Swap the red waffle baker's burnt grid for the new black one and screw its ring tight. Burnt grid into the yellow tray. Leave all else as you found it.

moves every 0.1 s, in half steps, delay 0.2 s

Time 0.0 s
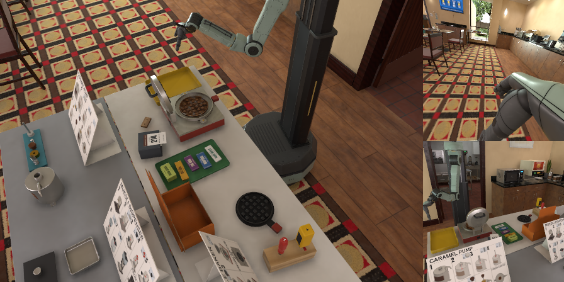C550 R437788683456590499493498600115t519487648i527625649m505626650r484626645e546773640

hold
R501498483501492498500t500503501i500496501m500496500r500496500
R504496457505482497500t500507501i500493501m500493500r500493500
R507494434509474495500t500510501i500491500m500490500r500490500
R509492422509468495500t500510500i500491500m500490500r500490500
R507490418509466495500t500510500i500491500m500490500r500490500
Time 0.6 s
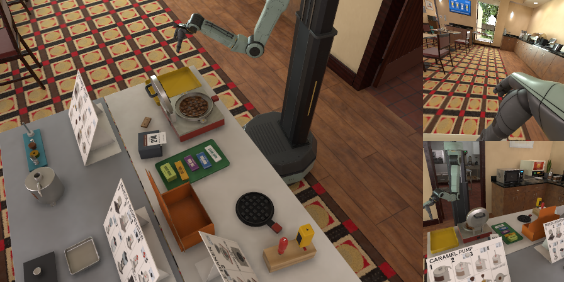C550 R437788676458591498484495599107t520493649i527619650m505620650r484620645e548774639

R507492418511466496500t500510500i500490500m500490500r500490500
R507492418511466499500t500510500i500490500m500489500r500490500
R509494419511466499500t500506500i500498500m500499500r500495500
R509492419511464499500t501520499i500491500m500495500r500496500
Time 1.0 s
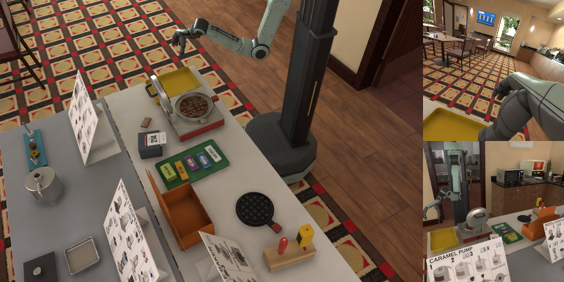C550 R439786658462593496459487590081t520506649i527606650m505607650r484607645e554775635

R507492418510464500500t500500499i500498500m500497500r500498500
R507492418510466500500t500502500i500498500m500497500
R509494419510466500500t499493500i500502500
R507492418510466500500
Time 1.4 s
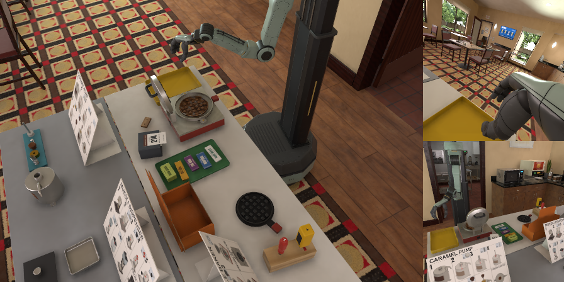C550 R441784639464593495437479574064t520516648i527599650m505601650r484601645e560777633

R507492418510466500500t500497500
R507494418510466500500
R509494419510466500500
R508492429509470502500
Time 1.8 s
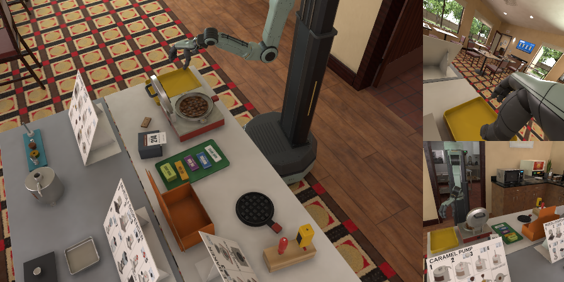C550 R443783621465594495420473553069t519512649i527600650m505601650r484601645e563777631

R507494444506476502500
R503496464503484503500
R500498487
hold
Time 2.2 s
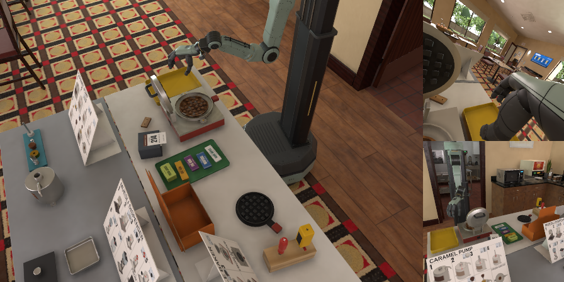C550 R444781607465594494411469534069t519512649i527600650m505601650r484601645e564777630

hold
R500500500
R501496498
R500484500e500484500
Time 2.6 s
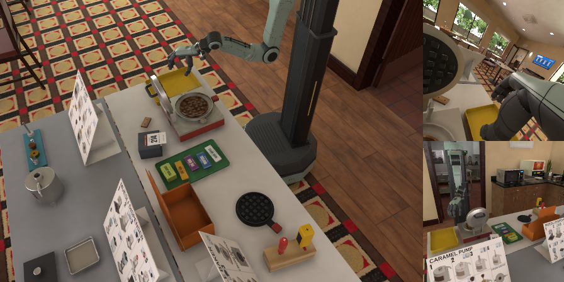C550 R444781606465593494411469533069t519512649i527600650m505601650r484601645e565777630

R500470500e500466500
R500458500e500458500
R500450500e496458499
R500450500e496458499
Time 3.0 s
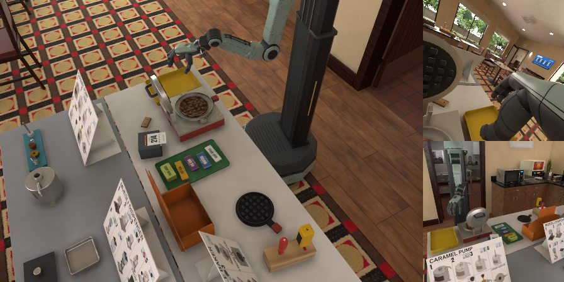C550 R444776606465593493411469533069t519512649i527600650m505601650r484601645e565774630

R500454500e497458500
R500460500e500460500
R500464500e502460501
R500460500e500460500
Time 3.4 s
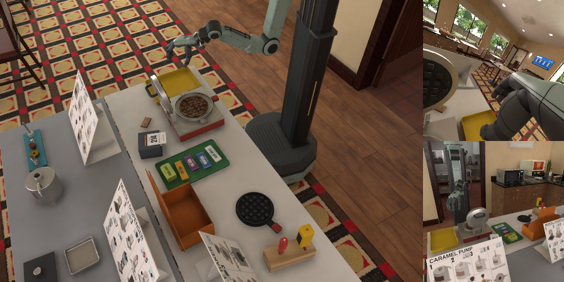C550 R444765606465593493411469533069t519512649i527600650m505601650r484601645e564764630

R500458500e500460500
R500460500e500460500
R500468500e504460501
R500482500e506468502
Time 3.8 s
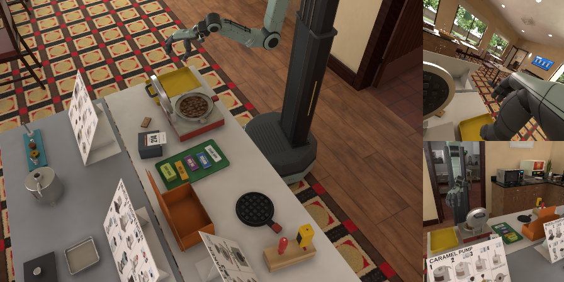C550 R444756606465593493411469533069t519512649i527600650m505601650r484601645e564755630

hold
hold
hold
hold
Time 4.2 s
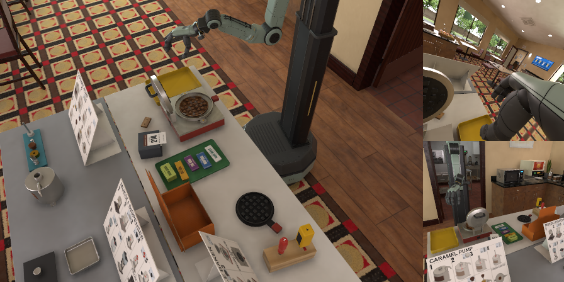C550 R444753606465593493411469533069t519512649i527600650m505601650r484601645e565749630

hold
B498500502
B491500509
B480500520
R506496499 B469499530
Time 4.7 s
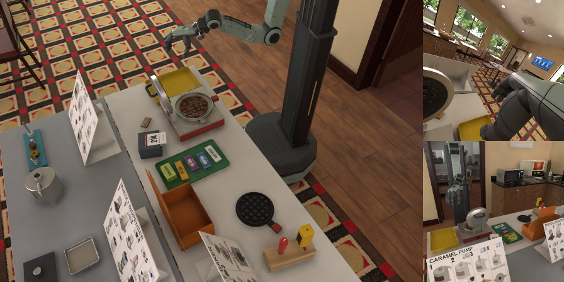C550 R444753606465593493411469532069t519512649i527600650m505601650r484601645e565749630

B460499539
R508494500 B453498546
B448498552
B445497554
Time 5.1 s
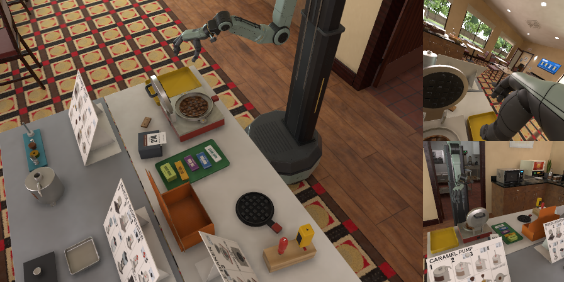C550 R460753596466594490408469525069t519512649i527600650m505601650r484601645e578749631

B444497555
B445497552
R501500502 B449498548
B455498543
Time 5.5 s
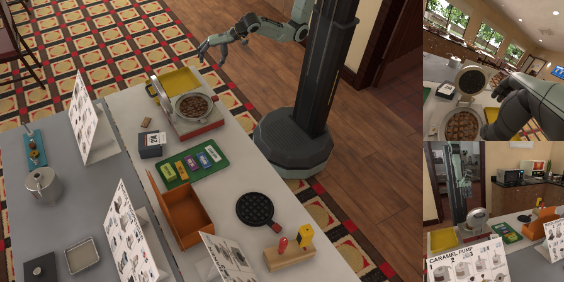C550 R492753581468593485405469509069t519512649i527600650m505601650r484601645e603749636

B462498537
B471499527
R495502498 B483499515
R494502501 B494500507
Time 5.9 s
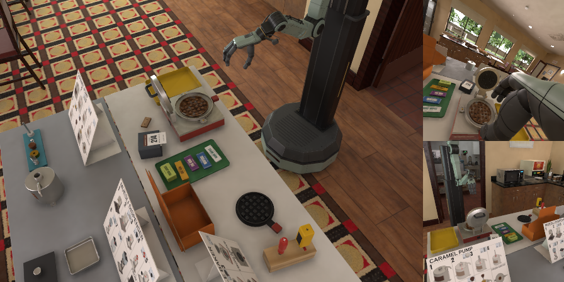C550 R522753574470593480405468496069t519512649i527600650m505601650r484601645e623749643

B502500503
B510500506
B517500511
B524500516
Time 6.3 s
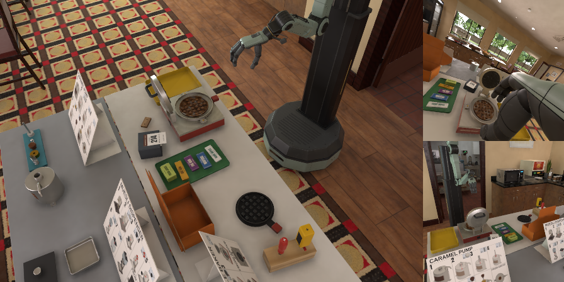C550 R527753574470593480405468493069t519512649i527600650m505601650r484601645e627749645

R498502496 B530500520
R498502496 B536500523
R498502496 B541501527
B546501530
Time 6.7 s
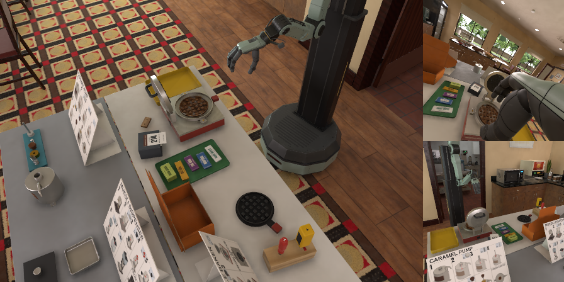C550 R523753562471593478406469489069t519512649i527600650m505601650r484601645e620749638

B550501530
B555501533
B558502536
R499502496 B560502537
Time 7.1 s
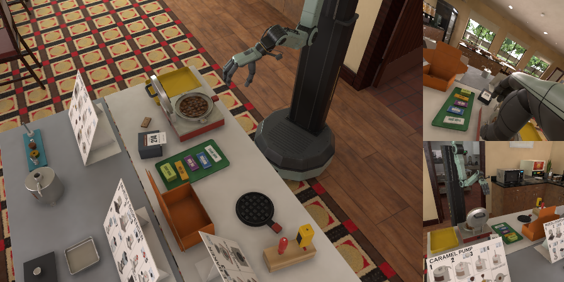C550 R518753538473593476407469481069t519512649i527600650m505601650r484601645e607749622

B561502537
B562502538
B563502538
B562502538
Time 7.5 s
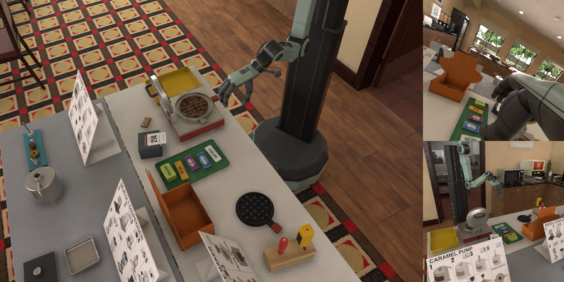C550 R513753505476593473410469471069t519512649i527600650m505601650r484601645e593749599

B560502537
B558502535
B556502533
B552502531
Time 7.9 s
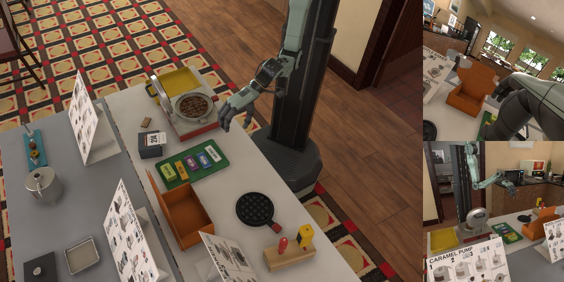C550 R513753471480593471414469460069t519512649i527600650m505601650r484601645e581749574

B547502528
B542501524
B538501521
R500498504 B532501519
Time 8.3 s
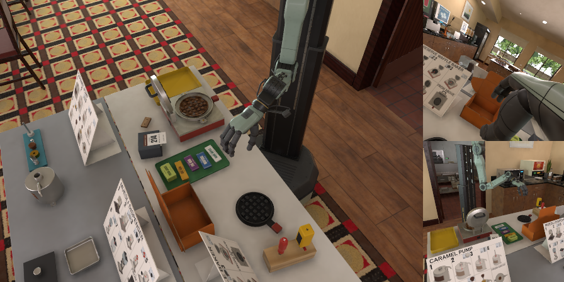C550 R516753443483593469418469452069t519512649i527600650m505601650r484601645e573749552

B525501515
R500498504 B518501510
B511501506
B505501502
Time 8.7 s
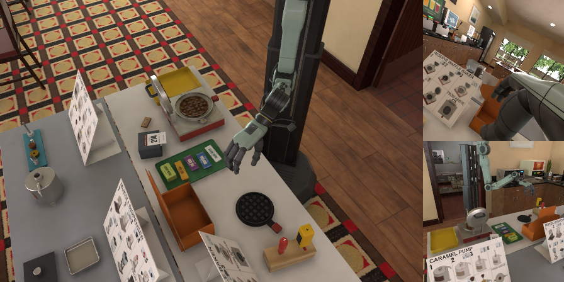C550 R518753425485594468421469447069t519512649i527600650m505601650r484601645e569749538

hold
hold
hold
hold
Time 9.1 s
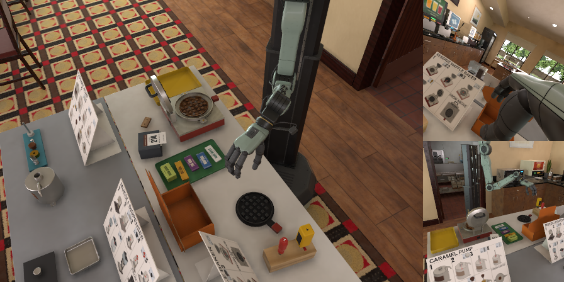C550 R519753422485593468422469446069t519512649i527600650m505601650r484601645e569749535

B500500500 E499500
E486497
E459493
E426487
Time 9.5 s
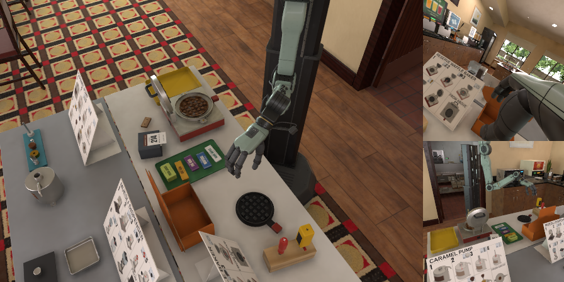C550 R519753422485593468422469446069t519512649i527600650m505601650r484601645e569749535

E395481
E373477
E363475
E366476
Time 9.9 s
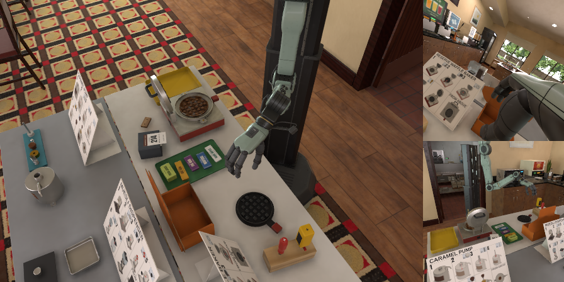C550 R519753423485593468422469446069t519512649i527600650m505601650r484601645e569749535

E383479
E412485
E448491
hold
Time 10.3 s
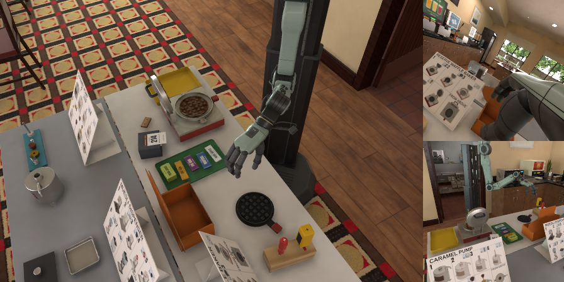C550 R519753423485593468422469446069t519512649i527600650m505601650r484601645e569749535

hold
hold
hold
hold
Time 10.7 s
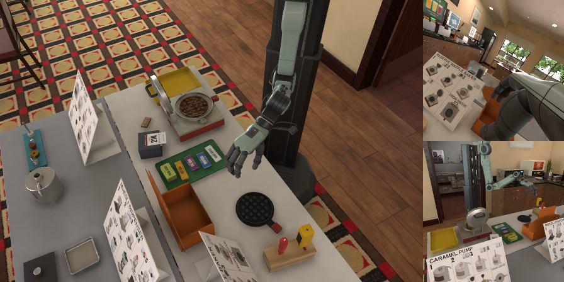C550 R519753423485593468422469446069t519512649i527600650m505601650r484601645e569749535

hold
R520522502506490502500
R542544502512478504500
R561552503514472505500
R575552503512470508500
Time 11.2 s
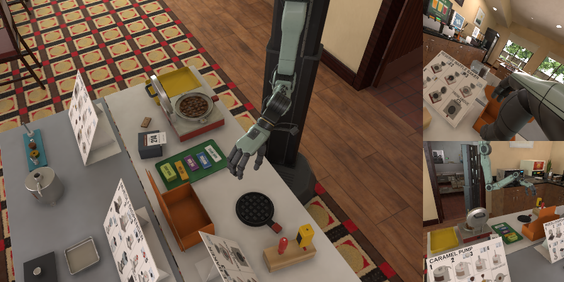C550 R522756423486594470425470441069t519512649i527601650m505601650r484601645e569749536

R587548504508468510500
R594542501504468512500
R598538499500468514500
R602534497497470515500
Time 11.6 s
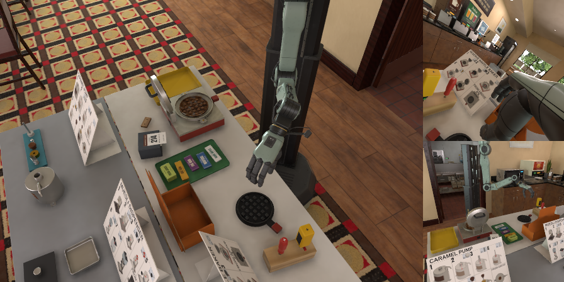C550 R539767423485596474443471423069t519512649i527601650m505601650r484601645e572750544

R602530493497472515500
R602528485497472515500
R601526477501472516500
R596526469506474516500
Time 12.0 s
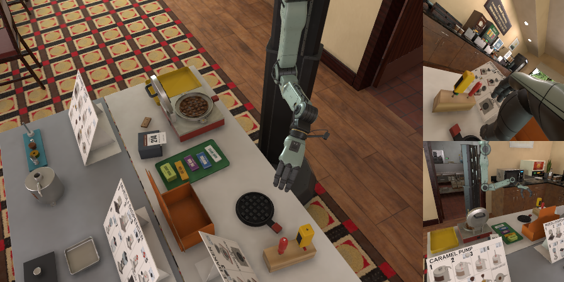C550 R562775422479593469466464413069t519512649i527601650m505601650r484601645e572750551

R585524457512478518500
R573524451518480520500
R556524446522482520500
R539524447526484518500
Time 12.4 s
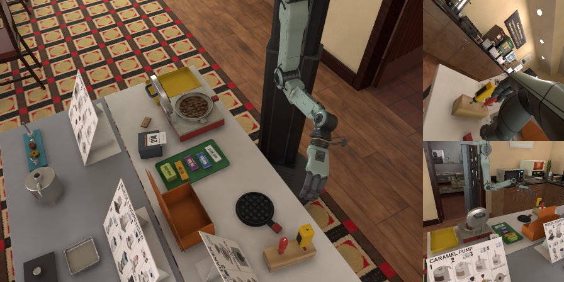C550 R581780414471591471488467407069t519512649i527601650m505601650r484601645e574750544

R526522445528486516500
R516520445528486516500
R505522443528486516500
R498526440528488516500
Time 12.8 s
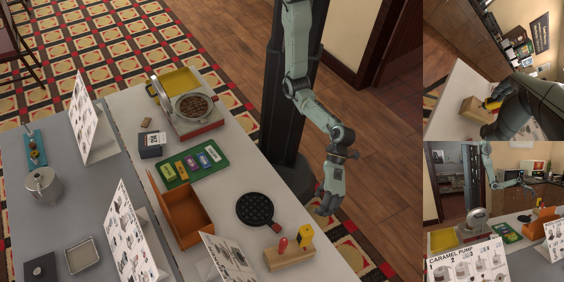C550 R589786402460590486503486401069t519512649i527601650m505601650r484601645e580747524

R491528438526488515500
R486526439523488513500
R482524444519488511500
R482522451515490510500
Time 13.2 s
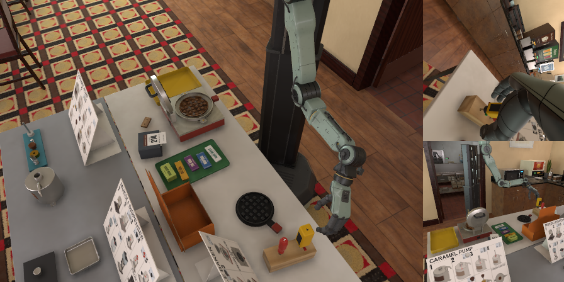C550 R587792390449586501513509401069t519512649i527601650m505601650r484601645e585739504

R485514468508494506500
R493506485502496501500
hold
hold
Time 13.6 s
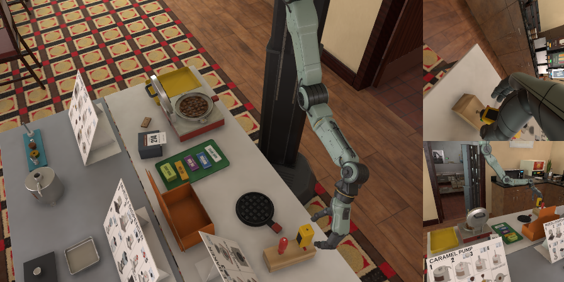C550 R584796381443582507518520404069t519512649i527601650m505601650r484601645e587729488

R497502501
R483520496500494500500
R470538491500488500500
R462546488498486499500
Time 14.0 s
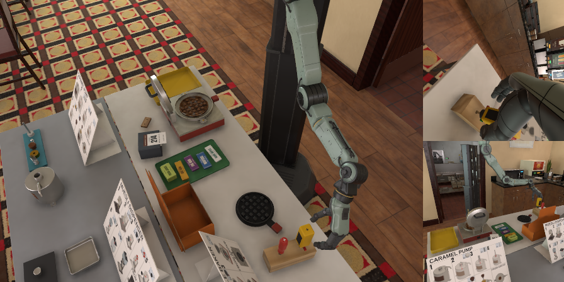C550 R583797381443582505519520404069t519512649i527601650m505601650r484601645e587729488

R460542487498486499500
R462532488498490499500
R467520487498494499500
R481510492
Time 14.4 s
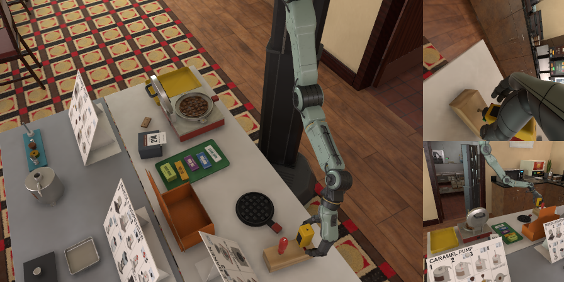C550 R575806378443582500529520406069t519512649i527601650m505601650r484601645e583729487

hold
R500500500500500500500
Rt500502500i500499500m500498500r500498500
Rt500506500i500495500m500495500r500495500
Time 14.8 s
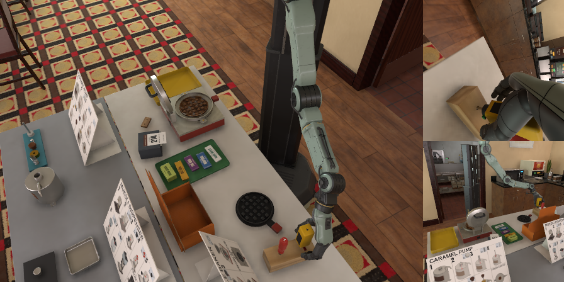C550 R571808376443582498530519407069t519512649i527601650m505601650r484601645e580728486

Rt500509500i500492500m500492500r500492500
Rt500510500i500490500m500490500r500490500
Rt500509500i500494500m500490500r500494500
Rt500501500i500499500m500501500r500497500
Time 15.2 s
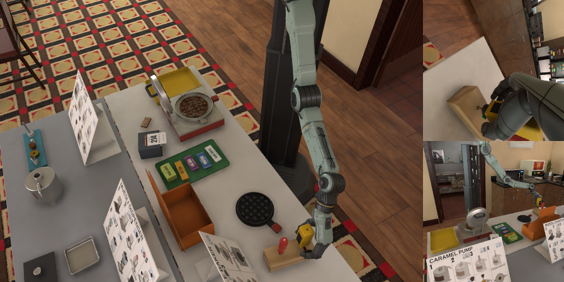C550 R571808376443582499530519407056t520519649i527594650m505594650r484595645e580728485

Rt500505499i500497499m500503499r500499500
Rt501510498i500493499m500502499
Rt501511498i500493499m500499499
Rt501513498i500489499m500495500r500498500
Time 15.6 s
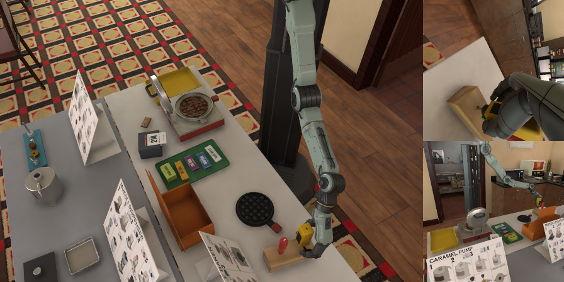C550 R571808376443582499530519407049t520523648i527592650m505592649r484590645e580728485

Rt501512498i500492499m500494500r500494500
Rm500495500
Rt501512498i499492498m500496499r500495500
Ri500495499m500495499r500496500
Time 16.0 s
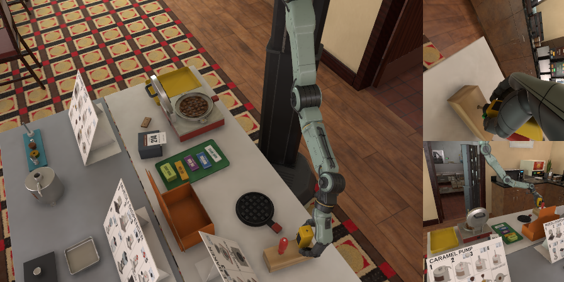C550 R571808377443582499530519407036t520530647i527584649m505587649r484586646e580728486

Rt500509499
Rt500506499i500497500m500497500r500499500
Rt500502500i500499500m500499500r500501500
Rt500500499i500501500m500501500r500502500
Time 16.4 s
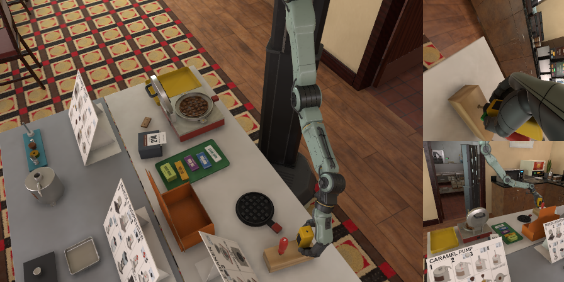C550 R571808377443582499530520407034t520530648i528582649m505585649r484581646e580728485

Rr500502500
Rt500500499i500502500m500502500r500502500
Rt501500500r500502500
Rt500498501i500504500m500504500r500504500
Rt500492501i500508500m500507500r500509500
Rt500487501i500511500m500510500r500513500
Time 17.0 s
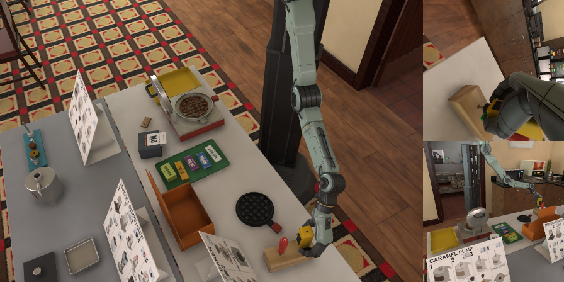C550 R571808376443582499530519407039t520528647i528584649m505588649r484584646e580728485

Rt500487500i500512500m500510500r500513500
Rm500506500
hold
hold
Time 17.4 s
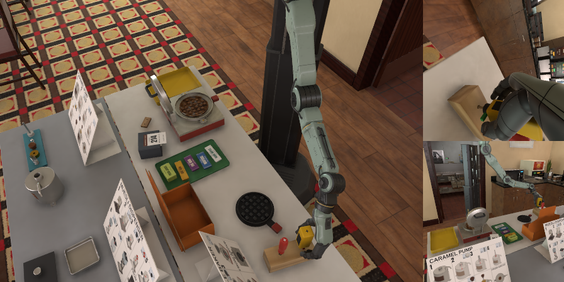C550 R571808376443582499530519407062t520516649i528596649m505598649r484598646e580728485

hold
Ri500501501
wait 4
R507480505501500488500
R513462509500500478500
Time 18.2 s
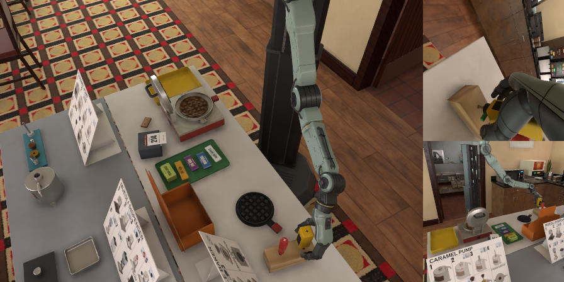C550 R571808376443582499530519407069t520512648i528601650m505601649r484601646e580728485

R508454510502498472500
R498454506502498465500
R492458502503498461500
R488470499503498461500
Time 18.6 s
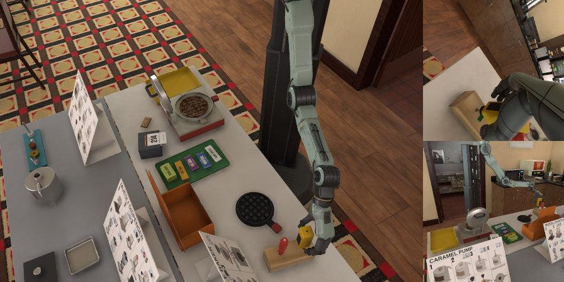C550 R574800378458591498534514407069t520512648i528601650m505601649r484601646e578731490

R482484498502500462500
R480496498503500463500
R482500498503500468500
R485502497501500477500
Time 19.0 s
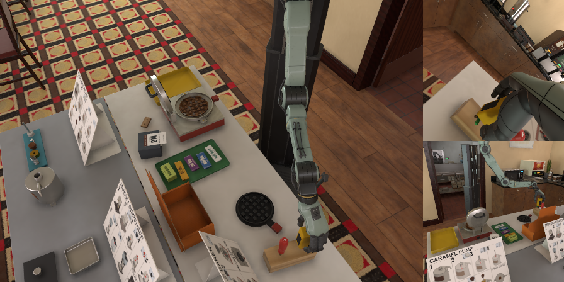C550 R572795378485599499538505408069t520512648i528601650m505601649r484601646e570732491

R491502499502500487500
R498500499501500496500
hold
Rt500503501i500499500m500499501r500498500
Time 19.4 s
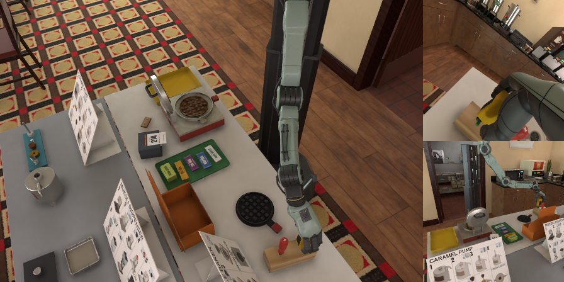C550 R570796377500600500539500408069t520512648i528601650m505601649r484601646e565730488

Rt500506501i500496500m500495501r500495500
Rm500495500
Rt500504500i500496500m500494500r500495500
Rt499503500i500495500m500494500r500495500
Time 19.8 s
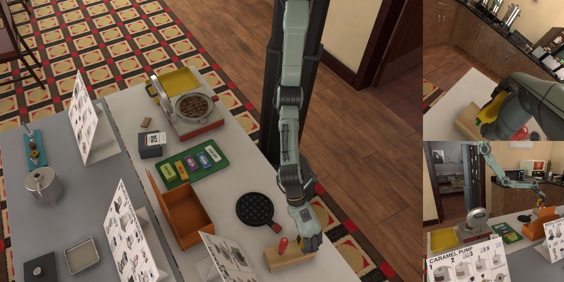C550 R570796377500600500539500408063t520516649i528599650m505597650r484598646e565730488

Rt499503500i500495500m500495500r500495500
Rt500504500i500494500m500494500r500495500
Rt500504500i500494500m500494500r500495500
Rt500504500i500494500m500494500r500495500
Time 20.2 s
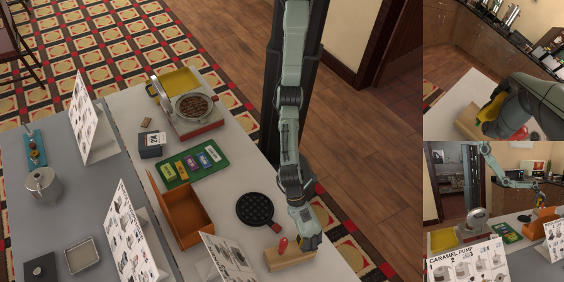C550 R570796377500600500539500408052t519520649i528593650m505591650r484592646e565730488

Rt500505500i500500499m500494500r500495500
Rt500505500m500494500r500494500
Rt500505500m500499500r500494500
Rt500501499m500500499r500494500
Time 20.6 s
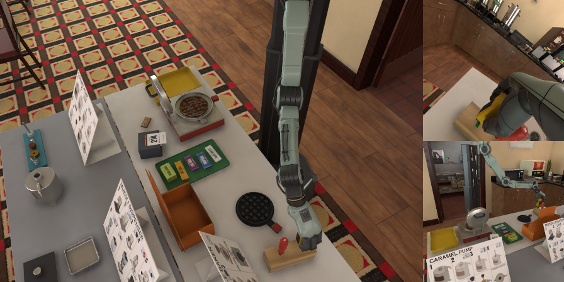C550 R570796377500600500539500408042t520525649i528589650m505584651r484585646e565730488

Rt501515497i499492500m500493498r500499500
Rt502529491i499484497m501488496
Rt504539486i499478495m501484495
Rt503532489i500482496m501486495
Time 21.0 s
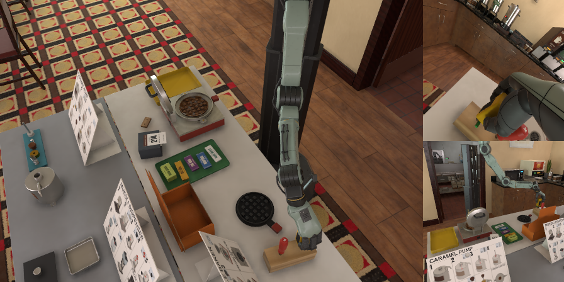C550 R570796377500600500539500408037t520529648i527588650m505584650r484580646e565730488

Rt502525492i500486497m500488496
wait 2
R500472500
R500444500
R500430500t502530490i500483496m501487495
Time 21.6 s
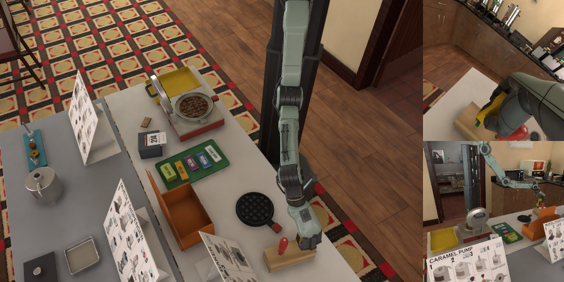C550 R570795378500600500539500408036t520530648i527588650m505584650r484581646e565730488

R499430504t502533489i500481496m501485495
R495430511500502500500t503537486i499479494m501484494
R486438524500504500500
R471456553501510498500
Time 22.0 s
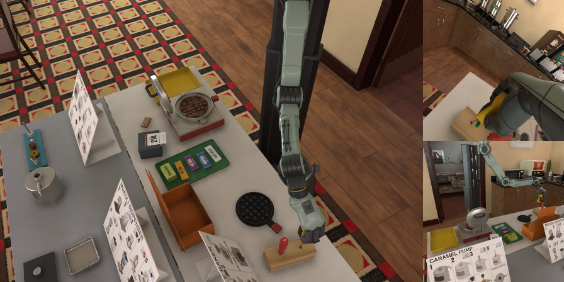C550 R570781378500600500539500408036t520530648i528588650m505584650r484581646e565731489

R459474581501514498500
R452484595502516501500
R450486597502518501500
R452488595503518499500
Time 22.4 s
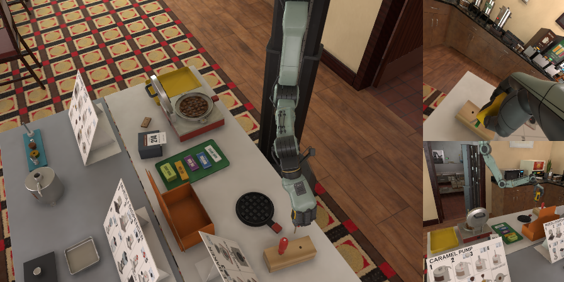C550 R563772392500600499531499405035t520531648i527588649m505584650r484581646e564737499

R451490593503516499500
R449490591503516499500
R450490594503518499500
R449490596502518501500t502536487
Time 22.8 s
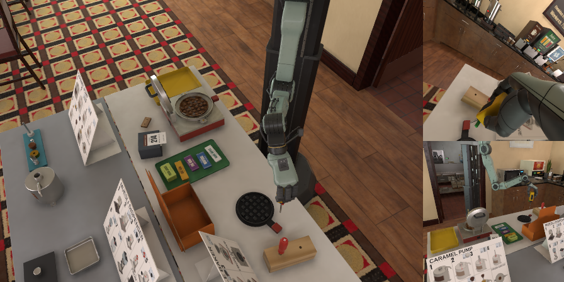C550 R552770413500600499518499402035t520531648i527588649m505584650r484581646e564745517

R449490596502518501500
R450492594502518501500
R450494594503518499500
R448494593503518499500
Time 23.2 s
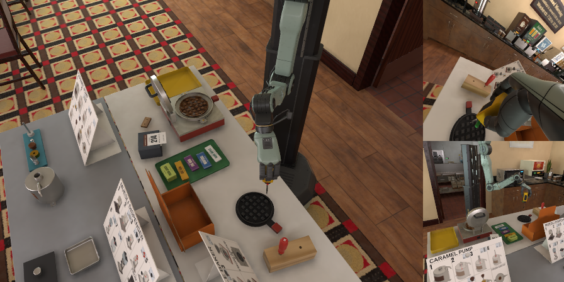C550 R541768434501600499504499400036t520531648i527588649m505584650r484581646e566749533

R448494593502518501500
R448494593502518501500
R450494594503518502500
R449496596503518502500
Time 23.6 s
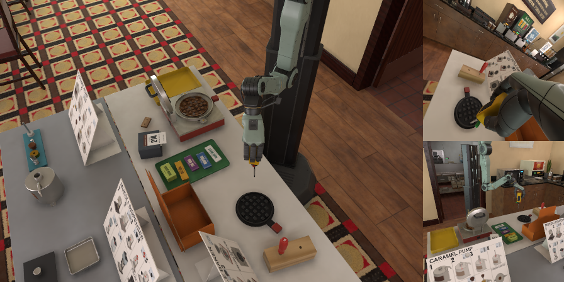C550 R530767455501600499490499401036t519531648i527588649m505584650r484581646e571750547

R448496593502518501500
R448496590503518499500
R448498590503518499500
R449498589502518501500
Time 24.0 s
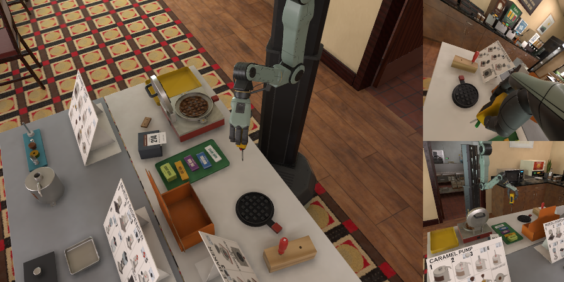C550 R519765476501600498476499403036t519531648i527588649m505584650r484581646e579750554

R450498590503518502500
R450498590503518502500
R450498590503518499500
R448500590503518499500
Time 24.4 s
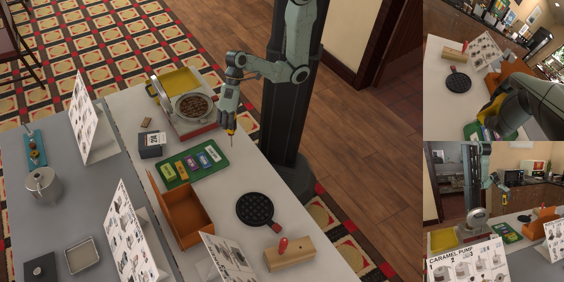C550 R508765496500600498463499407036t519531648i527588649m505584650r484581646e585749554

R447500592504518501500
R445500594504520501500
R445498594502520501500
R447500595502518501500
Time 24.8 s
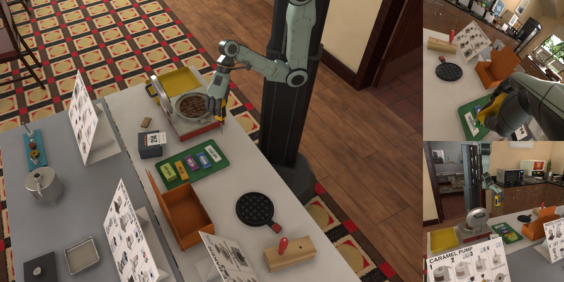C550 R497765516501600499450499413036t519531648i527588649m505584650r484581646e583749549

R446500596504520501500
R445498594503520499500
R445498594502520501500
R447498595503520499500
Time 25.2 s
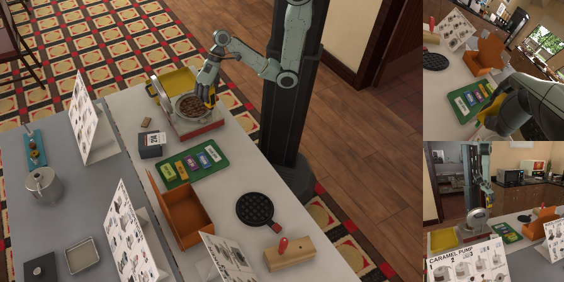C550 R486765537501600499437499422036t519531648i527588649m505584650r484581646e575750548

R447498595503518499500
R447498595503518502500
R446498596503520502500
R446498596502520501500
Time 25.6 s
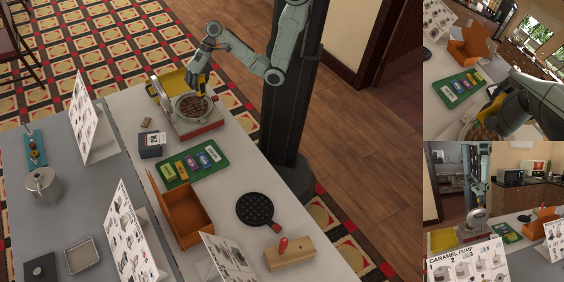C550 R474765558501600499427499432036t519531648i527588649m505584650r484581646e563749552

R445498594502520501500
R447496595502520501500
R447496595503520499500
R448498593503518499500
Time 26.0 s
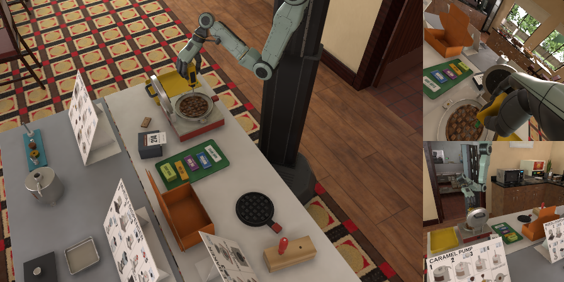C550 R463765579500600499418499443036t519531648i527588649m505584650r484581646e552747560

R450498590502518501500
R465512566502514501500
R483530532
R496528509503502502500
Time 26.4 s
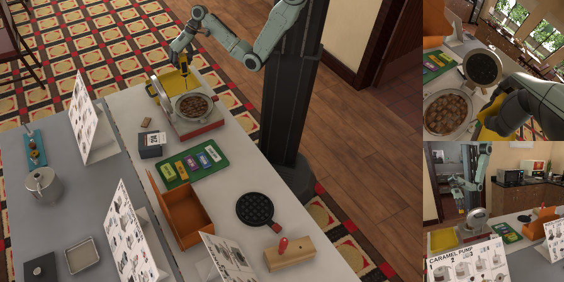C550 R452766599501600499411500455036t519531648i527588649m505584650r484581646e541742571

hold
hold
hold
R493514500
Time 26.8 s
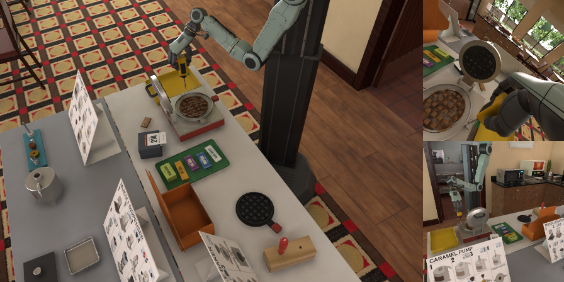C550 R451770601501600500410500457035t519531648i527588649m505584650r484581646e541742571

R488530499
R491528499
R497520501
R500514500
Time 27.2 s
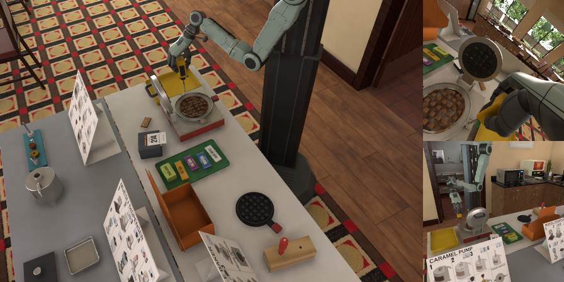C550 R449775601501600500410501457036t519531648i527588649m505584650r484581646e541742571

R501512498
R501512498
hold
hold
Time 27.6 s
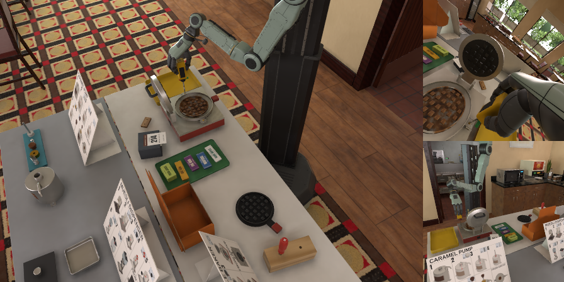C550 R449777601500600500410500457035t519531648i527588649m505584650r484581646e541742571

hold
hold
hold
hold
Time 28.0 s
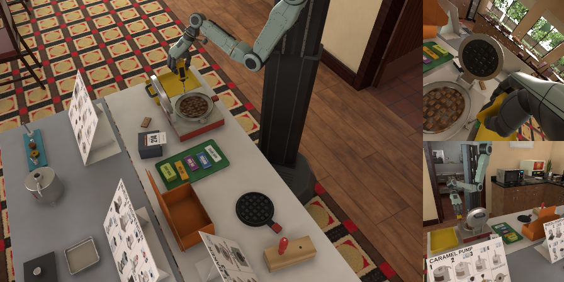C550 R449777601500600500410500457035t519531648i527587649m505584650r484581646e541742571

hold
hold
hold
hold
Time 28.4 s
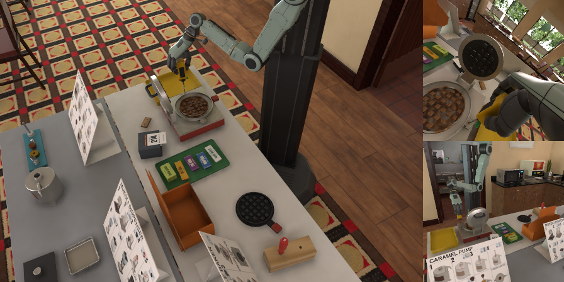C550 R449777601500600500410500457035t519531648i527587649m505584650r484581646e541742571

hold
Rt503535488i501478495
hold
hold
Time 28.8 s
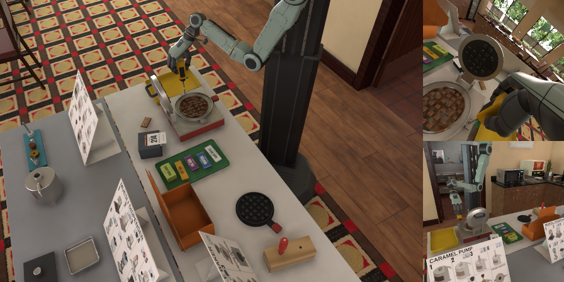C550 R449777601500600500410500457035t519531648i527587649m505584650r484581646e541742571

hold
hold
hold
hold
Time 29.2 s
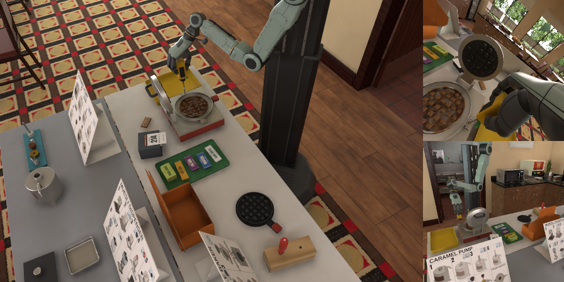C550 R449776601500600500410500457035t519531648i529587649m505584650r484581646e541742571

hold
hold
hold
hold
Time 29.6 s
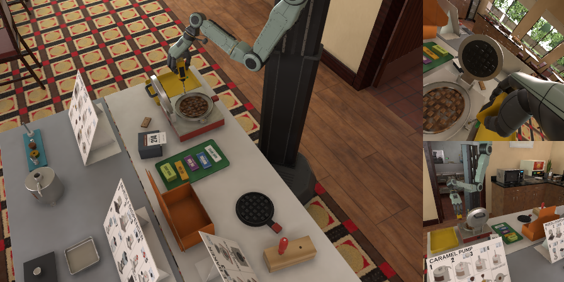C550 R449776601500600500410500457035t519531648i529587649m505584650r484581646e541742571

Rt505535488m500483494
hold
hold
hold
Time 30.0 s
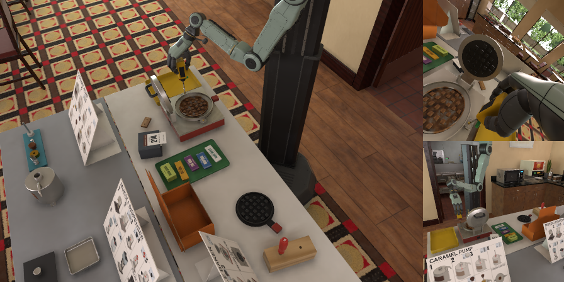C550 R449776601500600500410500457035t519531648i529587649m505584650r484581646e541742571

hold
hold
hold
hold
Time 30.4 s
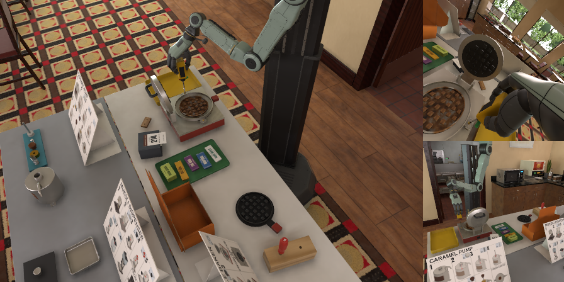C550 R449776601500600500410500457035t519531648i529587649m505584650r484581646e541742571

hold
hold
hold
hold
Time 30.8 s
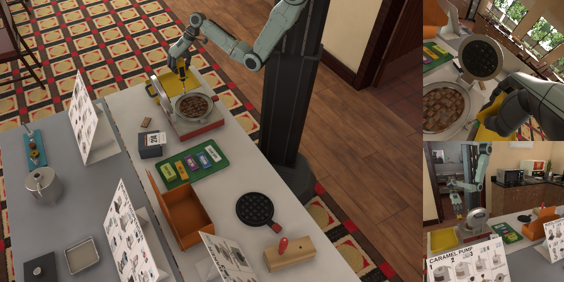C550 R449776601500600500410500457035t519531648i529587649m505584650r484581646e541742571

hold
hold
hold
hold
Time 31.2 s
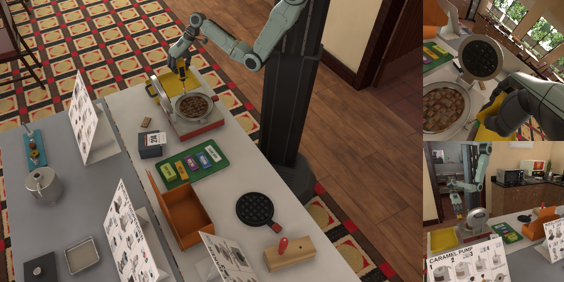C550 R449776601500600500410500457035t519531648i529587649m505584650r484581646e541742571

hold
hold
hold
hold
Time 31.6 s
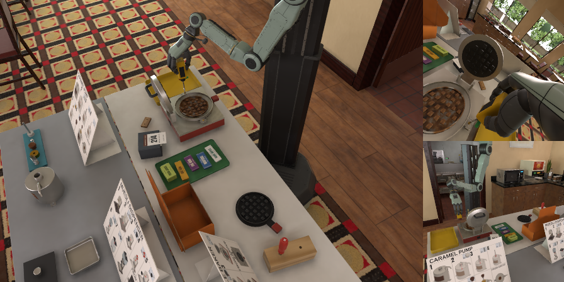C550 R449776601500600500410500457035t519531648i529587649m505584650r484581646e541742571

hold
hold
hold
hold
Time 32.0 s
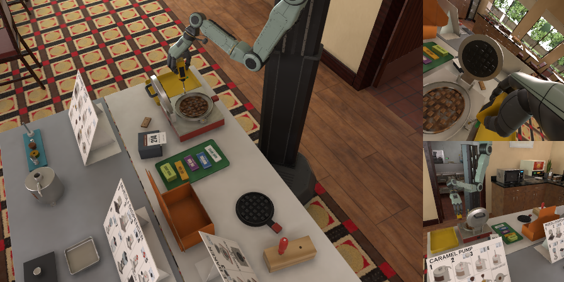C550 R449776601500600500410500457035t519531648i529587649m505584650r484581646e541742571

hold
Rt506535488i498478494
hold
hold
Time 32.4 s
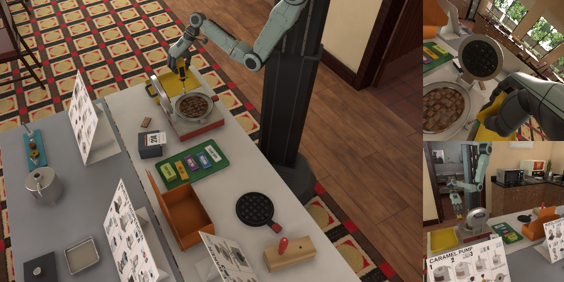C550 R449776601500600500410500457035t519531648i529587649m505584650r484581646e541742571

hold
hold
hold
Rt502535488
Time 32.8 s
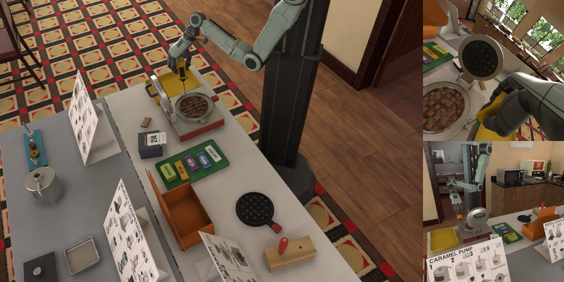C550 R449776601500600500410500457035t521530648i527588649m505583650r484581646e541742571

hold
hold
hold
hold
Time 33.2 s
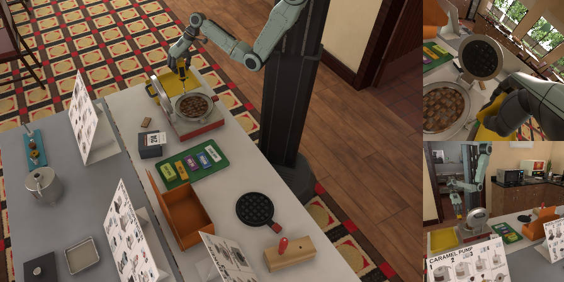C550 R449776601500600500410500457035t521530648i527588649m505583650r484581646e541742571

hold
hold
hold
hold
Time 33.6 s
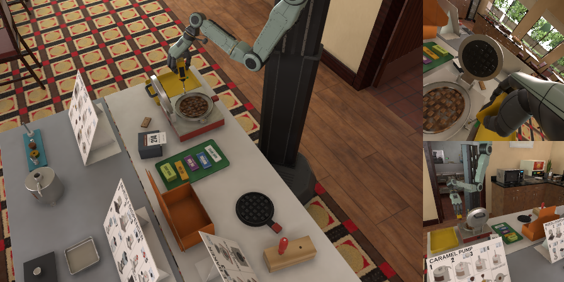C550 R449776601500600500410500457035t521530648i527588649m505583650r484581646e541742571

hold
hold
hold
Rt501535488
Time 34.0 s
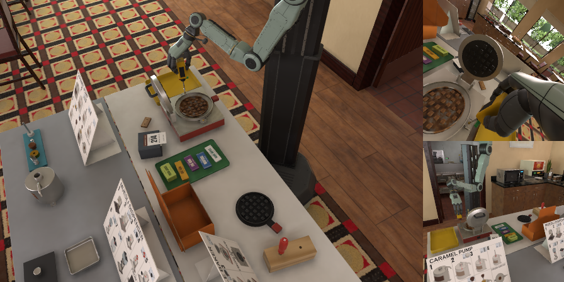C550 R449776601500600500410500457035t521530648i527588649m505583650r484581646e541742571

hold
hold
hold
hold
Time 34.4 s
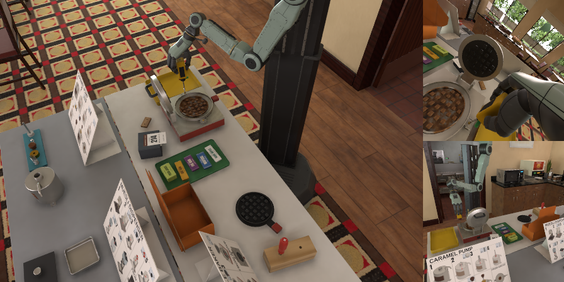C550 R449776601500600500410500457035t520530648i527587649m505583650r484581646e541742571

hold
R503494499
R505474496
R512460482
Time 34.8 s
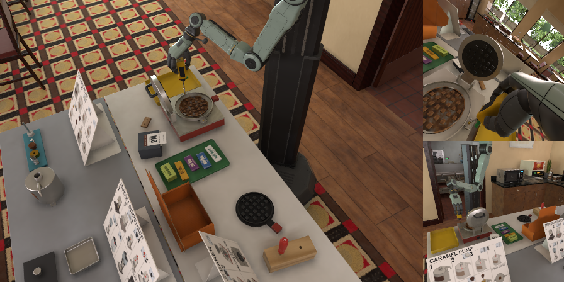C550 R449776601500600500410500457035t520530648i527587649m505583650r484581646e541742571

R527456460
R542466439499500502500
R548476424
R546486415
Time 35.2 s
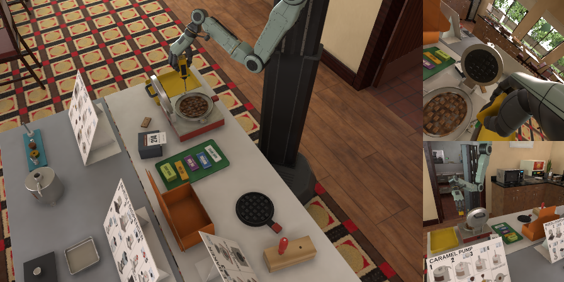C550 R453768595500600500410500457036t519530648i527587649m504583650r484581646e543743569

R543492413
R540498413
R538500412
R540500411
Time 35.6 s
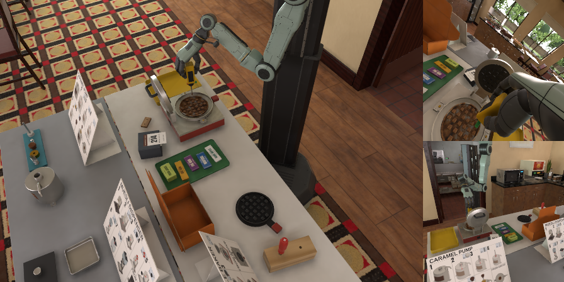C550 R463766576499600500410499457036t520530648i527587649m505583650r484581646e554748559

R537498411
R536500416
R532504425
R519518455
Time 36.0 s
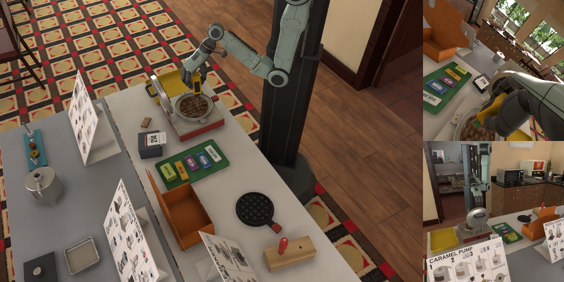C550 R471766556499600500410500457036t519530648i527587649m505583650r484581646e566750551

R509528484
R501522498
hold
hold
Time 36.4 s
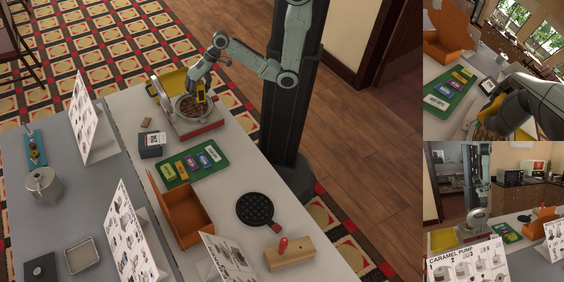C550 R475770548500600500410500457036t519530648i527587649m505583650r484581646e575750548

hold
R504512501
R509524501
R506524502
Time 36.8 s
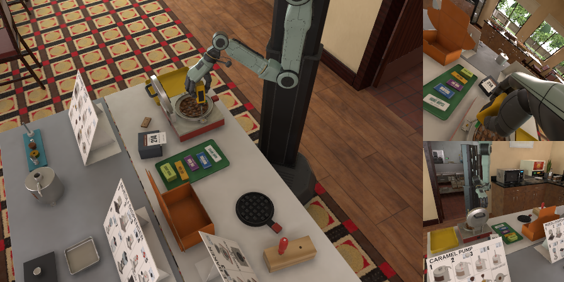C550 R475771548499600500410499457036t519530648i527587649m505583650r484581646e576750548

R502518501
R502514501
R503512499
hold
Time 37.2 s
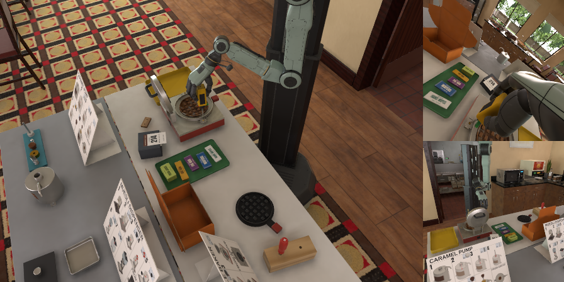C550 R476776548500600499410499457036t519530648i527587649m505583650r484581646e579750547

R500506500
hold
R500506500
hold
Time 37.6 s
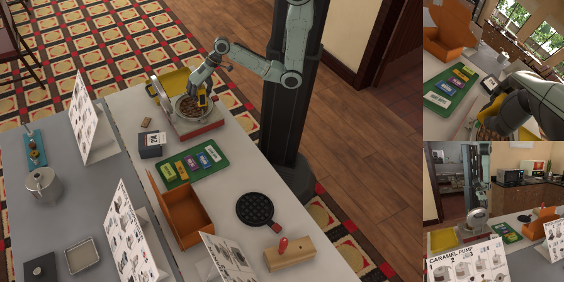C550 R476777548499600500410499457035t519530648i527587649m504583650r484581646e579750547

hold
hold
hold
hold
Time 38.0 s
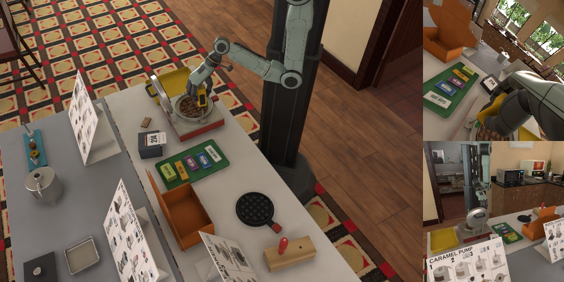C550 R476777548499600500410499457035t519530648i527587649m505583650r484581646e579750547

hold
hold
hold
hold
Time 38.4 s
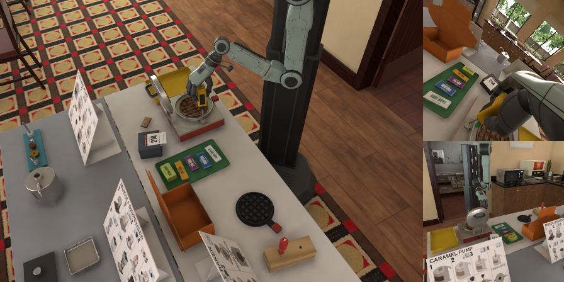C550 R476777548499600500410499457035t519530648i527587649m505583650r484581646e579750547

Rt501535488
hold
hold
hold
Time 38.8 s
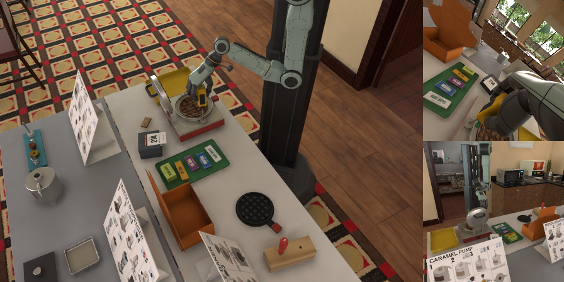C550 R476777548499600500410499457035t519530648i527587649m504583650r484581646e579750547

hold
hold
hold
hold
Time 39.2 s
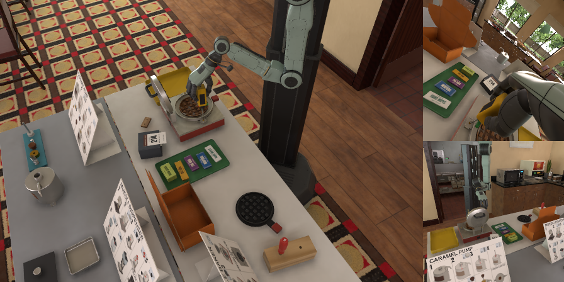C550 R476776548499600500410499457035t518530648i527587649m504583650r484581646e579750547

hold
R501512498
hold
Rt504535489i500478494
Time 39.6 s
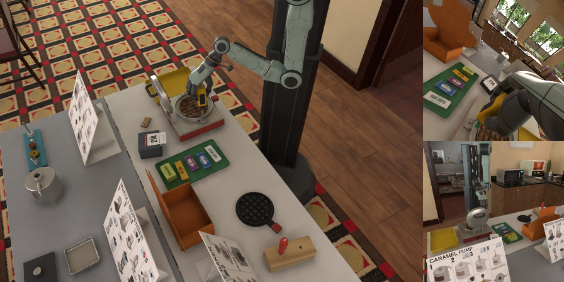C550 R476776548499600500410499457035t518530648i527587649m504583650r484581646e579750547

R500514500
hold
hold
Rt505539485i499480495m501486495
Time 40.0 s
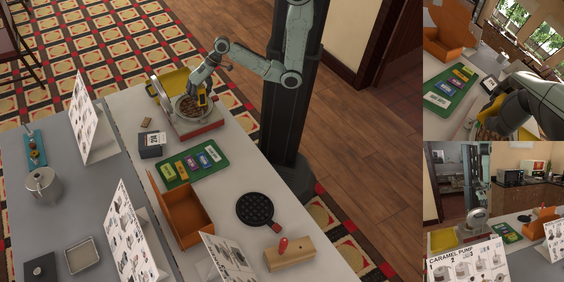C550 R476776548499600500410499457035t518530648i527586649m505583650r484581646e579750547

hold
hold
hold
R503514499t505536487m501484495
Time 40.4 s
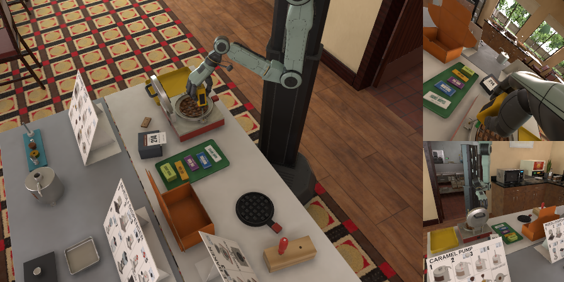C550 R476776548499600500410499457035t518531648i527587649m505584650r484581646e579750547

hold
hold
hold
hold
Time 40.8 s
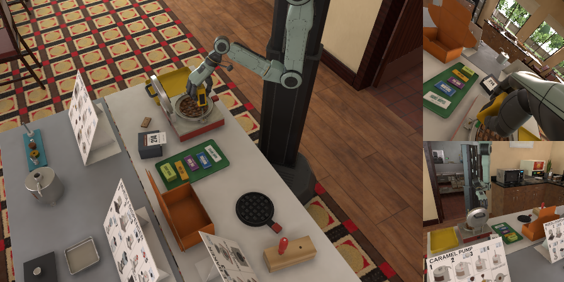C550 R476776548499600500410499457035t519531648i527588649m505584650r484581646e579750547

hold
hold
hold
hold
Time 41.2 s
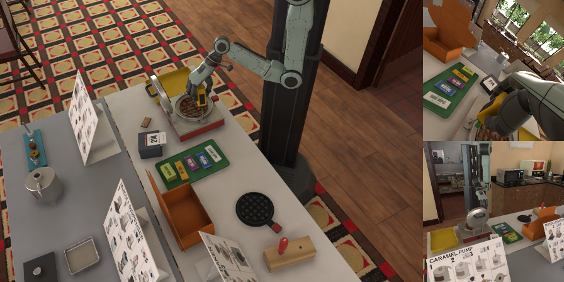C550 R476776548499600500410499457035t519531648i527588649m505584650r484581646e579750547

hold
hold
hold
hold
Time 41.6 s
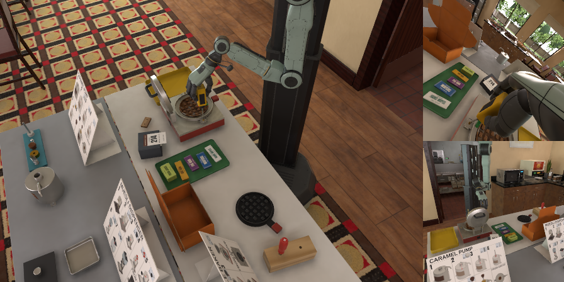C550 R476776548499600500410499457035t519531648i527588649m505584650r484581646e579750547

hold
hold
hold
hold
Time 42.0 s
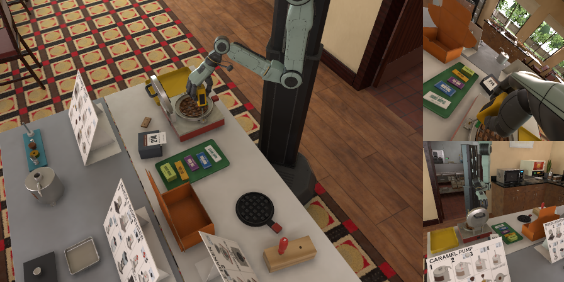C550 R476776548499600500410499457035t519531648i527588649m505584650r484581646e579750547

hold
hold
Rt503536487
hold
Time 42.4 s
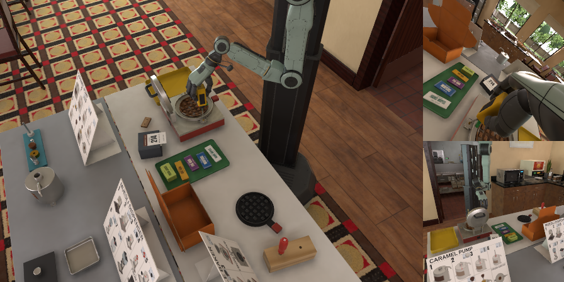C550 R476776548499600500410499457035t519531648i527588649m505584650r484581646e579750547

hold
hold
hold
hold
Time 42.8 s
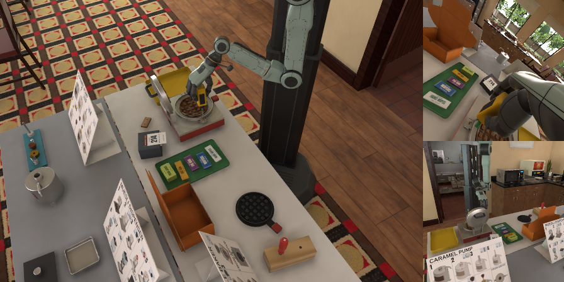C550 R476776548499600500410499457035t518531648i527588649m505584650r484581646e579750547

hold
hold
hold
hold
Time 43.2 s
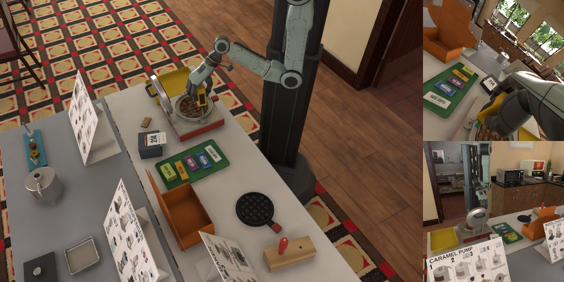C550 R476776548499600500410499457035t518531648i527588649m505584650r484581646e579750547

hold
hold
hold
hold
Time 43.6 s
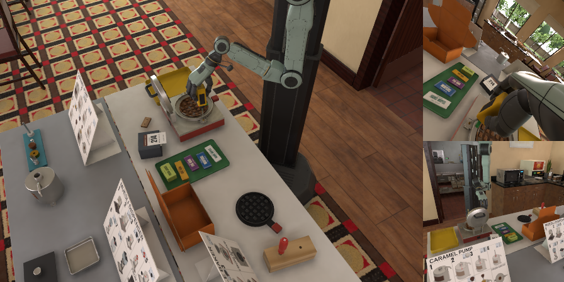C550 R476776548499600500410499457035t518531648i527588649m505584650r484581646e579750547

hold
hold
hold
hold
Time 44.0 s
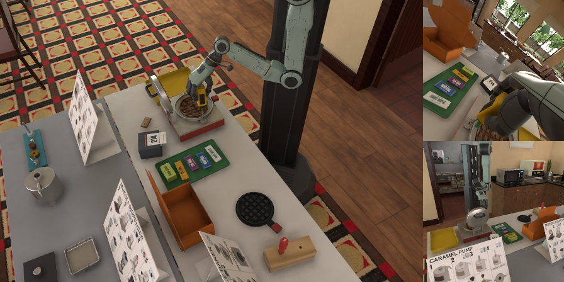C550 R476776548499600500410499457035t518531648i527588649m505584650r484581646e579750547

hold
hold
hold
hold
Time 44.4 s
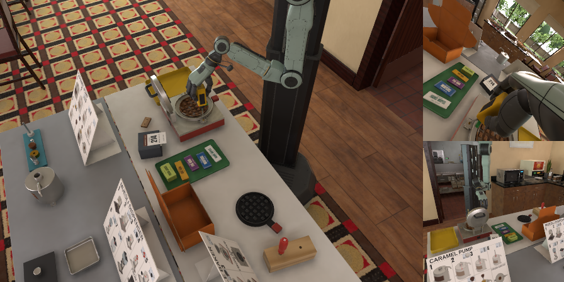C550 R476776548499600500410499457035t518531648i527588649m505584650r484581646e579750547

hold
hold
hold
R501498498
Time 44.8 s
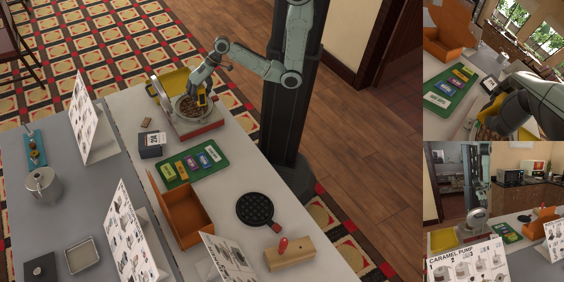C550 R476776548499600500410499457035t518531648i527588649m505584650r484581646e579750547

R501482498
R500470500
R502466501
R502478501
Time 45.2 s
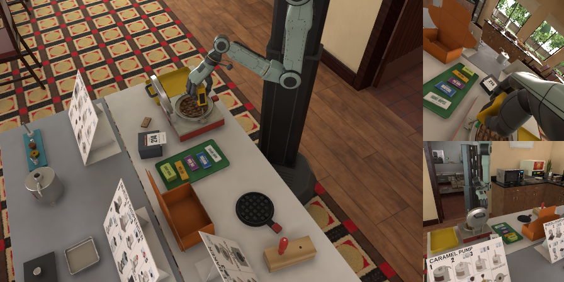C550 R476774548500600500410499457036t518531648i527588649m505585651r484581646e579750547

hold
hold
hold
R511482476500492500500
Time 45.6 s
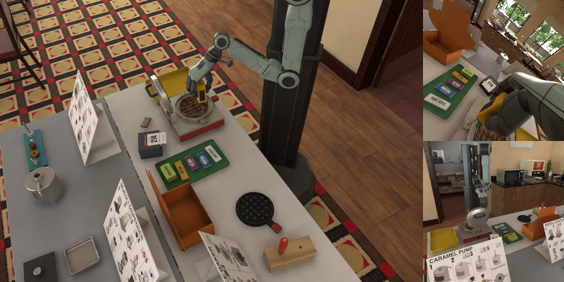C550 R476770548500600500410499457036t518531648i527588649m505585651r484581646e577750547

R524470451500484500500
R537474428502478501500
R547484414500472500500
R551490409498470499500
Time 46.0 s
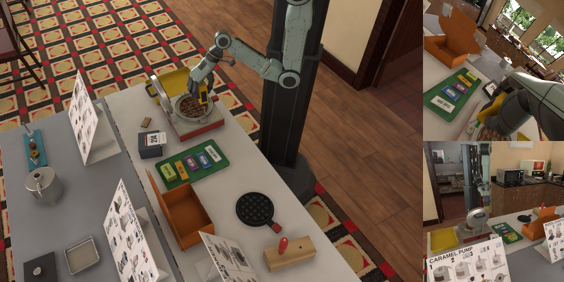C550 R479767541499600500414500450036t518531648i527588649m505585651r484581646e577750547

R549492407498472499500
R551494409498472499500
R551496409497472501500
R552496407497474501500
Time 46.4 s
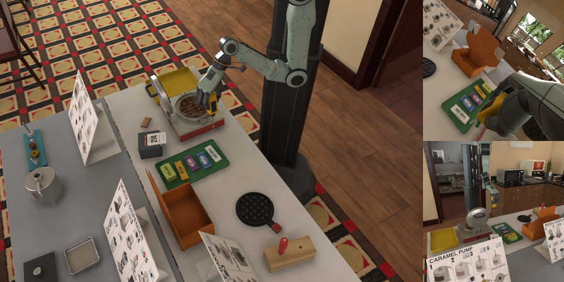C550 R490765520500600501427500432036t518531648i527588649m505585651r484581646e583749549

R553496408498474499500
R552498410498474499500
R551500409497476501500
R551500409496476499500
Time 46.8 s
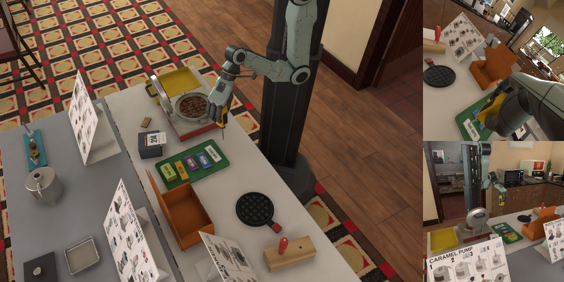C550 R501764500499600501442501419036t518531648i527588649m505585651r484581646e586749553

R553498408497476498500
R553500408498476499500
R553500408498476499500
R553500408498476499500
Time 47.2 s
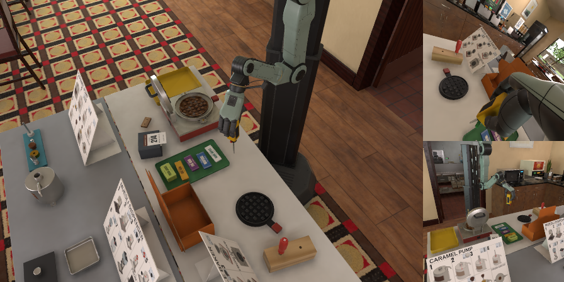C550 R513764480499600501458500409036t518531648i527588649m505585651r484581646e581749555

R551502409497476498500
R551502409496478499500t503535488i500478495m500483494
R551502409497478501500
R553502408498478499500
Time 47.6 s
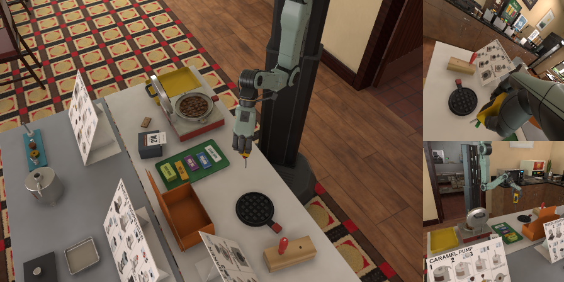C550 R524765459500600501475501403036t518531648i527588649m505585651r484581646e574750550

R553502408497478498500
R552502407498476499500
R552502407498476499500
R552502407497478498500
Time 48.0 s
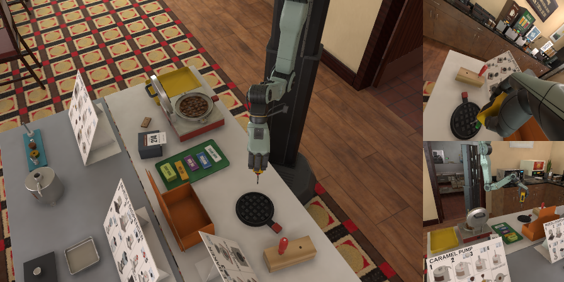C550 R536766439500600501492501400036t518531648i527587650m504584650r484581646e568749539

R551502409498478499500
R551502409497478501500
R552502407497478501500
R552502407498478499500
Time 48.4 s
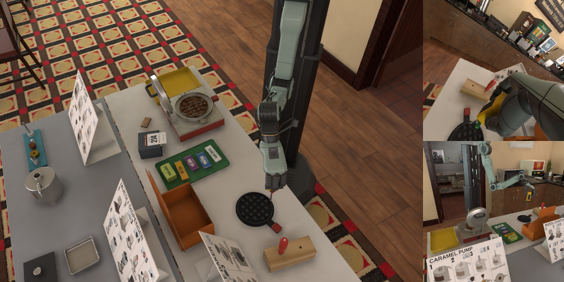C550 R547767418500600501510501400036t517531648i527587650m504584650r484581646e564747524

R549500407497478498500
R547502406496478499500
R547502406497476501500
R548502409498476499500
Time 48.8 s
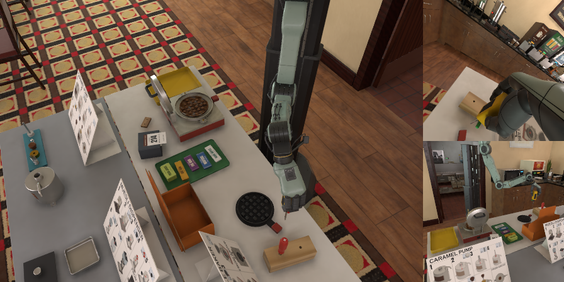C550 R559769398500600501527501404036t517531648i527587650m504584650r484581646e563741507

R543504416498480499500
R529518444496488499500
R511530474496494499500
R502522494t505536487i500479494
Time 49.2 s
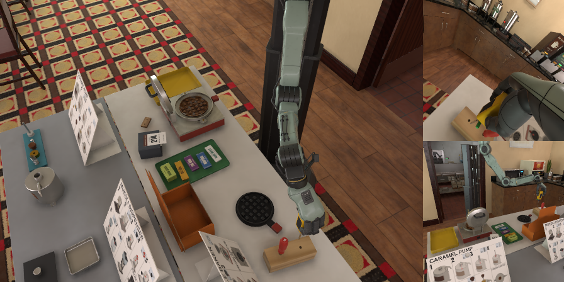C550 R569771379500600501542501409036t517531648i527587650m504584650r484581646e563730488

hold
hold
hold
R502516501
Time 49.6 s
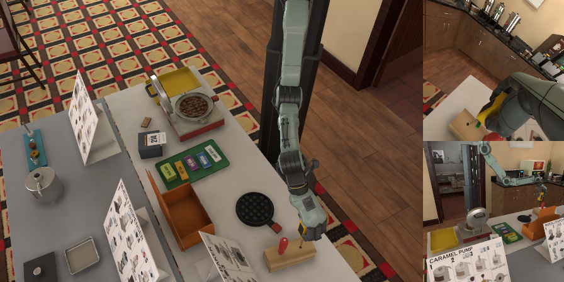C550 R569775377500600500544500410036t517531648i528587650m504584650r484581646e564728486

R504534501
R503538502
R500528500
R500514500
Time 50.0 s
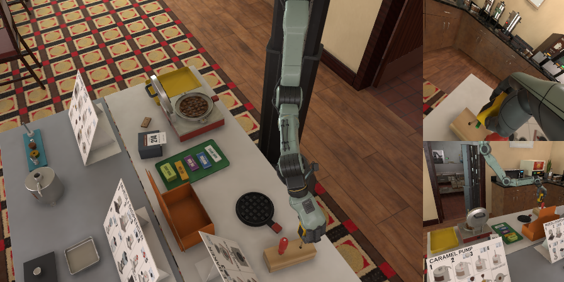C550 R570780377500600500544500410036t517530648i528587650m504584650r484581646e564729487

R500502500
hold
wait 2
R499524502
R499550502
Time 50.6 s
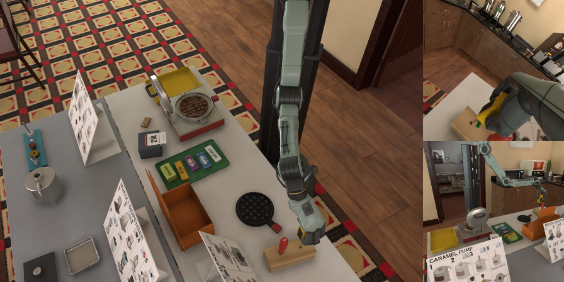C550 R570783377500600500544500410036t517530648i528587650m504584650r484581646e564729487

R500558500
R500548500t504528492i499484496m501487496
R499528502t501510498i500495499m500496499
Rt499500500i500501500m500501500
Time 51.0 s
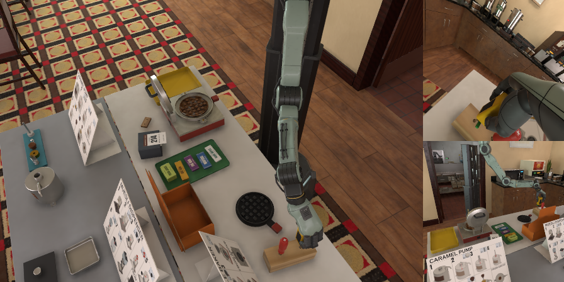C550 R570792377500600500544500410035t518530648i528587650m504584650r484581646e564729487

R497504501t499500500r500501500
Rt499500500m500501500r500502500
Rt499500500i500501500m500501500r500502500
Rt499498500i500502500m500503500r500504500
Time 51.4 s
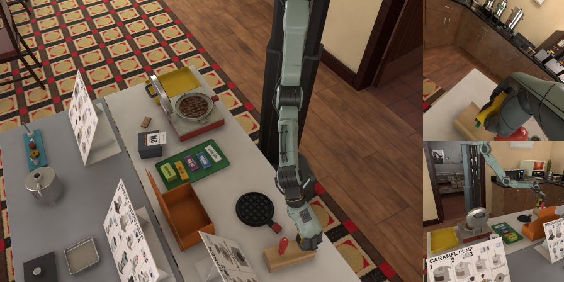C550 R570795377500600500544500410039t518528648i528589650m504586651r484581646e564729487

Rt500492499i500507500m500507499r500508500
Rt501488500i499509500m500508499r500512500
Rt501488500i499511500m501509499r500512500
Rm501506500r500509500
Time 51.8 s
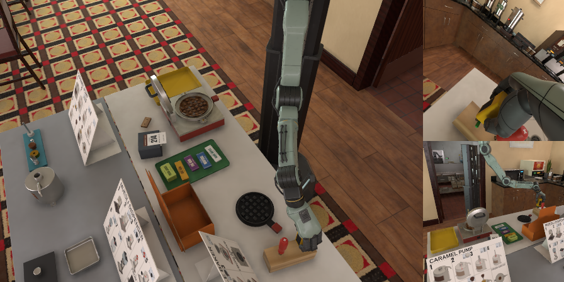C550 R570796377500600500543500410046t518525648i528592650m504590650r484586646e564729487

Rt501497500i500503500
Ri500499500
Ri500498500
Ri500497500
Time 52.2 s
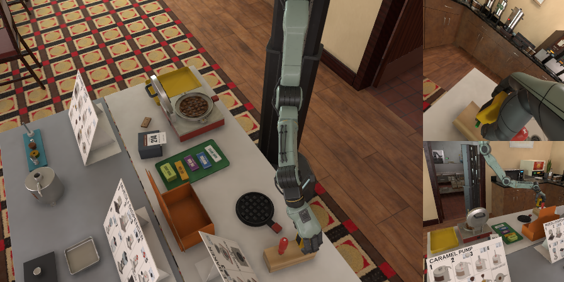C550 R570796377500600500543500410067t519514648i527602650m505598650r484599646e564729487

Ri500497500
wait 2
R500470500
R500442500
R500428500
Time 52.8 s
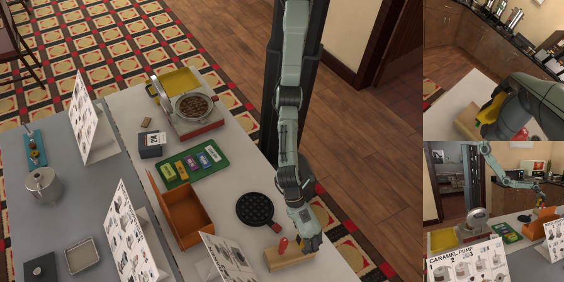C550 R570795377500600500544500410065t519514648i527599650m505599650r484600646e564729487

R500426500
R500434500
R500450500
R501474498
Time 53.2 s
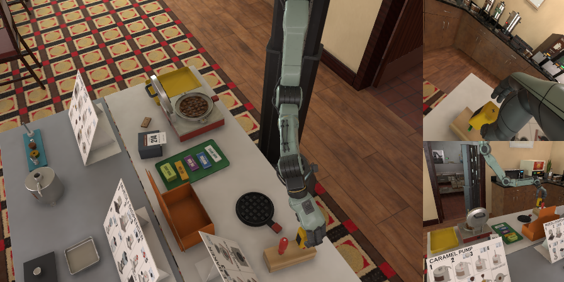C550 R570779377500600499543499410065t519514648i527599650m505599650r484600646e564730488

hold
R500500500
hold
hold
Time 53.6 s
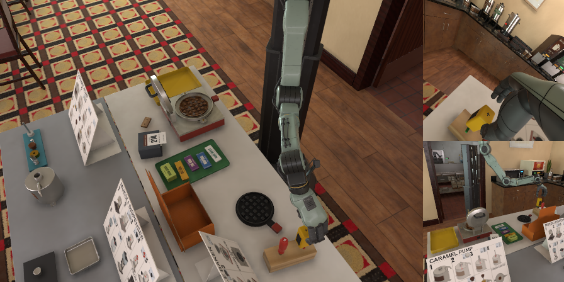C550 R570774377500600500543500410065t519514648i527599650m505599650r484600646e564729487

Rt500497501i500504501m500502500r500498499
Rt500489502i501510502m501509501r500482494
Rt500480501i502519501m502518501r501458474
Rt500479498i503518499m502522500r502456452
Rt500486497i502512498m502517499r503473445
Ri501507498
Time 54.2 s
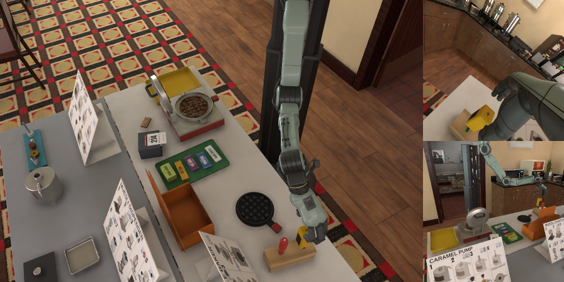C550 R570774377500600500544500410090t519501650i528611652m506609651r484575636e564729487

hold
Rr500500496
R499498502500502500500t500506501i500499500m500499499
R496484517498512496500t500510501i500495500m500495500
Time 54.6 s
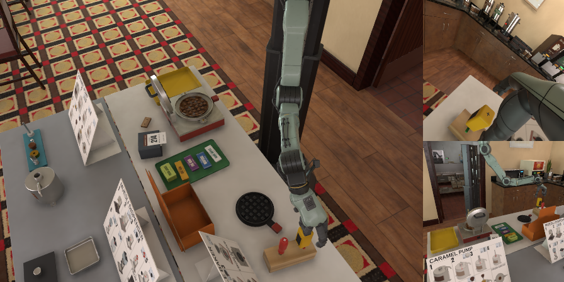C550 R570774377500600500544500410115t519487647i530624650m508625650r487548581e564729487

R492470533497522491500t500511501i501493500m500492500
R489460544495530489500t500510500i501494499m500490500
R489456548495534489500t500510500i500495498m500490500
R490456549496534488500t500511500i500494499m500490500
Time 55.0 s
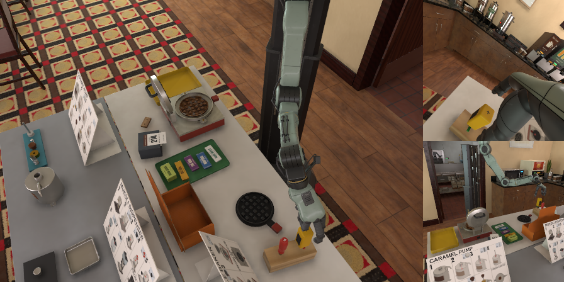C550 R569771380503600498535497406102t519497649i530616652m508620650r487548580e564732492

R489458548494534488500t500511500i500492500m500489500
R489458548494534488500t500511500i500491500m500489500
R490456549494534488500t500510500i500490500m500489500
R490456549492536490500t500509500i500490500m500490500
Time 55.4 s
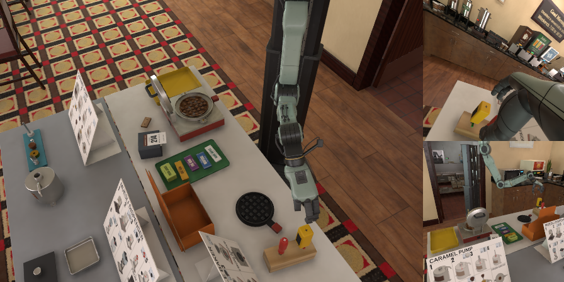C550 R567761391511599491509490401077t519511649i531607650m508607650r487548580e566740505

R489458551491536492500t500508500i500490500m500490500
R490456549490534493500t500508500i500489500m500489500
R492456548490534493500t500509500i500489500m500489500
R492458548490534493500t500509500i500489500m500489500
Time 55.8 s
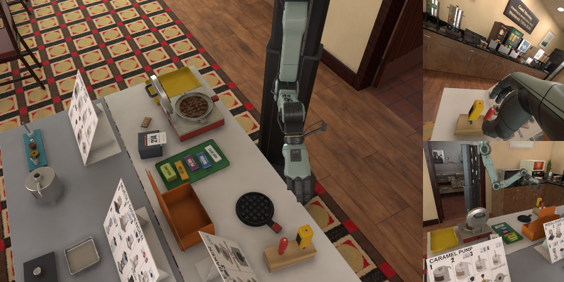C550 R565752400515597482484484403054t519521649i531596650m508595650r487548580e568745517

R493458549492534494500t500510500i500490500m500490500
R493464542492528497500t500509500i500490500m500495500
R496474531494520498500t500504500m500495500
R497488515497512498500t500503500i500495500m500496500
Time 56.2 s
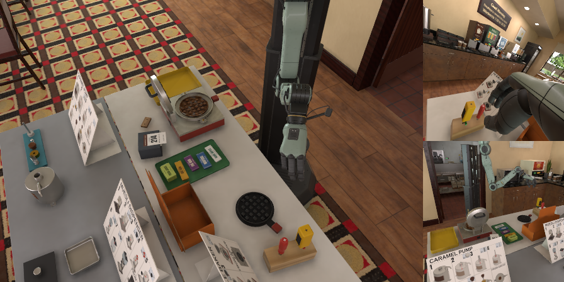C550 R563741412513594469455477413026t519534649i531580650m508579650r487548580e571748527

Rt501507498i500496499m500495499r500500499
Rt500501500i500499500m500499500r499500500
Rt500499500m500499500r500500501
Ri500501500
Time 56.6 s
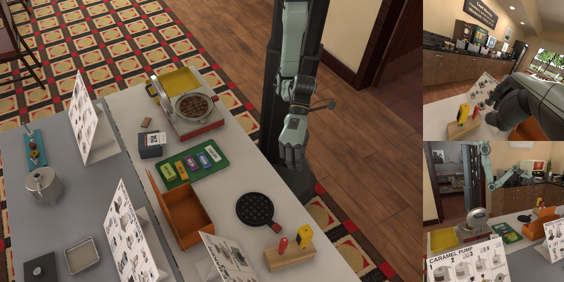C550 R562738416511593464447475419012t520540648i531572650m508573650r487548580e571748530

B500500497
B500500491
Rr500500499 B500500485
B500500479
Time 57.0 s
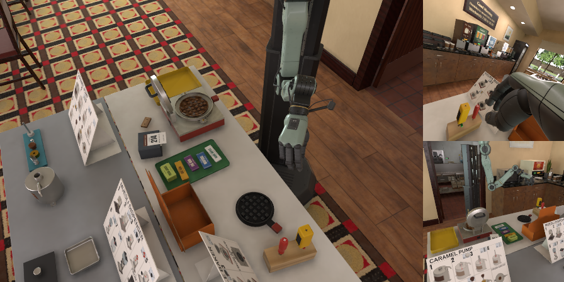C550 R562738416511593464447475419013t520540648i531572650m508572650r487548580e571748530

Rt500501500 B500500473
R497498501 B500500468
B500500463
B500500458
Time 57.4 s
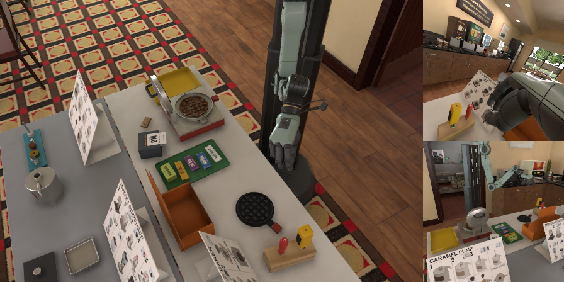C550 R553738418509593464442475423013t520540648i531572650m508572650r487548580e569748530

B500500453
B500500449
B500500445
B500500442
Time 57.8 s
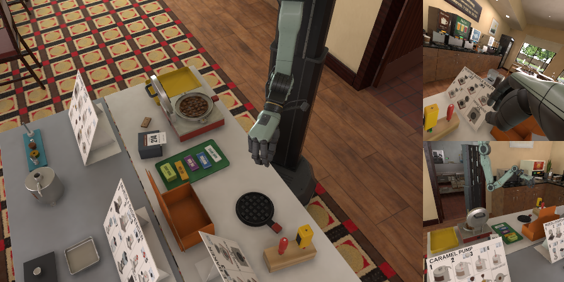C550 R533738422504593463432475431012t520540648i531572650m508572650r487548580e564748532

B500500439
B500500437
B500500435
R500500502 B500500433
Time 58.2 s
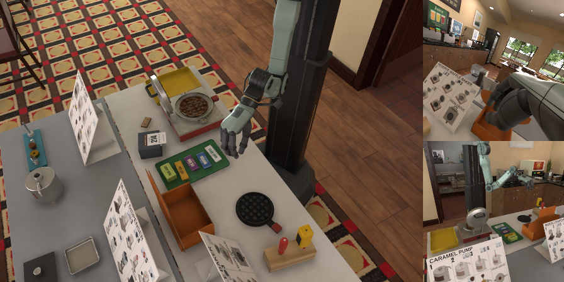C550 R508738433497593463421475444012t520541648i531572650m508572650r487548580e558748535

B500500432
B500500432
R500500500 B500500432
B500500433
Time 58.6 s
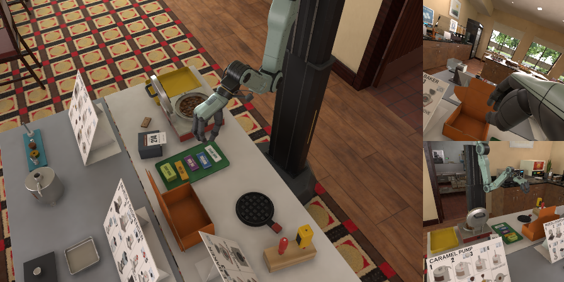C550 R482738451490593464411475462012t520541648i531572650m508572650r487548580e552748540

B500500434
B500500437
B500500439
B500500441
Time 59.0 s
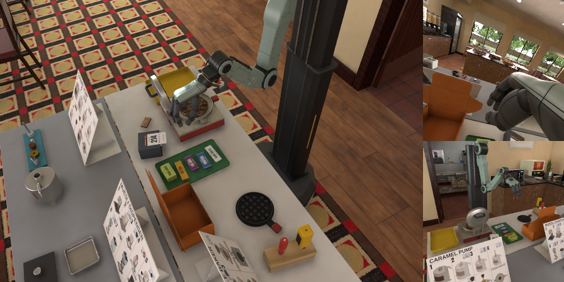C550 R460738474482593467405475481012t520541648i531572650m508572650r487548580e547748546

B500500445
B500500449
B500500453
B500500457
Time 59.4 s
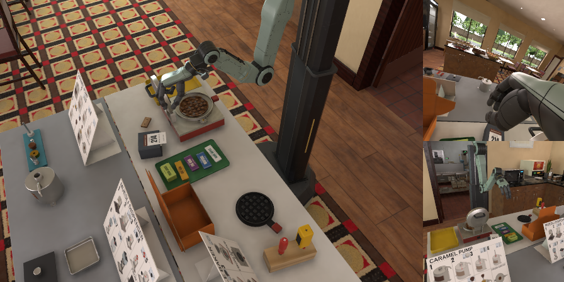C550 R445738497477593471403475499012t520541648i531572650m508572650r487548580e544748553

B500500462
R501500497 B500500467
B500500473
B500500479
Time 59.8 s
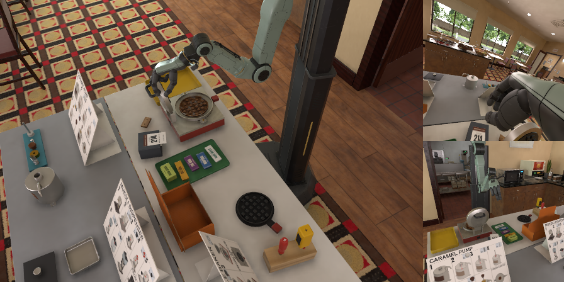C550 R437738516473593474404475512012t520541648i531572650m508572650r487548580e542748558

B500500485
R501500497 B500500490
B499500495
B495500494
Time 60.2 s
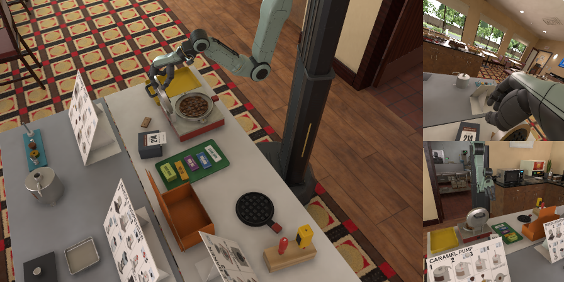C550 R433738525471593476405475518012t520541648i531572650m508572650r487548580e542748560

B487500485
B478500473
R506496505 B469501463
B462501454
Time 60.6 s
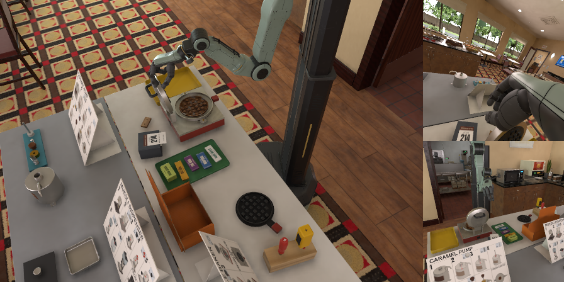C550 R434738529471593477405475521012t520541648i531572650m508572650r487548580e544748561

B457502448
B453502442
B451502441
B450503440
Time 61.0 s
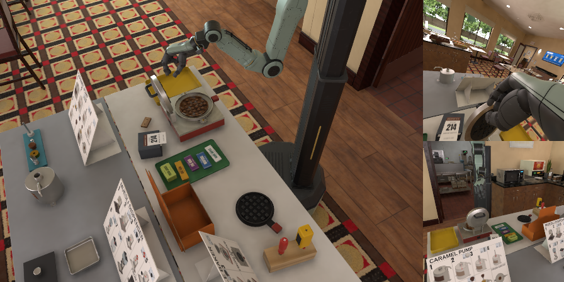C550 R445738546468593481408475532012t520541648i531572650m508572650r487548579e560748566

B451503440
B454502446
B459502452
B466501458
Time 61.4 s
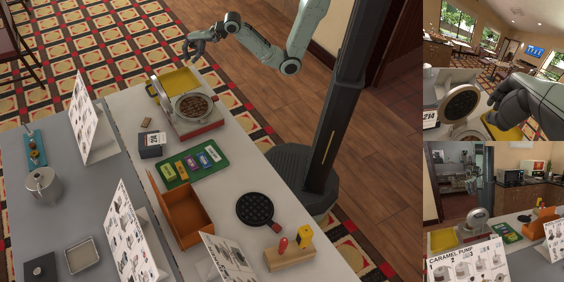C550 R466738570465593487416475548012t520541648i531572650m508572650r487548580e582748568

B473501467
B481501477
B491500489
R496502498
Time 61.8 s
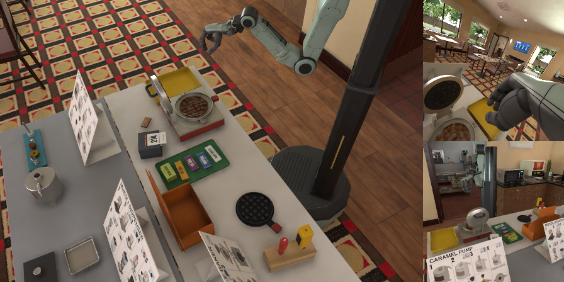C550 R486738586463593492424475561012t520541648i531572650m508572650r487548579e598748567

R494502499
hold
hold
hold
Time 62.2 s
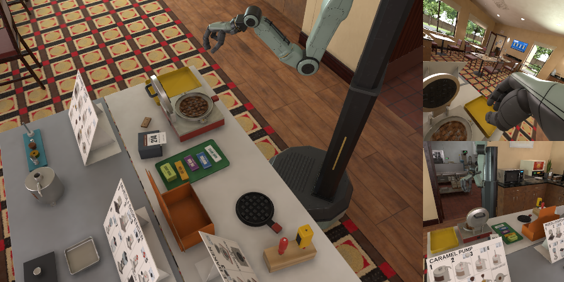C550 R488738588463593493426475562012t520541648i531572650m508572650r487548579e600748566

hold
hold
hold
hold
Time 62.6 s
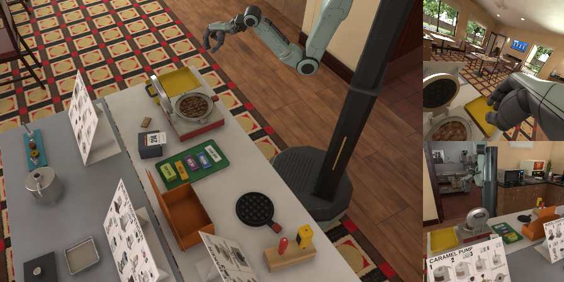C550 R489738588463593493426475562012t520541648i531572650m508572650r487548579e600748566

hold
R502504501
R500514500e500516500
R500530500e497532501
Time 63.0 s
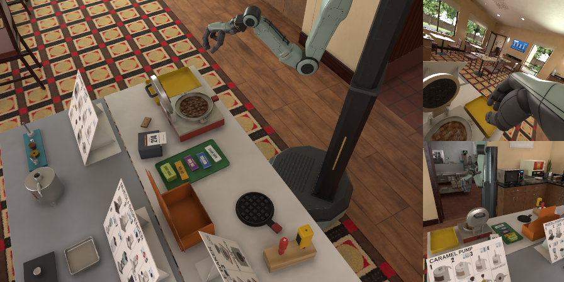C550 R488738588463593493426475562012t520541648i531572650m508572650r487548579e600748566

R498542499e500542500
R500550500e505542498
R500548500e505542498
R500544500e503540499
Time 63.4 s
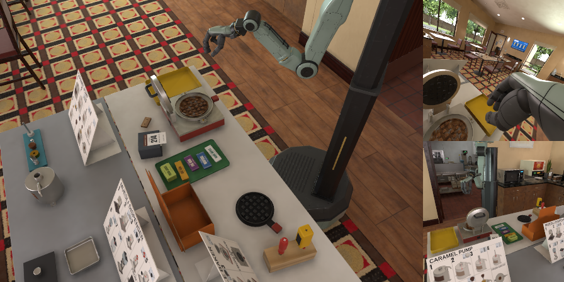C550 R488744588463593493426475562012t520541648i531572650m508572650r487548579e600754566

R500540500e500540500
R500538500e500540500
R500536500e497540501
R500540500e500540500
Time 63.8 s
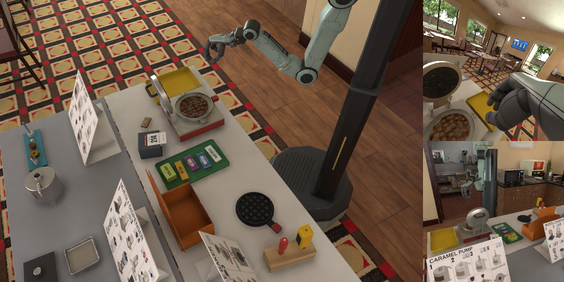C550 R488755588463593493426475562012t520541648i531572650m508572650r487548579e601763566

R500540500e500540500
R500540500e500540500
R500532500e495540502
R500520500e490532502
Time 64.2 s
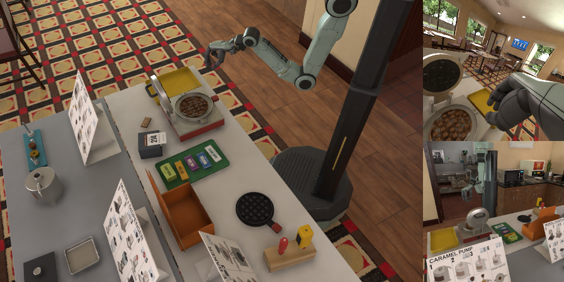C550 R488764588463593493426475562012t520541648i531572650m508572650r487548579e601772566

hold
hold
hold
hold
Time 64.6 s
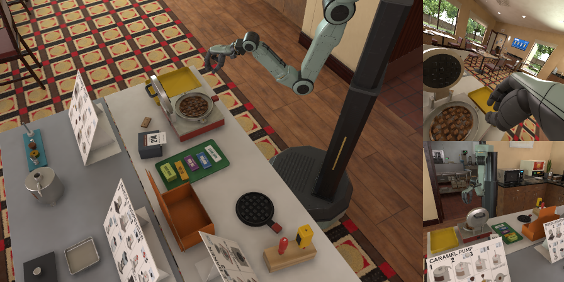C550 R488768588463593493426475562012t520541648i531572650m508572650r487548579e600779566

hold
E504500
E520500
E546500
E578500
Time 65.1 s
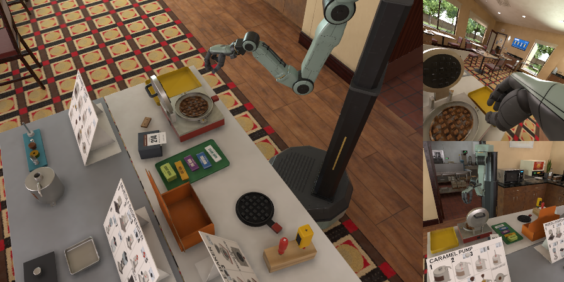C550 R488768588463593493426475562012t520541648i531572650m508572650r487548579e600779566

E607500
E631500
E647500
E655500
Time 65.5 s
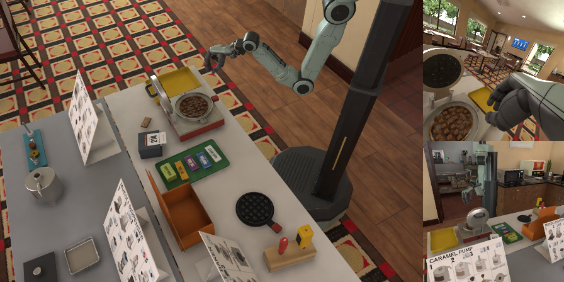C550 R488768588463593493426475562012t520541648i531572650m508572650r487548579e600779566

E654500
E643500
E624500
E598500
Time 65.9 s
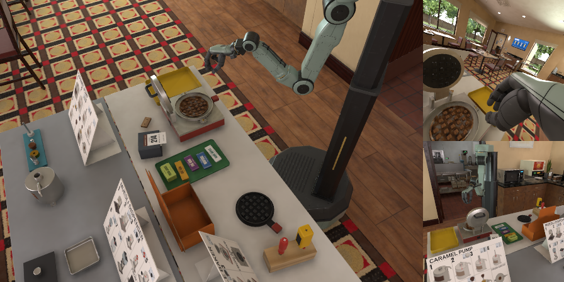C550 R488768588463593493426475562012t520541648i531572650m508572650r487548579e600779566

E566500
hold
hold
hold
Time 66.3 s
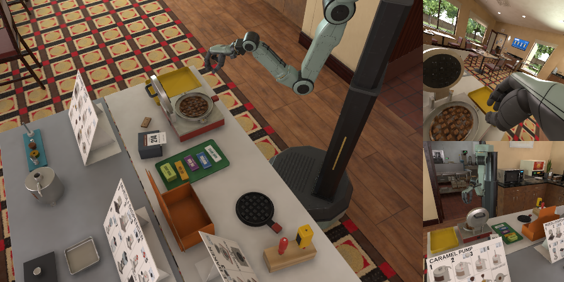C550 R488768588463593493426475562012t520541648i531572650m508572650r487548579e600779566

hold
hold
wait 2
R492512503497510492500
R483524508494518484500
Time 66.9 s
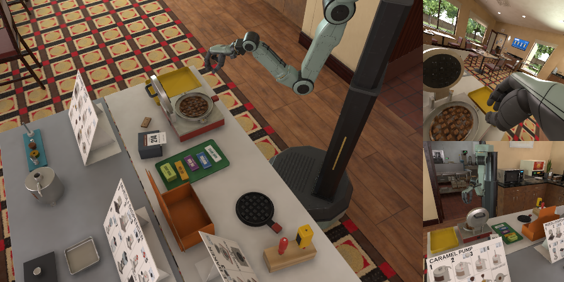C550 R488768588463593493426475562012t520541648i531572650m508572650r487548579e600779566

R476530511491522481500
R475534513489526480500
R476534511489528480500
R477534512489526480500
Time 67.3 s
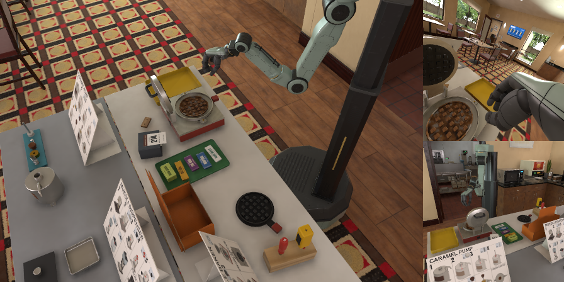C550 R485774590473596492433487573012t520541648i531572650m508572650r487548579e593777567

R477534514487526479500
R474536515484526480500
R474536515484528482500
R477536514484528482500
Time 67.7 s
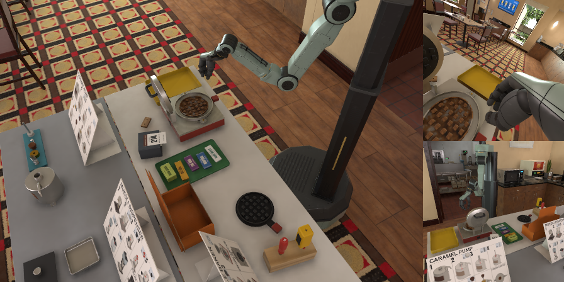C550 R480782593486598486449505586012t520541648i531572650m508572650r487548579e580773568

R478536515483526484500
R478536515482526486500
R478536515481526488500
R478536517481526488500
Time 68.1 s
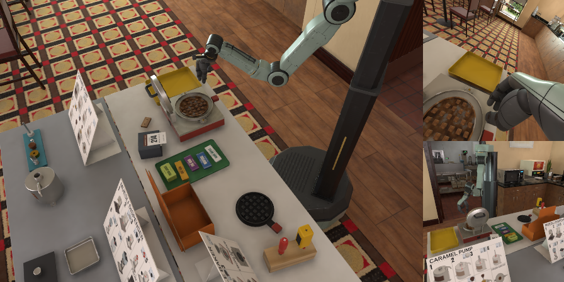C550 R475791595495596474470523593012t520541648i531572650m508572650r487548579e569767571

R478536517481526490500
R478536515480526491500
R480538516477526492500
R480536516479526493500
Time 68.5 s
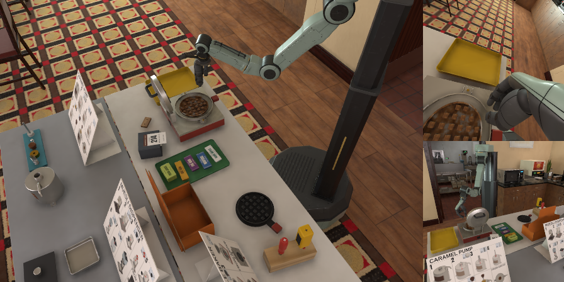C550 R470799598497592460492539592012t520541648i531572650m508572650r487548579e560761576

R484528513483522495500
R490520509488516497500
R496510505494508499500
R499504502
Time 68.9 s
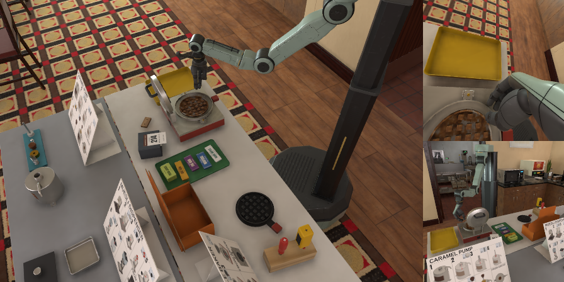C550 R466806601493585447510553584012t520541648i531572650m508572650r487548579e553755581

hold
hold
R498506499507500499500
R497512497514500497500
R498514495516500498500
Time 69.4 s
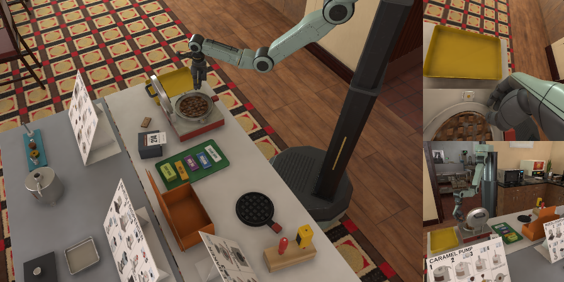C550 R466807601492584446512554583012t520541648i531572650m508572650r487548579e553754582

R498514495516498498500
R499518497515498500500
R501524498513500499500
R501526498
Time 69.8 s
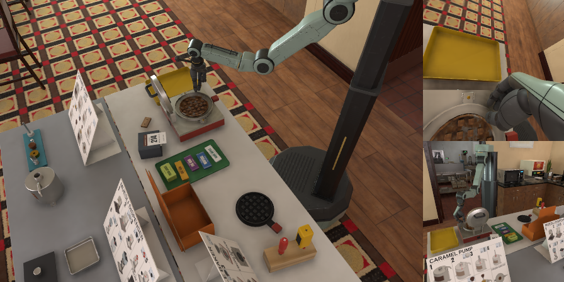C550 R465810601494589456513545589012t520541648i531572650m508572650r487548579e552754579

R500524500
R500514500
hold
hold
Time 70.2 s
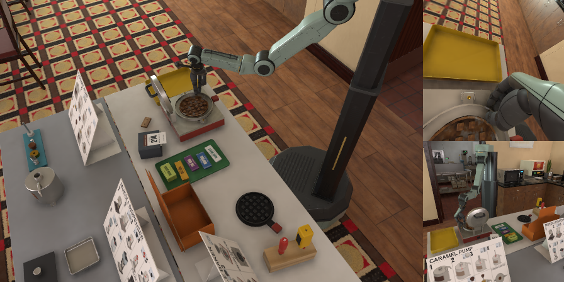C550 R465816601495592461513539591012t520541648i531572650m508572650r487548579e553755577

Rt500501500i500499500m500499500
Rt500504500i500496500m500495500
Ri500495500
Rt500504500i500495500m500495500
R500500500t500504500i500495500m500495500
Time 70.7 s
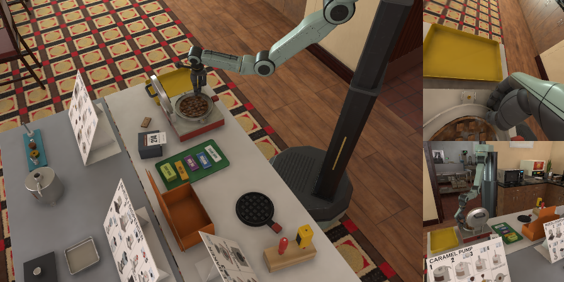C550 R465816601494592461513539591009t520542648i531571650m508570650r487548579e553755577

Rt499499500i500495500m500495500
Rt500506498i499497499m500497499
Rt502522491i498491495m499491494r500500497
Rt505537483i496485493m499486491r500500496
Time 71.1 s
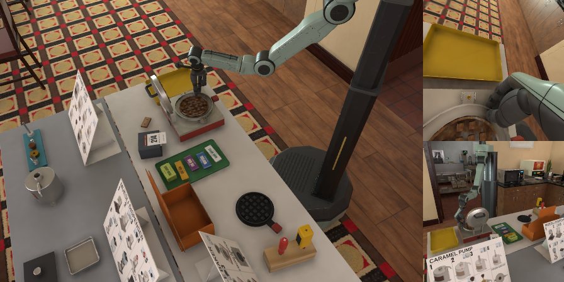C550 R465816601494592461513539591001t520543649i531564650m508564650r487548579e553755577

Rt505539481i496483492m498484490
Rr500500497
Rr500500497
Rr500500497
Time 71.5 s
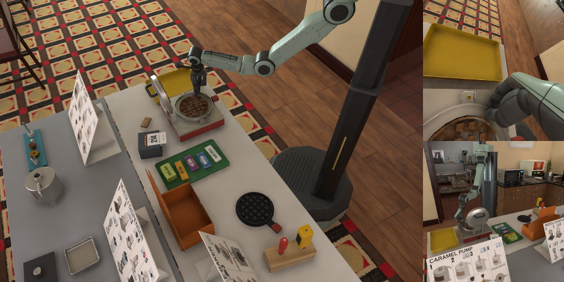C550 R465816601495592462513539591000t521547648i529563649m511563648r487548576e553755577

Rm495484491r500501497
R500494500499500502500
R500490500502500501500r500501497
R501490498502500501500
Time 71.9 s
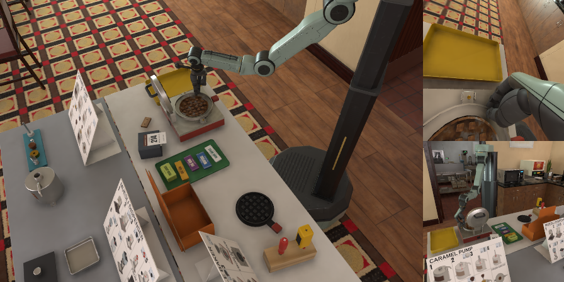C550 R465816601495592462513538591000t521547648i529564649m511563649r487549572e553755577

R499490497501500503500r500501497
R500490500
R500490500500500500500
R502490501500500500500m495483490r500501499
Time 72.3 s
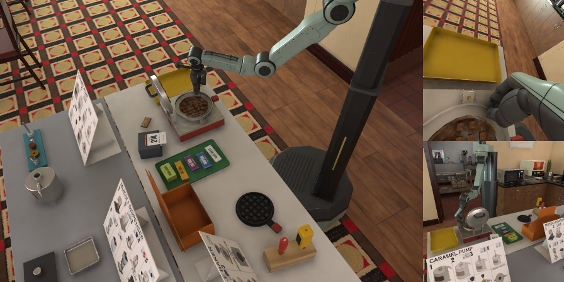C550 R465814600494593464512536592000t521547648i529564649m511563649r487550568e553756576

R501488498499500502500
R501480498501500503500
R502470496504500502500
R502466494504500502500
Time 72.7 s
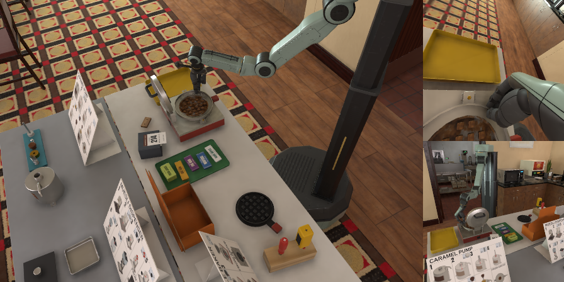C550 R465812600494594466512535593000t520547648i529564649m510563649r487551567e554756575

R501464492502500501500
R503468493502500501500
R501474494502500501500
R502482494500500500500
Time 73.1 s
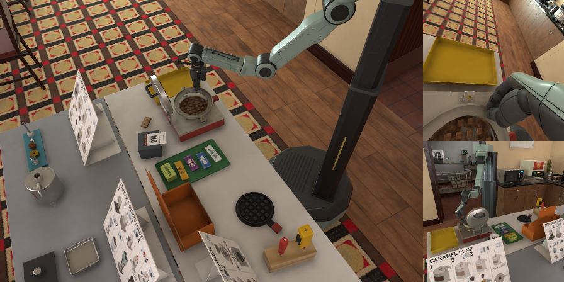C550 R465805599493595470512531594000t520547648i529564649m510563649r487551567e554757574

R502484496
R501488498496500500500
R499488502494500499500
R500490504492500499500
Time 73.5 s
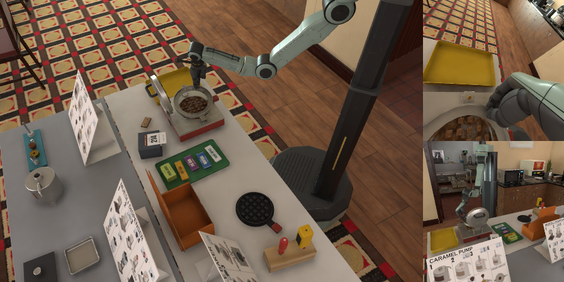C550 R466801598492596471512529595000t520547648i529564649m510563649r487551567e554757573

R500492504490498498500
R499496508486496498500
R496502514480492496500
R496504514476488494500t506538480i498484493
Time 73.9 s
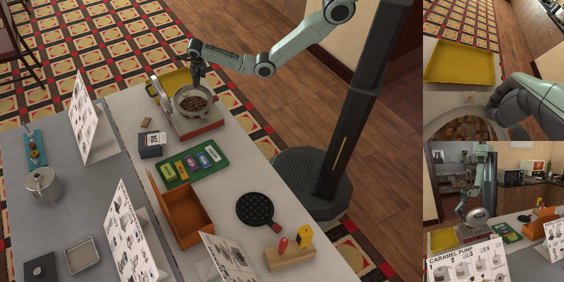C550 R465800599494594466511534593000t520547648i529564649m510563649r487551567e553756574

R497502512476490494500
R499498508486494498500
Rt505538480i496486494
R501498498497500501500
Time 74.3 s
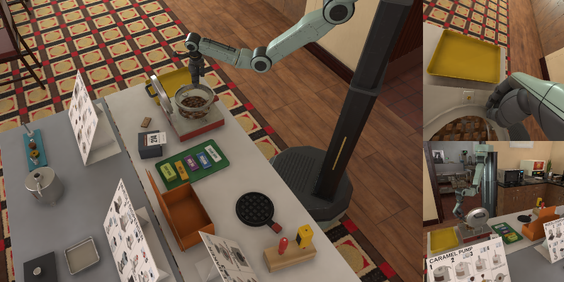C550 R465801601501588453506547588000t520547648i531563649m510563649r487551567e550752580

R501498498
hold
Ri497484493
hold
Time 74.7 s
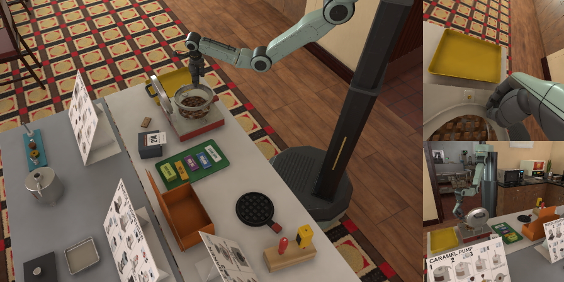C550 R465801600500588452506548588000t520547648i530564649m510563649r487551567e549752580

hold
hold
hold
hold
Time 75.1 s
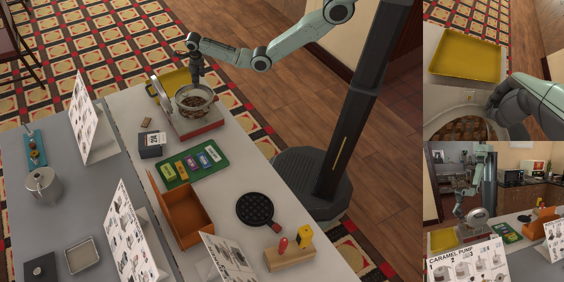C550 R465801600500588452506548588000t520547648i531564649m510563649r487551567e550752580

R511500531500502500500
R522502560503506499500
R528502573504508500500
R528502573506508501500
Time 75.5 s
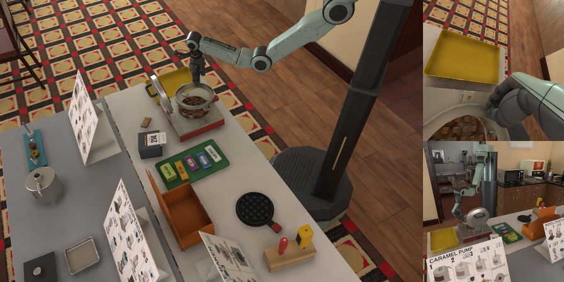C550 R467801605500588453507546588000t520547648i531564649m510563649r487551567e550752581

R525502563505508498500
R519502552505506498500
R510500528
R505500509
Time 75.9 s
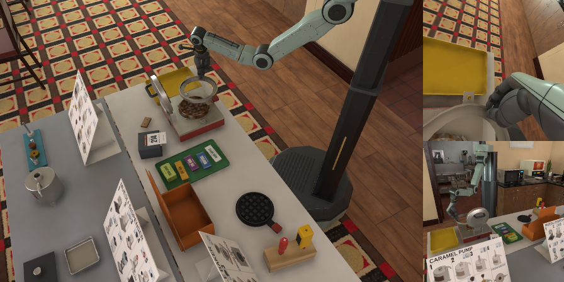C550 R472802620498591458513542590000t520547648i531564649m510563649r487551567e553753587

hold
Rt506538480i497486493
hold
hold
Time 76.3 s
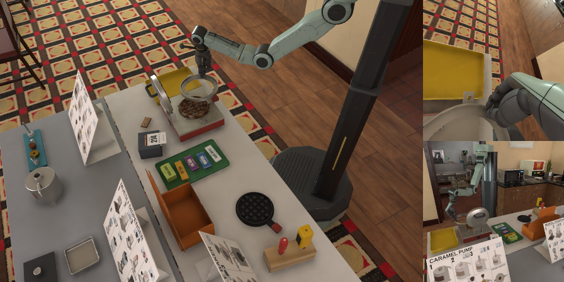C550 R473803623498591459513540591000t520547648i531564649m510563649r487551567e554753588

R500496500
hold
Ri496487495
B502500500
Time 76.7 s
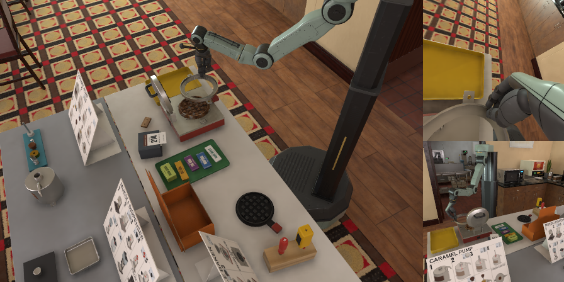C550 R473803623498591460513540591000t520547648i532563649m510563649r487551567e554753588

B508500500
B517500500
Ri496486494 B526500501
B534500502
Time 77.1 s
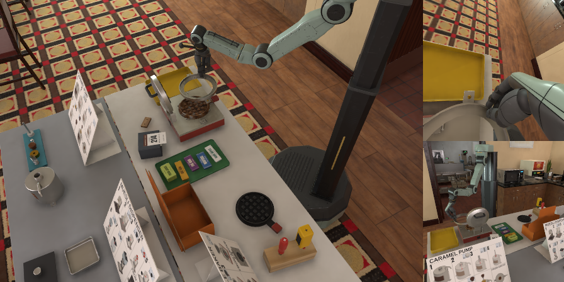C550 R471802624498592460513540591000t521547648i531564649m510563649r487551567e552753588

B541500502
Ri497485493 B548500502
B553500501
B556500501
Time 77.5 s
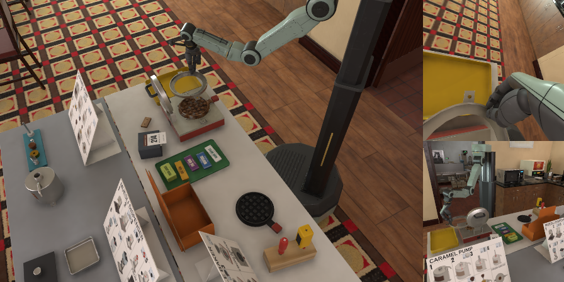C550 R457802631498591460513540591000t521547648i530564649m510563649r487551567e539753595

B558500501
B560500501
B560500500
B558500500
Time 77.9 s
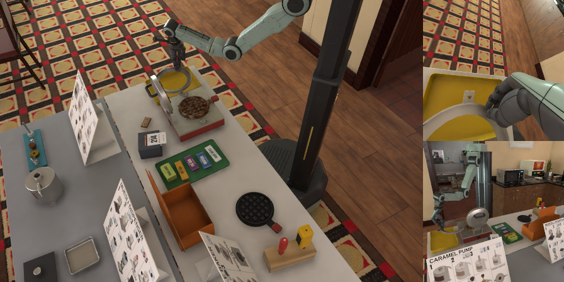C550 R434803642498591460513540591000t521547648i531564649m510563649r487551567e517753606

B554500500
B549500500
B544500500
B538500500
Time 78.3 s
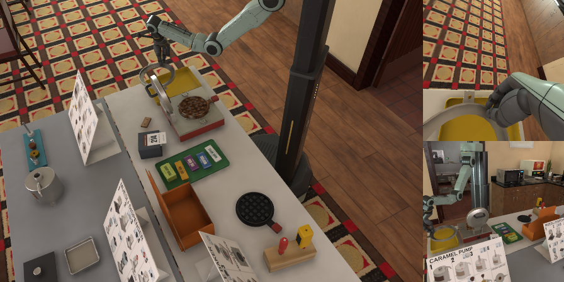C550 R411803654498591459513540591000t521547648i531564649m510563649r487551567e494753618

B530500500
B521500500
Rt506538480i496486494 B513500500
hold
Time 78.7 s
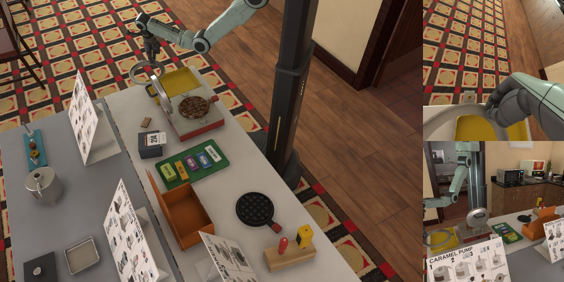C550 R397803661499591459513540590000t521547648i531564649m510563649r487551567e479753626

hold
hold
hold
hold
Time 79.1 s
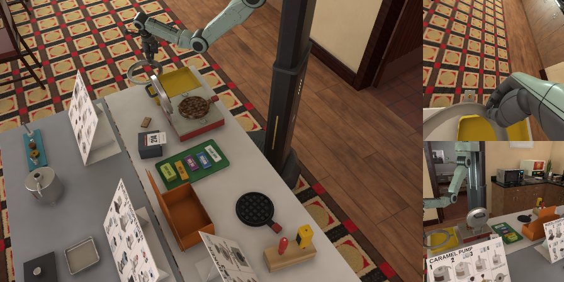C550 R395802661498591460513540591000t521547648i530564649m510563649r487551567e476753627

hold
hold
hold
hold
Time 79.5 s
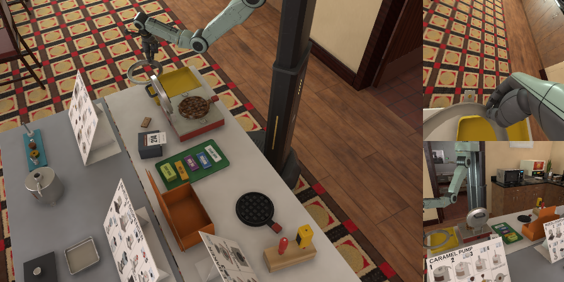C550 R395803662498591460513540591000t521547648i530564649m510563649r487551567e476753627

hold
hold
R501498498498502499500
R498504484502508496500
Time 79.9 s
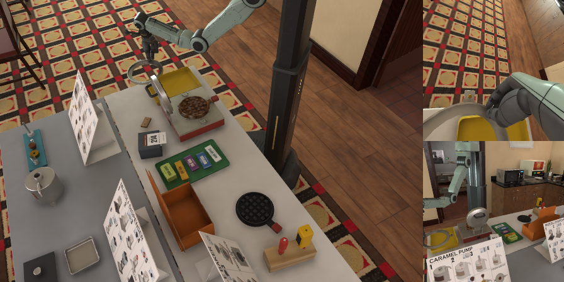C550 R395803662498591460513540591000t521547648i530564649m510563649r487551567e476753627

R496512468505516493500
R495518461506522492500
R494520458507524490500
R494518458507522488500
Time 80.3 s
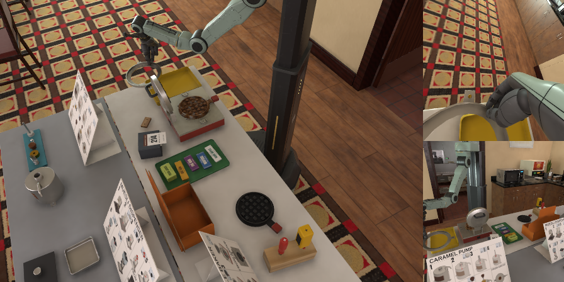C550 R395805657498593463523536590000t521547648i530564649m510563649r487551567e475753625

R494518458507522488500
R494520458505522489500
R492522462504520491500
R495528476501514494500
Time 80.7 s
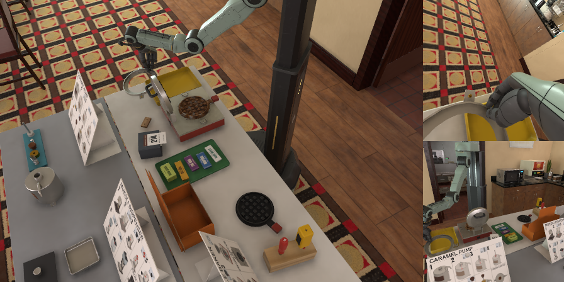C550 R394809649501595469540528587000t521547648i530564649m510563648r487551567e469749619

R499532491499506497500
R502520501
R502504501
hold
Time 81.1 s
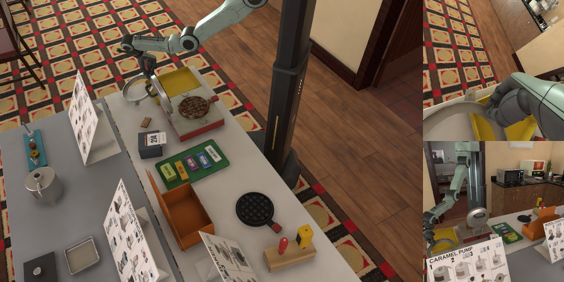C550 R393817644504596472550523583000t521547648i530565649m509562648r487551567e463743617

hold
R499504497498496504500
R497512497499492508500
R499516497499490508500
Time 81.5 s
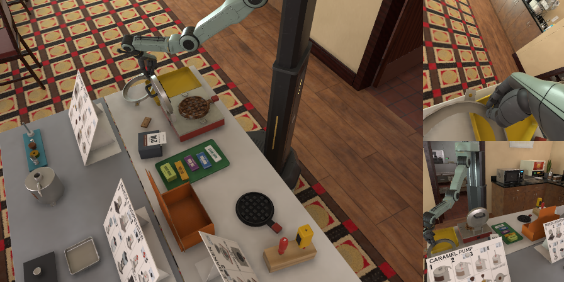C550 R393817644503596472550523584000t522547648i530565649m509562648r487551567e463743617

R500514496498490506500t504538479m497484491
R498516495498492506500
R497518497499494506500t504538480m498486492
R498516499498496506500i497484493m499488494
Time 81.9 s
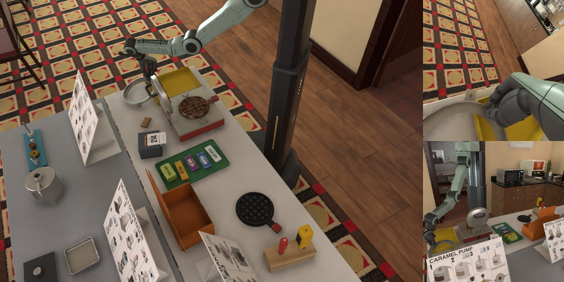C550 R392821643501596472543525587000t521548648i530565650m508562648r487551567e466747616

R500516500499498502500t502530486i498488495m499491495
R502510501t501510497i499496499m500497499
Rt500499500i500501500m501500500
Rm500501500
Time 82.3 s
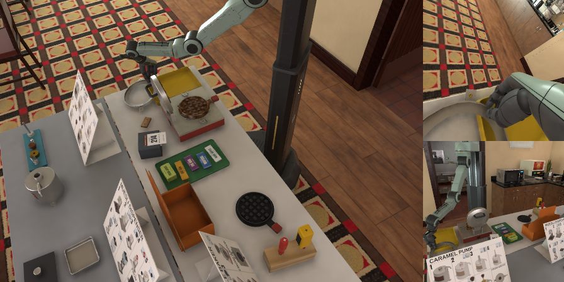C550 R392825642500596473540525588000t521547648i531565650m507562648r487551567e468748615

Ri500501500
Rt500500499i500501500m500501499
Rt500498500i499503500m500503500
Rt499495500i500507500m500508501r500499504
Rt499495500i500506500r500498506
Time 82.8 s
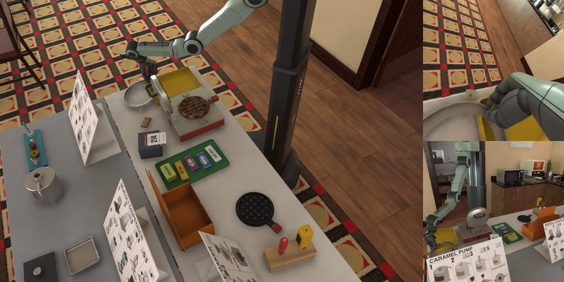C550 R392825642500596472540526588002t521544648i531567650m507564648r487551567e468748615

Rt499497500i501503500m501505501r500499507
Rr500499507
Rr500499506
Rr500499504
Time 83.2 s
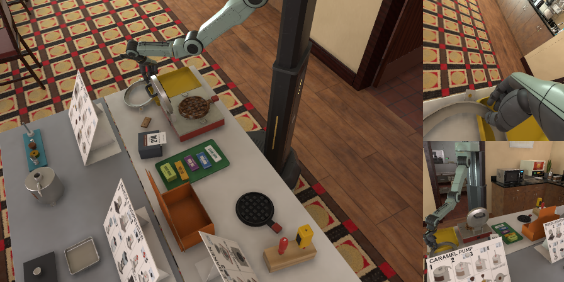C550 R392825642500596472540526588014t520539648i531573650m508572650r487550574e468748615

hold
Rm500501500r500500501
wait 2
R500470500
R500440500
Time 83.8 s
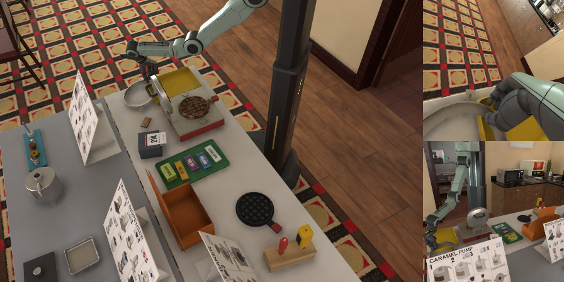C550 R392825642500596472540526588015t520539648i531573650m508573650r487549579e468748615

R500436500
R500446500
R500468500
hold
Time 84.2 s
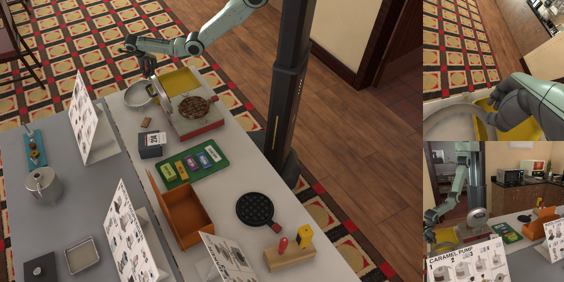C550 R392814642499596472540526588015t520539648i531573650m508573650r487549579e469750615

hold
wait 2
Rt499495501i499507502m500496497
Rt499479503i498524504m498484483
Rt499462502i493539502m499477460
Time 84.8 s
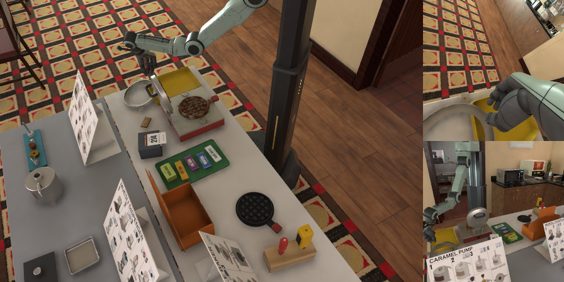C550 R392811642500596472540526588015t520539648i531573650m508573650r487549579e469749615

Rt500457498i490539497m501486451
Rt501470496i492526494m501498462
hold
Ri498506498m500501495
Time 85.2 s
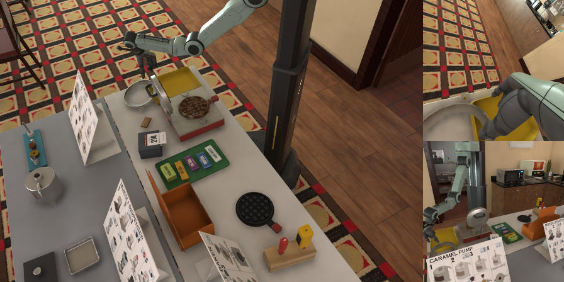C550 R392811642500596472540526588060t519502651i524613652m507550608r487549580e469749615

hold
hold
Rt500499500
R498500499502500501500t500505501i500498501
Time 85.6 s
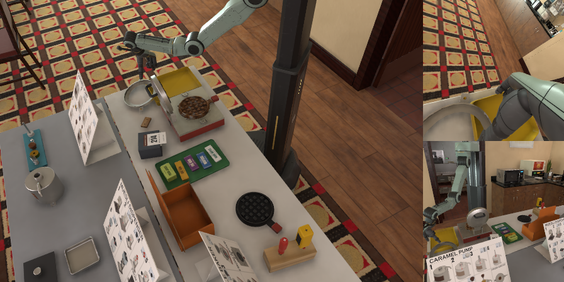C550 R392811642500596472540526588081t520488648i520624649m508552590r487549579e469749615

R487498499505496509500t500509501i500495501
R478498499508490517500t500512501i500492501
R472500499512486523500i500491501
R470500498514486523500t500507500i500490500
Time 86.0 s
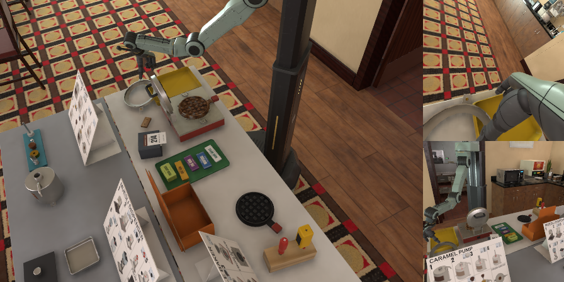C550 R390811643496597474537525590074t520493648i519620650m508552590r487549579e470750615

R474498500510490522500t500503498i500490500
R480498500508492517500t500503498i500490500
Rt500506500i500490500
R496500498501498503500t500508500i500490500
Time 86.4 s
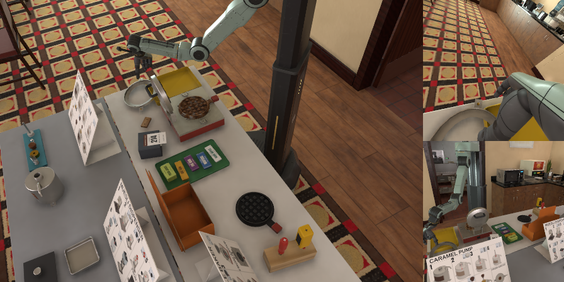C550 R384811643483597482524522594058t520503649i520607650m508552590r487549580e475755612

R498500499499500502500t500510500i500490500
Rt500511500i500490500
Rt500511500i500495500
Rt500505500i500499500
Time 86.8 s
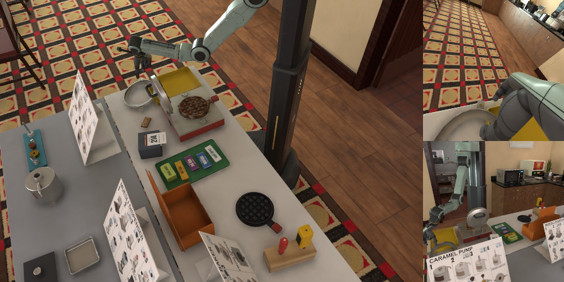C550 R383811643481597483522522595041t520513649i520594650m508552590r487549579e476756611

Rt500508499i501488498m500500498r500500499
Rt500499500i500498500m500500499r500500501
Rt500501500i499500500 B496500500
Rt500505500i500496500r500499500 B487500500
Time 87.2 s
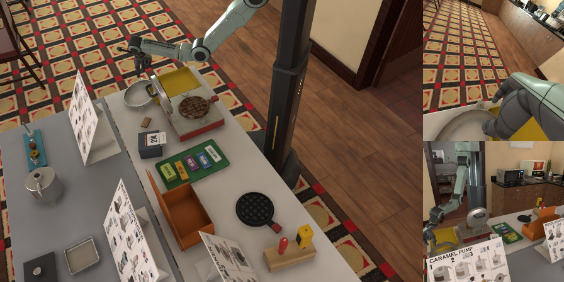C550 R383811643481597483522522595026t520523648i520585649m508552589r487549579e476757611

Rt501519497i502482496m500500497r500500496 B477500500
Rt500501500i500502500m500500501r500500499 B469500500
Rr500500501 B461500500
B454500500
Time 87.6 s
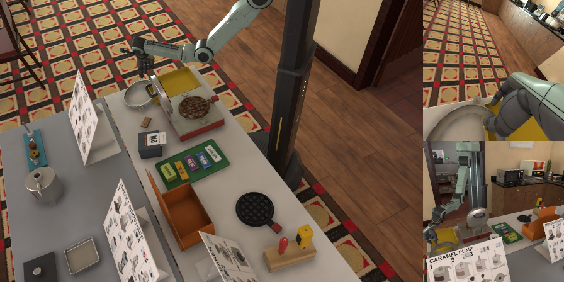C550 R389811639481597482522522595011t520533647i521576648m508552587r487548578e481756609

R502500501 B448500500
B444500500
B442500500
B441500500
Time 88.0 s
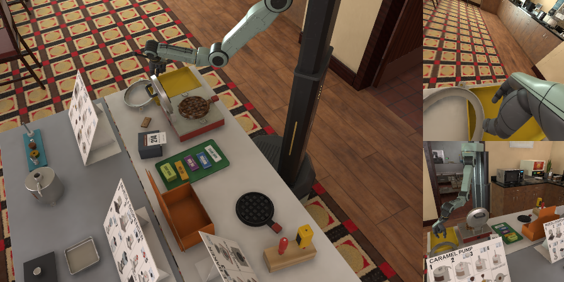C550 R408811630481597482522522595026t520525648i520588650m508552590r487548579e499757600

B442500500
B446500500
B450500500
B455500500
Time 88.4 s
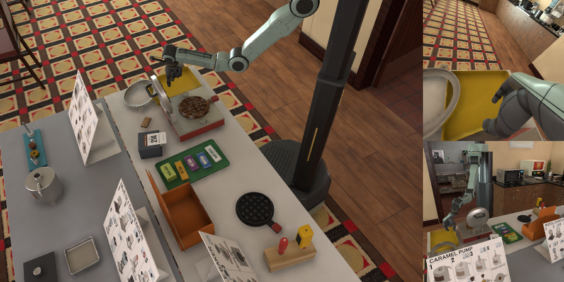C550 R431811618481597483522522595026t520524648i520588650m508552590r487548579e522757588

B462500500
B470500500
B480500500
B490500500
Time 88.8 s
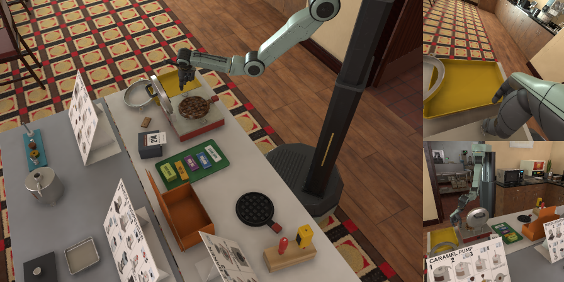C550 R448811609480597483522522595026t520524648i520588650m508552590r487548579e540757579

hold
hold
hold
hold
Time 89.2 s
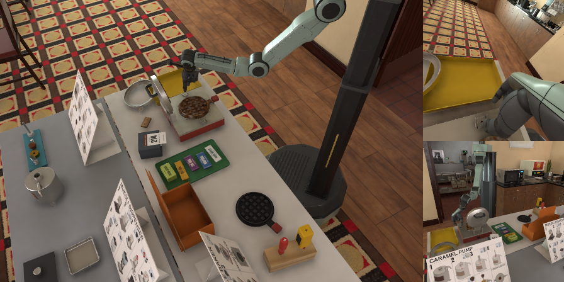C550 R452811608481597483522522595026t520524648i520588650m508552590r487548579e545757576

hold
R522490490504490502500
R543482481508478506500
R559482475509472508500
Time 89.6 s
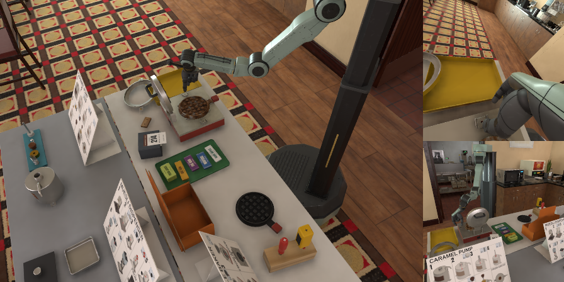C550 R452810607481597483521521595026t520524648i520588650m508552590r487548579e545757576

R566486472511470509500
R569494471511468509500
R569500471509466508500
R569506471509468510500
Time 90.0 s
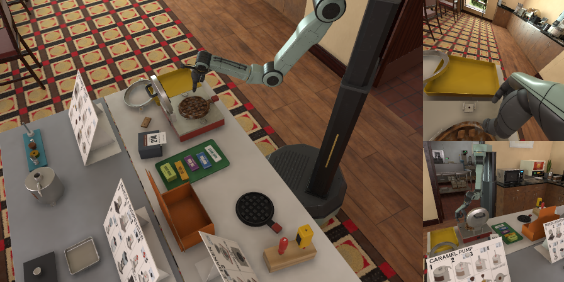C550 R465807602478597486499514599026t520524648i520588650m508552590r487548579e562768572

R570508469508468512500
R570508465508468512500
R565508465506470511500
R554508471504474511500
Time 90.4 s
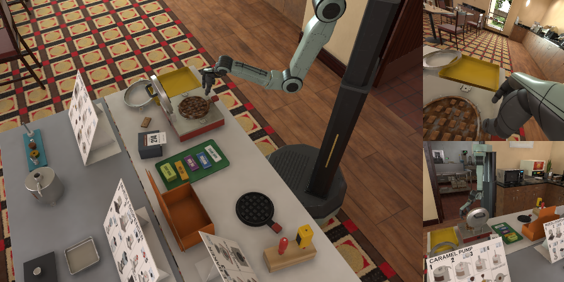C550 R480808595473596487473506596026t520524648i520588650m508552590r487548579e586778569

R540506478503480508500
R521502487500490504500
hold
R501502498500500500500
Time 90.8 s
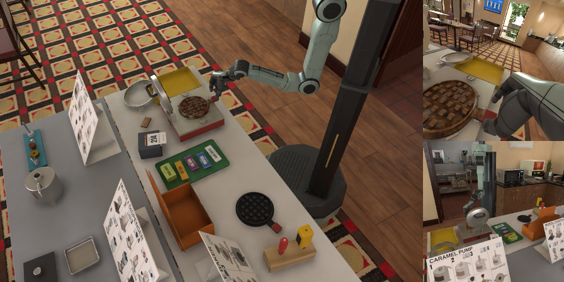C550 R490809589469594485457500590026t520524648i520588650m508552590r487548579e606780568

hold
R500500500
R499502502
R499520502
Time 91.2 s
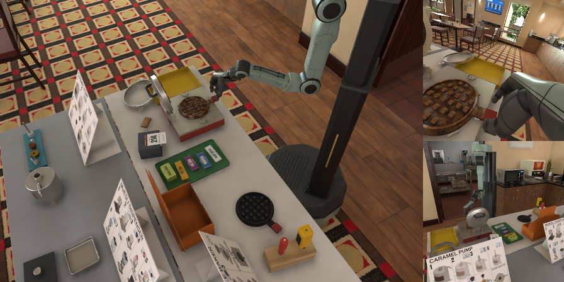C550 R490809588469594485456500590026t520524648i520588650m508552590r487548579e608780568

R499538502
R499538502
R499530502
R502516501
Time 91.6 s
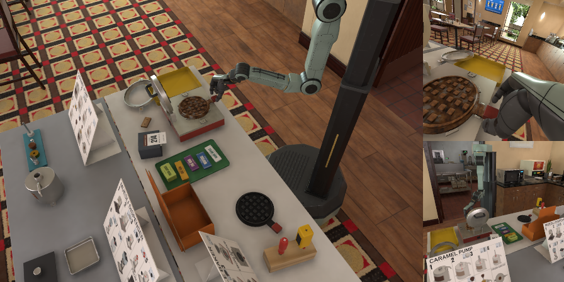C550 R490815589469594485456500590026t520524648i520588650m508552590r487548579e609780568

hold
hold
Rt500502500
Rt500505500i500496500
hold
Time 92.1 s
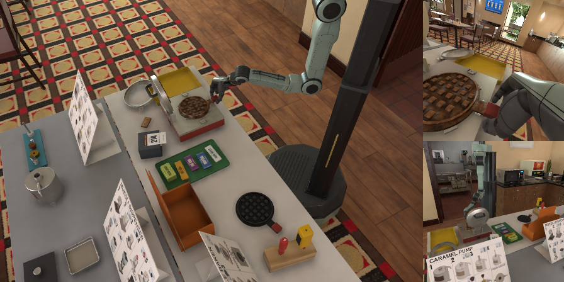C550 R490817589469594485456500590026t520524648i520588650m508552590r487548579e610780568

Rt500504500i500496500
Rt500504500i500496500
Ri500496500
Rt499503500i500496500
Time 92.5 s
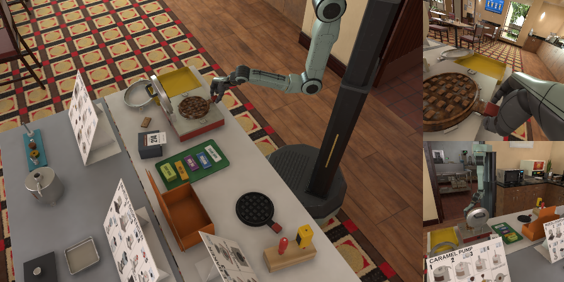C550 R490817589469594485456500590019t520530649i520584650m508552590r487548579e610780568

Rt499498500i500496500
Ri500496500
Rt501508498i501494498m500500499
Rt502524493i503479493m500500497r500501497
Rt504537487i506467486m500500496r500500496
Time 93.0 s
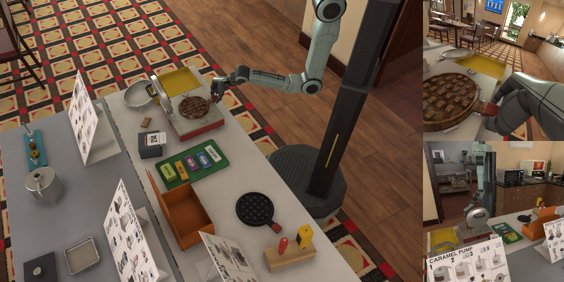C550 R490817589469594485456500590016t519530649i520579650m508552590r487548579e610780568

Rt504540485i507464484m500500496
Ri507464484m500500496r500500497
Ri507463484m500500496r500500497
Rm500500496r500500497
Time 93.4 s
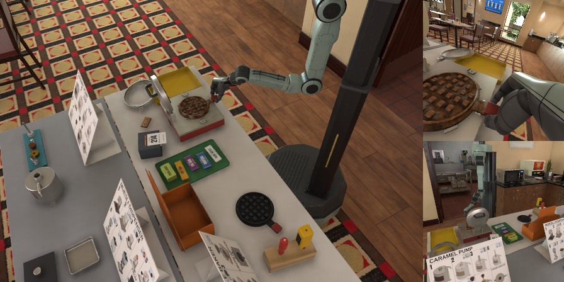C550 R490818589469594485456500590012t520534648i521578649m508552585r487548576e610780568

Rm500500496r500501497
R498494499m500500496r500501497
R494464498
R489428495m500501497r500501497
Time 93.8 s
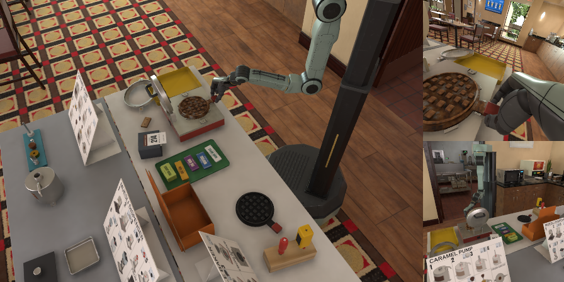C550 R490817589469594485456500590012t519534648i520578649m508552580r487549571e610780568

R480406491
R473398486
R462400482m500501499r500502499
R455406478
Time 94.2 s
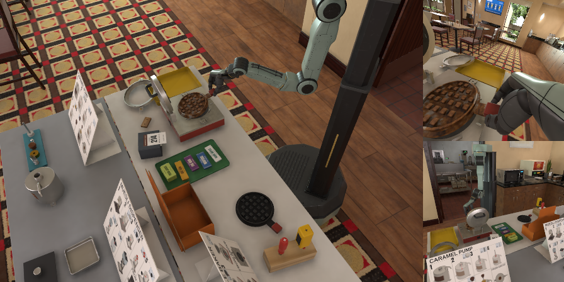C550 R487802587469594486457500590012t519534648i520578649m508553576r487550568e604780568

R446412473
R437418469
R430428466
R426436464
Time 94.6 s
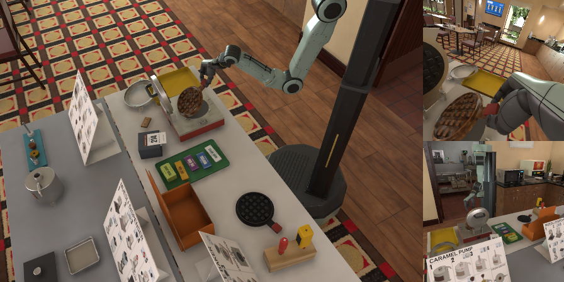C550 R476782582469594486457500590013t518534648i521578649m508554575r487552567e586777567

R423444462t507538484
R423450462
R441450470
R462450482
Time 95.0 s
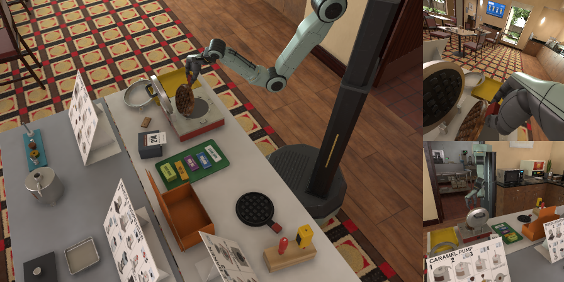C550 R459769574470594486457500590013t517534648i521578649m508554575r487552567e564770564

R484466491
hold
R502496501
R502496501499500502500
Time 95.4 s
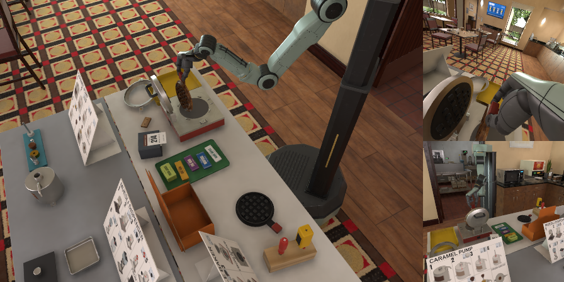C550 R452762570470594485457500590012t518535648i520578649m508554575r487552567e553763561

R499494506
R490488528
R478482556t508538485
R470480574
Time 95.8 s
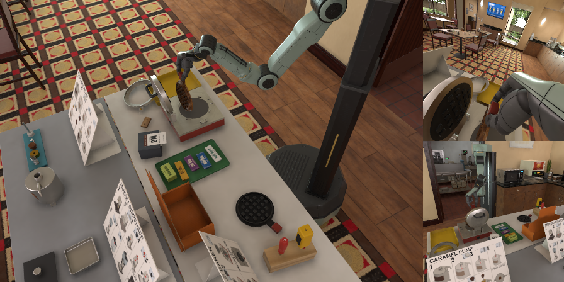C550 R451762571469594485456500590012t518535648i520578650m508554575r487552567e553763561

R468478580
R467480582499498502500
R468482580
R466488579
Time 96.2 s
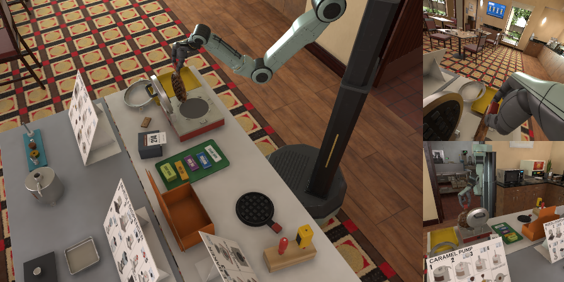C550 R444758587470594485456500590012t520534648i520578650m508554575r487552567e548759568

R463494580
R462504579
R462512577
R463518576
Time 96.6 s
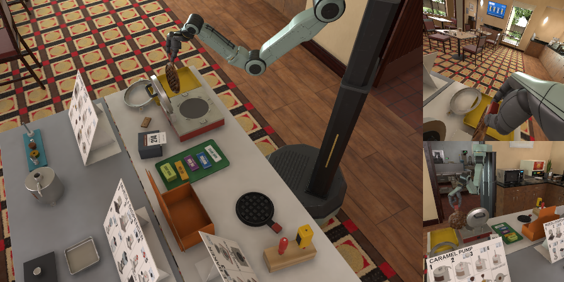C550 R436757605470594484455501590013t520534648i520578650m508554575r487552567e542754577

R462522573
R462526573
R464524569
R470520559501502503500
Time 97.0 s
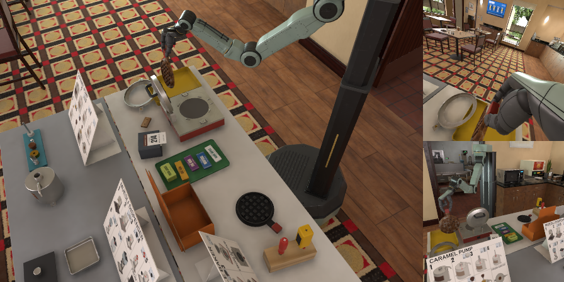C550 R427763622470594484455501589013t520534648i520578650m508554575r487552567e538748586

R479514543
R491504522
hold
hold
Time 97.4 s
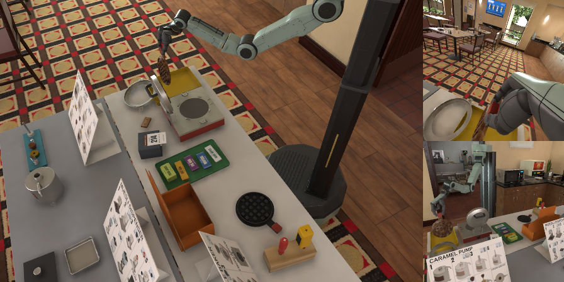C550 R421768634470594484456501590013t520534648i520578650m508554575r487552567e534742592

hold
hold
hold
hold
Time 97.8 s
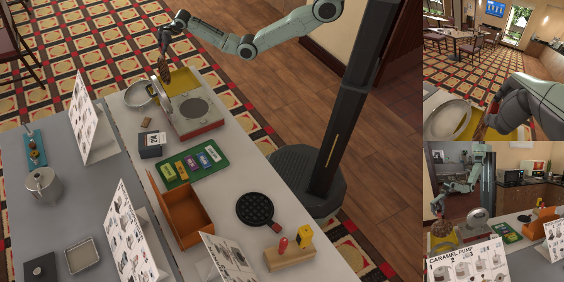C550 R421768634469594485456500590013t520534648i520578650m508554575r487552567e534742593

hold
hold
R502524501
R505554504
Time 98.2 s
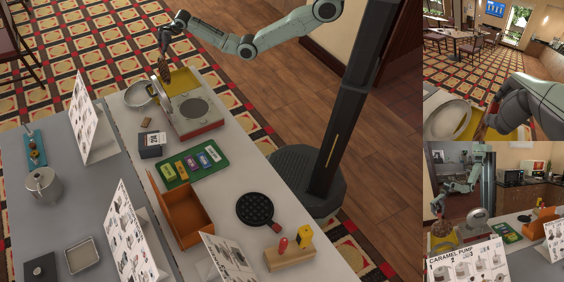C550 R421768634469594485456500590013t520534648i520578650m508554575r487552567e534742592

R512564507
R521552511
R543536521
R564524529
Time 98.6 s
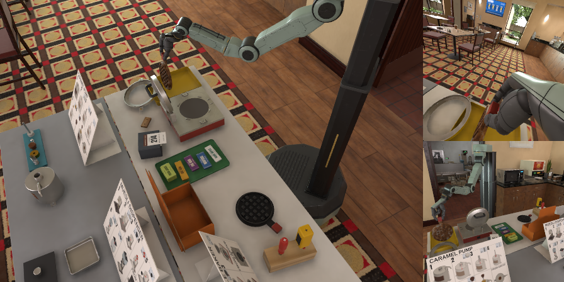C550 R422780636469594485456500590013t520534648i520578650m508554575r487552567e537745592

R576518537
R579522538t504538484
R577530539
R573536538
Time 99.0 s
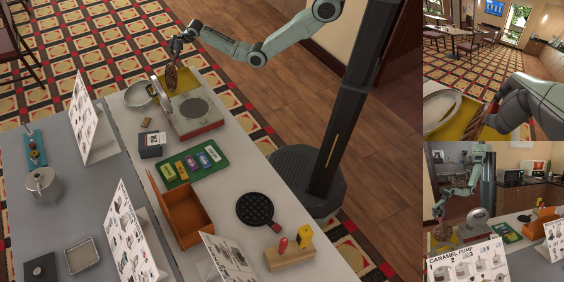C550 R437786642468594485456500590013t522534648i520578650m508554575r487552567e547754593

R572544535
R567552531
R556562526
R540574519
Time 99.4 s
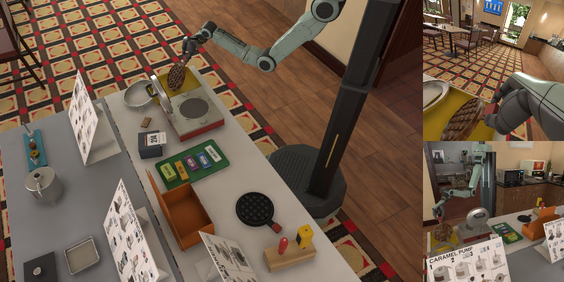C550 R453795650468594485456500590012t521534648i520578650m508554575r487552567e560763594

R511582505
R482578490501500498500
R469560482
R465542481
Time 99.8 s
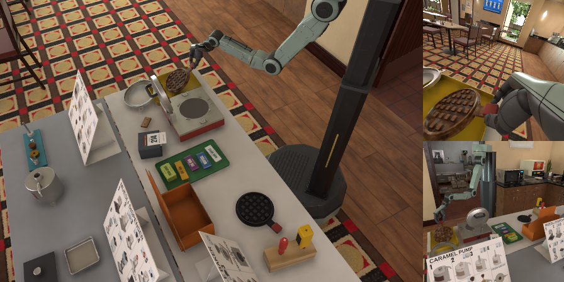C550 R459811653469594484456500590012t521534648i520578650m508554575r487552567e568768593

R471538486
R482542490
R495548496
R502546501
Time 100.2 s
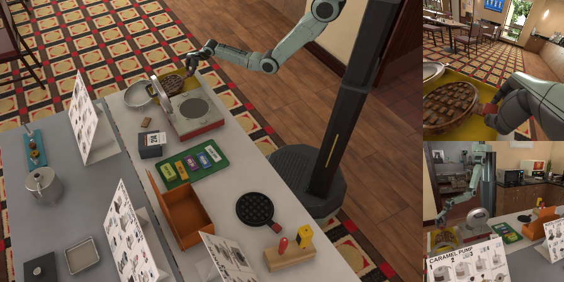C550 R452822650469594484456501590012t521534648i520578650m508554575r487552567e563766593

R504540502
R502532501t502529490i505471489
R500518500t501510498i502490498
R500504500t501500500i500501500
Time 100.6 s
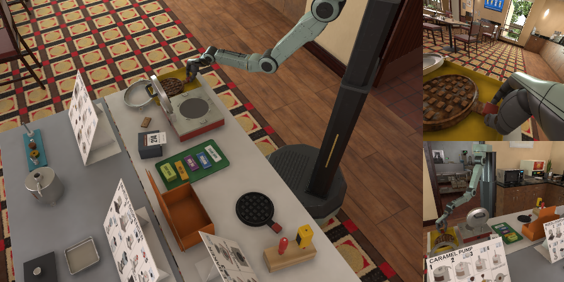C550 R452832650469594484456500590013t520534648i520578650m508554575r487552567e562765593

Rt501500500
Rt500500499
Rt500500499i500500499
Rt500498500i500502500
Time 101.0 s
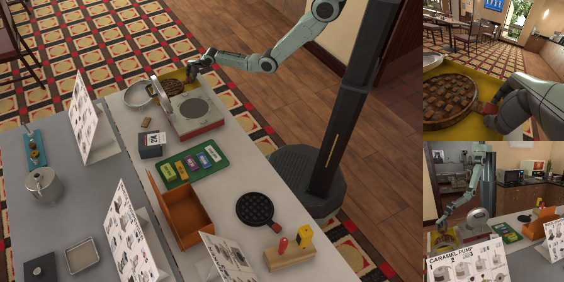C550 R452833650469594485456500590016t521532649i520581650m508554575r487552567e562765594

Rt499492500i499507500m500499504r500498503
Rt499491500i499509500m500498508r500497507
Rt499495500i499505500m500498509r500497508
Ri500501500m500500508r500499507
Ri500498500m500500506r500500505
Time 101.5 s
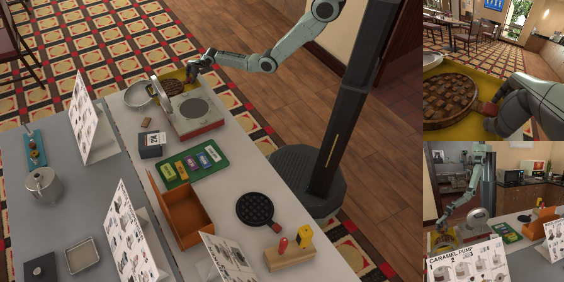C550 R452834650469594485456500590025t520525648i520587650m508553580r487550571e562765594

Rm500500503r500500503
Rm500500502
hold
Rr500500501
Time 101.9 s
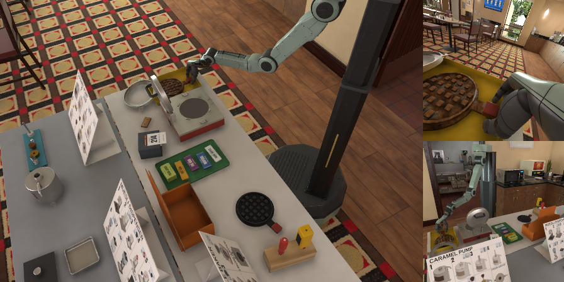C550 R452834650469594485456500590026t519524648i519588650m508552588r487549579e562765594

hold
hold
R500502500
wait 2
R500472500
R501446498
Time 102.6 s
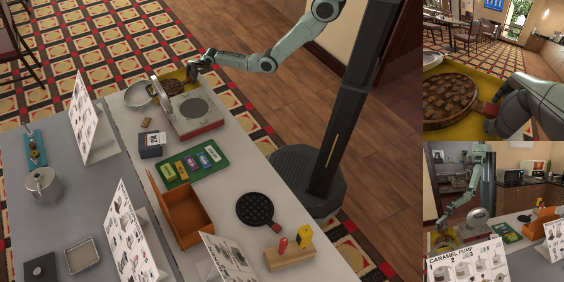C550 R452834650469594485456500590026t519524648i519588650m508552589r487549580e562764594

R508434482502496501500
R517436461502490501500
R525442437502486501500
R530448419504482502500
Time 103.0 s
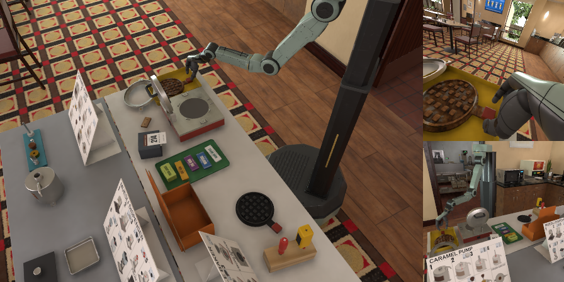C550 R454822647469594485454499589026t519524648i519588650m508552589r487549580e564766592

R535454413506478502500
R537458409506478502500
R537460409505478504500
R538464407505478504500
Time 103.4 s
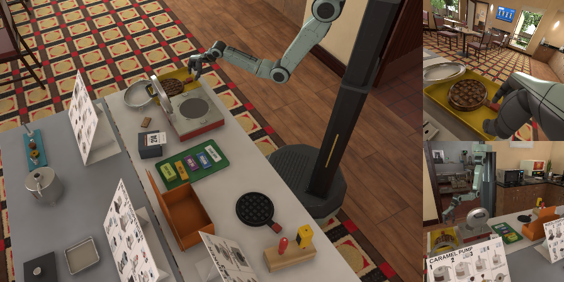C550 R461811630469594485443494582026t519524648i519588650m508552589r487549580e575773583

R538468406505478504500
R538470405505476504500
R538474405505476504500
R539478404503478503500
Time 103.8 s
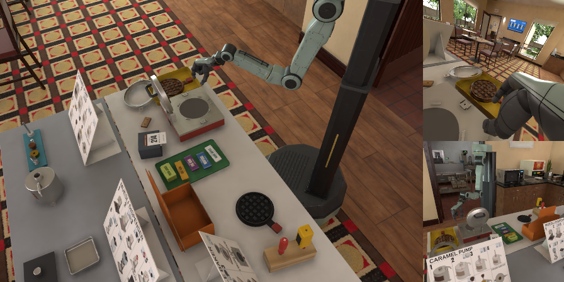C550 R469803609468594485431488571026t519524648i519588650m508552589r487549580e588778575

R539482404502478505500
R537484403502476505500
R540488402503476503500
R540490402503476503500
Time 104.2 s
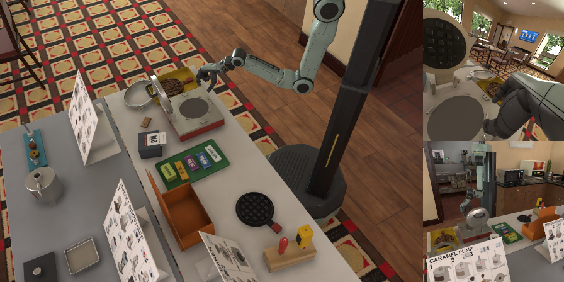C550 R478798588467593483420483558026t519524648i519588650m508552589r487549580e601780570

R540494402503476503500
R540498402502478501500
R538500401502478501500
R538502401502476501500
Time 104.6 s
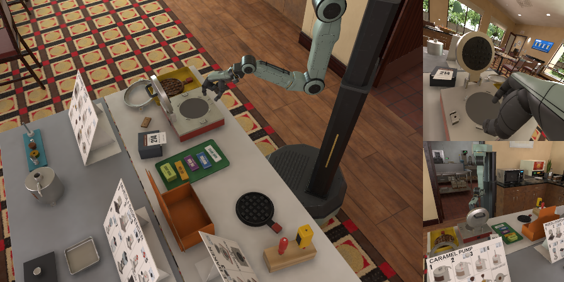C550 R487796566468593481412479543026t519524648i519588650m508552589r487549580e612780568

R540506402500476500500
R538508401501476498500
R538510401501478498500
R539512399501478498500
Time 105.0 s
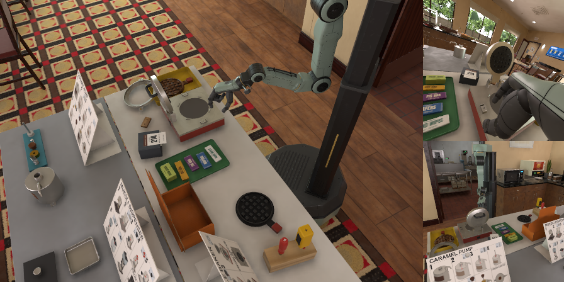C550 R495796545471593479406478527026t519524648i519588650m508552589r487549580e620780570

R538514401502478496500
R538516401502476494500
R538516401502476494500
R538516401502478494500
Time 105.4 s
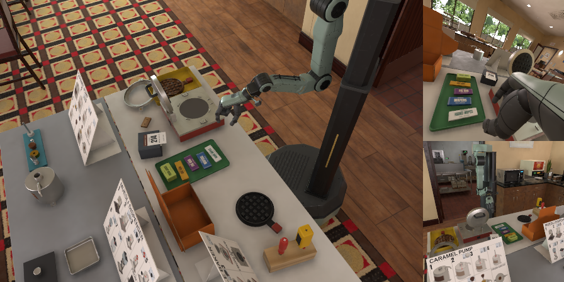C550 R504799523477594477403479511026t519524648i519588650m508552589r487549580e621780573

R538518401504478495500
R538520401504478495500
R536520400504480495500
R536522402504480495500
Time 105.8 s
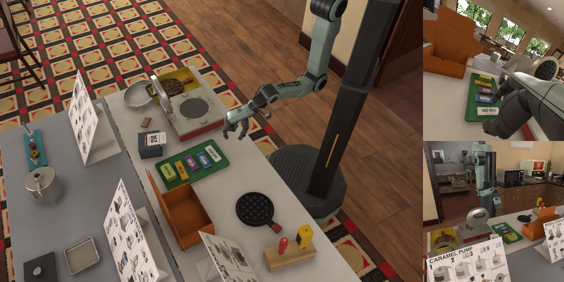C550 R512803501483596478402482494026t519524648i519588650m508552589r487549580e616780572

R538522401505478493500
R538522401507478494500
R538522401506480496500
R537524403506480496500
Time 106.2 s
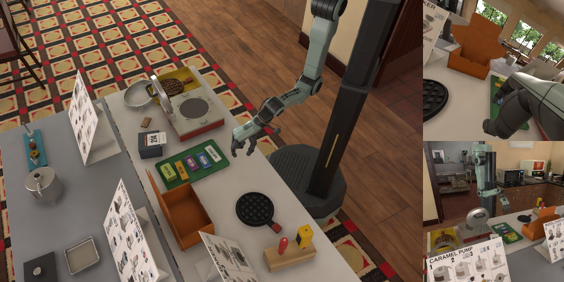C550 R521808479490598480403486479026t519524648i519588650m508552589r487549580e609780566

R537524403507480494500
R538524401509482495500
R536524400508482497500
R538524401507480499500
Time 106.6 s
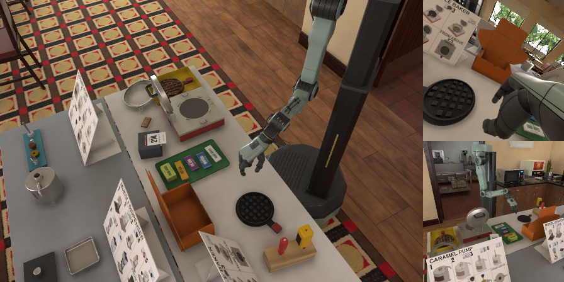C550 R529813458496599486407491464026t519524648i519588650m508552589r487549580e602779555

R538522401507480499500
R537522403506482496500
R537524403505482498500
R538524401507482499500
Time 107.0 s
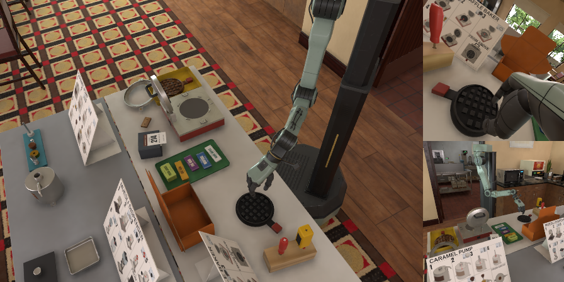C550 R537819436498600492413495451026t519524648i519588650m508552589r487549580e597776540

R538522401507484499500
R537520405504484500500
R531518422503486499500
R524514443502490501500
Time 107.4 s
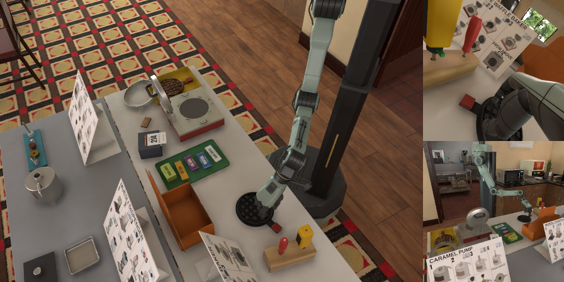C550 R546824415500600499420499440026t519524648i519588650m508552589r487549580e594768522

R513506469
R504500491498498499500
hold
hold
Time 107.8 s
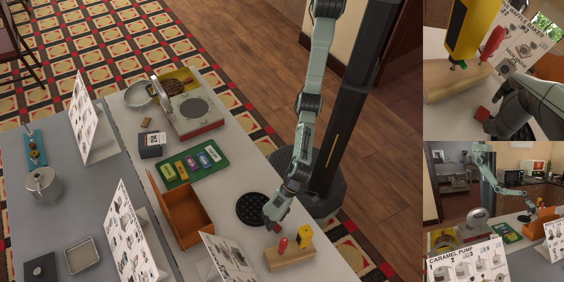C550 R550827404500600501424501435026t519524648i519588650m508552589r487549580e593760510

R506518501
R513536501497502501500
R509538499
R504528502
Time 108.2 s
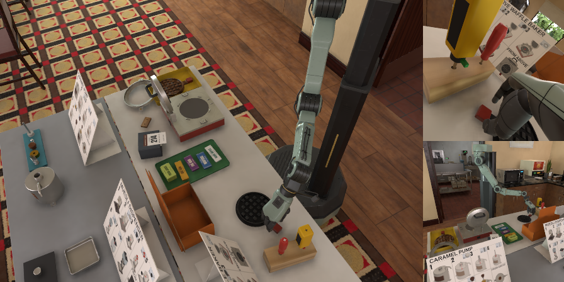C550 R551829405500600500424500435026t519524648i519588650m508552589r487549580e593761510

R500514500
hold
hold
Rt500501500
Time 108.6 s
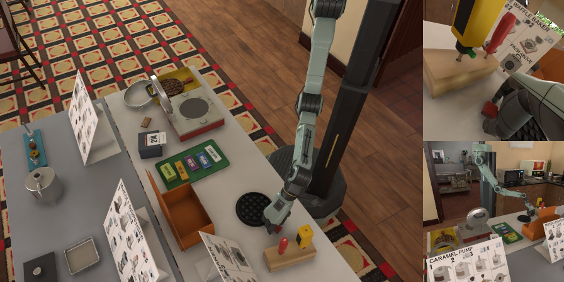C550 R551834404500600499423500436026t519524648i519588650m508552589r487549580e594760509

Rt500504500i500496500
hold
Rt500504500i500496500
Rt500503500i501496500
Rt500503500
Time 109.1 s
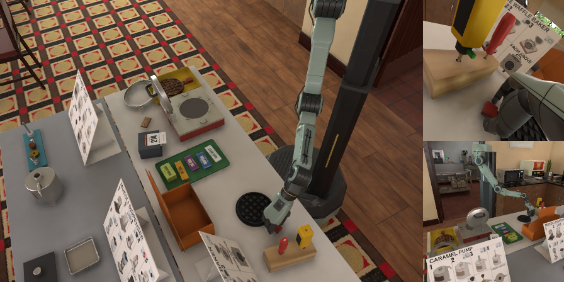C550 R551834404500600499423499436021t520528648i520585650m508552589r487549580e594760509

Rt500503500i500496500
Rt500503500
Rt500498500i500497500
Ri501496500
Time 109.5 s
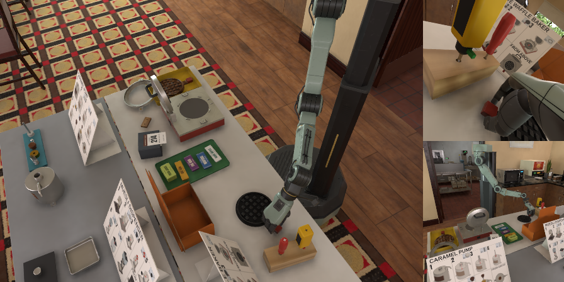C550 R551834404500600499423499436016t520530648i520580650m508552589r487549580e594760509

Rt500506499i501495499
Rt502523495i503480494m500500497r500500497
Rt504536488i506468487m500500496r500500496
Rt504539484i507464483m500500496
R500500500t502540484i499462482m500500496r500500497
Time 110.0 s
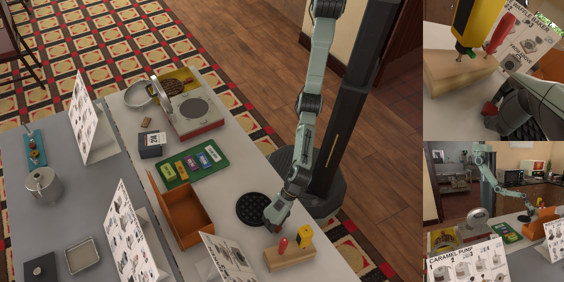C550 R551834405500600499423500436013t520532648i522577650m508552587r487549578e594760509

Rt504539484m500500496r500500497
Rt514538485m500500496r500500497
Rt516539485i505463483m500500496r500501497
Rm500500496r500501497
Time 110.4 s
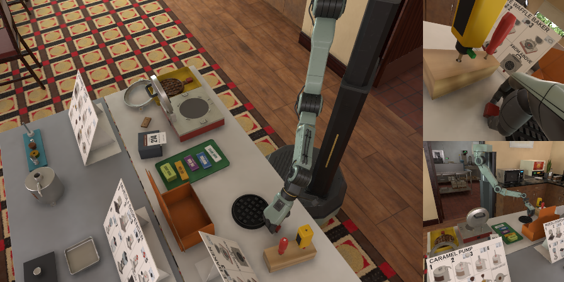C550 R551834404500600499423499436011t511534647i523577649m508552582r487549574e594760509

hold
Rt517539484m500501498r500501497
R499480502
R495444507t518539484i506464484m500501498r500501498
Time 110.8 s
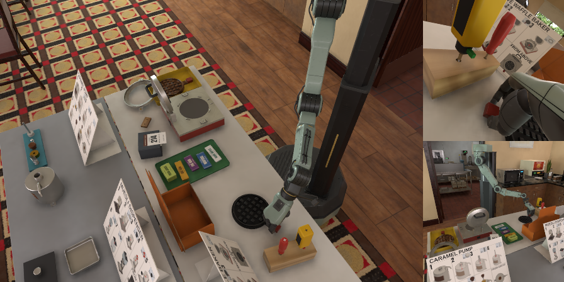C550 R551834405500600499424500435011t512534648i522577649m508552577r487550570e594761510

R491414511
R485400520
R477398527
R472404534
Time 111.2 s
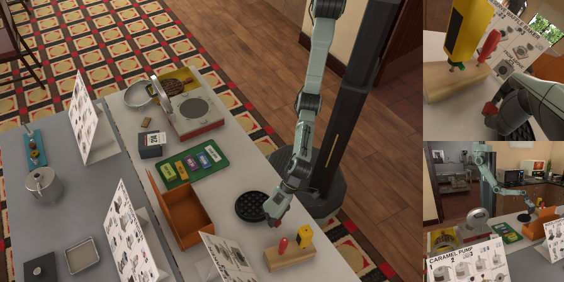C550 R550821406500600499424499435013t521533649i521577649m508554575r487551568e594763513

R465410541t503540483i507464484r500501499
R458416547
R450422555t499539484
R446430560
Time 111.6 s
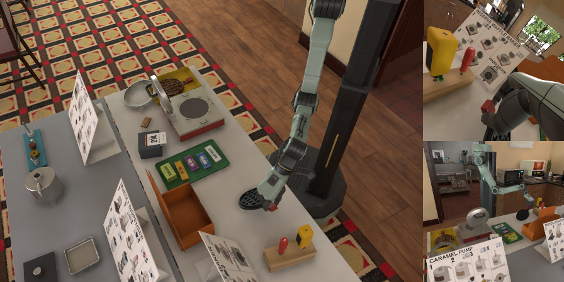C550 R543801415500600498423499436012t528534648i521577649m508554575r487552567e592765517

R444440565
R440450568t497538484i507463483
R449452559
R462448543
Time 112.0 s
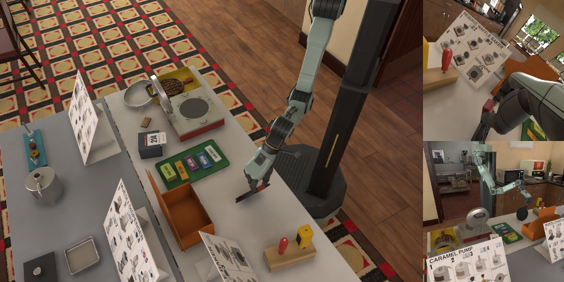C550 R531787429500600498423499436012t528534648i521577649m508554575r487552567e587766522

R477456523
R492476508
hold
Rt500537485
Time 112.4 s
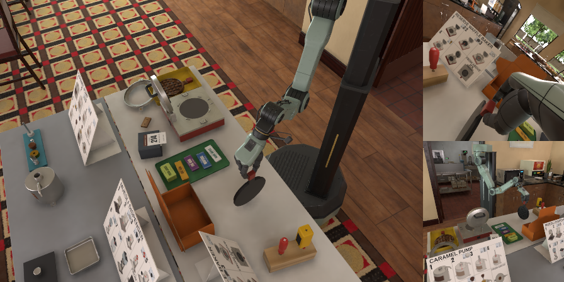C550 R524779437500600499423499436011t524534648i521577649m508554575r487552567e583766524

hold
R502492501
R502482501e499486497
R500468500e499472497
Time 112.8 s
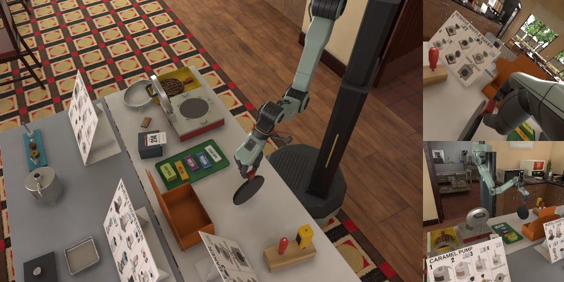C550 R524779437500600499423500436012t523534648i521577650m508554575r487552567e583766523

R499456502e499462497
R501448503e497458497
R502446501e496456494
R500452500e498458495
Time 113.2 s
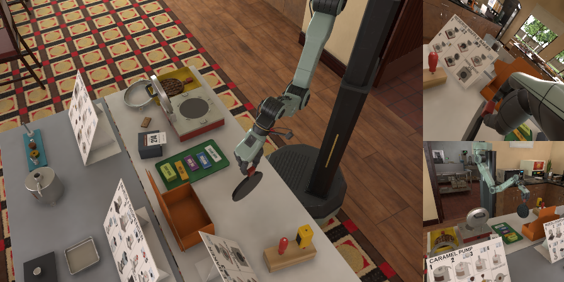C550 R524772437500600499423499436012t522534648i521577650m508554575r487552567e582761523

R500460500t502539484i507462482e499460497
R499458502e500460500
R501456503e500458500
R502454501e499458497
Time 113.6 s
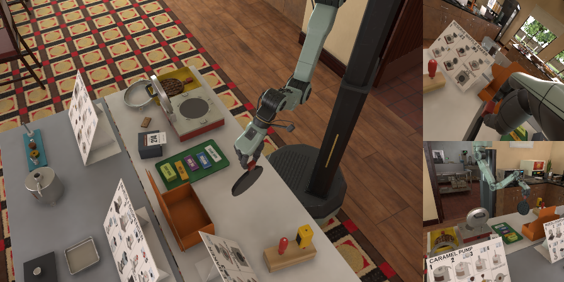C550 R524762437500600499423500436012t521534648i521577649m508554575r487552567e582752523

R502456501e499460497
R502458501e499460497
R502458501e500460500
R501456503t501538484e498458499
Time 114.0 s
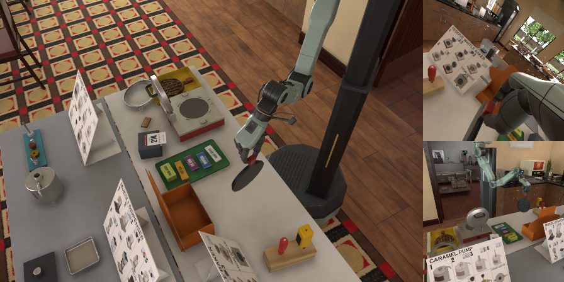C550 R524753437500600499423499436012t521534648i521577650m508554575r487552567e582743523

R499456502e498458499
R499462502e500460500
R502476501e501470503
R502490501
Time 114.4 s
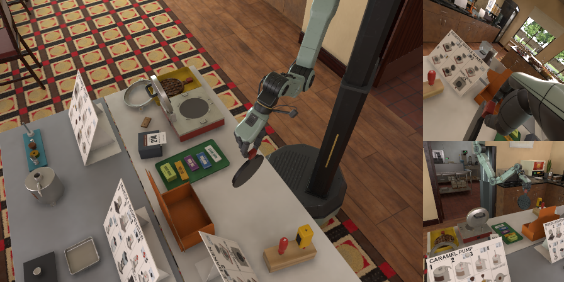C550 R524744437500600499423499436013t519533648i521577649m508554575r487552567e582734523

hold
hold
hold
R480498531501492503500
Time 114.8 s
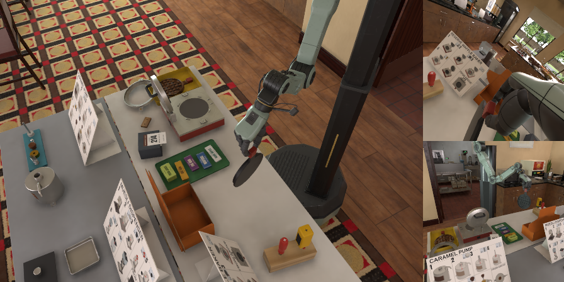C550 R524743437500600499423500436012t518533648i521577649m508554575r487552567e583730524

R461504560505484504500
R452506577505480504500t505539485i507462483
R447506582505478504500
R447508582505476504500
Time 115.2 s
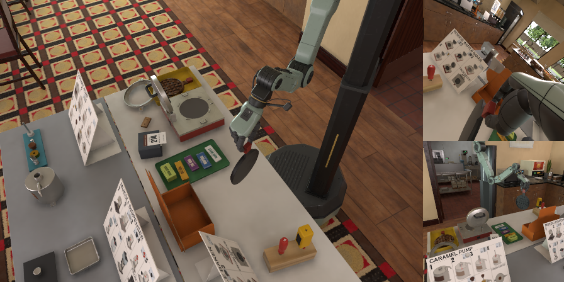C550 R518744445498600501429499430012t518533648i521577649m508554575r487552567e581732527

R448506580505476504500
R451506579505476504500t507539484
R450506581504476506500
R449506583504476506500
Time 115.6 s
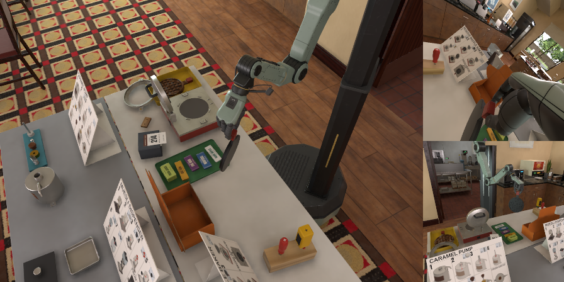C550 R506747464494600503443500418012t517533648i522577650m508554575r487552567e578735537

R449506583504476506500
R449506583504476506500
R452504582504476506500
R452504582503476508500
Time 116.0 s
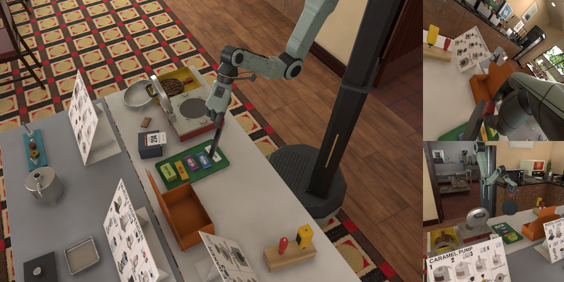C550 R496749480490599504458499409012t517533648i522577650m508554575r487552567e574735546

R451506583503476508500t508539484
R451506583504476506500
R451504583503474508500
R450506581501474507500
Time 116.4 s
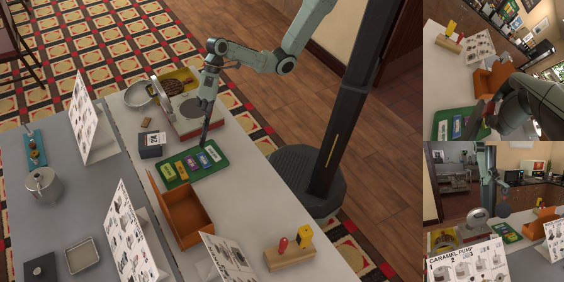C550 R483752501483599503478500402013t519533648i522577650m508554575r487552567e568734553

R452506582501476507500
R449506583501476507500
R449506583501474507500
R451506583501474507500
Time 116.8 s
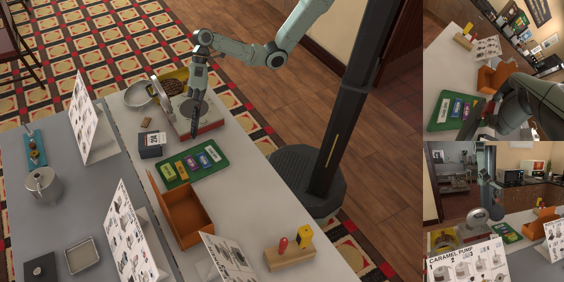C550 R472754519478597500498500400013t521533648i522577650m508554575r487552567e560731560

R451508583501476509500
R449508583501478509500
R450508581499478506500
R451508579499478506500
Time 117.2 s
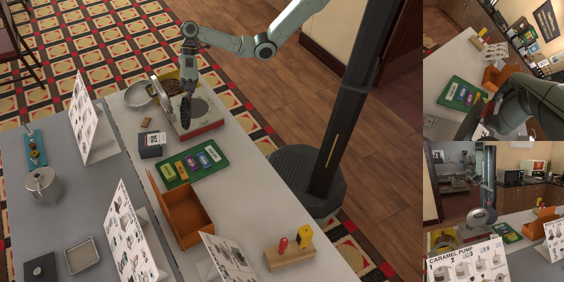C550 R460757538473596495518500402013t521533648i522577650m508554575r487552567e549725568

R453508573499478506500
R458514567501482507500t504539484i506463484
R460520557502486505500
R463524551503488503500
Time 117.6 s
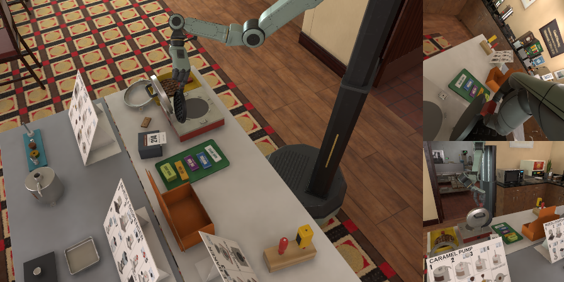C550 R450758554470595488535499406013t522533648i521577650m508554575r487552567e537713576

R478534545504492502500
R505548539504494502500
R531556535
R550552530
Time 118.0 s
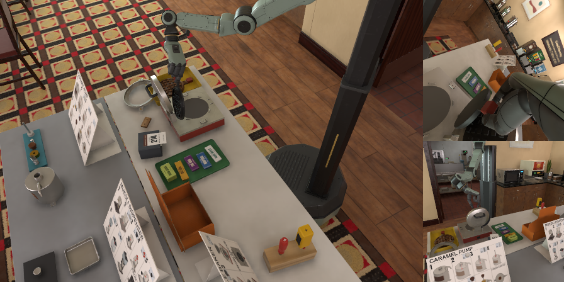C550 R445760565469594483544498410015t525532649i520578650m508554575r487552567e528702583

R557542529
R565542532
R573544538i508459483
R577544538
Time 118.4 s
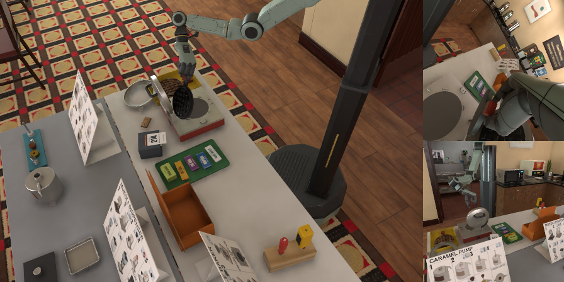C550 R457766572469593481545497411015t519533648i520580650m508554575r487552567e537712586

R580546537
R577554533
R568560529
R560568528
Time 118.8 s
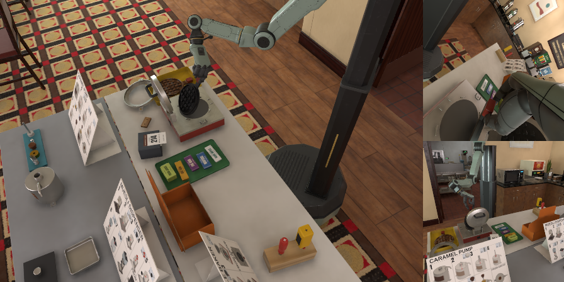C550 R473777581468594485544500410012t521534648i520578650m508554575r487552567e553725587

R554574526
R547576522
R538574518
R528566512
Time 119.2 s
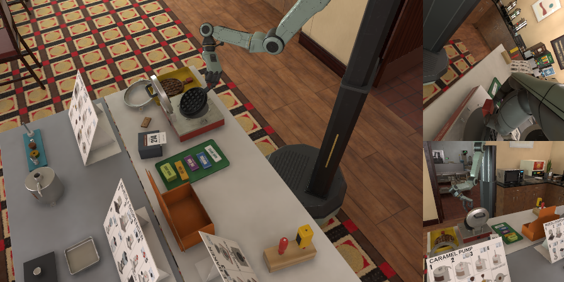C550 R486792587468594485544500410012t521534648i520578650m508554575r487552567e564732587

R518558508
R513552506t505539484i507462483
R511544505
R507524503
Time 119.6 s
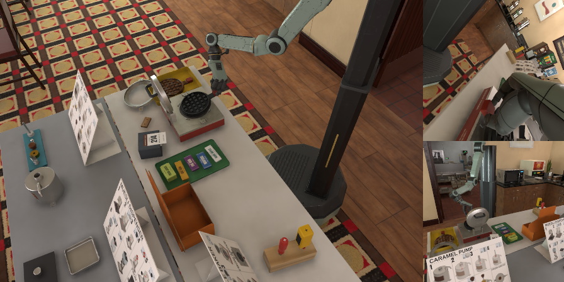C550 R492807589469594485544500410012t521534648i520578650m508554575r487552567e568733588

R504506502
hold
hold
R492500494
R482500490
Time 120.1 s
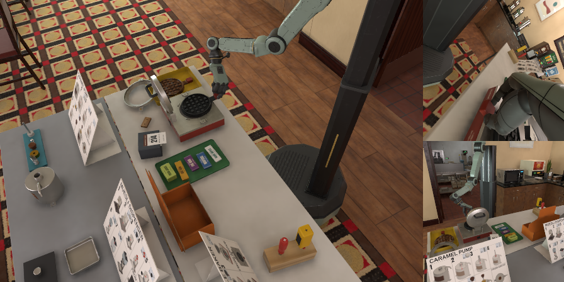C550 R493812590469594485544500410012t522534648i521578650m508554575r487552567e568733588

R476500490500498500500
R479502489
R488500493t505539484
R496498498502500501500
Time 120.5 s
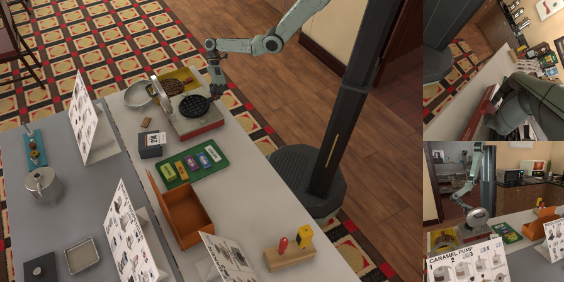C550 R489813588469594484544500410012t523534648i522578650m508554575r487552567e564731589

R503500503
R507506505
R507514503
R506516502
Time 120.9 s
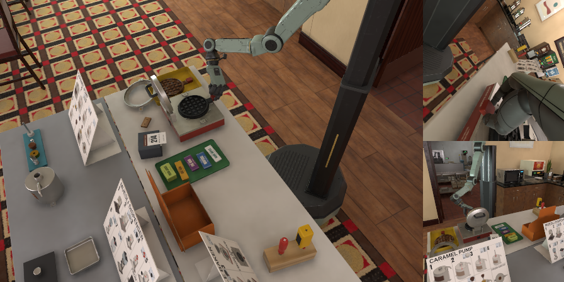C550 R489813588469594485545500411012t523534648i522578650m508554575r487552567e563731589

R503508503
hold
R502502501
hold
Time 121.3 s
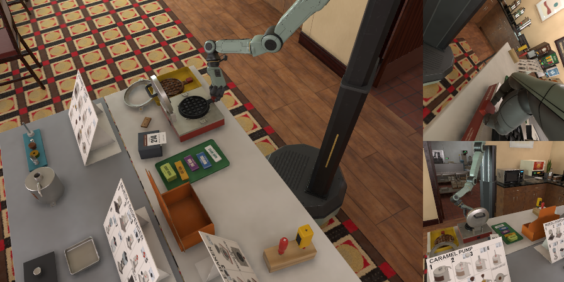C550 R490816588469594484545500411012t523534648i521578650m508554575r487552567e563731589

hold
R500500500501498498500t506539484
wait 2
R498502499502498501500
R498502499502496501500
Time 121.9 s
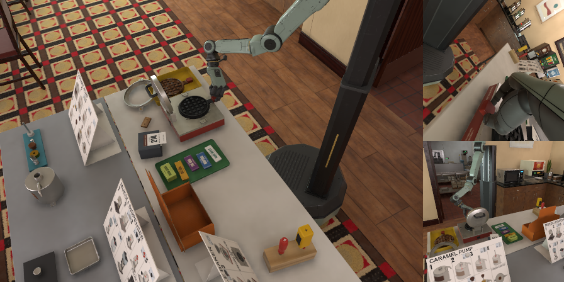C550 R490816588469594484546500411012t523534648i521578650m508554575r487552567e562730590

hold
hold
Rt502520494i502480494
Rt499500500i500499500
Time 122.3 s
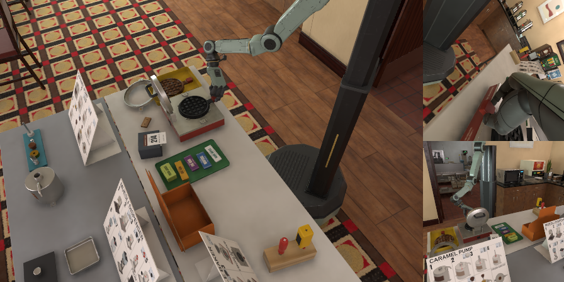C550 R490816588469594484547501412012t524534648i521578650m508554575r487552567e562730590

Rt500499500i501500500
R498502499498500499500i501500500
Rt501500500i500500499
Ri499501500
Rt500496500i499504500m500500501r500500501
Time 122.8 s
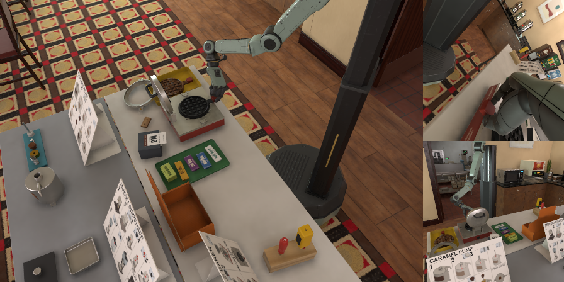C550 R490816588469594484547500412016t524532649i522580650m508554575r487552567e561730590

Rt498492500i499509500m500499506r500498505
Rt496492500i499507500m500498509r500499506
Rt496496500i499503500m500498509r500499506
Rt498500500m500500507r500499506
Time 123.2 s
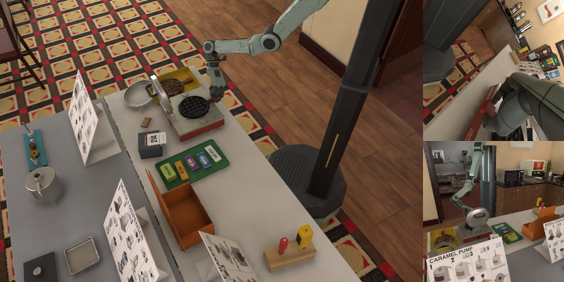C550 R490816588469594483547500412022t523528649i520585650m508553577r487551569e561729590

Rt499501500m500501505r500498505
Rr500499504
hold
hold
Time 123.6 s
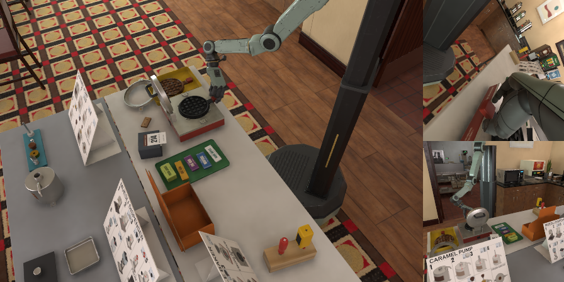C550 R489816588469594483547500412026t520524649i519588650m508552588r487549577e561729590

R500470500
R500440500
R500436500
R501450498
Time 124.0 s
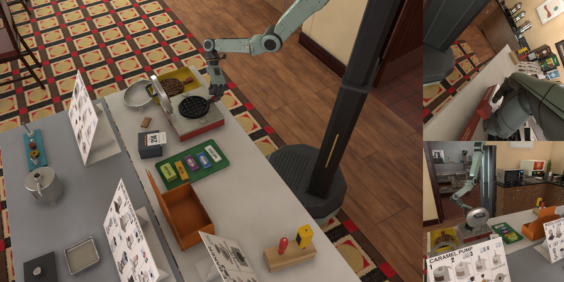C550 R489811588469594483547500412026t520524649i519588650m508552589r487549579e562730589

R500472500
hold
R500500500
hold
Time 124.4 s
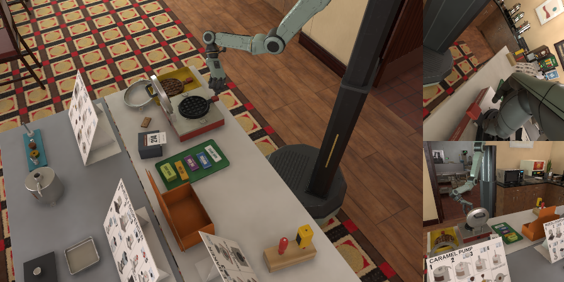C550 R489802588469594484547500412026t520524649i519588650m508552589r487549579e565732588

hold
Rt500496501i501505501m499500505
Rt499485502i502516502m498506527
Rt500473501i505527501m497533551
Rt500471498i509527498m500560550
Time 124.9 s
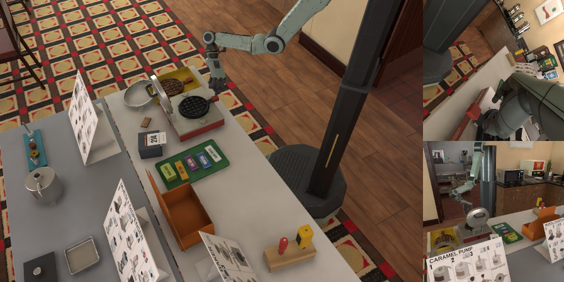C550 R489802588469594483547500412028t520523649i520590651m508552590r487549579e565732588

Rt501479497i506518497m502558529
Ri505508498m502540507
Rt500496499m501518500
Ri502503499
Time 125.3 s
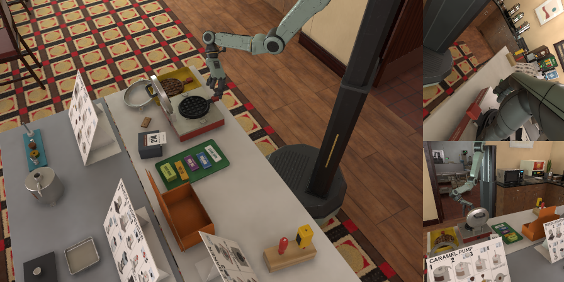C550 R489802588469594483547500412103t519491649i528620651m507607650r487549579e565732588

hold
R500498500500502500500t500501500i500499500m500498500
R497484501502512501500t500504501i500496500m500494500
R495468502503522499500t500508501i500494500m500491500
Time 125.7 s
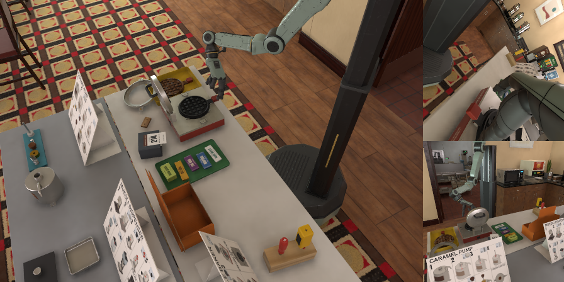C550 R489802588469594483547500412115t519487648i530624650m508625650r487549579e565732588

R495458502503528499500t500510501i501494499m500490500
R493454501504532502500t500510500i501494498m500490500
R492452503504534502500t500510500i500493499m500490500
R492452503503534499500t500510500i500492500m500490500
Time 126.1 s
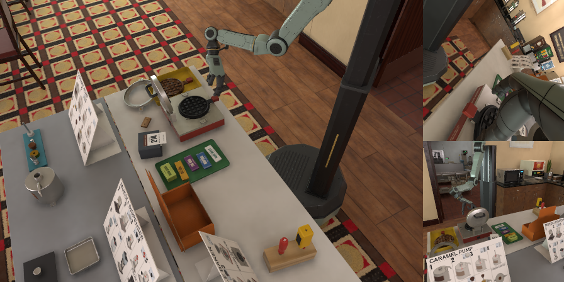C550 R488796589468594490534501406100t520496649i530614651m508616650r487549579e570735586

R493454501503534499500t500511500i500491500m500489500
R491454501502534501500t500511500i500490500m500489500
R490452502502534501500t500510500i500490500m500489500
R492454503503532499500t500509500i500489500m500490500
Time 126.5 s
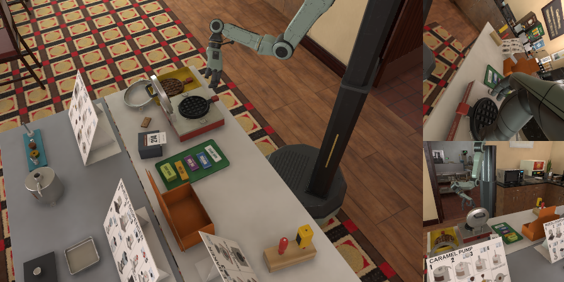C550 R487785590467594501508504400075t520509649i531604650m508602650r487549579e576738584

R493464501503528499500t500509500i500489500m500490500
R495474502503520499500t500509500i500489500m500490500
R497484501500510500500t500509500i500490500m500489500
Rt500510500i500490500m500489500
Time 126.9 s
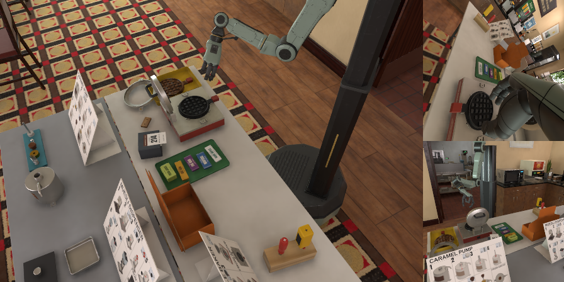C550 R485775591469594511483506402049t520521649i531590650m508588650r487549579e579739582

Rt500511500i500490500m500495500
Rt500510500i500494500m500495500
Rt500504500i500495500
Ri500498500m500499500
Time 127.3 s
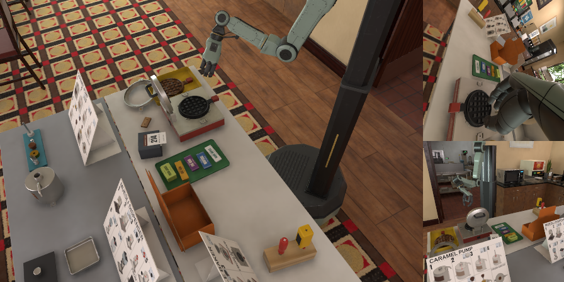C550 R485773591469594513479506402023t520534649i531577650m508575650r487549579e580739581

Rt500506498i499495499m500497499r500500499
Rt500502500i500499500m500499500r500499501 B505500500
B514500500
Rr500500501 B524500500
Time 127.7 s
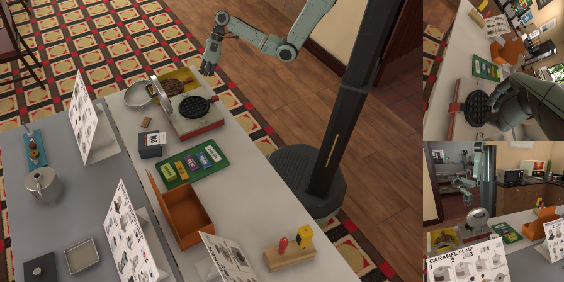C550 R485773591469594513479506402011t520541648i530571650m508572650r487549579e580739581

Ri500501500 B533500500
R492504503 B541500500
B547500500
B552500500
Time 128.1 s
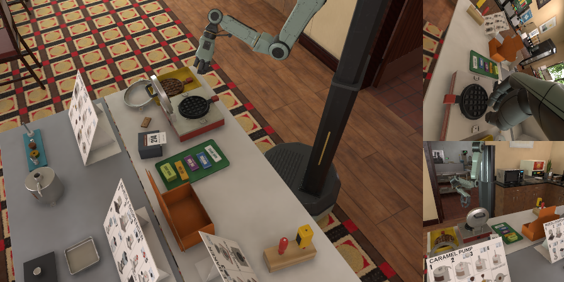C550 R474773596469594513479506402013t520540649i531572650m508572650r487548580e571739586

B556500500
B559500500
B559500501
B557500501
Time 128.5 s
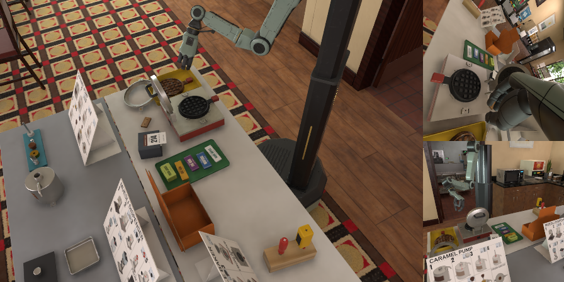C550 R453773607469594513479506402013t520540649i531572650m508572650r487549580e550739596

B554500500
B549500500
B542500500
B535500500
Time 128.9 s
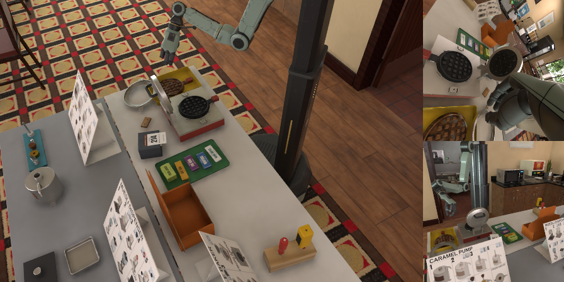C550 R430774619469594512479506402013t520540649i531572650m508572650r487549580e527739608

B526500500
B517500500
hold
hold
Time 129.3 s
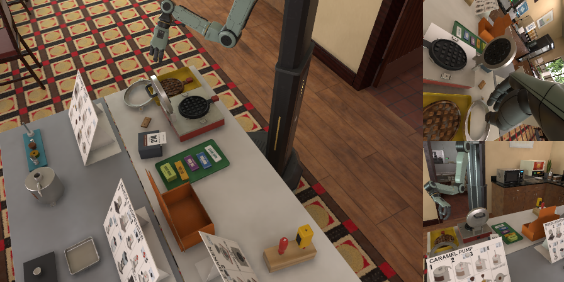C550 R417774625470594512479506402013t520540649i531572650m508572650r487549580e513739615

hold
hold
hold
hold
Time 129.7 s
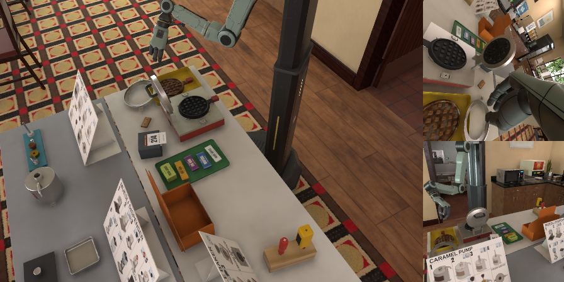C550 R417773625469594513479506402013t520540649i531572650m508572650r487549580e512739616

hold
hold
hold
R500506500e500506500
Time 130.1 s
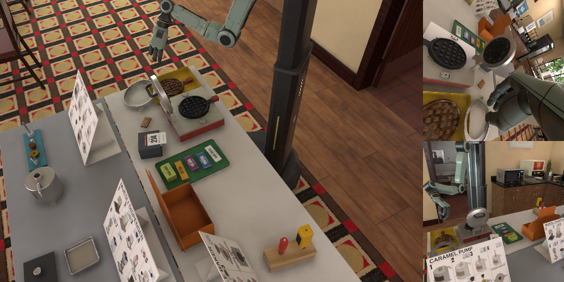C550 R417774625469594512479506402013t520540649i531572650m508572650r487549580e512739616

R499518502e500518500
R500532500e500532500
R500542500e500540500
R500550500e503542499
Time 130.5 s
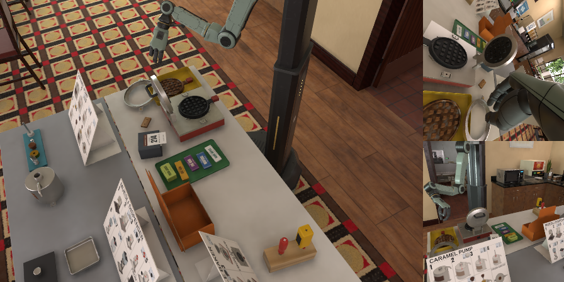C550 R417776625469594513479506402013t520540649i531572650m508572650r487549580e512741616

R500548500e503540499
R500542500e501540498
R500538500e500540500
R500538500e500540500
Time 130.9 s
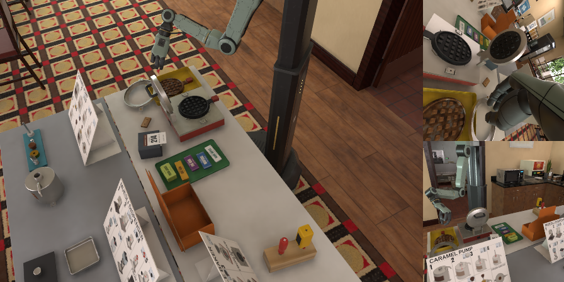C550 R417787625469594512479506402013t520540649i531572650m508572650r487549580e512750616

R500538500e500540500
R500538500e500540500
R500540500e500540500
R500540500e500540500
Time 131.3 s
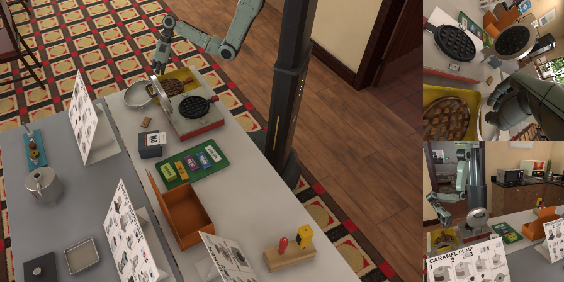C550 R417796625469594512479506402013t520540649i531572650m508572650r487549580e512759616

R500540500e500540500
R500538500e500540500
R500532500e500540500
R500522500e497536501
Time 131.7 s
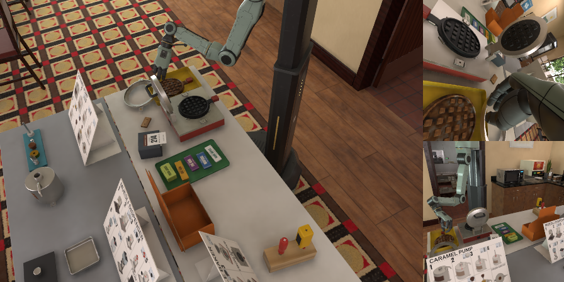C550 R417805625469594512479506402013t520540649i531572650m508572650r487549580e512768616

R500512500e497520501
hold
R500500500
hold
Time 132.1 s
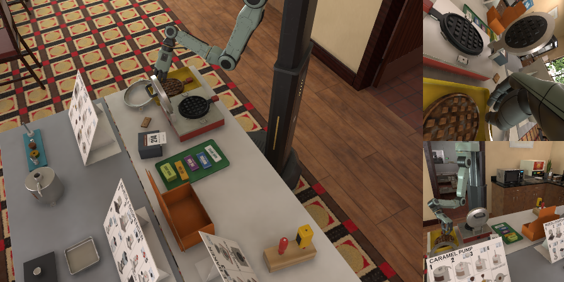C550 R417809625469594513479506402013t520540649i531572650m508572650r487549580e512775616

hold
R496502500501512498500
R491502501501526498500
R488500502503534499500
R488500503503536497500
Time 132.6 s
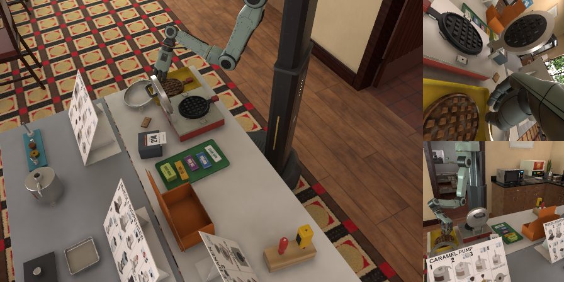C550 R416809625470594514475506403013t520540649i531572650m508572650r487549580e512775615

R488502502503536497500
R488502503503536497500
R487502505503538499500
R486502503501538498500
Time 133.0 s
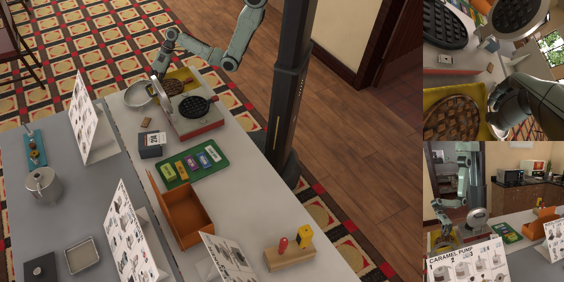C550 R414809626478595523451509414013t520540649i531572650m508572650r487549580e514776613

R488502503502536496500
R487502505502536496500
R487502505501536498500
R487502505501538498500
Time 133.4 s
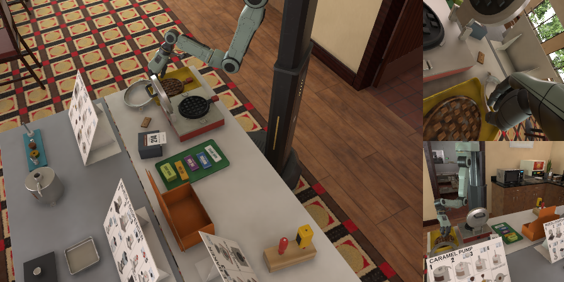C550 R411810628488595529428512432013t520540649i531572650m508572650r487549580e515776611

R487502505502538496500
R485502504502536496500
R484502506502536496500
R486502507500536496500
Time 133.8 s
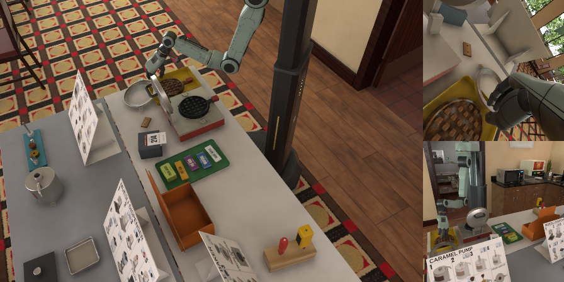C550 R409811629500595531412514456013t520540649i531572650m508572650r487549580e513776609

R488502508499536497500
R488502508499536497500
R486502507499536497500
R486504507499536497500
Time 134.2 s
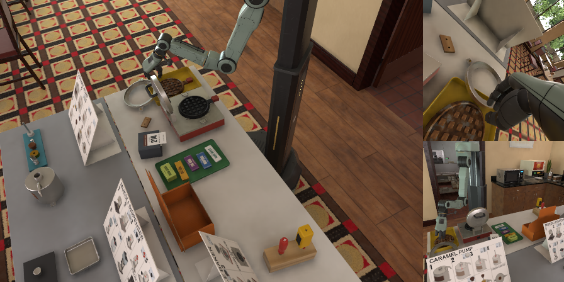C550 R406811631512595529403517482013t520540649i531572650m508572650r487549580e509775609

R488502508499536497500
R488502508499538497500
R487502510499538497500
R489502510499536497500
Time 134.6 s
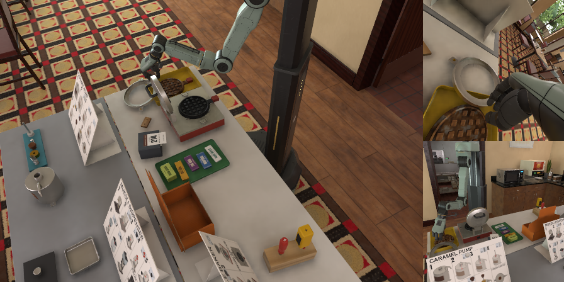C550 R404812632521595523402520510013t520540649i531572650m508572650r487549580e503773608

R487502510499536497500
R488504508497536497500
R490502509496536498500
R490502509496536498500
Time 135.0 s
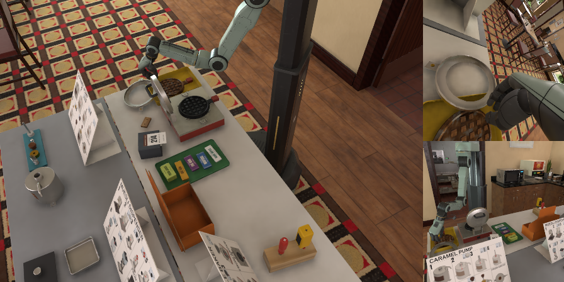C550 R401812634529595514410522538013t520540649i531572650m508572650r487549580e497769608

R489502510498536499500
R490502509498536499500
R492504509496536498500
R490502509496538498500
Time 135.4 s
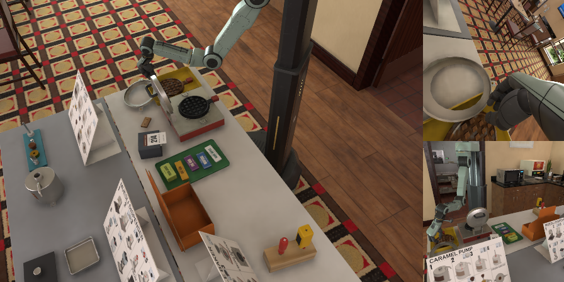C550 R399813635533594502425525561013t520540649i531572650m508572650r487549580e490766609

R492502509496538498500
R492502509496536498500
R492502509497536501500
R492502509497536501500
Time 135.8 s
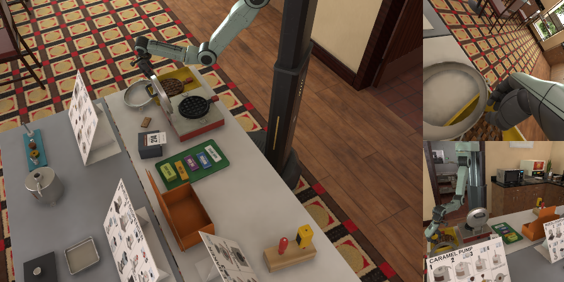C550 R397814637533594489446528579013t520540649i531572650m508572650r487549580e483761610

R493504510496536500500
R493502510496536500500
R494502508497536501500
R493502506497536501500
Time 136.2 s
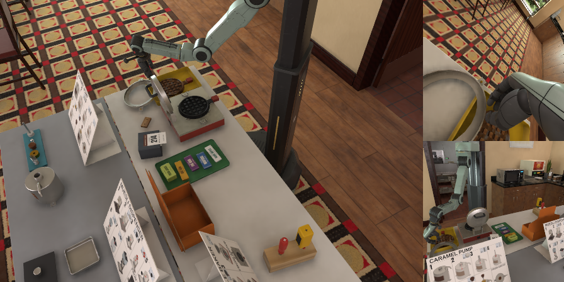C550 R395815638528593478470530590013t520540649i531572650m508572650r487549580e477756612

R495504507497538501500
R494502508497538501500
R495502507497536503500
R495502507497536503500
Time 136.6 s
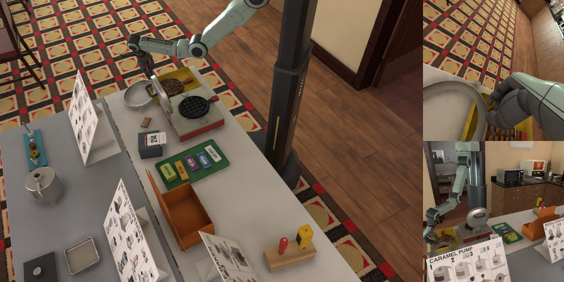C550 R394815640519593469497532595013t520540649i531572650m508572650r487549580e473752614

R496502505497536503500
R496502505497536503500
R498504506497536501500
R496502505497536503500
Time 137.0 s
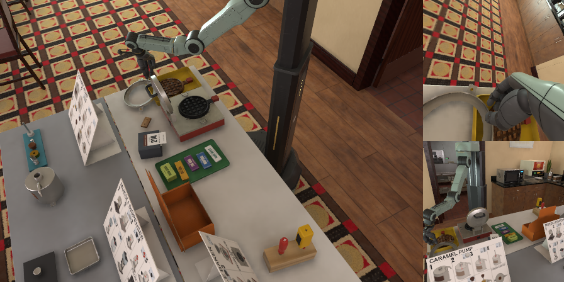C550 R392816641507592462523535591013t520540649i531572650m508572650r487549580e469748617

R497500503498530504500
R499502502499522502500
R500500500500512500500
R500500500
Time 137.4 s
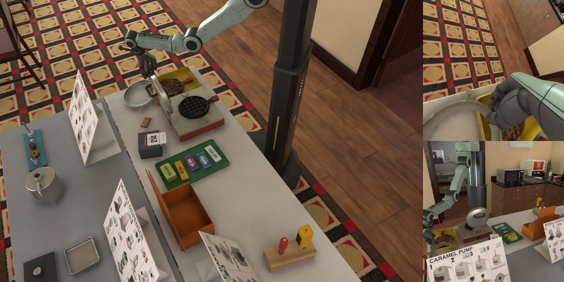C550 R391816642495592460545538581013t520540649i531572650m508572650r487549580e467746619

hold
hold
R500506500505498498500
R501510498511498494500
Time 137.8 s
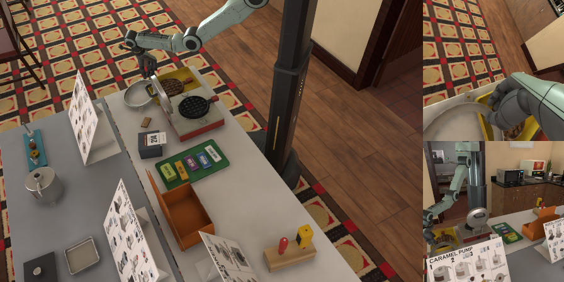C550 R390817642493592461550538578013t520540649i531572650m508572650r487549580e467745619

R499512497514498493500
R499514497514498493500
R503518499512498492500
R504520502511498496500
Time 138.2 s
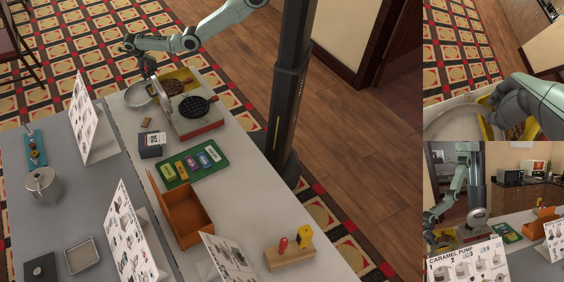C550 R390819642496594467550530581013t520540649i531572650m508572650r487549580e465743617

R506524502505498498500
R506524501
R502512501502500501500
R502504501
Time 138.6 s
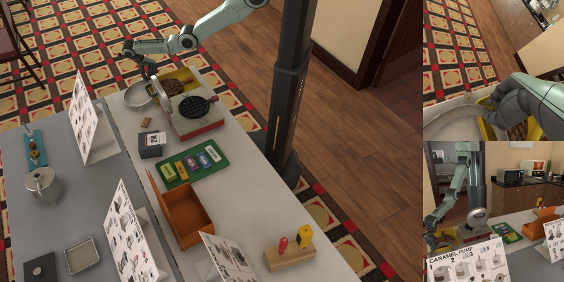C550 R392824642501596473550523584013t520540649i531572650m508572650r487549580e462740616

hold
Rt500503500i500498500m500498500
Rt500506500i500495500m500495500
Rt500506500i500495500m500495500
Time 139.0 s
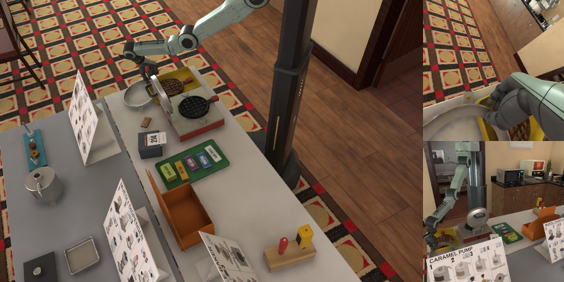C550 R392825642501597474550522584013t520540649i531572650m508572650r487549580e462740616

Rt500506500i500494500m500495500
Rt500501500i500494500m500495500
Rt500505498i500498499m500498499
Rt502520492i498492496m500493495r500500497
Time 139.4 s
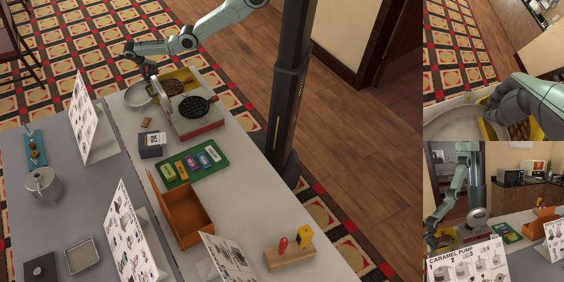C550 R392825642501597474550522584002t520545649i531567650m508566650r487549580e462740616

Rt504535484i496486493m499487492r500500496
Rt505540479i496482491m498483490
Rt505538480m498484491r500500497
Rt505539480i496482492r500500497
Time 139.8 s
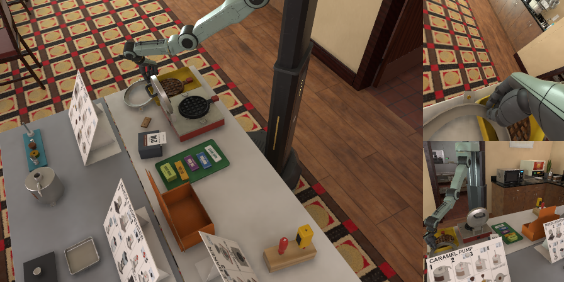C550 R392825642501597474550522584000t520548648i530565650m508564649r487549577e462740615

Rr500500497
Rr500500497
R498498499r500501497
hold
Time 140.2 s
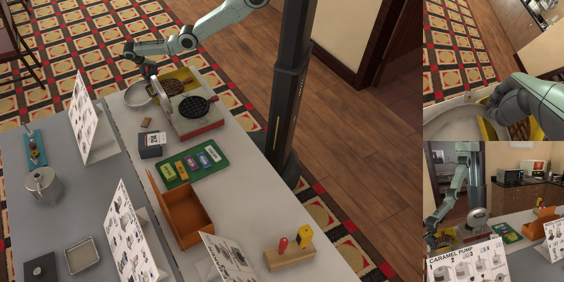C550 R392825642501597475550521584000t520548648i531564649m508563648r487549573e462740615

Rr500501497
hold
hold
R499496502491502501500i496481491r500502499
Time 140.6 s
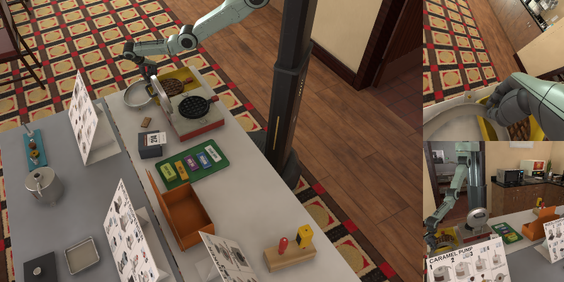C550 R392825642501597475550521584000t520548648i531565649m508563648r487550570e462739615

R498496504484502502500
R498494504483502504500
R500494504483504504500i492485493
R501486503484504502500
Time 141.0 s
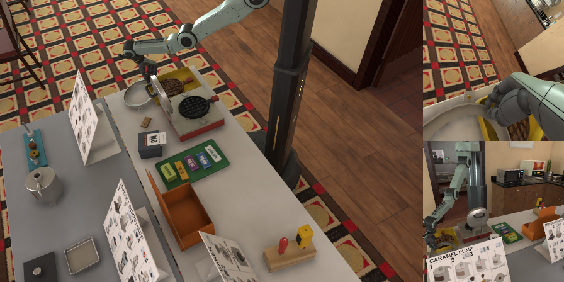C550 R391825642500595470550526582000t520548648i535562649m508563648r487552568e461738617

R501478503488502503500
R501472503492500503500t507540479i493483491m499485492
R502468501493500501500
R502466501
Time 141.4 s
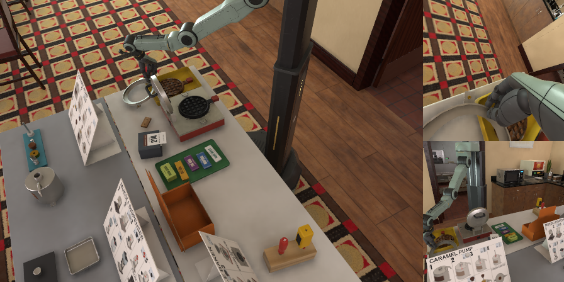C550 R391822642498592461552535578000t519548648i533564649m508564648r487552568e463740620

R502472501496500500500
R499482502
R499492502
hold
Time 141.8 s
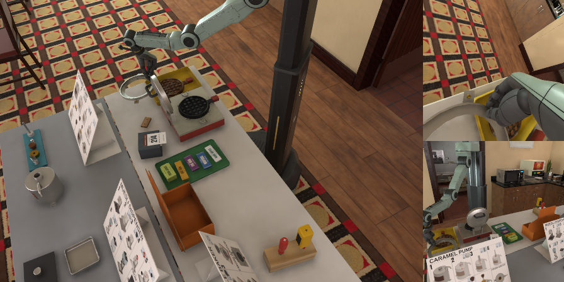C550 R392816642498591459552537577000t521548648i531564649m511564649r487552568e464742621

hold
R504488515496492505500
R510480528496484509500
R514476534498480510500
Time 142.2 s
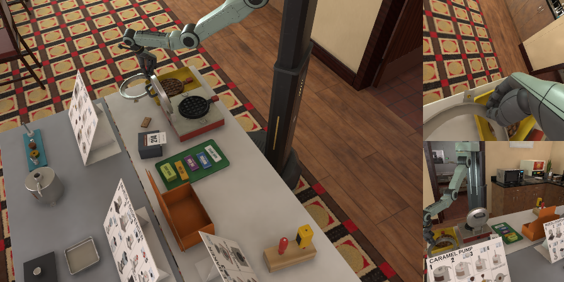C550 R392815643498591458552537577000t521548648i531564649m511563649r487552568e464741621

R515476535498478510500
R514476534496478509500
R512478533496480509500
R512478533498480510500
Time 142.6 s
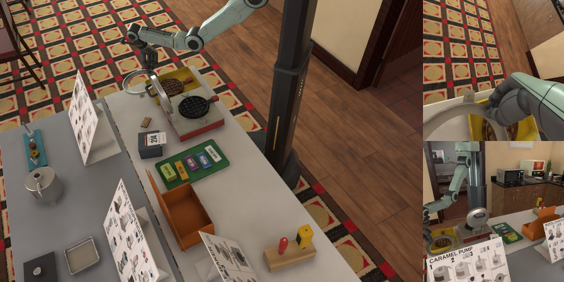C550 R394811650498591458537540584000t521548648i531564649m511563649r487552568e471748623

R514476534499480508500t506540479i496483493m496484491r500500499
R513478530499480508500
R509484524497484507500i496482492m499486492
R505492513m504490495
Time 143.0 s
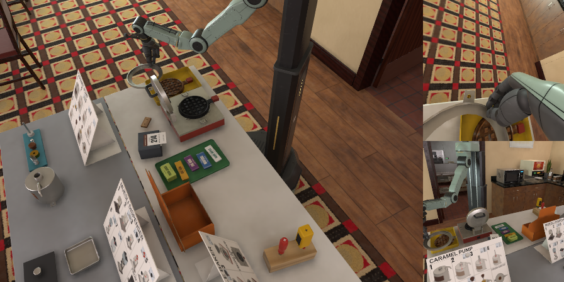C550 R397806657500590457521542588000t520548648i530565649m507563648r487552568e476752626

R500494504i496479491
hold
hold
hold
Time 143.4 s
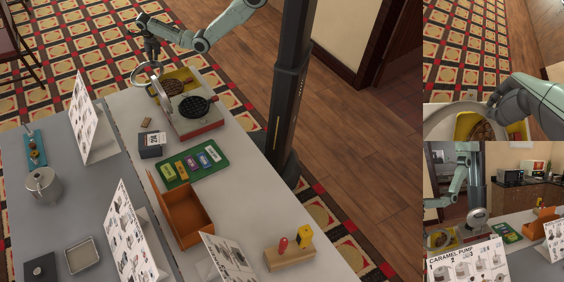C550 R399804660500590457513543589000t522548649i530566650m505562648r487552567e478754627

Rt503539479m501489494 B496500500
B488500500
B478500501
B470500501
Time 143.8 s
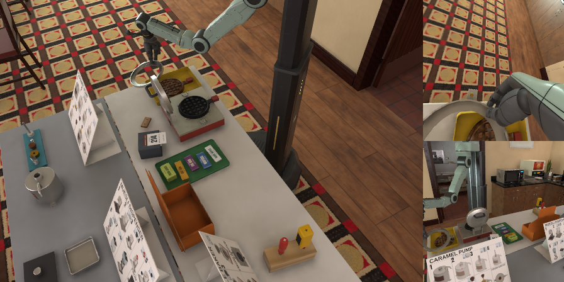C550 R399804660500590457513543589000t522548648i529567650m506562648r487552567e479754627

B463500501
Rt502539480i497478490 B456500501
B450500501
B446500501
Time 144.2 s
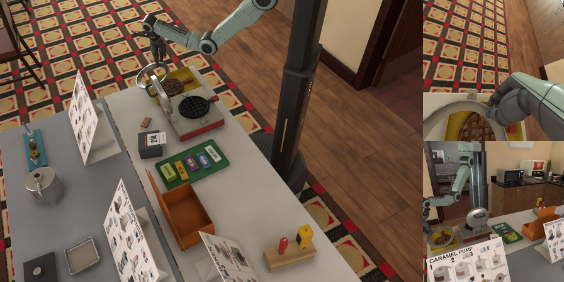C550 R410804654500590457513543589000t522548648i529566650m507562648r487552567e490754621

B443500501
B441500501
Rt501540479i495480491m500488494 B440500502
B441500502
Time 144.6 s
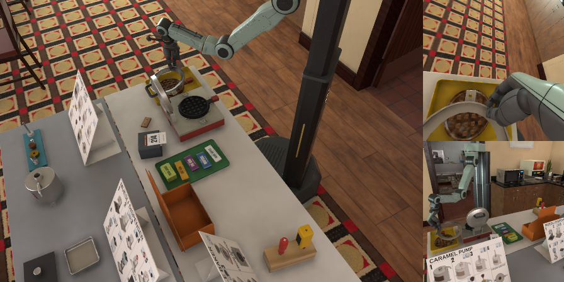C550 R431804643500590457513543589000t521547649i531565650m507563648r487552567e511754610

B443500501
Ri500478490 B446500501
B450500501
B456500501
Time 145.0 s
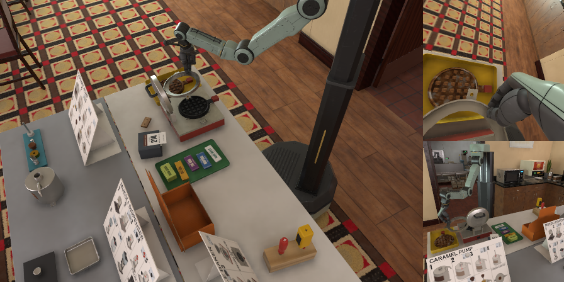C550 R455804630500590457512543590000t520548648i525566650m508562648r487552567e534754598

R499500502i496482491 B463500501
Ri496485493m498485493 B470500501
B478500501
B487500500
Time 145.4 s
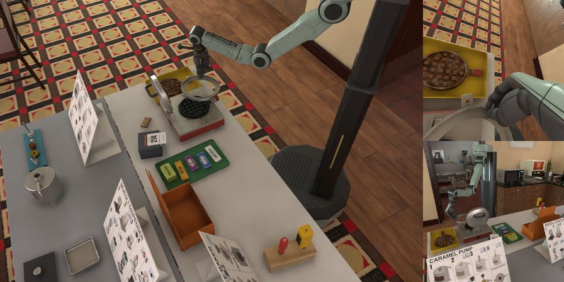C550 R473804621500590457512543590000t518548648i531562648m509565649r487552567e552754589

Rt505539480i495487494m496483491
hold
hold
hold
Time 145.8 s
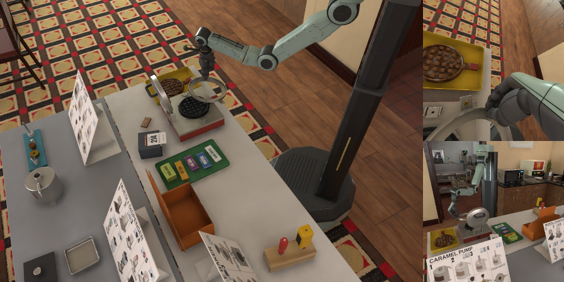C550 R478804618500590457512543590000t518548648i531562648m512565650r487552567e558754586

hold
Rt506539479i497486493m495483490
hold
hold
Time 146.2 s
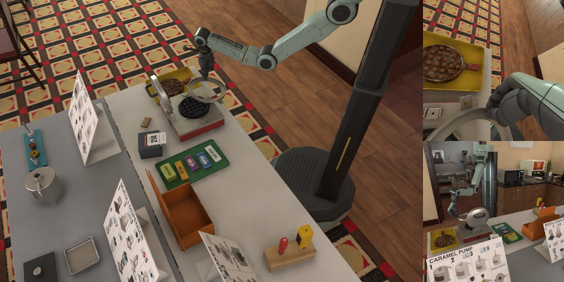C550 R478804618500590457512543590000t518548648i530562648m512565650r487552567e558754586

hold
Rt507539480m495482490
R498496495
R484496477
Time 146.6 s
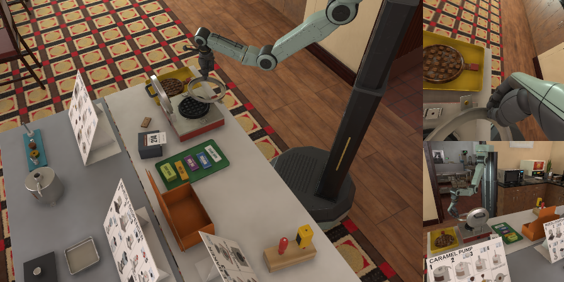C550 R478804618500590457512543590000t518548648i529562648m511565650r487552567e558754586

R470496458t509539479i498484493m502488494
R465494447m503490495
R464494442
R465496445498502499500m501486493
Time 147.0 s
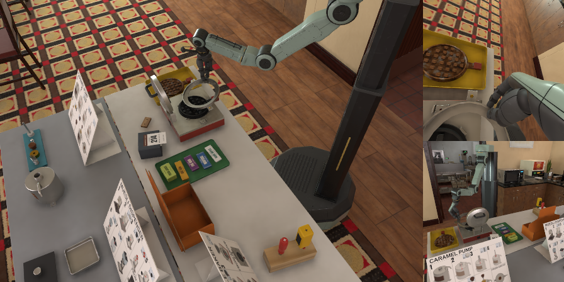C550 R474804613500590457512543589000t519547649i529565649m504563648r487552567e556752584

R470506454
R481518474
R495524491i497484493m499484491
R502514501
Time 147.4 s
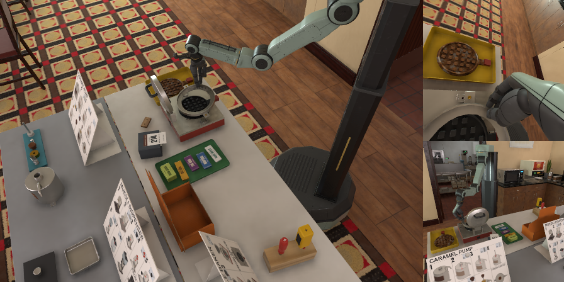C550 R467804602501590457513542590000t520547648i530564649m508565649r487552567e550748579

hold
Ri495487495m495482490
Ri495488495m495481489
hold
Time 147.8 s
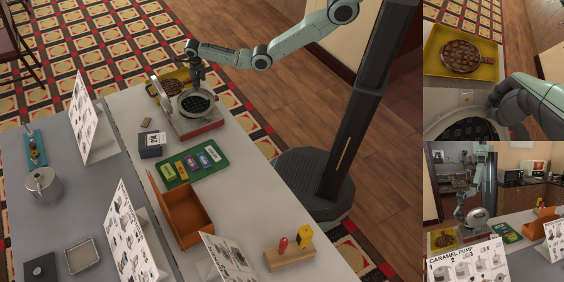C550 R466808601501590457513543590000t520548648i533562648m512565650r487552567e549748578

R500498500m498483490
R502498501t508540479i496486493m501487493
Ri495484492m503490495
hold
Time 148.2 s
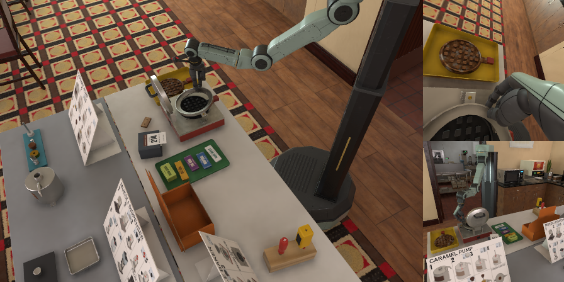C550 R466808601500590457513543590000t519548648i532564649m503562648r487552567e550748578

Rt505539479m500485492
hold
hold
R500500500497500503500
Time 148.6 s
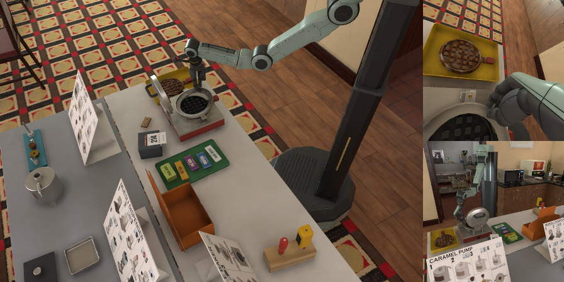C550 R466808601501590457513543589000t520548648i531565649m507564649r487552567e550748578

R500502500495498506500m497483490
R501502503497498507500
R501500503496500509500
R500502500494500508500
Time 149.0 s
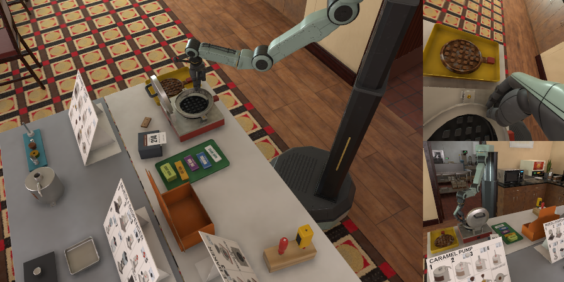C550 R466808600499590456512544589000t521548648i530564649m510565649r487552567e551749578

R500504500494500508500
R499502502494498508500
R499502502495498506500
R500504500495500506500i497484494m495482490
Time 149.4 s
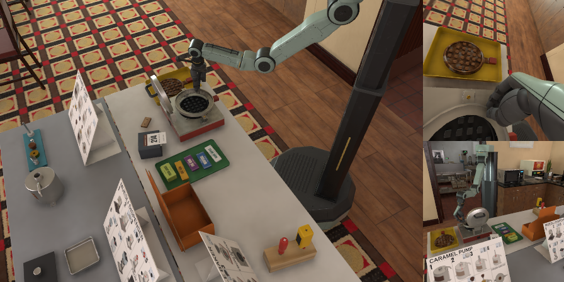C550 R465809601494589454509546588000t520548648i530564649m511564649r487552567e554752579

R500502500494500508500
R502500501
R502500501497500503500t506540479i496486494
hold
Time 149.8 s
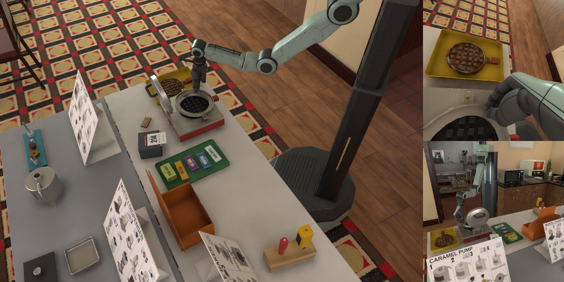C550 R465810601489587452505548587000t520548648i531563649m511564649r487552567e557755579

hold
Ri496487494m495481489
R500496500499502497500
R500496500501504494500
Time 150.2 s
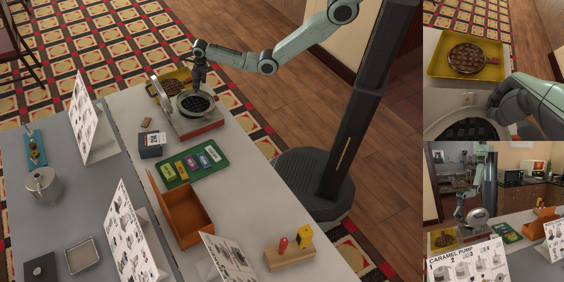C550 R465811601488587452505549587000t520548648i531563649m511564649r487552567e558755579

R500496500501504494500m498484491
R500498500501504494500
R500496500501504494500
R500496500501504494500
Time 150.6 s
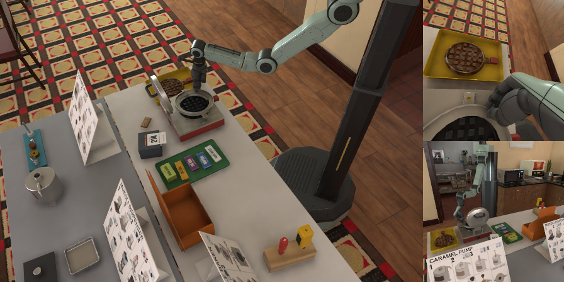C550 R465811601490588454508547588000t519548648i531563649m507564649r487552567e556754579

R500498500501506494500t508540479i496485493m500485492
R500498500501506494500
R500496500500504496500m497483491
R503498499498504495500m495481489
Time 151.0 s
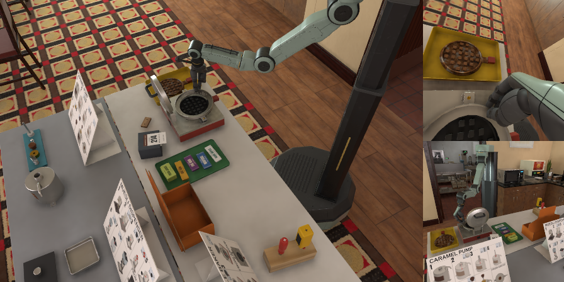C550 R465811601493589456514545588000t520548648i531564649m509565649r487552567e553751578

R500498500499504493500
R500496500501506494500
R500496500501506494500m500487493
R500498500500504496500
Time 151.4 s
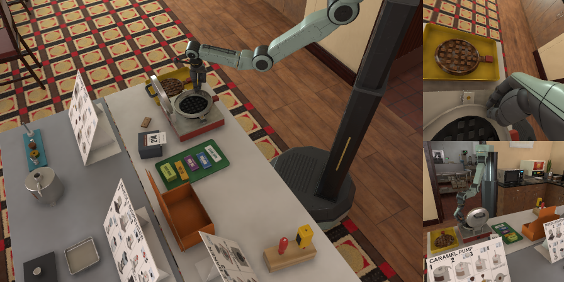C550 R465811601496590457519543588000t520548648i530564649m507563648r487552567e550748578

R500496500499502497500
Rt505540479m498485492
hold
Ri496483492m501487493
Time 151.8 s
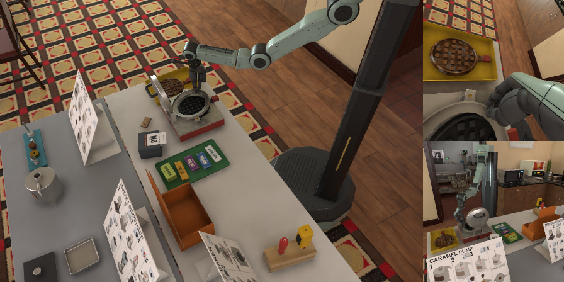C550 R465811601498591458524541588000t522548648i531565649m508564649r487552567e548746578

Rt505540479i496482492m505492496
R500498500497498501500t504539479m503490495
R500498500497496503500m499485492
R499496502497496503500
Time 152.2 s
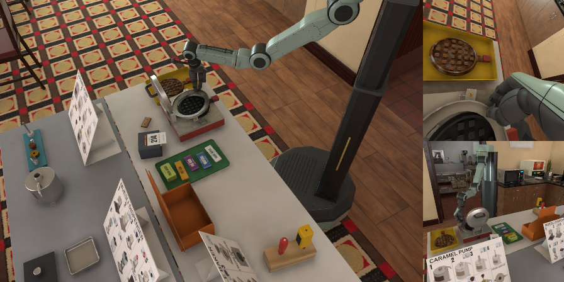C550 R465810601498591458524541588000t522548648i530566650m508564649r487552567e547746578

hold
R498496499497496503500
hold
R500496500495496502500t503539480
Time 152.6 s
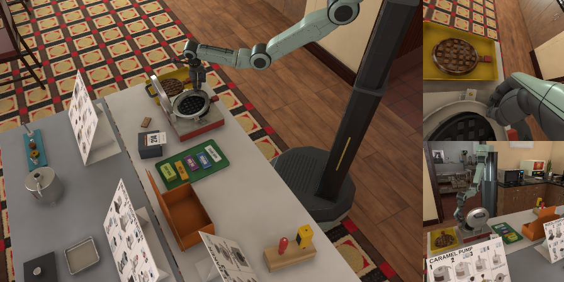C550 R465810601498591458521542588000t522548648i530566650m508564649r487552567e548746578

R500496500495496502500
R499496502497496501500
R499496502497496501500
R500496500497496503500
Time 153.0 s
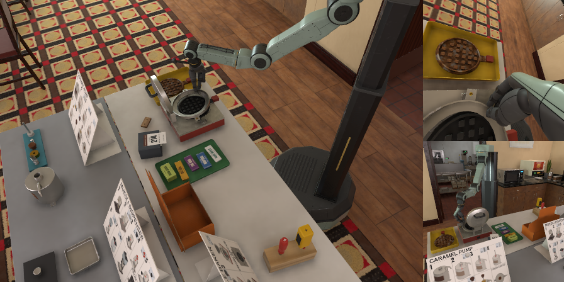C550 R465810600499590456518543588000t521548648i530566650m508564649r487552567e549747579

R500496500495496502500t502539479
R500496500495496502500
hold
R500498500497496503500
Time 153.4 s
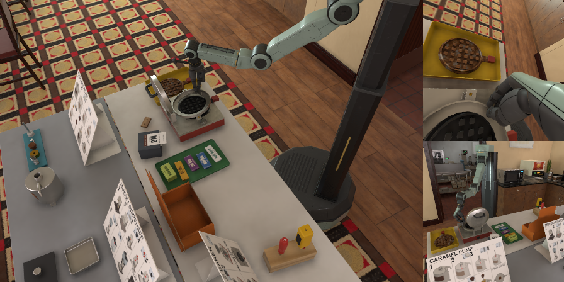C550 R465810600499589455515544588000t521548648i530566650m508564649r487552567e549747579

hold
R500496500496496500500
R500496500496496500500
hold
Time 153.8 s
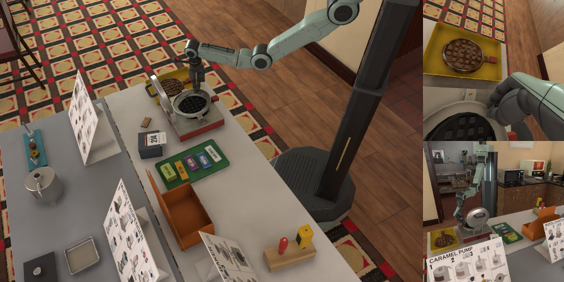C550 R464810600499589454512545588000t521549648i530566650m508564649r487552567e549748579

hold
R497498512497500501500
R492498523
R490498528
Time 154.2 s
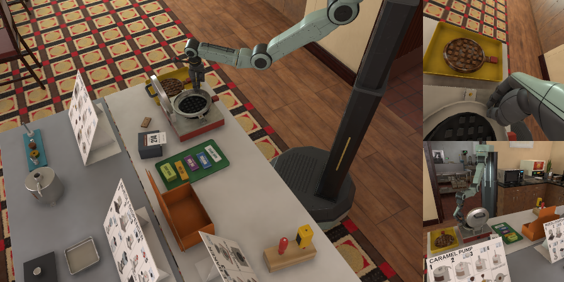C550 R464810600500589454510546588000t520548648i530566650m508564649r487552567e549747579

R491500525497498503500
R496504514
R500506504498498505500t502538480m499485491
R502508501498498505500
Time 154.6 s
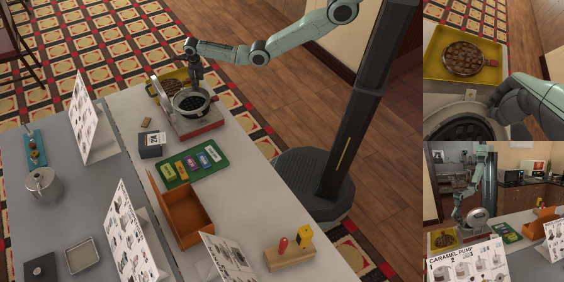C550 R462810605500588453509547588000t520548648i530566650m508564649r487552567e547744582

R502508501498498505500m498484490
R500508500498498505500i498483493m495482490
R502508501498498505500
R502506501498498505500i497485494m498484492
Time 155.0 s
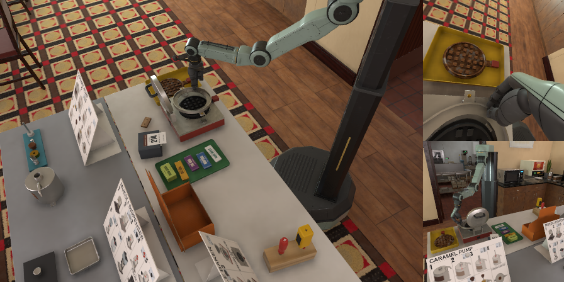C550 R462812606498588453506547588000t519548648i529565649m510564649r487552567e549746583

R502508501498498504500t502530486i496491496m497486492
R502506501499498502500t501510497i498497499m500496498
Rt501500500i501499500m502501501
Rt499500500i501500500m500501501
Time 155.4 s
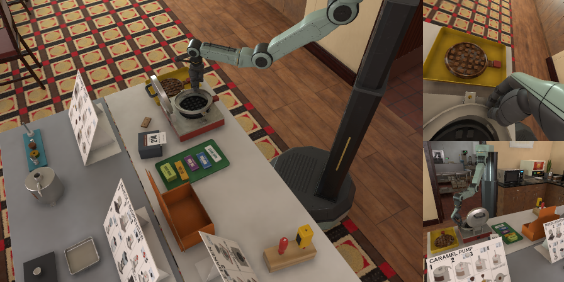C550 R462814606496588453503547588000t518549648i531565649m507563649r487552567e551748582

Rt499500499i500500499m501502500
Ri499500499
Rt500499499i500502499m501503499
Rt500494499i500507500m500508500r500498504
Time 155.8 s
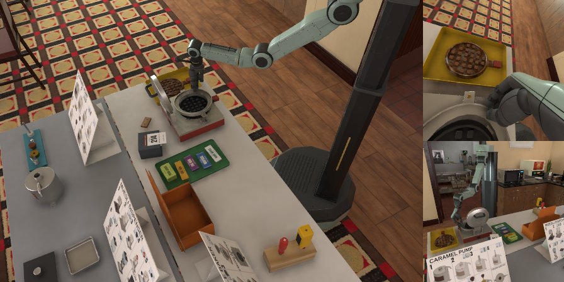C550 R462814606495588452503548588001t519545649i532566649m510566649r487552567e551749583

Rt500493499i500509500m499509500r500497507
Rt500495501i499505501m498505501r500497508
Rt500499501i499500501m499500501r500499507
Rr500500505
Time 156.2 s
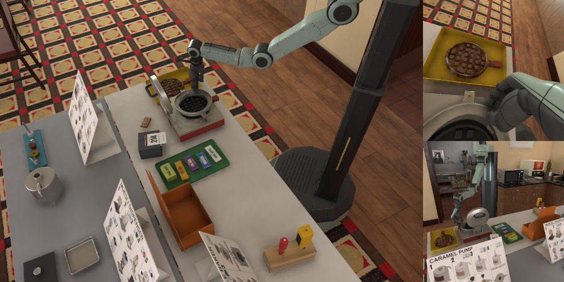C550 R462814606495588452503548588015t519539648i532574649m509574649r487549573e551749583

Rr500500503
Rr500500502
Rm499500500
hold
hold
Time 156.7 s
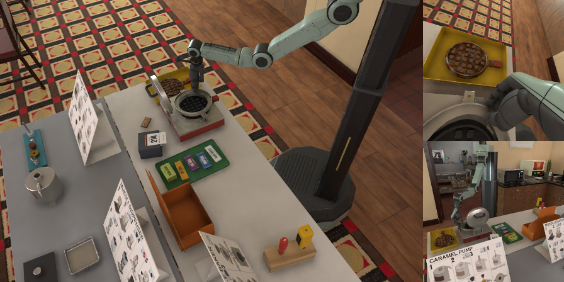C550 R462814606495588452503548588014t519539649i531573650m508573650r487548580e551749583

R498502499503498499500
R496502498503498497500
R494502499504496495500
R494502499504496495500
R492500499503496497500
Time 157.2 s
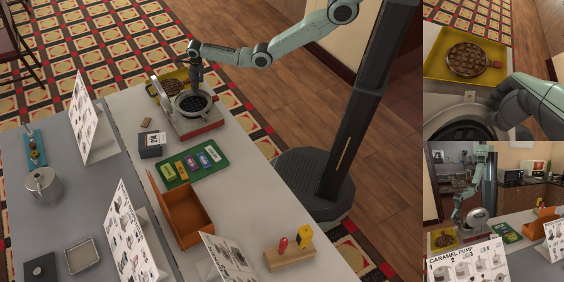C550 R462815606497589454502546589014t519539649i531572650m508573650r487548580e550748582

R494502499503498497500
hold
hold
hold
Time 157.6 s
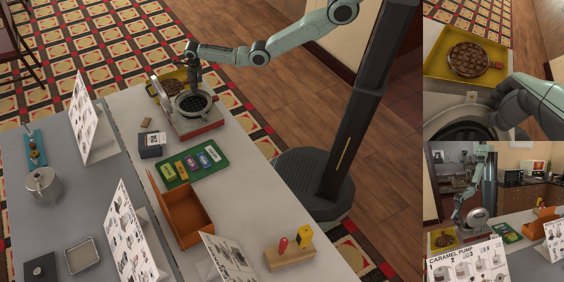C550 R461816606501590456502544590014t519539649i531572650m508573650r487548580e547744582

Rt500504500i500496500m500496500
Rt500505500i500495500m500495500
Rt500505500i500494500m500495500
Rt500505500i500494500m500495500
Rt500505500i500494500m500495500
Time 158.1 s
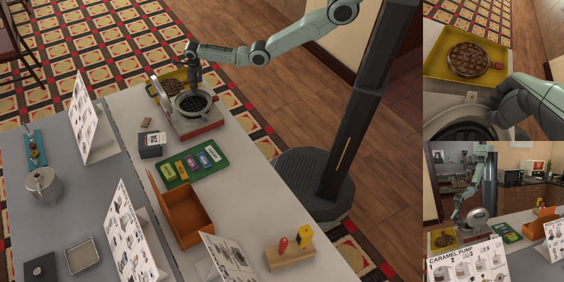C550 R461815606501590456502544590008t519542649i531569650m508570650r487548580e547744582

R500498500500498500500t500505500i499499500m500499500
Rt501508497i498495498m500496498
Rt503523491i497488495m499489494r500500497
Rt505535482i496480491m499482490r500500496
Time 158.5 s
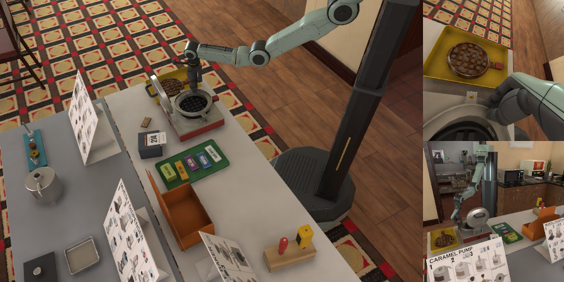C550 R461815606501590456501544590001t519546650i531565651m508566651r487548580e547744582

R500500500t505538480i495479490m499481489
Rm497485492r500500497
Rt503538480i492482492r500500497
Ri493483492r500500497
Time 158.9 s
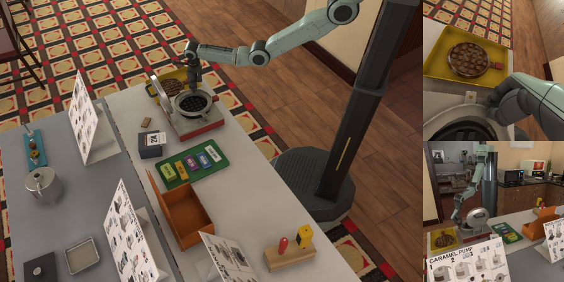C550 R461815606501590456501544590000t520548648i534562650m507562648r487548576e547744582

Rr500501497
Ri494482491r500501497
Ri499480491r500501497
hold
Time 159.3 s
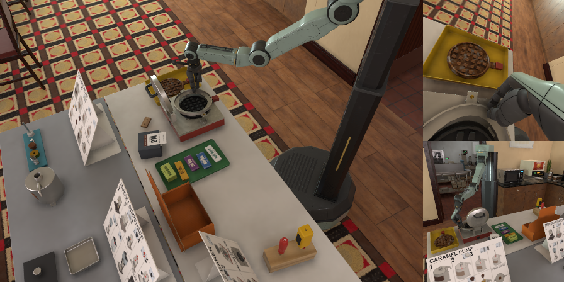C550 R461815606501590457501543590000t519548648i526563650m502562648r487549572e547745582

R500500500496502498500t505538480i503479490r500501498
R499500502491502496500
R498498504486500496500
R498496504485500495500t502538480i495482492r499501499
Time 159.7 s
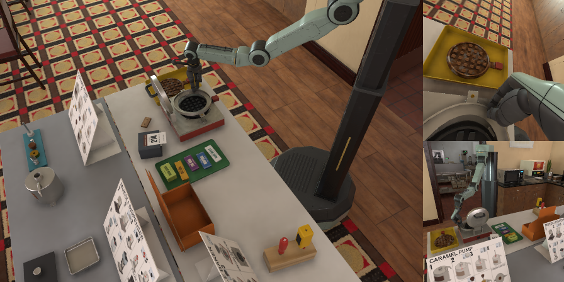C550 R461815606501590456502544590000t520548648i529563650m502562648r487550569e547744582

R499492502486500496500
R501488503488500497500i492485493
R502484501492502499500
R503476497498506499500t503540479i493485492m504484491
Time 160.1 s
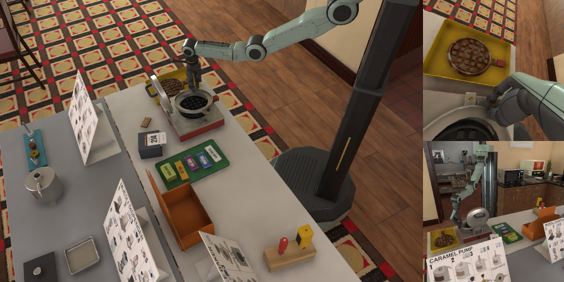C550 R460815606504585448503552585000t519547649i535559649m502562648r486551567e544739585

R506476492500506500500i497482491
R511480485500506500500m502486492
R513486480500506500500t502539479m498487493
R514494478498504499500
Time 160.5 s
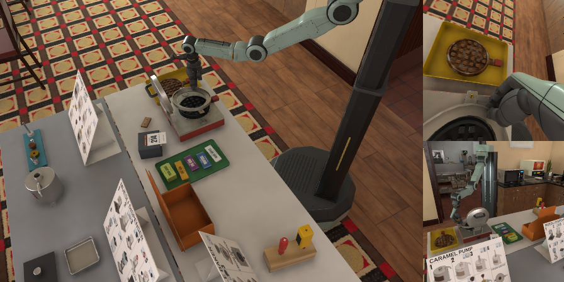C550 R461811605502585448507552585000t519547649i529562649m510563649r486551567e544740585

R510498483497504501500
hold
R502498501496500498500
hold
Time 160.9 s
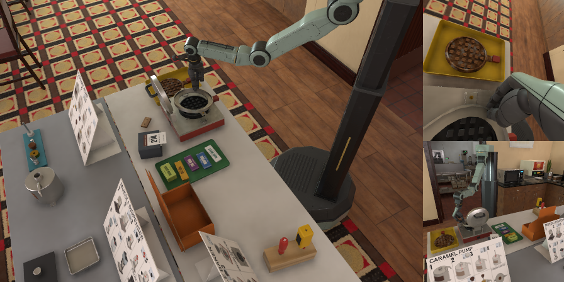C550 R464810601500586448509551585000t519547648i528562649m509563649r486551567e548745582

R500498500496500500500
R500496500
hold
R500498500498500499500i498483492
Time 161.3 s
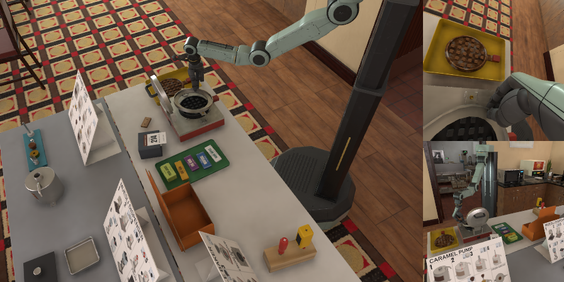C550 R464810601501585447510552585000t519547648i528562649m509563649r486551567e548745582

R500498500501500498500
R498496499503500497500
R499496497503500497500
R501496498502500496500
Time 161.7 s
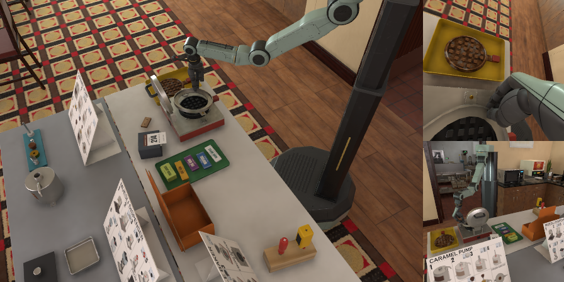C550 R464810601502586449510551586000t519547648i528562649m509563649r486551567e547745582

R502496501502500495500
R500496500504500495500
R501496498503500497500
R501496498503500497500
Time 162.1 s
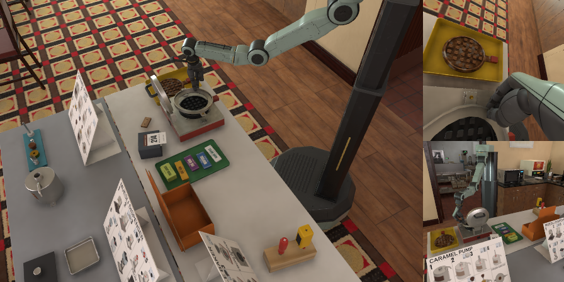C550 R464809601505588452512547587000t519547648i529562649m509563649r486551567e546743581

R501496498504500495500
R500496500502500495500i498484493m497486492
R500498500502502496500
R501498498503502497500
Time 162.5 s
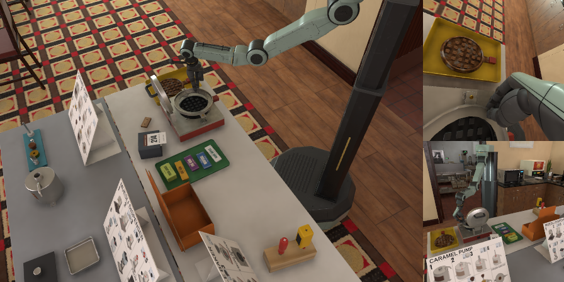C550 R464809601507590457513542590000t519547648i529562649m509563649r486551567e544741579

R501496498503500497500
R499496497502500496500
hold
hold
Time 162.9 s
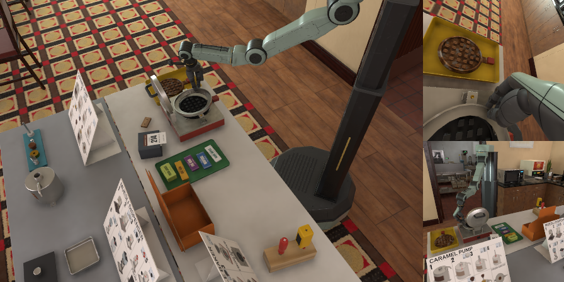C550 R464809601510591460515539591000t518547648i531562650m506563648r486551567e542740578

Rt502539479i496484493m501487494
hold
R501498503499498502500
R501498503498498504500
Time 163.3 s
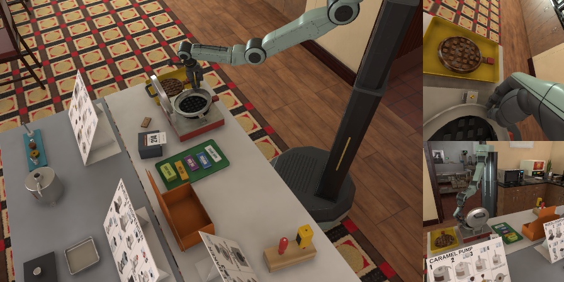C550 R464809601510591460516538591000t518548648i531562650m507563649r486551567e541738578

R500500500498498504500
R500500500500498504500
R500500500499498506500
hold
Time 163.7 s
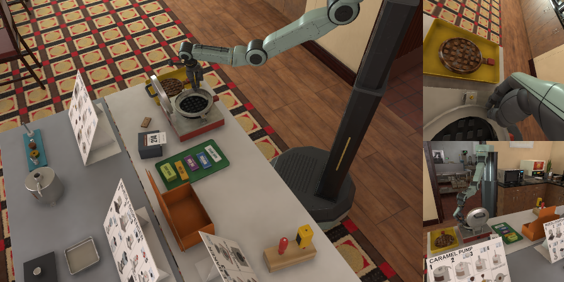C550 R463809601509592461514537592000t518548648i531562650m508564649r486551567e543740578

R502498501498498504500
R502498501500498504500
R502500501498500504500
hold
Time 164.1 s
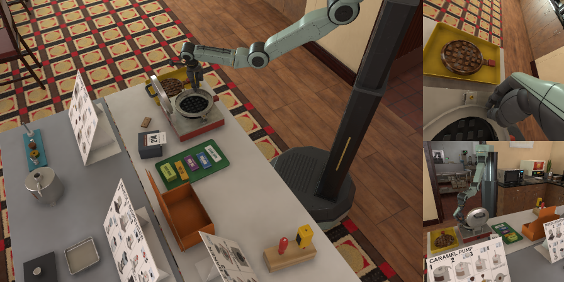C550 R464810601506593463511537592000t518548648i531562650m508564649r486551567e545743577

hold
hold
R500498500
hold
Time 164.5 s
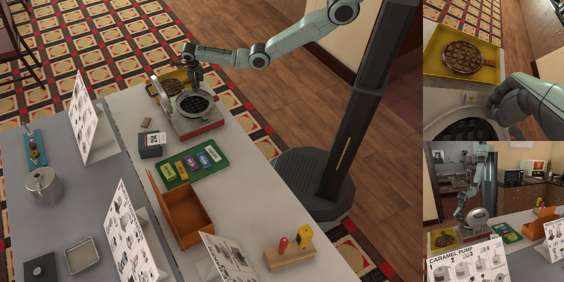C550 R464810601505593463511537592000t518548648i531562650m508564649r486551567e546745577

Rt503539479m499485492
hold
hold
hold
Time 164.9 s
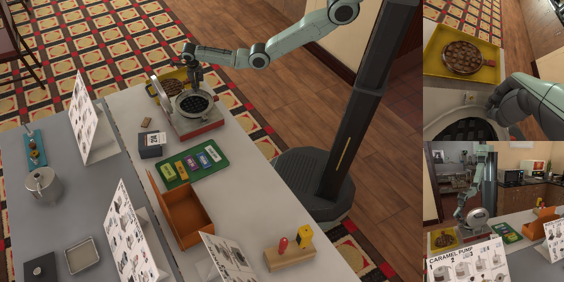C550 R463810601505593463511537592000t518548648i531562650m508564649r486551567e546744577

hold
hold
R500500500
R501502498498502499500
R501502498
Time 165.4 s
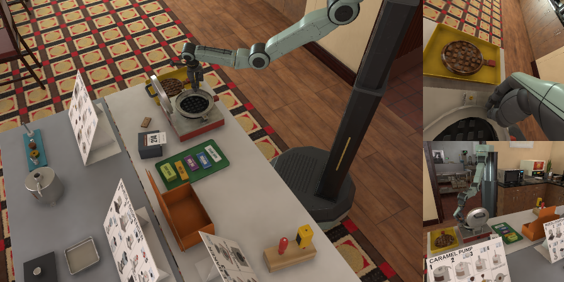C550 R463810601505593463511537592000t518548648i531562649m508564649r486551567e546744577

R502502501498504499500
R502502501499504497500t504539479
hold
R501500498498502499500
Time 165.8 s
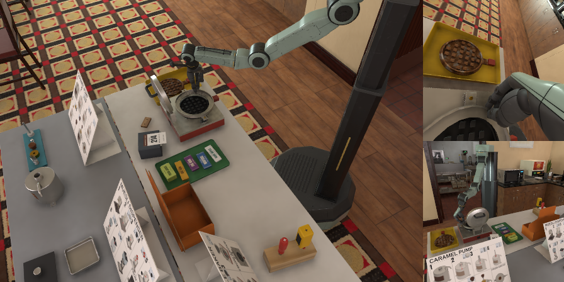C550 R464811601505593463513536592000t518548648i531562649m508564649r486551567e546744577

hold
hold
hold
hold
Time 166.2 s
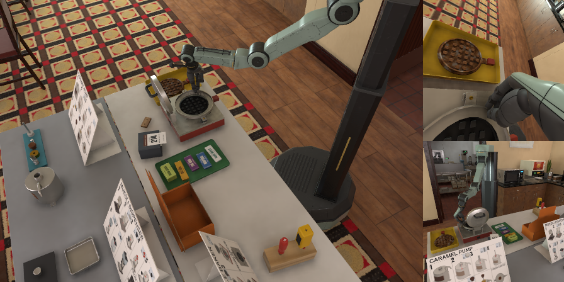C550 R464812601505593463515536592000t518548648i531562650m508564649r486551567e545743577

R502500501496500500500
R502500501496502500500
R502500501
R501500503496502498500
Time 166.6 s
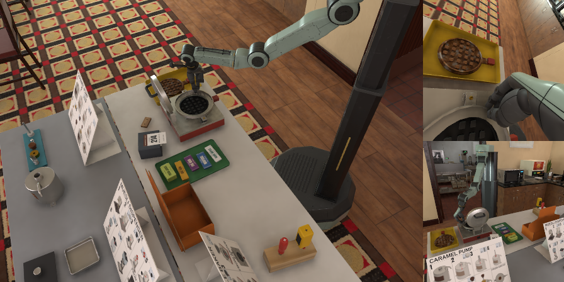C550 R464812601505593463515536592000t518548648i531562650m508564649r486551567e545743577

hold
hold
hold
R500498500497502501500t505539479
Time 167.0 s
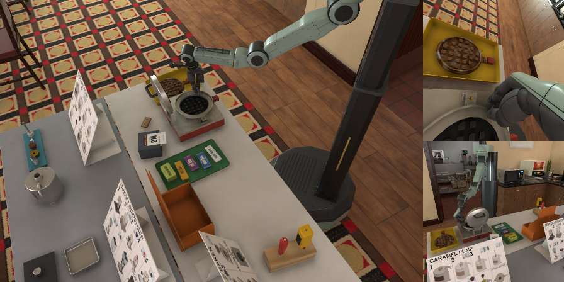C550 R464813601506592462516537592000t518548648i531562650m508564649r486551567e544742577

hold
R500498500497502501500
hold
hold
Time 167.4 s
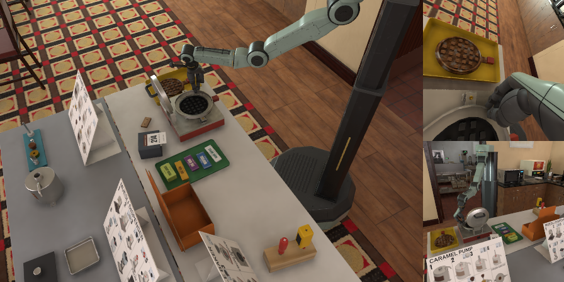C550 R464813601505592462517537591000t519548648i531562650m508564649r486551567e544742577

R500498500
R500500500500498500500
hold
hold
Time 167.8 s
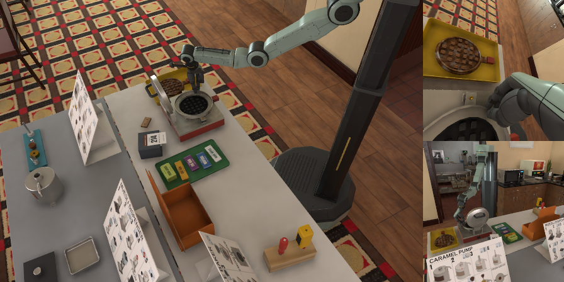C550 R464813601505592462517537591000t519548648i531562650m508564649r486551567e544742577

hold
hold
R500498500
R500500500
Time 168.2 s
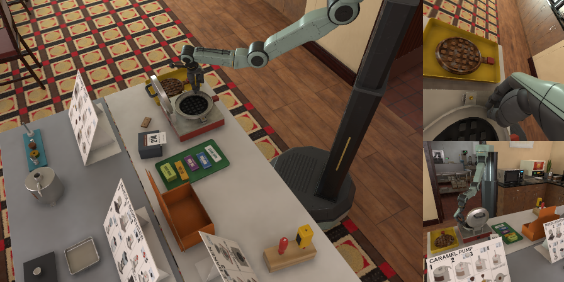C550 R464813601505593463517536592000t519548648i531562650m508564649r486551567e544742577

R500500500
R500500500t506539479
R500500500
R502502501
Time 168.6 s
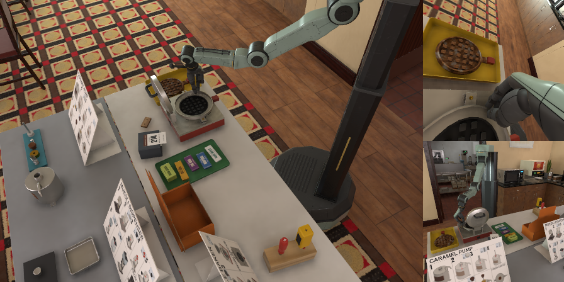C550 R464813601505593463517536592000t519548648i531562650m508564649r486551567e544742577

R502504501
hold
hold
R499498502497500501500
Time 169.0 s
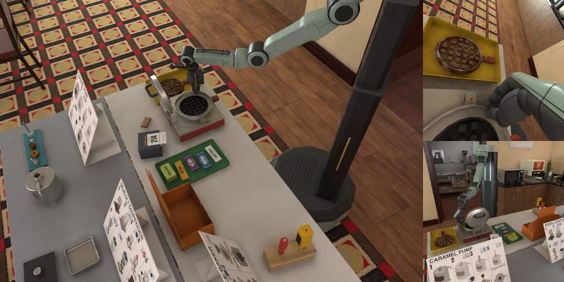C550 R464815601505593463517536592000t519548648i531562650m508564649r486551567e544742577

hold
hold
R500496500
hold
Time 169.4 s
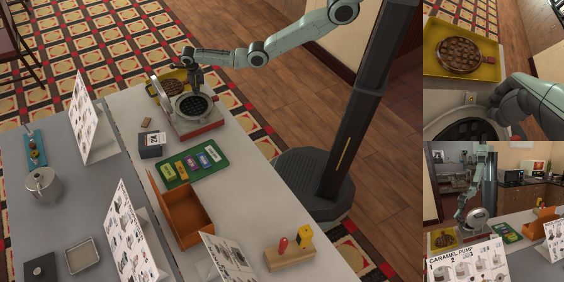C550 R464815601505593462517536592000t519548648i531562650m508564649r486551567e544742577

hold
hold
hold
hold
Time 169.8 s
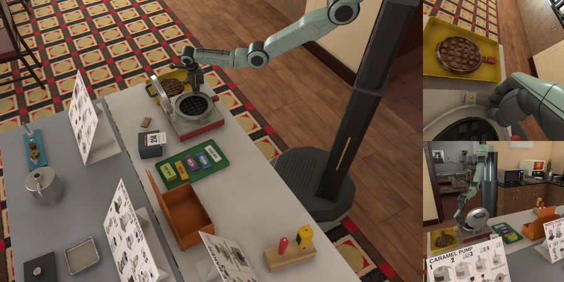C550 R464815601505593462517536592000t519548648i531562650m508564649r486551567e544742577

hold
R503500499497500503500
R504502500496498505500
R504504502
R502504501
R500506500
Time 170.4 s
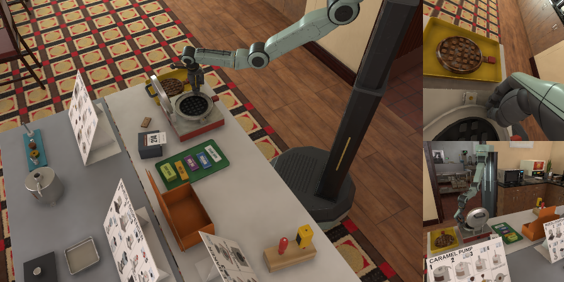C550 R464815601504592462515537592000t519548648i531562650m508564649r486551567e546744577

R500508500
Rt507540479
hold
hold
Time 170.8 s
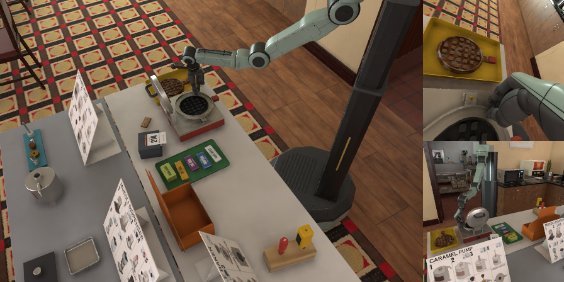C550 R464816601503592462515537592000t519548648i531562650m508564649r486551567e546744577

hold
R500506500
R497506501
R497506501501500498500
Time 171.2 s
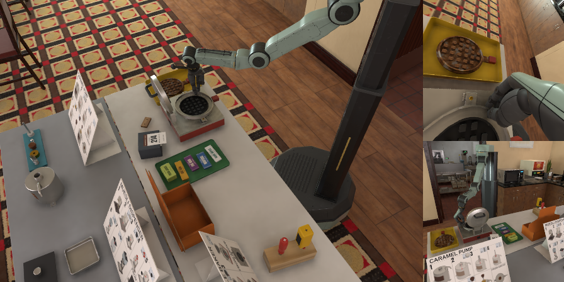C550 R464816601503592462515538591000t519548648i531562650m508564649r486551567e546744577

R498504499502500496500
hold
R501500498499500497500
hold
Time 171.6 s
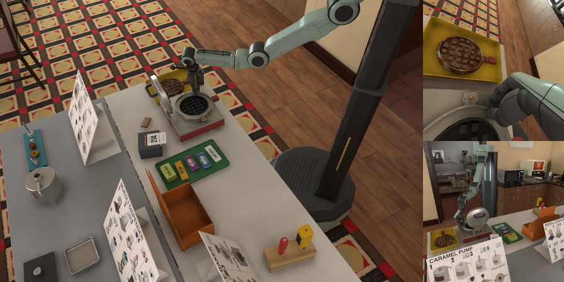C550 R463816601504593463515536592000t519548648i531562650m508564649r486551567e545743577

hold
R500500500500502500500
hold
R501498498503500499500
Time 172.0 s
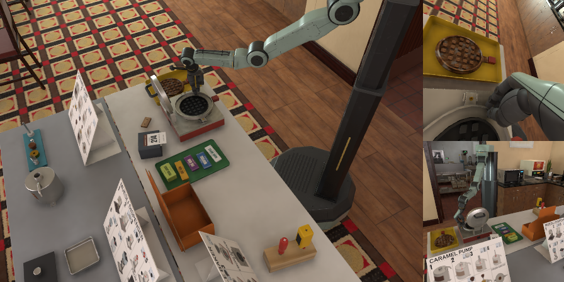C550 R464816601505593464516535592000t519548648i531562650m508564649r486551567e544742577

R501498498504500500500
hold
R501500498500500500500
hold
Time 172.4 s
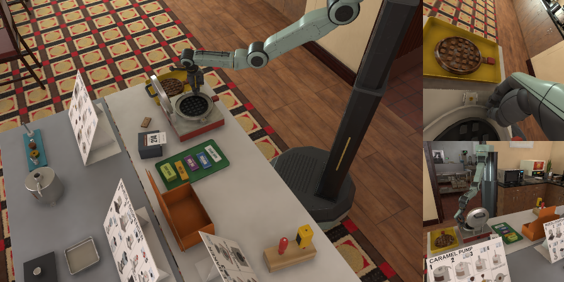C550 R464816601505594467517532593000t519548648i531562650m509564649r486551567e544742576

R500500500
hold
R498500499
R498500499497502501500
R499500497
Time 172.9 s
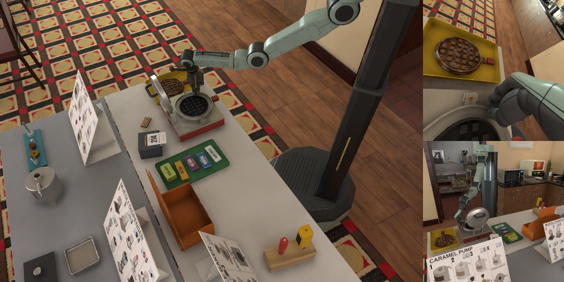C550 R464816601506594467517531594000t519548648i531562650m509564649r486551567e544742576

R499500497500502500500
hold
R500500500499500502500t508539479m498484492
R502502501499498502500
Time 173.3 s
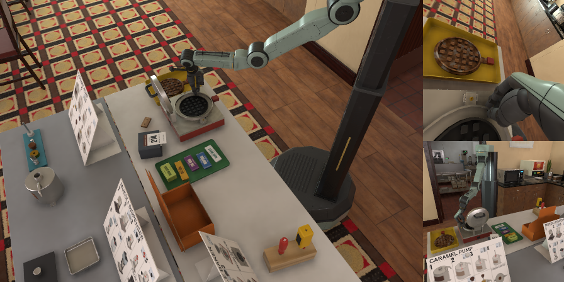C550 R463816601505595468518531593000t519548648i531562650m509564649r486551567e544742575

hold
hold
Rm499486493
R502504501502500501500t506531486i496488495m499489495
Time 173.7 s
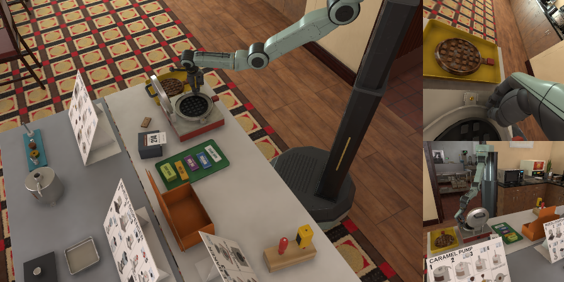C550 R463816601505595469516530594000t519548648i531562650m507564649r486551567e544743575

Rt502511496i499496498m500496498
Rt501500500i501500500m501500500
R502504501t500499500i501501500m501501500
Rm500502500
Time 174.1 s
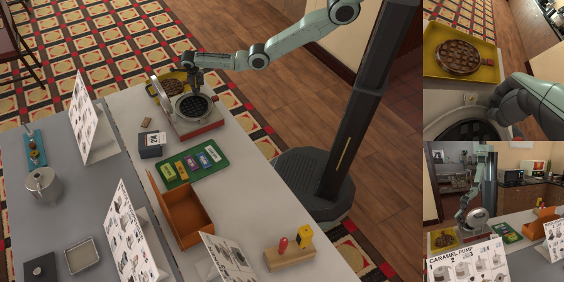C550 R463816601504595470516529594000t518547648i531563650m507564649r486551567e545743575

Rt500500499i500501500
Rt500499499i500503500m500503500
Rt501494499i500510500m500507500r500499503
Rt501492500i499510500m500507501r500499506
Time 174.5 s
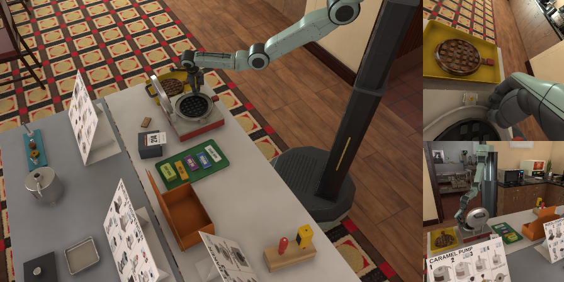C550 R463816601504595469516530594001t518545648i532564650m507566649r486551567e545743575

Rt501492501i499506500r501499506
Rt500496501r501499507
Rt500498501i500502501m501501500r500499506
Rt500499501i500503501r500499504
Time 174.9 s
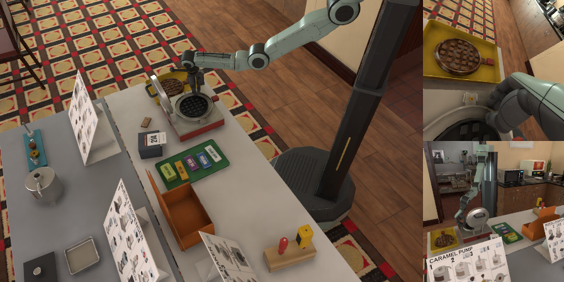C550 R464816601504595469516530594014t519539648i531572649m508573650r486550574e545743575

Rr500499502
hold
Rt500498501
Ri501503501
R500498500
R501474498
R501448498
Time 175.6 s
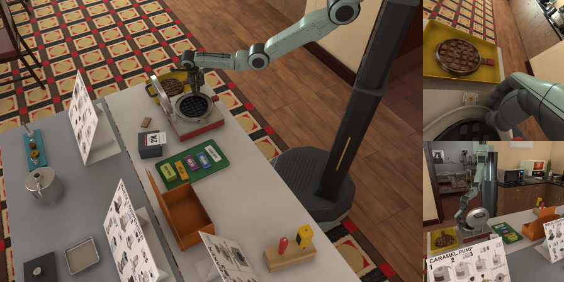C550 R464816601504595469516530594015t519539649i530573650m508573650r487548579e545743575

R500442500t501500500i500499500
R500452500t500501499i500498499
R499472502
hold
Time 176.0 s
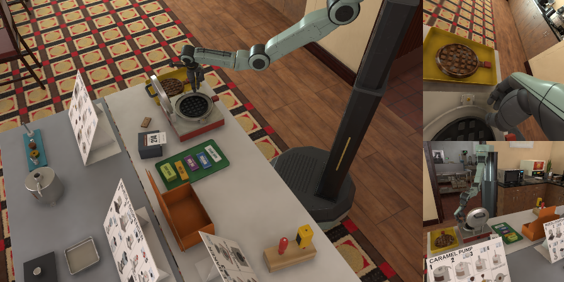C550 R464807601504595469516530594018t520537649i531575651m509573650r487548579e546744575

hold
hold
hold
Rt500495502i500508503m500503501r500500502
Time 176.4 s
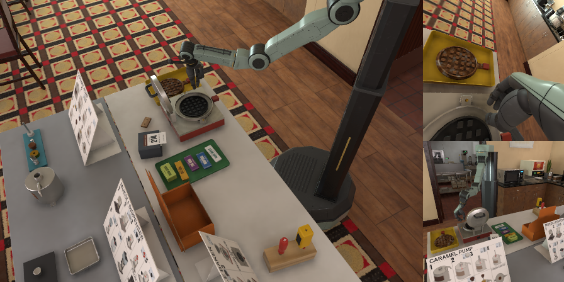C550 R464804601504595469516530594016t520538648i531573650m509573650r487548579e545744575

Rt499479503i499523504m500516503r500498516
Rt500463502i499540501m499531503r498512545
Rt500458498i497540497m497543500r497547561
Rt501470496i497526495m497530498r497574544
Rm498520497r499562516
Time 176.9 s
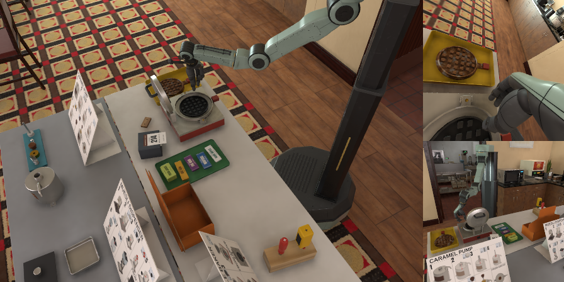C550 R464804601504595469516530594059t519517652i531599654m508591653r486547602e545744575

Rm499508498r501528501
Rr501511498
R501496494500498500500t500501500i499495501m500499499r500500499
R506482468502488501500t500504501i500491501m500495500r500495499
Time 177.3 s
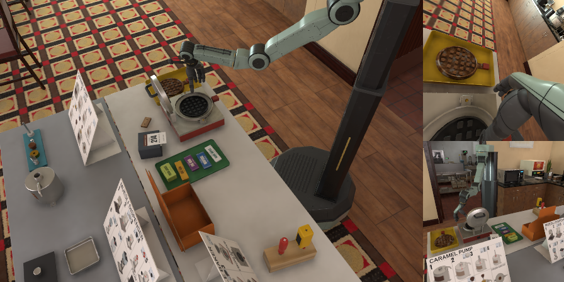C550 R464804601504595469516530594115t520488648i528625649m505625650r484622646e545744575

R512466440505476502500t500508501i500489501m500492500r500491500
R517458422506470505500t500510501i500490500m500490500r500490500
R522458416508468506500t500510500i500490500m500490500r500490500
R529460416508466508500t499510500i500490500m500490500r500490500
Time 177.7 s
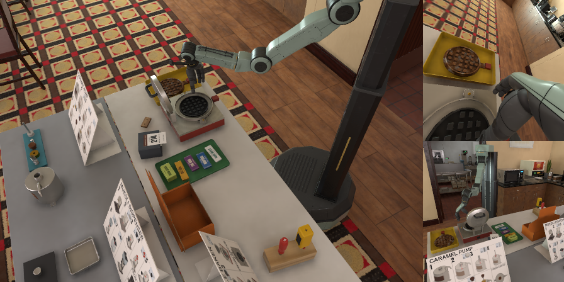C550 R465800594506596472507528596106t520492649i527615650m505620650r484618645e548748571

R530462417507464510500t499510500i500495500m500490500r500495500
R534464419509464510500t500505500i500495500m500495500r500495500
R538466420510466511500t500504500m500495500r500495500
R541470422510466511500t500503500m500496500
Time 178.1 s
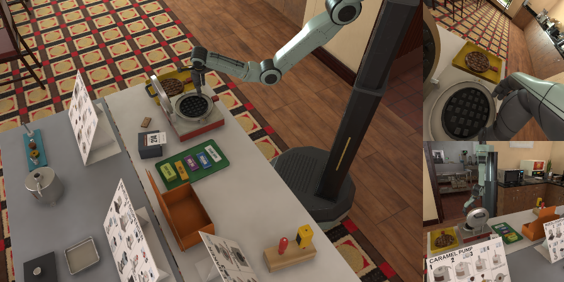C550 R470791576506598480480521596080t519505649i527604650m505607650r484606645e558758561

R545474424510466511500t500503500
R547476425510466511500t500505500i500496500
R550478428510466511500t500499500i500500499
R551480429510468513500t500501500i500501500
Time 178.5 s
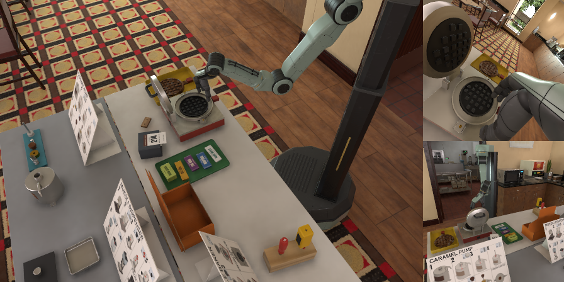C550 R479784559500599490454509589072t519510649i527601650m505601650r484601645e571766553

R556482429510468513500
R558484429510466513500t500501500
R560488430511468516500
R563490432511468516500
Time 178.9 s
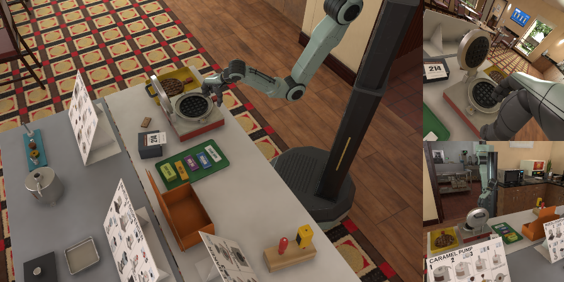C550 R490779543492600497433496575070t519512649i527601650m505601650r484601645e585772549

R565492433510466513500
R568496432510466513500
R570498432510468511500
R572498431510466511500
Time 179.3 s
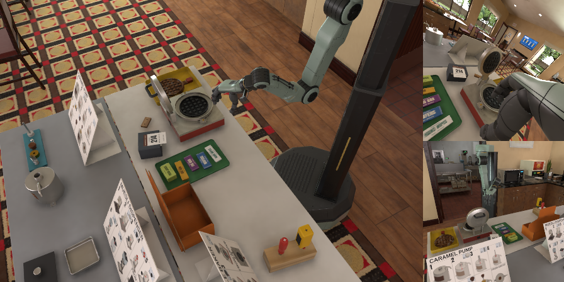C550 R503776528480598503418482555070t519512649i527601650m505601650r484601645e601777549

R574500432511466509500
R576504433511466509500
R577506431512464508500
R577508431510464507500
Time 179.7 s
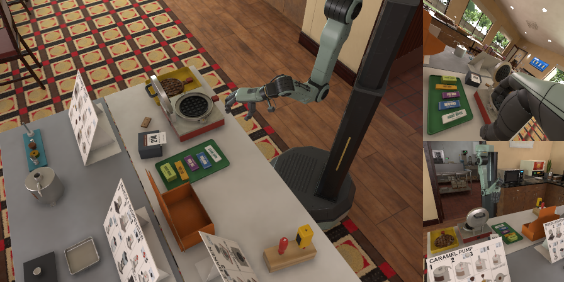C550 R519775513470595506410470530070t519512649i527601650m505601650r484601645e615780554

R576510433511464505500
R576512433511464505500
R576514433511464505500
R576514433512464503500
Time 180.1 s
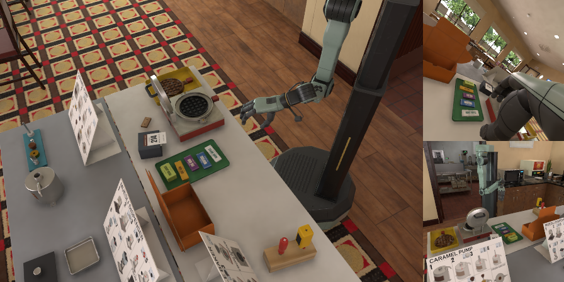C550 R536776498462592506408462502070t519512649i527601650m505601650r484601645e622780562

R574516432512464503500
R571518433512464503500
R569518434512464503500
R567518433514466504500
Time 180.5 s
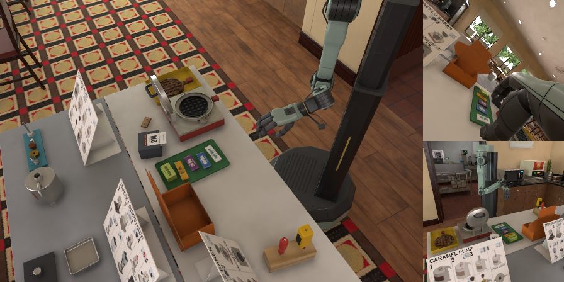C550 R552779483456590504413459474070t519512649i527601650m505601650r484601645e624780566

R565520433514466504500
R563522432514464504500
R559522432514464504500
R553520434514464504500
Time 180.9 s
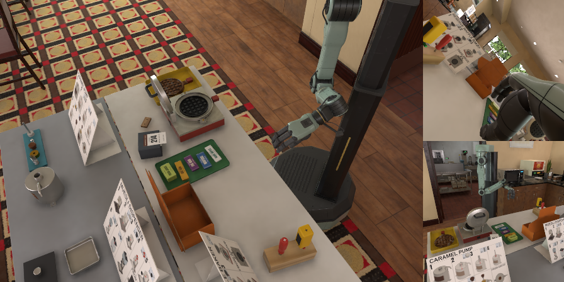C550 R567783468452588501425460448070t519512649i527601650m505601650r484601645e623780564

R552520433514464504500
R548522432514466504500
R543522429514466504500
R538520429513464506500
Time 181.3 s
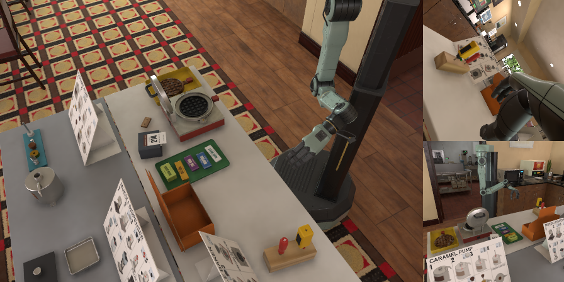C550 R579787453448586498444464426070t519512649i527601650m505601650r484601645e622780560

R534520430511464505500
R530520428509464504500
R526520426509462504500
R519520423506462505500
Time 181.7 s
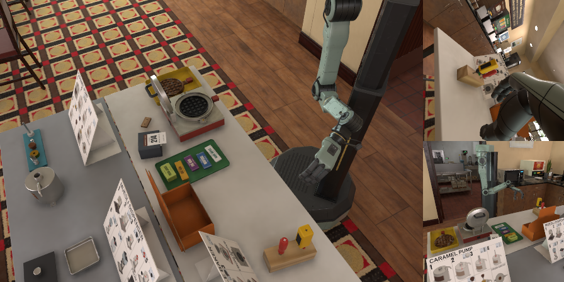C550 R587792438445583493467471410070t519512649i527601650m505601650r484601645e623780552

R513520422505462504500
R506520422503462503500
R499516419499462502500
R492516415497462503500
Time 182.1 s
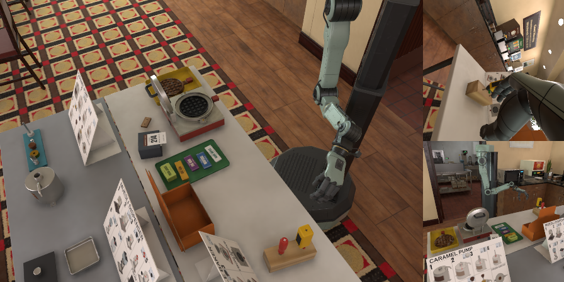C550 R591796421445582484495477403070t519512649i527601650m505601650r484601645e622779543

R485516415495462502500
R479514414493462501500
R474512416493464501500
R471508428491468500500
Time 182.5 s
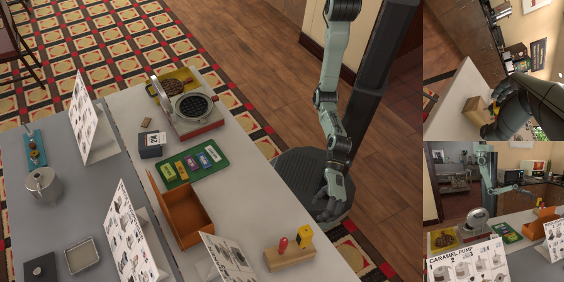C550 R590800401449580468523477405069t519512649i527601650m505601650r484601645e619776532

R473504442491476500500
R482502466496486500500
R492500488
hold
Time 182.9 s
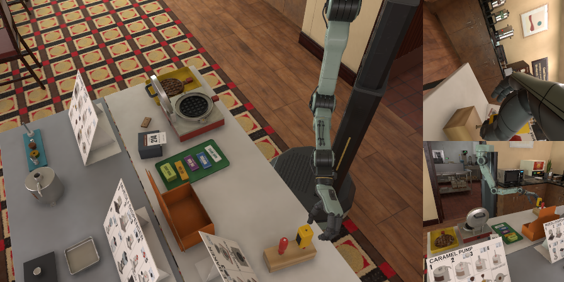C550 R585802385457577453544473415069t519512649i527601650m505601650r484601645e612771520

R498498499498500499500
R498500499
hold
R486510496500498500500
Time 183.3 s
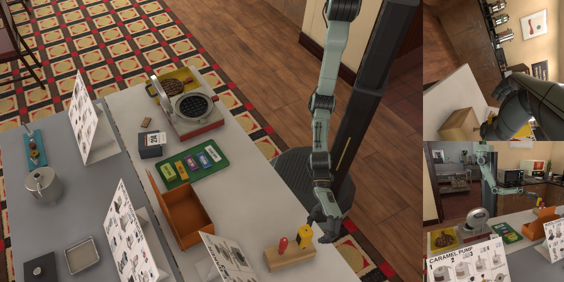C550 R584802383459577452546472416069t519512649i527601650m505601650r484601645e611770518

R470520493
R461524489500498500500
R459524488
R464516488500498500500
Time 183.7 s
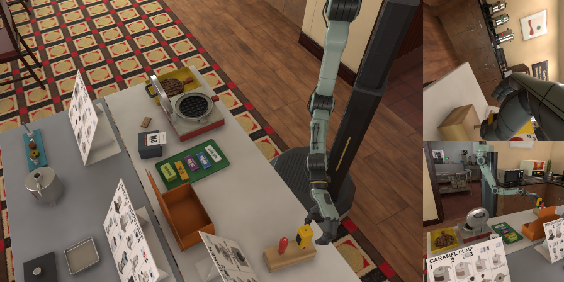C550 R581804382459577451547472416069t519512649i527601650m505601650r484601645e610769517

R471512491
R483506494
hold
hold
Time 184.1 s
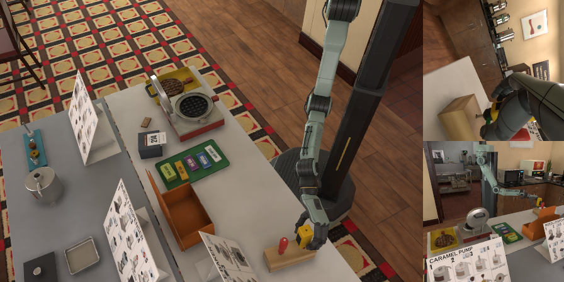C550 R573808380460577451548472417069t519512649i527601650m505601650r484601645e605766513

Ri500499500m500499500r499500500
Rt500504500i500496500m500495500
Rt500507500i500492500m500492500
Rt500510500i500490500m500490500
R497500501t500511500i500489500m500490500
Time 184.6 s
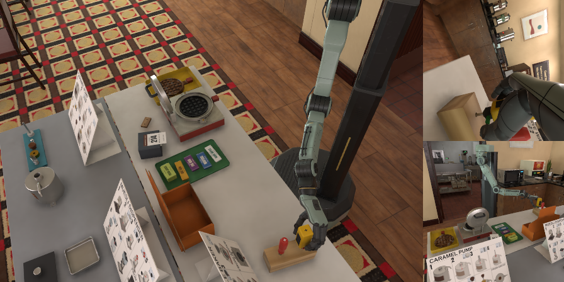C550 R572808380459577451549472417067t519513649i527599650m505599650r484602645e605766513

Rt500503500i500495500m499500500
Rt500499499i500500499m500499499
Rt500505499i500497499m500497499r500499500
Rt501512498i500493499m500494499r500498500
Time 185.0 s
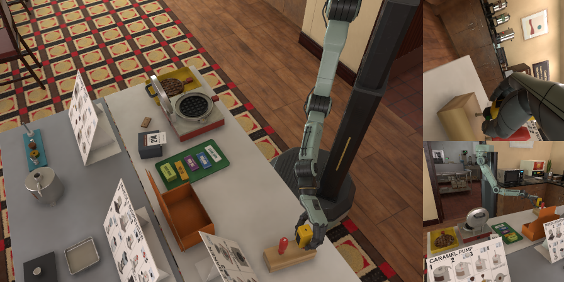C550 R572808380460577451549472417050t520521649i527589650m505592651r483602645e605766513

Rt501514498i500492499m500494499
Rt500514498i499491499m500493499r500497500
Rt500509499i499491499m500494499
Rt500509499m500494499r500498500
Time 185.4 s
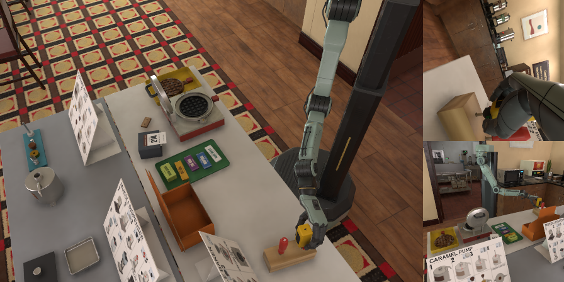C550 R572808380460577451549472417040t520528648i528586649m505590650r484601645e605766513

Ri500491498m500493499r500498500
Rr500498500
Rt500507499i500493499m501494499
Rt500505499i500495499m501496499r500498500
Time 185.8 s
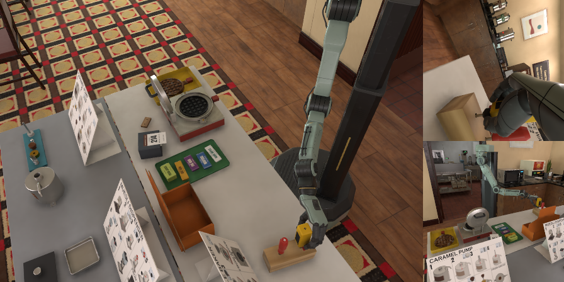C550 R572808380460577451548472417037t520530648i527585650m505588650r484598645e605766513

Rt500504499i500496499r500499500
Rt500502500i500498500m500498500
Rt500501500i499500500m499500500r500501500
Rt501500500i500501500m499501500r500502500
Rt500499500r500502500
Ri500501500m500501500r500502500
Rt500497500i500502500m500502500r500503500
Rt500493500i500506500m500506500r500506500
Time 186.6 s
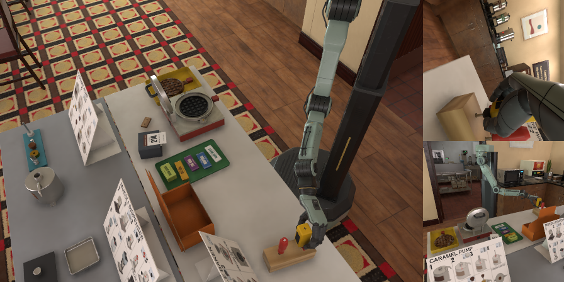C550 R572808380460577451548472417041t520528648i528587650m505590650r484598645e605766513

Rt500489500i500511500m500508499r500510500
Rt500488500i500512500m501509499r500514500
Rt500491500r500510500
Ri500503500m500502500r500502500
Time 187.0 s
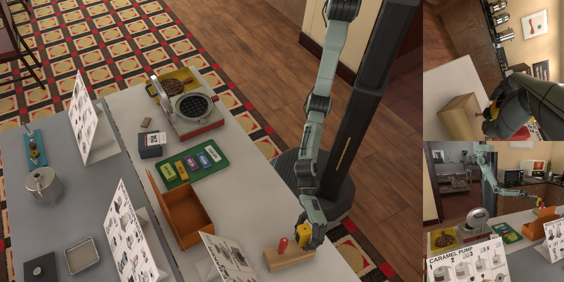C550 R572808380460577451548472417058t520519648i528596650m505597650r484607646e605766513

Rr500497500
Rr500496500
Rr500496500
Rr500497500
Rr500497500
Rr500497500
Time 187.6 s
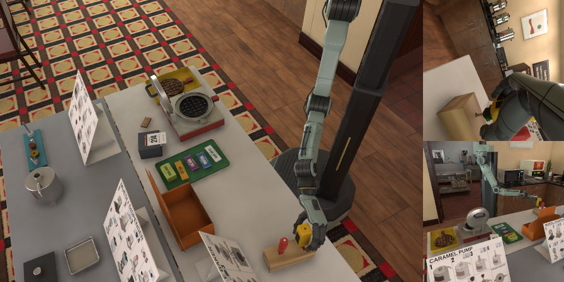C550 R572808380460577451548472417069t520512648i528601650m505601649r484609646e605766513

Rr500497500
Rr500497500
R508488501504500495500r500497500
R517470501512502488500r500497500
R514460498519504482500
R503460493524506480500r500498500
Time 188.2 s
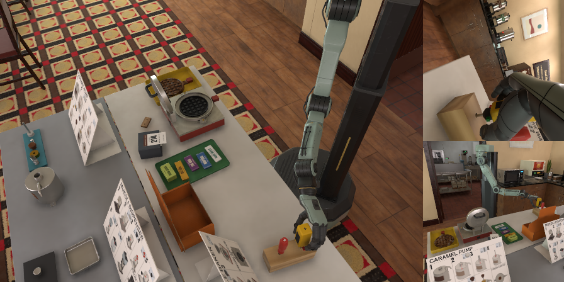C550 R573808380461578452548473417069t520512648i528601650m505601649r484604645e605766513

R495462491526506476500
R495464491527506475500
R491472490526506476500
R487480490526504476500
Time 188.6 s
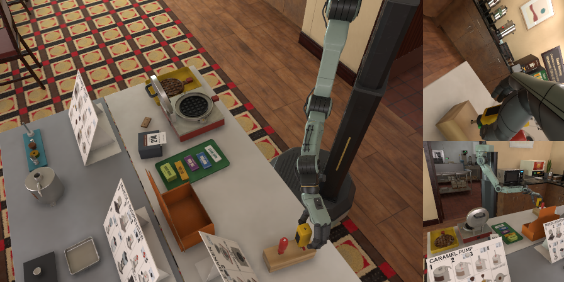C550 R575799379472590467541480411069t520512648i528601650m505601649r484601645e602760504

R483490488526504476500
R482498487525506478500
R483500488522504481500
R486500492515504485500
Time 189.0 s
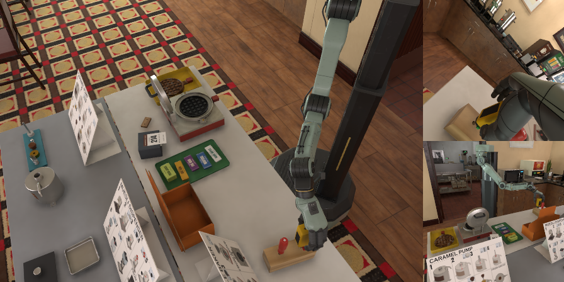C550 R573796378489599487535492407069t520512648i528601650m505601649r484601645e595747492

R491500496508502492500
hold
R500498500500500500500
Rt500501500i499499500
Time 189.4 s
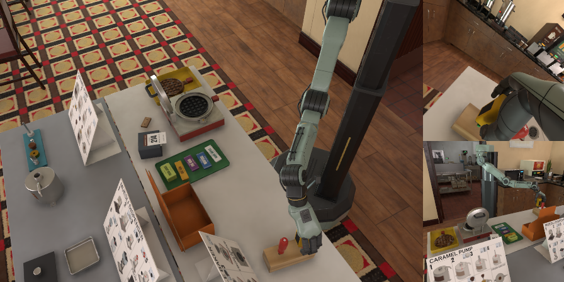C550 R570796376500600500532500405069t520512648i528601650m505601649r484601645e589734483

Rt500505500i499495500m500496500r500496500
Ri500495500m500495500r500495500
Rt499505500i500495500m500495500r500495500
Rt499504500i500495500m500495500r500495500
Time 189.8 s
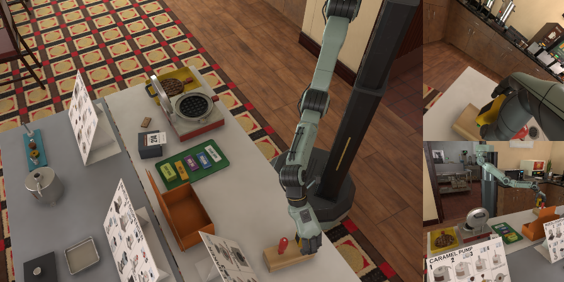C550 R570796376500600500532500405067t520513648i527599650m505600650r484600646e589733483

Rt500504500i500495500m500495500r500495500
Rt500504500i500495500m500495500r500495500
Rt500504500i500495500m500495500r500495500
Ri500495500m500496500r500495500
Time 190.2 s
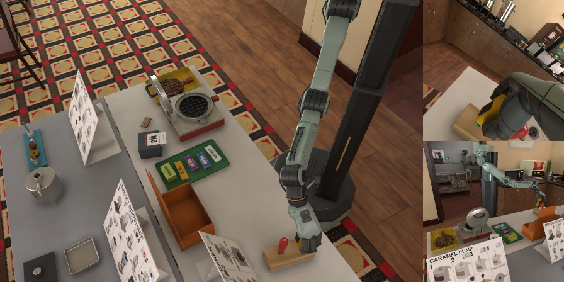C550 R570796376500600500532500405054t519519648i527592650m505593650r484593646e589734483

Rt500504500i500495500m500496500r500495500
Rt500504500i500495500m500496500r500495500
Rt500504500i500495500m500496500r500495500
Rt500499500i500499500m500496500r500495500
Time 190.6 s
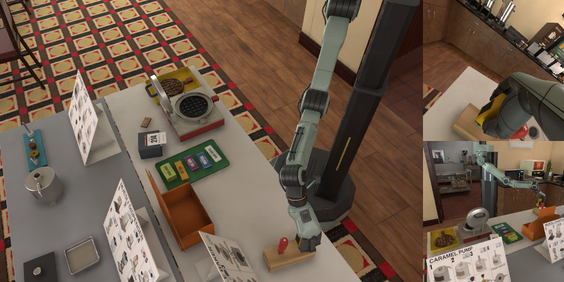C550 R570796376500600500532500405044t519523649i527586650m505587649r484587646e589734483

Ri500501500m500496500r500495500
Rm500496500r500495500
Rm500499500r500495500
Rt501513498i500493498m500498499r500499500
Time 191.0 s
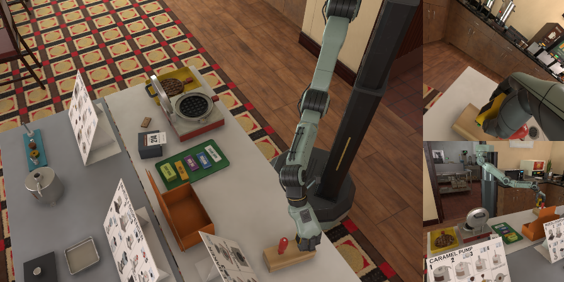C550 R570796376500600500532500405040t519523649i527584650m505582650r484580646e589734483

Rt502529493i500484496m501495498
Rt504541487i500478494m501489496
Ri499477493m501488496
Rt504539486i499475492m500486495r500499500
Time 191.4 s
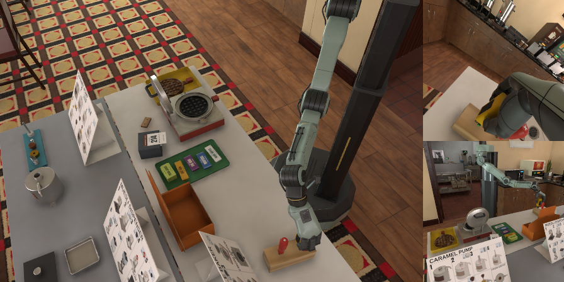C550 R570796376500600500532500405036t520526648i527583649m505582650r484577646e589734483

Rt504539487m500485495
hold
R502498501
R502480501
R500452500
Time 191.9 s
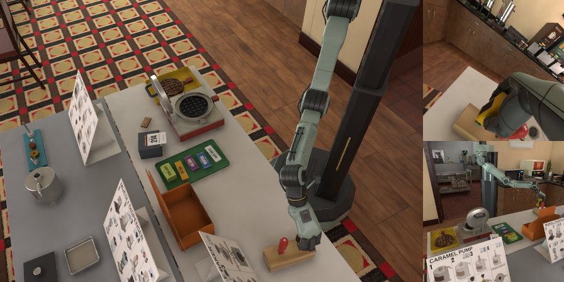C550 R570796376500600500532500405035t520528648i527583650m505582650r484577646e589734483

R498432499
R499428502
R497430507500502500500
R490434517500504500500
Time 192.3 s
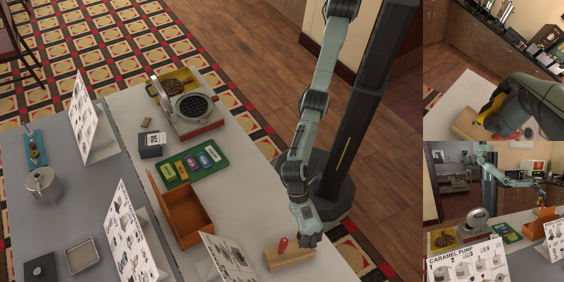C550 R570788376500600500532500405035t520528648i527583650m505582650r484576646e589734483

R478452540501508498500
R464472565501512498500
R455486581502514501500
R450488587502516501500
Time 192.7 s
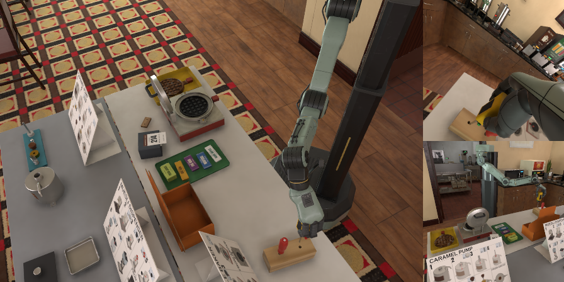C550 R568774381500600499528499404035t520528648i527583650m505582650r484576646e588737486

R448490591501516498500
R447490595503516499500
R447490595503518499500
R447490595503518499500
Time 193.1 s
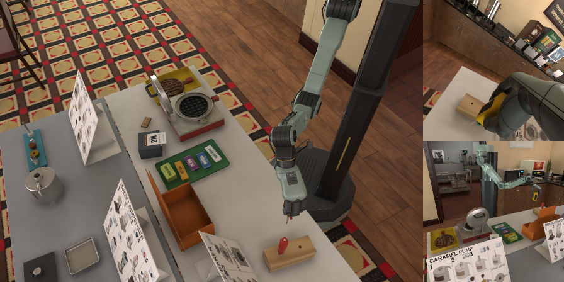C550 R558772400500600499517499401035t520528648i527583650m505582650r484576646e586749498

R447492595503516499500
R445492594502516501500
R445492594502518501500
R445492594503518499500
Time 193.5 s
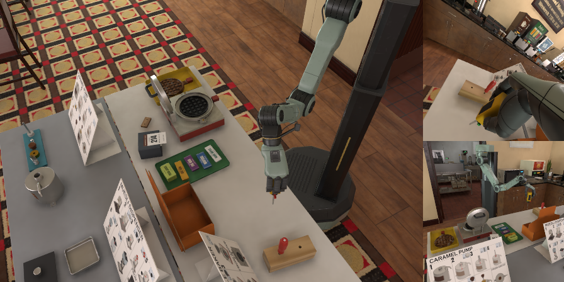C550 R546770421500600499504499400035t520528648i527583650m505582650r484576646e584757510

R445494594503516499500
R447494595503516499500
R447494595502518501500
R445496594502518501500
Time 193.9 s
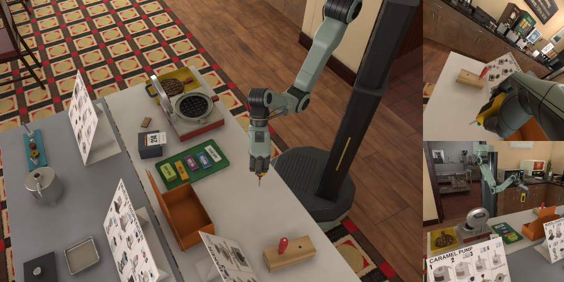C550 R534768442500600499490499400035t520528648i527583650m505582650r484576646e581762521

R445496594503518499500
R447496595503518499500
R447496595502516501500
R445496594502516501500
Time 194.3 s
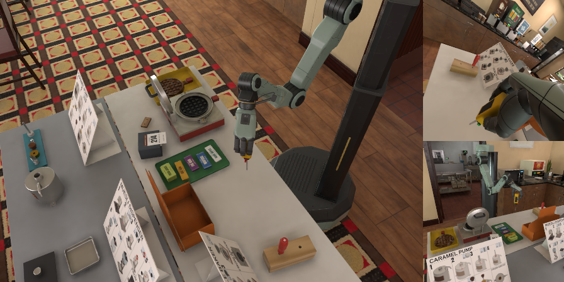C550 R523767463500600499477499403035t520528648i527583650m505582650r484576646e579765531

R445498594502518501500
R448498593502518501500
R447496595500518500500
R447496595500518500500
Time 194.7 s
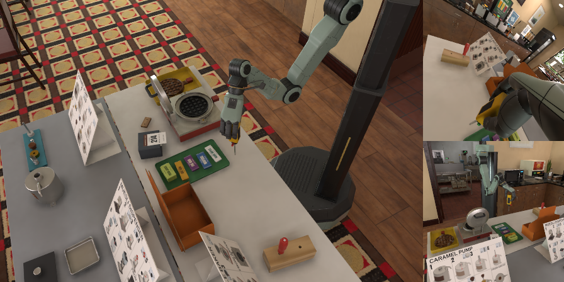C550 R511767483500600499464499407035t520528648i527583650m505582650r484576646e576766541

R447498595503518499500
R448498593503516499500
R450496594502516501500
R450496594502518501500
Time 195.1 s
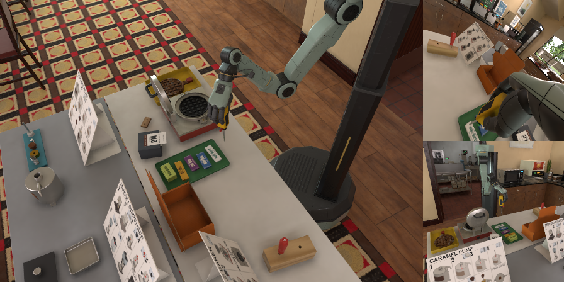C550 R499766505500600499452499413035t520528648i527583650m505582650r484576646e572766550

R450496594502518501500
R450498594502518501500
R450498594502518501500
R450496594501518503500
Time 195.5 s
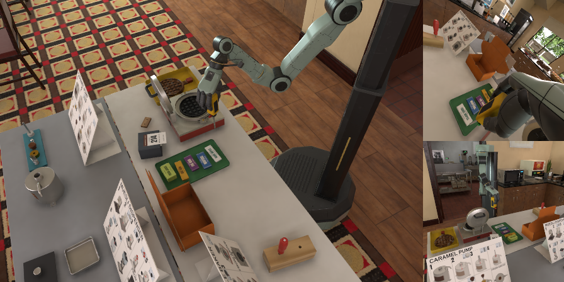C550 R488766526501600499441500420035t520528648i527583650m505582650r484576646e567764558

R450498594501518503500
R450498594502518501500
R450496594502518501500
R450496594502518501500
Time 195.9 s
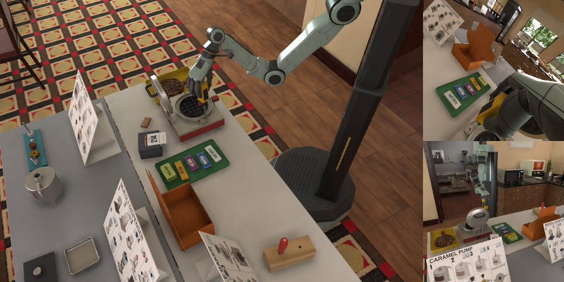C550 R476766547500600499430500429035t520528648i527583650m505582650r484576646e563761567

R451496594502518501500
R452496593501518503500
R452496593501518503500
R453496595502518501500
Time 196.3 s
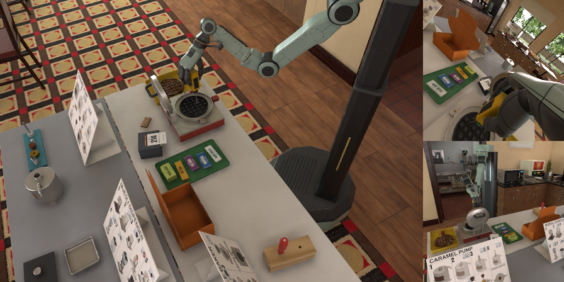C550 R465766568501600500421500439035t520528648i527583650m505582650r484576646e557755576

R453496595502518501500
R453496591501518503500
R462504575501514503500
R479522543501508503500
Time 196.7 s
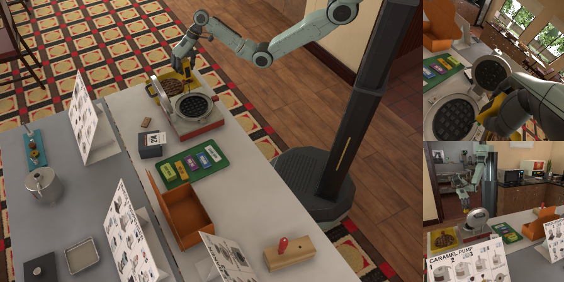C550 R455766590501600500413501450035t520528648i527583650m505582650r484576646e551747585

R492530514
R498518499
hold
hold
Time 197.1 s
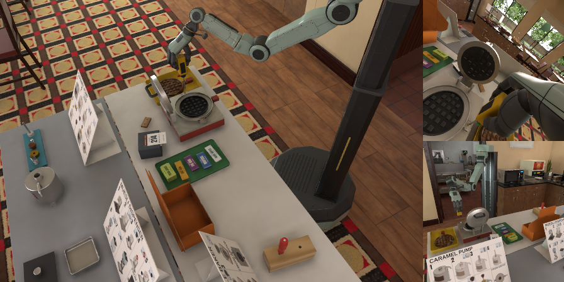C550 R449771601500600499410500457035t520528648i527583650m505582650r484576646e549744590

hold
R498510499t503538487m501484494
R494522499
R496524498
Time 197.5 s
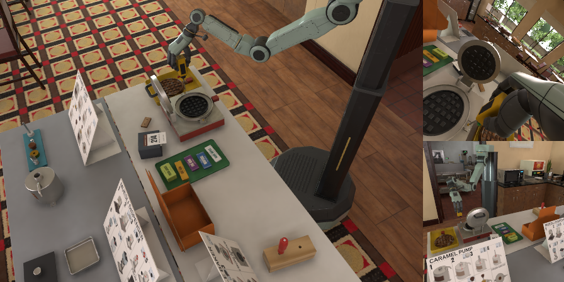C550 R449771601500600500410499457035t520528648i527583650m505582650r484576646e550744590

R498516499
R500512500
R502510501
R502512501
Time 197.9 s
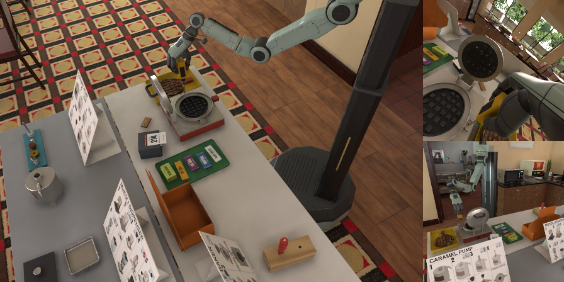C550 R448776601500600500410500457035t520528648i527583650m506582650r484576646e550745590

hold
hold
hold
hold
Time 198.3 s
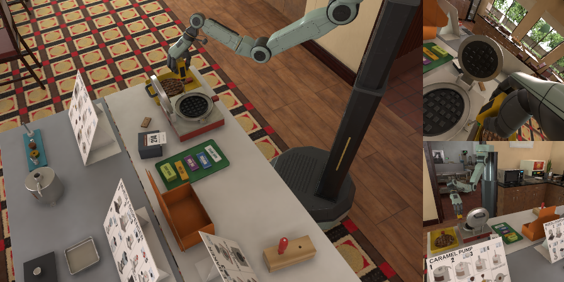C550 R448776601499600500410499456035t519528648i527582650m506582650r484576646e550745590

hold
hold
hold
hold
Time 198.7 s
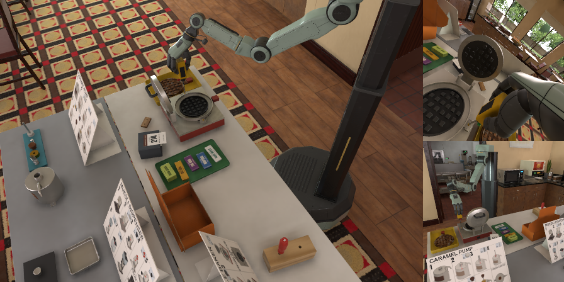C550 R448776601499600500410499456035t519528648i527582650m506582650r484576646e550745590

hold
hold
hold
hold
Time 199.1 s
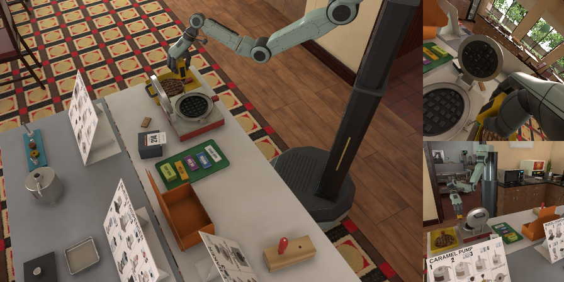C550 R448776601499600500410499456035t519528648i527582650m506582650r484576646e550745590

hold
hold
hold
hold
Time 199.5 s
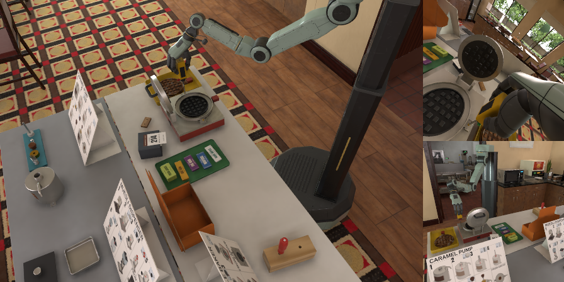C550 R448776601499600500410499456035t519528648i527582650m506582650r484576646e550745590

hold
hold
hold
hold
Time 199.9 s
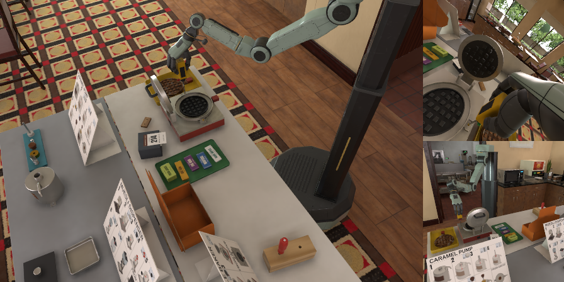C550 R448776601499600500410499456035t519528648i527582650m506582650r484576646e550745590

hold
R501510498
hold
hold
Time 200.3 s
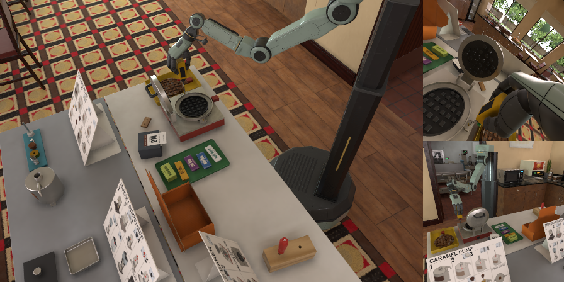C550 R448777601499600500410499456035t519528648i527582650m506582650r484576646e550745590

hold
hold
R502512501
hold
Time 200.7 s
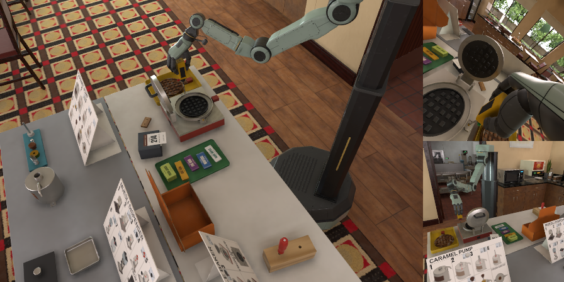C550 R448777601499600500410499456035t519528648i527582650m506582650r484576646e550745589

hold
R500512500t505538487i499476493m500484493
hold
hold
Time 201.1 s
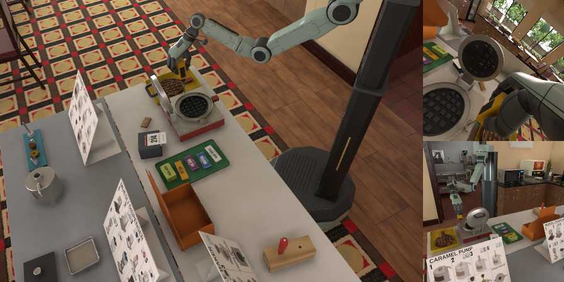C550 R448777601499600500410499456035t519528648i527582650m506582650r484576646e550745589

hold
R500512500
hold
hold
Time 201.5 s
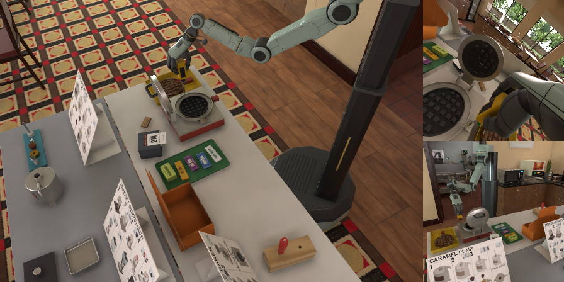C550 R448777601499600500410499456035t520528648i527583650m505581649r484576646e550745589

hold
hold
hold
hold
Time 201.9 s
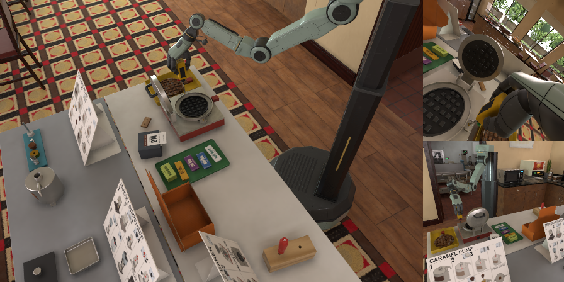C550 R448777601499600500410499456035t520528648i527583650m505581649r484576646e550745589

Rt503539487m501485494
hold
hold
hold
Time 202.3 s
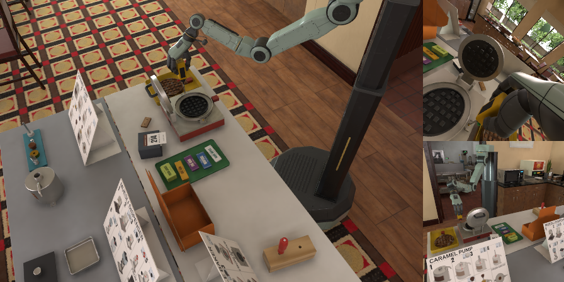C550 R448777601499600500410499456035t520528648i527583650m505581649r484576646e550745589

hold
hold
hold
hold
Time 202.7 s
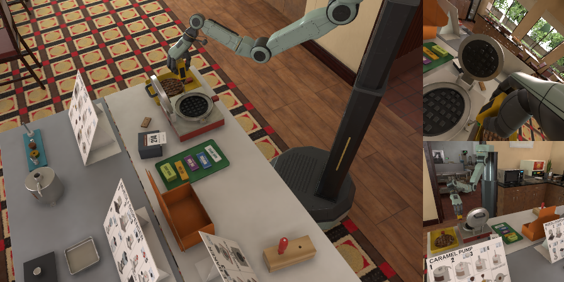C550 R448777601499600500410499456035t520528648i527583650m505581649r484576646e550745589

hold
hold
hold
hold
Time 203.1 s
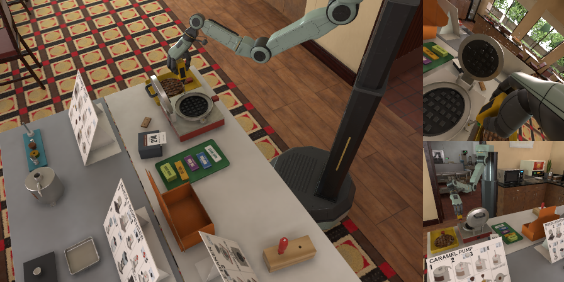C550 R448777601499600500410499456035t520528648i527583650m505581649r484576646e550745589

hold
hold
hold
hold
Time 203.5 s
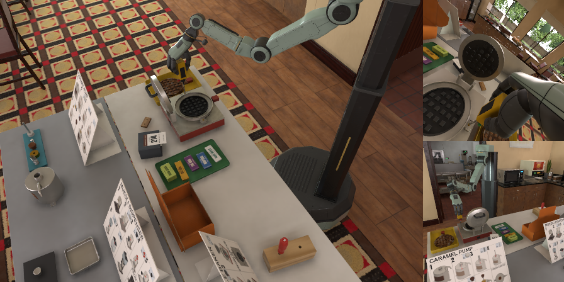C550 R448777601499600500410499456035t517527648i527582650m505582650r484576646e550745589

Rt512540486i500480493m500483493
Rt515541486i500482494
Rt517542486
Rt519542486m500483494
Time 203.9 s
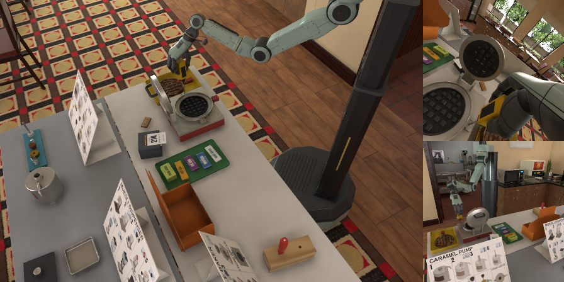C550 R448777600499600500411499455035t510526648i528578649m506583649r484576646e550745590

R497508501
Rt520543486i498484495
R497508501501506498500
R497508501501504498500t522543486
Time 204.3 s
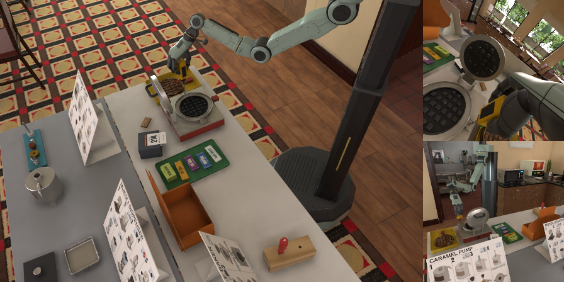C550 R449777601499600500411499455035t510526648i529577649m506582649r484576646e550745590

R498504499500496500500
R500500500500490500500t523543485
R500494500501490498500
R500482496500492500500
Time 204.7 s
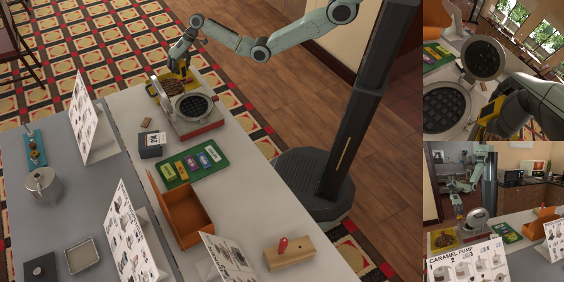C550 R448777601499600500412499452035t511526648i528578649m506582649r484576646e550744590

R504462486500500500500t520543485i498481494
R513444471502508501500
R527432440t507541485i499478492m500486495
R541430413501510503500
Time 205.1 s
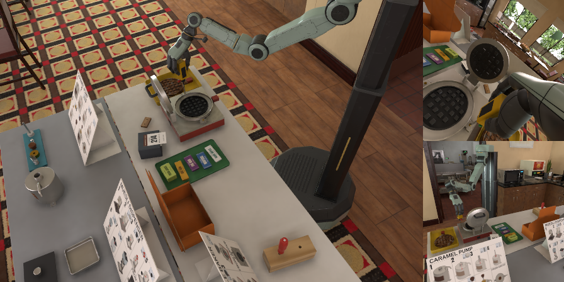C550 R449777600501600499416501445035t516527649i528580650m506583650r484576646e548743591

R551454405502510501500
R546488407501508498500
R541500413499506497500
R544500412499506497500
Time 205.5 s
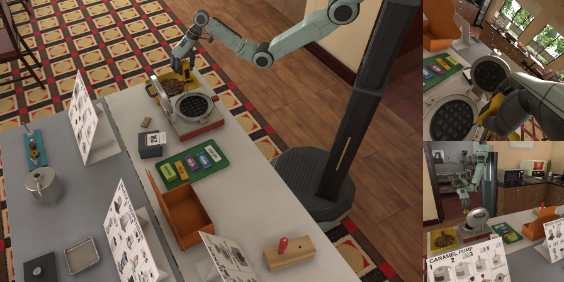C550 R457765583499600500414499450035t523528649i527582650m505583650r484576646e553750582

R550498408500506500500
R550496408500506500500
R546500411499506497500
R533508425499506497500
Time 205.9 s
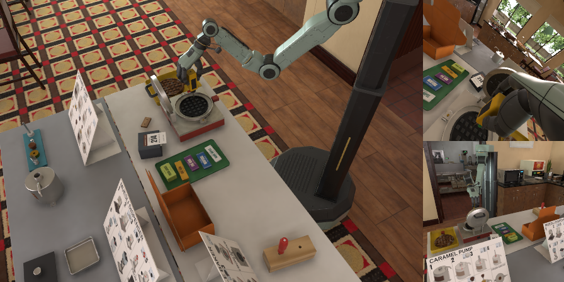C550 R466766563499600501411499454035t522528649i527582650m505584650r484576646e560759571

R519524458
R507530485
R503518499
R502504501
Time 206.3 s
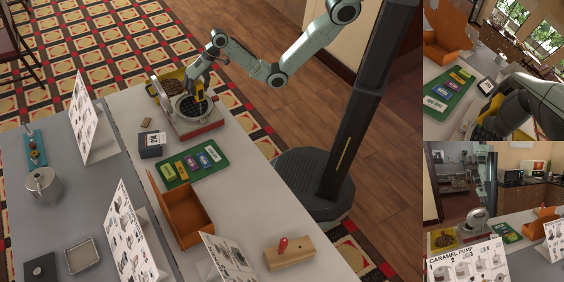C550 R473768548500600501409500458035t522528649i527582650m505584650r484576646e566764563

hold
hold
R504488491499498502500
R507480484499496502500
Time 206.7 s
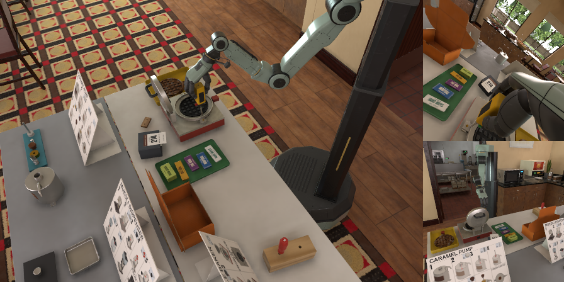C550 R474771547500600500409500458035t522528649i527582650m505584650r484576646e568765563

R506484487
hold
hold
hold
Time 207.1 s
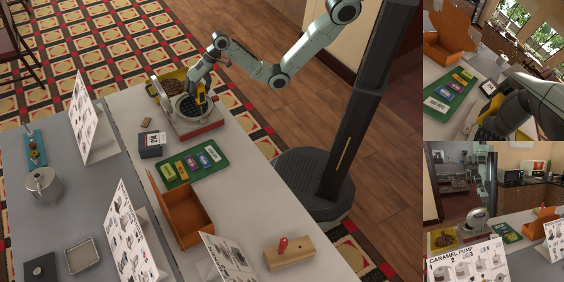C550 R474769545499600500410499456035t522528649i527582650m505584650r484576646e567764562

R505502504498500499500
R508508508496500500500
R507512510495500502500
R505510509495500502500
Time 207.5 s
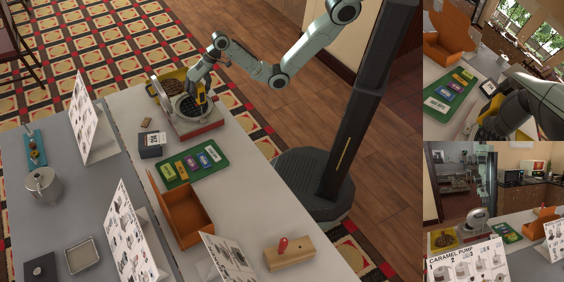C550 R475769545500600499410500456035t522528649i527582650m505584650r484576646e568765563

R504504506
hold
hold
hold
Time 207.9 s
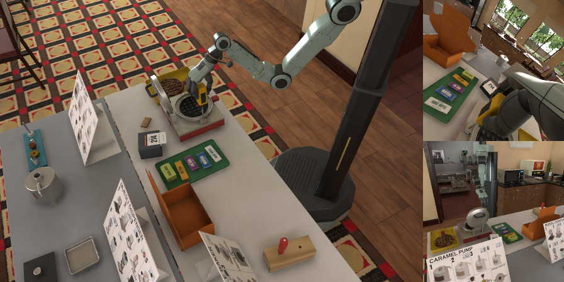C550 R476771547499600496410497456035t522528649i527582650m505584650r484576646e571766564

R500506500
R500516500
R500518500
R500514500
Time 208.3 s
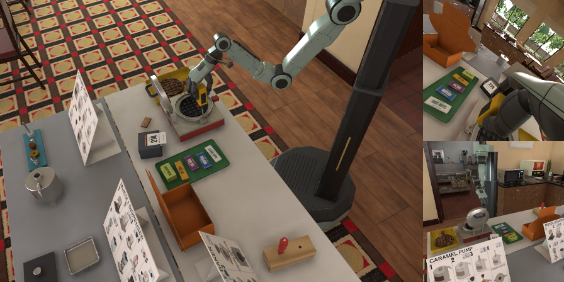C550 R476773547499600496410497456035t522528649i527582650m505584650r484576646e571766564

R500508500
Rt500539486m501484495
R500508500
hold
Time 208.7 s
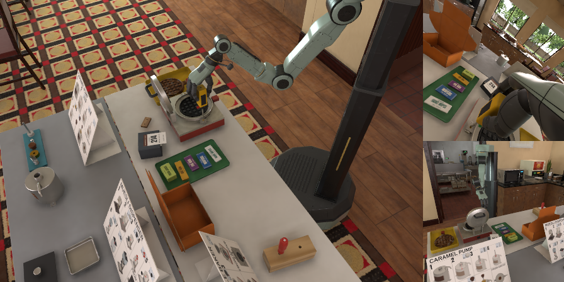C550 R476774547498600496410497456035t522528649i527582650m505584650r484576646e572767564

hold
hold
hold
hold
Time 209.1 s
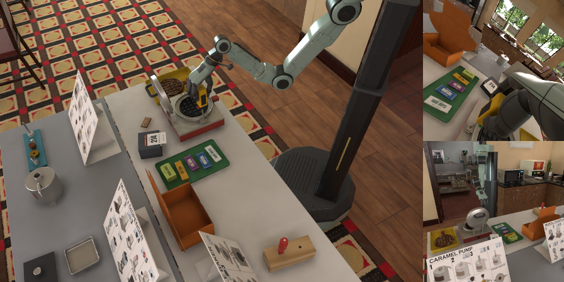C550 R476775546498600496410497456035t521528649i527582650m506584651r484576646e572767564

hold
hold
hold
hold
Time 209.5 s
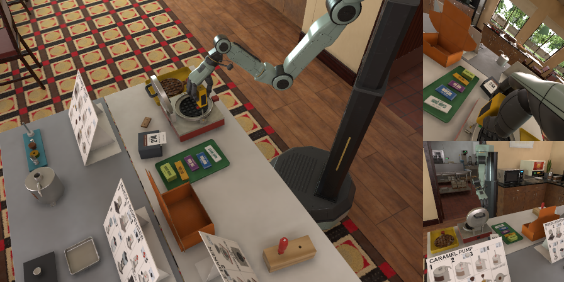C550 R476775546498600496410497456035t521528649i527582650m506584651r484576646e572767564

hold
hold
Rt502538486m500484494
hold
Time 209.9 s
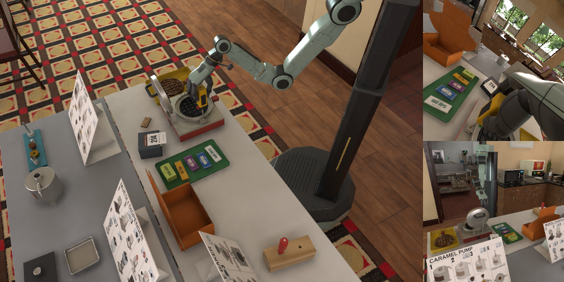C550 R476775546498600496410497456035t521528649i527582650m506584651r484576646e572767564

hold
hold
hold
hold
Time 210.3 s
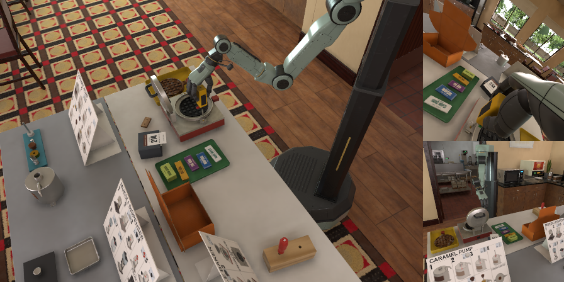C550 R476775546498600496410497456035t521528648i527582650m505584651r484576646e572767564

hold
hold
hold
hold
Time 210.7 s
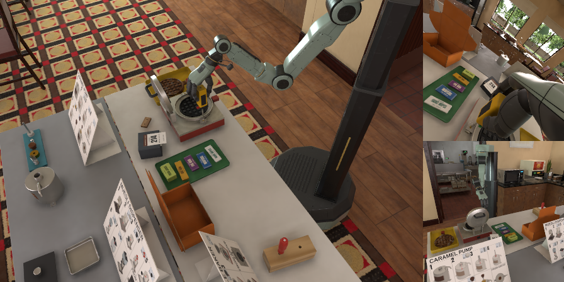C550 R476775546498600496410497456035t521528648i527582650m505584651r484576646e572767564

R500508500
hold
hold
hold
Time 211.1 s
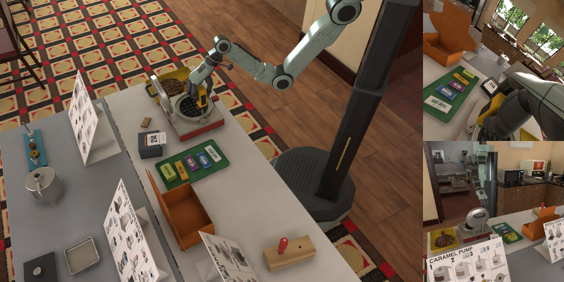C550 R476775546498600496410497456035t521528648i527582650m505584651r484576646e572767564

hold
hold
R501510503
hold
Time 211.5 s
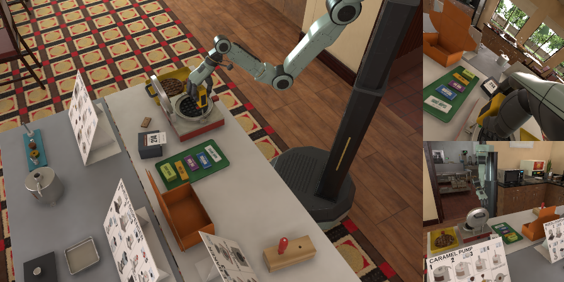C550 R476775546498600496410497456035t521528648i527582650m505584651r484576646e572767564

hold
R500510500
hold
hold
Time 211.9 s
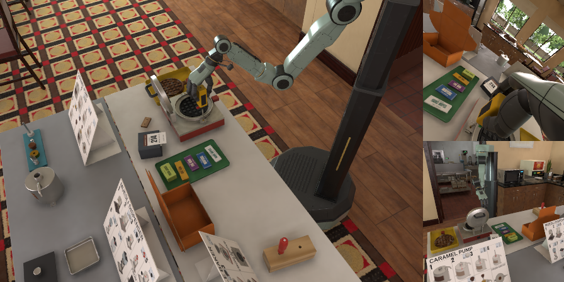C550 R476775547498600496410497456035t521528648i527582650m505584651r484576646e572767564

hold
hold
hold
hold
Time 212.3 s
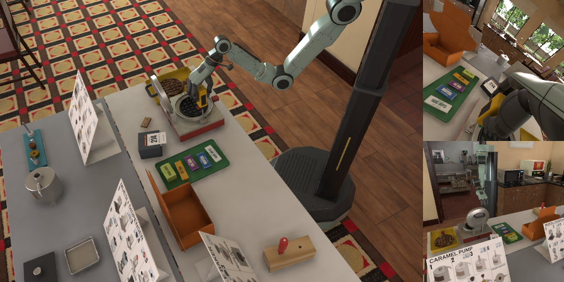C550 R476775546498600496410497456035t521528648i527582650m505584651r484576646e572767564

hold
hold
Rt503539486m501484494
hold
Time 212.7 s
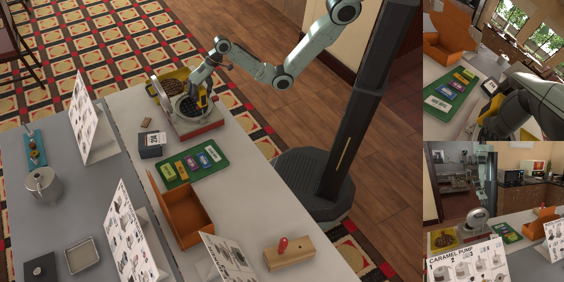C550 R476775546498600496410497456035t521528648i527582650m505584650r484576646e573767564

hold
hold
hold
hold
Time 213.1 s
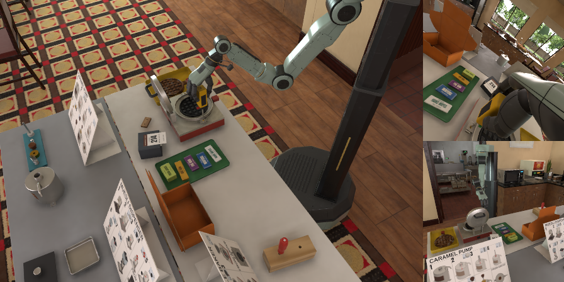C550 R476775546498600496410497456035t521528648i527582650m505584650r484576646e573767564

hold
hold
hold
hold
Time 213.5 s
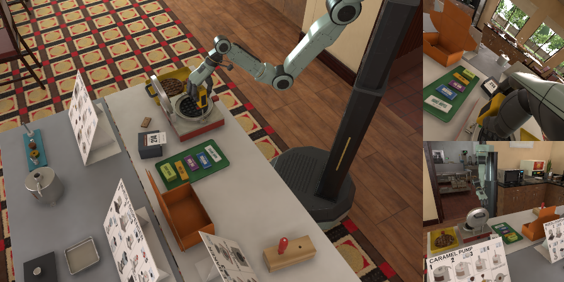C550 R476775546498600496410497456035t521528648i527582650m505584650r484576646e573767564

hold
hold
hold
hold
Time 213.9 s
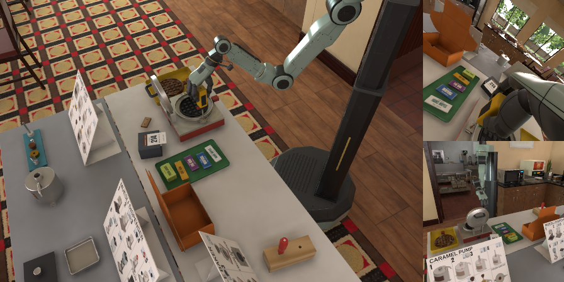C550 R476775546498600496410497456036t521528648i527582650m506584651r484576646e573767564

hold
hold
Rt505539486
hold
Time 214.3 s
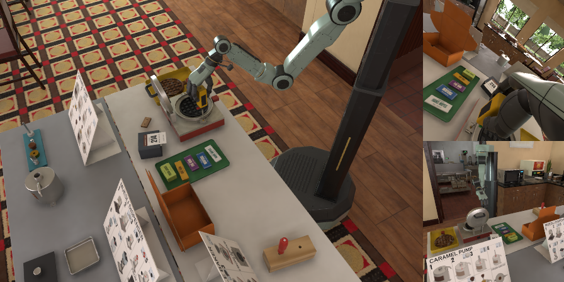C550 R476775546499600496410497456036t520528648i527582650m506584651r484576646e573767564

hold
hold
hold
hold
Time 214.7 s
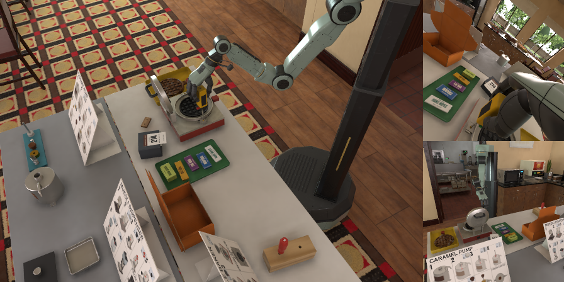C550 R476775546499600496410497456036t520528648i527582650m506584651r484576646e573767564

hold
hold
Rt507539486m500482493
hold
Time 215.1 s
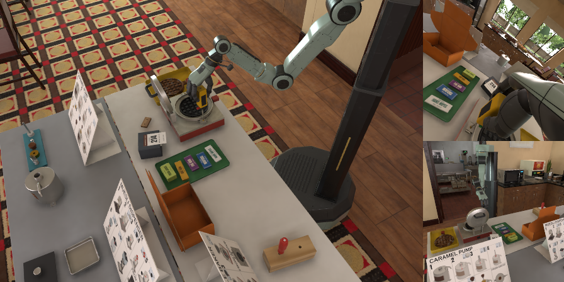C550 R476775546499600496411497455036t520528648i527582650m506584651r484576646e573767564

hold
hold
hold
hold
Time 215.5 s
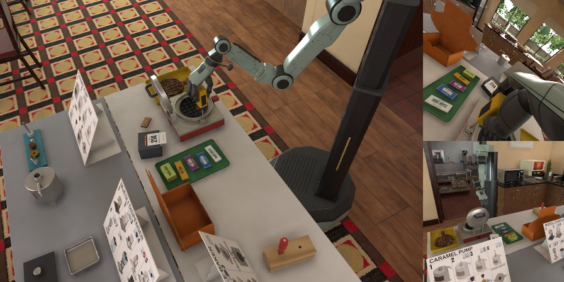C550 R476776546499600496411497455036t521528648i527582650m506584650r484576646e572767564

hold
R498506504t511539486
hold
Rt514540486
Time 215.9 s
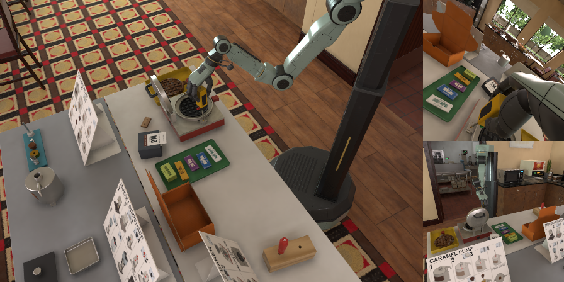C550 R476776546499600496411497454036t516528648i528581650m506586651r484576646e572767564

R498504504500498500500
R499500502500490500500
R501496503498488499500
R502488501498490499500
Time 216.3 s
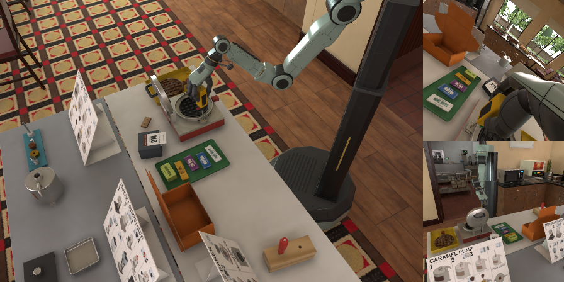C550 R476776547499600496413497451036t519528648i528581650m506585650r484576646e572767564

R502470501500494500500
R500456500m500485494
R503458499t499540485m500487495
hold
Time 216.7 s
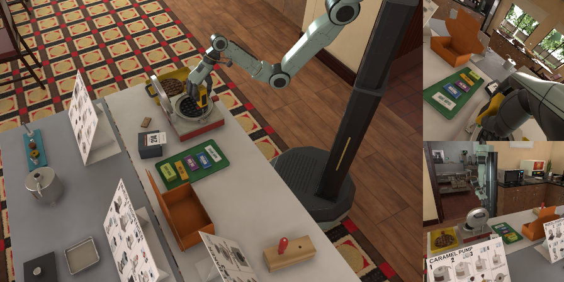C550 R475773547500600495417497445035t527527649i527582650m505581650r484576646e570766566

hold
hold
hold
R502498501
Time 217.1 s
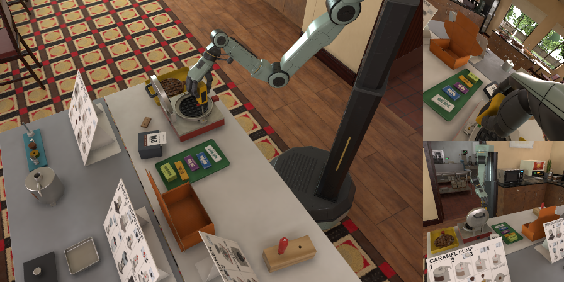C550 R476770547500600495416497446035t525528649i527582650m504582650r484576646e568764566

hold
hold
R497512501
R497526503
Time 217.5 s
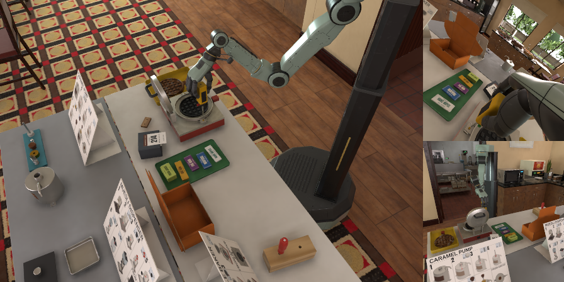C550 R476770547500600495416497446035t524528649i527582650m504582650r484576646e568764566

R499524502
R501516503
R502512501
R500512500
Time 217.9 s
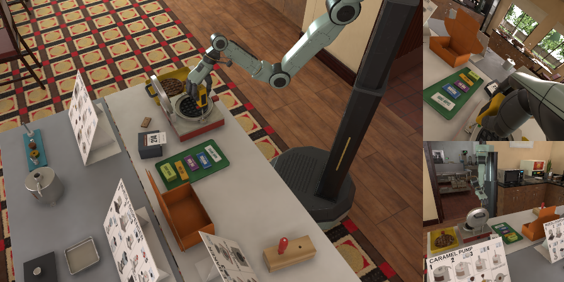C550 R475775547500600495416497445035t524528649i527582650m504582650r484576646e570766566

Rt499539485m501486495
R500510500
hold
hold
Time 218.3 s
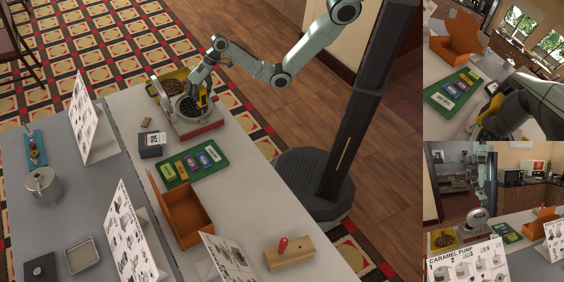C550 R475775547499600495416497445035t523528648i527582650m505583650r484576646e570766566

Rt505539486m501483494
hold
hold
hold
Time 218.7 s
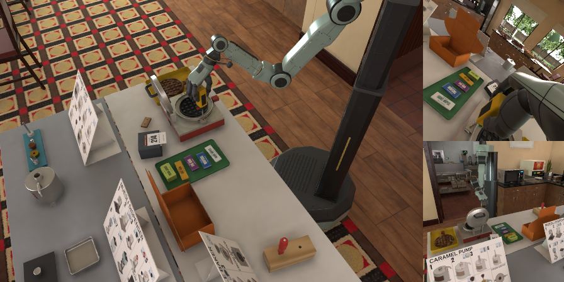C550 R475776547499600495416497445036t520528648i527582650m505584650r484576646e570766566

Rt506539486
hold
hold
Rt509539486
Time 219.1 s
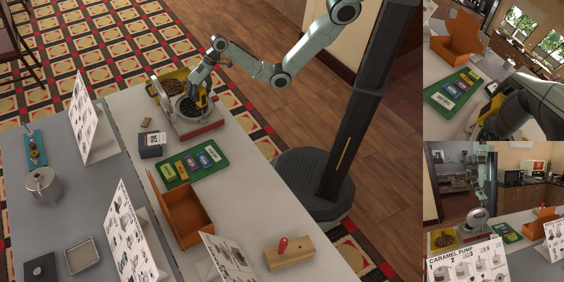C550 R475776547499600495417497445036t519528648i527582650m506585650r484576646e570766566

hold
Rt515540486i499478493m499480493
hold
Rt518540486i498479493
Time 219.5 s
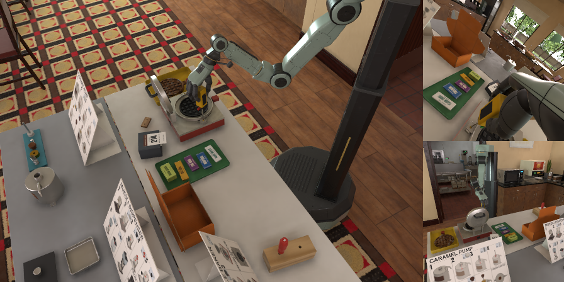C550 R476776547499600495417497444036t514528648i528580650m507587651r484576646e570766566

hold
Rt519541485
Rt520541485
hold
Rt522541485
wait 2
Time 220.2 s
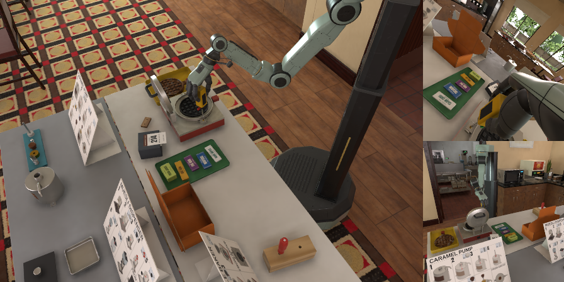C550 R475776547499600495418497443036t515528648i528580650m506586651r484576646e570766566

R499506502500502500500
R501502503500494500500
R501498503500492500500
R501490503500492500500
R502472501
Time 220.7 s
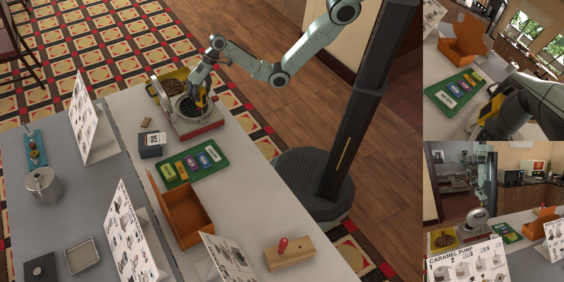C550 R475776547500600495422497438036t517528648i527581650m506586651r484576646e569765566

R502458501500504500500
R503456499t504540486m500483495
R503456499
hold
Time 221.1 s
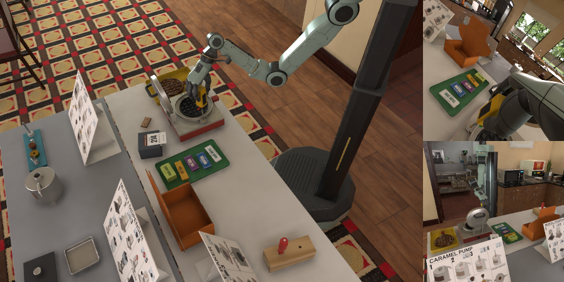C550 R475775547502600495425498434037t520527648i527581650m506585651r484576646e567764567

hold
hold
R496508500501502498500
hold
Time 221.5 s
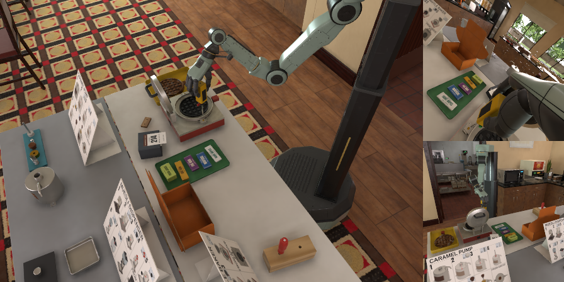C550 R476769547499600495424497436036t519528648i526582650m505585651r484576646e565763567

R506496496
R519486478500496500500
R527480455500492500500
R537486431500488500500
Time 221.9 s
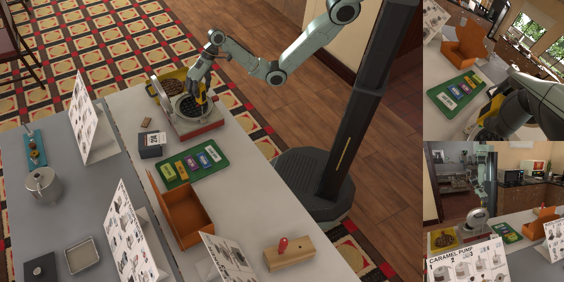C550 R476769546500600495423497436036t519528648i526582650m505585651r484576646e566763567

R549494415500486500500
R554496408500484500500
R554498408500484500500
R552498409501484498500
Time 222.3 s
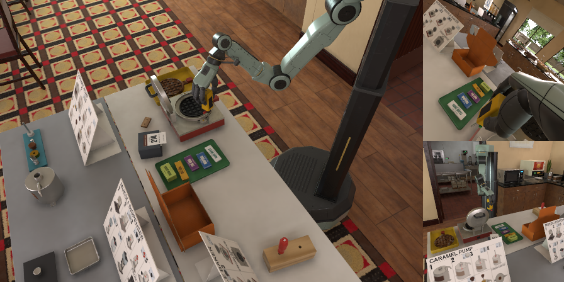C550 R485767530500600496430497429036t519528648i526582650m505585651r484576646e568765561

R552500409499484497500t502539486i500477492
R552498409498484499500
R551498409498484499500
R553498410500484500500
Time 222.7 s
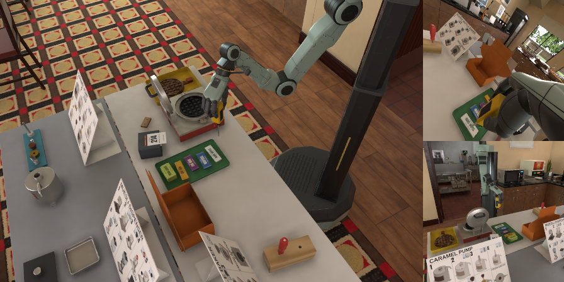C550 R497767509501600496439498421036t519528648i526582650m505585651r484576646e573767553

R553498412500484500500
R551498409498486499500
R551498409498486499500
R553498410498484499500
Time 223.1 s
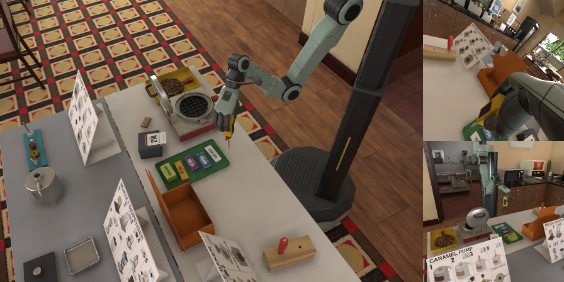C550 R508767489502600497449498414036t519528648i526582650m505585651r484576646e577768545

R553498412498484499500
R551498411500484500500
R552498409500484500500
R552498409498484499500
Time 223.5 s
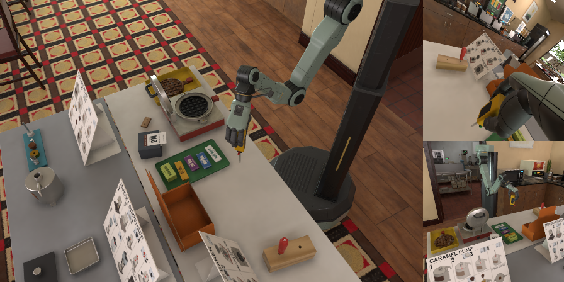C550 R520768468503600497460498409036t519528648i526582650m505585651r484576646e580768536

R551498409498486499500
R551498409498486499500
R553496410497484501500
R553498412497484501500
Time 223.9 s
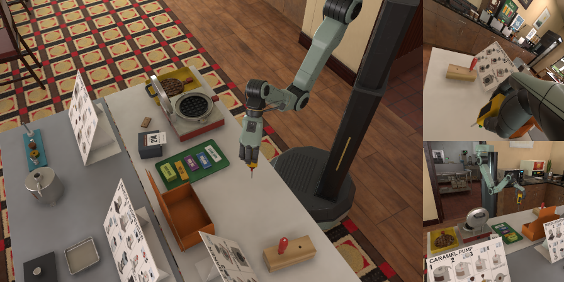C550 R531768447503600498471499404036t519528648i526582650m505585651r484576646e582765526

R551498409498484499500
R551498409498486499500
R551496411499486502500
R551496411499484502500
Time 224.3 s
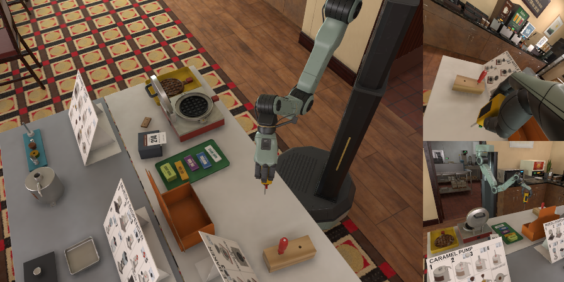C550 R543768427504600498483499401036t519528648i526582650m505585651r484576646e584761516

R551496409498484499500
R551496409498486499500
R551498411497486501500
R551498411497484501500
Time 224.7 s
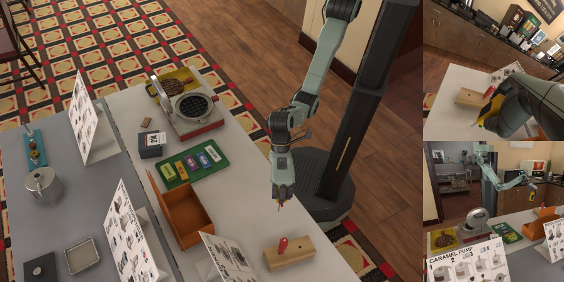C550 R554768407504600500495500400036t519528648i526582650m505585651r484576646e587754504

R551496411497484501500
R549496410496486500500t501539486
R546500417496488498500
R528514447498492499500
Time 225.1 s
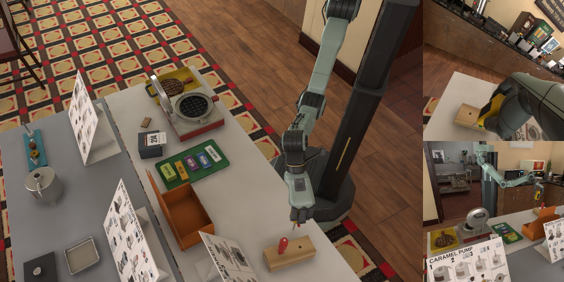C550 R566768386504600500507500400036t519528648i526582650m505585651r484576646e589744491

R510528478497496501500
R500522496
hold
hold
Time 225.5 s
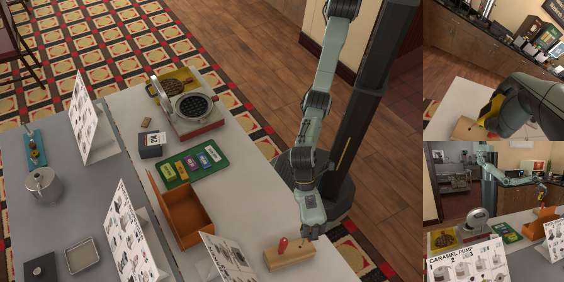C550 R572773376505600500512500401036t518528648i526582650m505585651r484576646e591735483

hold
R498514504
R495530506
R495536506
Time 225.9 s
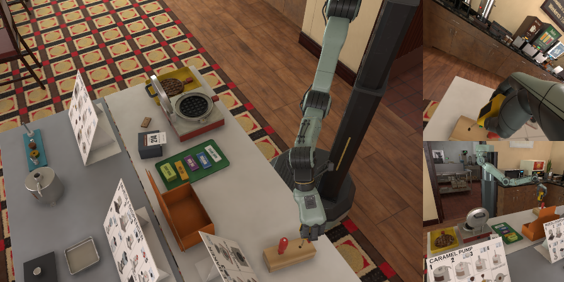C550 R571774376504600499512499401036t518528648i526582650m505585651r484576646e591736484

R497528501
R500516500
R502502501
hold
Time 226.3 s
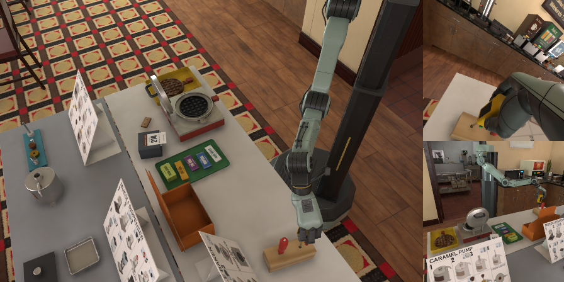C550 R570781377505600499512499401036t518528648i526582650m505585651r484576646e591738485

hold
R499524502
R500552500
R500558500
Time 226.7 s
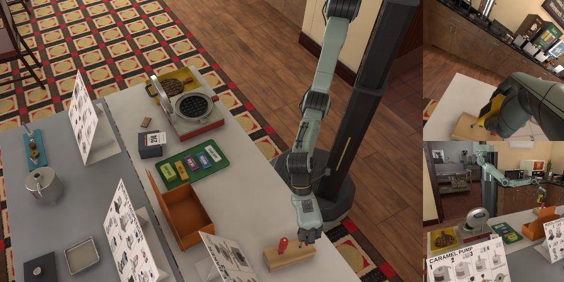C550 R571782376504600499512498401036t518528648i526582650m505585651r484576646e591738485

R500546500t502530491i500482495m500487495
R499526502t500511498i500494499m500496499
Rt500499500i500501500m501500500
Rm500501500r500501500
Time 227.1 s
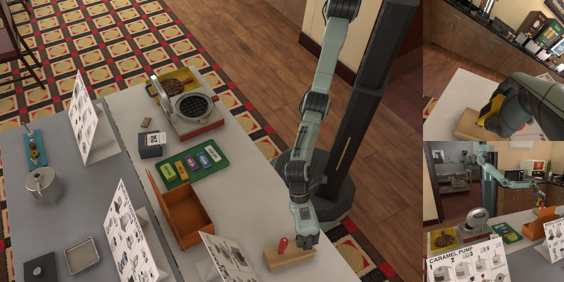C550 R571794377505600500512499401036t518528648i526582650m505585651r484576646e592739486

Rr500502500
Rt500500499i500501500m500501500r500502500
Rt500498500i500503500m500503500r500504500
Rt500495500i500507500m500505499r500508500
Rt501493501i500509500m500506499r500513500
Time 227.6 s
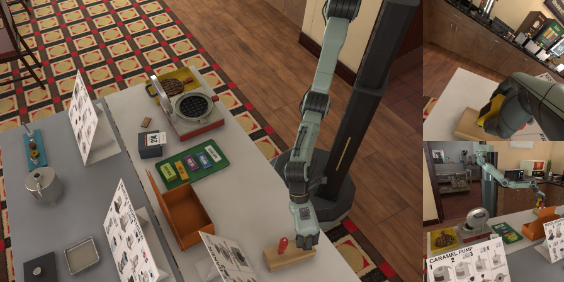C550 R571794377504600499512499401042t518525648i526584650m505587652r484578646e592740486

Rt501493500i501510500m500507499r500514500
Rt501492500i501509500m500508499r500513500
Rt501495500m500505499
Ri500502500
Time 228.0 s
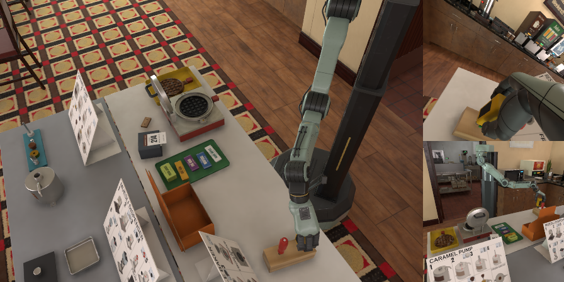C550 R570794377504600499512499401059t519517649i527595650m505596651r484594646e592740486

hold
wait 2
R502466501
R502432501
R500414500
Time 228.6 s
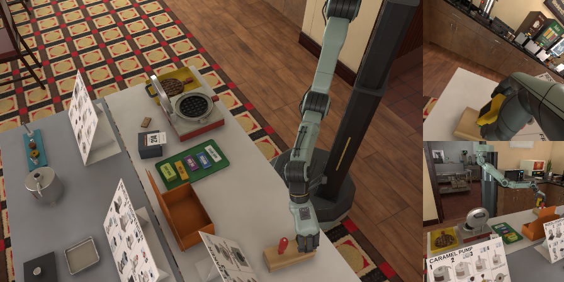C550 R570794377504600499512499401066t519513649i527599650m505599650r484599646e592740486

R500414500
R500424500
R500442500
R500468500
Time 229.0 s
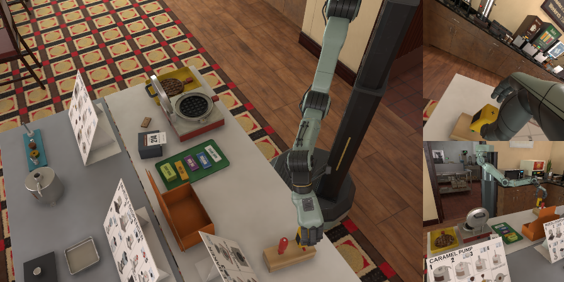C550 R571777377504600499512498401066t519513649i527599650m505599650r484599646e591738485

R500490500
hold
hold
hold
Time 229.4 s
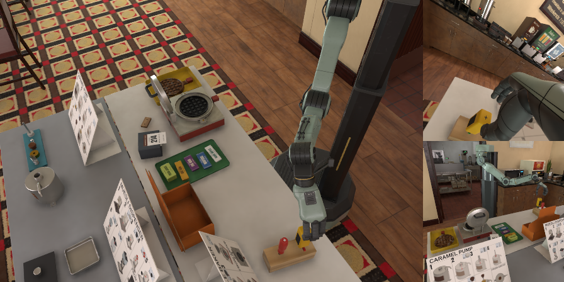C550 R571769377504600499512499401066t519513649i527599650m505599650r484599646e591735483

hold
hold
hold
hold
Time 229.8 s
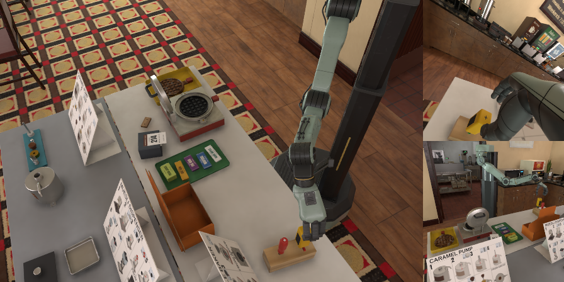C550 R571769377504600499512499401066t519513649i527599650m505599650r484599646e591735483

hold
hold
hold
hold
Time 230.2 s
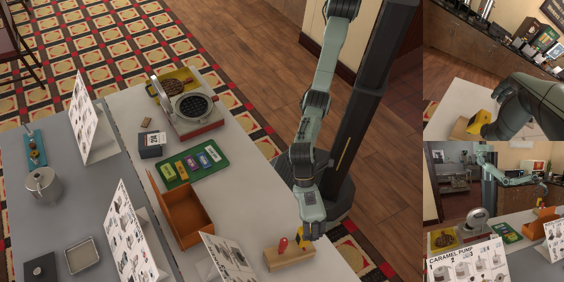C550 R571769377504600499512499401066t519513649i527599650m505599650r484599646e591735483

done
